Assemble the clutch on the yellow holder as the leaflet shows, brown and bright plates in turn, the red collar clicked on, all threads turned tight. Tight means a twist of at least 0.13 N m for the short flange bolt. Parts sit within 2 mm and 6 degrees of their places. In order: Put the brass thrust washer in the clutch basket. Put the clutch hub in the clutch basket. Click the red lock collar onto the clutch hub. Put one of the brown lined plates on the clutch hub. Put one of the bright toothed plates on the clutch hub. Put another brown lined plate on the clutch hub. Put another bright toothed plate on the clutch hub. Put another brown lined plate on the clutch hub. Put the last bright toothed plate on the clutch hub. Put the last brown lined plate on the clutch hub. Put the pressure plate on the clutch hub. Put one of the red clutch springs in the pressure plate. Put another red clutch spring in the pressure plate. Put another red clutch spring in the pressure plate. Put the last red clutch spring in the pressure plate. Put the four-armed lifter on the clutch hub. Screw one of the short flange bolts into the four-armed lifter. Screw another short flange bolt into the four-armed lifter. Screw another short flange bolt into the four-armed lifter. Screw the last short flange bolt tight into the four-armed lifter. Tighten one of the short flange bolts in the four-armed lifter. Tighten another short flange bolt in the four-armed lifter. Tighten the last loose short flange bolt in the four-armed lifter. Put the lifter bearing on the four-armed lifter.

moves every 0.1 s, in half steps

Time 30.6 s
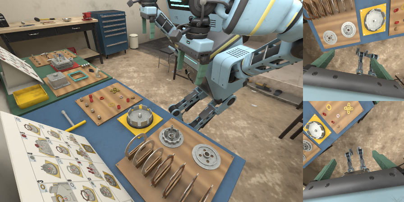C539 R498546449501600500466500594110e500520520 L536557361500600499466501594110e609518342

hold
B502500505
B507500516
B515501532
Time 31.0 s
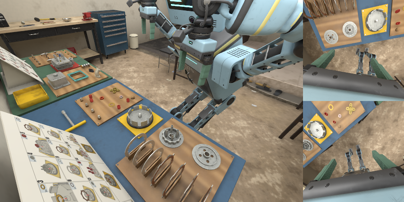C539 R498546446500600500463500593110e498520517 L538557358500600499463501593110e610518342

B522502547
B527503559
B531504567
B532504570
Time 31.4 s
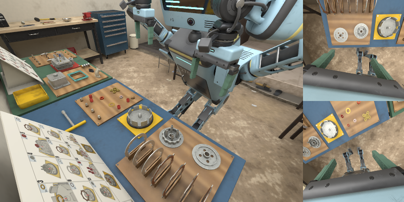C539 R493546421501600501447500585110e482520494 L548557342500600499447501585110e622519339

B532504569
B529503565
B525503557
B520502545
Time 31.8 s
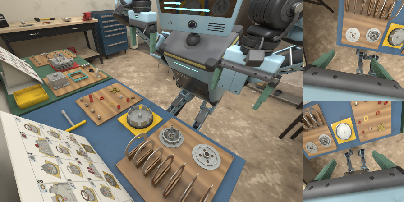C539 R493546395500600501432500574110e468520463 L562558328500600499432501573110e636519339

B514501530
B506500513
hold
hold
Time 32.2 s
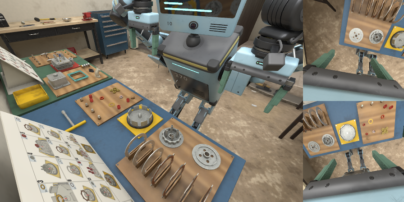C539 R494546390500600501430500571110e466520454 L566557326500600499429501571110e640519340

hold
hold
hold
hold
hold
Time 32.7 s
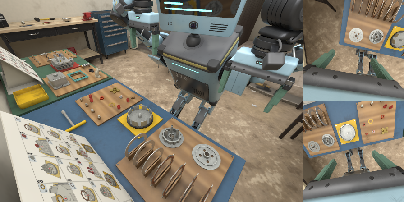C539 R494546390500600501430500571110e466520454 L566557326500600499429501571110e640518340

R500496500e497506495 L500496500
R502486500e487516478 L500486500e501482508
R502470502e486510471 L502470502e502460514
R502456502e497484483 L502454502e501448516
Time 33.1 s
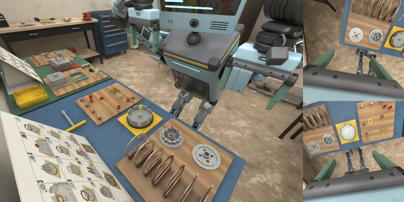C539 R494542390500600501430500571110e464522451 L566554326500600499429501571110e640514341

R502446502e509460497 L500446502498500502500e499446516
R500448500500500502500e512454502 L500448500e498450512
R500456498e508456503 L500456500500500500500e499454508
R498460498500500500500e506458503 L500460498e497454508
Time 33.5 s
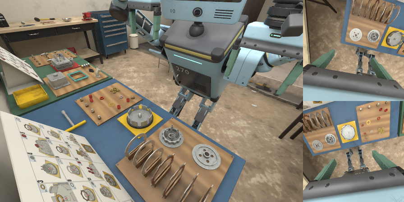C539 R495531390499600500430499571110e466513451 L566543326500600498429501571110e640503344

R498464498e503460505 L498464498e497454508
R498476500e499466504 L498474500e500458502
R498490498 L498490500e498478500
R498500498500500498500 Le498494500
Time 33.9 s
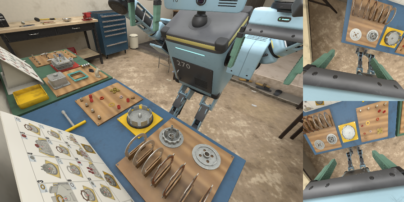C539 R494526390500600500430500571110e466506451 L566537326500600499429501571110e639495345

L500504498502500498500
hold
L500498500500500500500
hold
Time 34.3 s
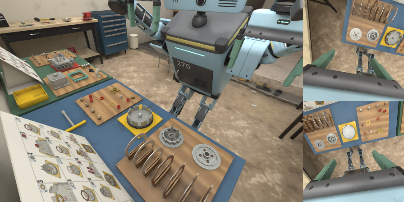C539 R494526390501600501430500571110e466507451 L566538325501600500429501571110e639495345

L502500500
R500500500 L505500497500498502500
L510502491499496504500
L514504486499496506500e522508504
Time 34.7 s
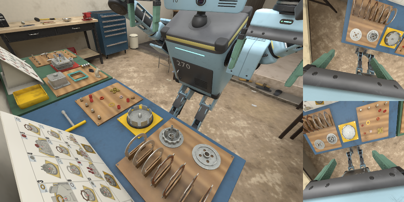C539 R494526390501600500430500571110e466507451 L566538325499600499428500570110e640496345

L519506483499494508500e528510505
L523506482500492510500e534514504
L528510478500490512500e540520503
L530514477500490514500e544526503
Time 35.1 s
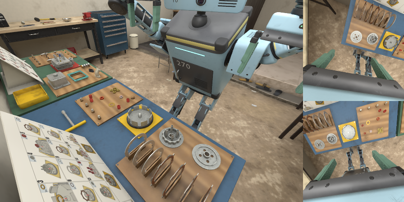C539 R494526390501600500430500571110e466507451 L571539320492600499425495566110e648499345

L531518475501490516500e548532502
L531522473503490517500e548536502
L531526475503490519500e550542502
L526532478503490521500e553550501
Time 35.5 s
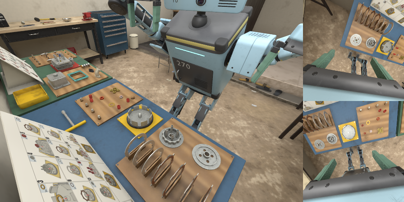C539 R494526390501600500430500571110e466507451 L578544315479598500421483560110e658507346

L520538479504492523500e549558496
L513544482504494523500e545564495
L504548487506496525500e540570492
L493548493506498525500e534574489
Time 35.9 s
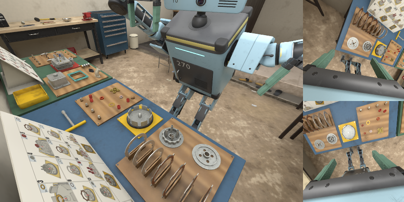C539 R494526390501600500430500571110e466507451 L581553311461592502423466555110e668521344

L480550501508502526500e525578484
L468552507508504526500e517582481
L458550511508506526500e508584477
L448546520510508524500e496582473
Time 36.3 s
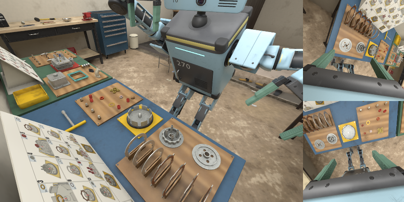C539 R494526390501600500430500571110e466507451 L574564312444582509433449554110e672539340

L441546525513510520500e481578467
L438544530514510514500
Re500500498 L438544532513510508500e461568463
L438540534514512502500e452556460
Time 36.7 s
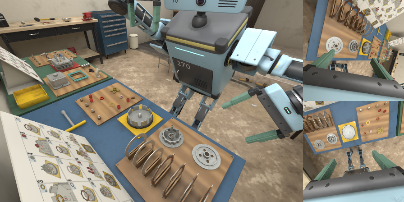C539 R494526390501600500430500571110e466507451 L562574318436574521444436553110e666555333

L437538538512512498500e444546460
L441542541511512492500e437538461
L445540542508514487500e431528462
L447536540505514483500e429518464
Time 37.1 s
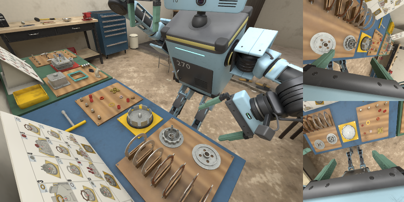C539 R494526390501600501430500571110e466507451 L549582327443575533445435553110e652564324

L449534538501512480500e425504465
L453530539499512480500e424496469
L459526538496512477500e423490473
L464524533490512476500e425478477
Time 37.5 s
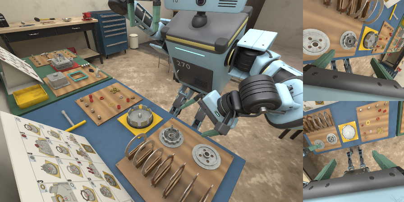C539 R494526390501600500430500571110e466507451 L539589335459583537441444558110e636563317

L469524527487512478500e428472482
L472520524485510479500e436468485
L479516519483508479500e439466490
L482512511481506479500e440460494
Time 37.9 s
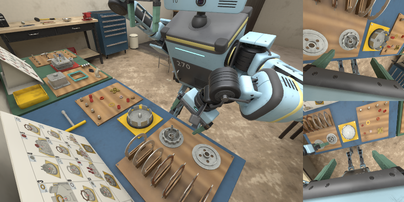C539 R494526390501600501430500571110e466507451 L533594340476592530438462568110e621557314

L485510506479504480500e446460497
L489512502479504482500e451462500
L494508499480502485500e461466502
L495502495482502487500e463468504
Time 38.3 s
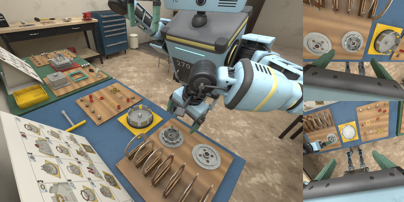C539 R494526390501600500430500571110e466507451 L530596341489598516436481574110e610548314

L497502495484502487500e467468505
L497500493484500489500
L499500494485500491500e479474507
L499498494489500494500
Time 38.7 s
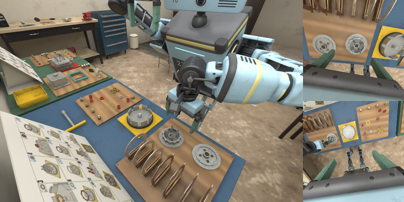C539 R494526390501600500430500571110e466507451 L530596340498600504435496576110e604542315

L499500496493500495500
L501500496
L500500498498500500500
hold
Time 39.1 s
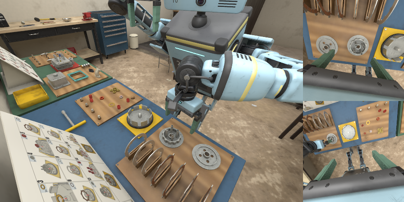C539 R494526390501600500430500571110e466507451 L530596339500600500435500576110e603541316

hold
R491516503500502500460 L503502494500500500492
R481536503500502500460 L506508489
R463566506500504500460 L504516490
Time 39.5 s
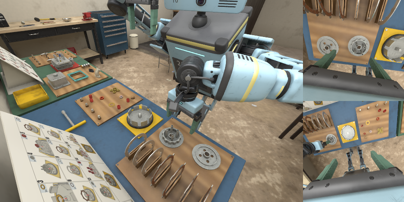C539 R492529390500600500430500572094e464509452 L530597338500600500435500576102e604542316

R448592508500506500460e455536537 L501522496e502502500
R437610512500506500472e455532549
R435616514500506500500e454546545 L500504502
R435620514500508500500e453564537
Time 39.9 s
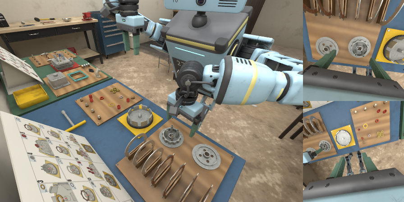C539 R480552393500600501434500575052e454518461 L530599337500600500435500576102e604542316

R433620511500508500500e460564534
R433620511500506500500
R433620511500506500500
R435620514500508500500
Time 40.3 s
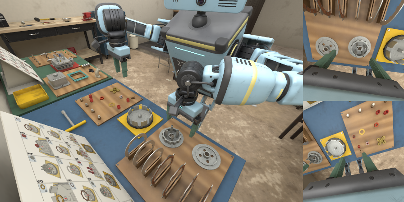C539 R466578396501600501438500578052e446533469 L530600337500600500435500576102e604542316

R435620514500508500500
R435618512500506500500
R438614510500506502500
R450600510500506502500
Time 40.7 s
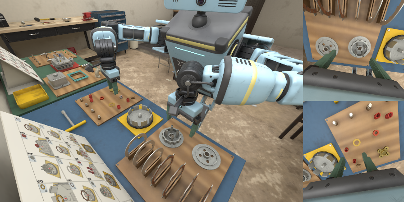C539 R452604399501600501442499581052e442546474 L530600337500600500435500576102e604542316

R462582508
R477558504500502500500
R490536500
R500516500
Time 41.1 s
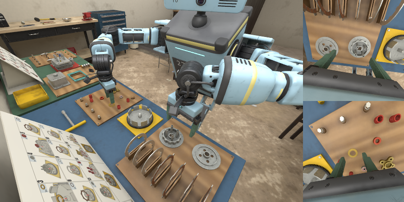C539 R447618400501600502443499582052e442553475 L530600337500600500435500576102e604542316

hold
R500500500
hold
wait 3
R500508500
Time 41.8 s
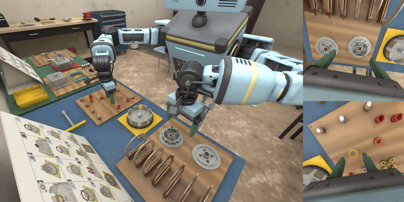C539 R447618400501600501443499582052e442553475 L530600337500600500435500576102e604542316

R500516500
R500528498498500500500
R500534498
R500528500
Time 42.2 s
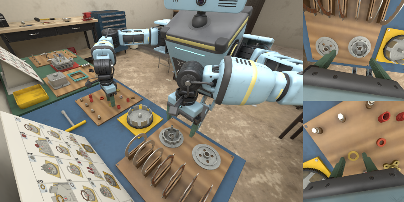C539 R447624400501600501443500582052e442556475 L530600337500600500435500576102e604542316

R500518500
hold
hold
R500504500500500500492
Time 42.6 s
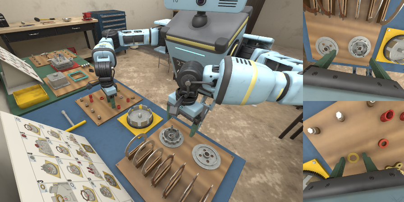C539 R447626400500600501443500582052e442557475 L531600337500600500435500576102e604542316

hold
hold
hold
R502504498500500500482
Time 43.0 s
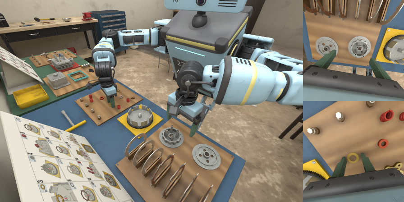C539 R447626400500600501443499582038e442557475 L531600337500600500435500576102e604542316

hold
hold
R500504500
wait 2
R500490500
R500474500e500482502
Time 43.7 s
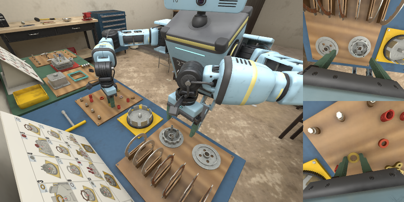C539 R447625400500600501443499582035e442557474 L531600337500600500435500576102e604542316

R505448497e500470502
R513436492e501470494
R531444483e503476482
R550460470e507480467
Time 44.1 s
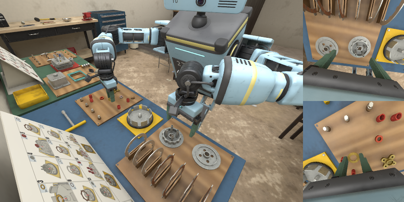C539 R450614398500600501443500582035e442551473 L530600337500600500435500576102e604542316

R572478455e513486445
R591492442e520490428
R601504440
R601500438
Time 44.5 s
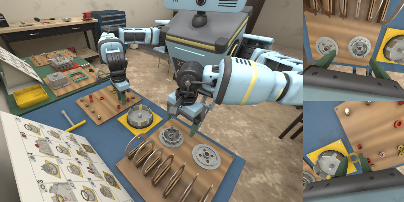C539 R468611386500600501443499582035e446549458 L530600337500600500435500576102e604542316

R593502442
R581500449
R563504460
R545510473
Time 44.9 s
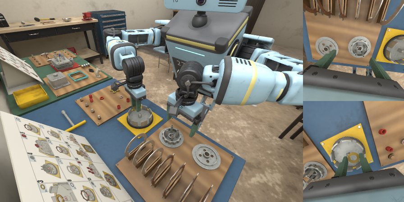C539 R486611375500600501443499582035e453550443 L531600337500600500435500576102e604542316

R525516486
R509518493
R502512498
hold
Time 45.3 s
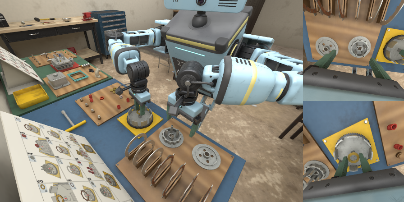C539 R489614373500600501443499582035e455551440 L530600337500600500435500576102e604542316

R500500500
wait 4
R500502500
R498506498
R496508497
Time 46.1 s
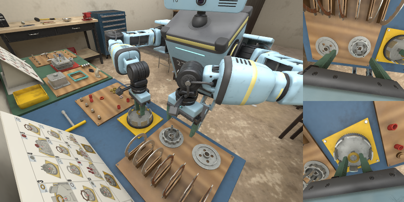C539 R489615373500600501443499582035e455552440 L530600337500600500435500576102e604542316

R498510498
R500512500
R500512500
R500512500
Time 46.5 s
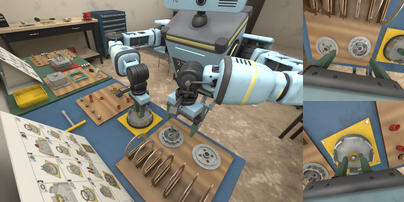C539 R489617372500600501443499582035e455553440 L530600337500600500435500576102e604542316

R500512500
R500512500
R500512500
R500510500
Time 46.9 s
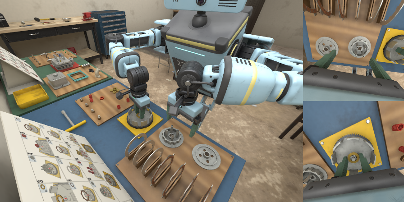C539 R489620372500600501443499582035e455555440 L530600337500600500435500576102e604542316

R500510500
R500512500
R500512500e500500500
R500510500e500498500
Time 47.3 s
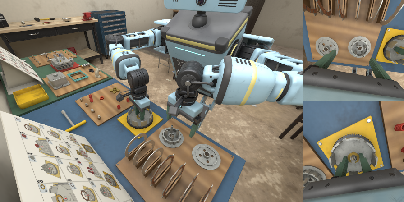C539 R488623372500600501443499582035e455555440 L530600337500600500435500576102e604542316

hold
hold
hold
R500500500500500500510
R500500500500500500506
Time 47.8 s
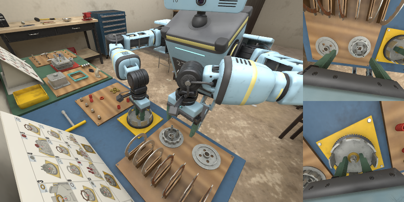C539 R489623372500600501443499582039e455555440 L530600337500600500435500576102e604542316

hold
hold
hold
hold
R500484500 L493508507
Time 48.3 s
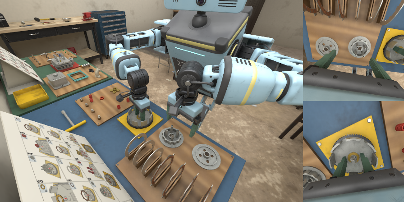C539 R489623372500600501443499582041e455555440 L530600337500600500435500576102e604542316

R500464500 L483518515
R498446502 L478532523500498500500
R491440507500500500497 L476542524
R473454518 L485538516
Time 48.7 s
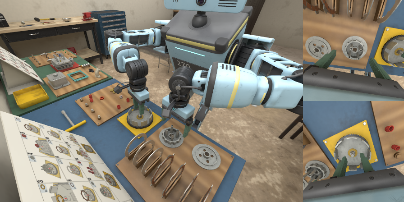C539 R487611373500600501443499582038e454550441 L526607342500600500434500575102e598545316

R450478532 L493526507
R424496552 L498514502
R402504569
R390510575e459504601
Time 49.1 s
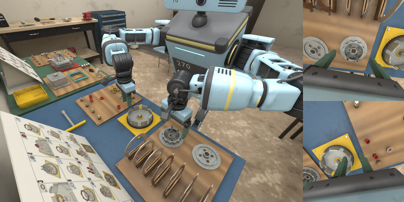C539 R470611386500600501443500582038e447549455 L525610342500600500434500575102e597546316

R388510577e468502598
R388508577e476500595
R388508575
R393508572
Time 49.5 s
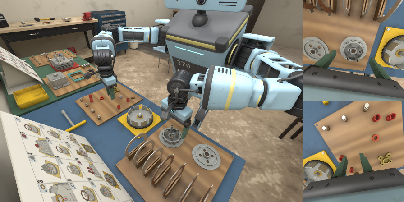C539 R446612403501600501443500582038e442550476 L525609342500600500434500575102e597546316

R402510567
R423512552500500500500
R445518538
R470522521
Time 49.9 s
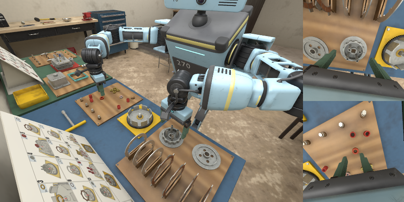C539 R431616413501600500443500582038e441552488 L525610342500600500434500575102e597546316

R486522510
R495516503
R500506500
hold
hold
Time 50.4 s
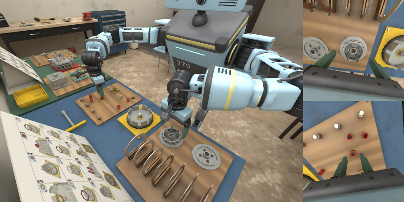C539 R430618414501600501443500582038e441554489 L525610342500600500434500575102e597546316

L500514500
L500530502
L502546502
L500552500
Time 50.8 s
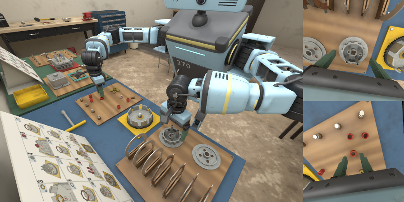C539 R430618414501600501443500582038e441554489 L525615343500600500434500575102e596549316

L500544500
L500530500
hold
L500504500
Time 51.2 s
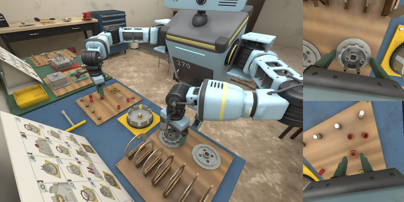C539 R430618414501600501443500582038e441554489 L525622343500600500434500575102e596553316

hold
L502500500500500500489
hold
L500500500
hold
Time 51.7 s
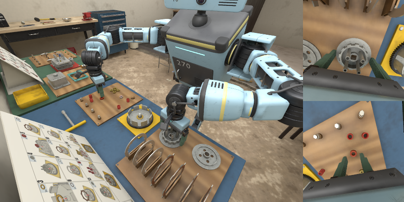C539 R430618414501600501443500582038e441554489 L526622343500600500434500575102e596553316

hold
hold
L500500500500500500483
hold
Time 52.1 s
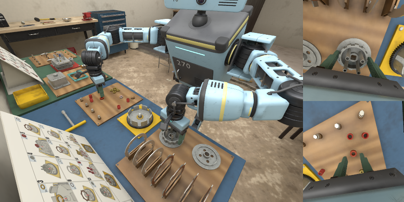C539 R430618414501600501443500582038e441554489 L525622343500600500434500575082e596553316

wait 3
L500500500500500500490
hold
hold
L500484500
L500464502
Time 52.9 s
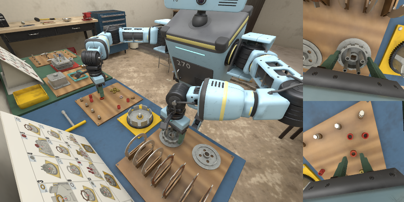C539 R430618414501600501443500582038e441554489 L526620343500600500434500575082e596552316

L491442507e493466503
L479430515
L458444532500498500500
L439468549500496500500
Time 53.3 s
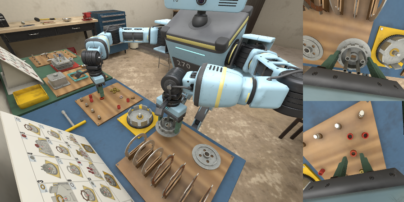C539 R430618414501600501443500582038e441554489 L519608348500600500433500575082e592546318

L416486565500494500500e403490535
Re500494500 L403494575500494500500e393494545
L400498579500494502500e396500554
L409498572500496502500e403502559
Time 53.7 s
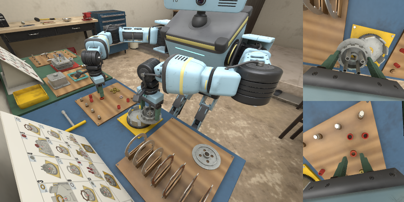C539 R430618414501600500443500582038e441553489 L499607364500600500430500572082e570545327

L428504557500496502500e429506549
L447508542e447510540
L470512523e470510523
L488520510e488508510
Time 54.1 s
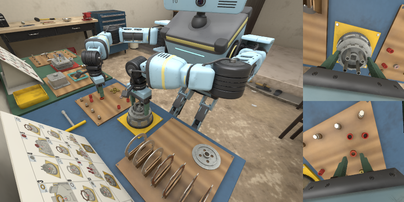C539 R430618414501600501443500582038e441554489 L489610371500600500429500571082e557547336

L496512501500498500500e495508503
Le498502502
L502502500
hold
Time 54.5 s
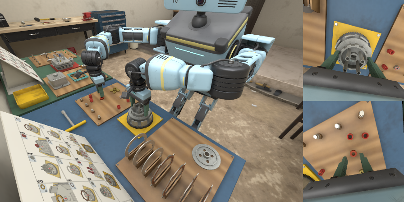C539 R430618414501600501443500582038e441553489 L489611372500600500429500570082e557548337

hold
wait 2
L500500498
L500504498
L500508498
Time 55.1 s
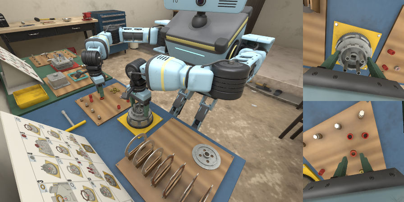C539 R430618414501600501443500582038e441553489 L489612371500600500428500570082e557548337

L500510498500502500500
L500510498
L502510500
L502510500
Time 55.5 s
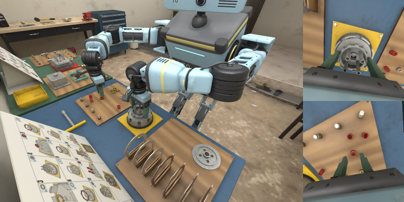C539 R430618414501600501443500582038e441553489 L489614371500600500429500571082e557549336

L500510500
L500510500
L500510500
L500510500
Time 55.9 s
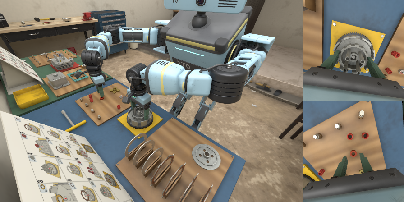C539 R430618414501600501443500582038e441553489 L489617371500600500429500571082e557551336

L500510500
L500510500
L500510500
L500508500
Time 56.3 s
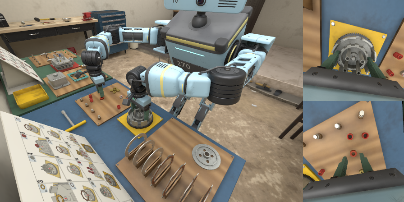C539 R430618414501600501443500582038e441553489 L489619371500600500429500570082e557552336

hold
L500498500
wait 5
L500500502500500500510
L500500502500500500505
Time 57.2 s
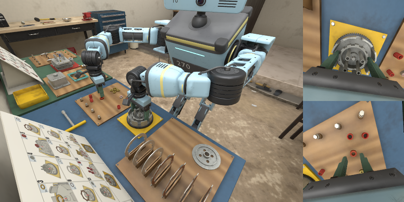C539 R430618414501600501443500582038e441553489 L489619371500600500429500570090e557552336

hold
hold
hold
hold
R500516500 L500484500
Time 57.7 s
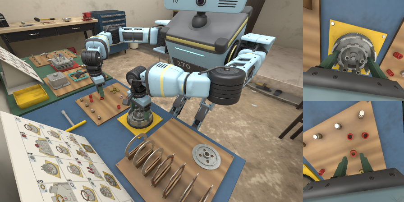C539 R430618414501600500443500582038e441553489 L489619371500600500429500571087e557552337

R498530500 L500464500
R498534500 L500434500
R498528500500500500495 L502412498
R500516500 L500404498500498500500e506446503
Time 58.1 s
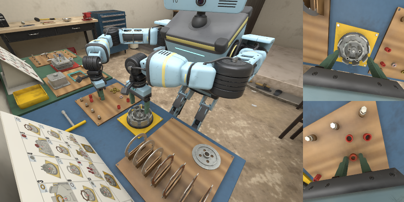C539 R430625414501600501443500582033e441556488 L489603371499600500429500570087e558546336

R500504500500500500482 L503416494500496500460
L511440482498486498460
L520460463495472495460
L531478436491454492461
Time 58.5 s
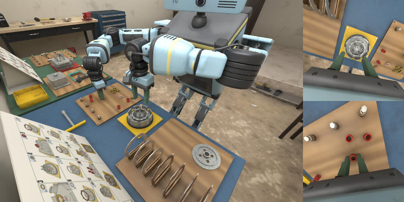C539 R430625414501600501443500582023e441557488 L492591365502600497419503559046e560538335

R500500500500500500491 L540484417489440492500
L548488407487432494500e543476475
L550486403483428495500
L548486403481428495500
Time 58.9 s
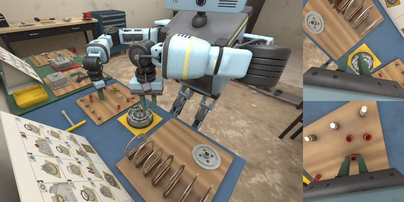C539 R430625414501600501443500582023e441556488 L503588345510599489401511510028e569533330

L548486403480428497500
L548486403478430498500
L550486403476430500500e534482487
L547486408478434500500e530482491
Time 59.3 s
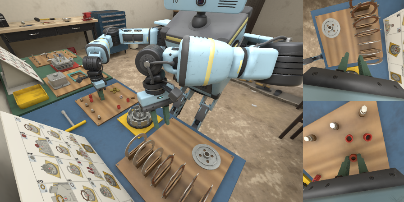C539 R430625414501600501443500582023e441556488 L513585324518596481410509457028e578531326

L542488418477440502500e528486492
L536498431481452503500
L529506448486466502500
L518514466492482501500
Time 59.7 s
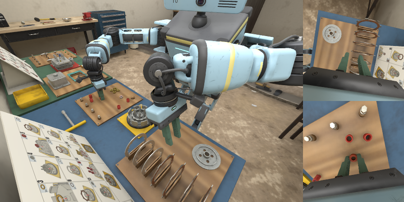C539 R430625414501600501443500582023e441556488 L520585311523594476428500430028e583530324

L511518484496492499500
L505512495
hold
hold
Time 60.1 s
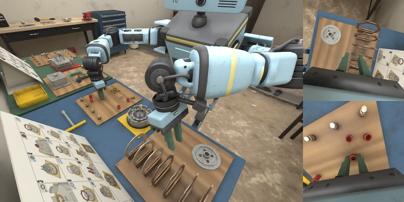C539 R430625414501600501443500582023e441556488 L521587309524594476430500429028e584531323

R500482500
R500462500
R502432498
R509414495
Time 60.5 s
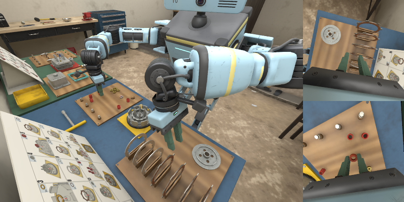C539 R430615413501600500443500582023e441554489 L521587309524594476430500429028e584531323

R525420484500498500500
R543444471500496500500e502470476
R571470451502494500500e503476456
R596488435502492500500e505488432
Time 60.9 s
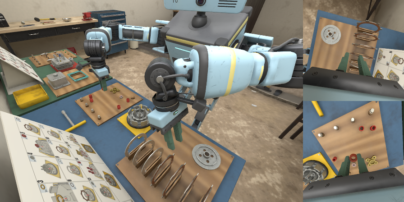C539 R442604405500600501440499580023e441547483 L521587309524594476430500429028e584531323

R610498425500490500500e509496418
R614500423500490498500e517492410
R614500423498490498500
R614502423498490500500
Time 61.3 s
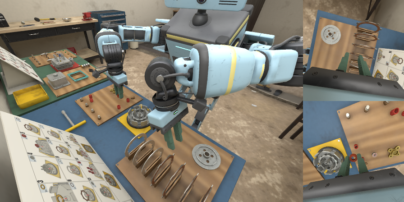C539 R466604389501600501435500576023e444546464 L521587309524594476430500429028e584529324

R609504427500492500500
R603498430500492500500
R582502445500492500500e539496425
R559508459e531496446 L500500500
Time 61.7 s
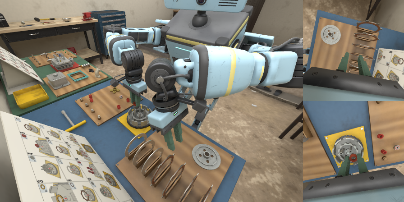C539 R485605375500600502430499572023e453546445 L521588309524594476430500429028e584530323

R534514477
R514516488498498500500
R504516499
hold
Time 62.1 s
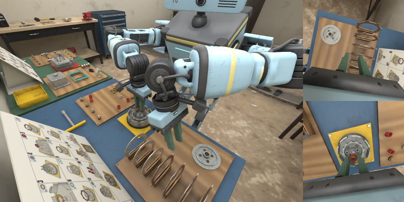C539 R489608372500600501430499571023e455547440 L521587309524594476430500429028e584531323

hold
hold
hold
R498500500
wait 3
R500502500
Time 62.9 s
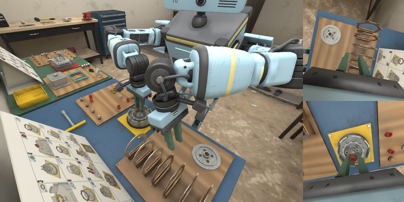C539 R489608372500600501430499571023e455547441 L521587309524594476430500429028e584531323

R498506498
R498508498
R500510500
R500512500
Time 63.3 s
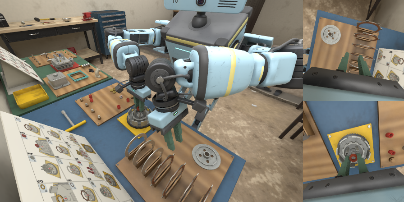C539 R488609372500600501430499571023e455548440 L521587309524594476430500429028e584531323

R500512500
R500512500
R500512500
R500512500
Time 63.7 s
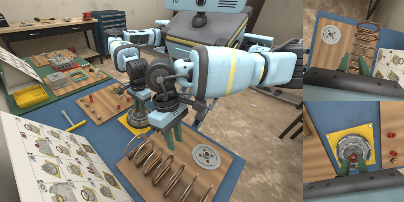C539 R488612372500600501430499571023e455549440 L521587309524594476430500429028e584531323

R500510500
R500510500
R500510500
R500512500
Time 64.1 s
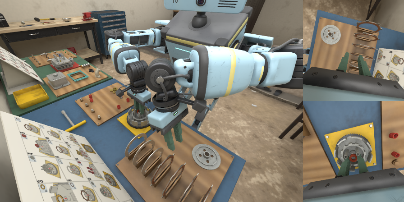C539 R488614372500600501430499571023e455551440 L521587309524594476430500429028e584531323

R502510500
R502510500
R502510500
R500510500
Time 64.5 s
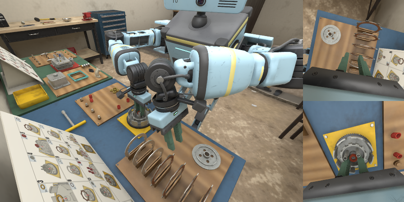C539 R489616372500600501430499571023e455552440 L521587309524594476430500429028e584531323

R500510500
R500512500
R500500500
hold
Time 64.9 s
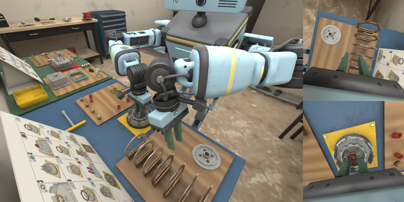C539 R489617372500600501430499571023e455552440 L521587309524594476430500429028e584531323

hold
hold
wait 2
R500500502
R498502502
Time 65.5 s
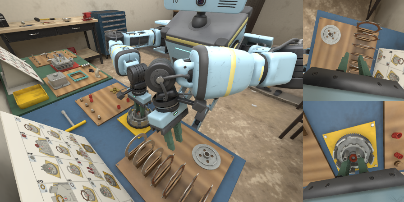C539 R489617372500600501430499571023e455552440 L521587309524594476430500429028e584531323

R498502502
hold
R500500500
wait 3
R500504500
R500508500
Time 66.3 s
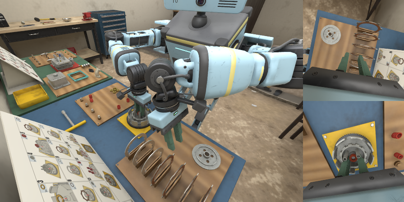C539 R489617372500600501430499571023e455552440 L521587309524594476430500429028e584531323

R500512500
hold
R500500500
hold
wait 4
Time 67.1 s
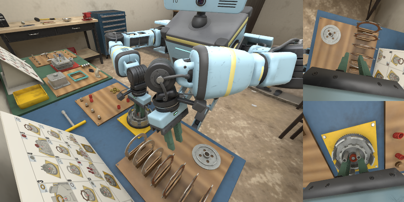C539 R489618372500600501430499571023e455553440 L521587309524594476430500429028e584531323

R500500500500500500510
R500500500500500500505
hold
R500494500
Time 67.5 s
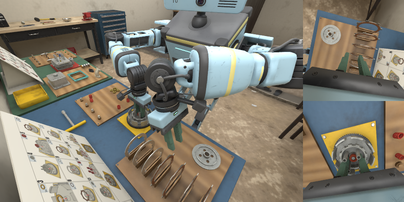C539 R489618373500600501430499571028e455553440 L521587309524594476430500429028e584531323

R500484500
R500482500
hold
R498498500
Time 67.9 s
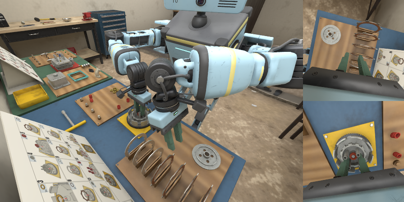C539 R489616373500600501430499571028e455552440 L521587309524594476430500429028e584531323

R498500500500502500483
hold
R500500500500500500500
hold
hold
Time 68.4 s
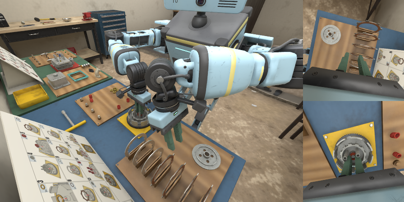C539 R488616372500600501430499571011e455552440 L521587309524594476430500429028e584531323

hold
R500502500
R500506500
R500510500
R500512500
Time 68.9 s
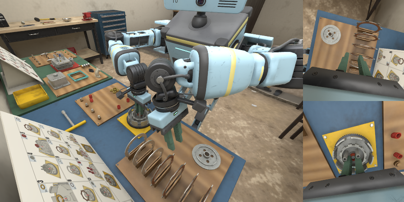C539 R488617372500600501430499571011e455552440 L521587309524594476430500429028e584531323

R500512500
R500518500
R500522500
R500526500
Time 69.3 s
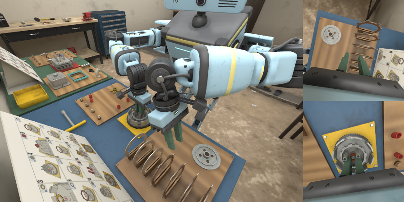C539 R489617373500600500430500571011e455553440 L521587310524594476430500429028e584531323

R500530500
R500536500
R498502498
hold
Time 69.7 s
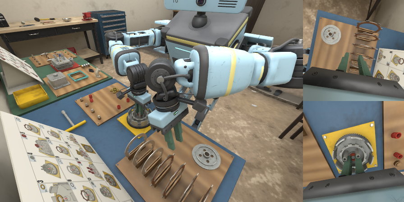C539 R488617372500600501430499571011e455553440 L521588309524594476430500429028e584531323

hold
hold
hold
hold
R502500502 L498502502
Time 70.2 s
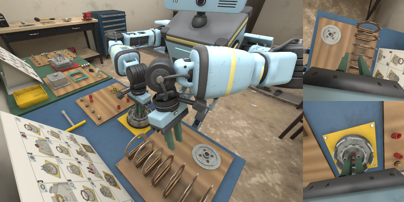C539 R488617372500600501430499571011e455553440 L521587309524594476430500429028e584531323

R502488502 L490508511
R502470502 L481516519
R498446502 L474530524
R493438505500500500520 L476542522
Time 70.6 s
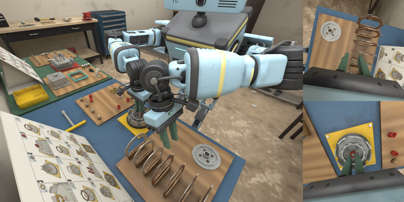C539 R488611373500600501430499571011e455550441 L517591313524594476430500429028e580533324

R477452516 L488540512
R456474531 L498530502
R431490549 L500516500
R410498566
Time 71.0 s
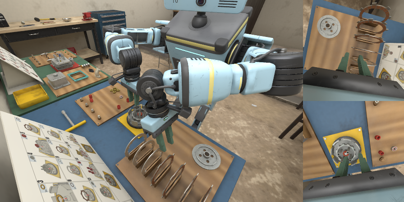C539 R480604379500600501430499571031e450547449 L516598314524594476430500429028e578536324

R399502575e460500597
R396502576e468498596
R403502571
R412504565
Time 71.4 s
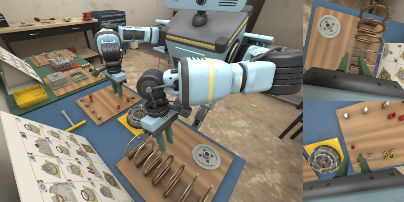C539 R458604395500600500430500571031e443547470 L515597314524594476430500429028e578535324

R431510551
R449512536
R472520520
R489524506
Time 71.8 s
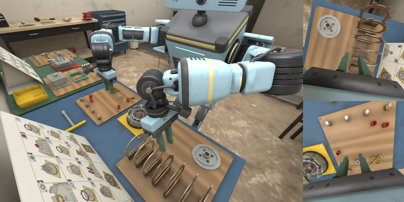C539 R447607404500600501430500571031e441549480 L516597314524594476430500429028e578536324

R498516502
R500504500500500500500
hold
hold
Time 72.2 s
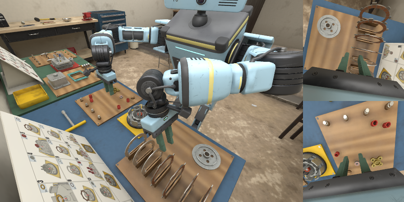C539 R447609404501600501430500571031e441550480 L516597314524594476430500429028e578536324

L505516495
L510534491
L516552486
L519558485
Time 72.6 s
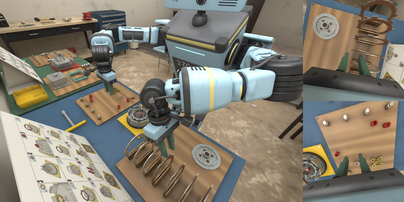C539 R447609404501600501430500571031e441550480 L518605312524594476430500429028e579539323

L516550486
L510534491
L505516497
hold
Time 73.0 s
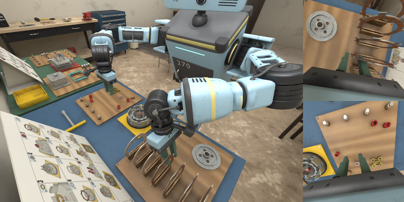C539 R447609404501600501430500571031e441550480 L520612311524594476430500429028e581543322

hold
L500500500500500500492
hold
hold
hold
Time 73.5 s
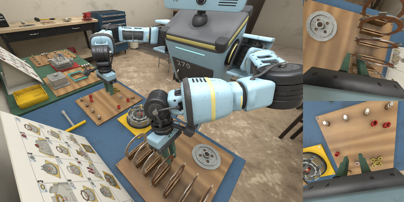C539 R447609404501600501430500571031e441550480 L520612310524594476430500429020e581543322

L500498500500500500480
Le498490502
Re500494502
L500500500
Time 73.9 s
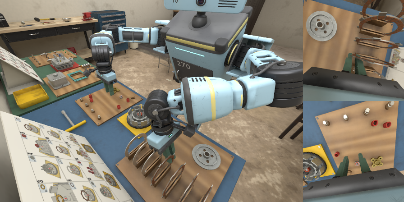C539 R447609404501600501430500571031e441550480 L520612311524594476430500429011e581542322

hold
hold
hold
hold
L500490500
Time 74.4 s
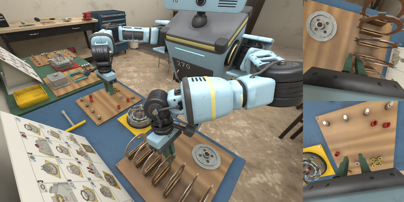C539 R447609404501600501430500571031e441549480 L520612310524594476430500429011e581542322

L500480500
L500464500
L500452500
L500440500
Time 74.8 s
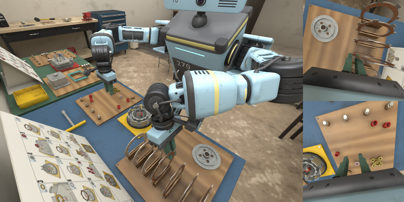C539 R447609404501600501430500571031e441549480 L520605310524594476430500429011e582539322

L500428500502500500500
L499414504513502504500
L498404510525504508500e520464503
R500500500 L495412519531506509500e515470505
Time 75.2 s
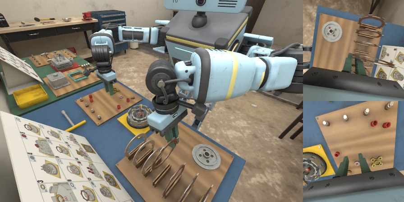C539 R447609404501600501430500571031e441550480 L520587311521597485428504430011e585532323

L491430533535508512500e510484502
L483458552542508515500e509500497
L478482571550510518500
L470508596555512523500
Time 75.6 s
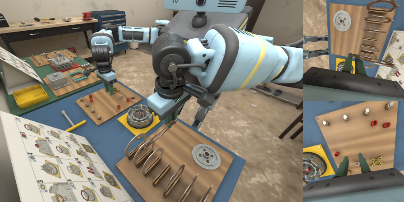C539 R447609404501600501430500571031e441550480 L517576322510598514423517439011e587531322

L465524616560512530500
L463528624564512533500
L463528624565510537500e515576482
L462526621565508539500
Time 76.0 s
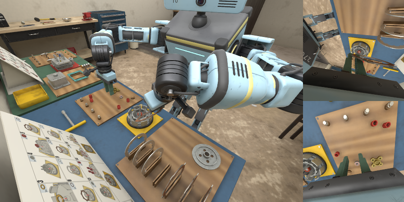C539 R447609404501600501430500571031e441549480 L509581348492582556413522456011e590546318

L462526619562508541500
L466534610558506542500
L470542598552502539500
L478564573540500529500e506598513
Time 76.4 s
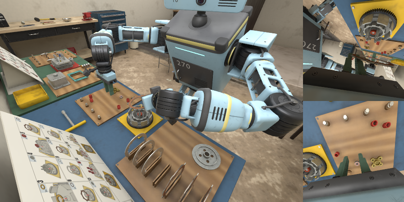C539 R447609404501600501430500571031e441549480 L502588371476547585406511468011e591568318

L486582548525498520500
L492586523513498510500
L497576508
L500556502
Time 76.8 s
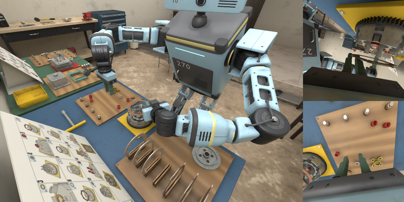C539 R447609404501600501430500571031e441550480 L500605378472533590405507468011e592582322

L500534500
L500516500
hold
hold
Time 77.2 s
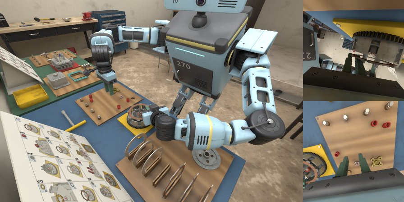C539 R447609404501600501430500571031e441550480 L500609378472534590406507468011e592585323

hold
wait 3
L500504500498498500500
L500510502496494499500
L500510502
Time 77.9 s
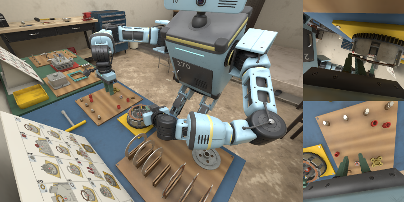C539 R447609404501600501430500571031e441550480 L500611378470535589406507465011e592585322

L500508500
hold
L500502500
hold
hold
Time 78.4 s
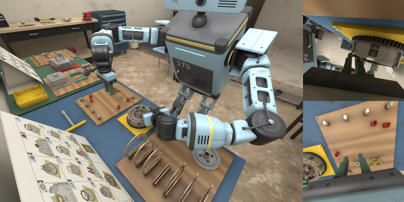C539 R447609404501600501430500571031e441550480 L500612378470536588406507465011e593585322

L500500500500500500510
L500500500500500500504
hold
hold
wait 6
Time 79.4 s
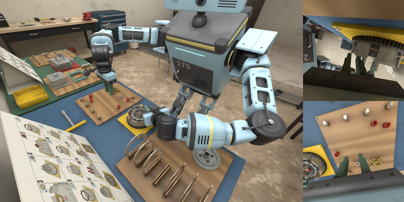C539 R447609404501600501430500571031e441550480 L500612378470536588406507465015e593585322

L500484500
L500464500
L498436500e500464488
L498418500498500498500e501450484
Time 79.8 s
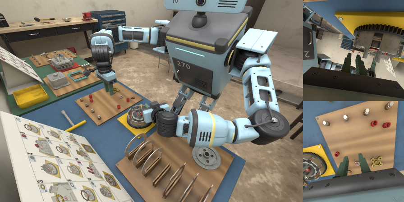C539 R447609404501600501430500571031e441550480 L500604378470536588406507465015e593581321

L497420491491500492500
L495440481480500485513
L491462466466498472500
L487480453454498462500
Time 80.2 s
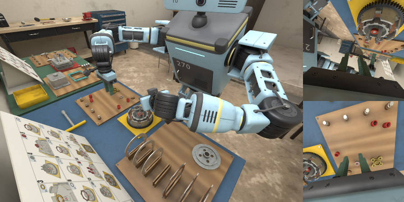C539 R447609404501600501430500571031e441550480 L499591374474552582408512463028e589566318

L485494445444496458500
L484504439438494457500e435398528
L486510435436492459500e433404538
L484508435435490461500
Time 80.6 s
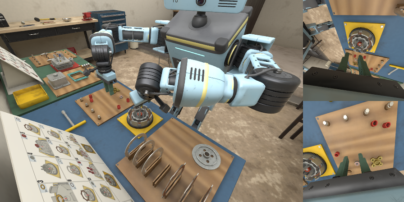C539 R447609404500600501430500571031e441550480 L495591361493586550415521451028e575545324

L484508435433488465500
L486504435433488467500
L488508435436488471500
L490512440441488476500
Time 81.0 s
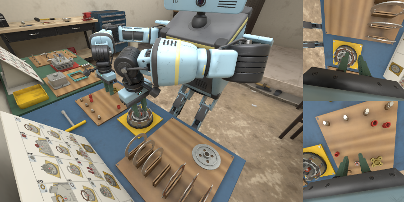C539 R447609404501600501430500571031e441550480 L492592347514599504425513435028e561534336

L494522448450492482500e454488547
L499530459462494486500
L505530472479498492500
L507526485492500499500
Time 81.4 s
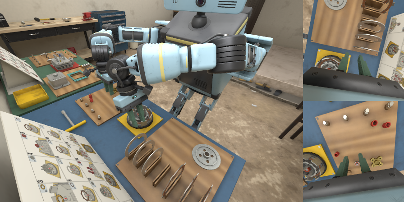C539 R447609404501600501430500571031e441550480 L492597338524594477430501429028e554533344

L505516495498500500500
L500506500
hold
hold
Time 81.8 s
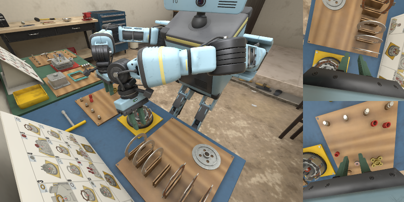C539 R447609404501600501430500571031e441550480 L492599337524594476430500429028e554534343

hold
hold
hold
L505516497
L510534491
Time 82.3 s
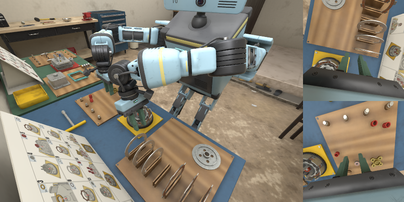C539 R447609404501600501430500571031e441550480 L493601336524594476430500429028e554535343

L514552486
L517560485
L514550486500498502500
L509532493e505508493
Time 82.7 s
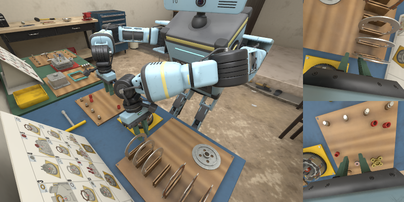C539 R447609404501600501430500571031e441550480 L496612333524594477430500428028e556540339

L505514497
hold
hold
L500500498500500500495
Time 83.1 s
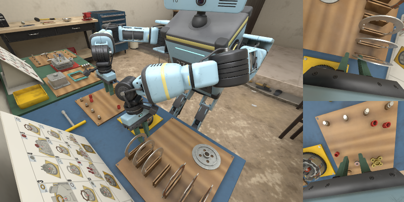C539 R447609404501600501430500571031e441549480 L496613333524594477430500428028e556540339

hold
L500500500
hold
L498500500500500500477
hold
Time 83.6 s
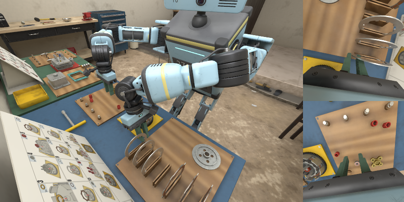C539 R447609404501600501430500571031e441549480 L496613333524594476430500428014e556540339

L500500500
hold
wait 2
L500490500
L500478500
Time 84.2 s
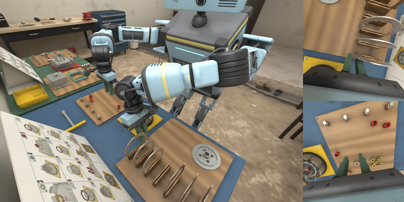C539 R447609404501600501430500571031e441549480 L496612333524594477430500428013e556540339

L500464500
L500452500
L500438500
L499432504504502503500
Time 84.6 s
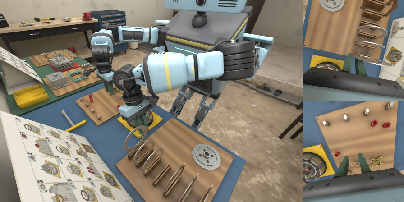C539 R447609404501600501430500571031e441549480 L496601333523594477430500429013e558535339

L498432514520504511500e533468485
L497440528543506523500e550480466
L498458546556508531500e565502450
L498478562561510538500e570526443
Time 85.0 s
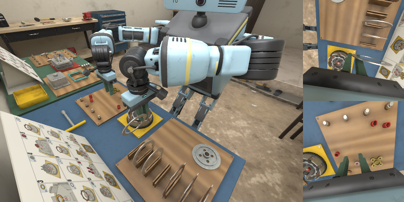C539 R447608404500600501430500571031e441550480 L496590341505600507425508434013e567531332

L500500577562510541500e576548442
L502510584562508543500e576566444
L504512588562508545500e577578452
L506514588561508547500
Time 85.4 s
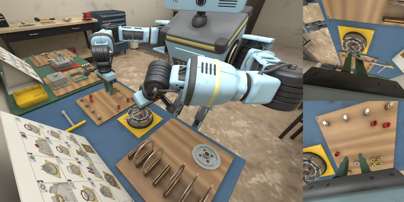C539 R447609404501600501430500571031e441549480 L496591359477584550418511445013e583544321

L506516584559506548500
L507518580557504548500
L507530570550502543500
L507548558541502537500
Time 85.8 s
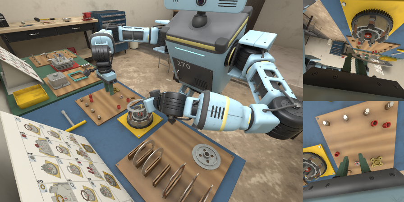C539 R447609404501600501430500571031e441549480 L498596375458548577413503450013e596567317

L506560539528500527500e524594516
L503566521518500515500e515568517
L501552508
L499534504
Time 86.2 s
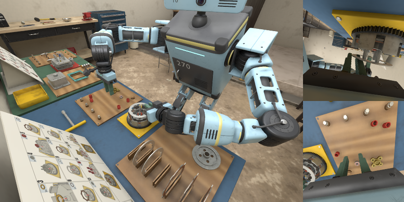C539 R447609404501600501430500571031e441549480 L499608379454534582413500451013e599583320

L500516502
hold
hold
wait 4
L500506498
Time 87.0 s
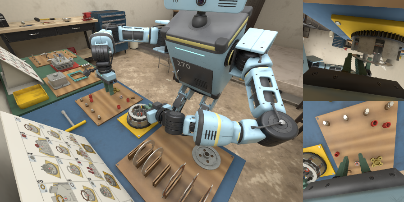C539 R447609404501600501430500571031e441549480 L499609379454534582413501451013e599584321

L498510498502500500500
L498510500
L500508502
hold
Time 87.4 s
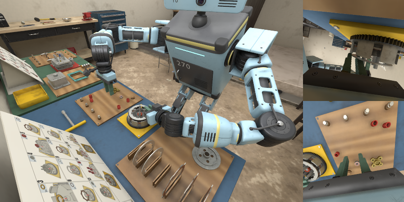C539 R447609404501600501430500571031e441549480 L498611379454534582413501451013e599585321

L500502500
hold
hold
L500500500500500500510
L500500500500500500504
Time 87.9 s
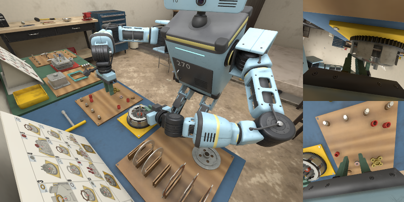C539 R447609404501600501430500571031e441549480 L498612379454534582413501451018e599585321

hold
hold
hold
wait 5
L500484500
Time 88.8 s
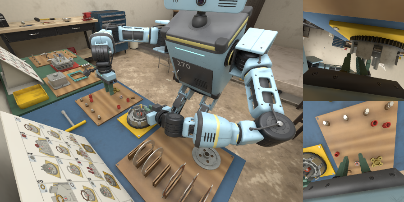C539 R447609404501600501430500571031e441549480 L498612379454534582413501451017e599585321

L500462500
L500432500
L503410496498500500500
L507412483491500492500
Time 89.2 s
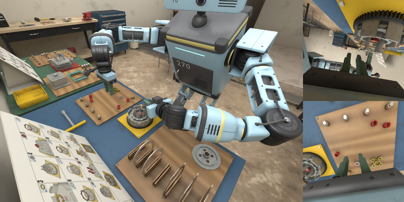C539 R447609404501600501430500571031e441549480 L499598379454534582413501451017e599579319

L512434463483500483511e499416480
L520464438468500470500
L528488413458498461500
L535502396449496455500
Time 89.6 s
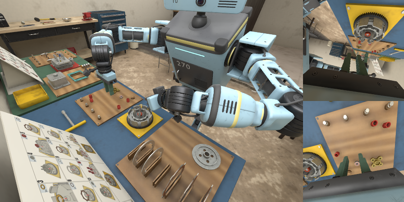C539 R447609404501600501430500571031e441550480 L503589366463559571414507449017e599560315

L539510385443496452500
L540512381439494451500e476416510
L542512381437492451500e469420517
L542508379437492453500
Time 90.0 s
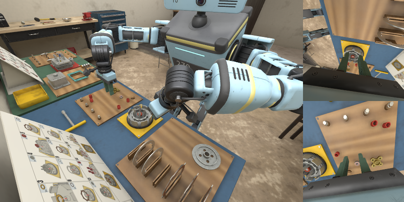C539 R447609404500600501430500571031e441550480 L511591341487592536421512440028e595542317

L542506379436492455500
L539502385438492459500
L536504394443492464500e470466519
L532514414454494474500e478480513
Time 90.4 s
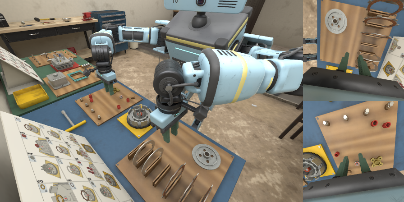C539 R447609404501600501430500571031e441550480 L519592316515599492428505431028e588533321

L527524434465496480500e483494507
L519528459480500489500
L509526481
L505516495498500500500
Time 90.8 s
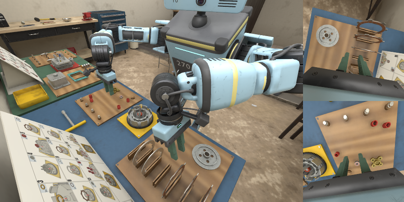C539 R447609404501600501430500571031e441549480 L524597306524594476429500429028e586533322

hold
hold
hold
L498502500
hold
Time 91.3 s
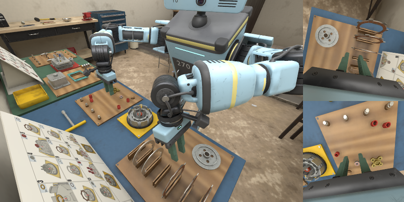C539 R447609404501600501430500571031e441549480 L524597306524594476430500429028e586533322

hold
hold
L505516497
L510534491
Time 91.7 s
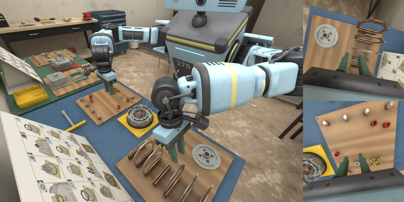C539 R447609404501600501430500571031e441549480 L524600306524594476430500429028e586534321

L516552486
L517558485
L514550488
L509532493
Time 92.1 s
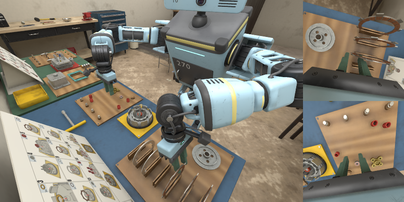C539 R447609404501600501430500571031e441549480 L527611303524594476430500429028e588540319

L505516497
hold
hold
L500500500500500500493
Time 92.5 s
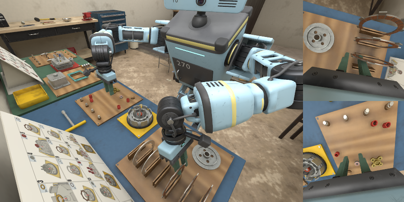C539 R447609404501600501430500571031e441549480 L528612303524594476430500429028e589541319

hold
hold
hold
L500500500500500500479
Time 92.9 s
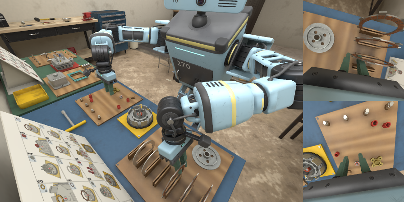C539 R447609404501600501430500571031e441549480 L528612303524594476430500429014e589541319

hold
hold
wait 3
L500490500
L500478500
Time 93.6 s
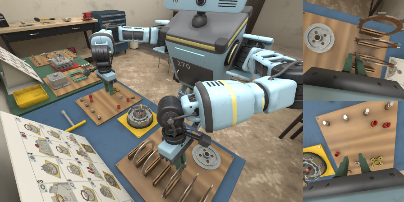C539 R447609404501600501430500571031e441549480 L528611303524594476430500429011e589541319

L500464500e501476504
L500452500
L500438500
L500428500502500500500
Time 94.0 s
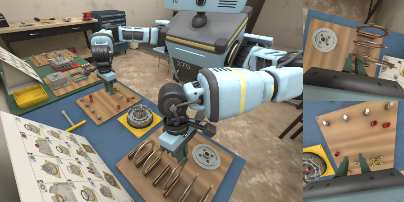C539 R447609404501600501430500571031e441550480 L528599303523594476430500429011e590535320

L499412504514502502500
L496400510525506506500e515466507
L492408523535506512500e513470506
L486430538538506512500
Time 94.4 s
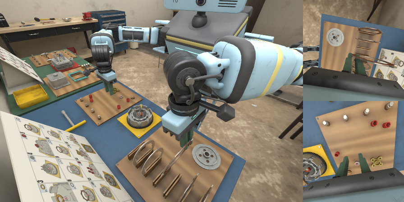C539 R447609404501600501430500571031e441549480 L527580306517598495427509433011e593528321

L478462561542508515500
L468488584547510520500
L460510607555512525500
L453524626560512528500e507552485
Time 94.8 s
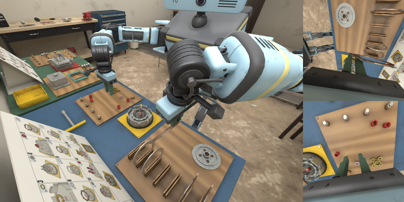C539 R447609404501600501430500571031e441550480 L519578326503595531419520445011e593533320

L449528636564512533500e505560485
L447526635563510537500e502570486
L450526634563508539500e506584487
L450524630560506540500e501590492
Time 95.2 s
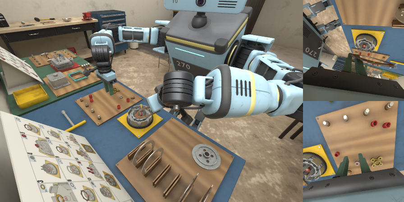C539 R447609404501600501430500571031e441550480 L509583355485570570410519462011e594547317

L454530622556504540500e500598498
L457536613550502539500e493604507
L468562586540500529500e492604513
L478580557527498521500e495602519
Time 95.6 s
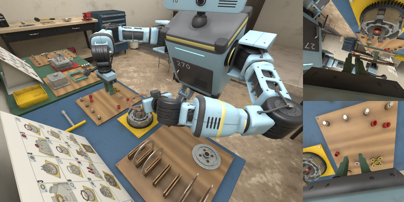C539 R447609404501600501430500571031e441550480 L501593375473538589406509468011e592568318

L489588529514498510500e498590522
L496582512
L500560502
L500538502
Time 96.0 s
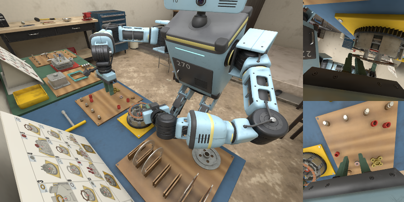C539 R447609404501600501430500571031e441549480 L500608378472534590406507468011e592582322

L500518500
L500506500500500500500
hold
hold
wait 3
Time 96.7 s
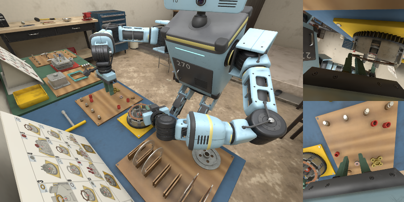C539 R447609404501600501430500571031e441549480 L500609378472534590406507468011e592583322

L500506500496494501500
L498512502492490501500
L498512502494492501500
L498506500
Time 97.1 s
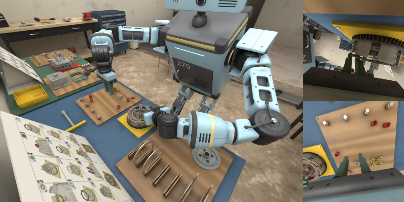C539 R447609404501600501430500571031e441549480 L500611378467537587407505463011e593583322

L500504500
hold
hold
hold
L500500500498500500510
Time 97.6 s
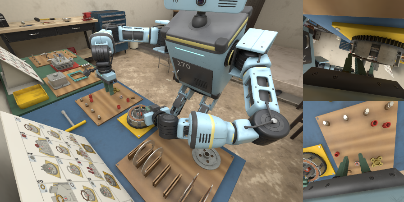C539 R447609404501600501430500571031e441549480 L500612378467537587407505463011e594583322

L500500500498500500504
L500500500500500500500
hold
hold
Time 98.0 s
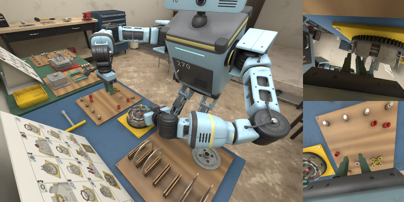C539 R447609404501600501430500571031e441549480 L500612378467537587407505463015e594583322

hold
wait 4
L500484500
L500464500
L500436498
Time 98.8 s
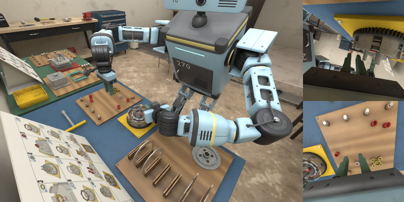C539 R447609404501600501430500571031e441549480 L500606378467537587407505463015e594582321

L500416498498500498500e498450486
L500420488489500492500
L500436476481500483513
L499462459466500472500
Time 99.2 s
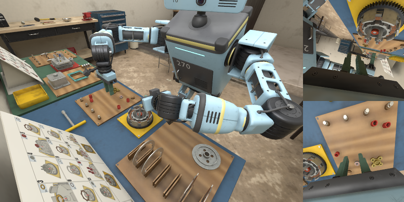C539 R447609404501600501430500571031e441549480 L500591374471549582408509461023e592569318

L495482442453498464500
L495498432446496459500
L498506427442492456500e446402521
L499510423438490457500
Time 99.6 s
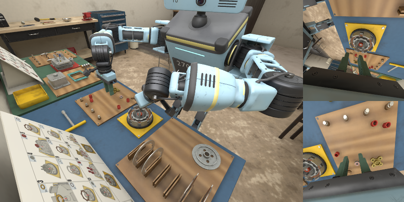C539 R447609404501600501430500571031e441550480 L499591360488584553415519451028e583549320

L499508421436490459500
L499506421435490463500
L499506421435488465500
L499506423436488469500
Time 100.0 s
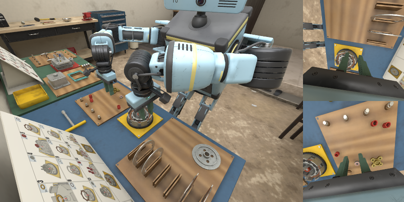C539 R447609404501600501430500571031e441550480 L498592342511599508425514436028e570535329

L500510429441490474500e446468548
L504520440453492480500
L508530453464496486500
L509534471479498492500
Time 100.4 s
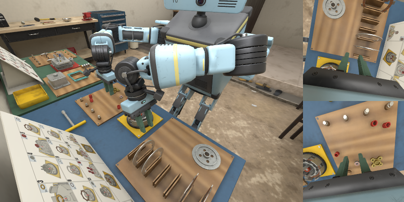C539 R447609404501600501430500571031e441550480 L499596330524594478429501429028e562531337

L506528487
L503516494498500500500
hold
hold
hold
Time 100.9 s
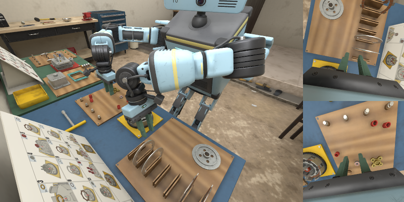C539 R447609404501600501430500571031e441550480 L500599329524594476430500429028e561532336

hold
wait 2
L505516497
L510534491
L514552488500498500500
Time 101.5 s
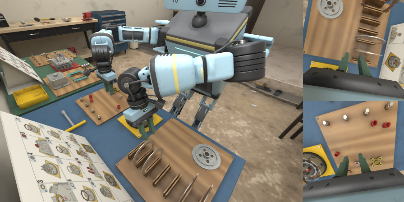C539 R447609404501600501430500571031e441550480 L501604328524594476430500429028e562534335

L516558486
L514550488498500500500e508516491
L510532491
L503514496
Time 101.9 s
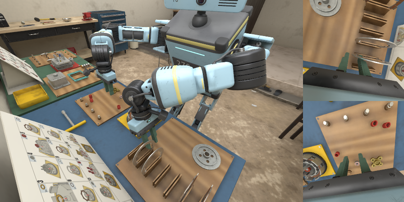C539 R447609404501600501430500571031e441549480 L504613326525594475430500429028e563538333

L502506498500498500500
hold
L500500500500500500495
hold
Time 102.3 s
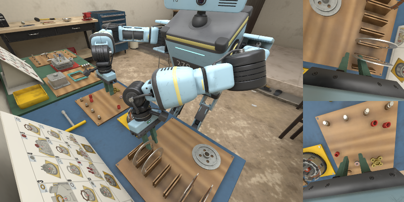C539 R447609404501600501430500571031e441549480 L504614326525594475430500428023e563539333

hold
hold
L500498500500500500477
hold
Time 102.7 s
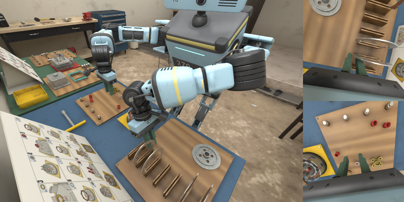C539 R447609404501600501430500571031e441549480 L504613326525594475430500428013e563539333

hold
L500500500
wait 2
L500490500
L500480500
L500464500
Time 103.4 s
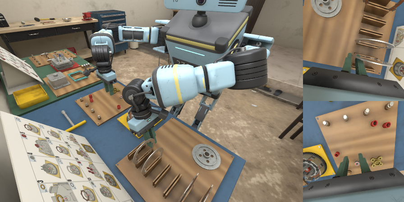C539 R447609404501600501430500571031e441549480 L504611326525594476430500428013e563538333

L500452500
L500438500
L500430502504500503500
L496430513522504512500e532470489
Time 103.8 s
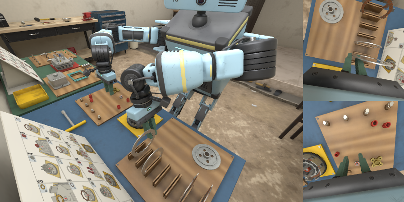C539 R447609404501600501430500571031e441549480 L504597326523595478430500429013e566532333

L493440529543506523500e553482474
L492460551555508533500e561504461
L490480571561510538500
L489498589562510541500
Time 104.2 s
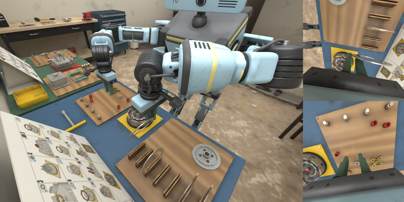C539 R447609404501600501430500571031e441550480 L502589339498598518423510436013e577532326

L488510599562510543500
L489514604562508545500
L489514602561508547500e555586471
L490514600559506548500e554594479
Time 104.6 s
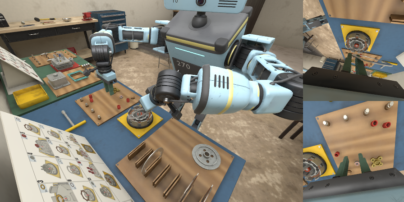C539 R447609404501600501430500571031e441550480 L500592360472576559416510447013e590548318

L492516596557506550500e549608488
L494530584551504545500
L495546568543500537500
L496562546528500525500
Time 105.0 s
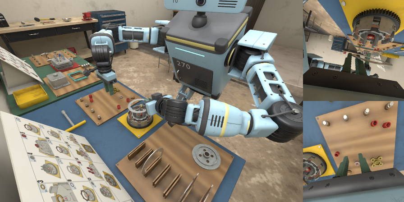C539 R447609404501600501430500571031e441550480 L499599377455540580413502451013e598572317

L500566526516500515500
L500554512507500507500
L499536504
L500516500
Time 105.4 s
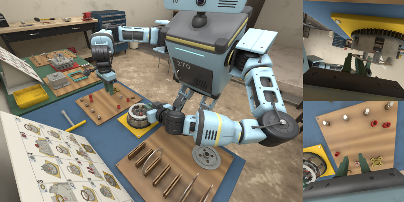C539 R447609404501600501430500571031e441550480 L499609379454534582413500451013e599583320

hold
hold
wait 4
L498506500
L496512499500500498500
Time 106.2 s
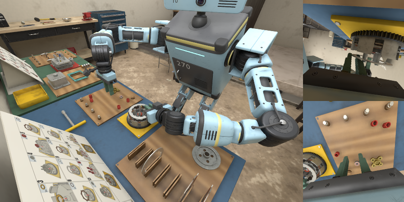C539 R447609404501600501430500571031e441550480 L499610379454534582413500451013e599584320

L498512502
L500508502
hold
hold
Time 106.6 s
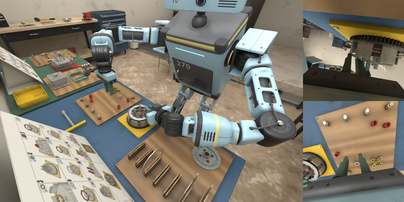C539 R447609404501600501430500571031e441550480 L498612379454535582413501451013e599585321

L500500500
hold
L500500500500500500510
L500500500500500500504
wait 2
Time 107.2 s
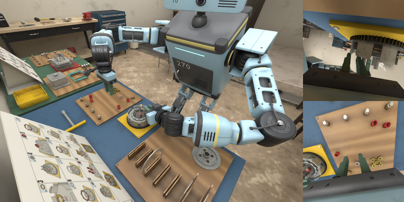C539 R447609404501600501430500571031e441550480 L498612379454535582413501451017e599585321

hold
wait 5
L500484500
L500462500e502472490
L500432498
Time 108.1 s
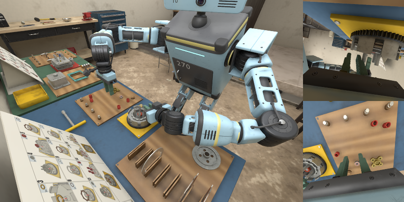C539 R447609404501600501430500571031e441550480 L498608379454535582413501451017e599582320

L501410494498500498500
L507412483491500492500
L516432464482500485511
L529464434470500473500
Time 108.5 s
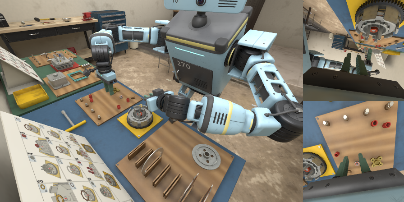C539 R447609404501600501430500571031e441550480 L500591375456543579413502451022e599569316

L538490407459500463500e510406489
L545504386451498455500
L551510373443494450500
L556512367439492451500
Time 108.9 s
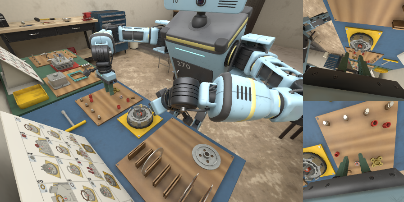C539 R447609404501600501430500571031e441550480 L509590352473578556417511446028e600550315

L557512365437492451500e486430512
L557510361437492453500e477434515
L555504363436492455500e475444516
L554504369436492459500e475460514
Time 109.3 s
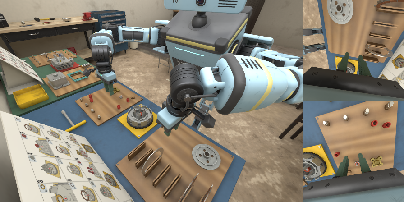C539 R447609404501600501430500571031e441550480 L521592322501599514424510435028e597536318

L550502379439492464500e478470513
L543512402452494472500e480482509
L532524426467496480500
L521530457482498489500
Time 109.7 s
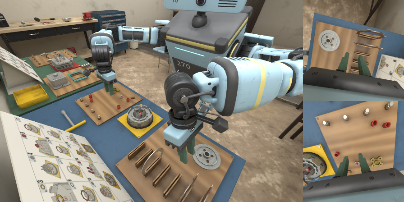C539 R447609404501600501430500571031e441550480 L530594301522595479429501429028e594532320

L511526480
L505516495
L500506500498502500500
hold
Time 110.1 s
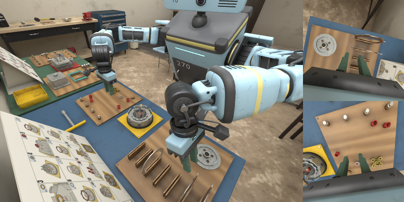C539 R447609404501600501430500571031e441549480 L532598298524594476430500429028e594534319

L500500500500500500500
hold
hold
hold
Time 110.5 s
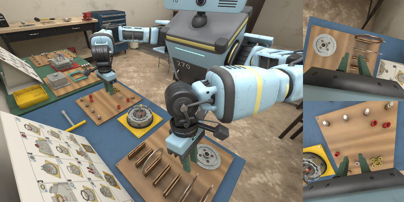C539 R447609404501600501430500571031e441549480 L532598298524594476430500429028e594534319

L505516497
L511532492
L518550487
L519558485
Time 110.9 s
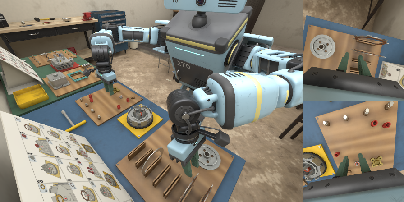C539 R447609404501600501430500571031e441549480 L534604297524594476430500429028e595537318

L514550488
L509534493
L505516497
hold
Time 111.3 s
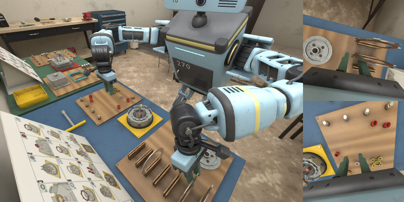C539 R447609404501600501430500571031e441550480 L536612295524594476430500429028e596541317

hold
L500500500500500500493
hold
hold
hold
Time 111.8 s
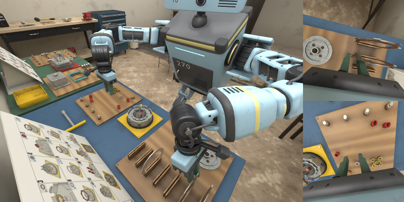C539 R447609404501600501430500571031e441549480 L536612295524594476430500429021e596541317

L500498500500500500479
hold
hold
hold
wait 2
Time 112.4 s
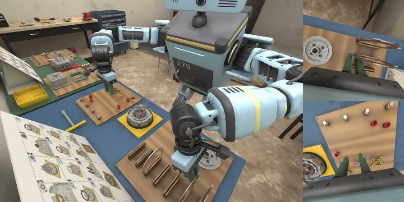C539 R447609404501600501430500571031e441549480 L536612295524594476430500429011e596541317

L498492500e500492502
L498480500e499482504
L500464500
L500452500
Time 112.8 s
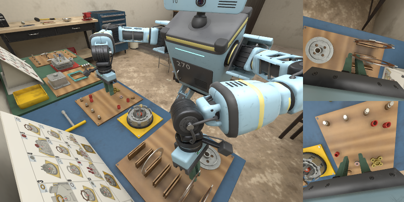C539 R447609404501600501430500571031e441550480 L536606295524594476429500429011e597538318

L500438500
L500428500504500501500
L499412504513502504500
L498402510525504508500e511464508
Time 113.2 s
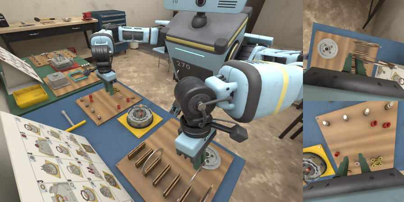C539 R447609404501600501430500571031e441550480 L536589295521596482429503430011e599533318

L492408521533506509500
L484428536535506512500
L474458557538508514500
L467484578542508517500
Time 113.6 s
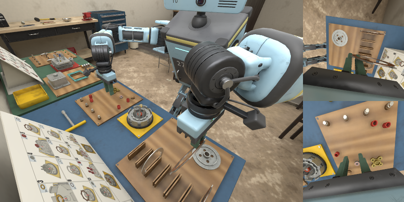C539 R447609404501600501430500571031e441550480 L532576305511599508424514437011e599529320

L457508602547510520500e495522493
L448520619553510523500
L443524626554510527500
L442526628554510529500
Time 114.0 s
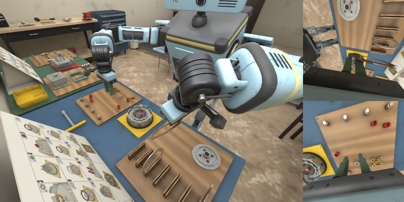C539 R447609404501600501430500571031e441549480 L521580331497589545416522450011e598536318

L443524626551508533500e498560489
L445522625551506533500e493558493
L445520625551506535500
L444520620551504537500
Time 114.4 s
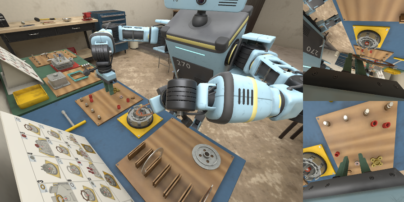C539 R447609404501600501430500571031e441549480 L509584357482564575409517463011e596549316

L449530611547502534500
L455538600541502531500
L466560573530500525500e485602516
L478580547519498517500
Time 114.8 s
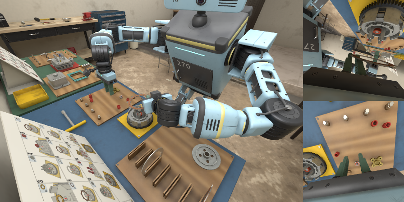C539 R447609404501600501430500571031e441549480 L501594376473537589406507468011e592570318

L490584523511498508500
L497576508
L500558502
L500536502
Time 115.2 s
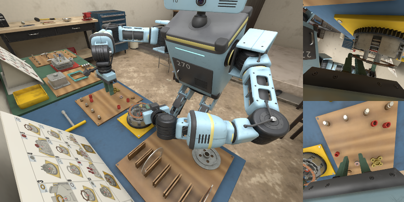C539 R447609404501600501430500571031e441549480 L500608378471533590406507467011e592582321

L500516500
hold
hold
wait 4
L500504502498500500500
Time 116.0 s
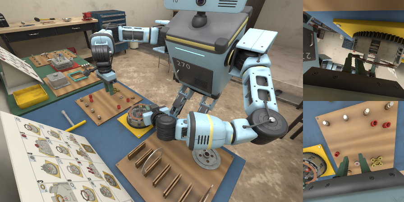C539 R447609404501600501430500571031e441549480 L500609378471534590406507467011e592583322

L498510502
L498510502498500500500
L500510500
hold
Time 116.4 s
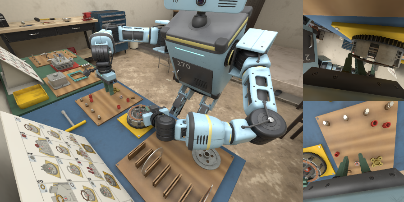C539 R447609404501600501430500571031e441549480 L500612378471535589406506467011e591583322

hold
hold
L500500500500498500510
L500500500500498500504
hold
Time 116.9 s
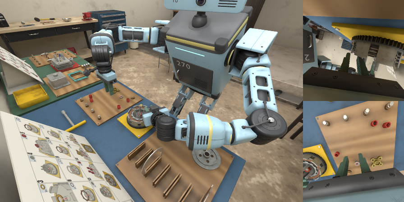C539 R447609404501600501430500571031e441549480 L500612378471535589406506466017e592583322

hold
hold
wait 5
L500484500
L500464500
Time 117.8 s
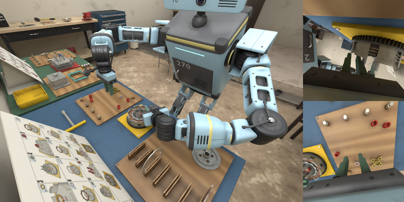C539 R447609404501600501430500571031e441550480 L500611378471535589406507466015e592583322

L500432500e500458486
L500412498498502498500
L502416486489502490500
L503436470479500482513
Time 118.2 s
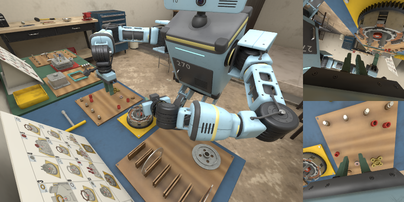C539 R447609404501600501430500571031e441550480 L500594377472539588406508467015e591572319

L506462450464498474500
L507486432451498464500
L509500420444496458500
L510508414438492457500e463404516
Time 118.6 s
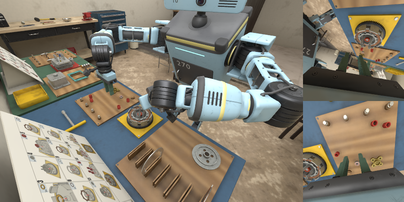C539 R447609404501600501430500571031e441550480 L502590363484571569410519460028e586553319

L511512411436490459500e458410523
L511510407433490461500
L511508407433488465500
L509504408433486467500
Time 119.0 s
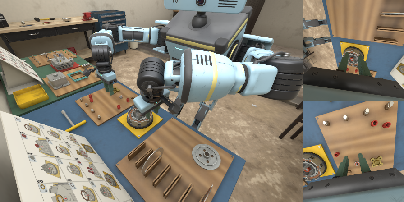C539 R447609404501600501430500571031e441550480 L504592344504596527420519443028e578537324

L510506413434488471500
L509508420439490476500e462466534
L511520433450492484500e472480524
L513532447463494488500
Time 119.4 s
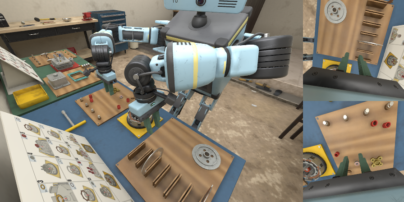C539 R447609404501600501430500571031e441549480 L506593326521597485428504430028e570529331

L511534467479498492500
L507528483
L503516494498500500500
hold
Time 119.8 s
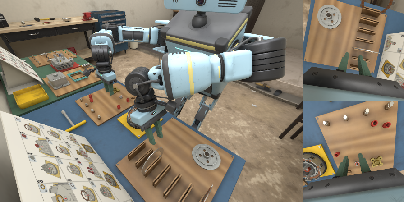C539 R447609404501600501430500571031e441549480 L507599321524594476429500429028e569531331

hold
hold
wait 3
L505516497
L510534491
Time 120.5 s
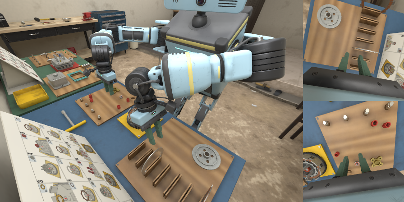C539 R447609404501600501430500571031e441549480 L508600321524594476429500429028e569532331

L516552486
L519558485
L514550488e510516491
L509534493
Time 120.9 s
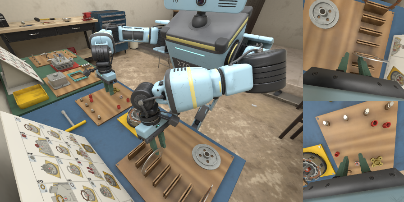C539 R447609404501600501430500571031e441549480 L511612318524594476429500429028e571537328

L505514497500500502500
hold
hold
L498500500500500500495
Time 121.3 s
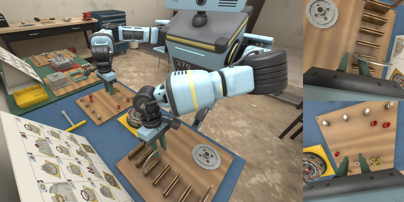C539 R447609404501600501430500571031e441549480 L512613318523594476429499429028e571537328

hold
hold
L500500500500500500477
hold
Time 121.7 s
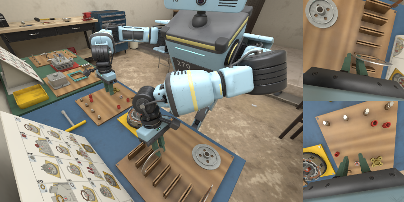C539 R447609404501600501430500571031e441549480 L511613318523594476429500429013e571538328

hold
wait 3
L500490500
L500480500
L500464500
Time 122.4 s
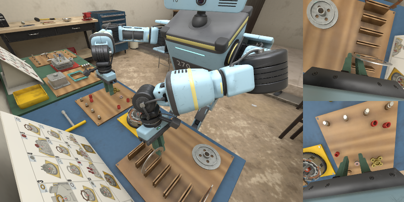C539 R447609404501600501430500571031e441549480 L511611318523594476429500429013e571537328

L500452500
L500438500
L499430504504500501500
L495428515522502512500e527472494
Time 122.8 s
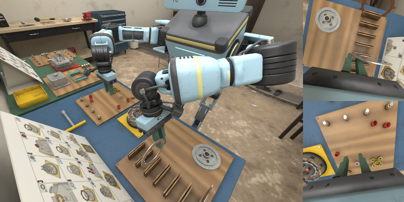C539 R447609404501600501430500571031e441549480 L511599318523595477429500429013e573531328

L491436531543506523500e550484482
L487456553554508531500
L482478574557508536500
L476502597558510540500
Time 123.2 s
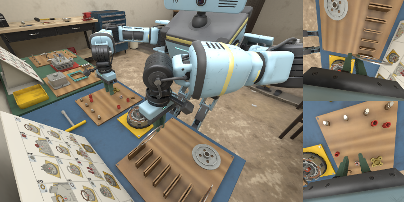C539 R447609404501600501430500571031e441550480 L509589329502599512424509435013e584532323

L473512613562510543500e552562468
Re500502500 L474514619562508545500e547572471
L474512619561508549500e542582477
L475512617561506550500e541596482
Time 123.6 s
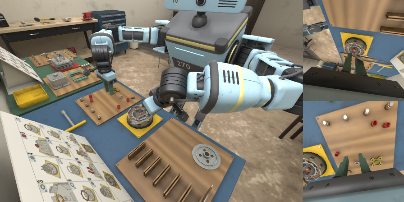C539 R447608404500600501430500571031e441549480 L503591354474581553417510446013e594546317

L475516613561506550500e532612491
L480530598551504545500
L485544581543500537500
L491564555530500525500
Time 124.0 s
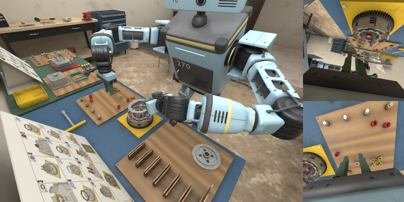C539 R447609404501600501430500571031e441550480 L499597375456543579413502451013e599570317

L495570532516500515500
L498556514507500507500
L499536504
L500518500
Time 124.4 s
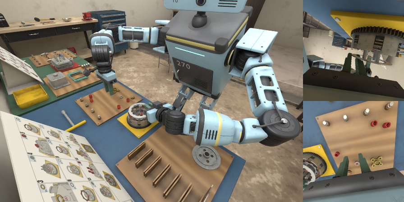C539 R447609404501600501430500571031e441550480 L498608379453533582413499451013e599582320

hold
hold
hold
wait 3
L500506502
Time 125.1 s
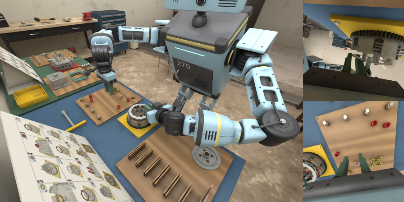C539 R447609404501600501430500571031e441550480 L498609379454534582413500451013e599583320

L498510502
L498512500
L498508500
L500504500
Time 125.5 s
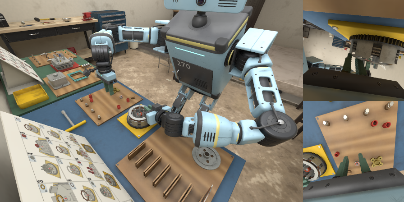C539 R447609404501600501430500571031e441550480 L498611379454534582413500451013e599584321

hold
hold
L500500500500500500510
L500500500500500500504
hold
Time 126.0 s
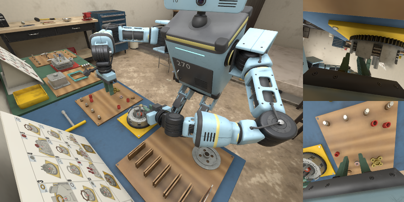C539 R447609404501600501430500571031e441550480 L498611379454534582413500451022e599584321

hold
hold
hold
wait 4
L500486500e499486494
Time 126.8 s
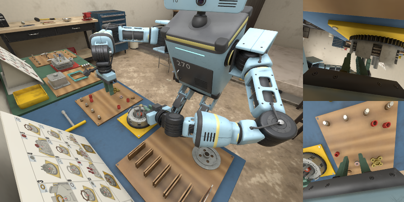C539 R447609404501600501430500571031e441550480 L498611379454534582413500451017e599584321

L500466500
L500436500
L500414498
L506414487495500495500
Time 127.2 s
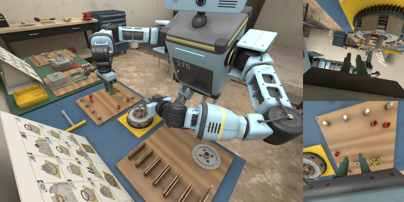C539 R447609404501600501430500571031e441550480 L498597378454534582413500451017e599577318

L515428470488500488511
L527456444477500478500e515416484
L538482419466500470500
L547500396457498463500
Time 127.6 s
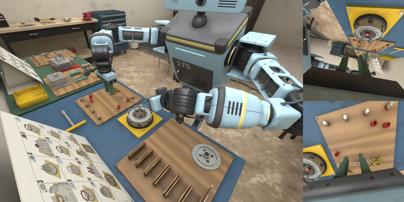C539 R447609404501600501430500571031e441550480 L505589365461558572414505450028e602560315

L556510382452496458500
L560512372449494455500e506422503
L560512370447494455500
L560510370444494456500
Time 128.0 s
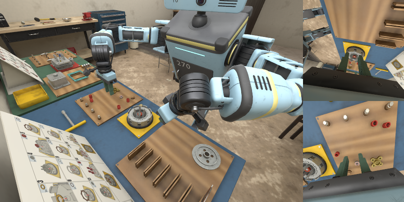C539 R447609404501600501430500571031e441550480 L517591337482589542419511442028e604545315

L562510368444492458500
L562506368444492460500e490454511
L562504368444492460500e486456512
L557502376445492465500
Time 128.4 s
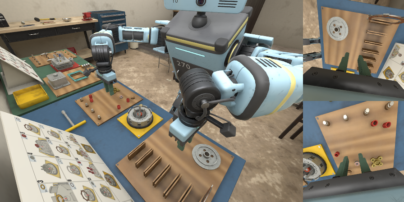C539 R447609404501600501430500571031e441550480 L530592309508600503426508433028e602535317

L551502387448494469500
L543514410460496475500
L533524434472498483500
L520530463485500491500
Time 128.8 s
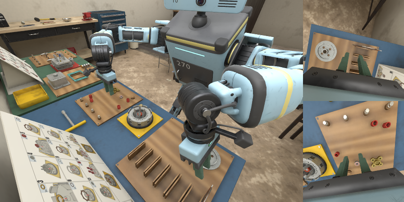C539 R447609404501600501430500571031e441550480 L539595292523595478430500429028e600534318

L511526484492500497500
hold
L500504498
L500500500
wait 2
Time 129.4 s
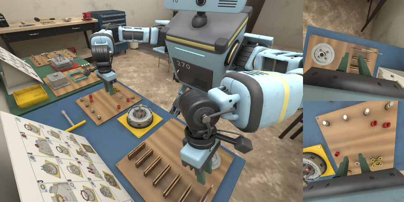C539 R447609404501600501430500571031e441550480 L539597290524594476429499429028e601535317

hold
hold
L505516497e498500500
L510534491
L514550486
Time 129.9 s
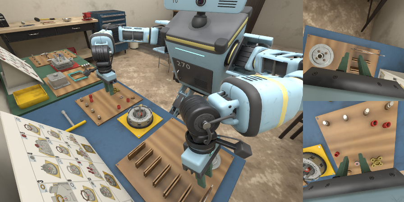C539 R447609404501600501430500571031e441550480 L541602289524594476429500429028e601536317

L519558485
L516550488
L511534492
L505516497
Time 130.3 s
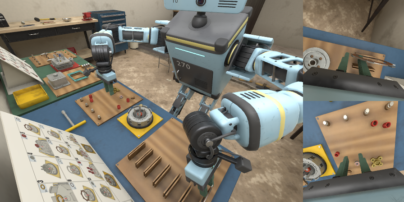C539 R447609404501600501430500571031e441550480 L544612287524594476430500429028e603541316

hold
hold
L500500500500500500493
hold
hold
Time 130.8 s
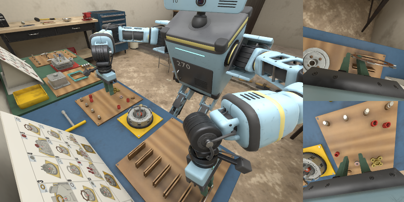C539 R447609404501600501430500571031e441550480 L544612287524594476430500429021e603541316

hold
L500500500500500500479
hold
hold
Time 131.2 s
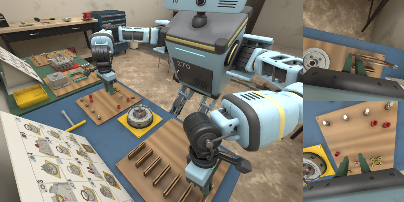C539 R447609404501600501430500571031e441550480 L544612287524594476430500429011e603541316

hold
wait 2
L500490500
L500478500
L500464500
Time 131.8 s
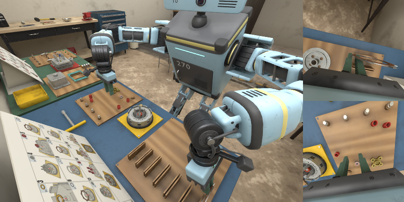C539 R447609404501600501430500571031e441550480 L544609287524594476430500429011e603540316

L500452502e505474505
L500440502e507466507
L498430502504500503500
L494434513525504508500
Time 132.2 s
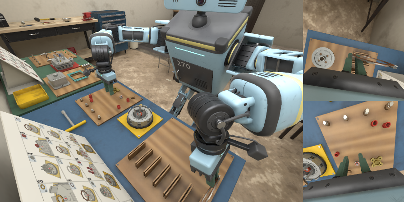C539 R447609404501600501430500571031e441550480 L543595288522595479429501429011e605535317

L487446530546508514500
L478466549548510516500
L469486568542510515500
L454500594544508517500e492512499
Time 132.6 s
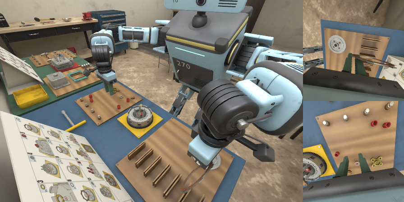C539 R447609404501600501430500571031e441550480 L538589300511599511423515438011e605535317

L442508616547508520500
L438510630549510524500
L436512633550510527500
L434510633552508529500e489546494
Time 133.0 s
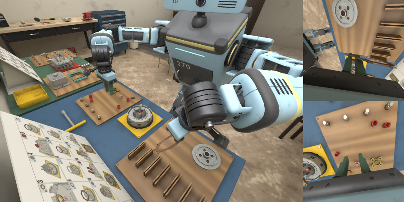C539 R447609404501600501430500571031e441550480 L525591327496589546416522451011e603542316

L434508631552508531500e487548496
L434508631549508532500e484554497
L434506629549506532500e480560501
L437506627547504534500e475568504
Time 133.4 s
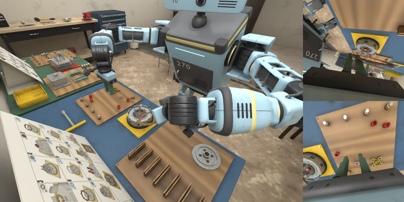C539 R447608404500600501430500571031e441550480 L511592355482564575409517464011e598553315

L437510621545502534500e474578508
L449526603540500529500e478592513
L458542580531500523500e481598519
L473560554519498517500
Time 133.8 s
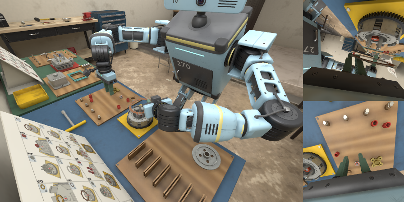C539 R447609404501600501430500571031e441550480 L501599376473538589406508468011e593571318

L485568530511498510500
L494556511
L498538502
L500518500500500500500
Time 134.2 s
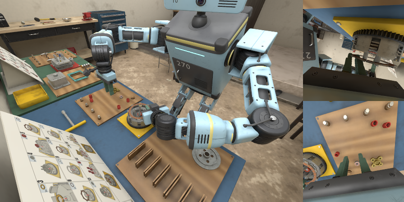C539 R447609404501600501430500571031e441550480 L500609378471534590406506467011e591581321

hold
hold
L500500500
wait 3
L500506500498498500500
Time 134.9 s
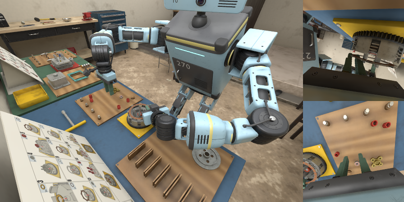C539 R447609404501600501430500571031e441550480 L500609378471534590406507467011e591581321

L498510500
L500512500498498498500
L500510500
hold
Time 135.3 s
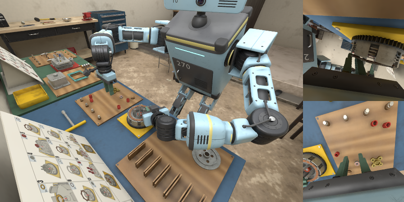C539 R447609404501600501430500571031e441550480 L500612378470535589406507466011e592582321

hold
hold
L500500500500500500510
L500500500500500500504
hold
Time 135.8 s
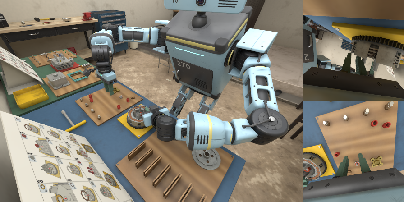C539 R447609404501600501430500571031e441550480 L500612378471535589406507466015e592582322

hold
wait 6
L500482500
L500462500
L502442498498500502500
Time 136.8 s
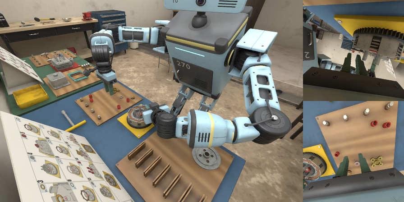C539 R447609404501600501430500571031e441550480 L500606378471536589406507466015e592580321

L507436495495502503525e506458487
L519454481485506508500
L536480465472510512500
L560506443456518519500
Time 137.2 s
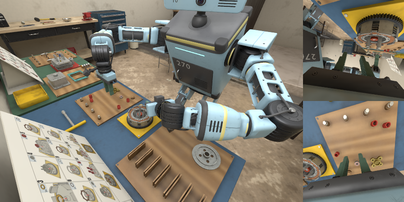C539 R447609404501600501430500571031e441550480 L506599372472547584404495471040e596571318

L577520424443526523500
L589526413437534524500e567452485
L592526412436540522500e569450489
L592524408434544518500
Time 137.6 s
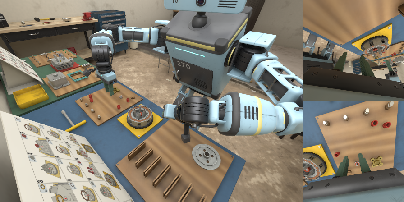C539 R447609404501600501430500571031e441550480 L524604354480577561404471504040e610562314

L593524406435546512500
L594524406438550506500
L593522406441554502500
L588518411446552497500e556480507
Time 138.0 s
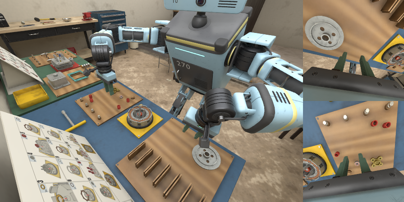C539 R447609404501600501430500571031e441550480 L544609333491596526416478551040e624557315

L580518418450548494500e553484509
L566522434461540494500e541494509
L549530451471530491500
L527532472483518493500
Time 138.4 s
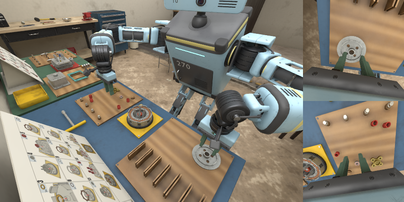C539 R447609404501600501430500571031e441550480 L557614320499600501433499574040e633555316

L510528489
L502516498
L500506500500500500500
hold
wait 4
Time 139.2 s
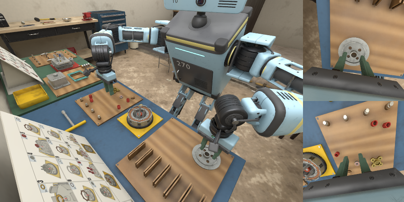C539 R447609404501600501430500571031e441550480 L557617320500600500434500575040e634557316

L500512500
L500526502
L500530502
L500524502
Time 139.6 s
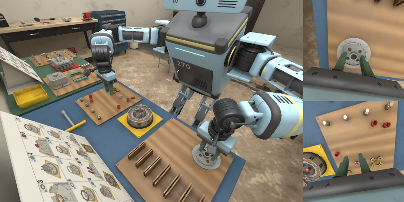C539 R447609404501600501430500571031e441550480 L557621320500600500434500575040e633558316

L500512502
hold
L500500500
L500500500500500500494
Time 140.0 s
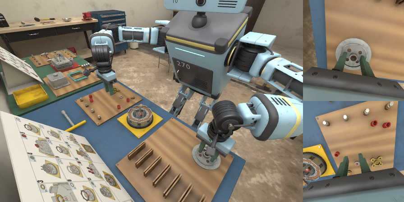C539 R447609404501600501430500571031e441550480 L557623320500600500434500575040e633559316

hold
L500500500500500500481
hold
hold
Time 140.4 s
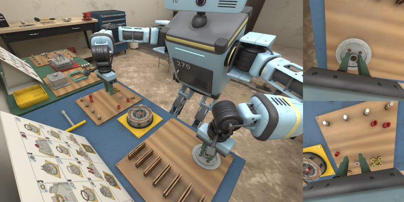C539 R447609404501600501430500571031e441550480 L557623320500600500434500575024e633559316

hold
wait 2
L500484500
L500462500
L498432502
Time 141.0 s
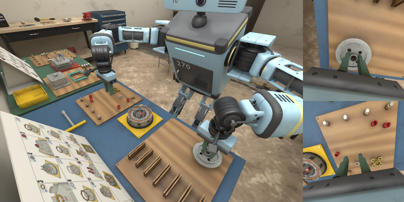C539 R447609404501600501430500571031e441550480 L557617320500600500434500575024e633558316

L493412505e494466499
L479418515e483468495
L461440528e459474491
L433468548500498500500e425484488
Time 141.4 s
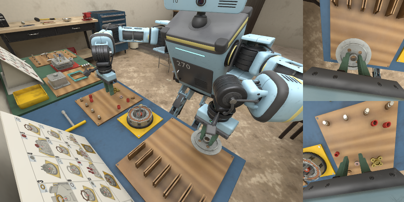C539 R447609404501600501430500571031e441550480 L551602325500600500434500575024e629552316

L408486564e396484489
L396498576500498500500
L391498581500496500500
L389500581
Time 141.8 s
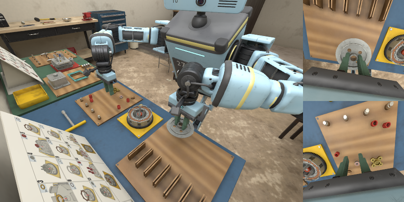C539 R447609404501600501430500571031e441550480 L529601341500600500432501573024e604549315

L389500581e370494527
L391500581500498502500e374492538
L391500581500496502500e381494547
L396500576e390496555
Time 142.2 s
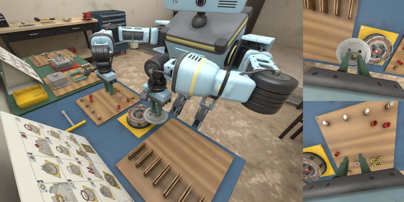C539 R447609404501600501430500571031e441550480 L505601359500600500430500572024e576548323

L403500569
L422504556502498502500
L443508541
L468512521
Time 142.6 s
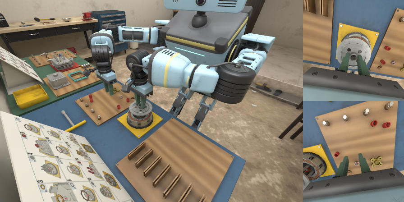C539 R447609404501600501430500571031e441550480 L490602370500600500430500571024e559549334

L486518510500500500500
L496514501
hold
hold
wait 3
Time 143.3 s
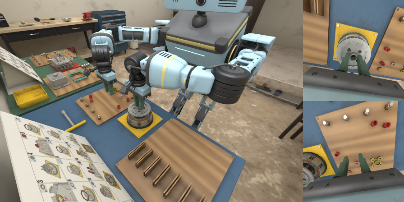C539 R447609404501600501430500571031e441550480 L489605371500600500430500571024e557551336

hold
L502498500500504500500
L502494500500506500500
L500494500500508500500
L500496500500506500500
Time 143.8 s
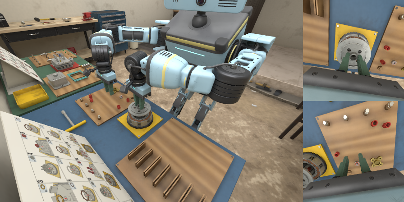C539 R447609404501600501430500571031e441550480 L489604371500600500433500574024e558550336

L500498500500504500500
hold
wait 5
L500500500
L500504500
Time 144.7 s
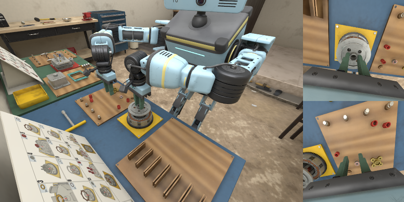C539 R447609404501600501430500571031e441550480 L489604371500600500434500575024e558550336

L500508500
L500510500
L500512500
L500512500
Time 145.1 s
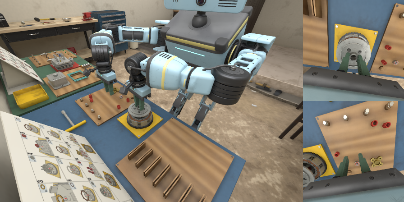C539 R447609404501600501430500571031e441550480 L489606371500600500434500575024e557551336

L500500500
hold
hold
hold
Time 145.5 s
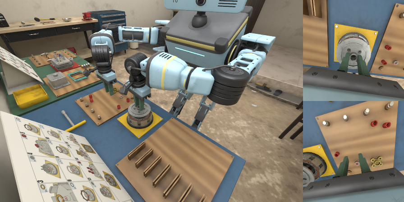C539 R447609404501600501430500571031e441550480 L489606371500600500434500575024e557552336

hold
L500498500
hold
L500500498
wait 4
L500502500
hold
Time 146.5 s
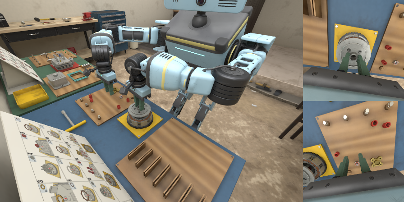C539 R447609404501600501430500571031e441550480 L489606371500600500434500575024e558552336

L500500500
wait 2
L500500500
L500504500
L500510500
L500512500
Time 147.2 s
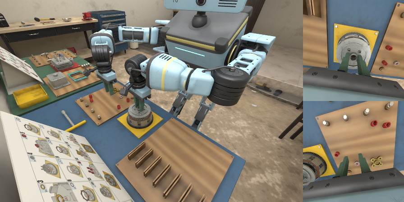C539 R447609404501600501430500571031e441550480 L489607371500600500434500575024e557552336

L500510500
L500510500
L500512500
L500512500
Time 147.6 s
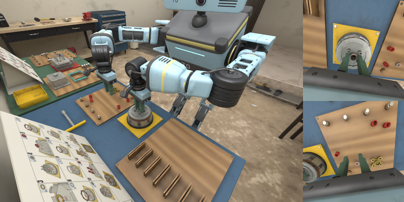C539 R447609404501600501430500571031e441550480 L489610371500600500434500575024e557554336

L500510500
L500510500
L500510500
L500512500
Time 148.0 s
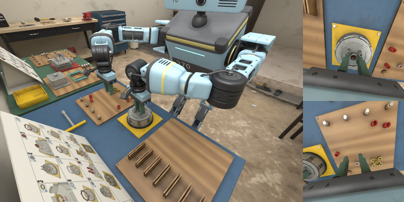C539 R447609404501600501430500571031e441550480 L489612371500600500434500575024e557555336

L500508500
L500504500
hold
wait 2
L500500500500500500510
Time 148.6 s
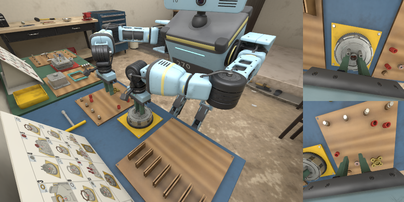C539 R447609404501600501430500571031e441550480 L489613371500600500434500575024e557556336

L500500500500500500506
hold
hold
hold
hold
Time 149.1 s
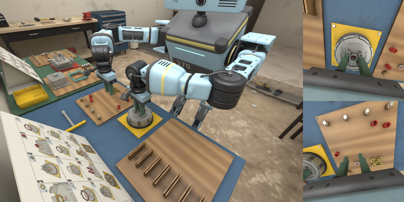C539 R447609404501600501430500571031e441550480 L489613371500600500434500575030e557556336

R510504491 L500484500
R522508479 L500466498
R539516462 L505450495
R549522449 L516442488500500500540e516464488
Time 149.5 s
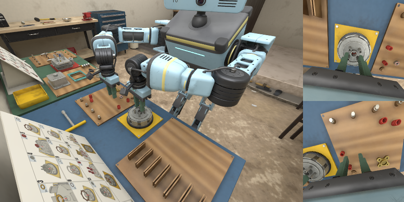C539 R453611398501600501430500571031e442551475 L490605370500600500434500575030e558553335

R547526451 L537446472500500500540
R536530463 L558458455500500500540
R521530481 L579464438500500500534
R508522491 L593460428
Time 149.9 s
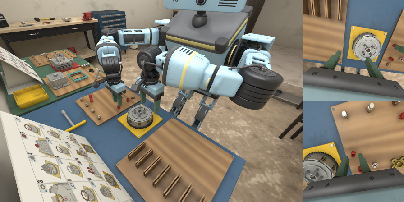C539 R459617392500600501430500571031e443553466 L504595359499600500434500575080e570547327

R502512498 L600458423e605482450
L600460423e610476459
R500500500 L600460423
L597460425
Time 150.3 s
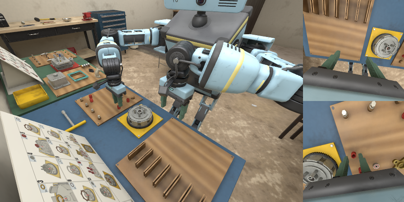C539 R459618392500600501430500571031e443554466 L525587343499600500434499575080e594544317

L591464430
L579470438
L560482453
L542494468
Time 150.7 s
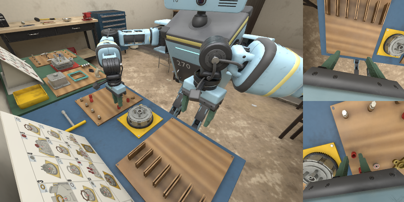C539 R459618392500600501430500571031e443554466 L541581331499600500434499575080e613544315

L523510482
L510518491
L502514498
L500506500
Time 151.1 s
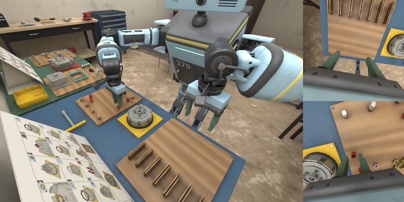C539 R459618392500600501430500571031e443554466 L543584329499600500434500575080e617545315

hold
hold
R500508500
R500516500
R500520502
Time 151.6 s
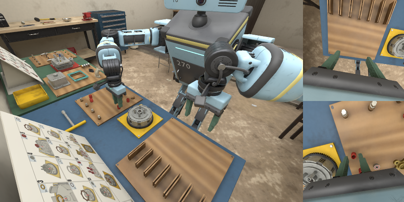C539 R459620392500600501430500571031e443555466 L543584329499600500434500575080e617545315

R500516502
R500510502
hold
hold
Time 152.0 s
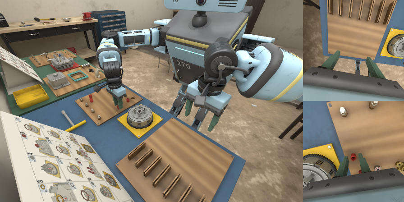C539 R459622392500600501430500571031e443556466 L543584329499600500434500575080e616545315

R500500500500500500496
hold
hold
hold
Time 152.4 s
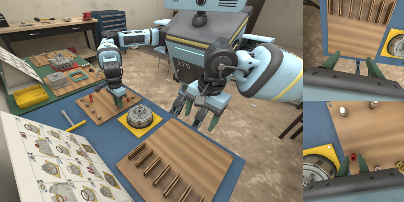C539 R459622392500600501430500571027e443556466 L543584329499600500434500575080e616545315

R500500500500500500485
hold
hold
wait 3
R500484500
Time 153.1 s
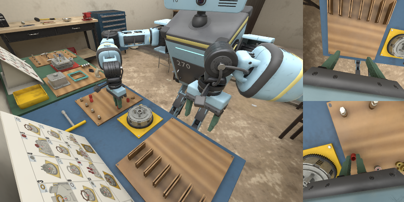C539 R459622392500600501430500571016e443556466 L543584329499600500434500575080e616545315

R500462500
R500432498
R505414495500504500500e503454496
R519420485502514500500 Le500494500
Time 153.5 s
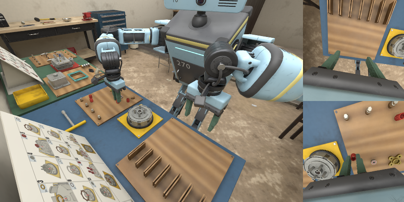C539 R459609391500600500431500572016e443550466 L543584329499600500434500575080e616545315

R537440470502526500500
R561466449500546500500
R582488432500562500500
R589498425500568500500
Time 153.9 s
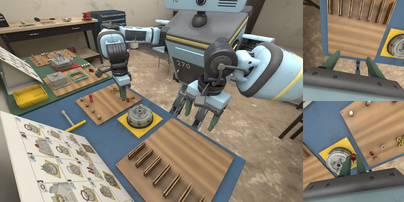C539 R471601381500600502457499590016e448545453 L543584329499600500434500575080e617545315

R587500427500566500500
R573504441498554500500e544490430
R553508458498540500500
R528514476498524500500
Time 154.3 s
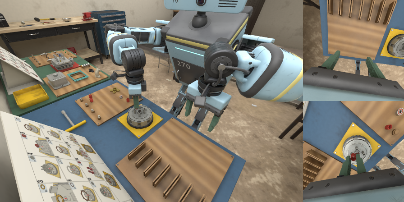C539 R487601368500600501496499600016e457543438 L543584329499600500434500575080e617545315

R512518490500512500500
R503514496
hold
hold
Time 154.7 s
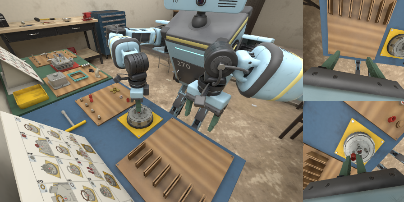C539 R488604366500600501502499600016e458545436 L543584329499600500434500575080e617545315

hold
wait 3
R500502500
R500506500
R500510500
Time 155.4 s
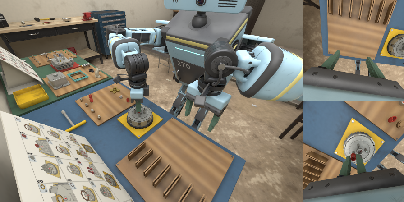C539 R488605366500600501501499600016e458545436 L543584329499600500434500575080e617545315

R500510500
R500512500
R500512500
R500512500
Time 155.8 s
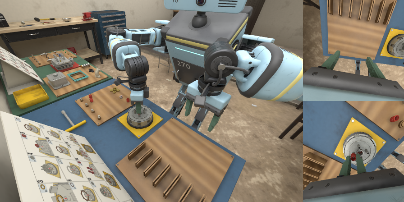C539 R488607366500600501501499600016e458546436 L543584329499600500434500575080e617545315

R500510500
R500510500
R500512500
R500512500
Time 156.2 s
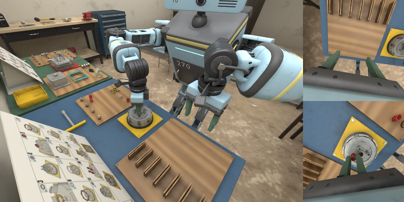C539 R488610366500600502501498600016e458548436 L543584329499600500434500575080e617545315

R500512500
R500512500
R500512500
R500508500
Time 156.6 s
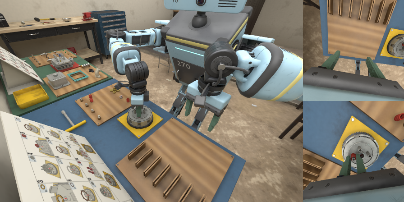C539 R488612366500600501501499600016e458549436 L543584329499600500434500575080e617545315

hold
R500500500
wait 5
R500500500500500500510
R500500500500500500505
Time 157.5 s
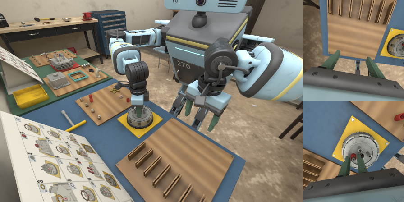C539 R488612366500600501501499600023e458549436 L543584329499600500434500575080e617545315

hold
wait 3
R500484500
R500468502
R496460510
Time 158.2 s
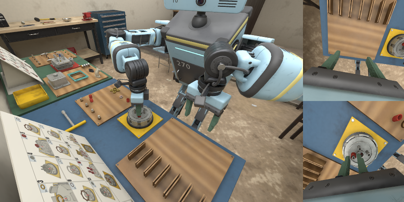C539 R488609367500600501501499600021e458547436 L543584329499600500434500575080e617545315

R491466521500500500509
R476486547
R464508571
R452520593
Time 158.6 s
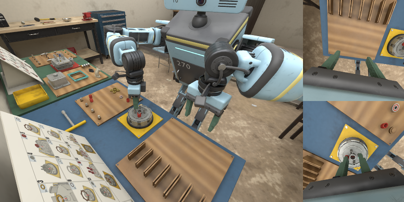C539 R484605376500600501501499600030e452546445 L543584329499600500434500575080e617545315

R446526609
R448528609e455510612
R453526600e466508606
R463528575e478514584
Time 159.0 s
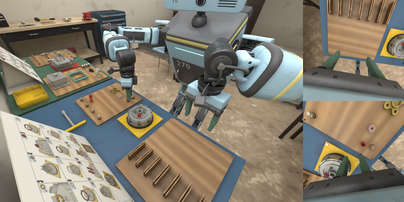C539 R473611399500600501501499600030e443548468 L543584329499600500434500575080e617545315

R473534552e489518555
R486532526e495512528
R496530512
R500516502
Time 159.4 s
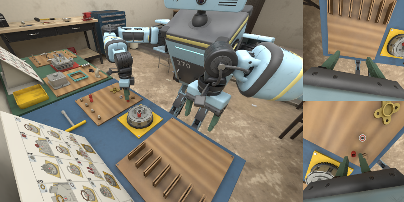C539 R470618406500600501501499600030e442551476 L543584329499600500434500575080e617544315

hold
hold
R500500500
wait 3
R500508500
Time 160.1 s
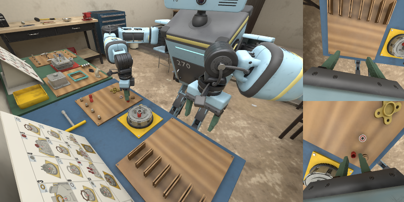C539 R470618406500600501501499600030e442552476 L543584329499600500434500575080e617544315

R500516500
R500518500
R500514500
R500510500
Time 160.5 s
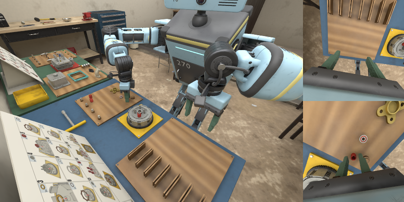C539 R470622406500600501501499600030e442553476 L543584329499600500434500575080e617544315

hold
hold
R500500500498500500496
hold
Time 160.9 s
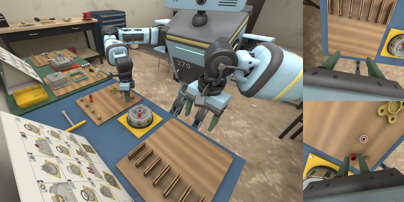C539 R470622406500600501501499600026e441554476 L543584329499600500434500575080e617544315

hold
hold
R500500500502500498485
hold
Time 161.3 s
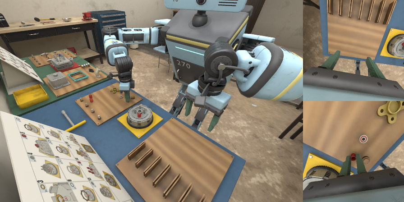C539 R470622406501600501501499600017e441554476 L543584329499600500434500575080e617544315

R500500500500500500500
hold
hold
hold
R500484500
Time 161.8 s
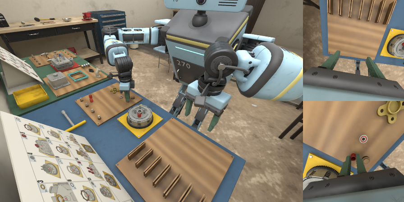C539 R470622406501600501501499600016e441554476 L543584329499600500434500575080e617544315

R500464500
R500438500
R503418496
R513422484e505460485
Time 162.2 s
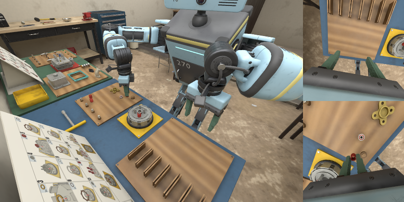C539 R470610406501600501502499600017e442548477 L543584329499600500434500575080e617544315

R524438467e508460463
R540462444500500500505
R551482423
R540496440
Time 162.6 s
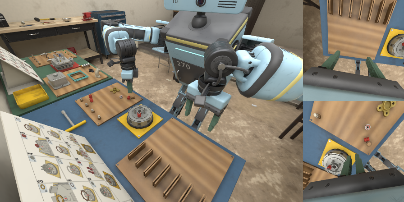C539 R477601395501600501501499600012e445543464 L543584329499600500434500575080e617545315

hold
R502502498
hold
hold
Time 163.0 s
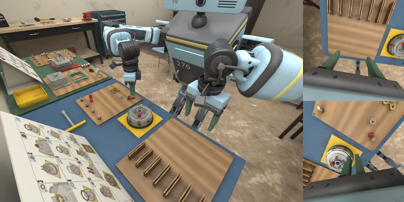C539 R480601392501600501501499600012e446543460 L543584329499600500434500575080e617545315

hold
R496506510500500500518
R488512524500498500500
R476524545500496500500
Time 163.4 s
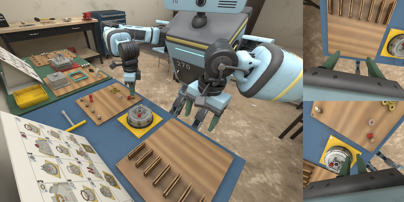C539 R479602394501600501501499600026e445544463 L543584329499600500434500575080e617545315

R469534564500494500500
R464542573500492500500
R464544573500492500500
R473546554
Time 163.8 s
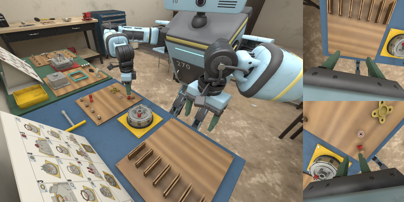C539 R472610409501600500496500600030e441549479 L543584329499600500434500575080e617545315

R484548534502498500500e497516532
R493538517
R497526506
hold
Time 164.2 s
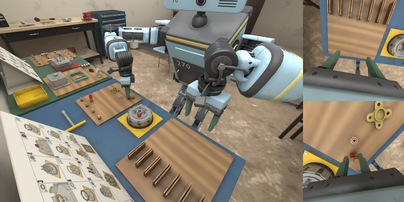C539 R470619414501600501495499600030e441552483 L543584329499600500434500575080e617545315

hold
R500500500
hold
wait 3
R500504498500504500500
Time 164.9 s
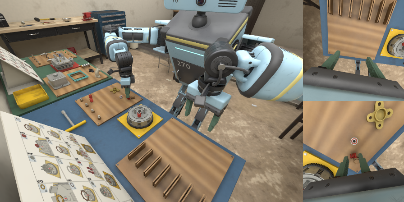C539 R469619414501600501495499600030e441552483 L543584329499600500434500575080e617545315

R500510498500508500500
R500518500500512500500
R500522500500512500500
R498520500
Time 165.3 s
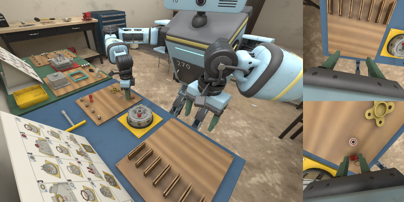C539 R470623413501600501503499600030e441554483 L543584329499600500434500575080e617545315

R498514500
R500508500
hold
hold
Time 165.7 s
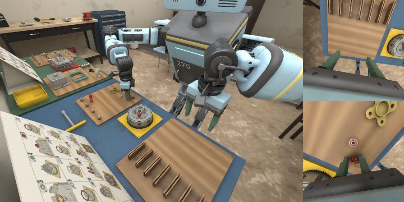C539 R469625413501600501503499600030e441555483 L543584329499600500434500575080e617545315

R500500500500500500485
hold
hold
hold
R500500500500500500493
R500500500500500500504
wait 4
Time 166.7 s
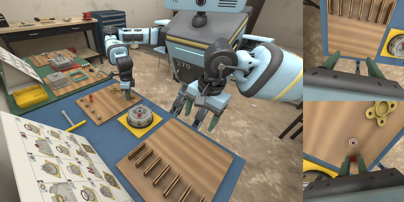C539 R469625413501600501503499600021e441555483 L543584329499600500434500575080e617545315

R500490500500502500500
R500480498500506500500
R501480494500518500500
R500486490500532500500
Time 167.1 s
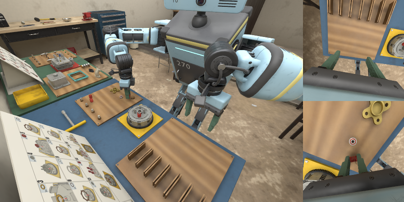C539 R470621413501600501513499599021e441554482 L543584329499600500434500575080e617545315

R498492486500550500500
R499498482500562500500e501494484
R501500480500566500500
R501500482500562502500
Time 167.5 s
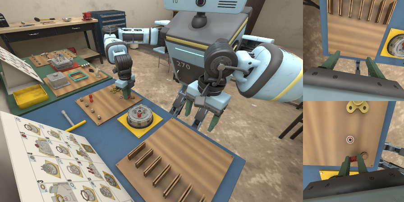C539 R469620409501600501555499584021e441553479 L543584329499600500434500575080e617545315

R500504486500548500500
R500510490500536500500
R499514494500522500500
R500516498
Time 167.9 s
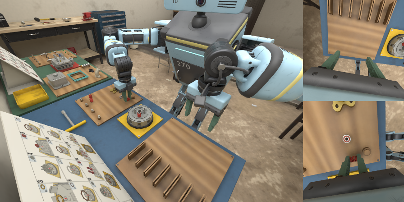C539 R469623407501600501572499569021e441555477 L543584329499600500434500575080e617545315

R500512498498502500500
R500504500
hold
hold
R500500500
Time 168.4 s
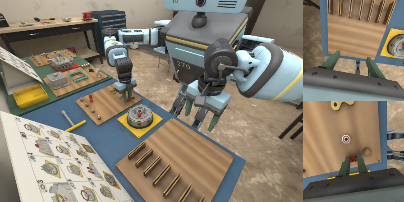C539 R469624407501600501573499569021e441555477 L543584329499600500434500575080e617545315

R500504500
R500510500
R500510500
R500500500
hold
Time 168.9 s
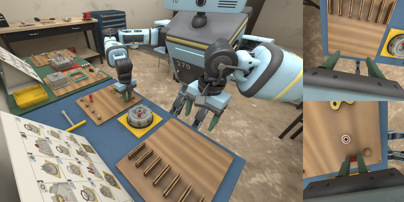C539 R469625407501600501573499569021e441556477 L543584329499600500434500575080e617545315

hold
hold
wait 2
R500500500500500500510
R500500500502500500508
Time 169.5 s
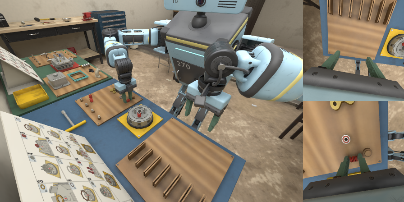C539 R469625407501600501573499569031e441556477 L543584329499600500434500575080e617545315

R500500500502500500503
R500498500
R500492500
R500482500
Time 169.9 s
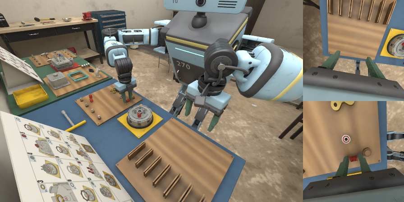C539 R469623407501600502573499569031e441556476 L543584329499600500434500575080e617545315

R500470500
R500466500500504500500
R502466500502508498500
R500474500507522493500
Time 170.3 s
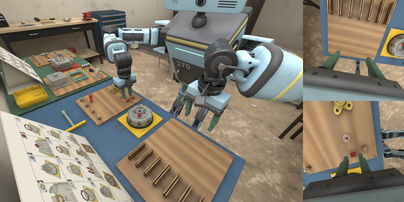C539 R469616407502600502576497565031e441553477 L543584329499600500434500575080e617545315

R500484498514540488500
R502490500521556485500
R502492500527564486500e504496474
R502492500533568487500e505496472
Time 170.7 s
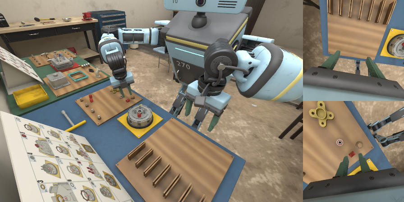C539 R470614407516598516595481526031e442552473 L543584329499600500434500575080e617545315

R502494498534570489500e507496467
R502494500537568494500
R500494500541566497500
R502498500543564497500
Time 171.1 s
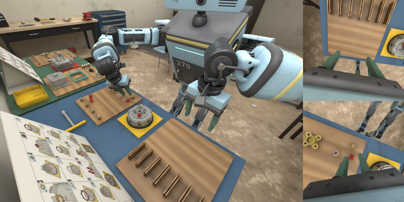C539 R470613407532589531593477470031e443552466 L543584329499600500434500575080e617545315

R500496498544562501500
R500498498544554503500
R502500498540546505500
R502504500530534505500
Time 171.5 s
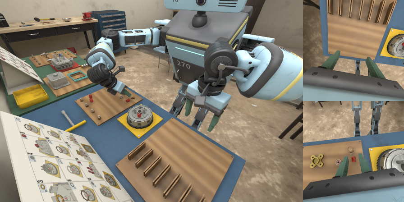C539 R470612406545579543574494433031e446553459 L543584329499600500434500575080e617545315

R500508500520522503500
R500516500512512502500
R500524500
R500520500
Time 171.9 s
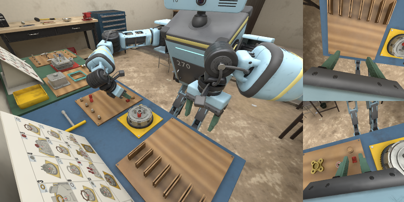C539 R470616406547576545568500427031e446556456 L543584329499600500434500575080e617545315

hold
hold
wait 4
R500510502
R498518502
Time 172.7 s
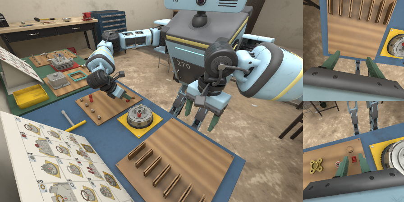C539 R470617407547576545569500427031e446556456 L543584329499600500434500575080e617545315

R498526502
R500528500
R500524500
R500516500
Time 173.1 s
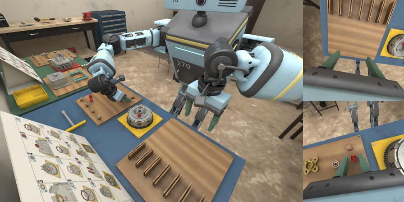C539 R470622407547576545569500427031e447559456 L543584329499600500434500575080e617545315

hold
R500502500
R500500500500500500481
hold
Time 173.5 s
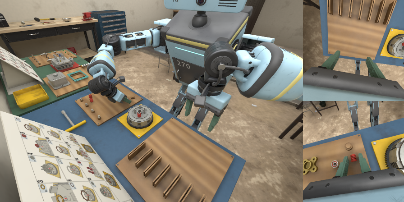C539 R470623407547576545569500427024e447560456 L543584329499600500434500575080e617545315

hold
hold
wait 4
R500484498494498499500e495486505
R500468498486496498500e491474521
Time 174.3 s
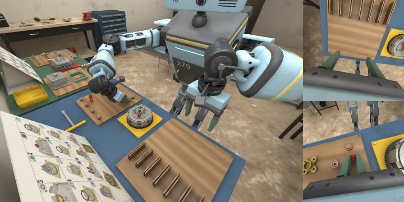C539 R470622407547576544569499428017e446559456 L543584329499600500434500575080e617545315

R500458498481494495500
R498456498479494494500
R498468498472492495500
R499480496462488496500
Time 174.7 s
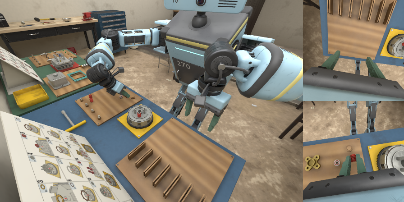C539 R470614406548582532572485433017e444554463 L543584329499600500434500575080e617545315

R496490497448482496500
R496494499436478498500
R494496499431476501500
R494498497430474507500
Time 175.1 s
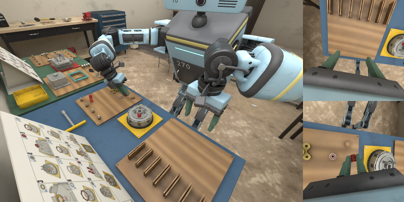C539 R469613406546589501581459458017e441556481 L543584329499600500434500575080e617545315

R492500497431474513500
R492500499432476517500
R492500499433476523500e511514593
R490500498435476528500e516512590
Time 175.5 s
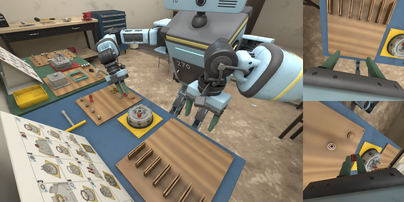C539 R467613405537586464591459496017e442559501 L543584329499600500434500575080e617545315

R492502499438478530500e519512580
R492502499444482531500
R492506499457488527500
R494512499468492523500
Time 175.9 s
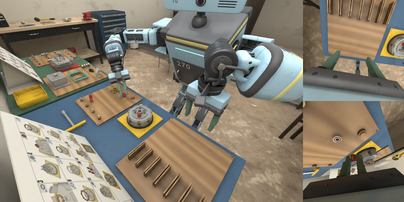C539 R466613405525572436597485521017e446562516 L543584329499600500434500575080e617545315

R496528497477494516500
R498542498484496512500
R498540500491498507500
R500530500495500503500
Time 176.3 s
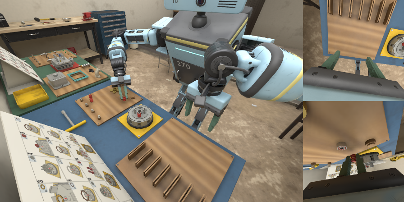C539 R465621405521565427597498526017e448565519 L543584329499600500434500575080e617545315

R500516500498500502500
hold
hold
hold
R500502500
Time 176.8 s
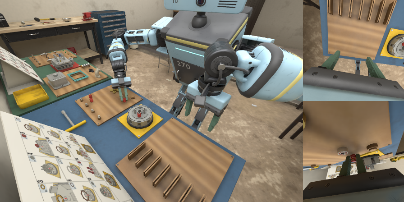C539 R465623405520565427597499526017e448566519 L543584329499600500434500575080e617545315

R500506500
R500512500
R500510500
R500500500
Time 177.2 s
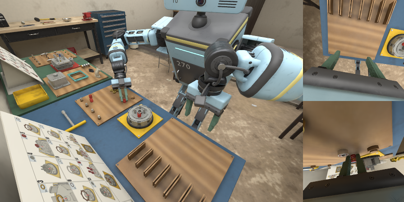C539 R465624405520564426597499526017e448567518 L543584329499600500434500575080e617545315

hold
hold
hold
hold
hold
R500500500500500500514
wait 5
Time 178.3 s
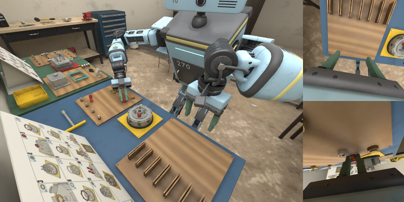C539 R465624405520565427597499526024e448567518 L543584329499600500434500575080e617545315

hold
hold
hold
R500494502
R499486504
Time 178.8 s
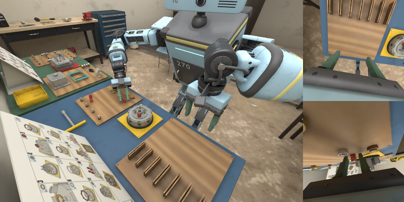C539 R465623405520565427597499526031e448566519 L543584329499600500434500575080e617545315

R497476506
R496470510
R498472510
R499480506
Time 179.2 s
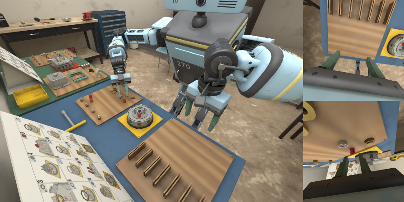C539 R465617407520565427597499526031e449564521 L543584329499600500434500575080e617545315

R500490502
hold
hold
R498500500505496507500
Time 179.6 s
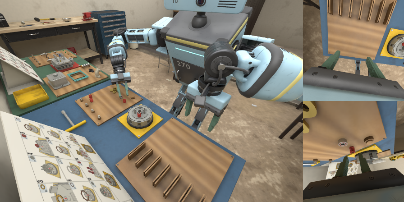C539 R465616407520565427597499526031e449564522 L543584329499600500434500575080e617545315

R500500498510490516500
R501498496518478527500
R503498494526468537500
R501498494533458544500
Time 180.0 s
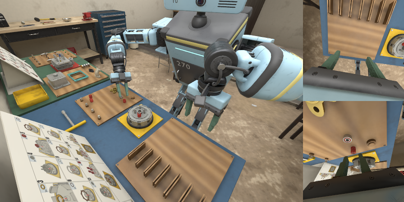C539 R465616406517580442588514545031e446563515 L543584329499600500434500575080e617545315

R501498496538452543500e475476419
R503496496538450539500
R502498498539448537500
R502500498541446531500
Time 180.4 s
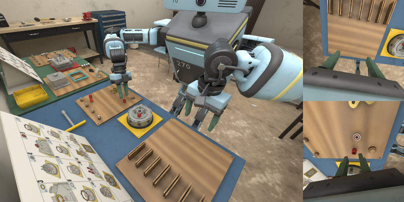C539 R465615405508596473558518579031e441558497 L543584329499600500434500575080e617545315

R500500498540448525500
R500504498536456518500
R500508500528464513500
R500512500519476507500
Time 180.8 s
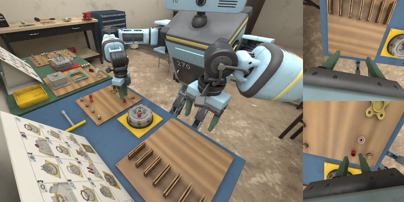C539 R465616405501600498529501596031e441555480 L543584329499600500434500575080e617545315

R500514500510488504500e501494480
R500512500504496501500
hold
hold
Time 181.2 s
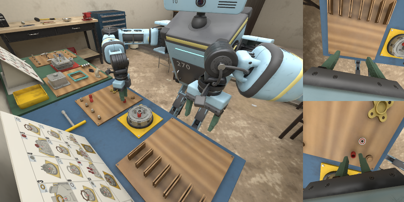C539 R465618405501600501526499596031e441554477 L543584329499600500434500575080e617545315

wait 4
R500508500
R500516500
R500518500
R500516500
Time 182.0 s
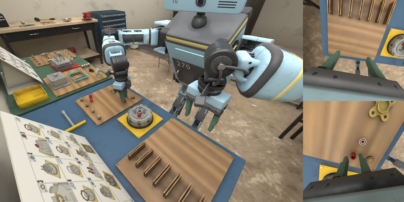C539 R465621405501600501526499596031e441555477 L543584329499600500434500575080e617545315

R500510500
hold
hold
R500500500500500500496
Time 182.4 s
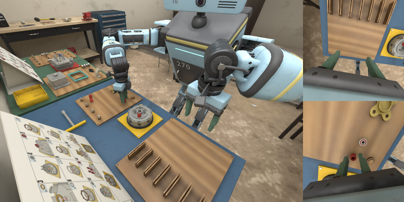C539 R465622405501600501526499596031e441556477 L543584329499600500434500575080e617545315

hold
hold
hold
R500500500500500500485
hold
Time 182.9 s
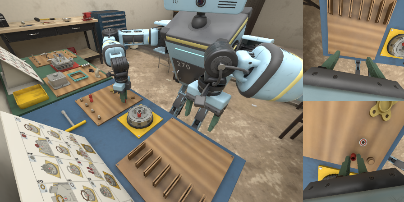C539 R465622405501600501526499596017e441556477 L543584329499600500434500575080e617545315

hold
hold
R500500500500500500495
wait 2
R500484500
R500464498
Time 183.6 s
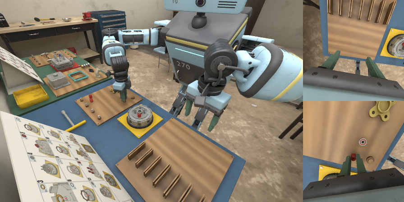C539 R465620405501600501526499596016e441556477 L543584329499600500434500575080e617545315

R500436498
R503418496500498500500
R514420486500496500500
R529438470500492500500
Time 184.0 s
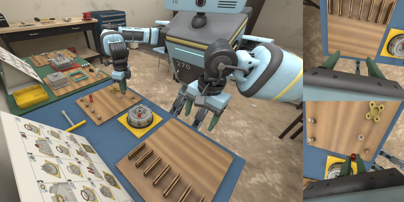C539 R467604403501600501524499597016e442549476 L543584329499600500434500575080e616545315

R550464445502486500500e515476432
R565484428502482500500e525478407
R574498419500480500500
R574500421498480500500
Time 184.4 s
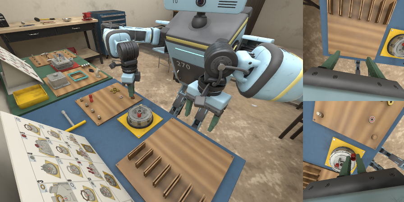C539 R481601387501600502511498599016e446545458 L543584329499600500434500575080e617545315

R561504435498482500500
R542508452498488500500
R523516473500494500500
R510520489500498500500
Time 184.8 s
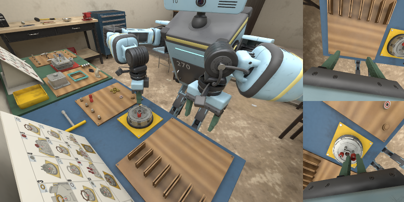C539 R489603378500600502503498600016e452546445 L543584329499600500434500575080e616545315

R502514498
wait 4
R500500500
hold
hold
R500502500
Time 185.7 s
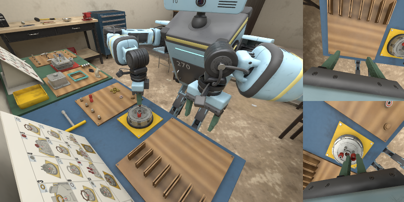C539 R489604378500600501503499600016e452547445 L543584329499600500434500575080e617545315

R500506498
R502508498
R502510500
R500512500
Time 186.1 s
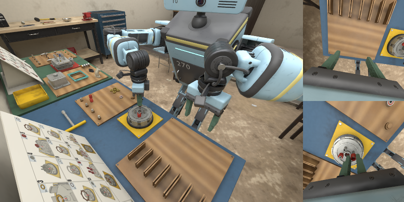C539 R489606378500600501503499600016e452548444 L543584329499600500434500575080e617545315

R500512500
R500512500
R500512500
R500512500
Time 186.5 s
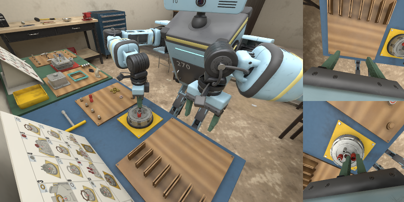C539 R489609378500600501503499600016e452550444 L543584329499600500434500575080e617545315

R500510500
R500510500
R500512500
R500512500
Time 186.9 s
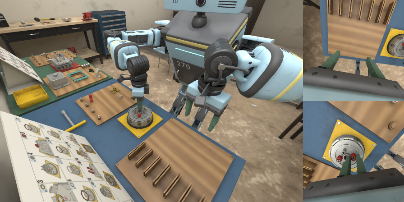C539 R489611378500600501503499600016e452551444 L543584329499600500434500575080e617545315

R500512500
R500508500
hold
hold
R500502500500500500510
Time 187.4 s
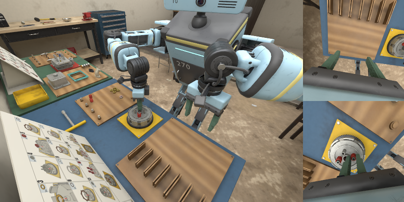C539 R489612378500600501503499600016e452552444 L543584329499600500434500575080e617545315

R500502500500500500505
hold
hold
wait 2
R500482500
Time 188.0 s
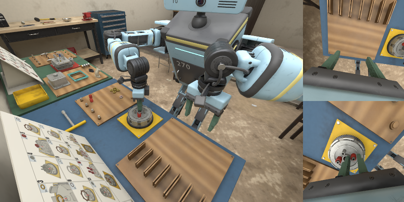C539 R489612378500600501503499600021e452552444 L543584329499600500434500575080e617545315

R498466502
R489458504
R474462510500500500509
R444480519500504500500e482482538
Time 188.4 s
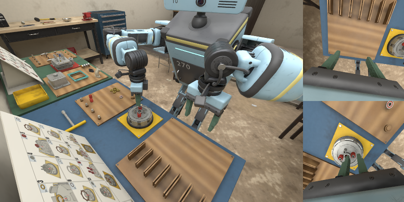C539 R486605379500600501503499600024e451548447 L543584329499600500434500575080e617545315

R418500531500506500500e473496556
R394512541500508500500e468506570
R381516547500508500500
R373516548500508500500
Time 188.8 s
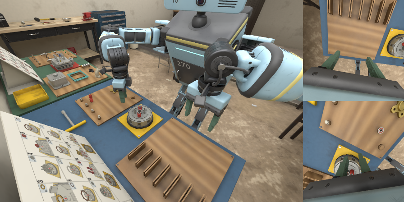C539 R465606387501600501509499600030e445548461 L543584329499600500434500575080e617545315

R373518548500508500500
R373518548500510500500
R375516548500510500500
R381514545500508502500
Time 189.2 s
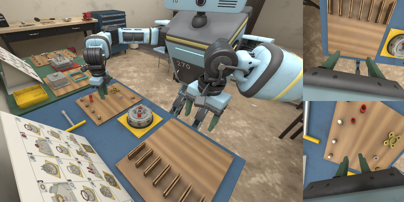C539 R438610398501600501515499599030e442552474 L543584329499600500434500575080e617545315

R392516541500508502500
R414522532e497504516
R439528524500504500500
R468530511
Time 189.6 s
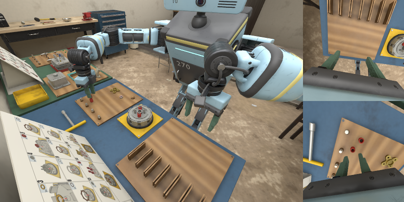C539 R419615406501600501520499598030e441554479 L543584329499600500434500575080e617545315

R487526504
R498516500
hold
hold
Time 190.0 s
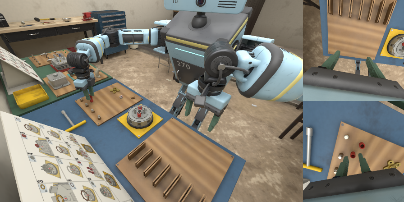C539 R417618407501600501520499598030e441555479 L543584329499600500434500575080e617545315

hold
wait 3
R500508498
R500518498
R500520498
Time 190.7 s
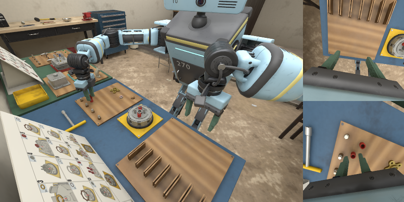C539 R418620406501600501520499598030e441556478 L543584329499600500434500575080e617545315

R498516498
hold
hold
hold
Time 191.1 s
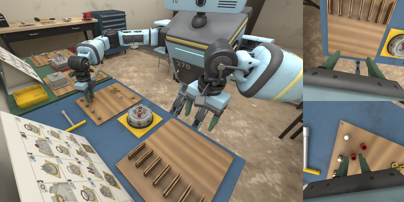C539 R417622406501600501520499598030e441557478 L543584329499600500434500575080e617545315

R500500500500502500496
hold
R500500500500500500485
hold
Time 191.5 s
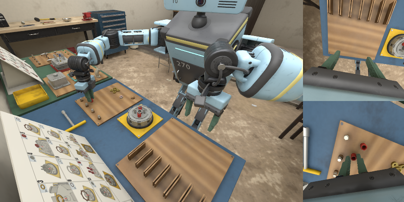C539 R417622406501600501521499598017e441557478 L543584329499600500434500575080e617545315

hold
hold
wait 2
R500484500
R500462500
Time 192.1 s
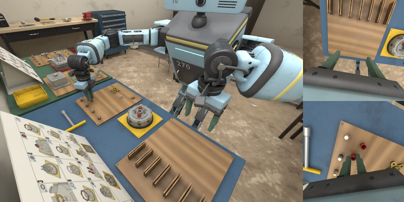C539 R417620406501600500520499598017e441557478 L543584329499600500434500575080e617545315

R502432500
R506414499
R524420492502498500500
R546440481502496500500
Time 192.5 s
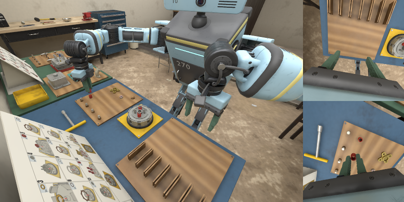C539 R421604405501600501519499598017e441550478 L543584329499600500434500575080e617545315

R575468466500494500500
R601486456500494500500e505488470
R618498450500492500500e508486463
R624500447500492500500
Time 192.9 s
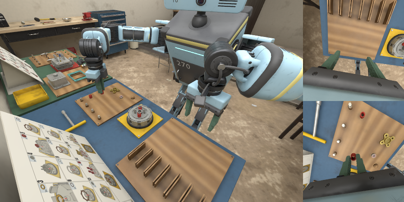C539 R443600395500600501514499599017e442547472 L543584329499600500434500575080e617545315

R626500448500492498500
R626504448500492498500
R626498446500492500500
R624500447500492500500e531490422
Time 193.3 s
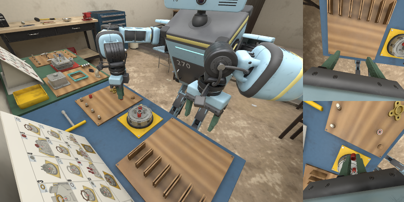C539 R470600383500600501508499600017e446546458 L543584329499600500434500575080e617544315

R620500451500492498500e538490419
R609500455500492498500e541494424
R589500462498494500500
R565508472498496500500
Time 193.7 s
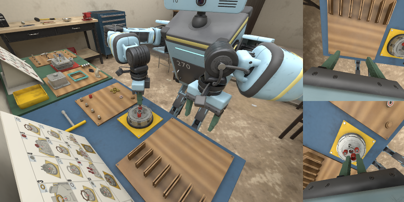C539 R491601374500600501503499600017e454545442 L543584329499600500434500575080e617545315

R537516484
R515520492
R504516499
hold
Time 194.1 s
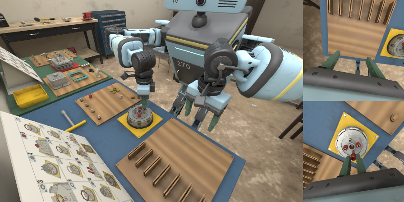C539 R495604372500600501503499600017e457547438 L543584329499600500434500575080e617545315

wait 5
R498500500
R498504500
R498510500
R500512500
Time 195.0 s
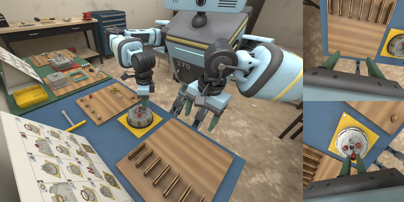C539 R494605372500600501503499600017e456547438 L543584329499600500434500575080e617545315

R500512500
R502512500
R502512500
R500512500
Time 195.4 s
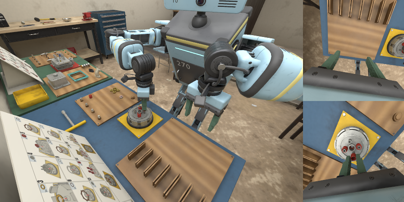C539 R495607372500600501503499600017e456548438 L543584329499600500434500575080e617545315

R500512500
R500510500
R500510500
R500512500
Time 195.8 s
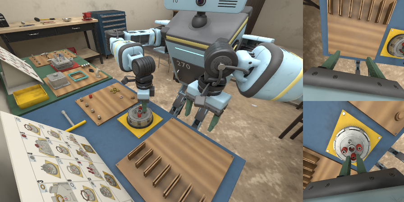C539 R494610372500600501503499600017e456550438 L543584329499600500434500575080e617545315

R500512500
R500510500
R500506500
hold
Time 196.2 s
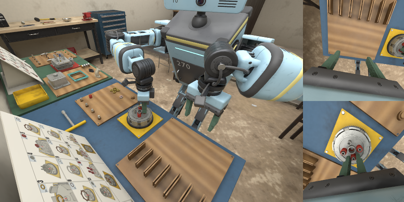C539 R494612372500600501503499600017e456551438 L543584329499600500434500575080e617545315

R500502500
hold
R500502500500500500510
R500502500500500500505
hold
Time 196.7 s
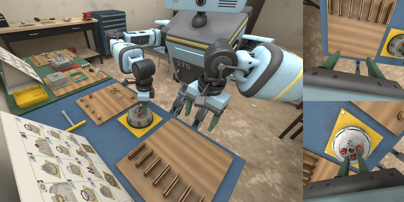C539 R494612372500600501503499600022e456551438 L543584329499600500434500575080e617545315

hold
hold
hold
R500482500
R498466500
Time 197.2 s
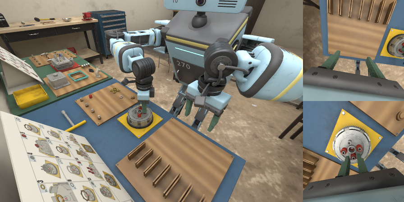C539 R494610372500600501503499600022e456550438 L543584329499600500434500575080e617545315

R489458506
R473462514500500500509
R445480527
R418500543
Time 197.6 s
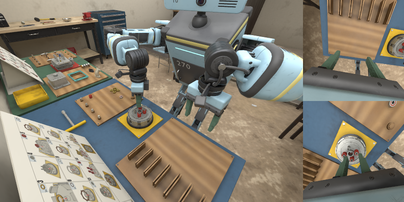C539 R486604376500600500503499600031e453547443 L543584329499600500434500575080e617545315

R396510554e456502582
R385514560
R380514563
R380514563
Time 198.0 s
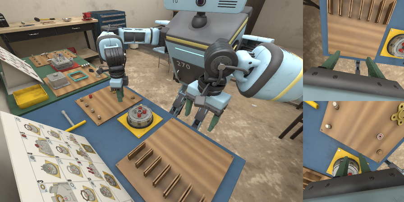C539 R462607390501600500503500600031e445549462 L543584329499600500434500575080e617545315

R378514563
R378514561
R378514563e490506563
R380514561e493502554
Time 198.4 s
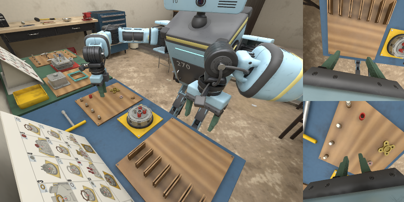C539 R435610404501600501503499600031e441551478 L543584329499600500434500575080e617545315

R387512558e496506546
R396512554e498504534
R418520543e499508520
R442530531
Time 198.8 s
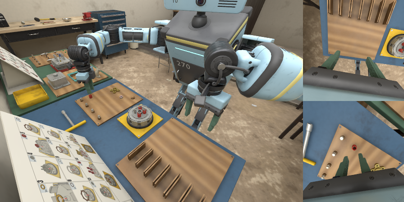C539 R416614415501600501503499600031e441553486 L543584329499600500434500575080e617545315

R469530515
R489524504
R498516500
hold
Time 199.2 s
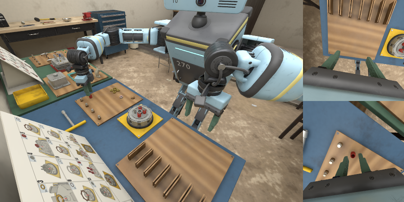C539 R413618416501600501503499600031e441555487 L543584329499600500434500575080e617545315

hold
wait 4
R500508500
R500518498
R500520498
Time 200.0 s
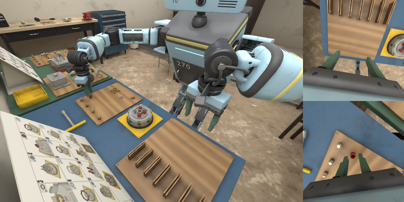C539 R413620416501600501503499600031e441556486 L543584329499600500434500575080e617545315

R500516498
hold
hold
hold
R500500502500500500496
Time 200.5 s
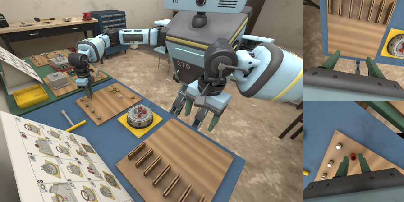C539 R413622416501600501503499600031e441557486 L543584329499600500434500575080e617545315

hold
R500500500
hold
R500500500500500500485
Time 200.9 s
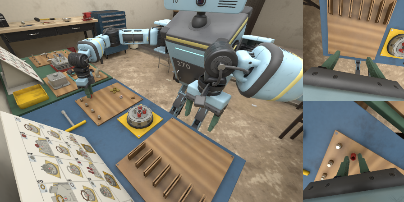C539 R413622416501600501503499600027e441557486 L543584329499600500434500575080e617545315

hold
hold
hold
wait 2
R500484500
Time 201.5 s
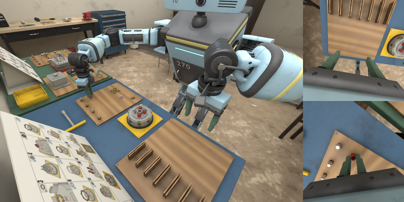C539 R413622416501600501503499600017e441557486 L543584329499600500434500575080e617545315

R500462500
R500432498
R507414497
R522420487
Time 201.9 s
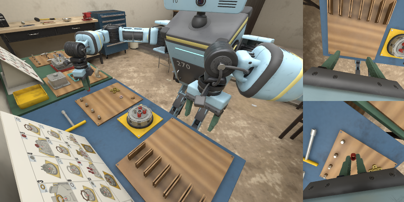C539 R414607415501600500503500600017e441552487 L543584329499600500434500575080e617545315

R540440476
R568466458e502480476
R590486446e502484462
R606498436e504492450
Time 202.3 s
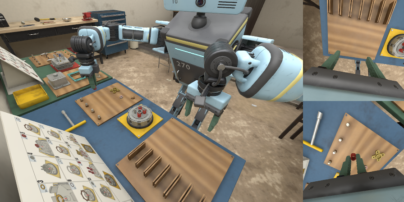C539 R430601405500600501503499600017e441548482 L543584329499600500434500575080e616545315

R613498431e507492444
R617500432
R617502432
R615502430
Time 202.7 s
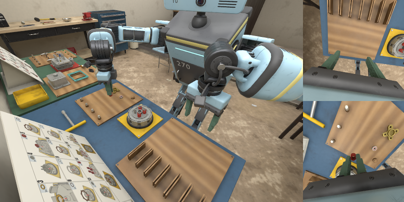C539 R454600390500600501503499600017e443546468 L543584329499600500434500575080e617545315

R615500430
R608500435e532490418
R601500440
R581502452
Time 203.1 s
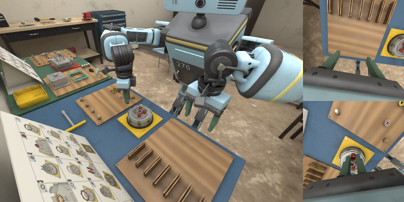C539 R477600376500600501503499600017e450545450 L543584329499600500434500575080e616546315

R558506465
R532516481
R513520492
R504514499
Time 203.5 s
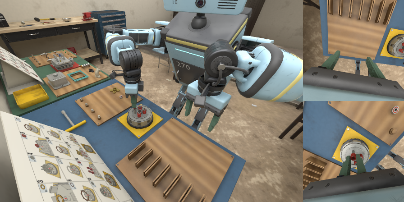C539 R483604372500600501503499600017e453546443 L543584329499600500434500575080e616546315

hold
R500500500
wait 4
R500502500
R500506500
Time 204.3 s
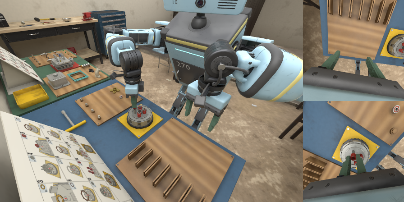C539 R483604372500600501503499600017e453547443 L543584329499600500434500575080e616546315

R498510500
R498510500
R500510500
R500512500
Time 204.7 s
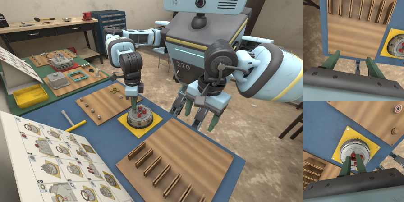C539 R483606372500600501503499600017e453548443 L543584329499600500434500575080e616546315

R500500500
hold
hold
hold
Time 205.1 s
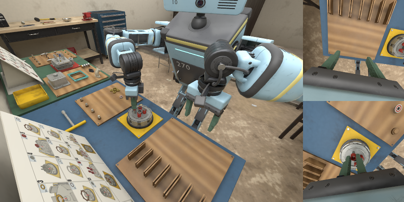C539 R483606372500600501503499600017e453548443 L543584329499600500434500575080e616546315

hold
hold
R502502498
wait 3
R500500500
hold
hold
R500502500
R500508500
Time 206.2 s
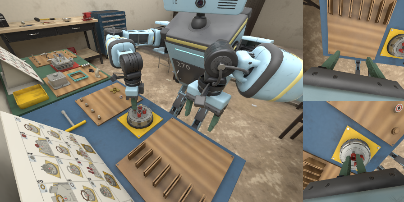C539 R483606372500600501503499600017e453548442 L543584329499600500434500575080e616546315

R500512500
R500512500
R500510500
R500510500
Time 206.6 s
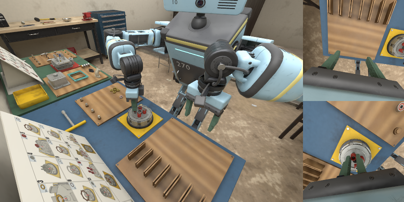C539 R483609372500600501503499600017e453549442 L543584329499600500434500575080e616546315

R500512500
R500512500
R500512500
R500512500
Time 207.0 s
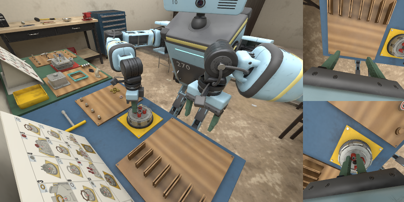C539 R483611372500600501503499600017e453551442 L543584329499600500434500575080e616546315

R500508500
hold
R500500500
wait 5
R500500500502500500510
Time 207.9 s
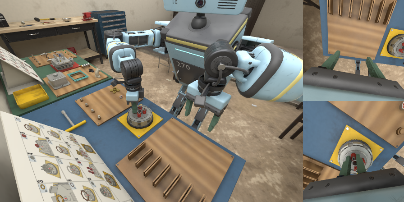C539 R483612372500600501503499600017e453551442 L543584329499600500434500575080e616546315

R500500500502500500505
hold
hold
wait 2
R500484500
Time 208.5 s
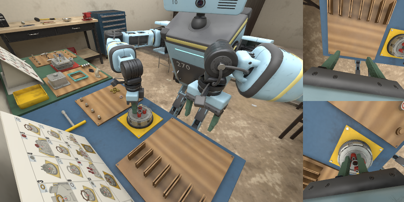C539 R483612372500600501503498600022e454551442 L543584329499600500434500575080e616546315

R500468502500498500500
R494460509498496500500
R486464522500492500520
R470482546500486500500
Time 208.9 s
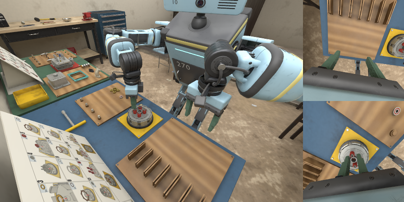C539 R482605374500600501500499600027e452548445 L543584329499600500434500575080e616546315

R456502570500478500500
R442512592500470500500
R434516605500466500500
R431518610500466498500e465510624
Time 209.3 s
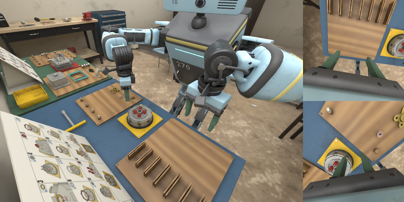C539 R470606393500600500479500598042e444550465 L543584329499600500434500575080e616546315

R431516610502464500500e478506622
R431516610502464500500e488510624
R431516610500464500500e498514623
R436520605502466500500e506518614
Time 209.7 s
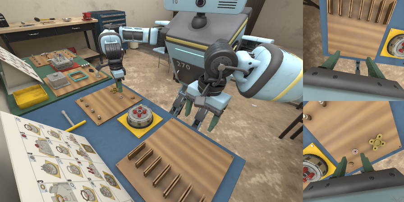C539 R456610417501600501454500589042e441552492 L543585329500600500434500575080e616546315

R442512592500470500500e514510602
R456522572502478500500e514510573
R468530549502484500500
R484534526502490500500
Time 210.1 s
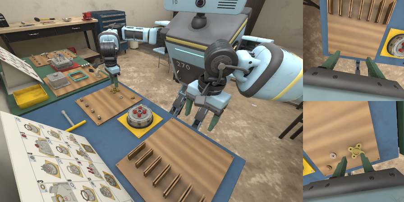C539 R447615434501600501439500579042e444555509 L543584329499600500434500575080e616546315

R492526509
R498514502
R500504500
hold
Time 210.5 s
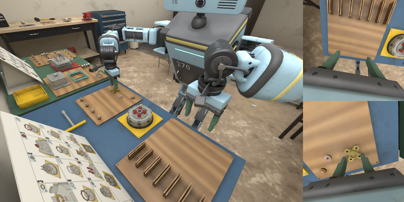C539 R446618435500600501438499578042e444556510 L543584329499600500434500575080e616546315

hold
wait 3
R498512500
R498524500
R498528500
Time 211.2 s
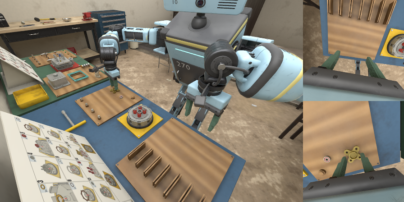C539 R446621435501600501438499578042e444557510 L543584329499600500434500575080e616546315

R498522500
R500512500
hold
hold
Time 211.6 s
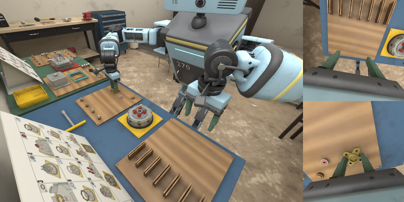C539 R445624435501600501438499578042e444558510 L543584329499600500434500575080e616546315

R500500500500500500495
hold
hold
hold
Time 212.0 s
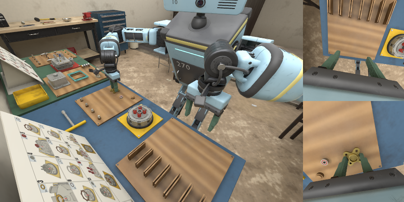C539 R445624435501600501438499578037e444558510 L543584329499600500434500575080e616546315

R500500500500500500483
hold
hold
hold
R500500500500500500493
R500500500500500500504
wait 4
R500486500
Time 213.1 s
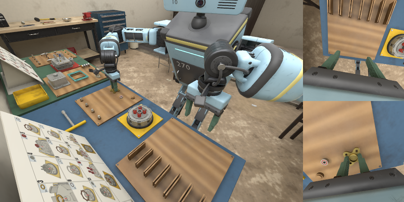C539 R445624435501600501438499578026e444558510 L543584329499600500434500575080e616546315

R500466500
R500436498
R503416496
R510418487e498466489
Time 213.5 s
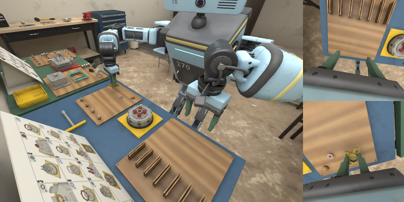C539 R445611434500600501438499578026e444554510 L543584329499600500434500575080e616546315

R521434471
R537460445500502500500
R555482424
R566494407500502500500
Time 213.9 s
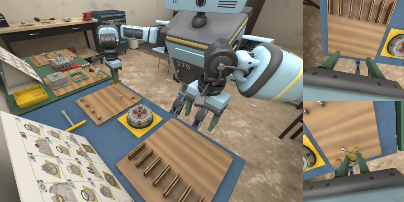C539 R453602423500600501439499579026e442549499 L543584329499600500434500575080e617545315

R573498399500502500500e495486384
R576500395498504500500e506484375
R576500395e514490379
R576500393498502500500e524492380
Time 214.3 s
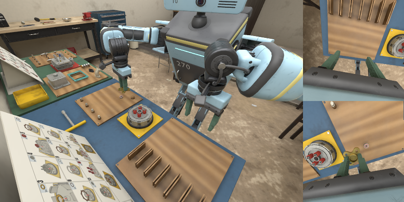C539 R469601401500600501440499580026e442547472 L543584329499600500434500575080e616545315

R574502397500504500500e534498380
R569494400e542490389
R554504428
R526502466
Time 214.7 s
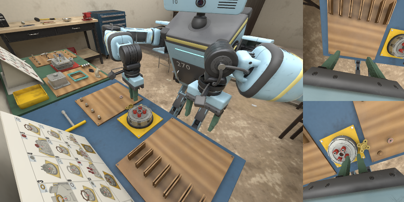C539 R483601380500600501442499581020e450546449 L543584329499600500434500575080e616545315

hold
hold
R497500504500510500513
R495502505498522498500
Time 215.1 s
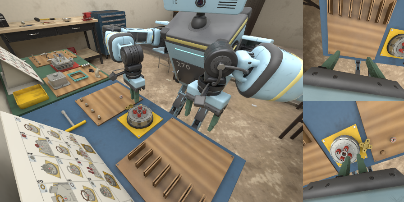C539 R483602380500600501444499583023e450546448 L543584329499600500434500575080e616546315

R490502514497540495500
R484504522497558493500
R479504527497572493500
R479504527497576491500
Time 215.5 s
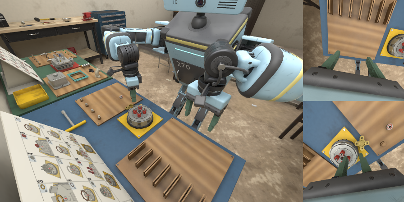C539 R480602384503600498481502598033e447547455 L543584329499600500434500575080e616546315

R479504527497578491500e482498548
R479506527500578490500
R479506527500576488500
R480506525500570488500
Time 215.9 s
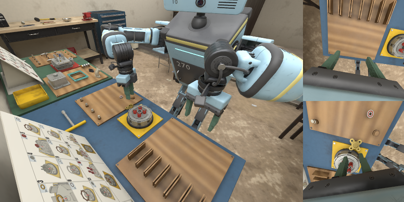C539 R476603390508599494538503592033e444548465 L543584329499600500434500575080e616546315

R485510520502560490500
R490516514501546492500
R495522507501528496500
R497522504500516498500
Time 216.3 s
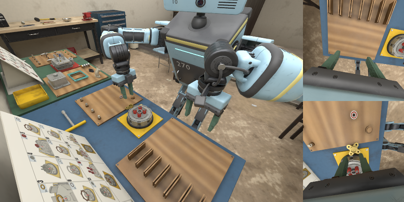C539 R473607393511599491568499573033e442550471 L543584329499600500434500575080e616546315

hold
R500504500
hold
hold
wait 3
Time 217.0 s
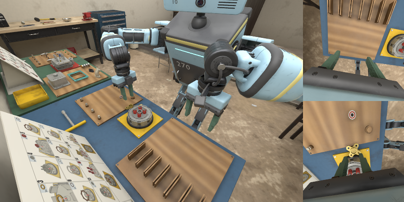C539 R473608393511599491570499572033e442551471 L543584329499600500434500575080e616546315

R502516498
R503536496e501508492
R505554495
R507558493
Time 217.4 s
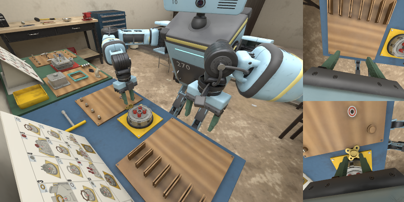C539 R474617392511599491570499572033e442553470 L543584329499600500434500575080e616546315

R507550495 L500500500
R505534497
R502516498
hold
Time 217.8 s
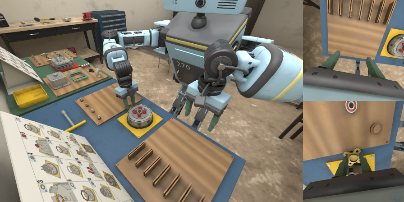C539 R475623392511599491570499572033e443557468 L543584329499600500434500575080e616546315

R500500500
R500500500500500500486
hold
hold
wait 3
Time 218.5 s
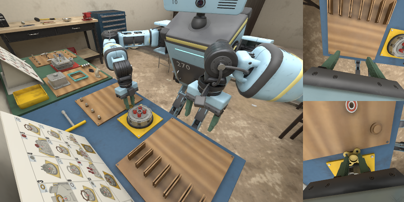C539 R475623392511599491570499572027e443557468 L543584329499600500434500575080e616546315

R500482500
R500460500
R500430498
R505410497502502500500
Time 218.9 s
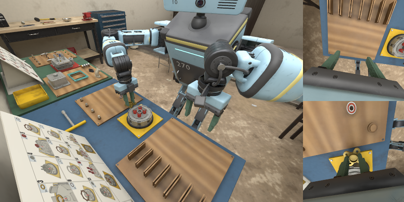C539 R475615392511599491570499572027e443554468 L543584329499600500434500575080e616546315

R513416484504504503500e510448475
R526438466507506505500e519456448
R542466442511510508500e532470414
R552486428513514510500e546478394
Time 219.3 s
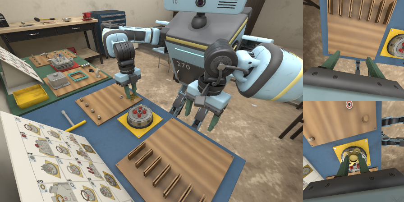C539 R480601384507600495573498568027e447545457 L543584329499600500434500575080e616546315

R548504433510514512500e548488405
R537512447507510509500e540498430
R521520469503506505500e525506458
R508524487e509508485
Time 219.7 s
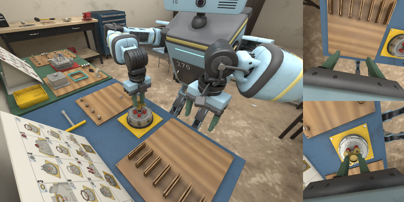C539 R488603373501600501579499562027e455544441 L543584329499600500434500575080e616546315

R500516498
hold
R500500500
hold
hold
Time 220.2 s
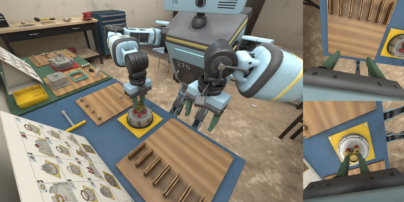C539 R488605372501600501579499562027e455544441 L543584329499600500434500575080e616546315

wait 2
R500502500
R500506498
R500508498
R500510500
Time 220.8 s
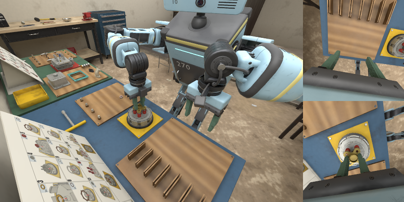C539 R488606372501600501579499562027e455545441 L543584329499600500434500575080e616546315

R500512500
R500512500
R500508500
R500500500
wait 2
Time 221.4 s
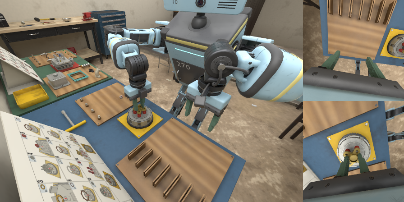C539 R488608372501600501579499562027e455546440 L543584329499600500434500575080e616546315

hold
hold
hold
R502502500
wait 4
R500502500
hold
hold
R500502502
hold
hold
R498500500
hold
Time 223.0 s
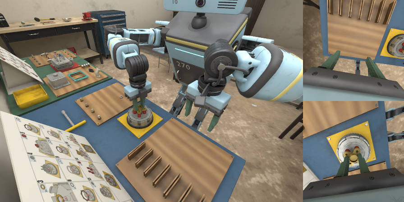C539 R488608372501600501579499562027e455546441 L543584329499600500434500575080e616546315

R498500500
R498500498
hold
R501500496
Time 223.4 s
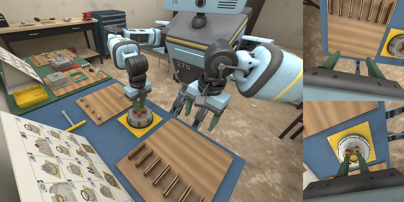C539 R488608372501600501579498562027e455546440 L543584329499600500434500575080e616546315

hold
R502500498
hold
hold
R502498500
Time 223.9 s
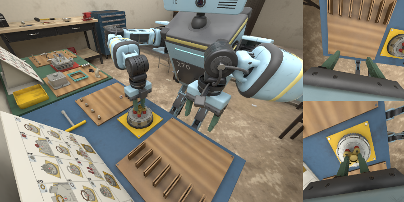C539 R489608372501600501579499562027e455546440 L543584329499600500434500575080e616546315

R500498502
hold
hold
hold
R498500498
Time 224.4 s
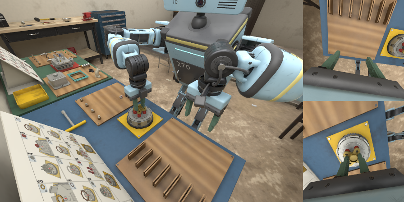C539 R489608372501600501579499562027e455546441 L543584329499600500434500575080e616546315

hold
hold
R500502500
hold
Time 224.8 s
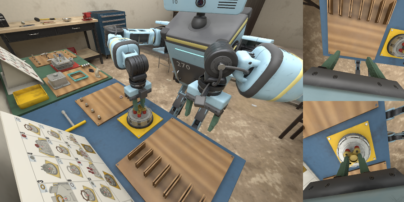C539 R488608372501600501579499562027e455546440 L543584329499600500434500575080e616546315

R500504500
hold
hold
R500502500500500500510
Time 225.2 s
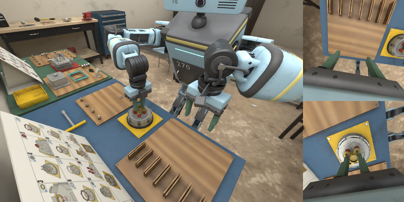C539 R488608372501600501579499562028e455546440 L543584329499600500434500575080e616546315

R500502500500500500506
hold
hold
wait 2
R498488500
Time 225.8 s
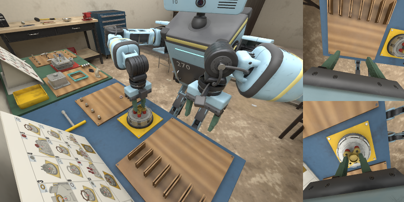C539 R488608372501600501579499562033e455546440 L543584329499600500434500575080e616546315

R498472500
R490462500
R478466500500500500490
R451484500500498500500
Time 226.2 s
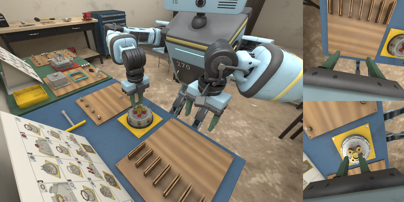C539 R485601372501600501578499562023e455543442 L543584329499600500434500575080e616546315

R427502498500494500500
R403516498500494500500
R387522500500494500500
R380524501500492500500
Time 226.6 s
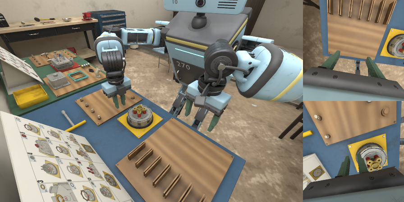C539 R463605372501600501575498566023e451546447 L543584329499600500434500575080e616546315

R381522499500492502500
R393524499500492502500
R407526499500494502500
R433536499500496502500
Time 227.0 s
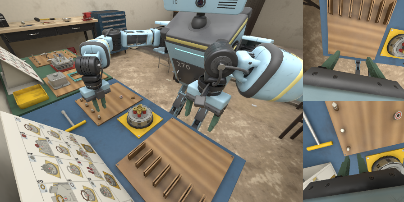C539 R441610373501600501572499569023e450551448 L543584329499600500434500575080e616546315

R460546497
R482540497500498500500
R494528499
R498514500
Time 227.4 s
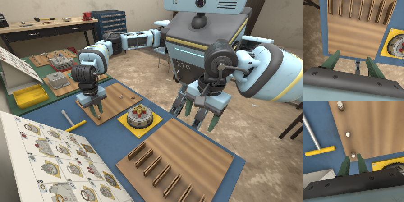C539 R438618372501600502571498570023e451555447 L543584329499600500434500575080e616546315

hold
hold
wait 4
R502506500
R502512498
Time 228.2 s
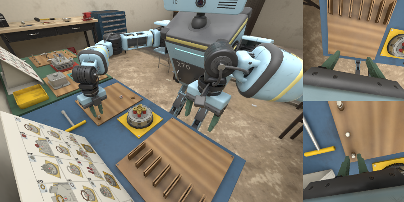C539 R438619372501600501571499570023e451556447 L543584329499600500434500575080e616546315

R500514498
R500512498498502500500
R500508500
R500502500500500500500
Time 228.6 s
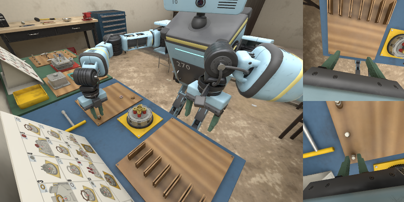C539 R438621372501600501572499570023e450557447 L543584329499600500434500575080e616546315

R500500500
R500500500500500500496
hold
R500500500500500500487
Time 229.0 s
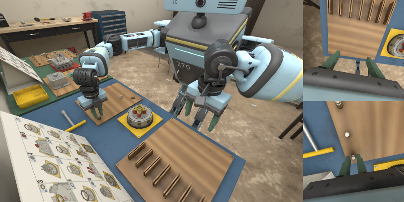C539 R438621372501600501572499570012e451557447 L543584329499600500434500575080e616546315

hold
hold
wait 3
R500486500500488500500
R500470500500474500500
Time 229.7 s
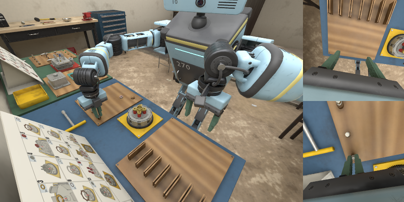C539 R438620372501600501569499572009e451557447 L543584329499600500434500575080e616546315

R500444500500454500500
R502424500500434500500e500460500
R510420500500424500500e502456500
R525432498500420500500e503464505
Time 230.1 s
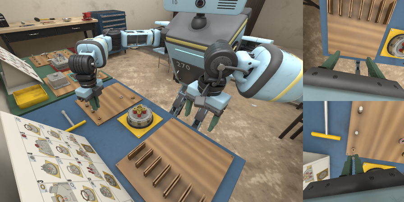C539 R439606372501600501532499595009e451549447 L543584329499600500434500575080e616546315

R545450495500420500500
R566474495500420500500
R589490490500412500500
R605496489500406500500
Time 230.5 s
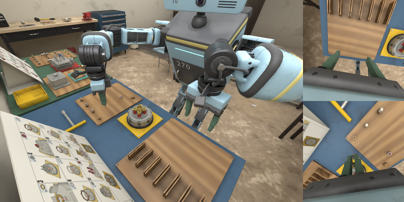C539 R452599370500600500470500595009e451546447 L543584329499600500434500575080e617545315

R615500489500402500500
R615500489500402500500
R605500491502410500500
R593502491502420498500e521498469
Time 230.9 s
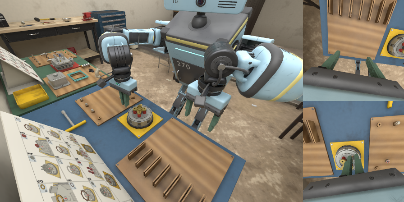C539 R476598368500600501415499552009e455546441 L543584329499600500434500575080e617545315

R572506494500436498500e519498473
R553510497500454500500
R529512497500474500500
R514520498500490498500
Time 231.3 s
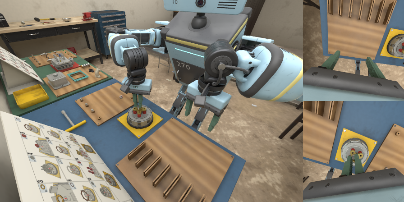C539 R488601367500600501402500518009e458546436 L543584329499600500434500575080e616546315

R502512498
R500504500500500500500
hold
hold
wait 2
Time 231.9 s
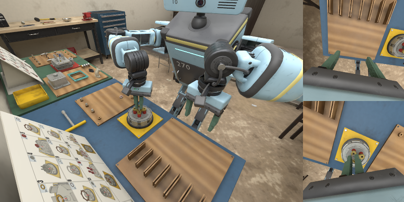C539 R489602366500600501402500517009e458547436 L543584329499600500434500575080e616546315

hold
R500502500
R498506500
R498510500
R498512500
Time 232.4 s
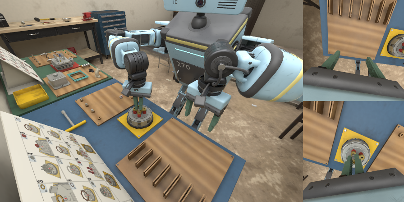C539 R488603366500600501402500517009e458548436 L543584329499600500434500575080e616546315

R500512500
R500512500
R500512500
R500510500
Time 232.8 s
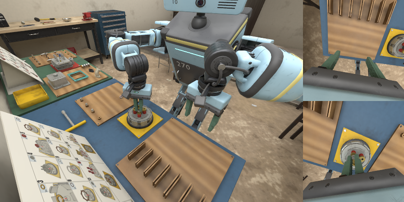C539 R488606366500600501402500517009e458549436 L543584329499600500434500575080e616546315

R500506500
hold
hold
R500502500500548500500
R500502500500598500500
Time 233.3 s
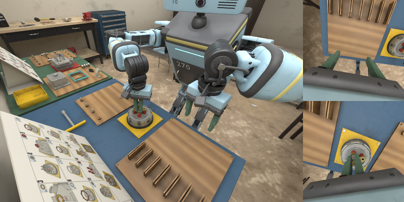C539 R488606366500600501405500530009e458549436 L543584329499600500434500575080e616546315

R500502500500618500500
R500502500500618500500e500492502
R500502500500618500500
R500502500500618500500
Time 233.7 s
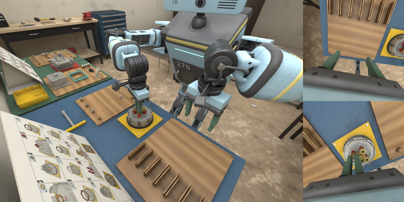C539 R488606366500600501462499593009e458548436 L543584329499600500434500575080e616546315

R500502500500618500500
R500502500500618500500e502488498
R500502500500618500500
R500502500500618500500
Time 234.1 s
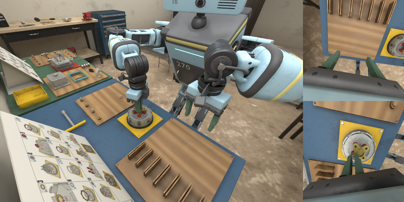C539 R488606366500600501547499588009e458546436 L543584329499600500434500575080e616546315

R500502500500618500500
R500502500500618500500
R500502500500618500500e502488500
R500502500500618500500
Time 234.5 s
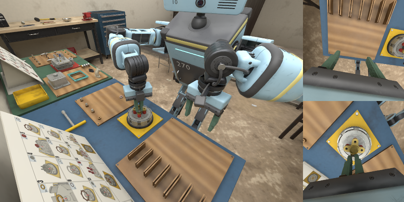C539 R488606366500600501598499520009e458545436 L543584329499600500434500575080e616545315

R500502500500618500500
R500502500500618500500
R500502500500618500500e505484497
R500502500500618500500
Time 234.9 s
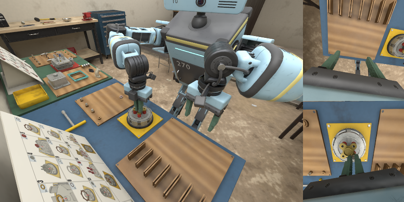C539 R488606366500600501578500437009e459542436 L543584329499600500434500575080e617545315

R500502500502618500500
R500502500502618500500
R500502500500618500500
R498502500500602500506
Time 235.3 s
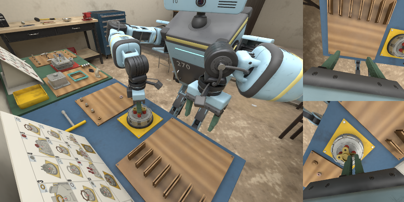C539 R489606366500600501501501400009e459540436 L543584329499600500434500575080e617545315

R498502500500524500500
R500500500500438500500
R502498500504396499500e503510494
R500500500509386497500
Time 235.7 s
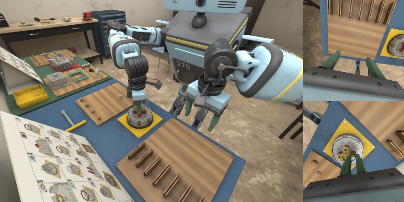C539 R488607367501600503524502403015e460541436 L543584329499600500434500575080e617545315

R500500498509386495500
R500500498509386493500
R500502500510388491500
R500502500508388491500e510508486
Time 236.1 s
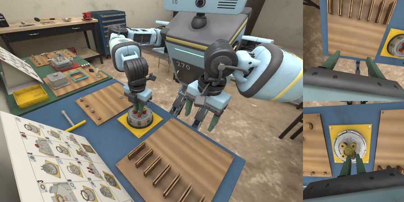C539 R488607366501599510589504454015e461544432 L543584329499600500434500575080e616546315

R500500500508388489500
R500500500509388485500
R500502500509388483500
R500502500509388481500
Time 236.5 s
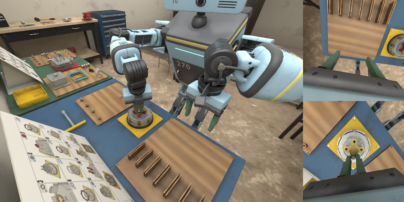C539 R488607366501599517594493534015e463547430 L543584329499600500434500575080e617545315

R500502500509388479500
R500500500509388479500
R500500502508390477500
R502502500508390473500
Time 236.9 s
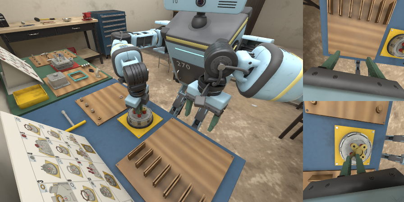C539 R488607366501597524536478591015e466550427 L543584329499600500434500575080e617545315

R500500500509392471500
R500500500509392471500
R500502500509392469500
R500502500509392467500
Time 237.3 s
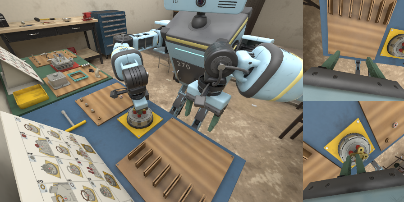C539 R488607366501595531455473585015e469553424 L543584329499600500434500575080e617545315

R500500500506392464500
R500500500501408468492e503496496
R500500502501484494500
R500500500500564522500
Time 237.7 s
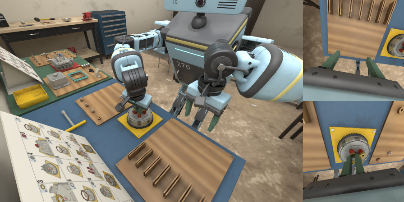C539 R488607366501594533415484550011e470553423 L543584329499600500434500575080e616546315

R498500500500604536500e502482498
R498500502502610539496
R500500500502612539500
R500500500501612541500
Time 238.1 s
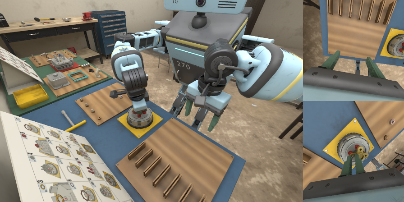C539 R488607366502594533482467593011e470550423 L543584329499600500434500575080e617545315

R500500500501612541500
R500500500500610538500
R500500500500610538500
R500500500500612538500
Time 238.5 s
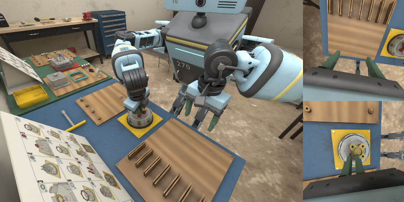C539 R488607367501594533564474572011e471548423 L543584329499600500434500575080e616545315

R500498500500612538500
R500498500500612538500e504482499
R500500500500612538500
R500500500502612539500
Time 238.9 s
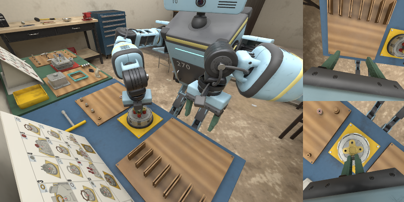C539 R488607366501594533600499499009e472544423 L543584329499600500434500575080e617545315

R500502500502612539500
R500502500500610538500e507480497
R500502500500610538497
R500502500500612538500
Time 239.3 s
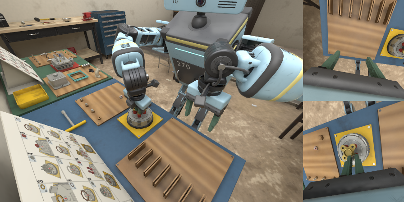C539 R488607366501594533564525427009e473541422 L543584329499600500434500575080e617545315

R500504500502612539504
R498504502502612539500
R500504502502612539500
R500504500500604536500e512478498
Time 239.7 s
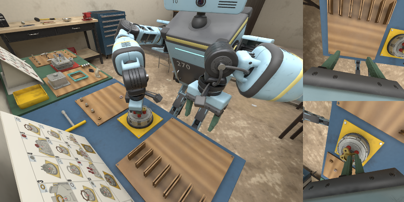C539 R488607366501594533480533408010e474537422 L543584329499600500434500575080e617545315

R500504500500564522500
R500504500501524508500
hold
hold
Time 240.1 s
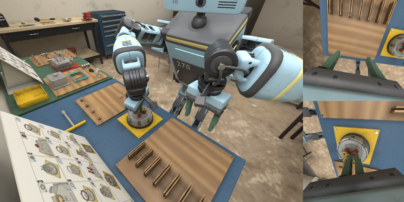C539 R488607366501594533451530418009e476535421 L543584329499600500434500575080e616545315

R500500500500500500500
hold
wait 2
R500502500501454484510
R500504500501410468505
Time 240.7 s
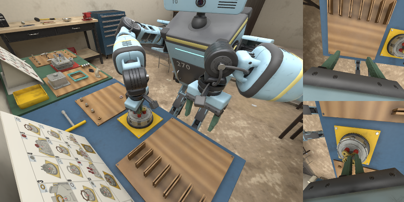C539 R488607366501594533463531412013e475536422 L543584329499600500434500575080e616545315

R500504500500392464500
R498500500498390463500
R500498500500390462500
R500500500500388462500
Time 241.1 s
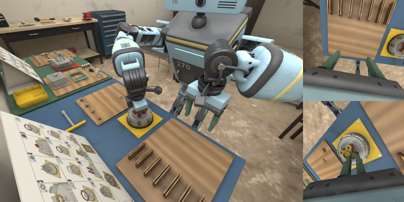C539 R488607366501594534546529416014e473540422 L543584329499600500434500575080e616545315

R500502500500388462500
R500502500500388462500
R500500500500390462500
R500500500498390461500e496506501
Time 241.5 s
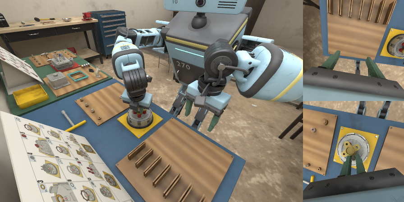C539 R488607366501594534598506480014e472545422 L543584329499600500434500575080e616545315

R500500500498388461500
R500500500500388462500
R500500500500388462500
R500500500500388462500
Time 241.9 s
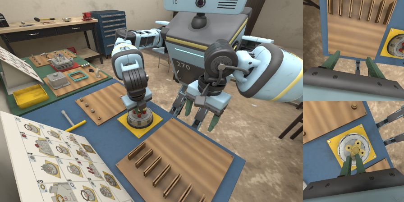C539 R488607366501594534578478559014e471547422 L543584329499600500434500575080e616546315

R500500500498388461500
R500500500498390461500
R500500502500390462500
R500500500500388464500
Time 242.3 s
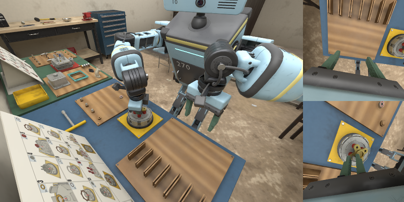C539 R488607366501594533502467594014e470550423 L543584329499600500434500575080e616546315

R500502500500388462500
R500500500500388462500
R500500500500388462500e500504502
R500500500500398465492
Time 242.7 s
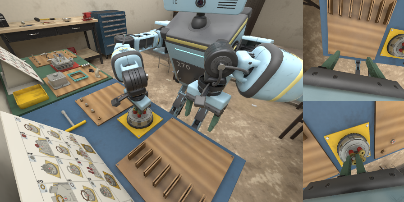C539 R488607366501594533424479562014e470552423 L543584329499600500434500575080e616546315

R500500500500472490500e502480500
R500500500501558520500
R500502500500602536500
R500502500502612539500
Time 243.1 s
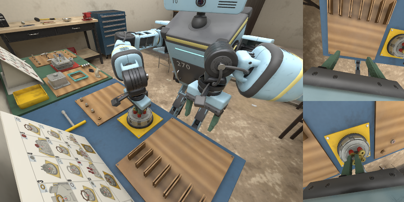C539 R488607366501594533440474576009e471548423 L543584329499600500434500575080e617545315

R500502502502612539500e505486497
R500504502500612538500
R500504500500612538500
R500504500502612539500
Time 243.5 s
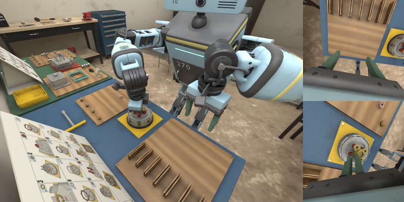C539 R488607366501594533523468592009e471546423 L543584329499600500434500575080e617546315

R500504500502612539500e506484499
R500504500500612538500
R500504500500612538500
R500504500500612538500
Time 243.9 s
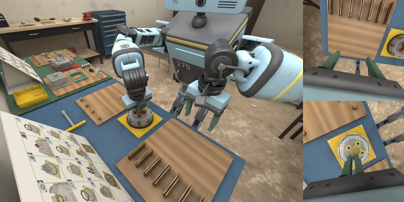C539 R488607367501594534590484542009e472542422 L543584329499600500434500575080e617545315

R500504498500612538500e509480497 Le500500498
R500504500500612538500
R500502500500606536500
R498502500500600535500
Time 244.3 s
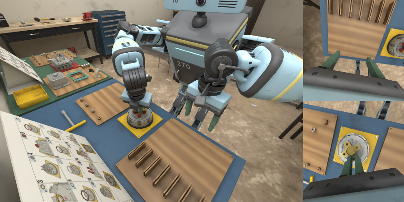C539 R488607367502594533592512463009e474538422 L543584329499600500434500575080e617545315

R498502498502602537500
R498502500502606539500
R498502500500610538500
R498502500500612538500
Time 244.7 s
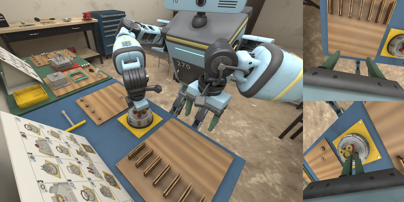C539 R489607366502594533533531411010e476535422 L543584329499600500434500575080e617545315

R498502500502612539500
R498502500502610539510
R500502500501554520505
R500502500500466490500
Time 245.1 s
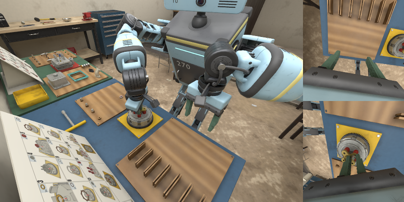C539 R488607366501594533463531412015e478532421 L543584329499600500434500575080e616545315

R500500500501408468500
R500500500500390462500
R500500500500388462500
R500500500500388462500
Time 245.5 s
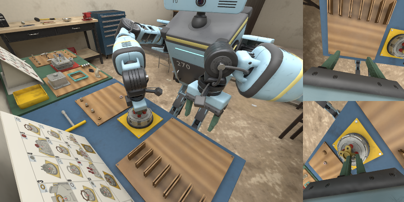C539 R488607366501594534540530414015e475537421 L543584329499600500434500575080e616545315

R500500500498388461500
R500500500498388461500e491512505
R500500500500388462500
R500500500500388464500
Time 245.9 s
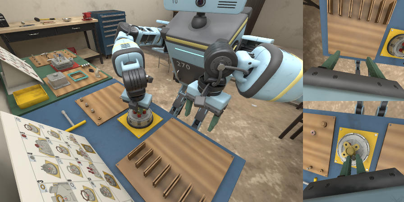C539 R488607366501594534596508474015e473540422 L543584329499600500434500575080e616546315

R500500500498388461500
R500500500500388462500
R500500500500388462500
R500502500500390462500
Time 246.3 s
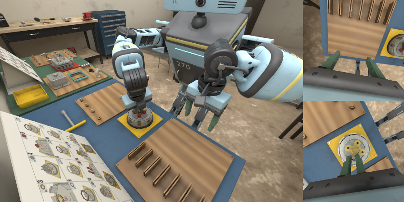C539 R488607366501594533582480554015e472544422 L543584329499600500434500575080e616546315

R500500502500390462500e496510501
R500500500500388462500
R500500500500388462500
R500500500500388462500
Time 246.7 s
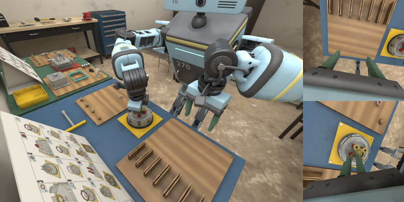C539 R488607366501594534508466594015e471547422 L543584329499600500434500575080e616546315

R500500500498388461500
R502500500500390462500
R500500500500390462500
R500502500500388462500
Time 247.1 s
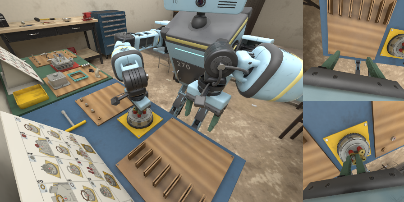C539 R488607366501594533429477566015e470550423 L543584329499600500434500575080e616546315

R500500500499416471500e498500502
R500500500500462488500
hold
R500500500500500500500
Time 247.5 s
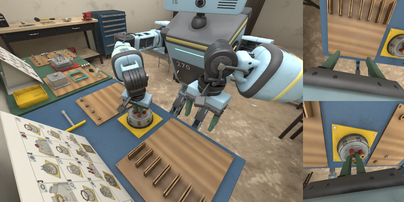C539 R488607366501594533407488535015e470550423 L543584329499600500434500575080e616546315

R500500500500502500492
R500500500500530510500
R500500500500574524500
R500500500500602535500
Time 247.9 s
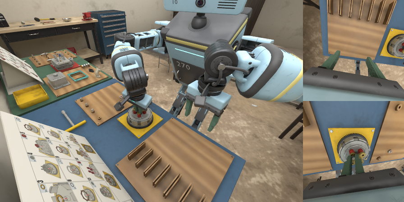C539 R488607366501594533420481557010e470550423 L543584329499600500434500575080e616546315

R500502500502610539500
R500502500502612539500
R500502500500612538500
R500502500500612538500e505482497
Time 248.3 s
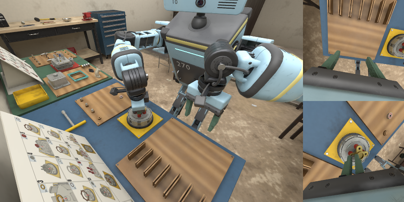C539 R488607366501594533495467594009e471548423 L543584329499600500434500575080e616546315

R500502500502610539500
R500502500502610539500
R500504500500612538500
R500504500500612538500
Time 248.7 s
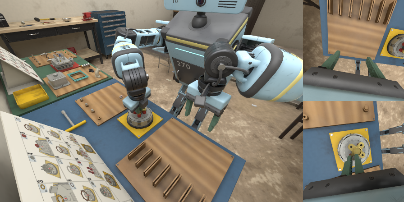C539 R488607366501594533574477563009e472544422 L543584329499600500434500575080e616546315

R500504500500612538500
R500504500500612538500e507480497
R500502500500612538500
R500502500500612538500
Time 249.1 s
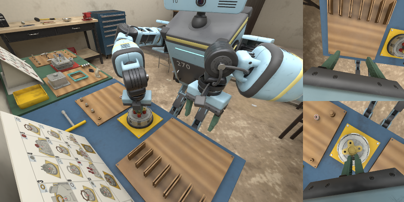C539 R488607367501594533599504487009e473541422 L543584329499600500434500575080e617545315

R500502500500612538500
R500500500502612539500
R500500500502610539500
R500502500502610539500e515478496
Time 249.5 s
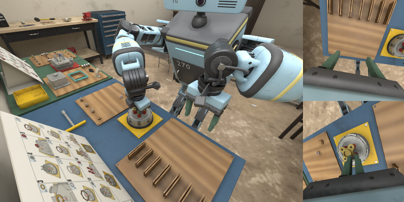C539 R489607366501594534553528420009e474537422 L543584329499600500434500575080e616545315

R498502500500612538500
R500502500500612538500
R500502500502610539510
R500502500501554518505
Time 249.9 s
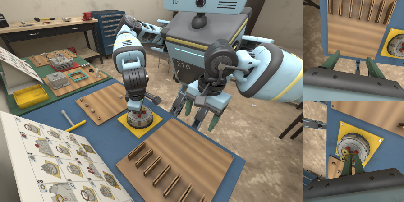C539 R489607367502594533469532411014e477533421 L543584329499600500434500575080e616546315

R500500500500466488500
R500500500499408467500
R498500500500390464500
R500500500500388464500
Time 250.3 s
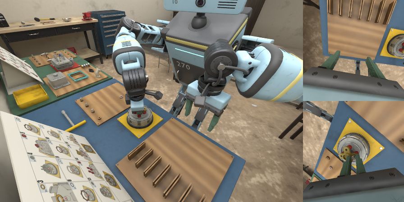C539 R488607366502594533519533407014e475536421 L543584329499600500434500575080e616546315

R500500500500388462500e491516503
R500500500500388462500
R498500500498388461500
R500502500498388461500
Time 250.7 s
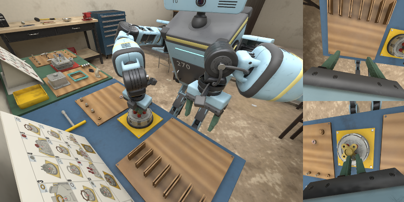C539 R488607366501594534588515455014e473540422 L543584329499600500434500575080e616545315

R500500500500388462500
R500500500500388462500
R500500500500390462500
R500500500500390462500e498508502
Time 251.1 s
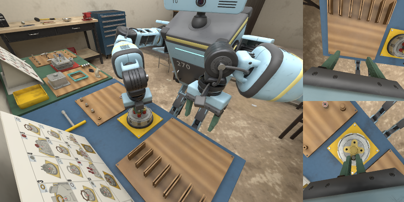C539 R488607366501594534593486535014e472544422 L543584329499600500434500575080e617546315

R500500500498388461500
R500500500498388461500
R500500500500388462500
R500500500500388462500
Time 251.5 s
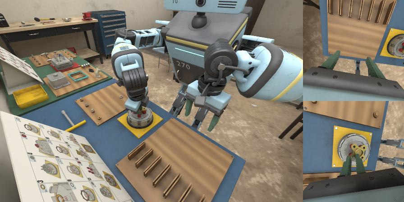C539 R488607366501594533530468590014e471546423 L543584329499600500434500575080e617546315

R502500500500388462500
R500502500498390461500
R500500500498390461500
R500500500500388464500
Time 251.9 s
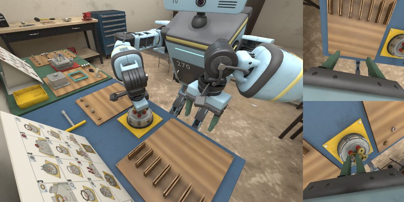C539 R488607366502594533446473580014e470550423 L543584329499600500434500575080e616546315

R500500500500388464492
R500500500499446482500
R500500500500536512500e500492502
R500502500501592533500
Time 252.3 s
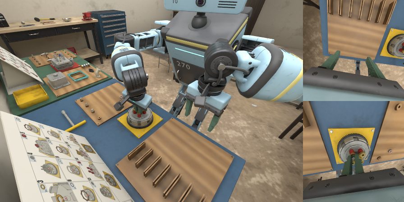C539 R488607366501594533420481557009e470550423 L543584329499600500434500575080e616546315

R500502500502610539500
R500502500500612538500
R500502500500612538500e502484502
R500502500500612538500
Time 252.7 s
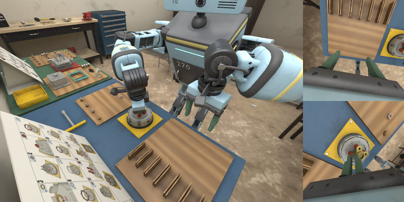C539 R488607366501594533495467594009e471548423 L543584329499600500434500575080e616546315

R500502500502612539500
R500502500500612538500
R500502500500612538500
R500502500500610536500e504484499
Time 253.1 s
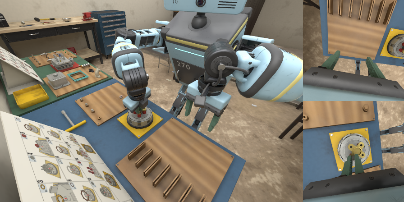C539 R488607367501594533574477563009e471545422 L543584329499600500434500575080e616546315

R500502500500610538500
R500502500500612538500
R500502500500612538500
R500502500500612538500
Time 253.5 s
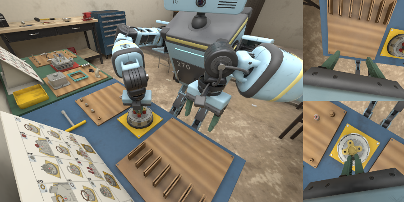C539 R488607367501594533599503487009e472542422 L543584329499600500434500575080e616546315

R500502500502612539500e513478496
R498500500502612539500
R498500500500612538500
R498500500500610538500
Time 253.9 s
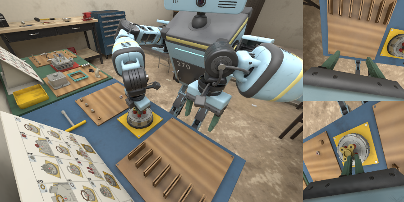C539 R489607366502594533552528419009e474537422 L543584329499600500434500575080e616546315

R498500500502610539500
R498500500502612539500
R500502500502612539500e519476495
R500502500501582531500
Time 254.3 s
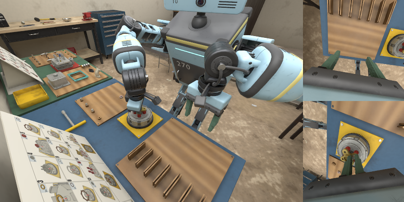C539 R488607366502594533468532411009e477533421 L543584329499600500434500575080e616546315

R500502500502538514500
hold
R500502500500500500500
hold
R500502500500498500508
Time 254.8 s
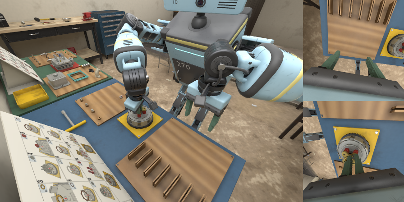C539 R488607366501594534451530418009e478532421 L543584329499600500434500575080e616546315

hold
hold
R500500500
hold
hold
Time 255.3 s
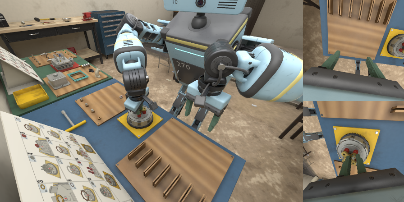C539 R488607366501594534452530418017e478532421 L543584329499600500434500575080e616546315

R500484500
R498468500500498498500
R491462503499488496500
R479468507495474491506
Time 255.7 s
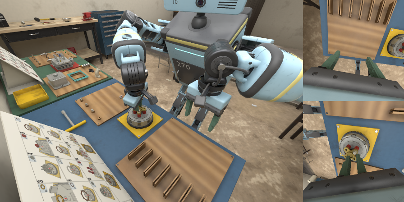C539 R487601367501594533458530415017e478529422 L543584329499600500434500575080e616546315

R460482512492450485500
R441498517491428478500
R428510519490412474500
R421512522488404474500
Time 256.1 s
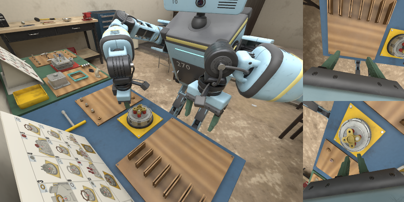C539 R474601370501597526514526404023e469530430 L543584329499600500434500575080e616546315

R421514522488400476500
R419512521487398478500
R421514522489398482500
R423512522488400484500e462516546
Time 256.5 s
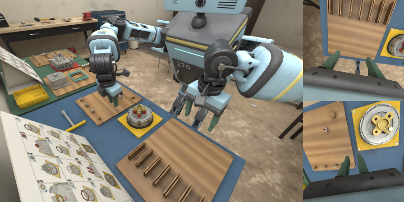C539 R457604376501598518579510440023e458535440 L543584329499600500434500575080e616546315

R426512520488400486500e467516541
R426510518488400486500e465536543
R426514520489402490500e465556543 Le498500500
R424512520489404492500e471548542
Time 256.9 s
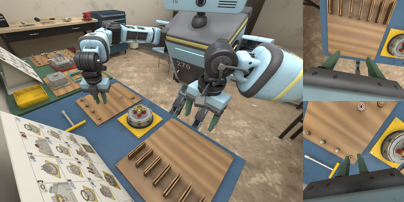C539 R441606380501600509600499508023e450542450 L543584329499600500434500575080e617545315

R430516521489408494500e478530535
R434516518488412496500
R445530513492426499500
R460546510494446499500
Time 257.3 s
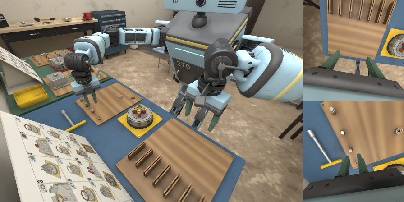C539 R428612384501600502578498562023e447548456 L543584329499600500434500575080e617545315

R477548506496468499500
R489536504498486502500
R498520500500496502500
hold
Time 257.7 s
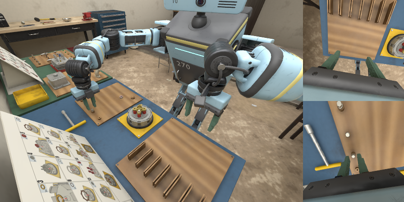C539 R426618384500600501571499570023e446553457 L543584329499600500434500575080e617545315

R500502500500500500500
hold
hold
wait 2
R500506498500498500500
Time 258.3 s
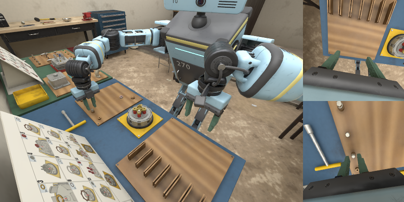C539 R426618385500600501571499570023e446553457 L543584329499600500434500575080e617545315

R500512498
R500514498500498500500
R500512498
hold
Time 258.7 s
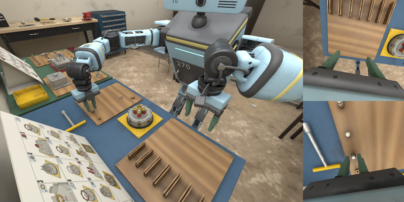C539 R426621384501600501570499571023e446554457 L543584329499600500434500575080e617545315

hold
R500500500500500500496
hold
R500500500500500500487
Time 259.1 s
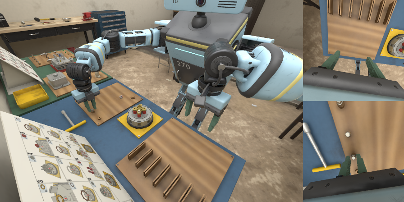C539 R426621384500600501570499571019e446554457 L543584329499600500434500575080e617545315

hold
hold
hold
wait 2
R500484502500488500500
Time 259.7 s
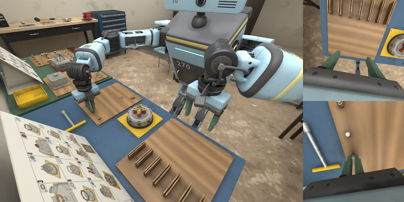C539 R426621384501600501570499572009e446554457 L543584329499600500434500575080e617545315

R500464502500474500500
R500434500500456500500
R504416499500440500500
R519418497500434500500
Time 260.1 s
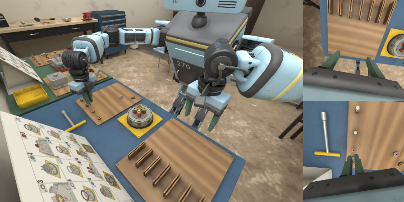C539 R427606384500600500539500592009e446549458 L543584329499600500434500575080e617545315

R537436498500432500500
R564460494500428500500
R590480493502424500500e502482500
R613494490502418500500e503484494
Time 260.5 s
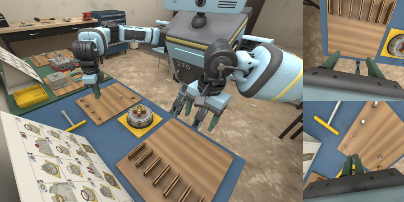C539 R442599383500600501485499599009e446544459 L543584329499600500434500575080e617545315

R628498489500412500500
R631500489500410498500
R630502489500412498500
R623502490500416498500
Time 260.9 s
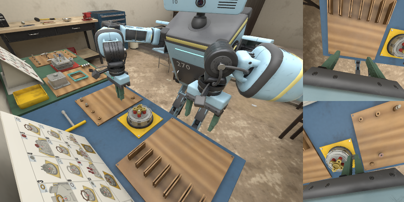C539 R470599380500600501427500568009e448543454 L543584329499600500434500575080e616546315

R613502490500424500500
R590504493500440500500
R566508495500456498500e517498468
R535514496500474498500
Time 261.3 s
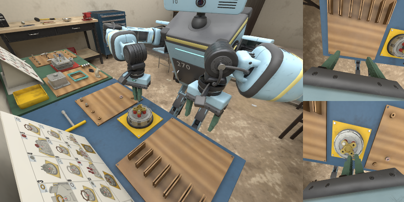C539 R488600378500600501406500533009e452543446 L543584329499600500434500575080e616545315

R514518498500488500500
R504516501
hold
hold
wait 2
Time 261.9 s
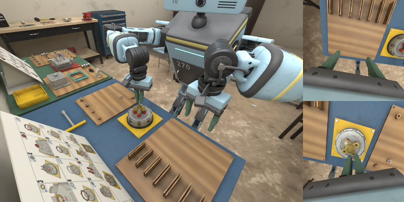C539 R489602378500600501405500530009e452544445 L543584329499600500434500575080e616545315

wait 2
R500502500
R500506500
R500508500
R500510500
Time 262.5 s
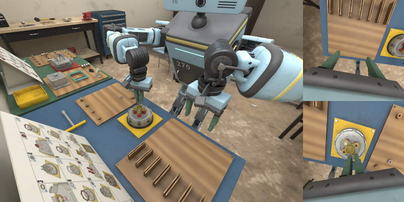C539 R489603378500600501405500530009e452545445 L543584329499600500434500575080e617545315

R500512500
R500512500
R500510500
R500510500
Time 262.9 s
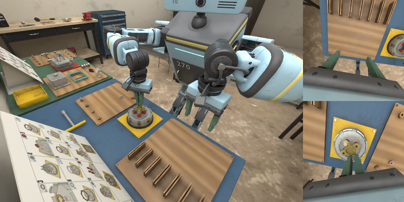C539 R489606378500600501405500530009e452546445 L543584329499600500434500575080e617545315

hold
hold
R500502500500550500500
R500502500500598500500
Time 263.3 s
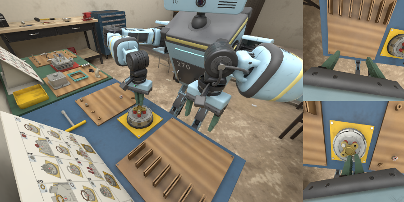C539 R489606378500600501415500552009e452546445 L543584329499600500434500575080e617545315

R500502500500616500500e502490498
R500502500500618500500
R500502500500620500500
R500502500500618500500e502492498
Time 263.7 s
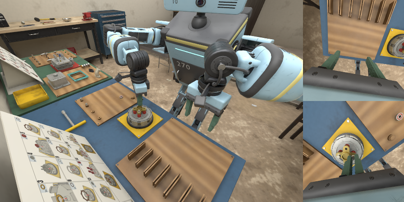C539 R489606378500600501486499599009e453545445 L543584329499600500434500575080e617546315

R500502498500618500500
R500502498500618500500e502486500
R498502498500618500500
R498502498500618500500
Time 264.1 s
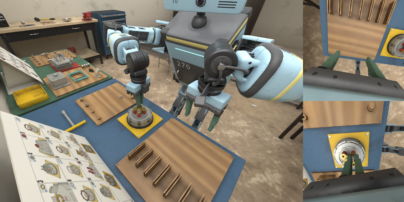C539 R489606378500600501567499574009e453542445 L543584329499600500434500575080e616545315

R498502498500618500500
R498502498500618500500e504482501
R498502498500618500500
R498502498500618502500
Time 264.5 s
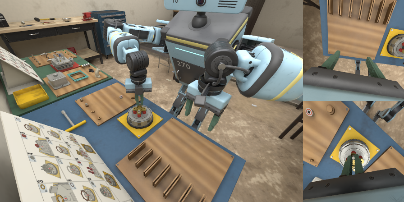C539 R489606378501600502600499496009e454539445 L543584329499600500434500575080e617545315

R498502498500618502500
R498502498500618502500
R498502498498618500500e504482503
R498502498498618500500
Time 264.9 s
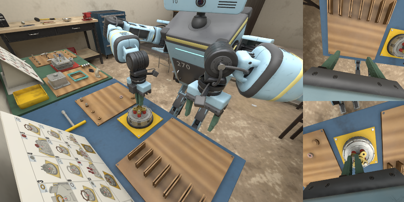C539 R489606378501600501560500420009e455536444 L543584329499600500434500575080e617545315

R498502500500618500500
R498500500500618502500
R498500500500620502500e509478497
R498500500500602500506
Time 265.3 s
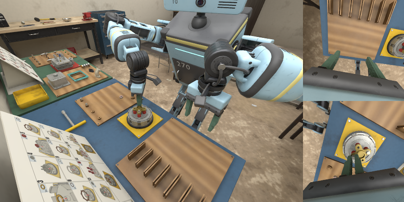C539 R489606378500600501478501402009e456533444 L543584329499600500434500575080e617545315

R498500500500522500500
R498500500500434500500
R500500500498392502500
R500502500493386503500e490514509
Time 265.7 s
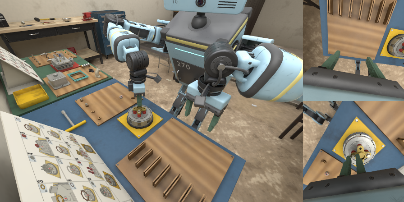C539 R489606378500600500523500403015e455534445 L543584329499600500434500575080e616545315

R502502500491386505500
R500500500491384505500
R500500500493384507500e490510513
R500502500492386509500
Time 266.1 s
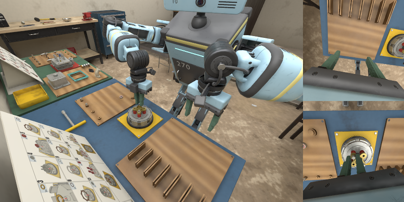C539 R488607378500600493589497454015e453537448 L543584329499600500434500575080e617545315

R500502500492386511500
R500502500492384513500e492510511
R500500498491384515500
R500500500491386517500
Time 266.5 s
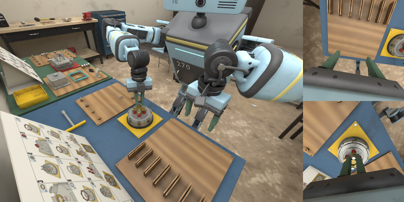C539 R489607378499599486593506537015e451539450 L543584329499600500434500575080e617546315

R500500500491388519500e494504511
R500500500492388521500
R500500500492386523500
R500502500492388523500e494502513
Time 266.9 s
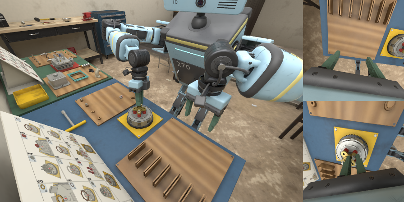C539 R489607378499598479532520593015e449540453 L543584329499600500434500575080e616546315

R500502500494388525500
R500500500493388529500
R500500498493388531500e494498513
R500500498493390531500
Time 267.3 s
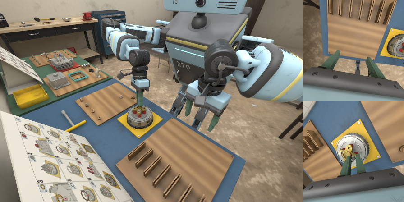C539 R489607378498596473449523583015e448540455 L543584329499600500434500575080e616546315

R498500500493390533500
R500502500494390536500e496494512
R500502500498390536500
R502500500499406532492
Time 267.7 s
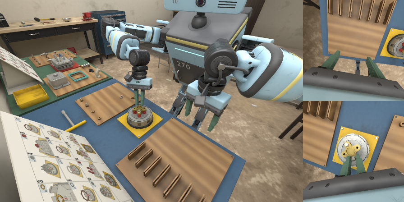C539 R489607378499595468402505518015e448539457 L543584329499600500434500575080e617545315

R500500500499482506500
R500500500500564478500e500500500
R500500500500604464500
R500500500498612461495
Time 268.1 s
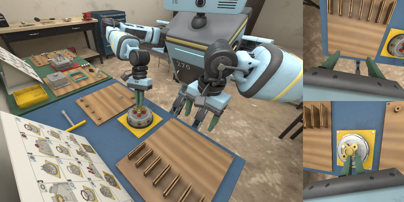C539 R489607378498595469421518558011e447540457 L543584329499600500434500575080e616546315

R500500500498612461500e498508502
R500500498498606463500
R500500498499582471500
R500500498497554481500
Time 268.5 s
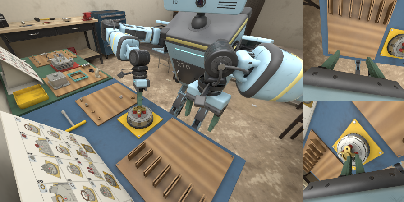C539 R489607378498595469481530594011e447542457 L543584329499600500434500575080e616546315

R500500498496540485500
R500500498498536488500
R500500498498536488500
R500500498498542486500e500500500
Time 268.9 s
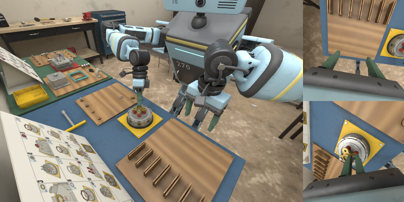C539 R489607378498595469511531594011e447543457 L543584329499600500434500575080e616546315

R498500498498568477500
R498500498497594467500
R498500498498608463500e498508502
R498500498498612461500
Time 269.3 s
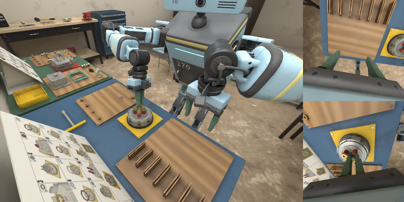C539 R489607378499595469575522563011e447545458 L543584329499600500434500575080e617546315

R498500498498612463500
R498500500498612463500e498512502
R498500500498612463500
R498500498498612461504
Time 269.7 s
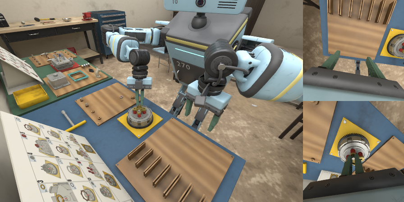C539 R489607378498595469599497485009e446547458 L543584329499600500434500575080e616546315

R498502498498612461504e500512498
R498504498498612461500
R498504498498612463500
R498504498498612463500e498514502
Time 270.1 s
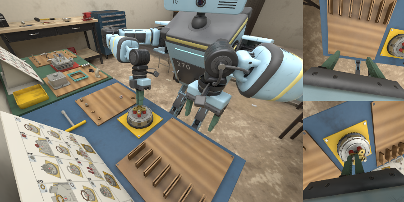C539 R489607378498595469551474418010e446550458 L543584329499600500434500575080e616546315

R500504498498612461500
R500504498498604463500
R498504498498566477500
R498504498499524492500
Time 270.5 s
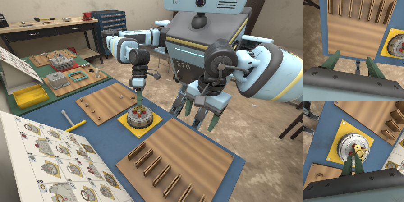C539 R489607378499595469490469406010e446553458 L543584329499600500434500575080e616546315

hold
hold
R500500500500500500500
hold
hold
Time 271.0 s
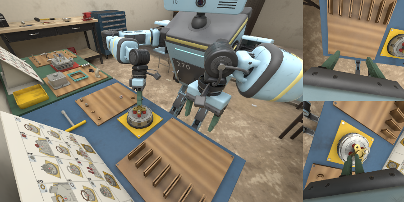C539 R489607378499595469489469406010e446553458 L543584329499600500434500575080e617546315

hold
R498502498499452516510
R498504498501406533505
R500504500502390539500e500486500
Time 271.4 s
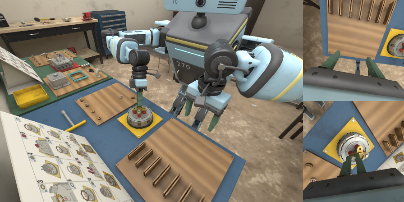C539 R488607378498595469535471411015e446553458 L543584329499600500434500575080e616546315

R500500500500388538500
R500500500500388536500e502482500
R500500500502390539500
R500500500502388539500
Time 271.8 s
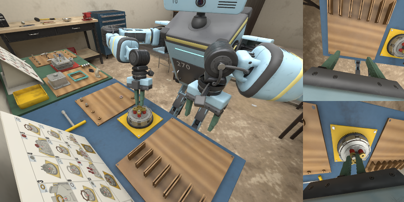C539 R489607378498595469594491468015e446549458 L543584329499600500434500575080e617545315

R500502500502388539500e502486498
R500500500502390539500
R500498500502388539500
R500500500502388537500e499488504
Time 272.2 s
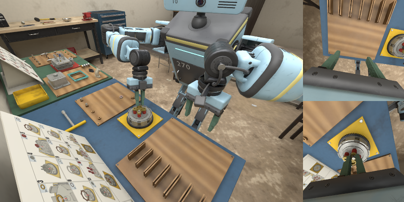C539 R489607378498595469585518549015e446547457 L543584329499600500434500575080e616545315

R500500500502388537500
R500500500500388538500
R498502500500390538500e502486500
R498500500502388539500
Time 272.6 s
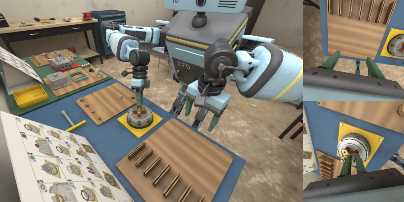C539 R489607378498595468515532594015e447544458 L543584329499600500434500575080e617545315

R500500500502388539500
R500500500502388539500
R498500500502388539500e504486499
R500500500502388539500
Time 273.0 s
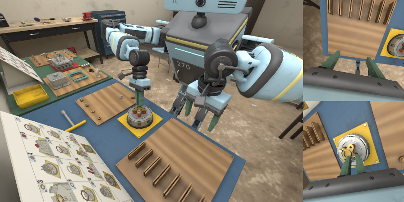C539 R488607378498595468433523571015e447541458 L543584329499600500434500575080e617545315

R500500500502390539500
R500500500502388537500
R500500500501404533492e502490500
R500500500501482506500
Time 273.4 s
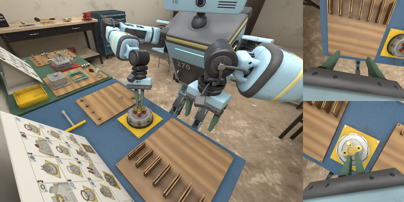C539 R489607378499595468400502509011e447540458 L543584329499600500434500575080e617545315

R500500500499564480500
R500500500500604465500e498504502
R500500500498610461500
R502500500498612461500
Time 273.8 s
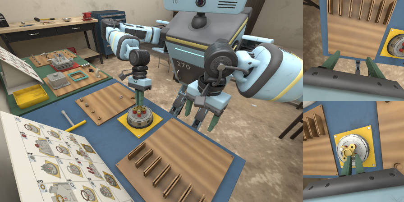C539 R488607378498595469436523573011e447541457 L543584329499600500434500575080e616545315

R502500498496612461500
R502500498496612461500e495510503
R500500498496610461500
R500500498496610461500e497506504
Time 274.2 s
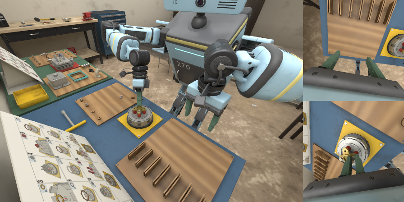C539 R489607378498595469518531593011e447543457 L543584329499600500434500575080e616546315

R500498498496612461500
R500498498498614461500
R498498498498612461500
R498498498498612463500e498508502
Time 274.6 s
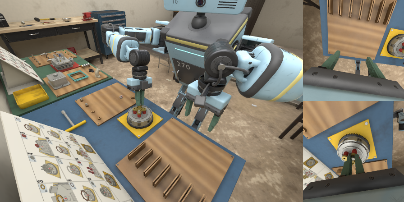C539 R489607378499595469587516546011e446546458 L543584329499600500434500575080e617545315

R498500498498612463500
R498500498498612463500
R498500500498612463504e498514502
R498502500498612463504
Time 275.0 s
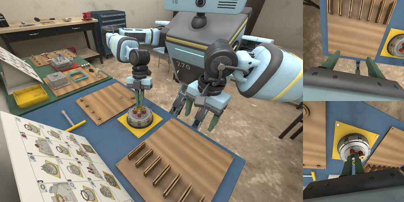C539 R489607378498595469593490465009e446549458 L543584329499600500434500575080e616546315

R498502498498612461500e497510504
R500502498498612461500
R500502498498612461500
R500502500498612461500
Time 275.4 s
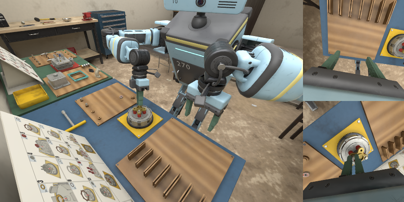C539 R489607378499595469532471410010e446552458 L543584329499600500434500575080e617545315

R498502500497598467510e500512500
R498502498499520494505
R500504500500436522500
R500500500500396535500
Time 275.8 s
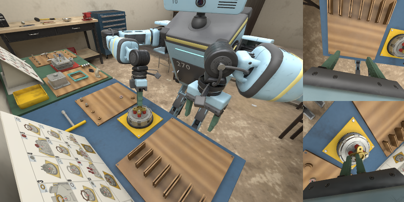C539 R489607378498595468535471411015e446553458 L543584329499600500434500575080e617545315

R500500500502388537500e502478498
R500500500502388539500
R502500500502388539500
R500500500500388538500
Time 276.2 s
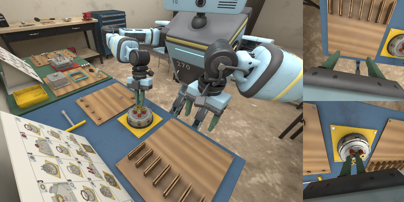C539 R489607378498595469595491469015e446549458 L543584329499600500434500575080e617546315

R500500500500388538500e502484500
R500500500502390539500
R500498500502388539500
R498500500502388537500
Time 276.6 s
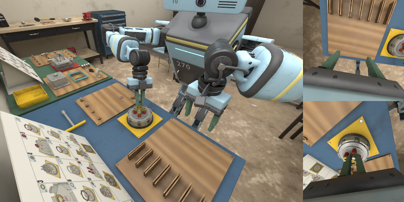C539 R489607378498595468585518549015e446546458 L543584329499600500434500575080e617545315

R498500500502390537500e502484500
R500500500502390539500
R500500500500388538500
R498500500502388539500
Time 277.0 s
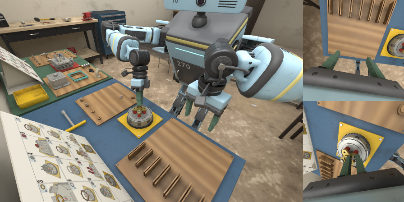C539 R489607378499595468515532594015e447544458 L543584329499600500434500575080e617545315

R498500500502388539500e502486498
R500500500502388539500
R502500500502388539500
R502500500502388537500e502488500
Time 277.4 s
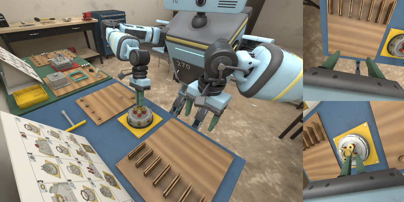C539 R489607378498595468433522571015e447542458 L543584329499600500434500575080e617545315

R500500500502388537500
R500500500502388539500
R500502500500396536500
R500500500500434522500
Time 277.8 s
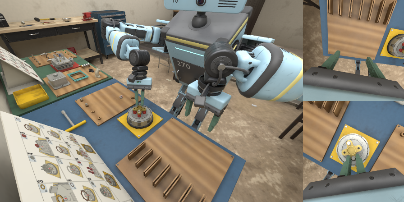C539 R489607378499595468400500503015e447540458 L543584329499600500434500575080e617545315

R500500500501476508500
hold
hold
R500500500501546484492e502494498
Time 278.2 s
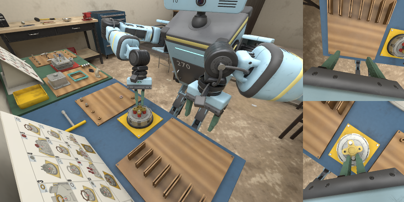C539 R489607378499595468400499502014e447540457 L543584329499600500434500575080e617545315

R500500500499592467500
R498500500498610463500
R500500500498612461500
R500500500498612461500e498508502
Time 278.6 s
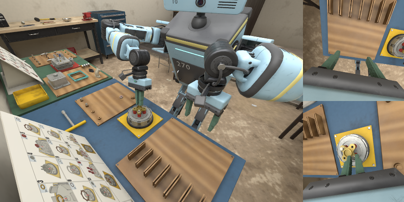C539 R488607378498595469436523573011e447541458 L543584329499600500434500575080e616545315

R500500498498612461500
R500502498498612461500
R500502498496612461500e498510502
R500502498496612461500
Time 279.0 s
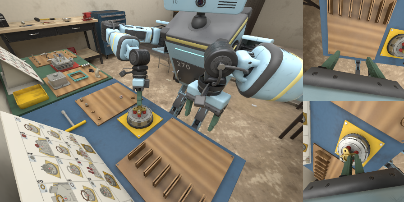C539 R489607378498595469518531593009e447543458 L543584329499600500434500575080e616545315

R500502498498612461500
R500504498498612461500e498514500
R500504498496612461500
R500504498496612461500
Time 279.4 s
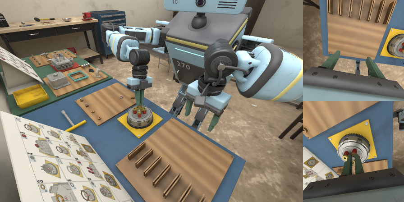C539 R489607378499595468588516545009e446546458 L543584329499600500434500575080e616546315

R498504498498610461500e498512502
R498504498498612461500
R498502498500612464500
R498502498498612463500e501516496
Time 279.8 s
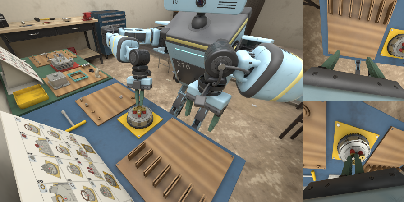C539 R489607378498595469593490465009e446549458 L543584329499600500434500575080e617546315

R498502498498612461500
R498502498498612461500e500512498
R498502498498612461500
R498502498498612463500
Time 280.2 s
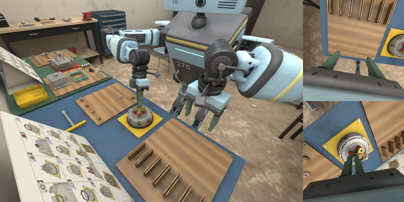C539 R489607378499595469531471410009e446551458 L543584329499600500434500575080e616546315

R498502498497596467505e500512500
R500502498499520492500
R500502500501438520500
R500500500500396536500
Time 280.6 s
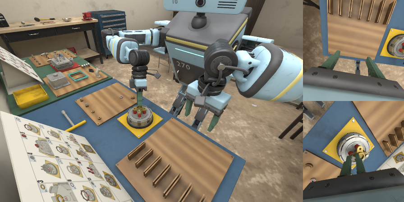C539 R488607378499595469535471411014e446552458 L543584329499600500434500575080e616545315

R500500500500388538500e502484498
R500500500502388539500
R500500500502388539500
R500500500502388537500e502480500
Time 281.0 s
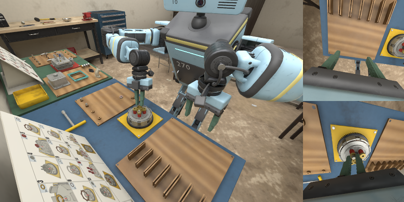C539 R489607378499595469594491468014e446550458 L543584329499600500434500575080e616546315

R500500500502388537500
R500500500500388538500
R500502500500388538500
R500498500502390539500e502484498
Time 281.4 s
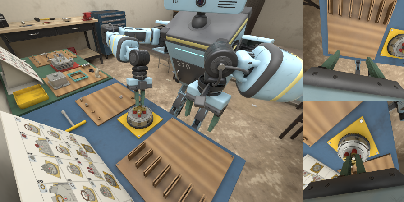C539 R489607378499595468585518549015e446547458 L543584329499600500434500575080e617545315

R500498500502390539500
R500500500502388539500
R498502500502388539500e502490498
R498500500502388537500
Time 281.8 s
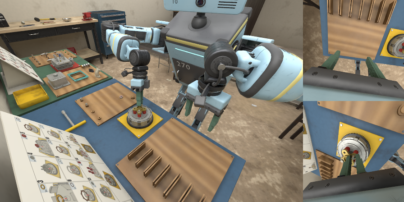C539 R489607378498595469515531594015e447544458 L543584329499600500434500575080e617546315

R498500500502388537500e500488500
R500500500500388538500
R502500500500390538500
R500500500502388539500e505486497
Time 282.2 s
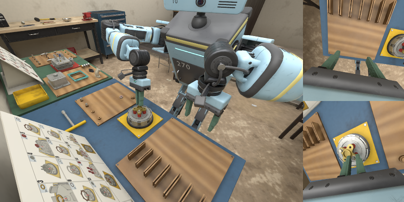C539 R489607378499595468433523571014e447542458 L543584329499600500434500575080e617545315

R500500498502388539500
R500500500502388539500
R500500500501404533492
R500500500501482506500e500494502
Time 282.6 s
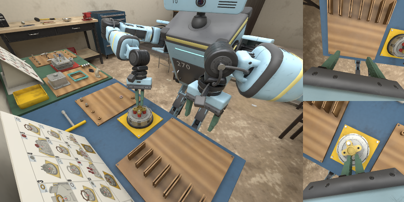C539 R489607378499595468400502509009e447540458 L543584329499600500434500575080e617545315

R500500500500564478500
R500500500500604465500
R500500500498612461500e498508502
R500502498498612461500
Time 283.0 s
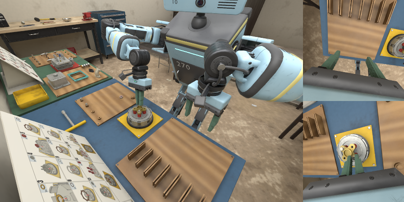C539 R489607378498595468436523573009e447541457 L543584329499600500434500575080e616546315

R500502500498612461500
R500502500498612461500e498508502
R500502498496610461500
R500502498498612461500
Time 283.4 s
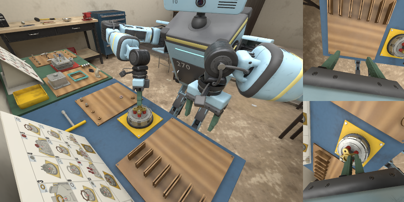C539 R489607378498595469519531593009e447543458 L543584329499600500434500575080e616545315

R500502498498612461500
R500502498498610461500e498510502
R500502498496612461500
R500502498498612463500
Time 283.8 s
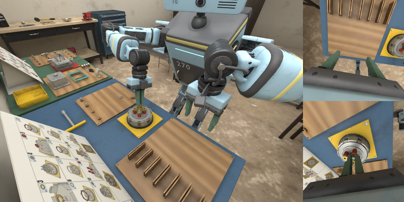C539 R489607378499595469588516545009e446545458 L543584329499600500434500575080e616546315

R500502498498612463500e498514500
R498502498498612461500
R498502498498612461500e498514502
R498502498498612461500
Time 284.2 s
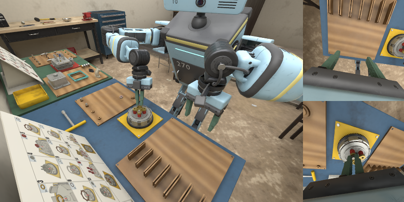C539 R489607378499595469593490465009e446548458 L543584329499600500434500575080e617545315

R500502498498612463500e498512502
R500502498498612463500
R500502498498612461500
R498502498498612461500e498516502
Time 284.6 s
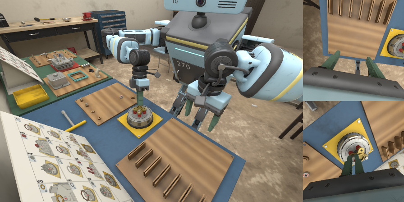C539 R489607378499595469531471409009e446552458 L543584329499600500434500575080e617545315

R498502498498604463500
R498502498500564478500
R498502498499524492500
hold
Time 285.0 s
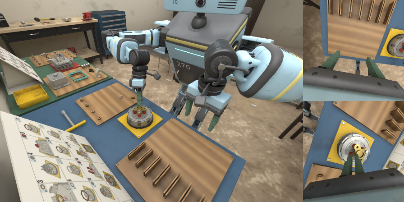C539 R489607378499595469489469406009e446554458 L543584329499600500434500575080e616546315

hold
R498502498500500500508
hold
hold
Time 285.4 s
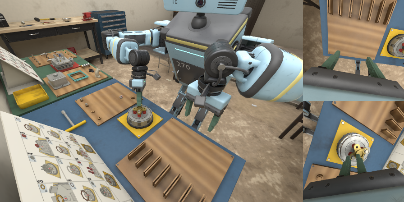C539 R488607378499595469489469406017e446554458 L543584329499600500434500575080e616546315

hold
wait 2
R500484500
R498468502500498502500
R489460504501488504500e499474508
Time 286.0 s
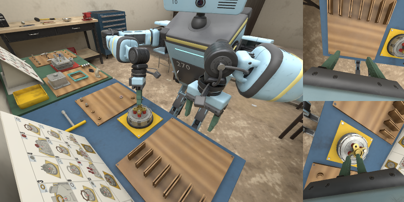C539 R488604378499595469490469406017e446552458 L543584329499600500434500575080e616546315

R475466506503474509506e495476517
R447484512508452513500e491484529
R422502518511434520500
R412510520511424522500
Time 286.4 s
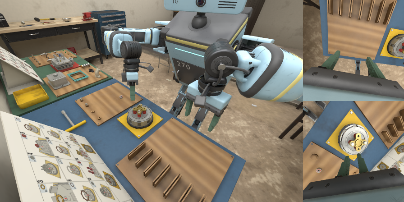C539 R478600380499596473524474406023e444549464 L543584329499600500434500575080e617545315

R413512522511420520500
R413512522511418518500
R414512520511418518500
R414512518511420518500
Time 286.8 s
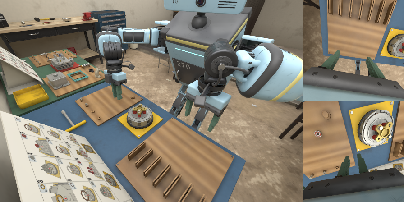C539 R459603385500598481576487436023e442551470 L543584329499600500434500575080e617545315

R414512520512420516500
R414512520510418512500e498496512
R414510520510418512500e499498506
R414508520511418510500e500502498
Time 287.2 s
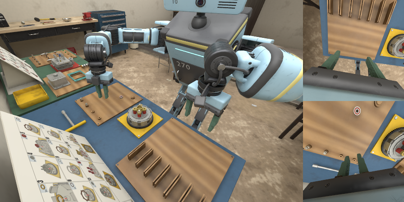C539 R440605390500599489600498490023e442551472 L543584329499600500434500575080e617546315

R416512521511418508500
R414514520511418508500
R414518520511416506500
R426530516510428504500
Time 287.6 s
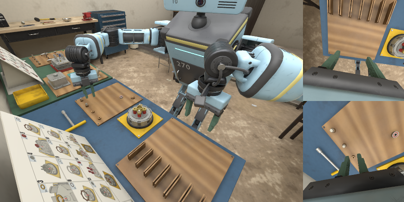C539 R422608395501600497587501549023e442553470 L543584329499600500434500575080e616545315

R447546512506448501500
R470548507504470501500
R488538502502486502500
R496520499
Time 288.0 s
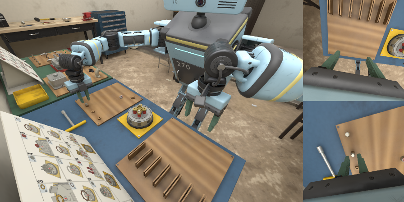C539 R414617396501600501571499570023e443557467 L543584329499600500434500575080e616545315

R500508500
hold
hold
R500500500
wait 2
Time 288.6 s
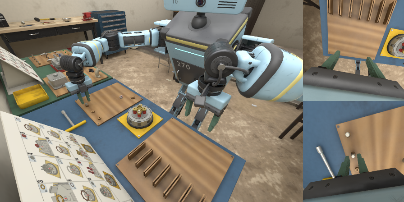C539 R414618396500600501571499570023e443557467 L543584329499600500434500575080e616545315

R500506500500506500500
R500512498500510498500
R498514498500510498500
R498512498500508500500
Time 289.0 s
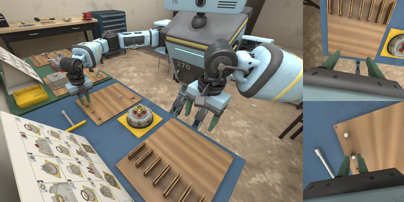C539 R414621396501600501576499566023e443558466 L543584329499600500434500575080e617545315

R500508498500506500500
hold
hold
R500500500500500502495
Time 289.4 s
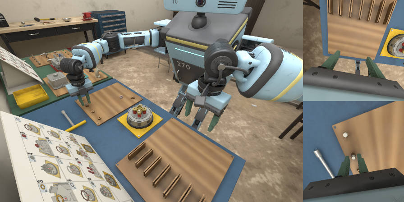C539 R414621396501600501577499564022e443559466 L543584329499600500434500575080e617545315

hold
R500500500500500500500
hold
R500500500500500500488
hold
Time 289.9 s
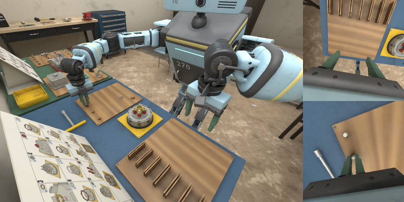C539 R414621396501600501577499564009e443559466 L543584329499600500434500575080e617545315

hold
hold
hold
hold
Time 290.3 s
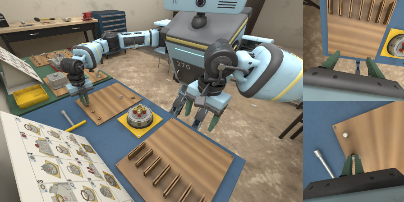C539 R414621396500600501577499564009e443559466 L543584329499600500434500575080e617545315

R500482500500490500500
R500460500500476500500
R502430500500458500500
R506412499500442500500
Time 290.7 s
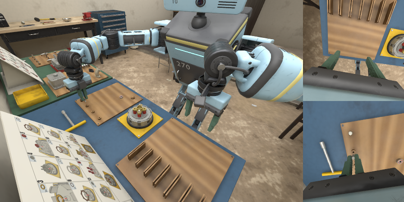C539 R414610396500600501560499580009e443555467 L543584329499600500434500575080e616545315

R521416493500436500500
R542438489500434498500
R575466478500430498500e502480498
R602486470500426500500e503486494
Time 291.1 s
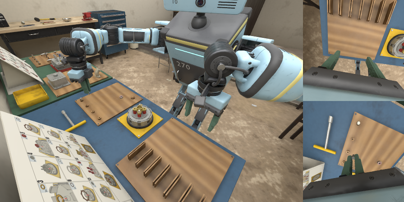C539 R426599392501600500513499599009e443549467 L543584329499600500434500575080e616546315

R621496467502420500500
R630498463500418500500
R632502463500416500500
R632502463500416500500
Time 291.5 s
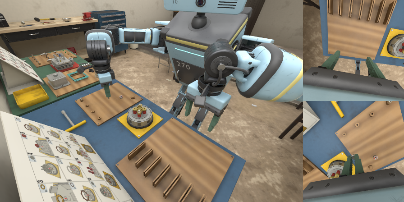C539 R454599384500600501452499588009e445548461 L543584329499600500434500575080e616545315

R632500463500416498500
R632500463500418498500e529492434
R625500466500422500500
R615500468500426500500
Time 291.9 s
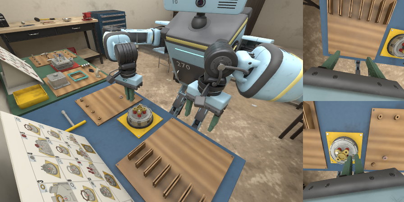C539 R481599376500600501410499544009e451547448 L543584329499600500434500575080e616546315

R594502473500440498500
R568508481500456498500
R538516488500476500500
R517520495500490500500
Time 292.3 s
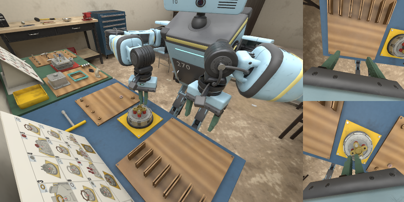C539 R494601372500600501402500518009e456548438 L543584329499600500434500575080e616546315

R504514499
R500506500
hold
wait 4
R500502500
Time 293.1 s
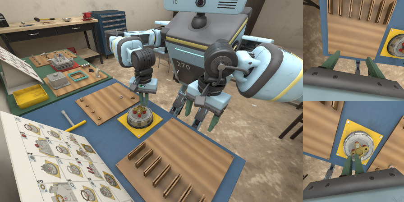C539 R494602372500600501402500517009e456549438 L543584329499600500434500575080e616546315

R500504500
R500508500
R500510500
R500512500
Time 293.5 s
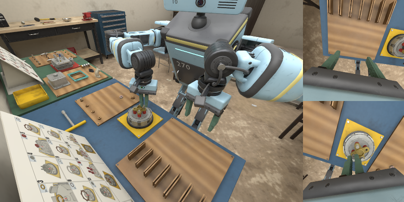C539 R494604372500600501402500517009e456550438 L543584329499600500434500575080e616546315

R500512500
R500512500
R500510500
R500506500
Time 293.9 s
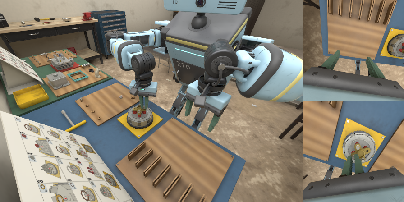C539 R494606372500600501402500517009e456552438 L543584329499600500434500575080e616546315

R500502500
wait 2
R500502500500548500500
R498502500500596500500
R498502500500616500500
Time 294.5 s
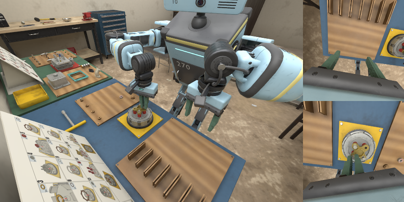C539 R494606372500600501413500550009e456552438 L543584329499600500434500575080e616546315

R498502500500618500500e500490502
R498502500500618500500
R498502500500618500500
R498502500500618500500
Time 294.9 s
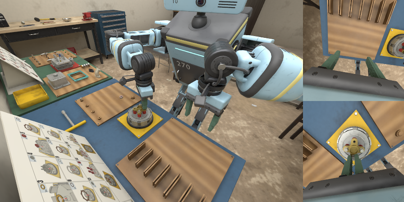C539 R494606372501600501483499598009e456550438 L543584329499600500434500575080e617545315

R498502500500618502500
R498502500500618502500
R498502500500618500500e500488502
R498502500500618500500
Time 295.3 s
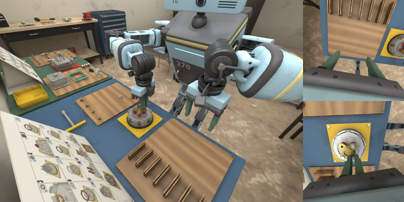C539 R494606372500600501565499576009e456549438 L543584329499600500434500575080e617545315

R498502500500618500500
R498502500500618502500
R498502500500618502500
R498502500500618500500
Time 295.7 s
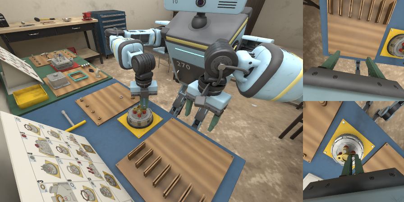C539 R494606372500600501600500499009e456548438 L543584329499600500434500575080e617545315

R498502500500618500500
R498502500500618500500e502488498
R498502500500618500500
R498500500502618500500
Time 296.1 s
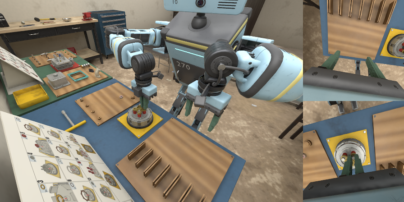C539 R494606372501600501563500422009e456546438 L543584329499600500434500575080e616546315

R498500500502618500500
R498500500500618502500
R498500500500602502506e502488500
R498500500500522500500
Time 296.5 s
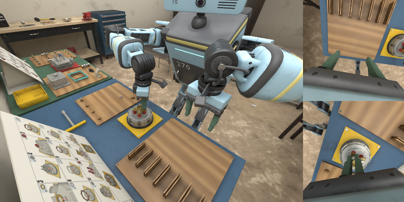C539 R494606372500600501484501401015e457544438 L543584329499600500434500575080e616545315

R500500500500436500500
R502502500501394504500
R502500500503386509500
R502500500503386509500e505494495
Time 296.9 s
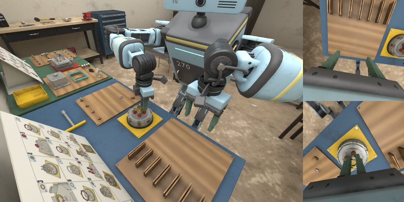C539 R494607372497600501545502411015e457545437 L543584329499600500434500575080e617545315

R500500500505386509500
R498500500507388509500
R500500500509388508500
R500502500511388508500
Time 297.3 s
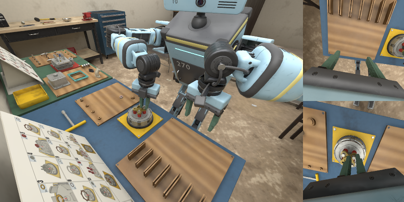C539 R494607372491600501596509474015e458545436 L543584329499600500434500575080e617545315

R500502500513386508500
R500502500515386509500
R500500500515388509500e507490493
R500500500517388509500
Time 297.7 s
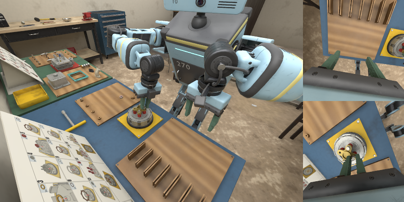C539 R494607372484599501582512556015e460544435 L543584329499600500434500575080e617545315

R500500500519388509500
R500502500523390510500
R500500500525390510500
R500500500525390508500
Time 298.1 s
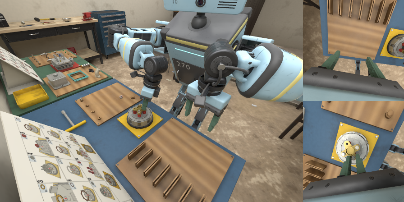C539 R494607372477597501513502599015e461543433 L543584329499600500434500575080e616545315

R498500500527390508500e510486491
R498500500529390509500
R500500500531392509500
R500502500533392509500
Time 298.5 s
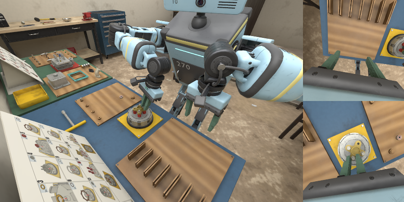C539 R494607372471596501438481576015e463541431 L543584329499600500434500575080e616546315

R500502500535392510500
R500500500536392506500
R500500500532408501492
R500500500506484501500
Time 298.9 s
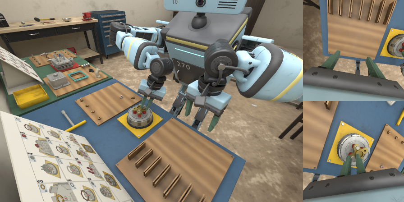C539 R494607372468595501405468506013e464540430 L543584329499600500434500575080e616546315

R500500500478564500500
R498500500464604500500e497498504
R498500500462612498500
R500500500462612500495
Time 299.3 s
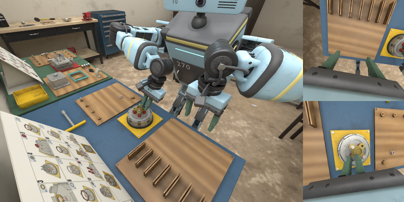C539 R494607372468595501429475566012e464541430 L543584329499600500434500575080e616545315

R500500500462612500500
R500500500462612500500
R500500500462612500500
R498502500462612500500e500498500
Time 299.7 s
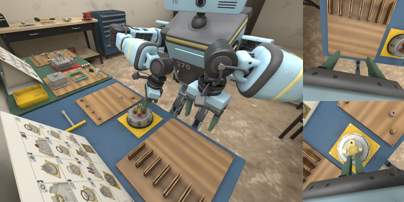C539 R494607372467595501503500600010e464542430 L543584329499600500434500575080e616545315

R498502500460612499504
R498502500462610500500
R498502500462612500504
R498504500462612500500
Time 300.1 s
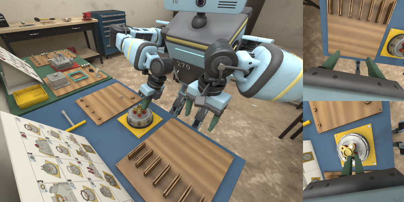C539 R494607372468595501575525562010e464543430 L543584329499600500434500575080e617545315

R498504500461612502500
R498504500462612500500
R498504500462612500500
R498504500462610500500
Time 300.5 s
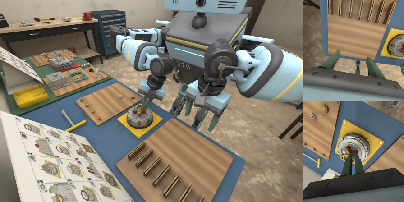C539 R494607372468595501592532479010e463545430 L543584329499600500434500575080e617545315

R498504500462612500500e498504502
R498504500462612500500
R498504500462612500500
R498504500462612500500
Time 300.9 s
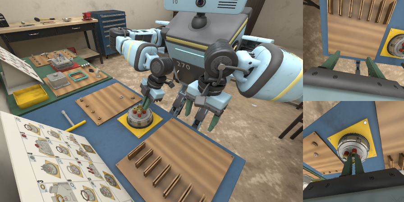C539 R494607372467595501543516411009e463546430 L543584329499600500434500575080e616546315

R500504500464604498500
R500504500478566498500
hold
hold
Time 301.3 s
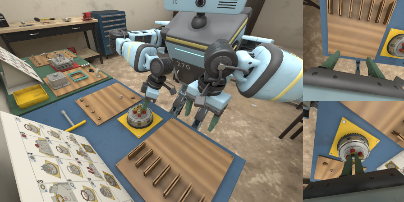C539 R494607372468595501495499400009e463548430 L543584329499600500434500575080e616546315

hold
R500504500516454501510
R500504500530408501506
R498502500538388500500
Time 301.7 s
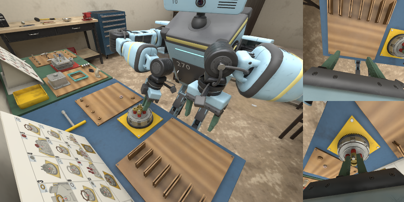C539 R494607372467595501527510404017e463548430 L543584329499600500434500575080e616546315

R498500500538386500500e502484500
R500500500538388500500
R502500500538388500500
R500500500538388500500
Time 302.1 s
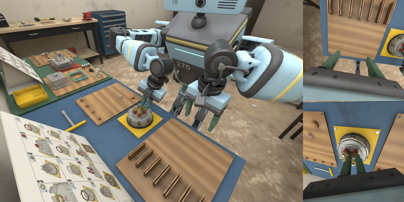C539 R494607372467595501587530462015e463545430 L543584329499600500434500575080e616546315

R500500500538388500500
R500500500538390500500
R500500500538388502500
R500500500538388500500e502488500
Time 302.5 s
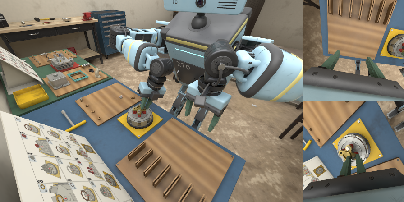C539 R494607372467594501584529547015e464544430 L543584329499600500434500575080e616546315

R500500500538388500500
R500500500538390500500
R500500500538390500500
R500500500538388500500
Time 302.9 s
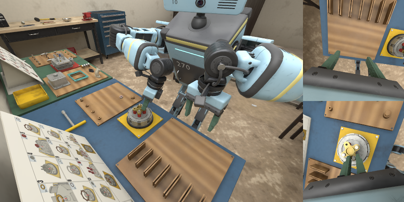C539 R494607372467595501520506598015e464542430 L543584329499600500434500575080e616546315

R500500500538388500500
R500500500538388500500e502490500
R500500500538388500500
R500500500538388500500
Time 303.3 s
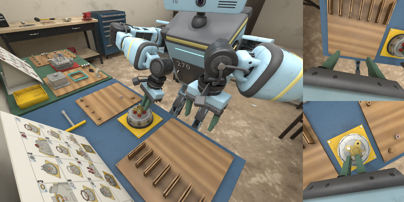C539 R494607372468595501441479578015e464541430 L543584329499600500434500575080e617545315

R500502500538390500500
R500498500538390500500
R500500500532404501492
R500500500506480501500
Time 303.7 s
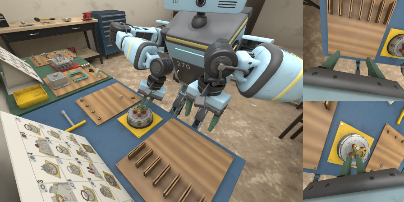C539 R494607372468595501406468507013e464540430 L543584329499600500434500575080e617545315

R498500500478564500500e500496502
R498500500464604498500
R500500500462612500500
R500500500462612500495
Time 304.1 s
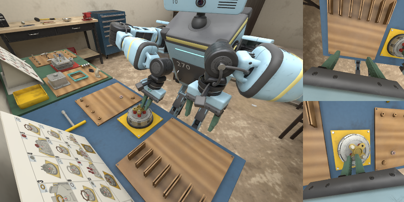C539 R494607372468595500429476566011e464541430 L543584329499600500434500575080e617546315

R500500500462612500500
R500500500462610500500
R500500500462610500500
R500500500462612498500e500498498
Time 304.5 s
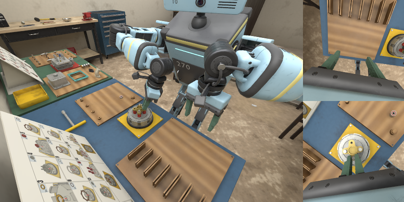C539 R494607372467594500502500600009e464542430 L543584329499600500434500575080e616546315

R500502500462612498500
R500502500462612500500
R500502498460612499500
R500502498460612499500
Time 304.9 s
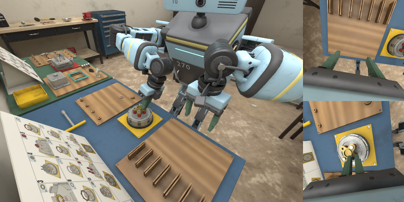C539 R494607372468595501575525562009e464542430 L543584329499600500434500575080e616546315

R498502498462612500500
R498502498462612500500
R498502498461612502500
R498504498459612501500
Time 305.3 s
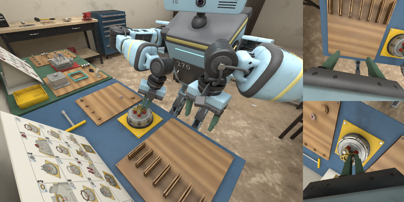C539 R494607372468595501592532479009e464545430 L543584329499600500434500575080e617546315

R498504500460610499500e498504502
R498504500462610500500
R496504499462612500500
R496504499462612500500
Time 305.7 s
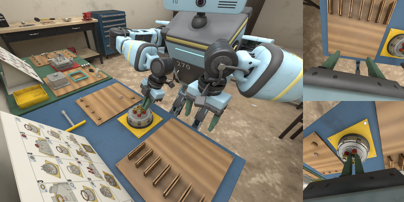C539 R494607372467595501543515411009e463546430 L543584329499600500434500575080e617545315

R496504499468596499506
R496502499494520499500
R498502500522438502500
R500500500534396502500
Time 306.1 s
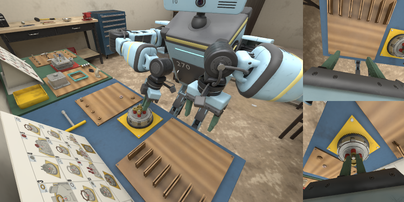C539 R494607372468595501527510404015e463547430 L543584329499600500434500575080e616545315

R502500500538388500500
R500500500538388500500e502484500
R500500500538388500500
R500498500538388500500
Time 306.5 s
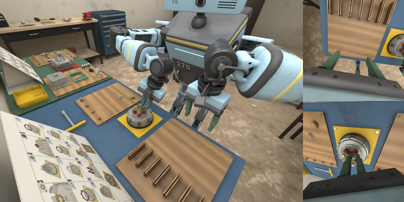C539 R494607372468595501587530461015e463545430 L543584329499600500434500575080e617546315

R500500500538388502500
R500500500538388502500
R500500500538388500500
R500500500538388500500
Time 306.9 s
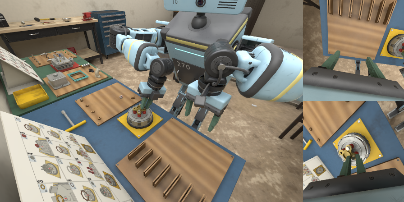C539 R494607372467594501584529547015e464543430 L543584329499600500434500575080e616546315

R498500500538390500500
R500500500538390500500
R500500500538388500500e502488500
R500500500538388500500
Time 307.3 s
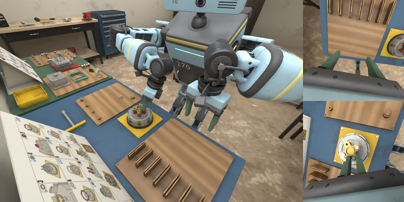C539 R494607372468595501520506598015e464542430 L543584329499600500434500575080e616545315

R500500500538388500500
R500500500538388500500
R500500500538388502500
R500500500538388502500
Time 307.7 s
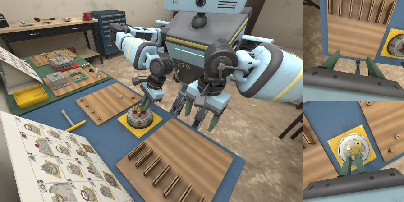C539 R494607372467595500441479578015e464541430 L543584329499600500434500575080e616545315

R500500500538388500500
R500500500538390500500
R500500500536398500500
R500500500522434502500e502492500
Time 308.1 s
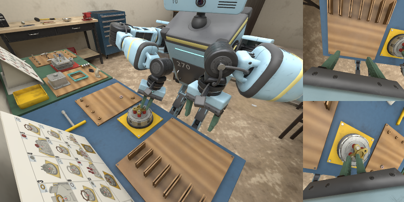C539 R494607372468595501405468504015e464541430 L543584329499600500434500575080e617545315

R500500500508476501500
R500500500502496500500
hold
hold
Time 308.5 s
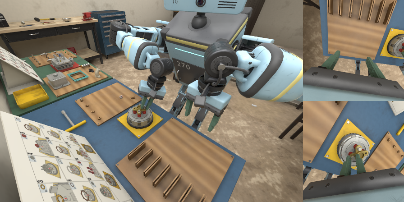C539 R494607372468595501406468493015e465540430 L543584329499600500434500575080e617545315

R500500500484546499492
R500500500468592499500
R498500500462610500500
R498498502462612500500
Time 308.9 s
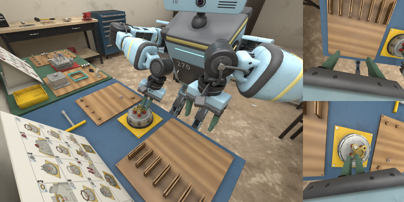C539 R494607372468595500417472547012e464541430 L543584329499600500434500575080e617545315

R498498502462612500495e500496502
R500500500462612500500
R500500500462612500500
R500500500462612500504
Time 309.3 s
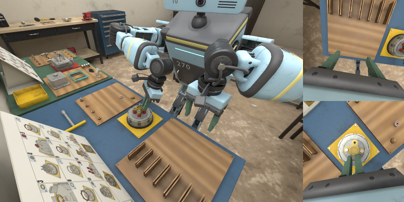C539 R494607372467595500482494598009e464541430 L543584329499600500434500575080e617545315

R500502500462612498504
R500502500462610498500
R500502498462610500500e498502502
R500502498462612500500
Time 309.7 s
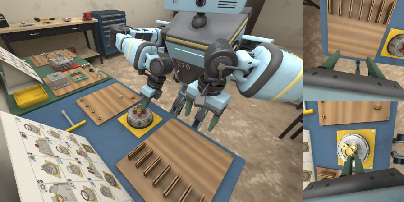C539 R494607372468595501560520578009e464542430 L543584329499600500434500575080e616546315

R500502498460612499500
R500502498460612499500
R498502498462612500500
R498502498462612500500
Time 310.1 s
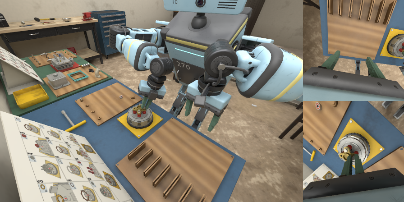C539 R494607372468595501595532501009e463544430 L543584329499600500434500575080e616546315

R498502498461612502500
R498502498461612502500e500502500
R498502498462610500500
R498502500462610500500
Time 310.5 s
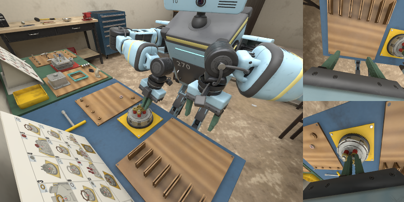C539 R494607372468595501561522424009e463545430 L543584329499600500434500575080e617545315

R496504499462612500500
R496504499465598500510
R498504500494520501506
R498502500522436500500
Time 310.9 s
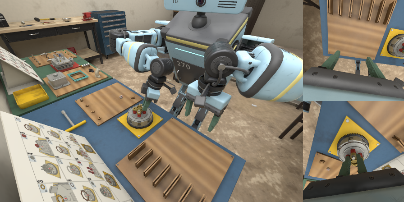C539 R494607372467594501511505401015e463548430 L543584329499600500434500575080e617545315

R500498500536396500500
R500498500538388500500
R500500500538388500500e502484500
R500500500538388500500
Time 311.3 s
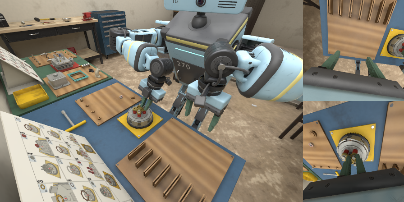C539 R494607372468595501577527442015e463545430 L543584329499600500434500575080e617545315

R500500500538388500500
R500500500538388500500
R500500500538388500500
R500500500538388502500
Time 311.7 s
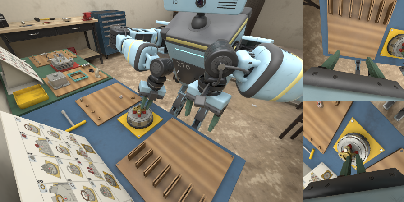C539 R494607372468595501591531527015e464544430 L543584329499600500434500575080e616546315

R500500500536388502500
R500500500538390500500e502488500
R498500500538390500500
R500500500538388500500
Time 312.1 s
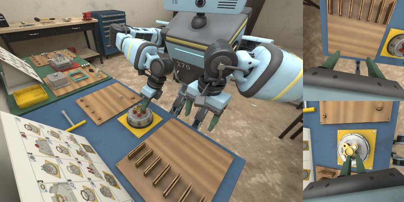C539 R494607372467595501540513591015e464542430 L543584329499600500434500575080e616546315

R500500500538388500500
R500500500538388500500
R500500500538388500500
R500500500538388500500
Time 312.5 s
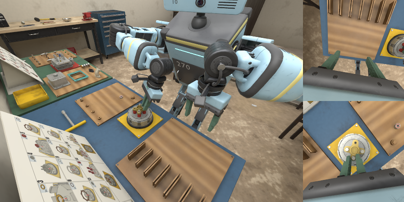C539 R494607372468595500459486590015e464541430 L543584329499600500434500575080e616546315

R500500500538390502500e504490499
R500500500538390502500
R502500500538388500500
R500500500535402500492
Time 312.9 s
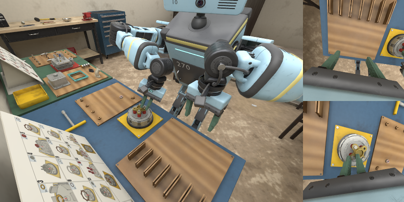C539 R494607372468595500408469524015e464540430 L543584329499600500434500575080e616546315

R500500500506480501500
R498500500478564500500
R498502500464604498500e500500500
R500502500462612500500
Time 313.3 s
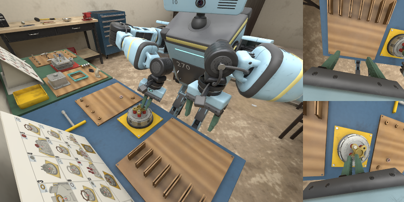C539 R494607372468595500417472548009e464540430 L543584329499600500434500575080e616546315

R500502500462612500497
R500502500462612498500
R500504500462612498500
R500504500462612500500
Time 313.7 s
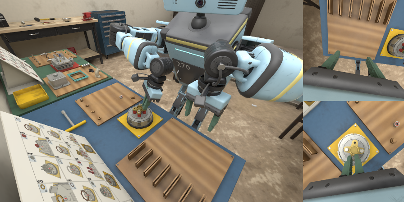C539 R494607372468595501482493598009e464541430 L543584329499600500434500575080e616546315

R500504500462612500500
R500502498462610500500e500500500
R500502498462610498500
R500502498462608500500
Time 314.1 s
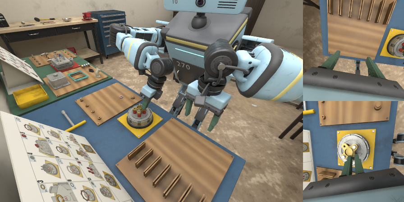C539 R494607372467595501560520578009e464542430 L543584329499600500434500575080e616545315

R500502498470582499500
R500502498480552501500
R498502498486538500500
R498502498486536500500
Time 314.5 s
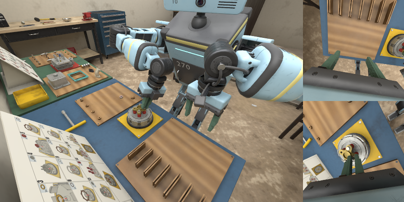C539 R494607372467595501588530538009e464543430 L543584329499600500434500575080e616546315

R498502498486538500500
R498502498486542500500
R498502498476566500500
R498502498465594500500
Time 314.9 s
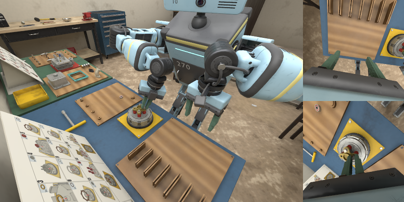C539 R494607372468595501595532499009e463544430 L543584329499600500434500575080e617546315

R498502498462608500500e498504502
R498502498462612500500
R498502498462612500500
R498502500462612500500
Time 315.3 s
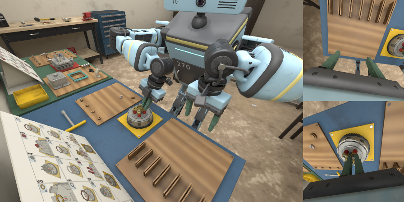C539 R494607372468595501561522423009e463546430 L543584329499600500434500575080e617546315

R498502500462612500500
R496504499464604500500e498506502
R496504499478566500500
hold
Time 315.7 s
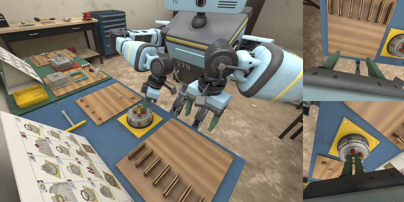C539 R494607372467595501496500400009e463547430 L543584329499600500434500575080e617545315

R498502500
R498502500500500500500
hold
R498502500500500500508
hold
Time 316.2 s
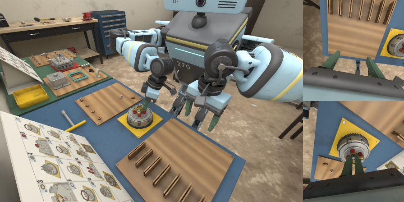C539 R494607372468595501495499400009e463547430 L543584329499600500434500575080e617545315

hold
hold
R500500500
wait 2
R500484500
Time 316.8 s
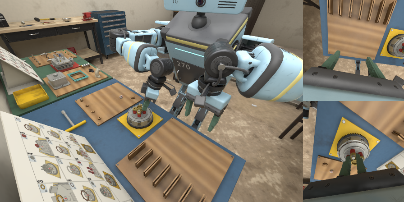C539 R494607372468595501495499400017e463547430 L543584329499600500434500575080e617545315

R498468502500498500500
R489460504502492498500
R474466510507480497506
R444482521513460494500
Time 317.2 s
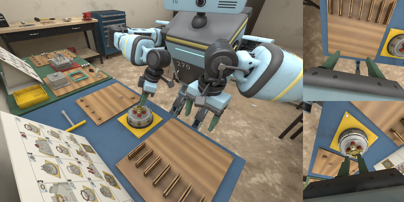C539 R490599374469595501506503400023e461544433 L543584329499600500434500575080e617545315

R418500531517442493500
R400510538520432491500
R394512541522424489500
R392512541522420489500
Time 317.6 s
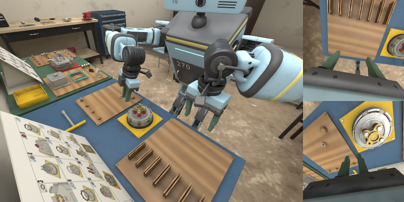C539 R468601382477597501555514418023e450545449 L543584329499600500434500575080e617545315

R394512539518420489500
R396512540516422490500
R397510538514424490500
R399510536511426492500e484502558
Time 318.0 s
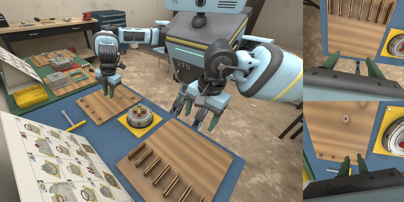C539 R446604391485599501592514463023e444548465 L543584329499600500434500575080e617545315

R401510536510426491500e488502551
R403510537510426491500
R405512537510426491500
R405506535506426491500
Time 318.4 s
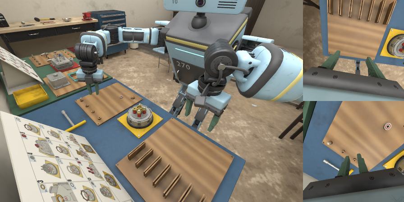C539 R425606399492600501598507517023e442550474 L543584329499600500434500575080e617545315

R405510537506426491500
R405514535504428490500
R412522532503432492500
R435538524501448496500
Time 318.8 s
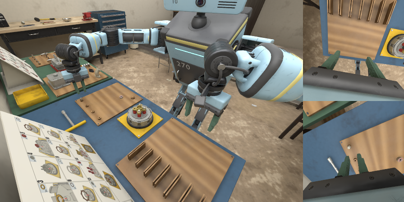C539 R406610407500600501578500562023e441553475 L543584329499600500434500575080e617545315

R461548516500468498500
R481542507500484498500
R494530501500494500500
hold
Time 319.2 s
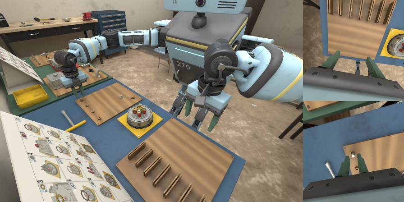C539 R402618408501600501571499570023e442557473 L543584329499600500434500575080e616545315

R500504500
hold
hold
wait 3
R500506498
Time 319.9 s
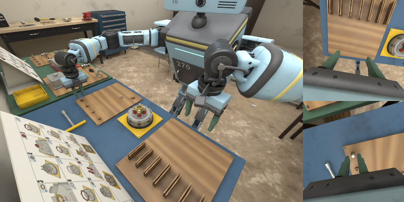C539 R402618408501600500571499570023e442557474 L543584329499600500434500575080e616545315

R500512498
R500516498500502500500
R498512498
hold
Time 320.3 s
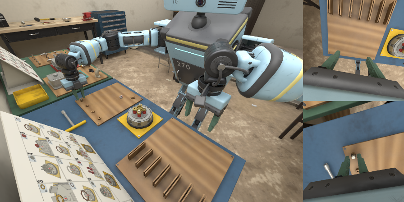C539 R402621408501600500572499570023e442559473 L543584329499600500434500575080e616545315

R500502500
R500502500500500500496
hold
hold
hold
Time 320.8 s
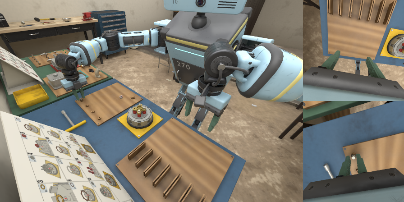C539 R402621408501600500572499569019e442559473 L543584329499600500434500575080e616545315

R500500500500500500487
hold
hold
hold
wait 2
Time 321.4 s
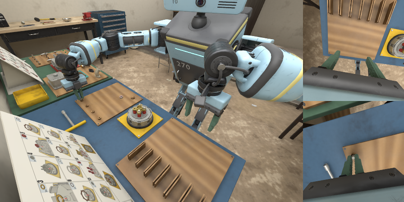C539 R402621408501600500572499569009e442559473 L543584329499600500434500575080e616545315

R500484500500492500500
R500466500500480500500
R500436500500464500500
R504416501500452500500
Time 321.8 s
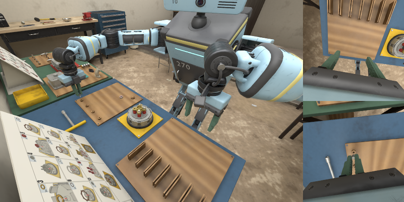C539 R402611408501600500557499582009e442556473 L543584329499600500434500575080e617545315

R515418494500446500504
R533436487500442500500
R559460475500440500500e500478500
R581478465500438500500e501484496
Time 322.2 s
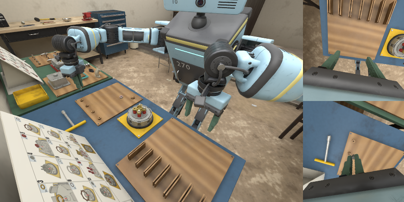C539 R411599404500600500516500599009e442549474 L543584329499600500434500575080e616546315

R602492456502432500500e502494486
R613498452502428498500e505496481
R618502450500428498500e507496473
R618502450500428498500
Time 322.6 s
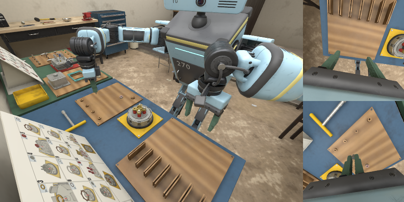C539 R436599393500600501463499593009e443548470 L543584329499600500434500575080e617545315

R618502450500428500500
R620500449500428500500
R618498450500428498500
R615500452500428498500
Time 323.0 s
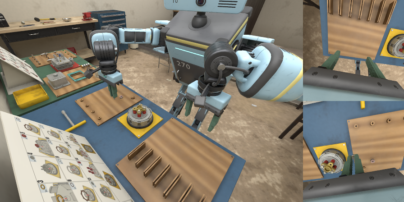C539 R461599382500600501420500560009e446548458 L543584329499600500434500575080e617545315

R609500453500432500500
R598502457500440500500e530494438
R577504466500452500500
R557508477500466498500
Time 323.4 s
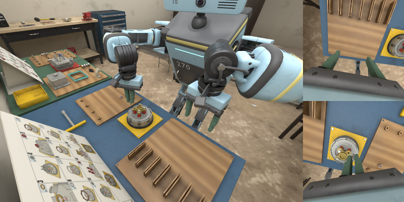C539 R480599373500600502403499523009e452548445 L543584329499600500434500575080e616546315

R531512487498480498500
R513520494
R502514498500498500500
hold
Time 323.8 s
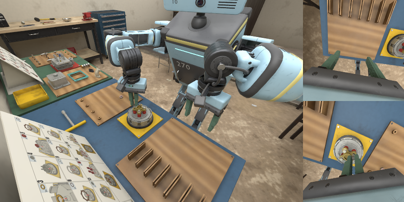C539 R483602372501600501401500516009e453549442 L543584329499600500434500575080e616546315

R500500500
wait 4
R500502500
R500506502
R500508502
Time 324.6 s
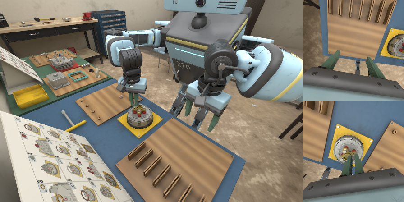C539 R483603372500600501401500517009e453550442 L543584329499600500434500575080e616546315

R498510502
R500512500
R500512500
R500512500
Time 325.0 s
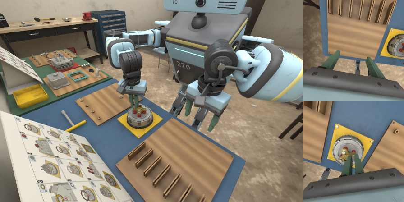C539 R483605372500600501401500517009e453551442 L543584329499600500434500575080e616546315

R500510500
R500506500
hold
hold
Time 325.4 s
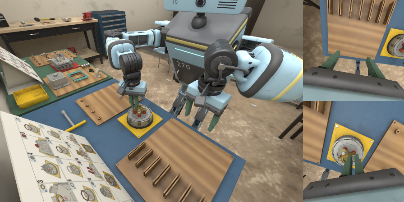C539 R483606373500600501401500517009e453551442 L543584329499600500434500575080e616546315

R500502500500548500500
R500502500500598500500
R500502500500618500500
R500502500500618500500e500492502
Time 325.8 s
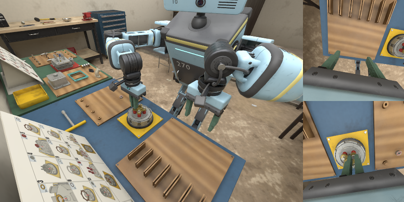C539 R483606372501600501434500575009e453551443 L543584329499600500434500575080e616546315

R500502500500616500500
R500502500500618500500
R500502500500618500500
R500502500500618500500
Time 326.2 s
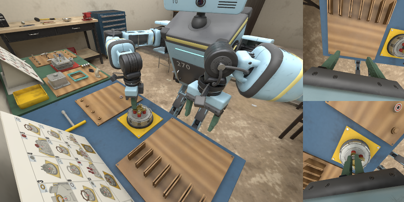C539 R483606372501600501515499599009e453550443 L543584329499600500434500575080e616545315

R500502500500618500500e500490502
R500502500500618500500
R500502500502618500500
R500502500502618500500
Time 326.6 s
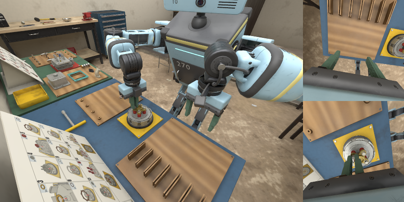C539 R483606372500600501586499551009e453549443 L543584329499600500434500575080e617546315

R500502500500618500500
R500502500500618500500
R500502500500616500500e502488498
R500502500500618500500
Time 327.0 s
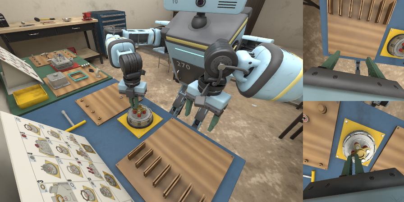C539 R483606372500600501594500467009e453547443 L543584329499600500434500575080e617545315

R500502500500618500500
R500502500502618500500
R500502500502618500500
R500502500500618500500
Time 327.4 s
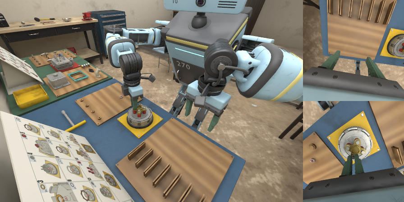C539 R483606372500600501534501406009e454546443 L543584329499600500434500575080e617545315

R500502500500618500500e502488498
R500502500500602500510
R500502500500524500506
R500500500500438500500
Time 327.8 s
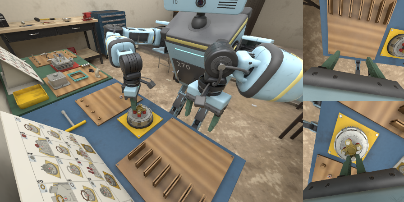C539 R483607372501600501494501400015e454545443 L543584329499600500434500575080e617546315

R500500500499396496500
R500500500497388491500
R500500500495388491500
R500500500493388491500
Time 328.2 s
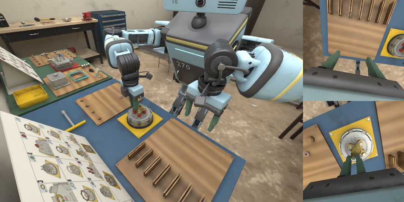C539 R483607373506600501570496428015e453548444 L543584329499600500434500575080e616546315

R500500500491390490500e495510507
R500502500491390490500
R500502500487388492500
R500502500485388491500
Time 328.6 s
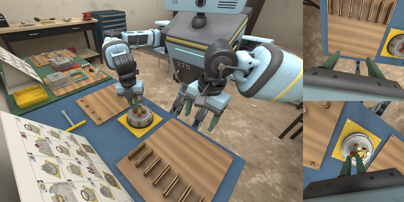C539 R483607372513599500599487503015e452551445 L543584329499600500434500575080e616546315

R500500500483390491500
R500500500481390491500
R500500500479390491500
R500502500479390491500
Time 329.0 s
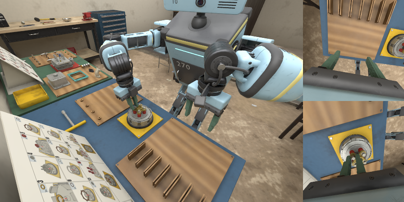C539 R483607373521598500563487576015e451556446 L543584329499600500434500575080e616546315

R500502498477392490500
R500502498473392492500e497510506
R502500500471392491500
R502500500469392491500
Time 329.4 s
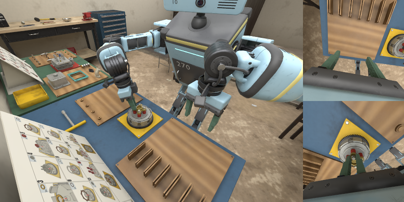C539 R483607372528596500488503599015e451559447 L543584329499600500434500575080e616546315

R500502500467392491500
R498500500467394493500
R500500500466394494500
R502500500470408499492
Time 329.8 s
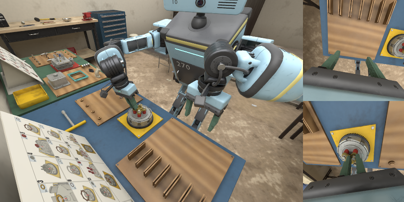C539 R483607372533594500424527559013e451564447 L543584329499600500434500575080e616546315

R500502500494484501500
R500500500522566500500
R500500500536604500500e497482504
R500500500539612498496
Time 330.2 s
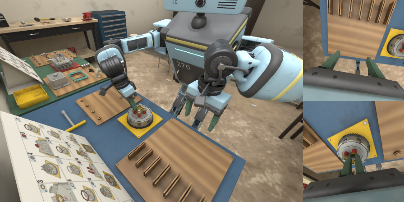C539 R483607372533595500457514589011e451562447 L543584329499600500434500575080e616546315

R500500500539612498500
R500500500538612500500
R500502500538612500500
R502502500538610500500
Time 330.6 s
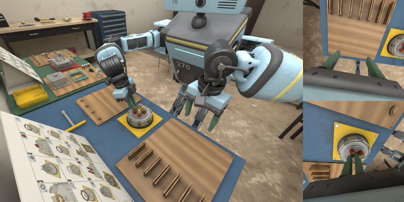C539 R483607372533595500538487592009e450560447 L543584329499600500434500575080e616546315

R502504500539610498500
R500504500539612498497e500482498
R500504500539612498500
R500504500538612500500
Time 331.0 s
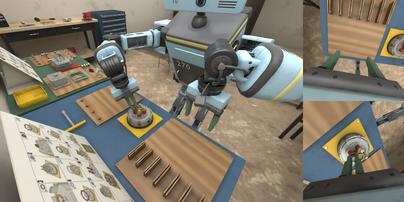C539 R483607372533594500591469528010e450556448 L543584329499600500434500575080e617545315

R500504500541612499500
R502504500541612499500
R500504500538612500500e500480500
R500504500538612500500
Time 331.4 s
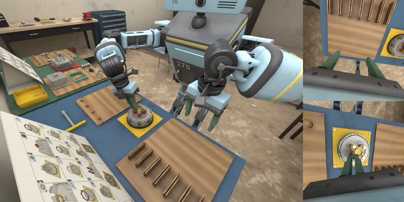C539 R483607372533594500578473443009e450553447 L543584329499600500434500575080e617546315

R500504500539612498500
R500504500539612498500
R500504500538612500500
R500504500538610500500e505472497
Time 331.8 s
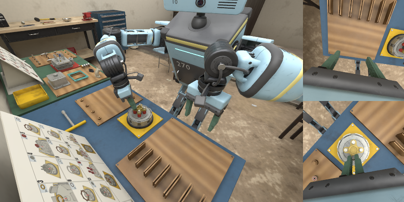C539 R483607372533594500508497400009e450549448 L543584329499600500434500575080e616546315

R500504500538610500500
R500504500536604500500
R500502500524566500500
R500502500510524500500
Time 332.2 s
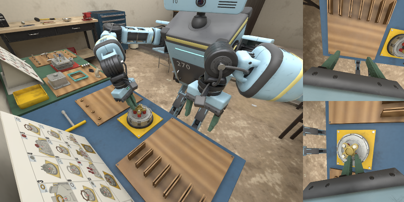C539 R483607372533594500451517415009e451544447 L543584329499600500434500575080e616545315

hold
hold
R502502500484452499506
R502502500467406501500
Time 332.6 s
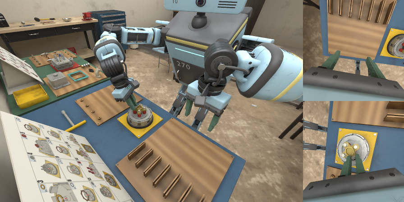C539 R483607372533594500471510405015e451545447 L543584329499600500434500575080e617545315

R500504500462388500500
R500500500464388500500
R500500500464388500500
R500500500461390502500
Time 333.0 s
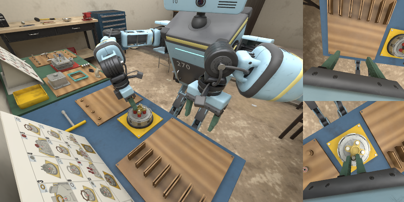C539 R483607372533594501551483416015e451551447 L543584329499600500434500575080e617545315

R500500500460390499500e498512502
R500500500462388500500
R498500500461388502500
R500500500462390500500
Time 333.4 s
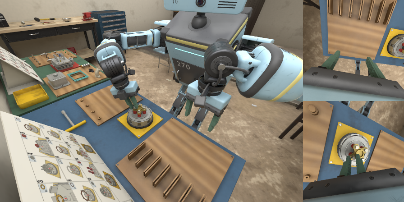C539 R483607372533595500594468488015e450554447 L543584329499600500434500575080e617545315

R500500500462388500500
R500500500462388500500
R500500500462388500500
R500500500461388502500
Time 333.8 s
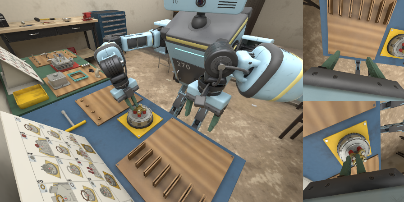C539 R483607372533594500568476569015e450558447 L543584329499600500434500575080e617545315

R500502500462390500500e500510500
R500500500462390500500
R500500500462388500500
R502500500462388500500
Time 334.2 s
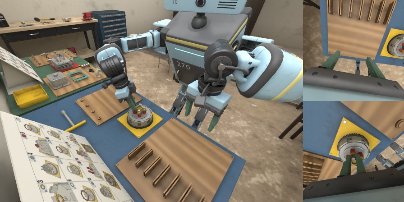C539 R483607372533594500494502600015e450561447 L543584329499600500434500575080e616546315

R500502500462388500500
R500500500461388502500
R500500500461390502500e500504502
R500500500467404501492
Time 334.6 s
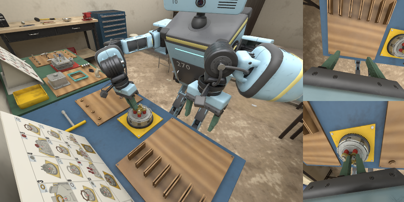C539 R483607372533594500424526560014e451564447 L543584329499600500434500575080e616546315

R500500500494480499500
R500500500522562500500
R500500500535604500500
R500500500538612500495
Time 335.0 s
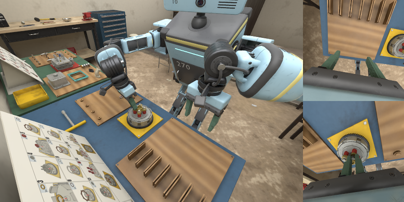C539 R483607372533595500457515589011e451563447 L543584329499600500434500575080e616546315

R500500500539612498500
R500500500538612500500e497482504
R500502500538612500500
R500502500538612500500
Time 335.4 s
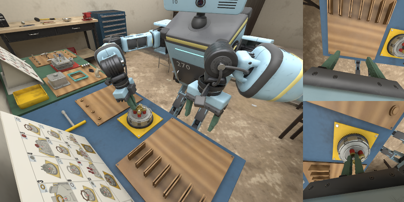C539 R483607372532595500538487592009e450560447 L543584329499600500434500575080e616546315

R500502500539612498500
R500502500539612498500
R500502500538612500500
R500502500538612500500e500480500
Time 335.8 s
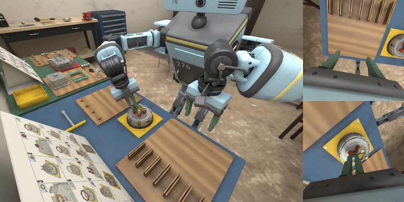C539 R483607372532595500591469527010e450557447 L543584329499600500434500575080e616546315

R500502500539612498500
R500504500539612498500
R500504500539612498500
R500504500538610500500
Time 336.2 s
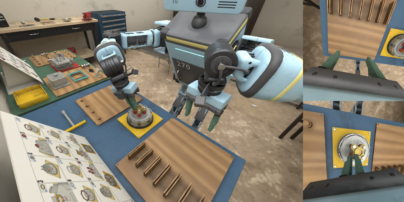C539 R483607372533594500578473443009e450553448 L543584329499600500434500575080e616545315

R500504500538612500500e503476496
R500504500539612498500
R500504500539612498500
R500504500541612499500
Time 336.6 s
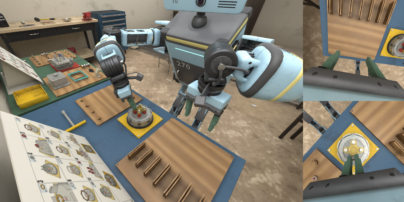C539 R483607372533594500508497400009e450549448 L543584329499600500434500575080e617545315

R500502500540610501500
R500502500535596500506
R500502500506520501500
R500502500478436500500
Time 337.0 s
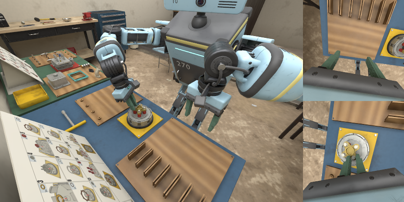C539 R483607372533594500472510405015e451546447 L543584329499600500434500575080e617545315

R500500500465396500500e498516502
R500500500462388500500
R500498500462388500500
R500498500461388502500
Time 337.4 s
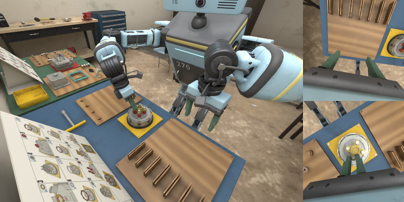C539 R483607372533594501551483416015e450551447 L543584329499600500434500575080e616546315

R500500500461388502500
R500500500462388500500
R500502500462390500500e500514498
R500502500462390500500
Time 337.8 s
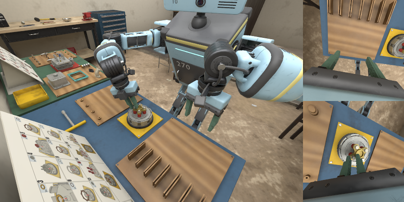C539 R483607372533594500594467488015e450555447 L543584329499600500434500575080e616545315

R500500500462388500500
R500500500462388500500
R500500500462388500500
R500500500461388502500
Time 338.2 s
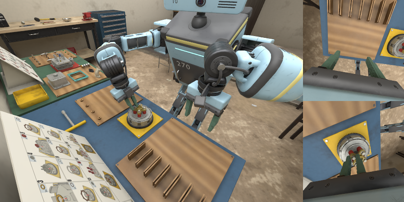C539 R483607372533594500568476569015e450558447 L543584329499600500434500575080e617545315

R500500500462390500500
R502500500462390500500e500508500
R500502500462388500500
R500500500461388502500
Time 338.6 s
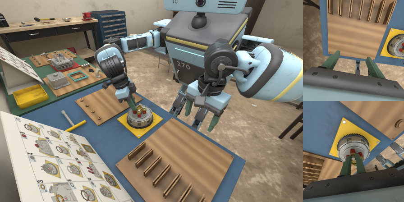C539 R483607372533594500494502600015e450561447 L543584329499600500434500575080e617545315

R500500500462388500500
R500500500462388500500
R500502500462388500500
R500500500464396500500
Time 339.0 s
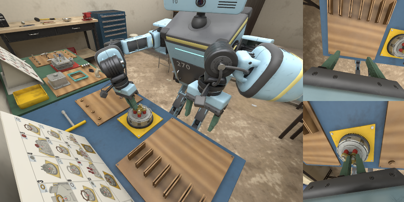C539 R483607372533594500424527559015e451564447 L543584329499600500434500575080e617545315

R500498500478436500500
R502500500492476501500
hold
hold
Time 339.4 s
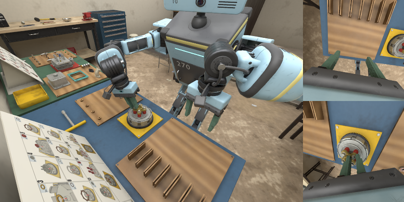C539 R483607373533594500414530541015e451565447 L543584329499600500434500575080e617545315

R500500500516546501492e498488500
R498500500533592499500
R500500500539610498500
R500498500538612500500
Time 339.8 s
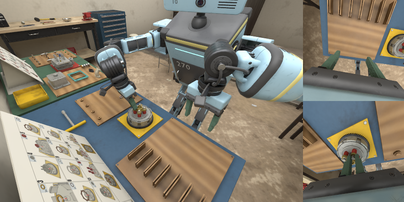C539 R483607373533594501457514589011e451563447 L543584329499600500434500575080e616546315

R500498500538612500495
R498500500536612500500e498484502
R500502500538612500500
R500502500538612500500
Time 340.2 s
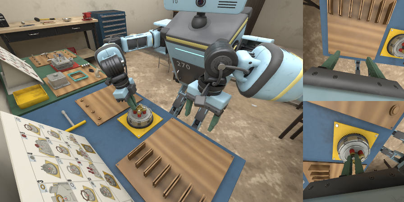C539 R483607372532595500538487592009e450560447 L543584329499600500434500575080e617545315

R500502500539612498500
R500502500539612498500
R500502502539612498500e498480502
R500502502541612499500
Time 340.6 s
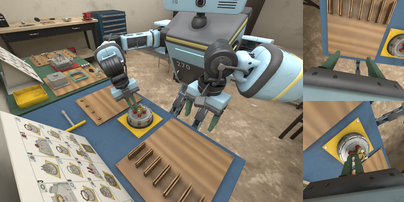C539 R483607372533594499591469528010e450557448 L543584329499600500434500575080e616546315

R500502502541612499504
R500502500540612501500
R500502500538610500500
R500502500538610500500
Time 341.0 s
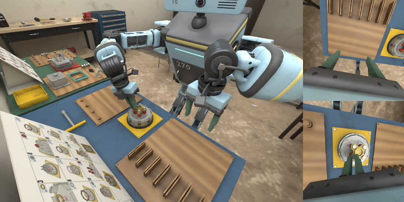C539 R483607372533594500578473443009e450553447 L543584329499600500434500575080e616546315

R500502500539612498500
R502502500539612498500e502476498
R502502500538612500500
R502502500538610500500
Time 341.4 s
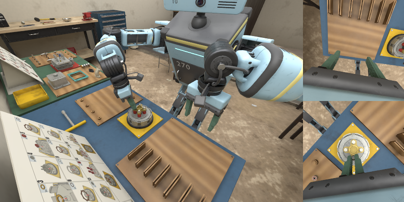C539 R483607372533594500508497400009e451549447 L543584329499600500434500575080e616545315

R502502500539610498500
R500502500535596500510
R500502500508520499506
R500500500478436500500
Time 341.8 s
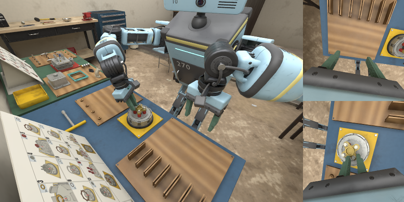C539 R483607372533594500472510405015e451546447 L543584329499600500434500575080e616545315

R500500500464396500500
R500500500462390500500
R500500500462390500500e498516502
R500500500461388502500
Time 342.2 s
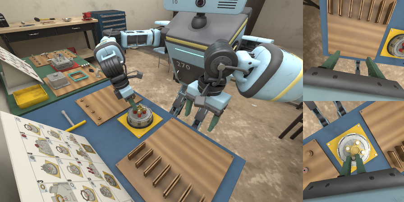C539 R483607372533594500551482416015e450551448 L543584329499600500434500575080e616546315

R500498500461388502500
R500500500462388500500
R500502500462388500500
R500500500462388500500
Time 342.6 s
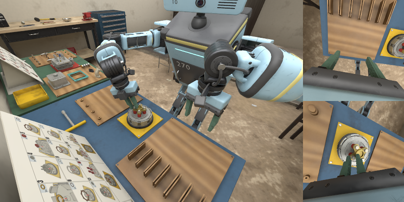C539 R483607372533594501594467488015e450555447 L543584329499600500434500575080e616546315

R500500500461390502500e500510500
R500500500462388500500
R500500500462388500500
R500500500462390500500
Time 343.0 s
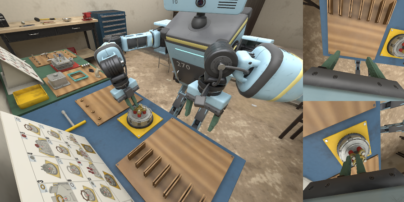C539 R483607372533594500568476569015e450558447 L543584329499600500434500575080e616546315

R500500500462390500500
R500500500461388502500
R500500500462388500500e500506502
R500502500462388500500
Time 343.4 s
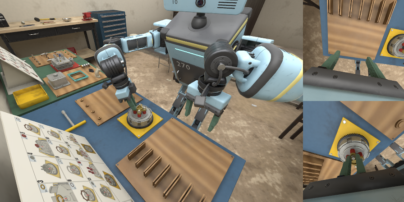C539 R483607373533594500494502600015e450561447 L543584329499600500434500575080e616546315

R500500500462390500500
R500500500461388502500
R500500500461388502500
R502500500467404501492
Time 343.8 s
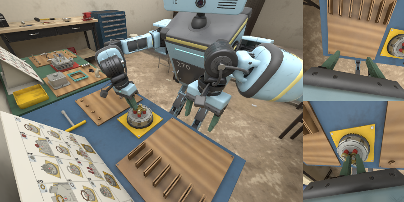C539 R483607372533595500424526560015e451564447 L543584329499600500434500575080e616546315

R502500500494480499500
R500500500522562500500
R500500498535604500500e498484502
R500500498538612500496
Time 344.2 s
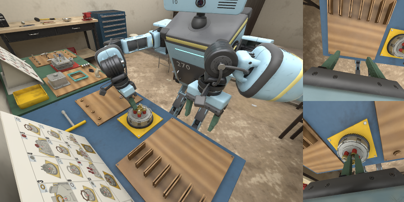C539 R483607372532595500457514589009e451563447 L543584329499600500434500575080e616546315

R500500500539612498500
R500500500539612498500
R500500500538612500497
R500500500538612500500
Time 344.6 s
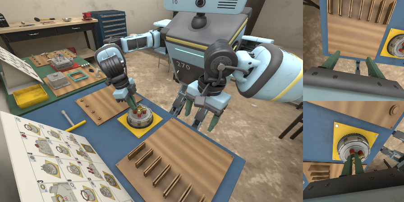C539 R483607372533595500538487592009e450561447 L543584329499600500434500575080e616546315

R500500500538612500500e497482504
R500500500539612498500
R500502500539612498504
R500502500538612500500
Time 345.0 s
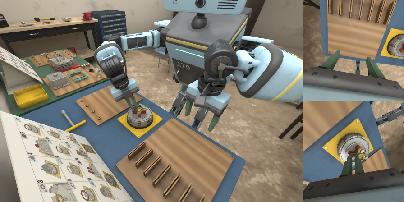C539 R483607372533594500591468527009e450557448 L543584329499600500434500575080e616546315

R500502500540610501500
R500502500539612498500e500480500
R500502500539612498500
R500502500538612500500
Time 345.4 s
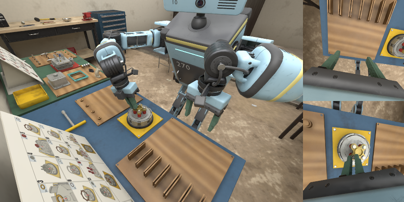C539 R483607372533594500578473443009e450554448 L543584329499600500434500575080e616546315

R500502500538612500500
R500502500538610500500
R500502500539610498500
R500502500539612498500
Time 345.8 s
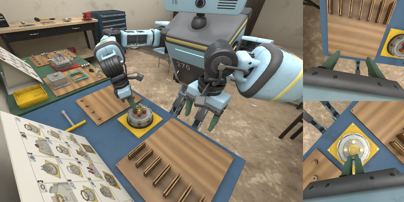C539 R483607372533594500509497400009e450550447 L543584329499600500434500575080e616546315

R500502500538612500500e505472497
R500502500536604500500
R500500500524564500500
R502500500510524500500
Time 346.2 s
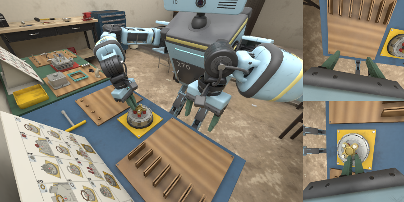C539 R483607372533594500451517414009e451545447 L543584329499600500434500575080e616546315

hold
hold
hold
R500500500500498500510
R500500500500500500508
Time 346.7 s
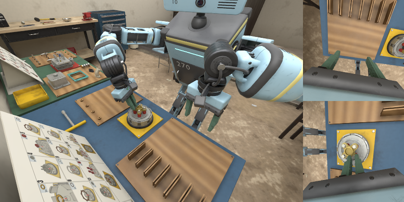C539 R483607372533594500451517415017e451545447 L543584329499600500434500575080e616546315

hold
hold
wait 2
R500494500500498500500
R500488500498492502500
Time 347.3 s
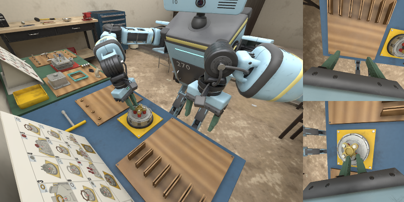C539 R483606372533594500451517414017e451545447 L543584329499600500434500575080e616546315

R500488498493476507500
R498494498488458512500
R498498500483438519500
R496498499482422523500
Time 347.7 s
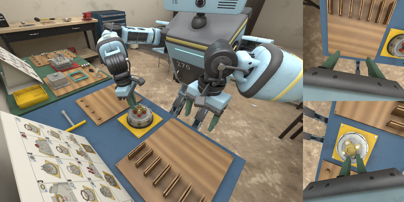C539 R483605372522598501485504401017e452543446 L543584329499600500434500575080e616546315

R496498497486416526500
R496500497490420525500
R498502498492432521500
R498502500495446515500
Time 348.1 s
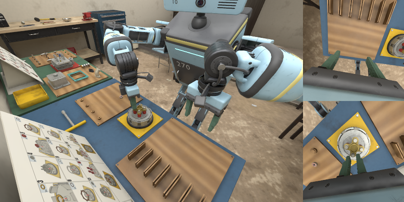C539 R482605372505600501539499408017e454542443 L543584329499600500434500575080e616546315

R498500500498462512500
R498500500501478508500
R500500500501490504500
R500500500e502492500
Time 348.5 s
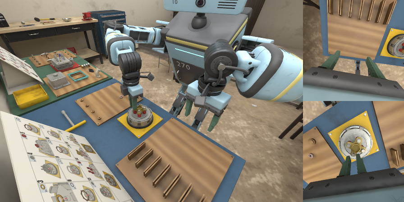C539 R482605372500600501553501415017e455541442 L543584329499600500434500575080e616546315

hold
hold
hold
hold
hold
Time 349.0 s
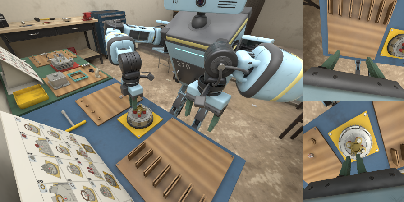C539 R482605372500600501552501415017e455540442 L543584329499600500434500575080e617545315

R500508500500506500497
R502514500500510498500
R502514500
R500508500498510500486
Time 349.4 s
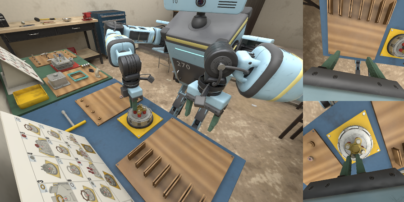C539 R482608372501600502548501412009e455541442 L543584329499600500434500575080e617545315

R498504502498544502500
R499502504500580500500
R499502506502600500500
R499502506500604500500e502486502
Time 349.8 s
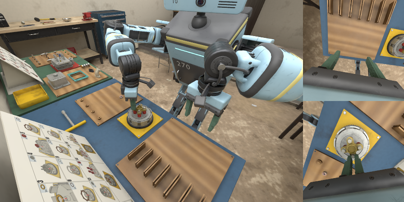C539 R482608372500600501491501400009e455540443 L543584329499600500434500575080e617545315

R501502506500602500500
R501502504500588500510
R500502502502518500506
R498502498502442500500
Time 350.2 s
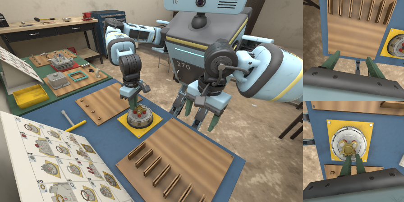C539 R482608373500600501458501409015e455538443 L543584329499600500434500575080e617545315

R499500496500404500500
R501500496500396500500e501508496
R501500494500396500500
R501500494500410500485
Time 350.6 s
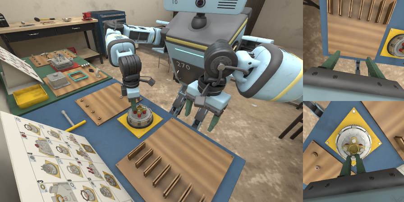C539 R482608372500600501531501405010e455541442 L543584329499600500434500575080e616546315

R500500500500482500500
R499500504500560500500
R499500506500596500500e501482504
R499500506500604500500
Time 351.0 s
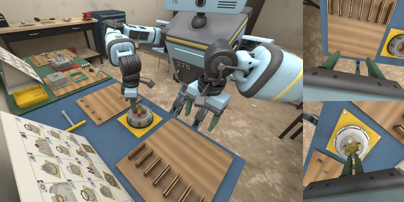C539 R482608373500600501491501400009e455540443 L543584329499600500434500575080e616545315

R501500504500604500500
R501500504500588500510
R500500502500516500506
R498500498500442500500
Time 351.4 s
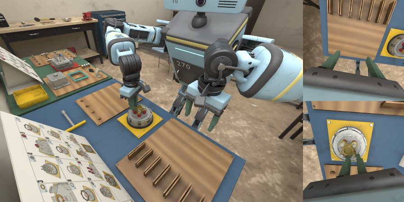C539 R482608373500600501458501409015e455538443 L543584329499600500434500575080e617545315

R499500496500404500500
R501500494500396500500
R501500494500398500500
R501500496500412500485
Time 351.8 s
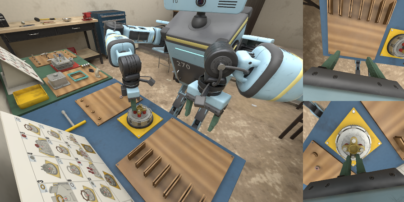C539 R482608372501600501531501405010e455541443 L543584329499600500434500575080e617545315

R500500500500482500500e500496498
R500500502500558500500
R499500504500596500500
R499500506500604500500
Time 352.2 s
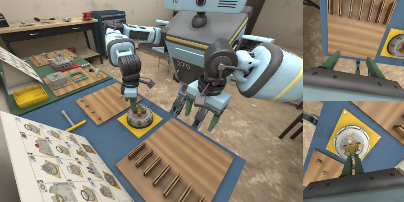C539 R482608373501600501491501400009e455540443 L543584329499600500434500575080e617545315

R501500504500604500500e504482501
R501500504500588500510
R500500502500518500506
R498500498500442500500
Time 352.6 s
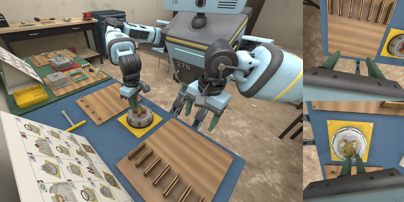C539 R482608373501600501458501409015e455538443 L543584329499600500434500575080e617546315

R499500496500404500500
R501500494500396500500
R501500496500396500500
R501500496500410500485
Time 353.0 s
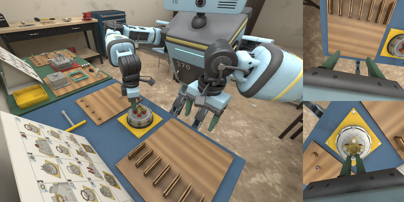C539 R482608372501600501531501405010e454541443 L543584329499600500434500575080e616546315

R498500500500482502500
R500500502500560500500e504486499
R499500504500596500500
R499500504500602500500
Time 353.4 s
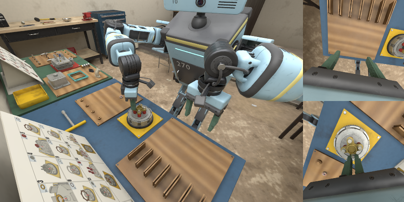C539 R482608373501600501491501400009e455540443 L543584329499600500434500575080e616545315

R501500504500602500500
R501500504500590500510
R500500502500518500506
R498500498500440500500
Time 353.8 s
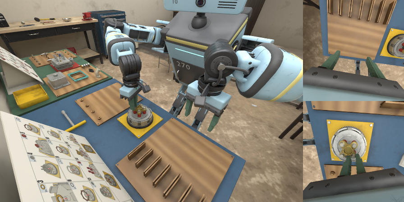C539 R482608373501600501458501409015e455538443 L543584329499600500434500575080e616546315

R499500496500404500500
R501500496500398500500e501508496
R501500494500398500500
R501500496500410500485
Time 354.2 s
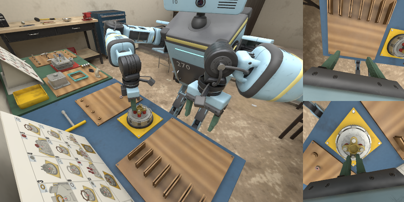C539 R482608372501600501531501405010e455541443 L543584329499600500434500575080e616546315

R500500500500482500500
R499500504500560500500
R499500504500596500500
R499500504500602500500e504480501
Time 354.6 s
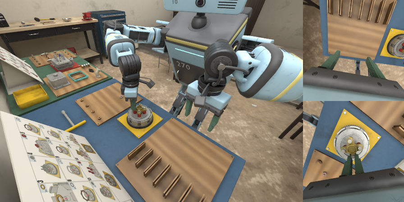C539 R482608373501600501491501400009e454541443 L543584329499600500434500575080e616546315

R499500504500602500500
R501500504502588500510
R500500502502518500506
R498500498500446500500
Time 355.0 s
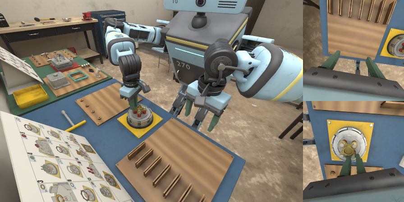C539 R482608373501600501458501409015e455538443 L543584329499600500434500575080e617545315

R498500498500434500500
R500500498500452500500
R500500498500462500500
R500500498500466500500
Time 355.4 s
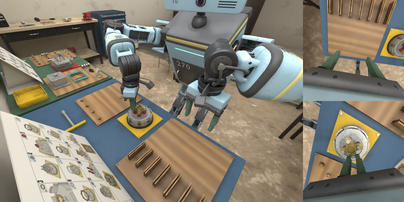C539 R482608373501600501494501400015e455540443 L543584329499600500434500575080e617545315

R500500498500466500500
R500500498500462500500
R500500498500438500500
R501500496500426500485
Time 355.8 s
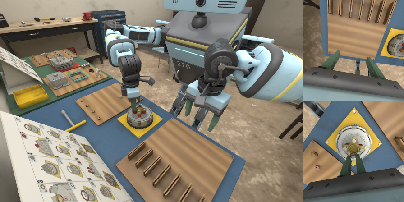C539 R482608372501600502532501405014e455541442 L543584329499600500434500575080e617545315

R500500498500486500500
R500500502498560500500e501488504 Le500500500
R499500504498596500500
R499500506500602500500
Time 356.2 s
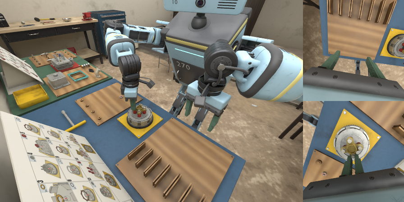C539 R482608373501600501491501400009e455540443 L543584329499600500434500575080e617545315

R501500504502602500500
R501500504500590500510
R500500502500518500506
R498500498500442500500
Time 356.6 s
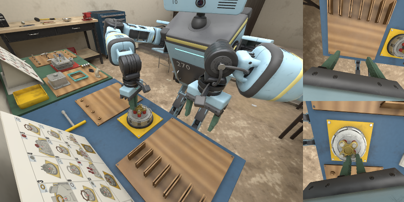C539 R482608373501600501458501409015e455539443 L543584329499600500434500575080e617545315

R499500496500404500500e501506496
R501500496500398500500
R501500494500396500500
R501502496500402500500
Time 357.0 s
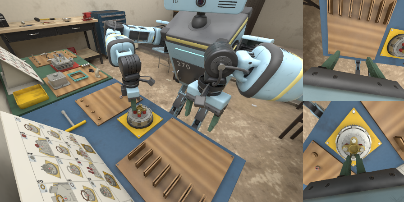C539 R482608372501600501532501405015e455541443 L543584329499600500434500575080e617545315

R500500498500440500500
R500500500500480500500
hold
R500500498500500500500
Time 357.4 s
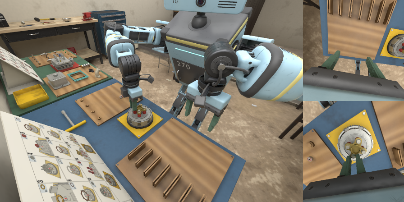C539 R482608372501600501548501412015e454542442 L543584329499600500434500575080e617545315

hold
R500500500500506500485
R499500504500542500500
R499500504500582500500
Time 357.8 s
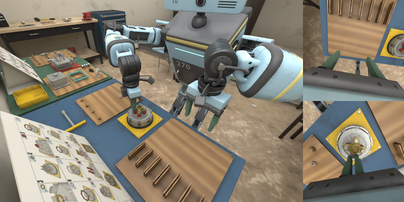C539 R482608372501600501529501404009e454542442 L543584329499600500434500575080e617545315

R499500504500600500500e501484504
R501500504500598500500
R501500504500574500500
R502500502500548500500
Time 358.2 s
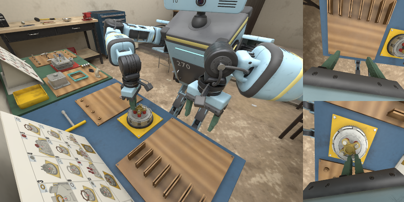C539 R482608373501600500467501405009e455539443 L543584329499600500434500575080e617545315

R502500502502536500500
R502500502502534500500
R502500502500534500500
R502500502500524500510
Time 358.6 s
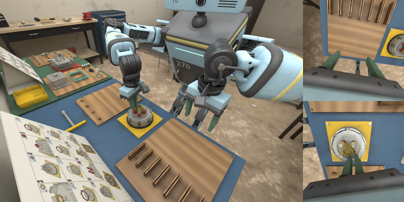C539 R482608373500600501445501417009e455538443 L543584329499600500434500575080e617545315

R500500500500476500506
R498500498500426500500
R499500496500402500500
R501500496500398500500
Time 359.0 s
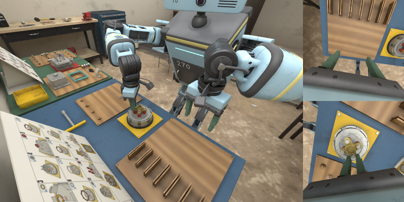C539 R482608373500600501494501400015e454540443 L543584329499600500434500575080e617545315

R501500494500396500500e499508496
R501500496500410500485
R500500500500482500500
R500500502500560500500
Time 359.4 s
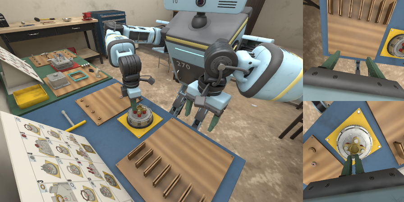C539 R482608372500600501528501404010e454542443 L543584329499600500434500575080e617545315

R499500504500596500500
R499498504500602500500e501484504
R501498504500602500500
R501498504500594500510
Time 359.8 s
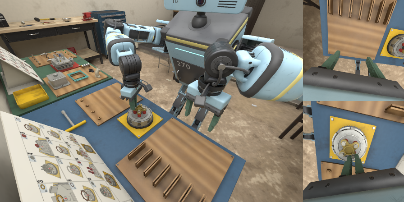C539 R482608373500600501455501411010e455539443 L543584329499600500434500575080e617545315

R502498502500548500505
R500500500500496500500
R498500498500470500500
R498500498500464500500
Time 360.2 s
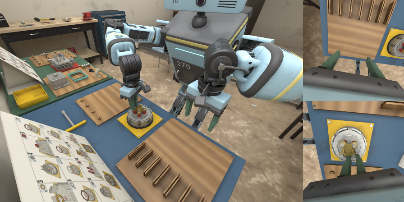C539 R482608373500600501456501410015e455539443 L543584329499600500434500575080e617545315

R498500500500464500500
R500502500500462500500
R500500498500438500500e503502494
R501500496500412500500
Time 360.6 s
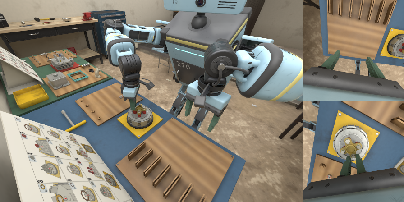C539 R482608373501600501495501400015e455540443 L543584329499600500434500575080e617545315

R501500494500400500500
R501498494500412500485
R500502500500482500500
R500500502500558500500
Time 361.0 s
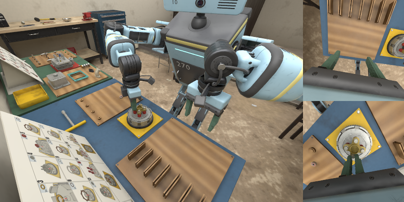C539 R482608372501600501528501404010e454542442 L543584329499600500434500575080e617545315

R499500504500596500500e502486502
R499500506500602500500
R501500506500604500500
R501500504500590500510
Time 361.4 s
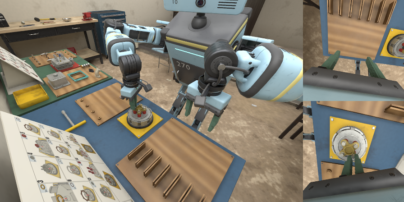C539 R482608373500600501455501411009e455539443 L543584329499600500434500575080e617545315

R500500502500518500506
R498500498500440500500
R499500496502404500500e500506498
R499500494502398500500
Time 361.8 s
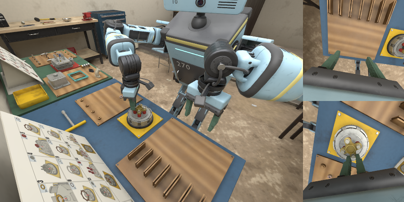C539 R482608373500600501494501400015e455540443 L543584329499600500434500575080e617545315

R501500494500396500500
R501502496500410500485
R500500500500482500500
R500500502500558500500
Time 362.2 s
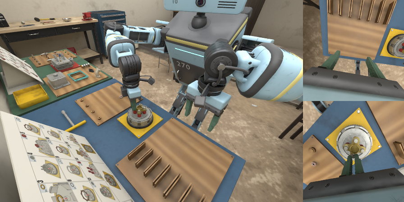C539 R482608372500600501528501404009e455542442 L543584329499600500434500575080e617545315

R499500504500596500500e501484504
R501500506500604500500
R501500504500604500500
R501500504500588500510
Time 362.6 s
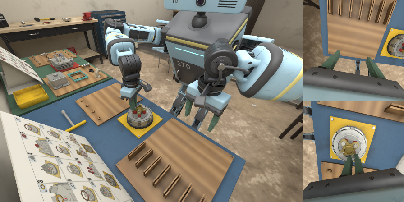C539 R482608373501600501455501411009e455539443 L543584329499600500434500575080e617545315

R502500500500516500506
R500500498500446500500
R498500498500434500500
R498500498500452500500
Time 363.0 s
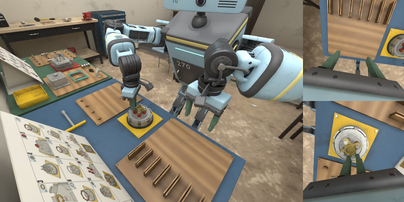C539 R482608373501600501480501402015e454540443 L543584329499600500434500575080e617545315

R500500498500462500500
R500500498500466500500
R500500498500466500500
R500500498500462500500
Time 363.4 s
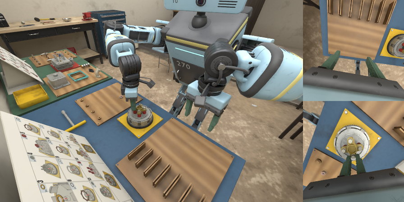C539 R482608372501600501507501400015e454541443 L543584329499600500434500575080e617545315

R500500498500438500500e500502498
R501500496500426500485
R500500498500486500500
R500500502500560500500
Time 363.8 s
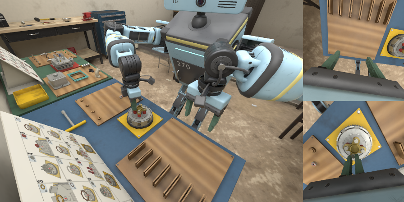C539 R482608372501600501528501404009e455542442 L543584329499600500434500575080e617545315

R499500504500596500500
R500500498500476500500
hold
hold
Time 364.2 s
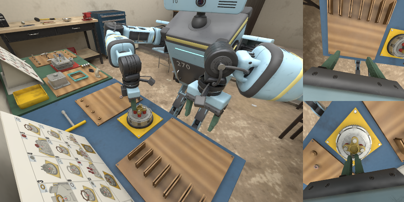C539 R482608372501600501530501405009e454542442 L543584329499600500434500575080e617545315

hold
hold
R500500502500512500500
R500498502500526500500
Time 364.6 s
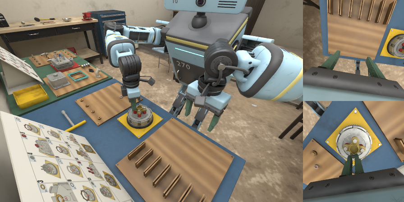C539 R482608372501600501525501403009e454542442 L543584329499600500434500575080e617545315

R498498502500530500500
R498498502500530500500
R500498502500532502500
R500498502500530502500
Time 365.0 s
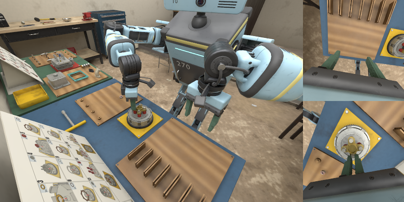C539 R482608373500600501503501400009e454542443 L543584329499600500434500575080e617545315

R500498500500518500500
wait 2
R500500500500502500500
hold
R500500500500502500510
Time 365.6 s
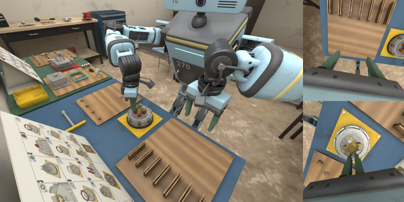C539 R482608373500600501498501400009e454542443 L543584329499600500434500575080e617545315

R500500500500500500508
R500500500500500500500
hold
hold
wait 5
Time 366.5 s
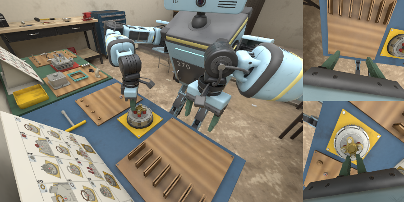C539 R482608373500600501497501400017e454542443 L543584329499600500434500575080e617545315

R500498498500466500497e500498498
R500498498500438500500
R500498500500466500486
R500500502500508500500
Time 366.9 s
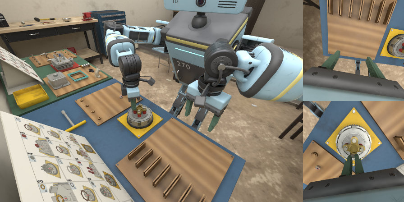C539 R482608372500600501521501402009e454542443 L543584329499600500434500575080e617545315

R500500502500528500500
R500500502500532500500
R498500502500522500500
hold
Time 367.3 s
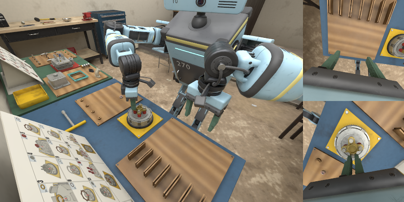C539 R482608373501600501505501400009e454541443 L543584329499600500434500575080e617545315

hold
R498500500500502500510
R500500500500502500508
hold
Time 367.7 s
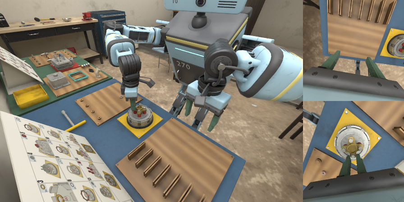C539 R482608373501600501504501400017e454541443 L543584329499600500434500575080e617545315

R500500500
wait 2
R502490500500498500500
R506482501500494500500
R522486500500478500500
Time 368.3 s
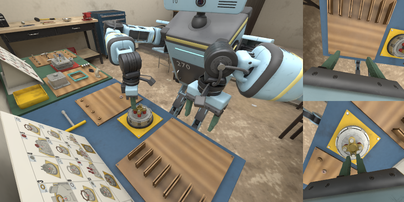C539 R483605373500600501508501400017e454540443 L543584329499600500434500575080e617545315

R538494500500462500500
R551500500500450500500
R553500501500446500500e516496478
R542500501500456500500
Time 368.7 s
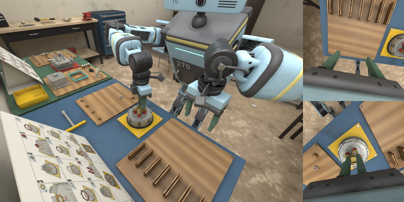C539 R493605373500600501543501410017e457540440 L543584329499600500434500575080e617545315

R526500500500474500500
R512502500500488500500
R504500499
hold
hold
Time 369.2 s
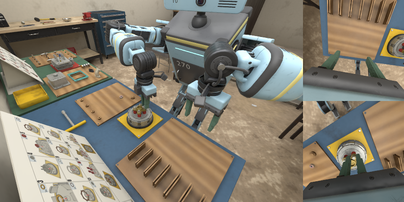C539 R496605372500600501550501413017e458540438 L543584329499600500434500575080e617545315

hold
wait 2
R500506502500496500497
R500512502500494500497
R500514502
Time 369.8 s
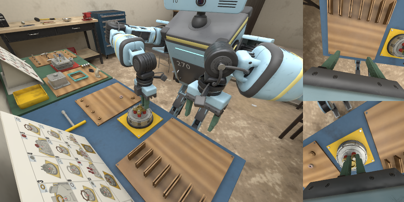C539 R495607373500600501552501415014e458541438 L543584329499600500434500575080e617545315

R500510500500506500486
R500504498500542500500
R501504496500582500500
R501504496500600500500
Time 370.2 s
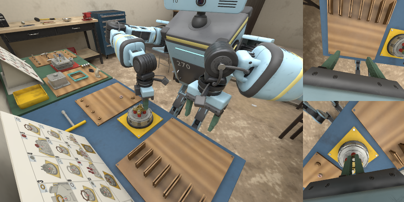C539 R496607372500600501515501401009e458541438 L543584329499600500434500575080e617545315

R501504496500604500500e507484497
R499504496500604500500
R499504496500590500510
R500502500500520500505
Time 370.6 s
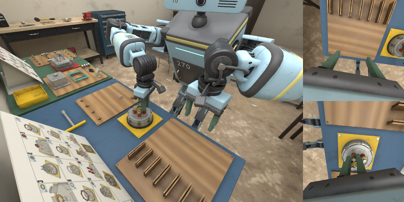C539 R496608371500600501452501412020e459538437 L543584329499600500434500575080e617545315

R500500502500442500500
R499500504500404500500
R501500506500398500500
R501500506500398500500
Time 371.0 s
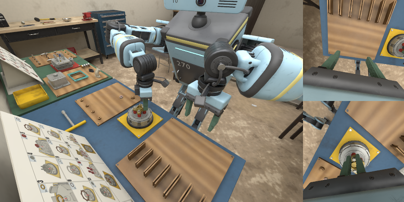C539 R496607372500600501518501402014e458540438 L543584329499600500434500575080e617545315

R499500504500410500485
R498500500500482500500e500498498
R501500496500560500500
R501500494500596500500
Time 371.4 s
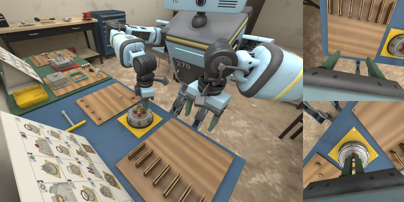C539 R496607372500600501515501401009e458541438 L543584329499600500434500575080e617545315

R499500496500602500500
R499500496500604500500e507484497
R499500496500590500510
R500500500500518500506
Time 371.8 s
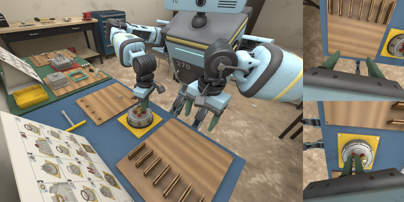C539 R495607371500600501452501413017e459538437 L543584329499600500434500575080e617545315

R502500502500440500500
R501500504500404500500
R499500504500398500500
R499500504500396500500
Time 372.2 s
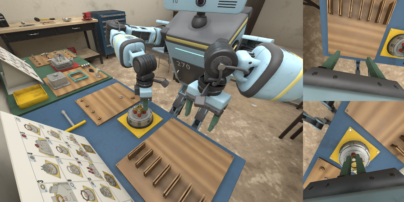C539 R496607372500600501518501402015e458540437 L543584329499600500434500575080e617545315

R499500504500410500485
R500502502500482500500e498498502
R500502498500560500500
R501502496500596500500
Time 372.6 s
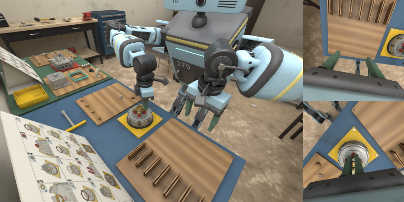C539 R496607372500600501515501401009e458541438 L543584329499600500434500575080e617545315

R501502496500602500500
R499502496500604500500e507484497
R499500496500590500510
R500500500500518500506
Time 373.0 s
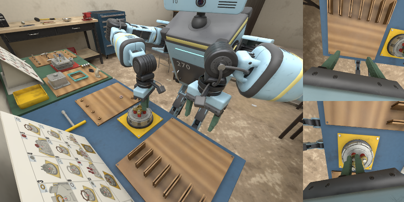C539 R496607371500600501452501413016e459538437 L543584329499600500434500575080e617545315

R502500502500440500500
R499500504500404500500
R499500504500398500500
R499500504500398500500
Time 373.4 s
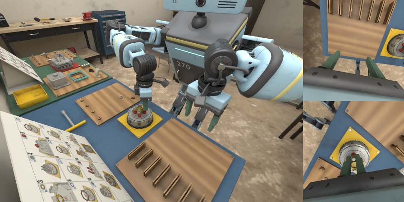C539 R496607372500600501518501402015e458540438 L543584329499600500434500575080e617545315

R499500504500410500485
R500500502500482500500e498498500
R500500498500560500500
R501500496500596500500
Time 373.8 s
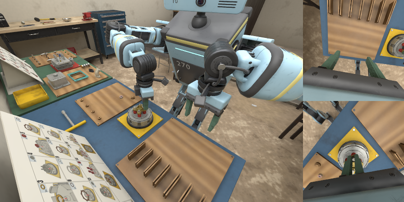C539 R496607372501600501515501401009e458541438 L543584329499600500434500575080e617545315

R501500496500602500500
R499500496500602500500e509482493
R499500496500588500510
R500500500500518500506
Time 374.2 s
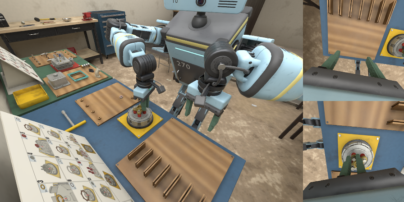C539 R496607371500600501452501412019e459538437 L543584329499600500434500575080e617545315

R502500502500442500500
R501500504500404500500
R499500504500398500500
R499500504500398500500
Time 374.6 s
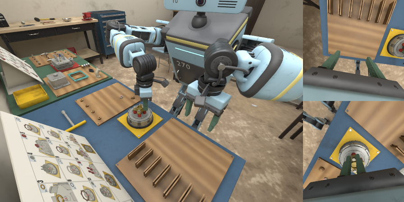C539 R496607372501600501518501402015e458540438 L543584329499600500434500575080e617545315

R499500504500410500485
R500500502500480500500
R500500498500558500500e505488497
R501500496500596502500
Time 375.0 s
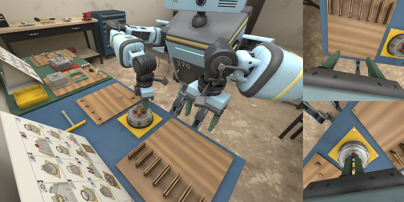C539 R496607372501600501515501401009e458541438 L543584329499600500434500575080e617545315

R501500496500604502500
R499500496500604500500
R499500496500588500510
R500500500500518500506
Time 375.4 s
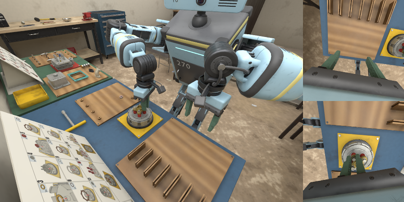C539 R496607371500600501452501412018e459539437 L543584329499600500434500575080e617544315

R500500502500442500500
R499500504500404500500e498508502
R501500504500396500500
R501500506500398500500
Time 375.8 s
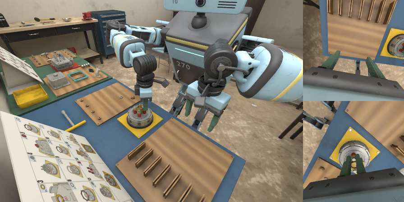C539 R496607372500600501518501402015e458540437 L543584329499600500434500575080e617545315

R499498504500412500485
R498500502500482500500
R501500496500558500500e503492496
R501500496500596500500
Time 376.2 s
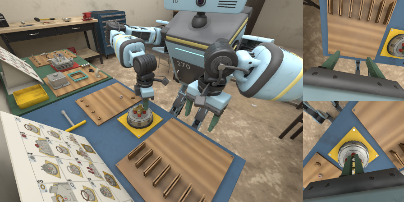C539 R496607372500600501515501401009e458541438 L543584329499600500434500575080e617545315

R499500496500602500500
R499500496500602500500e507484497
R499500496500590500510
R498500500500518500506
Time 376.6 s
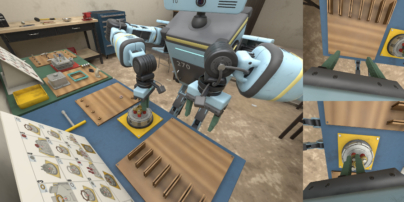C539 R496607371500600501452501412018e459538437 L543584329499600500434500575080e617545315

R500500502500442500500
R501500504500404500500
R501500504500398500500
R501500504500398500500
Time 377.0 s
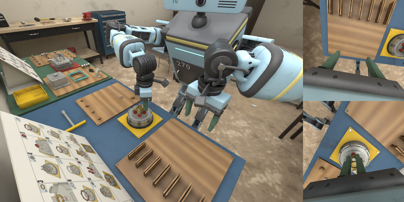C539 R496607372501600501518501402015e458541438 L543584329499600500434500575080e617545315

R499500506500404500500
R497500504500438500500e498500502
hold
hold
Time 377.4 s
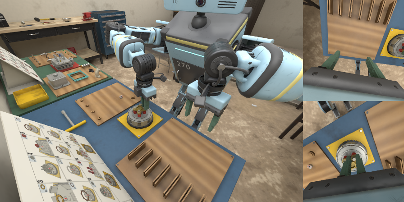C539 R495607373500600501553501415015e457541438 L543584329499600500434500575080e617545315

hold
R502500498500542500485
R503500496500586500500
R501500496500602500500
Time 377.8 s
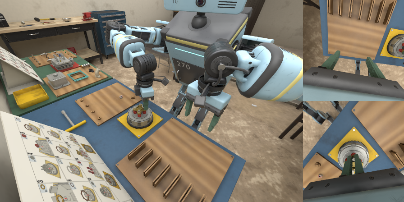C539 R496607372500600501515501401009e458541438 L543584329499600500434500575080e617545315

R499500496500602500500
R499500496500602500500
R499500496500590500506e507484497
R498500500500518500500
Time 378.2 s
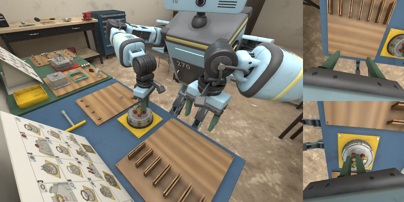C539 R496607371500600501452501413015e459538437 L543584329499600500434500575080e617545315

R500500502500446500500
R502502502500432500500
R500500502500452500500
R500500502500464500500
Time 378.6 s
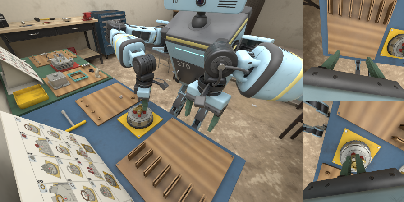C539 R496607372501600501492501400015e458540437 L543584329499600500434500575080e617545315

R502500502500466500500
R502500502500466500500
R500500502500462500500
R497500504500438500500
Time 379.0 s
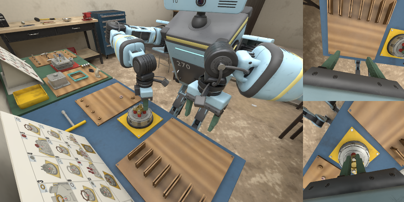C539 R496607372501600501521501402015e458541438 L543584329499600500434500575080e617545315

R497500504500426500485
R500500500500484500500
R503500496500558500500e505488495
R503500496500596502500
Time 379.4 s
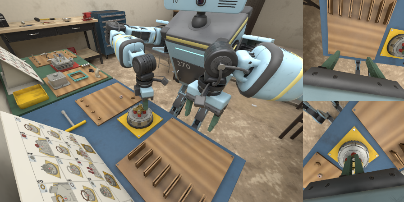C539 R496607372500600501515501401009e458541438 L543584329499600500434500575080e617545315

R501500494500604500500
R501500494500604500500
R501500496500594500510
R500500498500546500506
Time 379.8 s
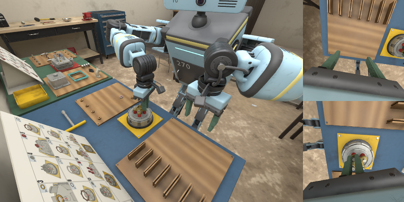C539 R496607371500600501448501414017e459539437 L543584329499600500434500575080e617545315

R500500500500494500500
R500500502500470500500
R500500502500466500500
R500500502500466500500
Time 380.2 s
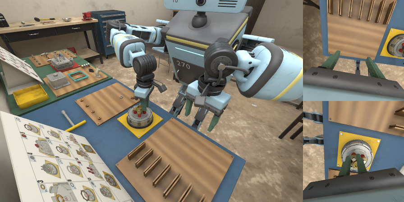C539 R496607372500600501467501406018e459539437 L543584329499600500434500575080e617545315

R500500502500460500500
R502500502500436500500e500498502
R501500504500412500500
R499498504500402500500
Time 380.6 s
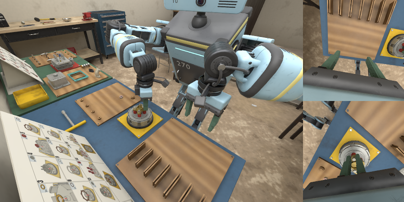C539 R496607372500600501519501402015e458540437 L543584329499600500434500575080e617545315

R497500504500412500485
R498500500500482500500
R500502498500558500500
R501502496500596500500
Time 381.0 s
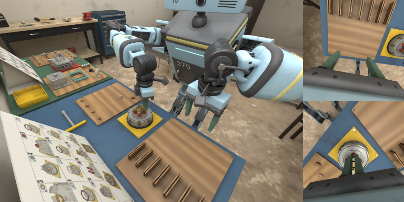C539 R496607372500600501515501401009e458541438 L543584329499600500434500575080e617545315

R501502496500604500500
R499502496500604500500e507484497
R499502496500588500510
R500502500500518500506
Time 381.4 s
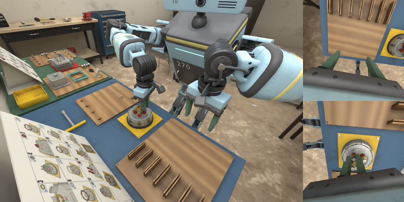C539 R496608371500600501452501412019e459538437 L543584329499600500434500575080e617545315

R502500502500442500500
R501498504500404500500
R499500504500396500500
R499500504500396500500
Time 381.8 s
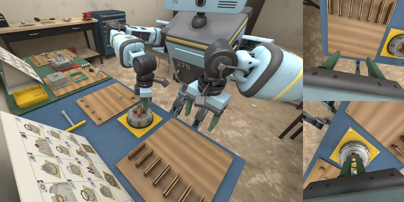C539 R496608372500600501518501402015e458541438 L543584329499600500434500575080e617545315

R499500504500410500485
R500500500500482500500e500496500
R500500498500560500500
R501500496500596500500
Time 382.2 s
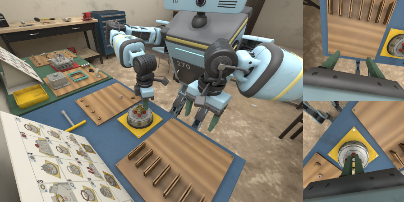C539 R496607372500600501515501401009e458541438 L543584329499600500434500575080e617545315

R501500496500598500500
R500500502500466500500
hold
hold
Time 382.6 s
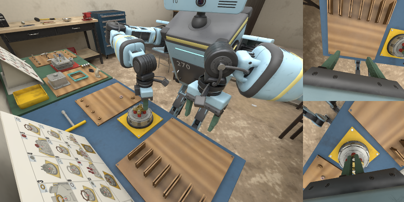C539 R496607372500600501520501402009e458541438 L543584329499600500434500575080e617545315

hold
hold
R500500500500512500500
R500500498500524500500
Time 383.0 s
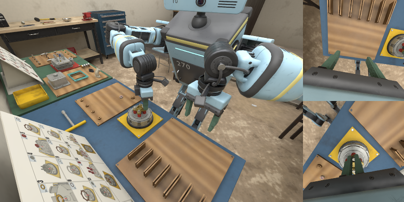C539 R496607372500600501516501401009e458541438 L543584329499600500434500575080e617545315

R500500498500530500500
R500500498500532500500
R500500498500532500500
R500500500500530500500
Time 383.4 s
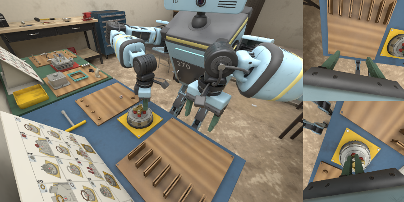C539 R496607372500600501493501400009e458541437 L543584329499600500434500575080e617545315

R500500500500518500500
hold
hold
R500500500500502500510
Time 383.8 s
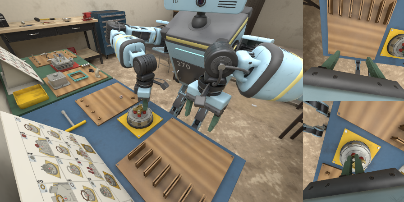C539 R496607372500600501489501401009e458541437 L543584329499600500434500575080e617545315

R500500500500502500508
hold
hold
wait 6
R500500502500468500497e502496498
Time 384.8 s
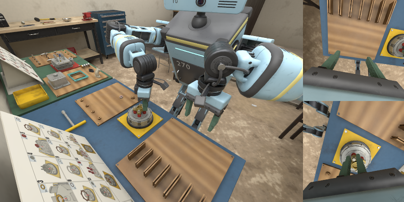C539 R496607372500600501488501401017e458541437 L543584329499600500434500575080e617545315

R499500504500444500483
R500500502500470500500
R500500500500510500500
R500500498500530500500
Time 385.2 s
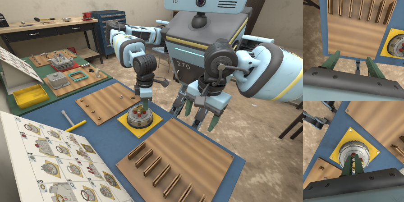C539 R496607372500600501507501400009e458540437 L543584329499600500434500575080e617545315

R500500500500532500500
R500500500500522500500
hold
hold
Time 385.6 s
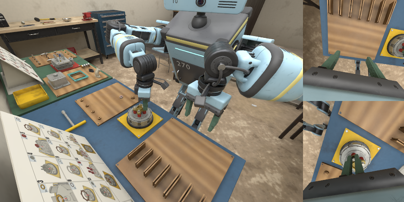C539 R496607372500600501492501400009e458540437 L543584329499600500434500575080e617545315

R500500500500500500510
R500500500502500500508
hold
hold
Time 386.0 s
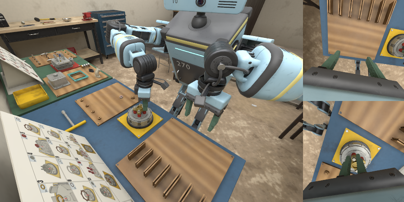C539 R496607372500600502492502400017e459540437 L543584329499600500434500575080e617545315

hold
hold
R498492500498498500500
R498486500498490500500
R496488497500470500500
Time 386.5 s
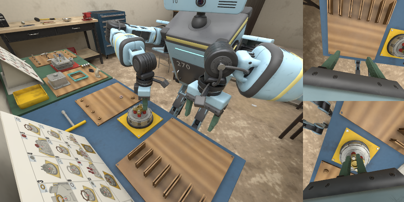C539 R496606372500600501498501400017e458539437 L543584329499600500434500575080e617545315

R495494495502446500500
R491498490500422500500
R490498488500404500500
R487500490500396500500
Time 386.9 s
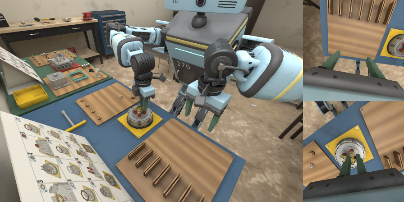C539 R494605370500600502556501417017e458542437 L543584329499600500434500575080e617545315

R488500488498394500500e501510496
R488500488498392500500e500506498
R490500488500392500500e503506494
R489502490500394500500
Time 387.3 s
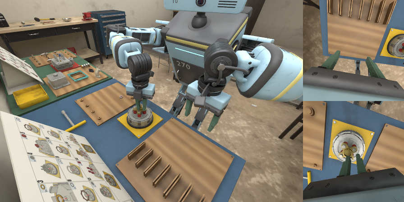C539 R491605367500600501598500482017e459543436 L543584329499600500434500575080e617545315

R489500490500400500500
R491498490500414500500
R493500493500430500500
R495500495498452500500 L500500500
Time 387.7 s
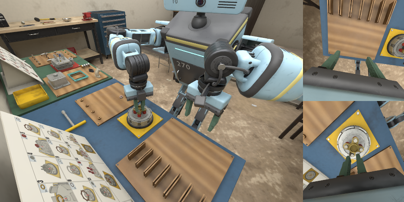C539 R489605366500600501592499540017e459546435 L543584329499600500434500575080e617545315

R496500497498470500500
R498500500500486500500
R500500500
hold
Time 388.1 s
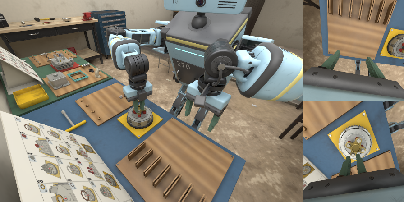C539 R489605365500600501588499548017e459546435 L543584329499600500434500575080e617545315

hold
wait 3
R500508500500502500497
R500514500500504500500
R500512500
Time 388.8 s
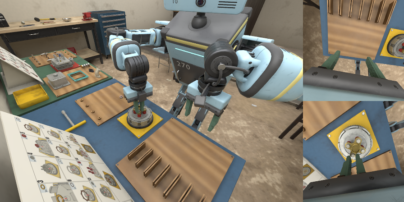C539 R489607365501600501588499547014e459547435 L543584329499600500434500575080e617545315

R498508500500508500486
R498504500500542500500
R496504499500580500500
R494504501500600500500e500490502
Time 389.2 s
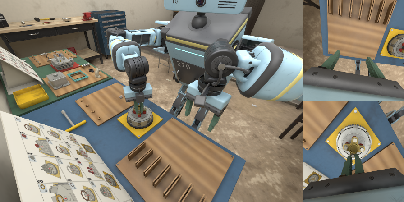C539 R489607365500600500598499518010e459547435 L543584329499600500434500575080e617545315

R494504501502604500500
R494504501502604500500
R495504503500590500510
R498504502500520500505
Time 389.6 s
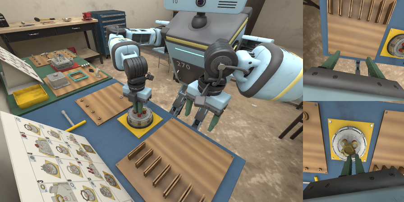C539 R488607365500600501586500448018e459545436 L543584329499600500434500575080e617545315

R502502498500442500500
R505500497500404500500
R504500499500398500500
R504498501500398500500e500498502
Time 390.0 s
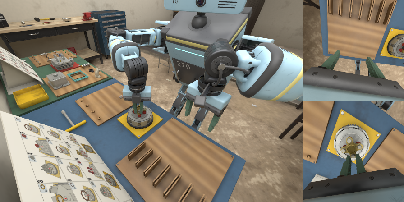C539 R488608365500600501600500503015e459547435 L543584329499600500434500575080e617545315

R504500503500412500485
R502500500500482500500
R498500500500558500500
R496500499500596500500
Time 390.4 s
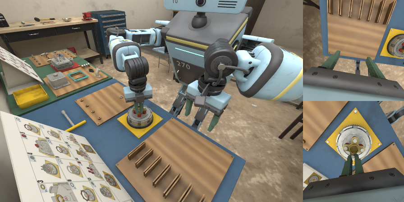C539 R488608365500600501598500518009e459547435 L543584329499600500434500575080e617545315

R494500499500604500500
R494500501500604500500
R496500501500588500510
R498500500500518502506
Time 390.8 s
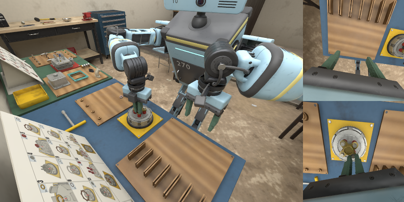C539 R488608365501600501585500448017e458546436 L543584329499600500434500575080e617545315

R502500498500442502500e502496498
R506500499500404500500
R506500499500396500500
R504502501500396500500
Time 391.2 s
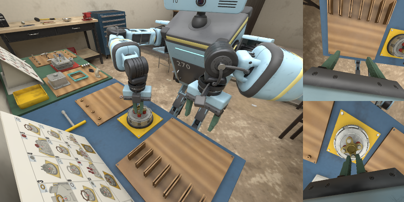C539 R488608365500600501600500502015e459546435 L543584329499600500434500575080e617545315

R504500501500410500485
R500500500500482500500
R498500500500560500500
R496500499500596500500e502488498
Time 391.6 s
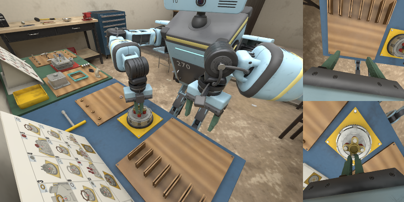C539 R488608365500600501598500517009e459547435 L543584329499600500434500575080e617545315

R494498501500602500500
R496498501500604500500
R496498501500590500510
R498498500500518500506
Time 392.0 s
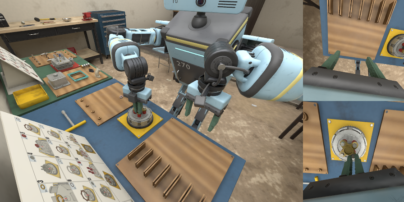C539 R488608365500600501585500447015e459545436 L543584329499600500434500575080e617545315

R502500500500440500500
R504502499500404500500
R506502499500398500500
R506500501500396500500
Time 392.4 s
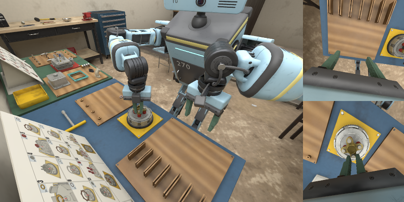C539 R488608365500600501600500502015e459547435 L543584329499600500434500575080e617545315

R504500501500410500485
R500500500500482500500e503494496
R496500499500560500500
R496500499500596500500
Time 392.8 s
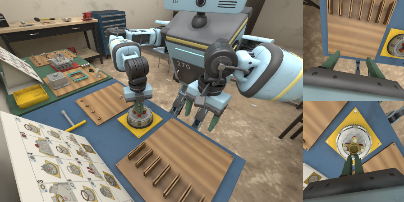C539 R488608365500600501598500518009e459547435 L543584329499600500434500575080e617545315

R494500501500604500500
R496500501500602500500
R496500501500588500510
R498500500500518500506
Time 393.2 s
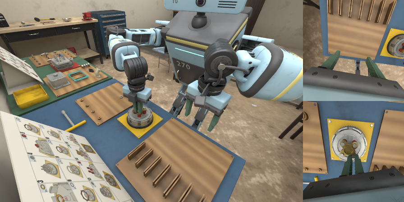C539 R488608365500600501585500448011e458546436 L543584329499600500434500575080e617545315

R502500500500442500500
R504500499502404500500e502500498
R506500499500396500500
R506500499500398500500
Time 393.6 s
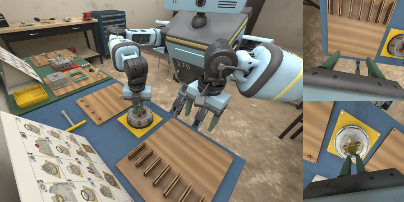C539 R488608365500600501600500502015e459546435 L543584329499600500434500575080e617545315

R504500501500412500485
R500500500500482500500
R496500499500558500500
R494500501500596500500
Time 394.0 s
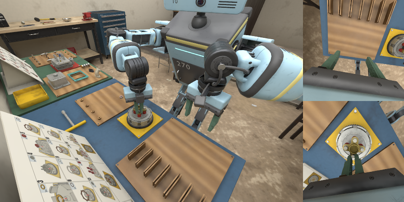C539 R488608365500600501598499518009e459547435 L543584329499600500434500575080e617545315

R494500501500604500500
R496500501500604500500e499486504
R496500501500588502510
R500500502500518502506
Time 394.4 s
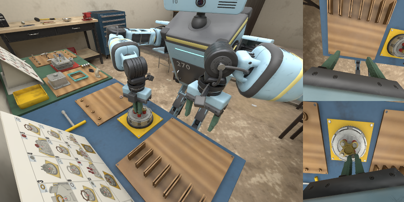C539 R487608365500600501585500448017e459545436 L543584329499600500434500575080e617545315

R504498499500442500500
R504500499500404500500
R504500499500396500500
R504500501500396500500
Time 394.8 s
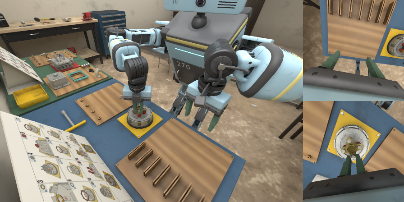C539 R488608365500600501600500502015e459547435 L543584329499600500434500575080e617545315

R504500501500410500485
R502500500500482500500
R498500500500560500500e502490498
R496500499500596500500
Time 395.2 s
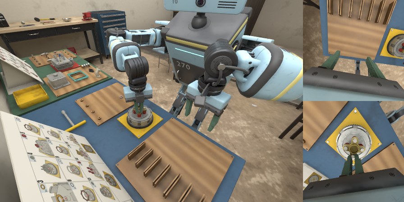C539 R488607365500600501598500518009e459547435 L543584329499600500434500575080e617545315

R494500499500602500500
R494500501500604500500
R496500501500590500510
R498500500500518500506
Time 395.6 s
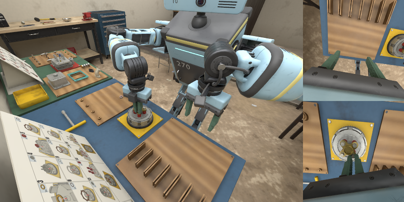C539 R488608365500600501585500447009e458546436 L543584329499600500434500575080e617545315

R502500498500440500500
R504500499500404500500
R506500499500398500500e503500496
R506500501500396500500
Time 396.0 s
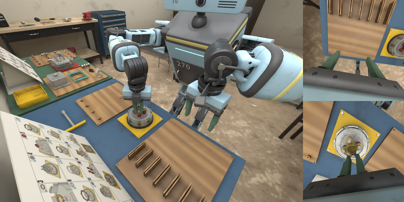C539 R488608365500600501600500502015e459547435 L543584329499600500434500575080e617545315

R504500501500404500500
R502502500500440500500
R500500500500478500500
hold
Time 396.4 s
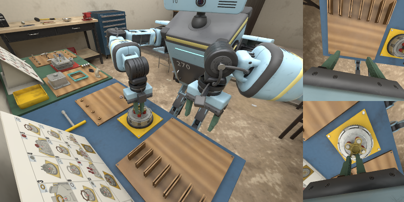C539 R489608365500600501588499547015e459547435 L543584329499600500434500575080e617545315

hold
R498500500500544500485
R496500499500586500500
R496500499500602500500
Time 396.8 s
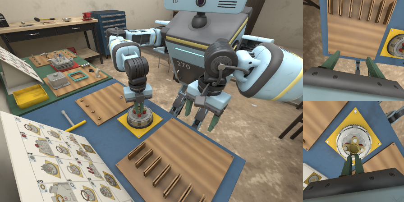C539 R488608365500600501598499517009e459547435 L543584329499600500434500575080e617545315

R494500501500602500500
R496500501500602500500e500490502
R496500501500590500506
R498500500500518500500
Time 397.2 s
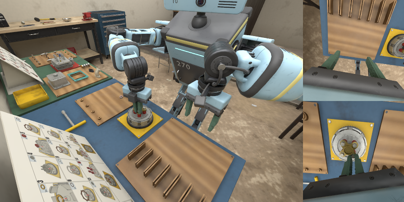C539 R488608365501600501585500447015e458546436 L543584329499600500434500575080e617545315

R502500498500440502500
R506500499500404502500
R506500501502398500500
R504500501500398500500e500500500
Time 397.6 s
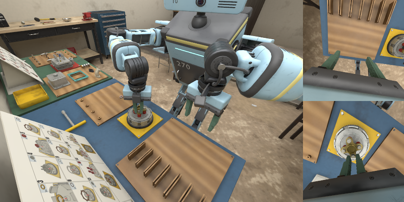C539 R488607365500600501600500502015e459547435 L543584329499600500434500575080e617545315

R504500501500410500485
R500500500500482500500
R498500500500558500500
R496500499500596500500
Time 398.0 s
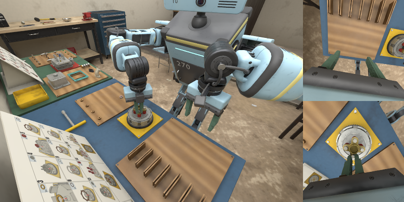C539 R488607365500600501598500518009e459547435 L543584329499600500434500575080e617545315

R494500499500604500500
R494500501500604500500
R496500501500590500510
R498500500500518500506
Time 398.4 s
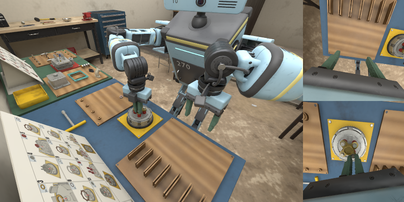C539 R488607365500600501585500447015e459546436 L543584329499600500434500575080e617545315

R502500498500440500500e503498496
R504500499500404500500
R506500499500396500500
R506500501500396500500
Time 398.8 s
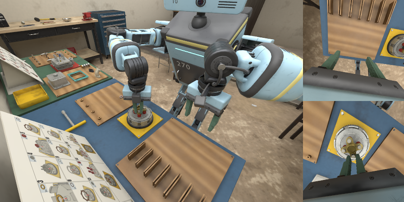C539 R488607365500600501600500502015e459546435 L543584329499600500434500575080e617545315

R504500501500412500485
R500500500500482500500
R496500499500558500500
R494500499500596500500e499488504
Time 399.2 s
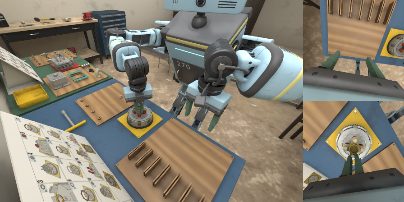C539 R488607365500600501598500518009e459547435 L543584329499600500434500575080e617545315

R494500501500604500500
R496500501500604500500
R496500501500588500510
R500500502500518500506
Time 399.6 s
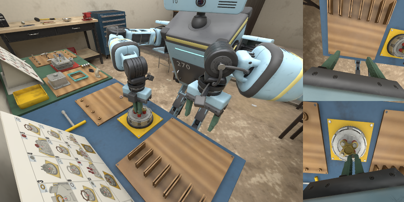C539 R487607365501600501585500448011e459545436 L543584329499600500434500575080e617545315

R502500500500442502500
R504500499500404502500
R506500499500396500500
R506500499500398500500
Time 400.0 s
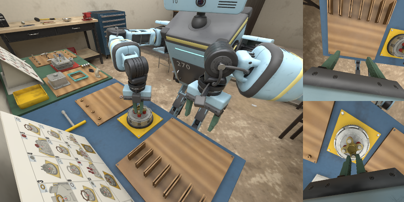C539 R488607365500600501600500503015e458547436 L543584329499600500434500575080e617545315

R504502501500412500485e503498496
R500500500500482500500
R498500500500558500500
R496500499500596500500
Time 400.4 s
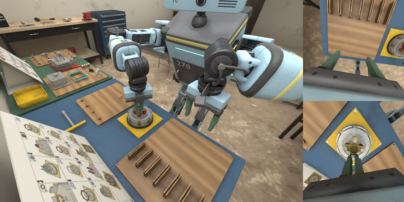C539 R488608365500600501598500518009e459546435 L543584329499600500434500575080e617545315

R494500499500602500500
R496500501500602500500
R496500501500594500510
R502500500500462500506
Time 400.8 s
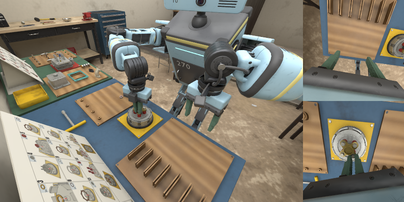C539 R488608365500600501585500447014e459546436 L543584329499600500434500575080e617545315

hold
hold
hold
hold
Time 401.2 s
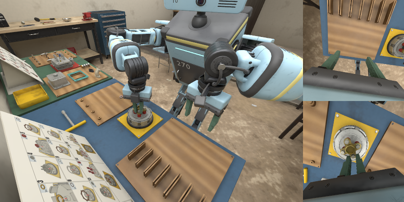C539 R488608365500600501598500478015e459546436 L543584329499600500434500575080e617545315

R500500498500480500500
R500500498500464500485
R500500498500484500500
R498500500500516500500
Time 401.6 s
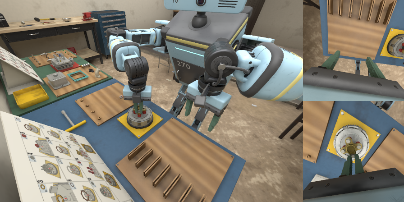C539 R488608365500600501600500492009e459547435 L543584329499600500434500575080e617545315

R496500499500530500500
R496500499500530500500
R496500499500520500500
hold
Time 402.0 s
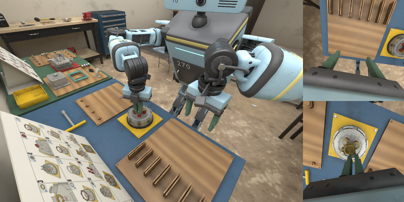C539 R488608365501600501596500473009e459547435 L543584329499600500434500575080e617545315

R498500500
hold
R498500500500492500510
R500500500500458500506
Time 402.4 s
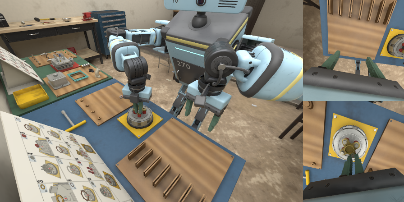C539 R488608365501600501597499474009e459547435 L543584329499600500434500575080e617545315

R502500500500420502500e503498496
R504500501500400502500
R504500501500412500485
R500502500500484500500
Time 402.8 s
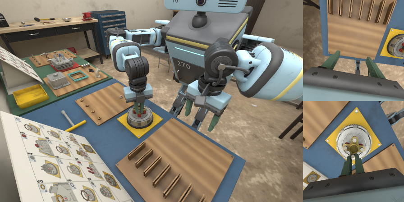C539 R489607365500600501593499536010e459547435 L543584329499600500434500575080e617545315

R494502499500560500500
R494502499500596500500
R500500500500476500500
hold
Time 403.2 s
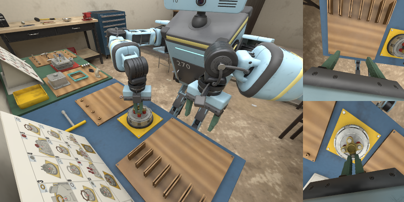C539 R489607365501600501600499509010e459548435 L543584329499600500434500575080e617545315

R500500500
hold
hold
R496500501500510502500
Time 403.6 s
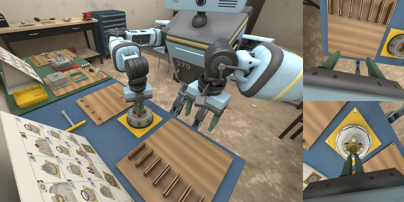C539 R489607365501600501596499527010e459548435 L543584329499600500434500575080e617545315

R494502501500522502500
R496502501500528502500
R496502501502530502500
R496502501502530500500
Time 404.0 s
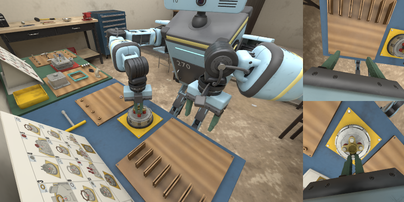C539 R488607365500600501600500508010e459548435 L543584329499600500434500575080e617545315

R496502499500528500500
hold
R496502499500506502500
hold
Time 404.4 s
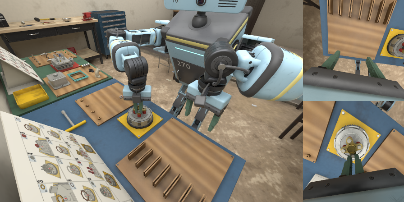C539 R488607365500600501600500495009e459548435 L543584329499600500434500575080e617545315

hold
R498502500500468502510
R500502500500438502506
R500502502500426500500
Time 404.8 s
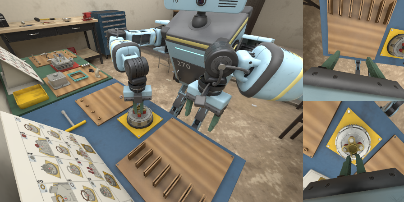C539 R488608365500600501599500516015e459548435 L543584329499600500434500575080e617545315

R502500500500436500484e500494502
R500500500500498500500
R494500499500566502500
R494500499500598500500
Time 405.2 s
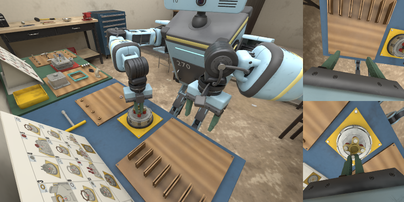C539 R488608365500600501598500519010e459547435 L543584329499600500434500575080e617545315

R500500500500478500500
hold
hold
hold
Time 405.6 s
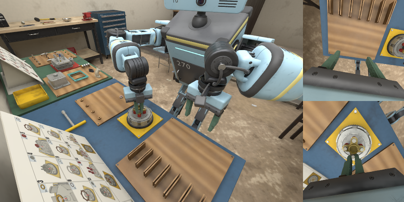C539 R489608365501600501596499528010e459548435 L543584329499600500434500575080e617545315

hold
R498500500500512500500
R496500497500524502500
R496500497500530502500
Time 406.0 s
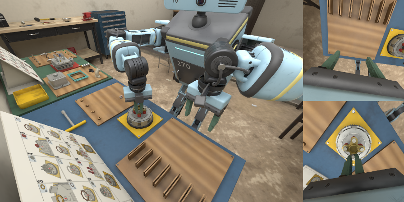C539 R488608365500600501598499519010e459548435 L543584329499600500434500575080e617545315

R498500498500530500500
R498500500500530500500
R496500499500528500500
R498500500500518500500
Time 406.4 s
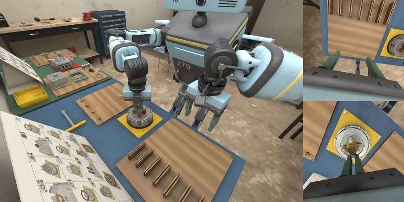C539 R488608365501600501600499498009e459548435 L543584329499600500434500575080e617545315

R498500500
hold
hold
R500500500500470502510
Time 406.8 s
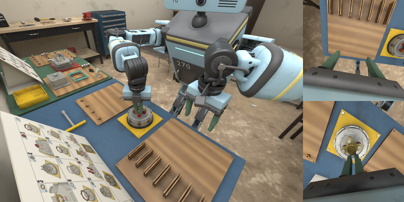C539 R488608365501600501600499497009e459548435 L543584329499600500434500575080e617545315

R502500500500440502505
R502500500500428500500
R502500500500438500485e500494502
R500500500500500500500
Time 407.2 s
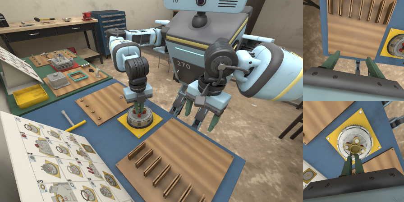C539 R489608365500600501592500539009e459548435 L543584329499600500434500575080e617545315

R496500499500566500500
R494500499500598500500
R500500500500472500500
hold
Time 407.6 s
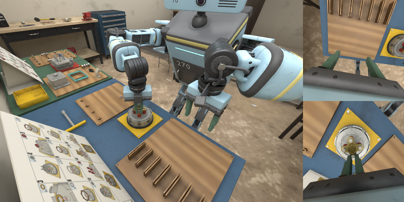C539 R489608365501600501598499519010e459547435 L543584329499600500434500575080e617545315

hold
hold
hold
R496500501500510502500
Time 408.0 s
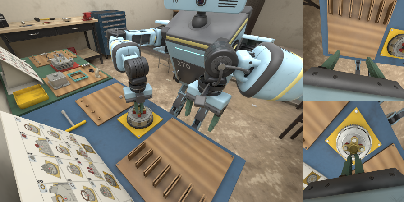C539 R489608365501600501596499528009e459548435 L543584329499600500434500575080e617545315

R496500501500522502500
R496500501500528502500
R496500501500530502500
R496500499500530502500
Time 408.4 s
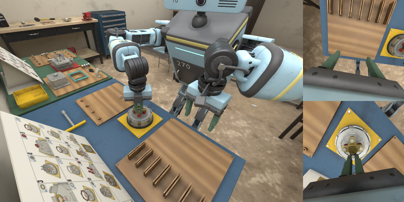C539 R488608365500600501600500508010e458548435 L543584329499600500434500575080e617545315

R496500499500526500500
R496500499500516500500
hold
hold
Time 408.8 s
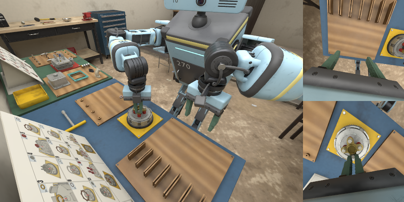C539 R488608365501600501600499497009e458548436 L543584329499600500434500575080e617545315

R498500500500472502510
R500500500500442502505
R504500501500430502500
R504500501500440500481e503494496
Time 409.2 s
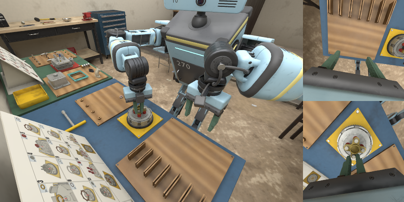C539 R489608365500600501593500536010e458548435 L543584329499600500434500575080e617545315

R500500500500500500500
R494500499500566500500
R494500499500598500500
R500500500500468500500
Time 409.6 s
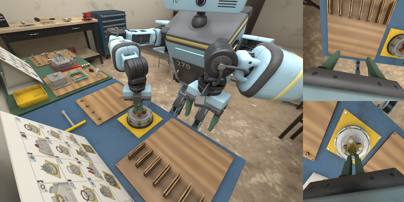C539 R488608365500600501600500499010e459547435 L543584329499600500434500575080e617545315

hold
hold
hold
hold
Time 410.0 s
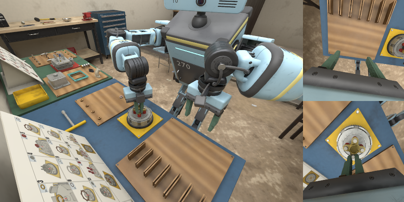C539 R489608365501600501595499533009e459548435 L543584329499600500434500575080e617545315

R496500499500512502500
R496500497500524502500
R496500497500528502500
R496500497500530502500
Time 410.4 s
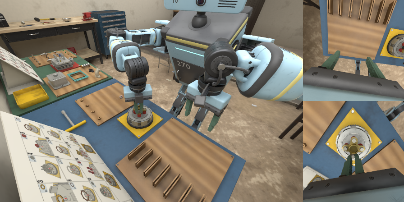C539 R488608365500600501599500517010e459547435 L543584329499600500434500575080e617545315

R496500499500530502500
R496500499500528500500
R496500499500518500500
hold
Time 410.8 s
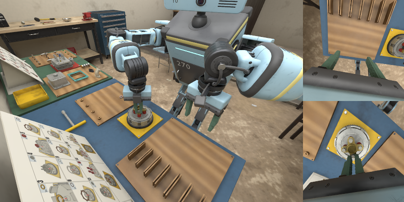C539 R488608365500600502600500501009e459547435 L543584329499600500434500575080e617545315

hold
R498500500500474502510
R500500500498446502505
R504500501498436500500e500496500
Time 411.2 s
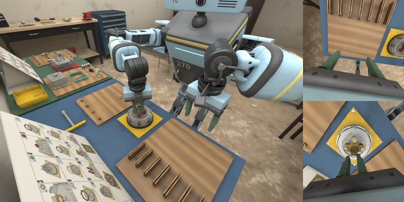C539 R488608365500600501597500525015e459548435 L543584329499600500434500575080e617545315

R504500501500446500480
R500500500500504500500
R494500499500568500500
R500500500500500500500
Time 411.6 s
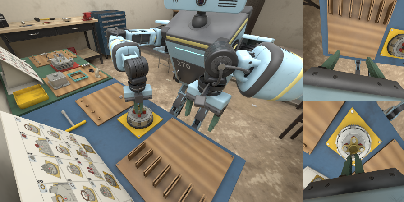C539 R488608365500600501599500517010e459547435 L543584329499600500434500575080e617545315

hold
hold
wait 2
R498500500500502500500
R498500500500512500500
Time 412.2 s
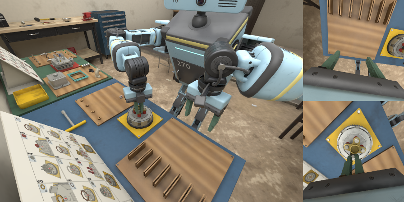C539 R488608365500600501594500534009e459547435 L543584329499600500434500575080e617545315

R498500500500524500500
R498500498500530500500
R498500498500532500500
R498500500500530500500
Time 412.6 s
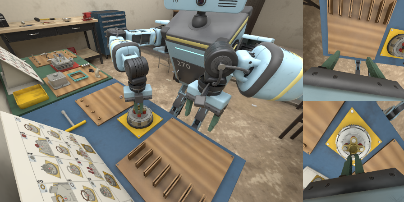C539 R488608365500600501599500515010e459547435 L543584329499600500434500575080e617545315

R498500500500528500500
R498500500500518500500
hold
hold
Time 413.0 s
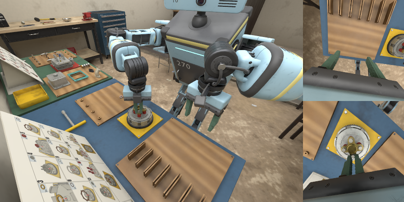C539 R488608365500600501600500502009e459547435 L543584329499600500434500575080e617545315

R500500500500474500510
R502500500500448500505
R504500501500438500500
R504500501500450500485
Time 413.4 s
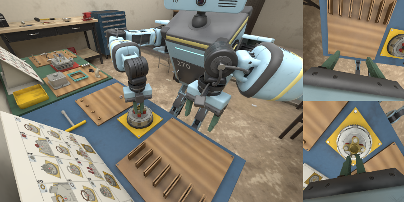C539 R488608365500600501595499531014e459548435 L543584329499600500434500575080e617545315

R500500500500506500500e502490498
R496500499500568500500e502486498
R494500499500598500500
R500500500500474500500 L500500500
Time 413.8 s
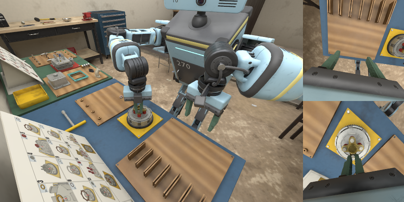C539 R488608365500600501600500499010e459546435 L543584329499600500434500575080e617545315

hold
hold
hold
hold
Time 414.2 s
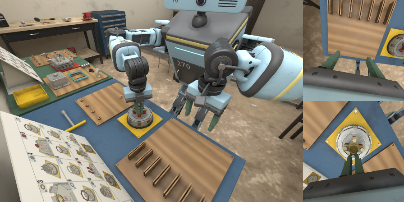C539 R489608365501600501596499528010e459547435 L543584329499600500434500575080e617545315

R498500500500500500510
R498500500500500500507
hold
hold
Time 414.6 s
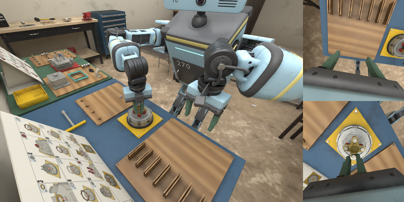C539 R488608365501600501596499528017e459547435 L543584329499600500434500575080e617545315

R500500500500508502500
R500500500500540502500
R498500500500568500500
R498500502500580500500
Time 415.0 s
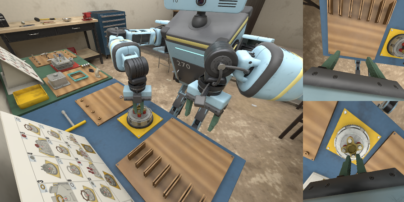C539 R488608365500600501600500493017e459547435 L543584329499600500434500575080e617545315

R496500501500572500500
R498500500500542500500
hold
hold
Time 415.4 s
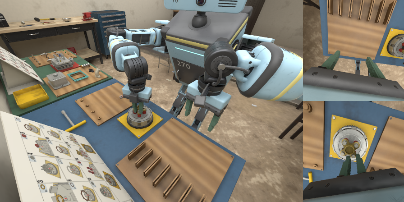C539 R488608365500600501595500468017e459546436 L543584329499600500434500575080e617545315

hold
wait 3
R500500500500500500483
R500500500500502500500
R500500502500512500500
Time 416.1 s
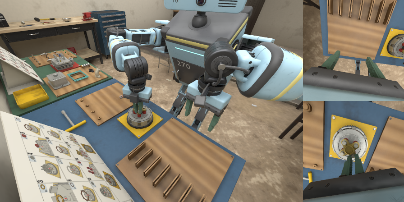C539 R488608365500600501595500467009e459546435 L543584329499600500434500575080e617545315

R498500502500522500500
R498500502500528500500
R500500502500528500500e502490498
R500500500500518500500
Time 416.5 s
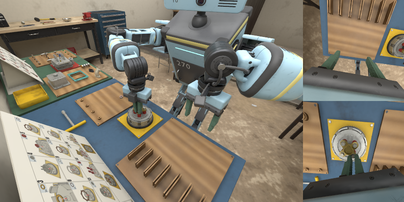C539 R487608366500600501587500451009e459546436 L543584329499600500434500575080e617544315

L500500500
hold
hold
R500500500500500500510
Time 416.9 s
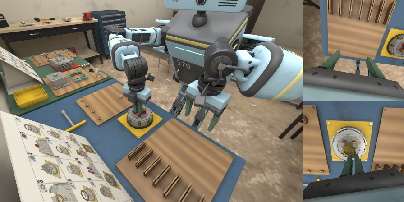C539 R487608366500600501586500449009e459545436 L543584329499600500434500575080e617544315

R500500500500500500508
hold
hold
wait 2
R500492500
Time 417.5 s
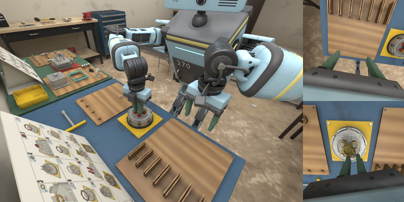C539 R487608366500600501586500449017e459545436 L543584329499600500434500575080e617544315

R502484502500494500500
R501486508500480500500
R499494518500462500500
R500498526500440500500
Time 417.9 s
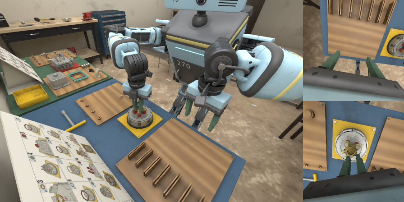C539 R488605368500600501595500468017e458544437 L543584329499600500434500575080e617544315

R500498535500422500500
R500500536500414500500
R500500536502416500500
R501500533502428500500
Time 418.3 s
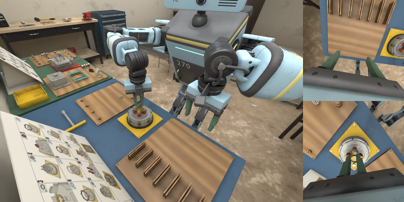C539 R488605376500600501596500529017e454545443 L543584329499600500434500575080e617544315

R500500524500444500500
R499500516500462500500
R501500508500478498500
R499500504500490498500
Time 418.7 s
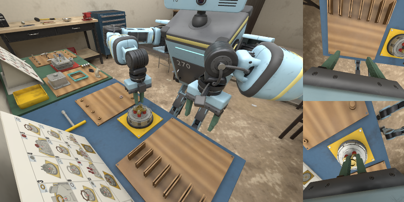C539 R488605379500600501586499552017e452546446 L543584329499600500434500575080e617544315

hold
hold
hold
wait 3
R504508501500508502497
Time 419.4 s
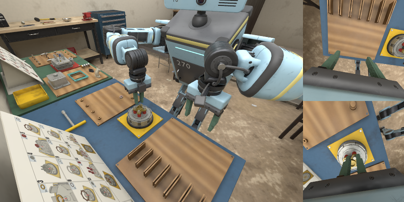C539 R488605379500600501586499551017e452546446 L543584329499600500434500575080e617544315

R506514501500514502497
R504514501
R500508500500510500486
R502504500500544500500e503494496
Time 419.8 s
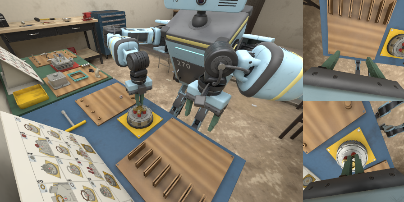C539 R489607379500600501591500541009e452547446 L543584329499600500434500575080e617544315

R504502501500580500500
R504502501500598498500
R504502501500604498500
R504502499500604500500e502490498
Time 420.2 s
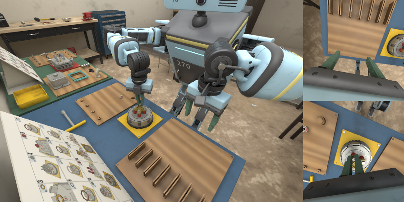C539 R490607379500600501595500470009e452546446 L543584329499600500434500575080e617544315

R504502499500594500510
R502502500500546500506
R500502500502494500500
R498500500500470500500
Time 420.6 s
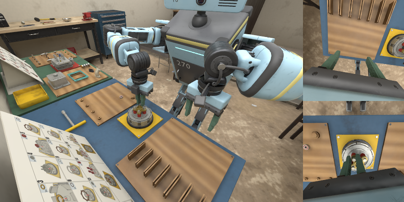C539 R490608379500600502586500449015e452545445 L543584329499600500434500575080e617544315

R500500500500466500500
R498500502500466500500
R498500502500460500500
R496500499500438500500
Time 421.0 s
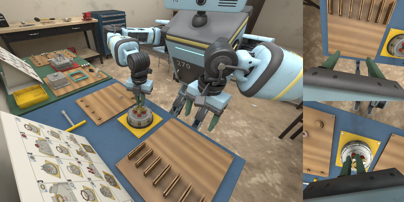C539 R489608379500600501597500476015e452546445 L543584329499600500434500575080e617544315

R496500499500412500500e500500500
R496500499500400500500
R496498499500412500485
R500500500500482500500
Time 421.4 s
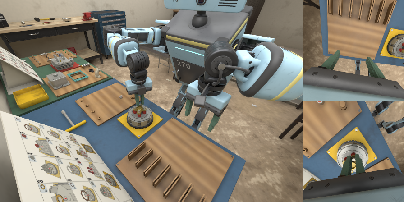C539 R489608379500600501593500537010e452546445 L543584329499600500434500575080e617544315

R502500500500558500500
R504500501500596500500
R504500501500604500500e502488498
R504500499500602500500
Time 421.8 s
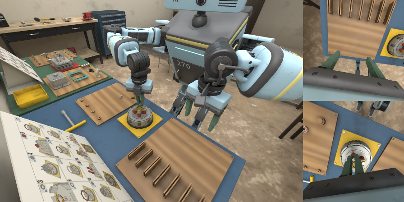C539 R490608379500600501595500470009e452545445 L543584329499600500434500575080e617544315

R504500499500588500510
R502500500500518500506
R498500502500442500500
R496500501500404500500
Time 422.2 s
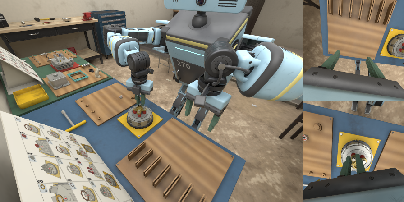C539 R490608379500600502596500473015e452545445 L543584329499600500434500575080e617544315

R494500501500396500500e497504504
R494500499500396500500
R496500499500412500485
R500500500500482500500
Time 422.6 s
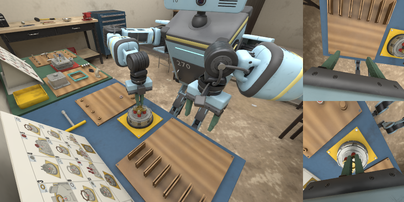C539 R489608379500600501593499537009e452547446 L543584329499600500434500575080e617544315

R504500501500558500500
R504500501500596500500e502490498
R506500499500604500500
R504500499500604500500
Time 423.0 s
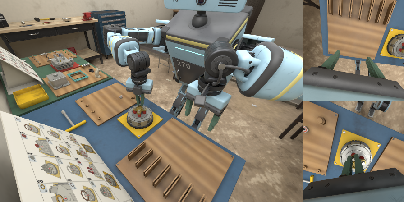C539 R490608379500600502595500470009e452545445 L543584329499600500434500575080e617544315

R504500499500594500510
R502500498500546500506
R500500500500494500500
R498500502500470500500
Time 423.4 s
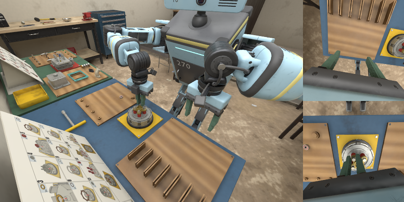C539 R490608379500600501586500449015e452545445 L543584329499600500434500575080e617544315

R498500502500466500500
R498500500500466500500
R498500500500460500500e500494502
R498500500500436500500
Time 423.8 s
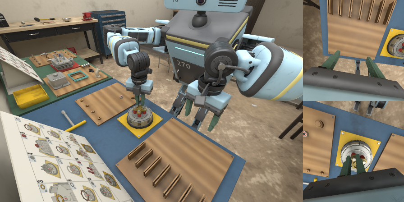C539 R489607379500600501597500476015e452545445 L543584329499600500434500575080e617544315

R496500501500412500500
R496502501500402500500
R496500499500412500485
R500500500500482500500
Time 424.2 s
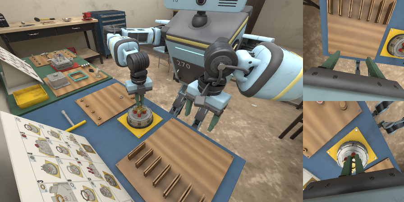C539 R489608379500600501593500537009e452547446 L543584329499600500434500575080e617544315

R502500500500558500500
R504500501500596500500e502488498
R504500499500604500500
R504500499500604500500
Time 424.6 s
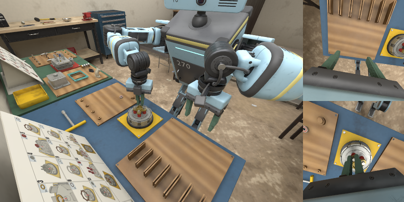C539 R490608379500600502595500470009e452545445 L543584329499600500434500575080e617544315

R504500499500590500510
R500500500500518500506
R498500502500440500500
R496500501500404500500
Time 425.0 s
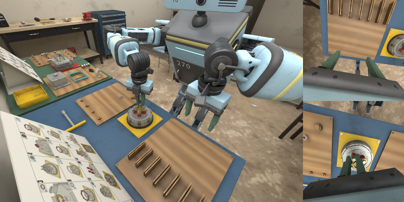C539 R490608379500600502596500473015e452546445 L543584329499600500434500575080e617544315

R496500499500396500500e500500500
R494500499500396500500
R496498499500412500485
R500500500500482500500
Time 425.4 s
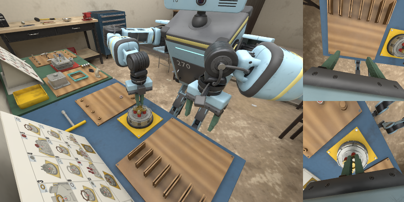C539 R489608379500600502593500537009e452546445 L543584329499600500434500575080e617544315

R502500500500558500500
R504500501500596500500
R504500499500604500500e502490498
R504500499500604500500
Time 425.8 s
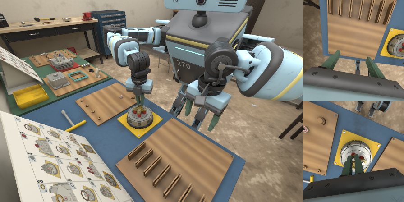C539 R490608379500600502595500470009e452546445 L543584329499600500434500575080e617544315

R504500499500594500510
R502500498500546500506
R500500500500494500500
R498500500500470500500
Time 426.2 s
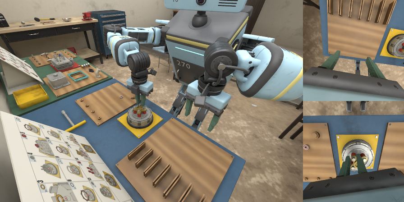C539 R490608379501600502586500449019e452545445 L543584329499600500434500575080e617544315

R498500502500466500500
R500500502500466500500
R500500500500460500500
R498500500500438500500
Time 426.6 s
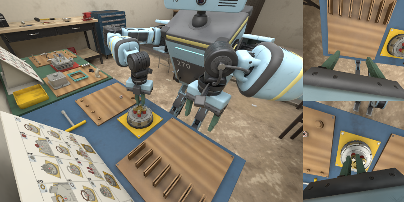C539 R490608379500600502597500476015e452546445 L543584329499600500434500575080e617544315

R496500499498412500500e497502504
R494500501498400500500
R494500499500412500485
R500500500500482500500
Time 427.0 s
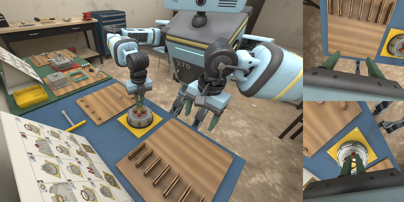C539 R489608379500600501593499537010e452547446 L543584329499600500434500575080e617544315

R504500501500558500500e502490498
R504500501500596500500
R504500501500604500500
R504500499500604500500
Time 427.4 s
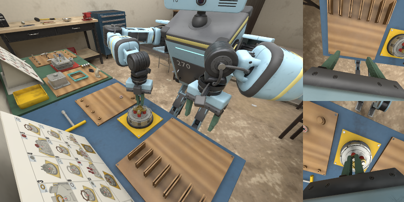C539 R490608379500600501595500470009e452545445 L543584329499600500434500575080e617544315

R504500499500590500510
R502500500500518500506
R498500502500440500500
R496500501500404500500e500500500
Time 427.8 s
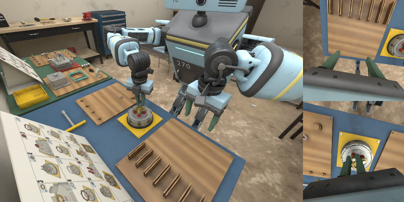C539 R490608379500600501596500473015e452546445 L543584329499600500434500575080e617544315

R496500501500398500500
R494500499500396500500
R494500499500404500500
R496500499500440500500
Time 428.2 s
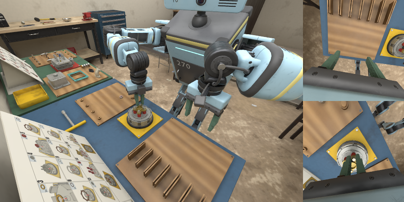C539 R489608379500600501591500542015e452547446 L543584329499600500434500575080e617544315

R500500500500478500500
hold
hold
R502500500500544500485
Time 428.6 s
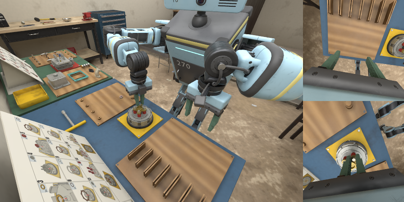C539 R489608379500600501590499543014e452547446 L543584329499600500434500575080e617544315

R504500501500586500500
R504500501500600500500e502488498
R504500501500602500500
R504500499500604500500
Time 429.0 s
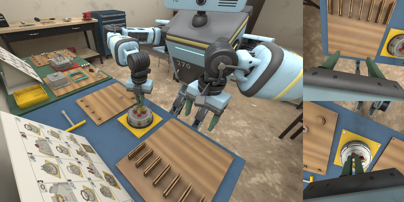C539 R490608379500600501595500470009e452545446 L543584329499600500434500575080e617544315

R504500499500594500506
R502500498500546500500
R500500500500496500500
R500500502500470500500
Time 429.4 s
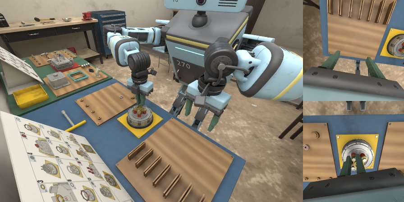C539 R490608379500600501586500448015e452545445 L543584329499600500434500575080e617544315

R498500502500464500500
R498500500500464500500
R498500500500462500500
R498500500500438500500e500500500
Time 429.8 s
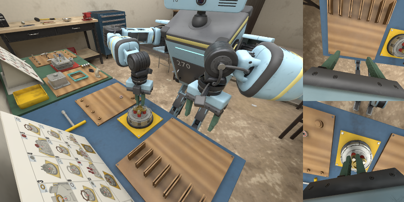C539 R489608379500600501597500476015e452546445 L543584329499600500434500575080e617544315

R496500501500412500500
R494500499500400500500
R496500499500412500485
R500500500500482500500
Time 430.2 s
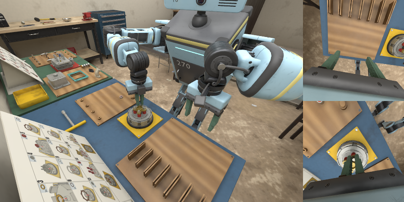C539 R489608379500600501593500537009e452547446 L543584329499600500434500575080e617544315

R502500500500558500500e502488498
R504500501500596500500
R504500501500604500500
R504500499500604500500
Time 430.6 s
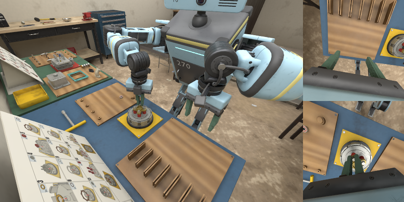C539 R490608379500600501595500470009e452545445 L543584329499600500434500575080e617544315

R504500499500588500510
R502500500500518500506
R498500502500442500500
R496500501500404500500
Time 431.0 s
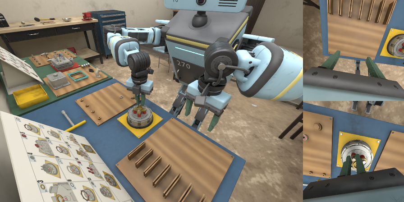C539 R490608379500600501596500473015e452546445 L543584329499600500434500575080e617544315

R496500501500396500500e500500500
R494500499500396500500
R494498499500410500485
R500500500500484500500
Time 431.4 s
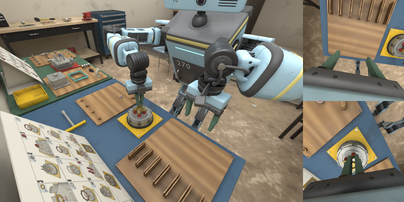C539 R489608379500600501593500538009e452547446 L543584329499600500434500575080e617544315

R504500501500560500500
R504500501500596500500
R504500499500602500500e502488498
R504500499500604500500
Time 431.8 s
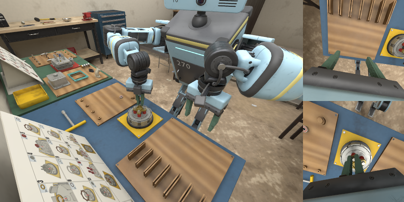C539 R490608379500600501595500470009e452546445 L543584329499600500434500575080e617544315

R504500499500590500510
R500500500500492500506
R498500500500456500500
hold
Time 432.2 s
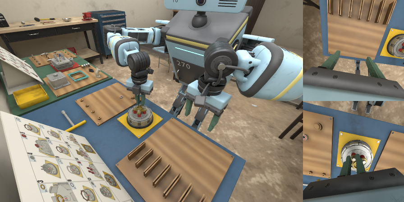C539 R490608379500600501594500465015e452546445 L543584329499600500434500575080e617544315

R500500500
hold
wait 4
R498500500500454500500
R496500501500406500500
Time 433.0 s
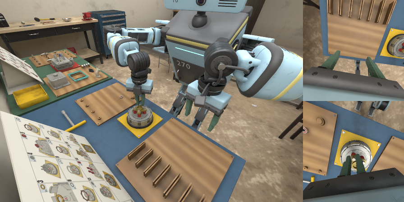C539 R489608379500600501599500487015e452546445 L543584329499600500434500575080e617544315

R494500501500388500500e497504504
R496500499500396500485
R498500500500442500500
R500500500500492500500
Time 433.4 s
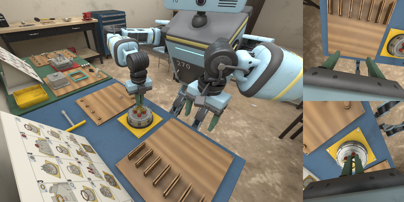C539 R489608379500600501591500542009e452547446 L543584329499600500434500575080e617544315

R502500500500514500500
R502500500500518500500
R500500500500512500500
R500500500500506500500
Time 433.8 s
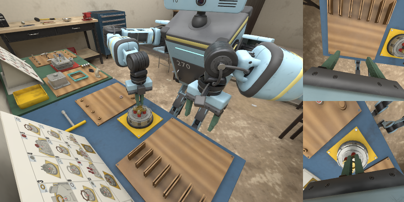C539 R489608379500600501594500534009e452547446 L543584329499600500434500575080e617544315

hold
hold
R498500500500480500500
R494500499500462500500
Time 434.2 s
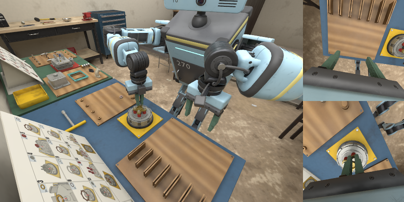C539 R489608379500600501590499543009e452547446 L543584329499600500434500575080e617544315

R494500499500472500500
R496500499500490500500
hold
hold
hold
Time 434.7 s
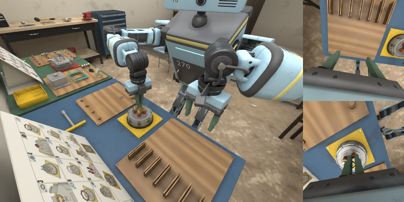C539 R488608379501600501586499551009e452548446 L543584329499600500434500575080e617544315

R494500499500488502500
R492500499500476502500
R494500499500482500500
hold
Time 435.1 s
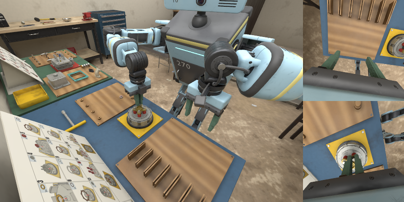C539 R488608379500600501580499560009e451548446 L543584329499600500434500575080e617544315

hold
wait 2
R498500500498500502510
R498500500498500502508
R498500500500500500500
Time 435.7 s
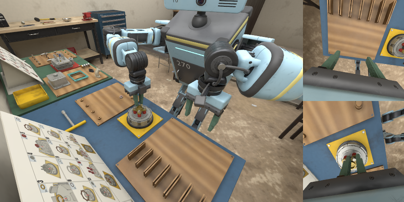C539 R487608379500600500580500561017e451548446 L543584329499600500434500575080e617544315

hold
hold
hold
R500484500
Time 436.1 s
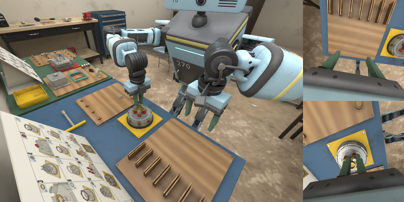C539 R487607379500600501579499561017e451548446 L543584329499600500434500575080e617544315

R500468502500498500500e502476502
R492462511500492500500
R480470525500480500518
R457490550500458500500
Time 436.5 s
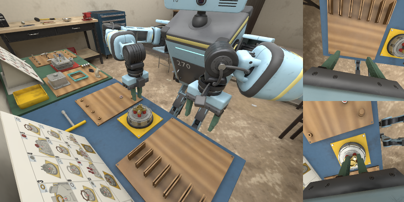C539 R484600383500600501572500569028e450544450 L543584329499600500434500575080e617544315

R439510573500440500500
R426524593500426500500
R419526600500418500500
R421528597500420500500e477518618
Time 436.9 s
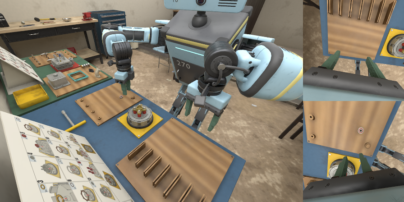C539 R468605403500600500524500597035e442548472 L543584329499600500434500575080e617544315

R429532588500426500500e489514604
R449544567502444500500
R467554541502464500500
R483552519502482500500
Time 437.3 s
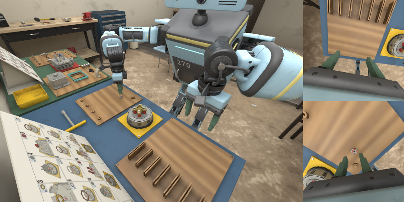C539 R459615416501600501488499599035e441552489 L543584329499600500434500575080e617544315

R493534507
R500516502
R500504500500500500500
hold
hold
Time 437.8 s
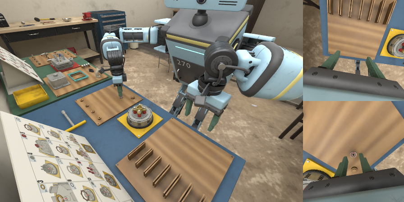C539 R458618416501600501487499599035e441555490 L543584329499600500434500575080e617544315

hold
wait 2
R500514500
R500526500
R502530500
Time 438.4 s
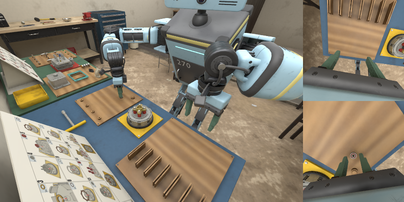C539 R458621416501600501487499599035e441556490 L543584329499600500434500575080e617544315

R502524498
R500514500500498502500
R500504500
R500500500500500500500
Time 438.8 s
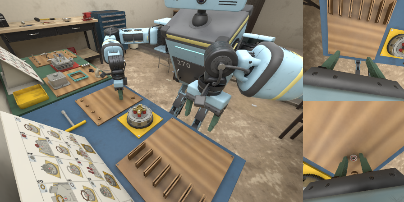C539 R459624416500600501487499599035e441557490 L543584329499600500434500575080e617544315

R500500500500500500496
R500500500500500500500
hold
hold
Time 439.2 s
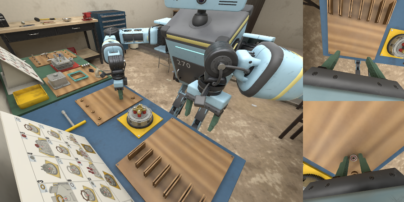C539 R459624416500600501487499599031e441557489 L543584329499600500434500575080e617544315

R500500500500500500483
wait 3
R500500500500500500493
hold
hold
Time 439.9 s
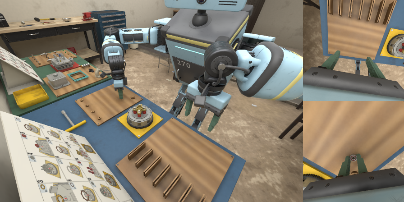C539 R459624416500600501487499599020e441557489 L543584329499600500434500575080e617544315

R500484500
R500460500
R500428500
R503406496
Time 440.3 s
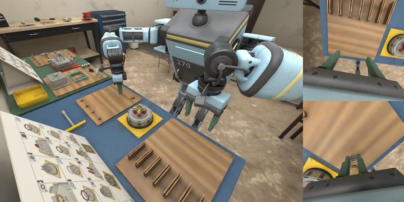C539 R458613416500600500487500599020e441554490 L543584329499600500434500575080e617544315

R510410486e500460486
R524430467e503460460
R542458440
R558480416
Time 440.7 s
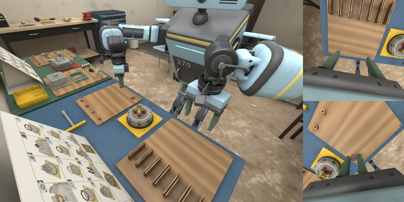C539 R465600407500600501487499599020e441546482 L543584329499600500434500575080e617543315

R571498398
R577498391e531490375
R578500393
R573500401
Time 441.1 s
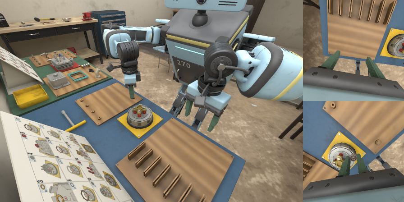C539 R481600383500600501487499599020e447545455 L543584329499600500434500575080e617544315

R558502418
R540508442
R522514467
R510520486
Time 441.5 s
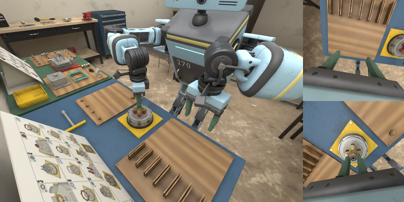C539 R489602372500600501487499599020e455546441 L543584329499600500434500575080e617544315

R503516496
hold
hold
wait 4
R500502500
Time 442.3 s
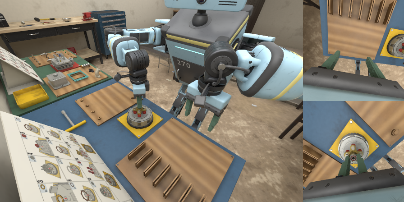C539 R489604372500600501487499599020e455547441 L543584329499600500434500575080e617544315

R500504500
R500508500
R500510500
R500512500
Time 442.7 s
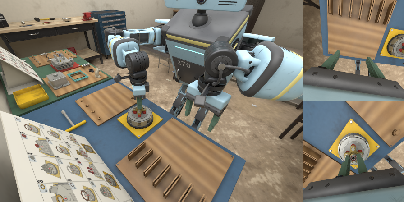C539 R489605372500600501487499599020e455548441 L543584329499600500434500575080e617544315

hold
hold
R500502500500500500510
R500502500500500500506
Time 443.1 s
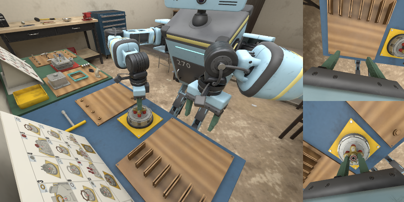C539 R489606372500600501487499599030e455548441 L543584329499600500434500575080e617544315

hold
R500494500
R500484500
R500486500
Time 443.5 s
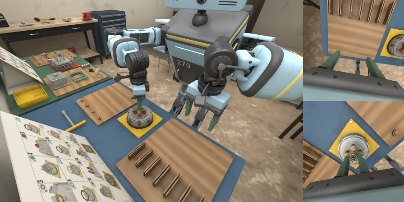C539 R489604372500600501487499599026e455548441 L543584329499600500434500575080e617544315

R500494500
R500498500500500500482
hold
R500500500
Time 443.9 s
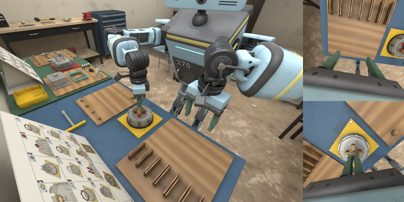C539 R489604372500600501487499599007e455547441 L543584329499600500434500575080e617544315

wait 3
R500502500
R500506500
R500510500
R500512500
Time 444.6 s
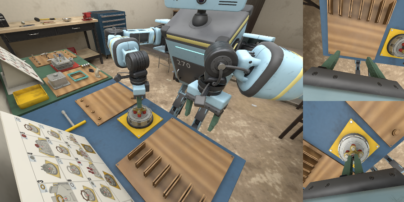C539 R489605372500600501487499599007e455548441 L543584329499600500434500575080e617544315

R500514500
R500518500
R500524500
R500526500
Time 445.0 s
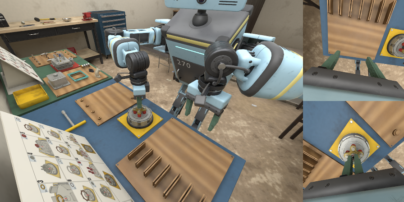C539 R489605372500600500487500599007e455548441 L543584329499600500434500575080e617544315

R500530500
R500536500 L498502498
R500538500
R498502498500500500500
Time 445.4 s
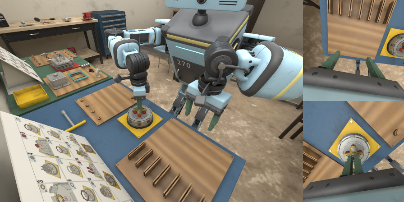C539 R489606372499600500487500599007e455549441 L543584330499600500434500575080e617544315

hold
hold
R502502502
hold
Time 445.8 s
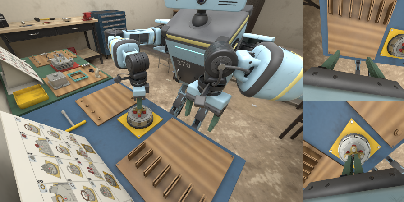C539 R488606372499600500487500599007e455549441 L543584329499600500434500575080e617544315

hold
R500500502502500498500
R502486502
R499468504
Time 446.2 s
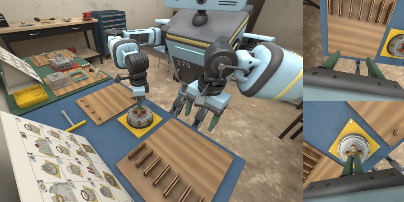C539 R489605372500600501487499599007e455548441 L543584329499600500434500575080e617544315

R494448511
R486440524500500500540
R472446550500500500540
R457462576500500500540
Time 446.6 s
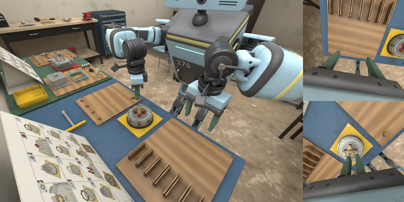C539 R485594378500600500487499599021e452543446 L543584329499600500434500575080e617544315

R448470597500500500540
R442472608502500500540e459486611
R439472610502500500533
R442476606
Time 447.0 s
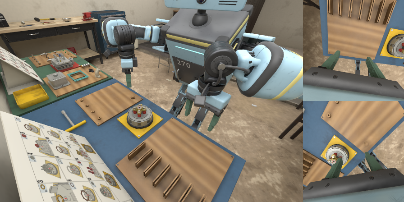C539 R474587400500600500487500599075e444541470 L543584329499600500434500575080e617544315

R451480591
R459482574
R472486550
R483492530
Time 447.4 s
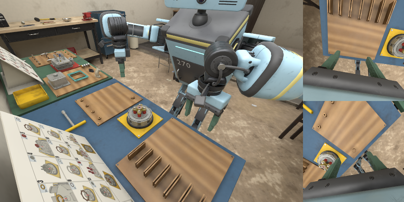C539 R465583417500600500487500599080e442542488 L543584329499600500434500575080e617544315

R494498513
hold
hold
hold
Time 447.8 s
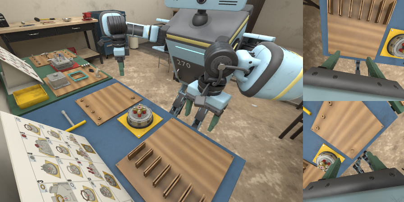C539 R464583418500600501487499599080e442542490 L543584329499600500434500575080e617544315

hold
hold
hold
hold
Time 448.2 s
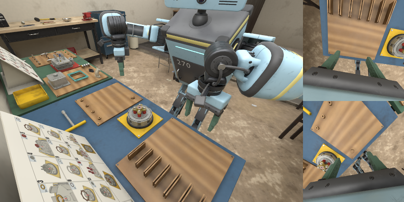C539 R464583418500600501487499599080e442542490 L543584329499600500434500575080e617544315

hold
hold
hold
hold
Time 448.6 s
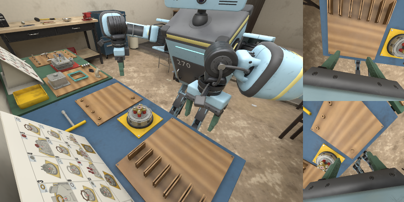C539 R464583418500600501487499599080e442542490 L543584329499600500434500575080e617544315

done
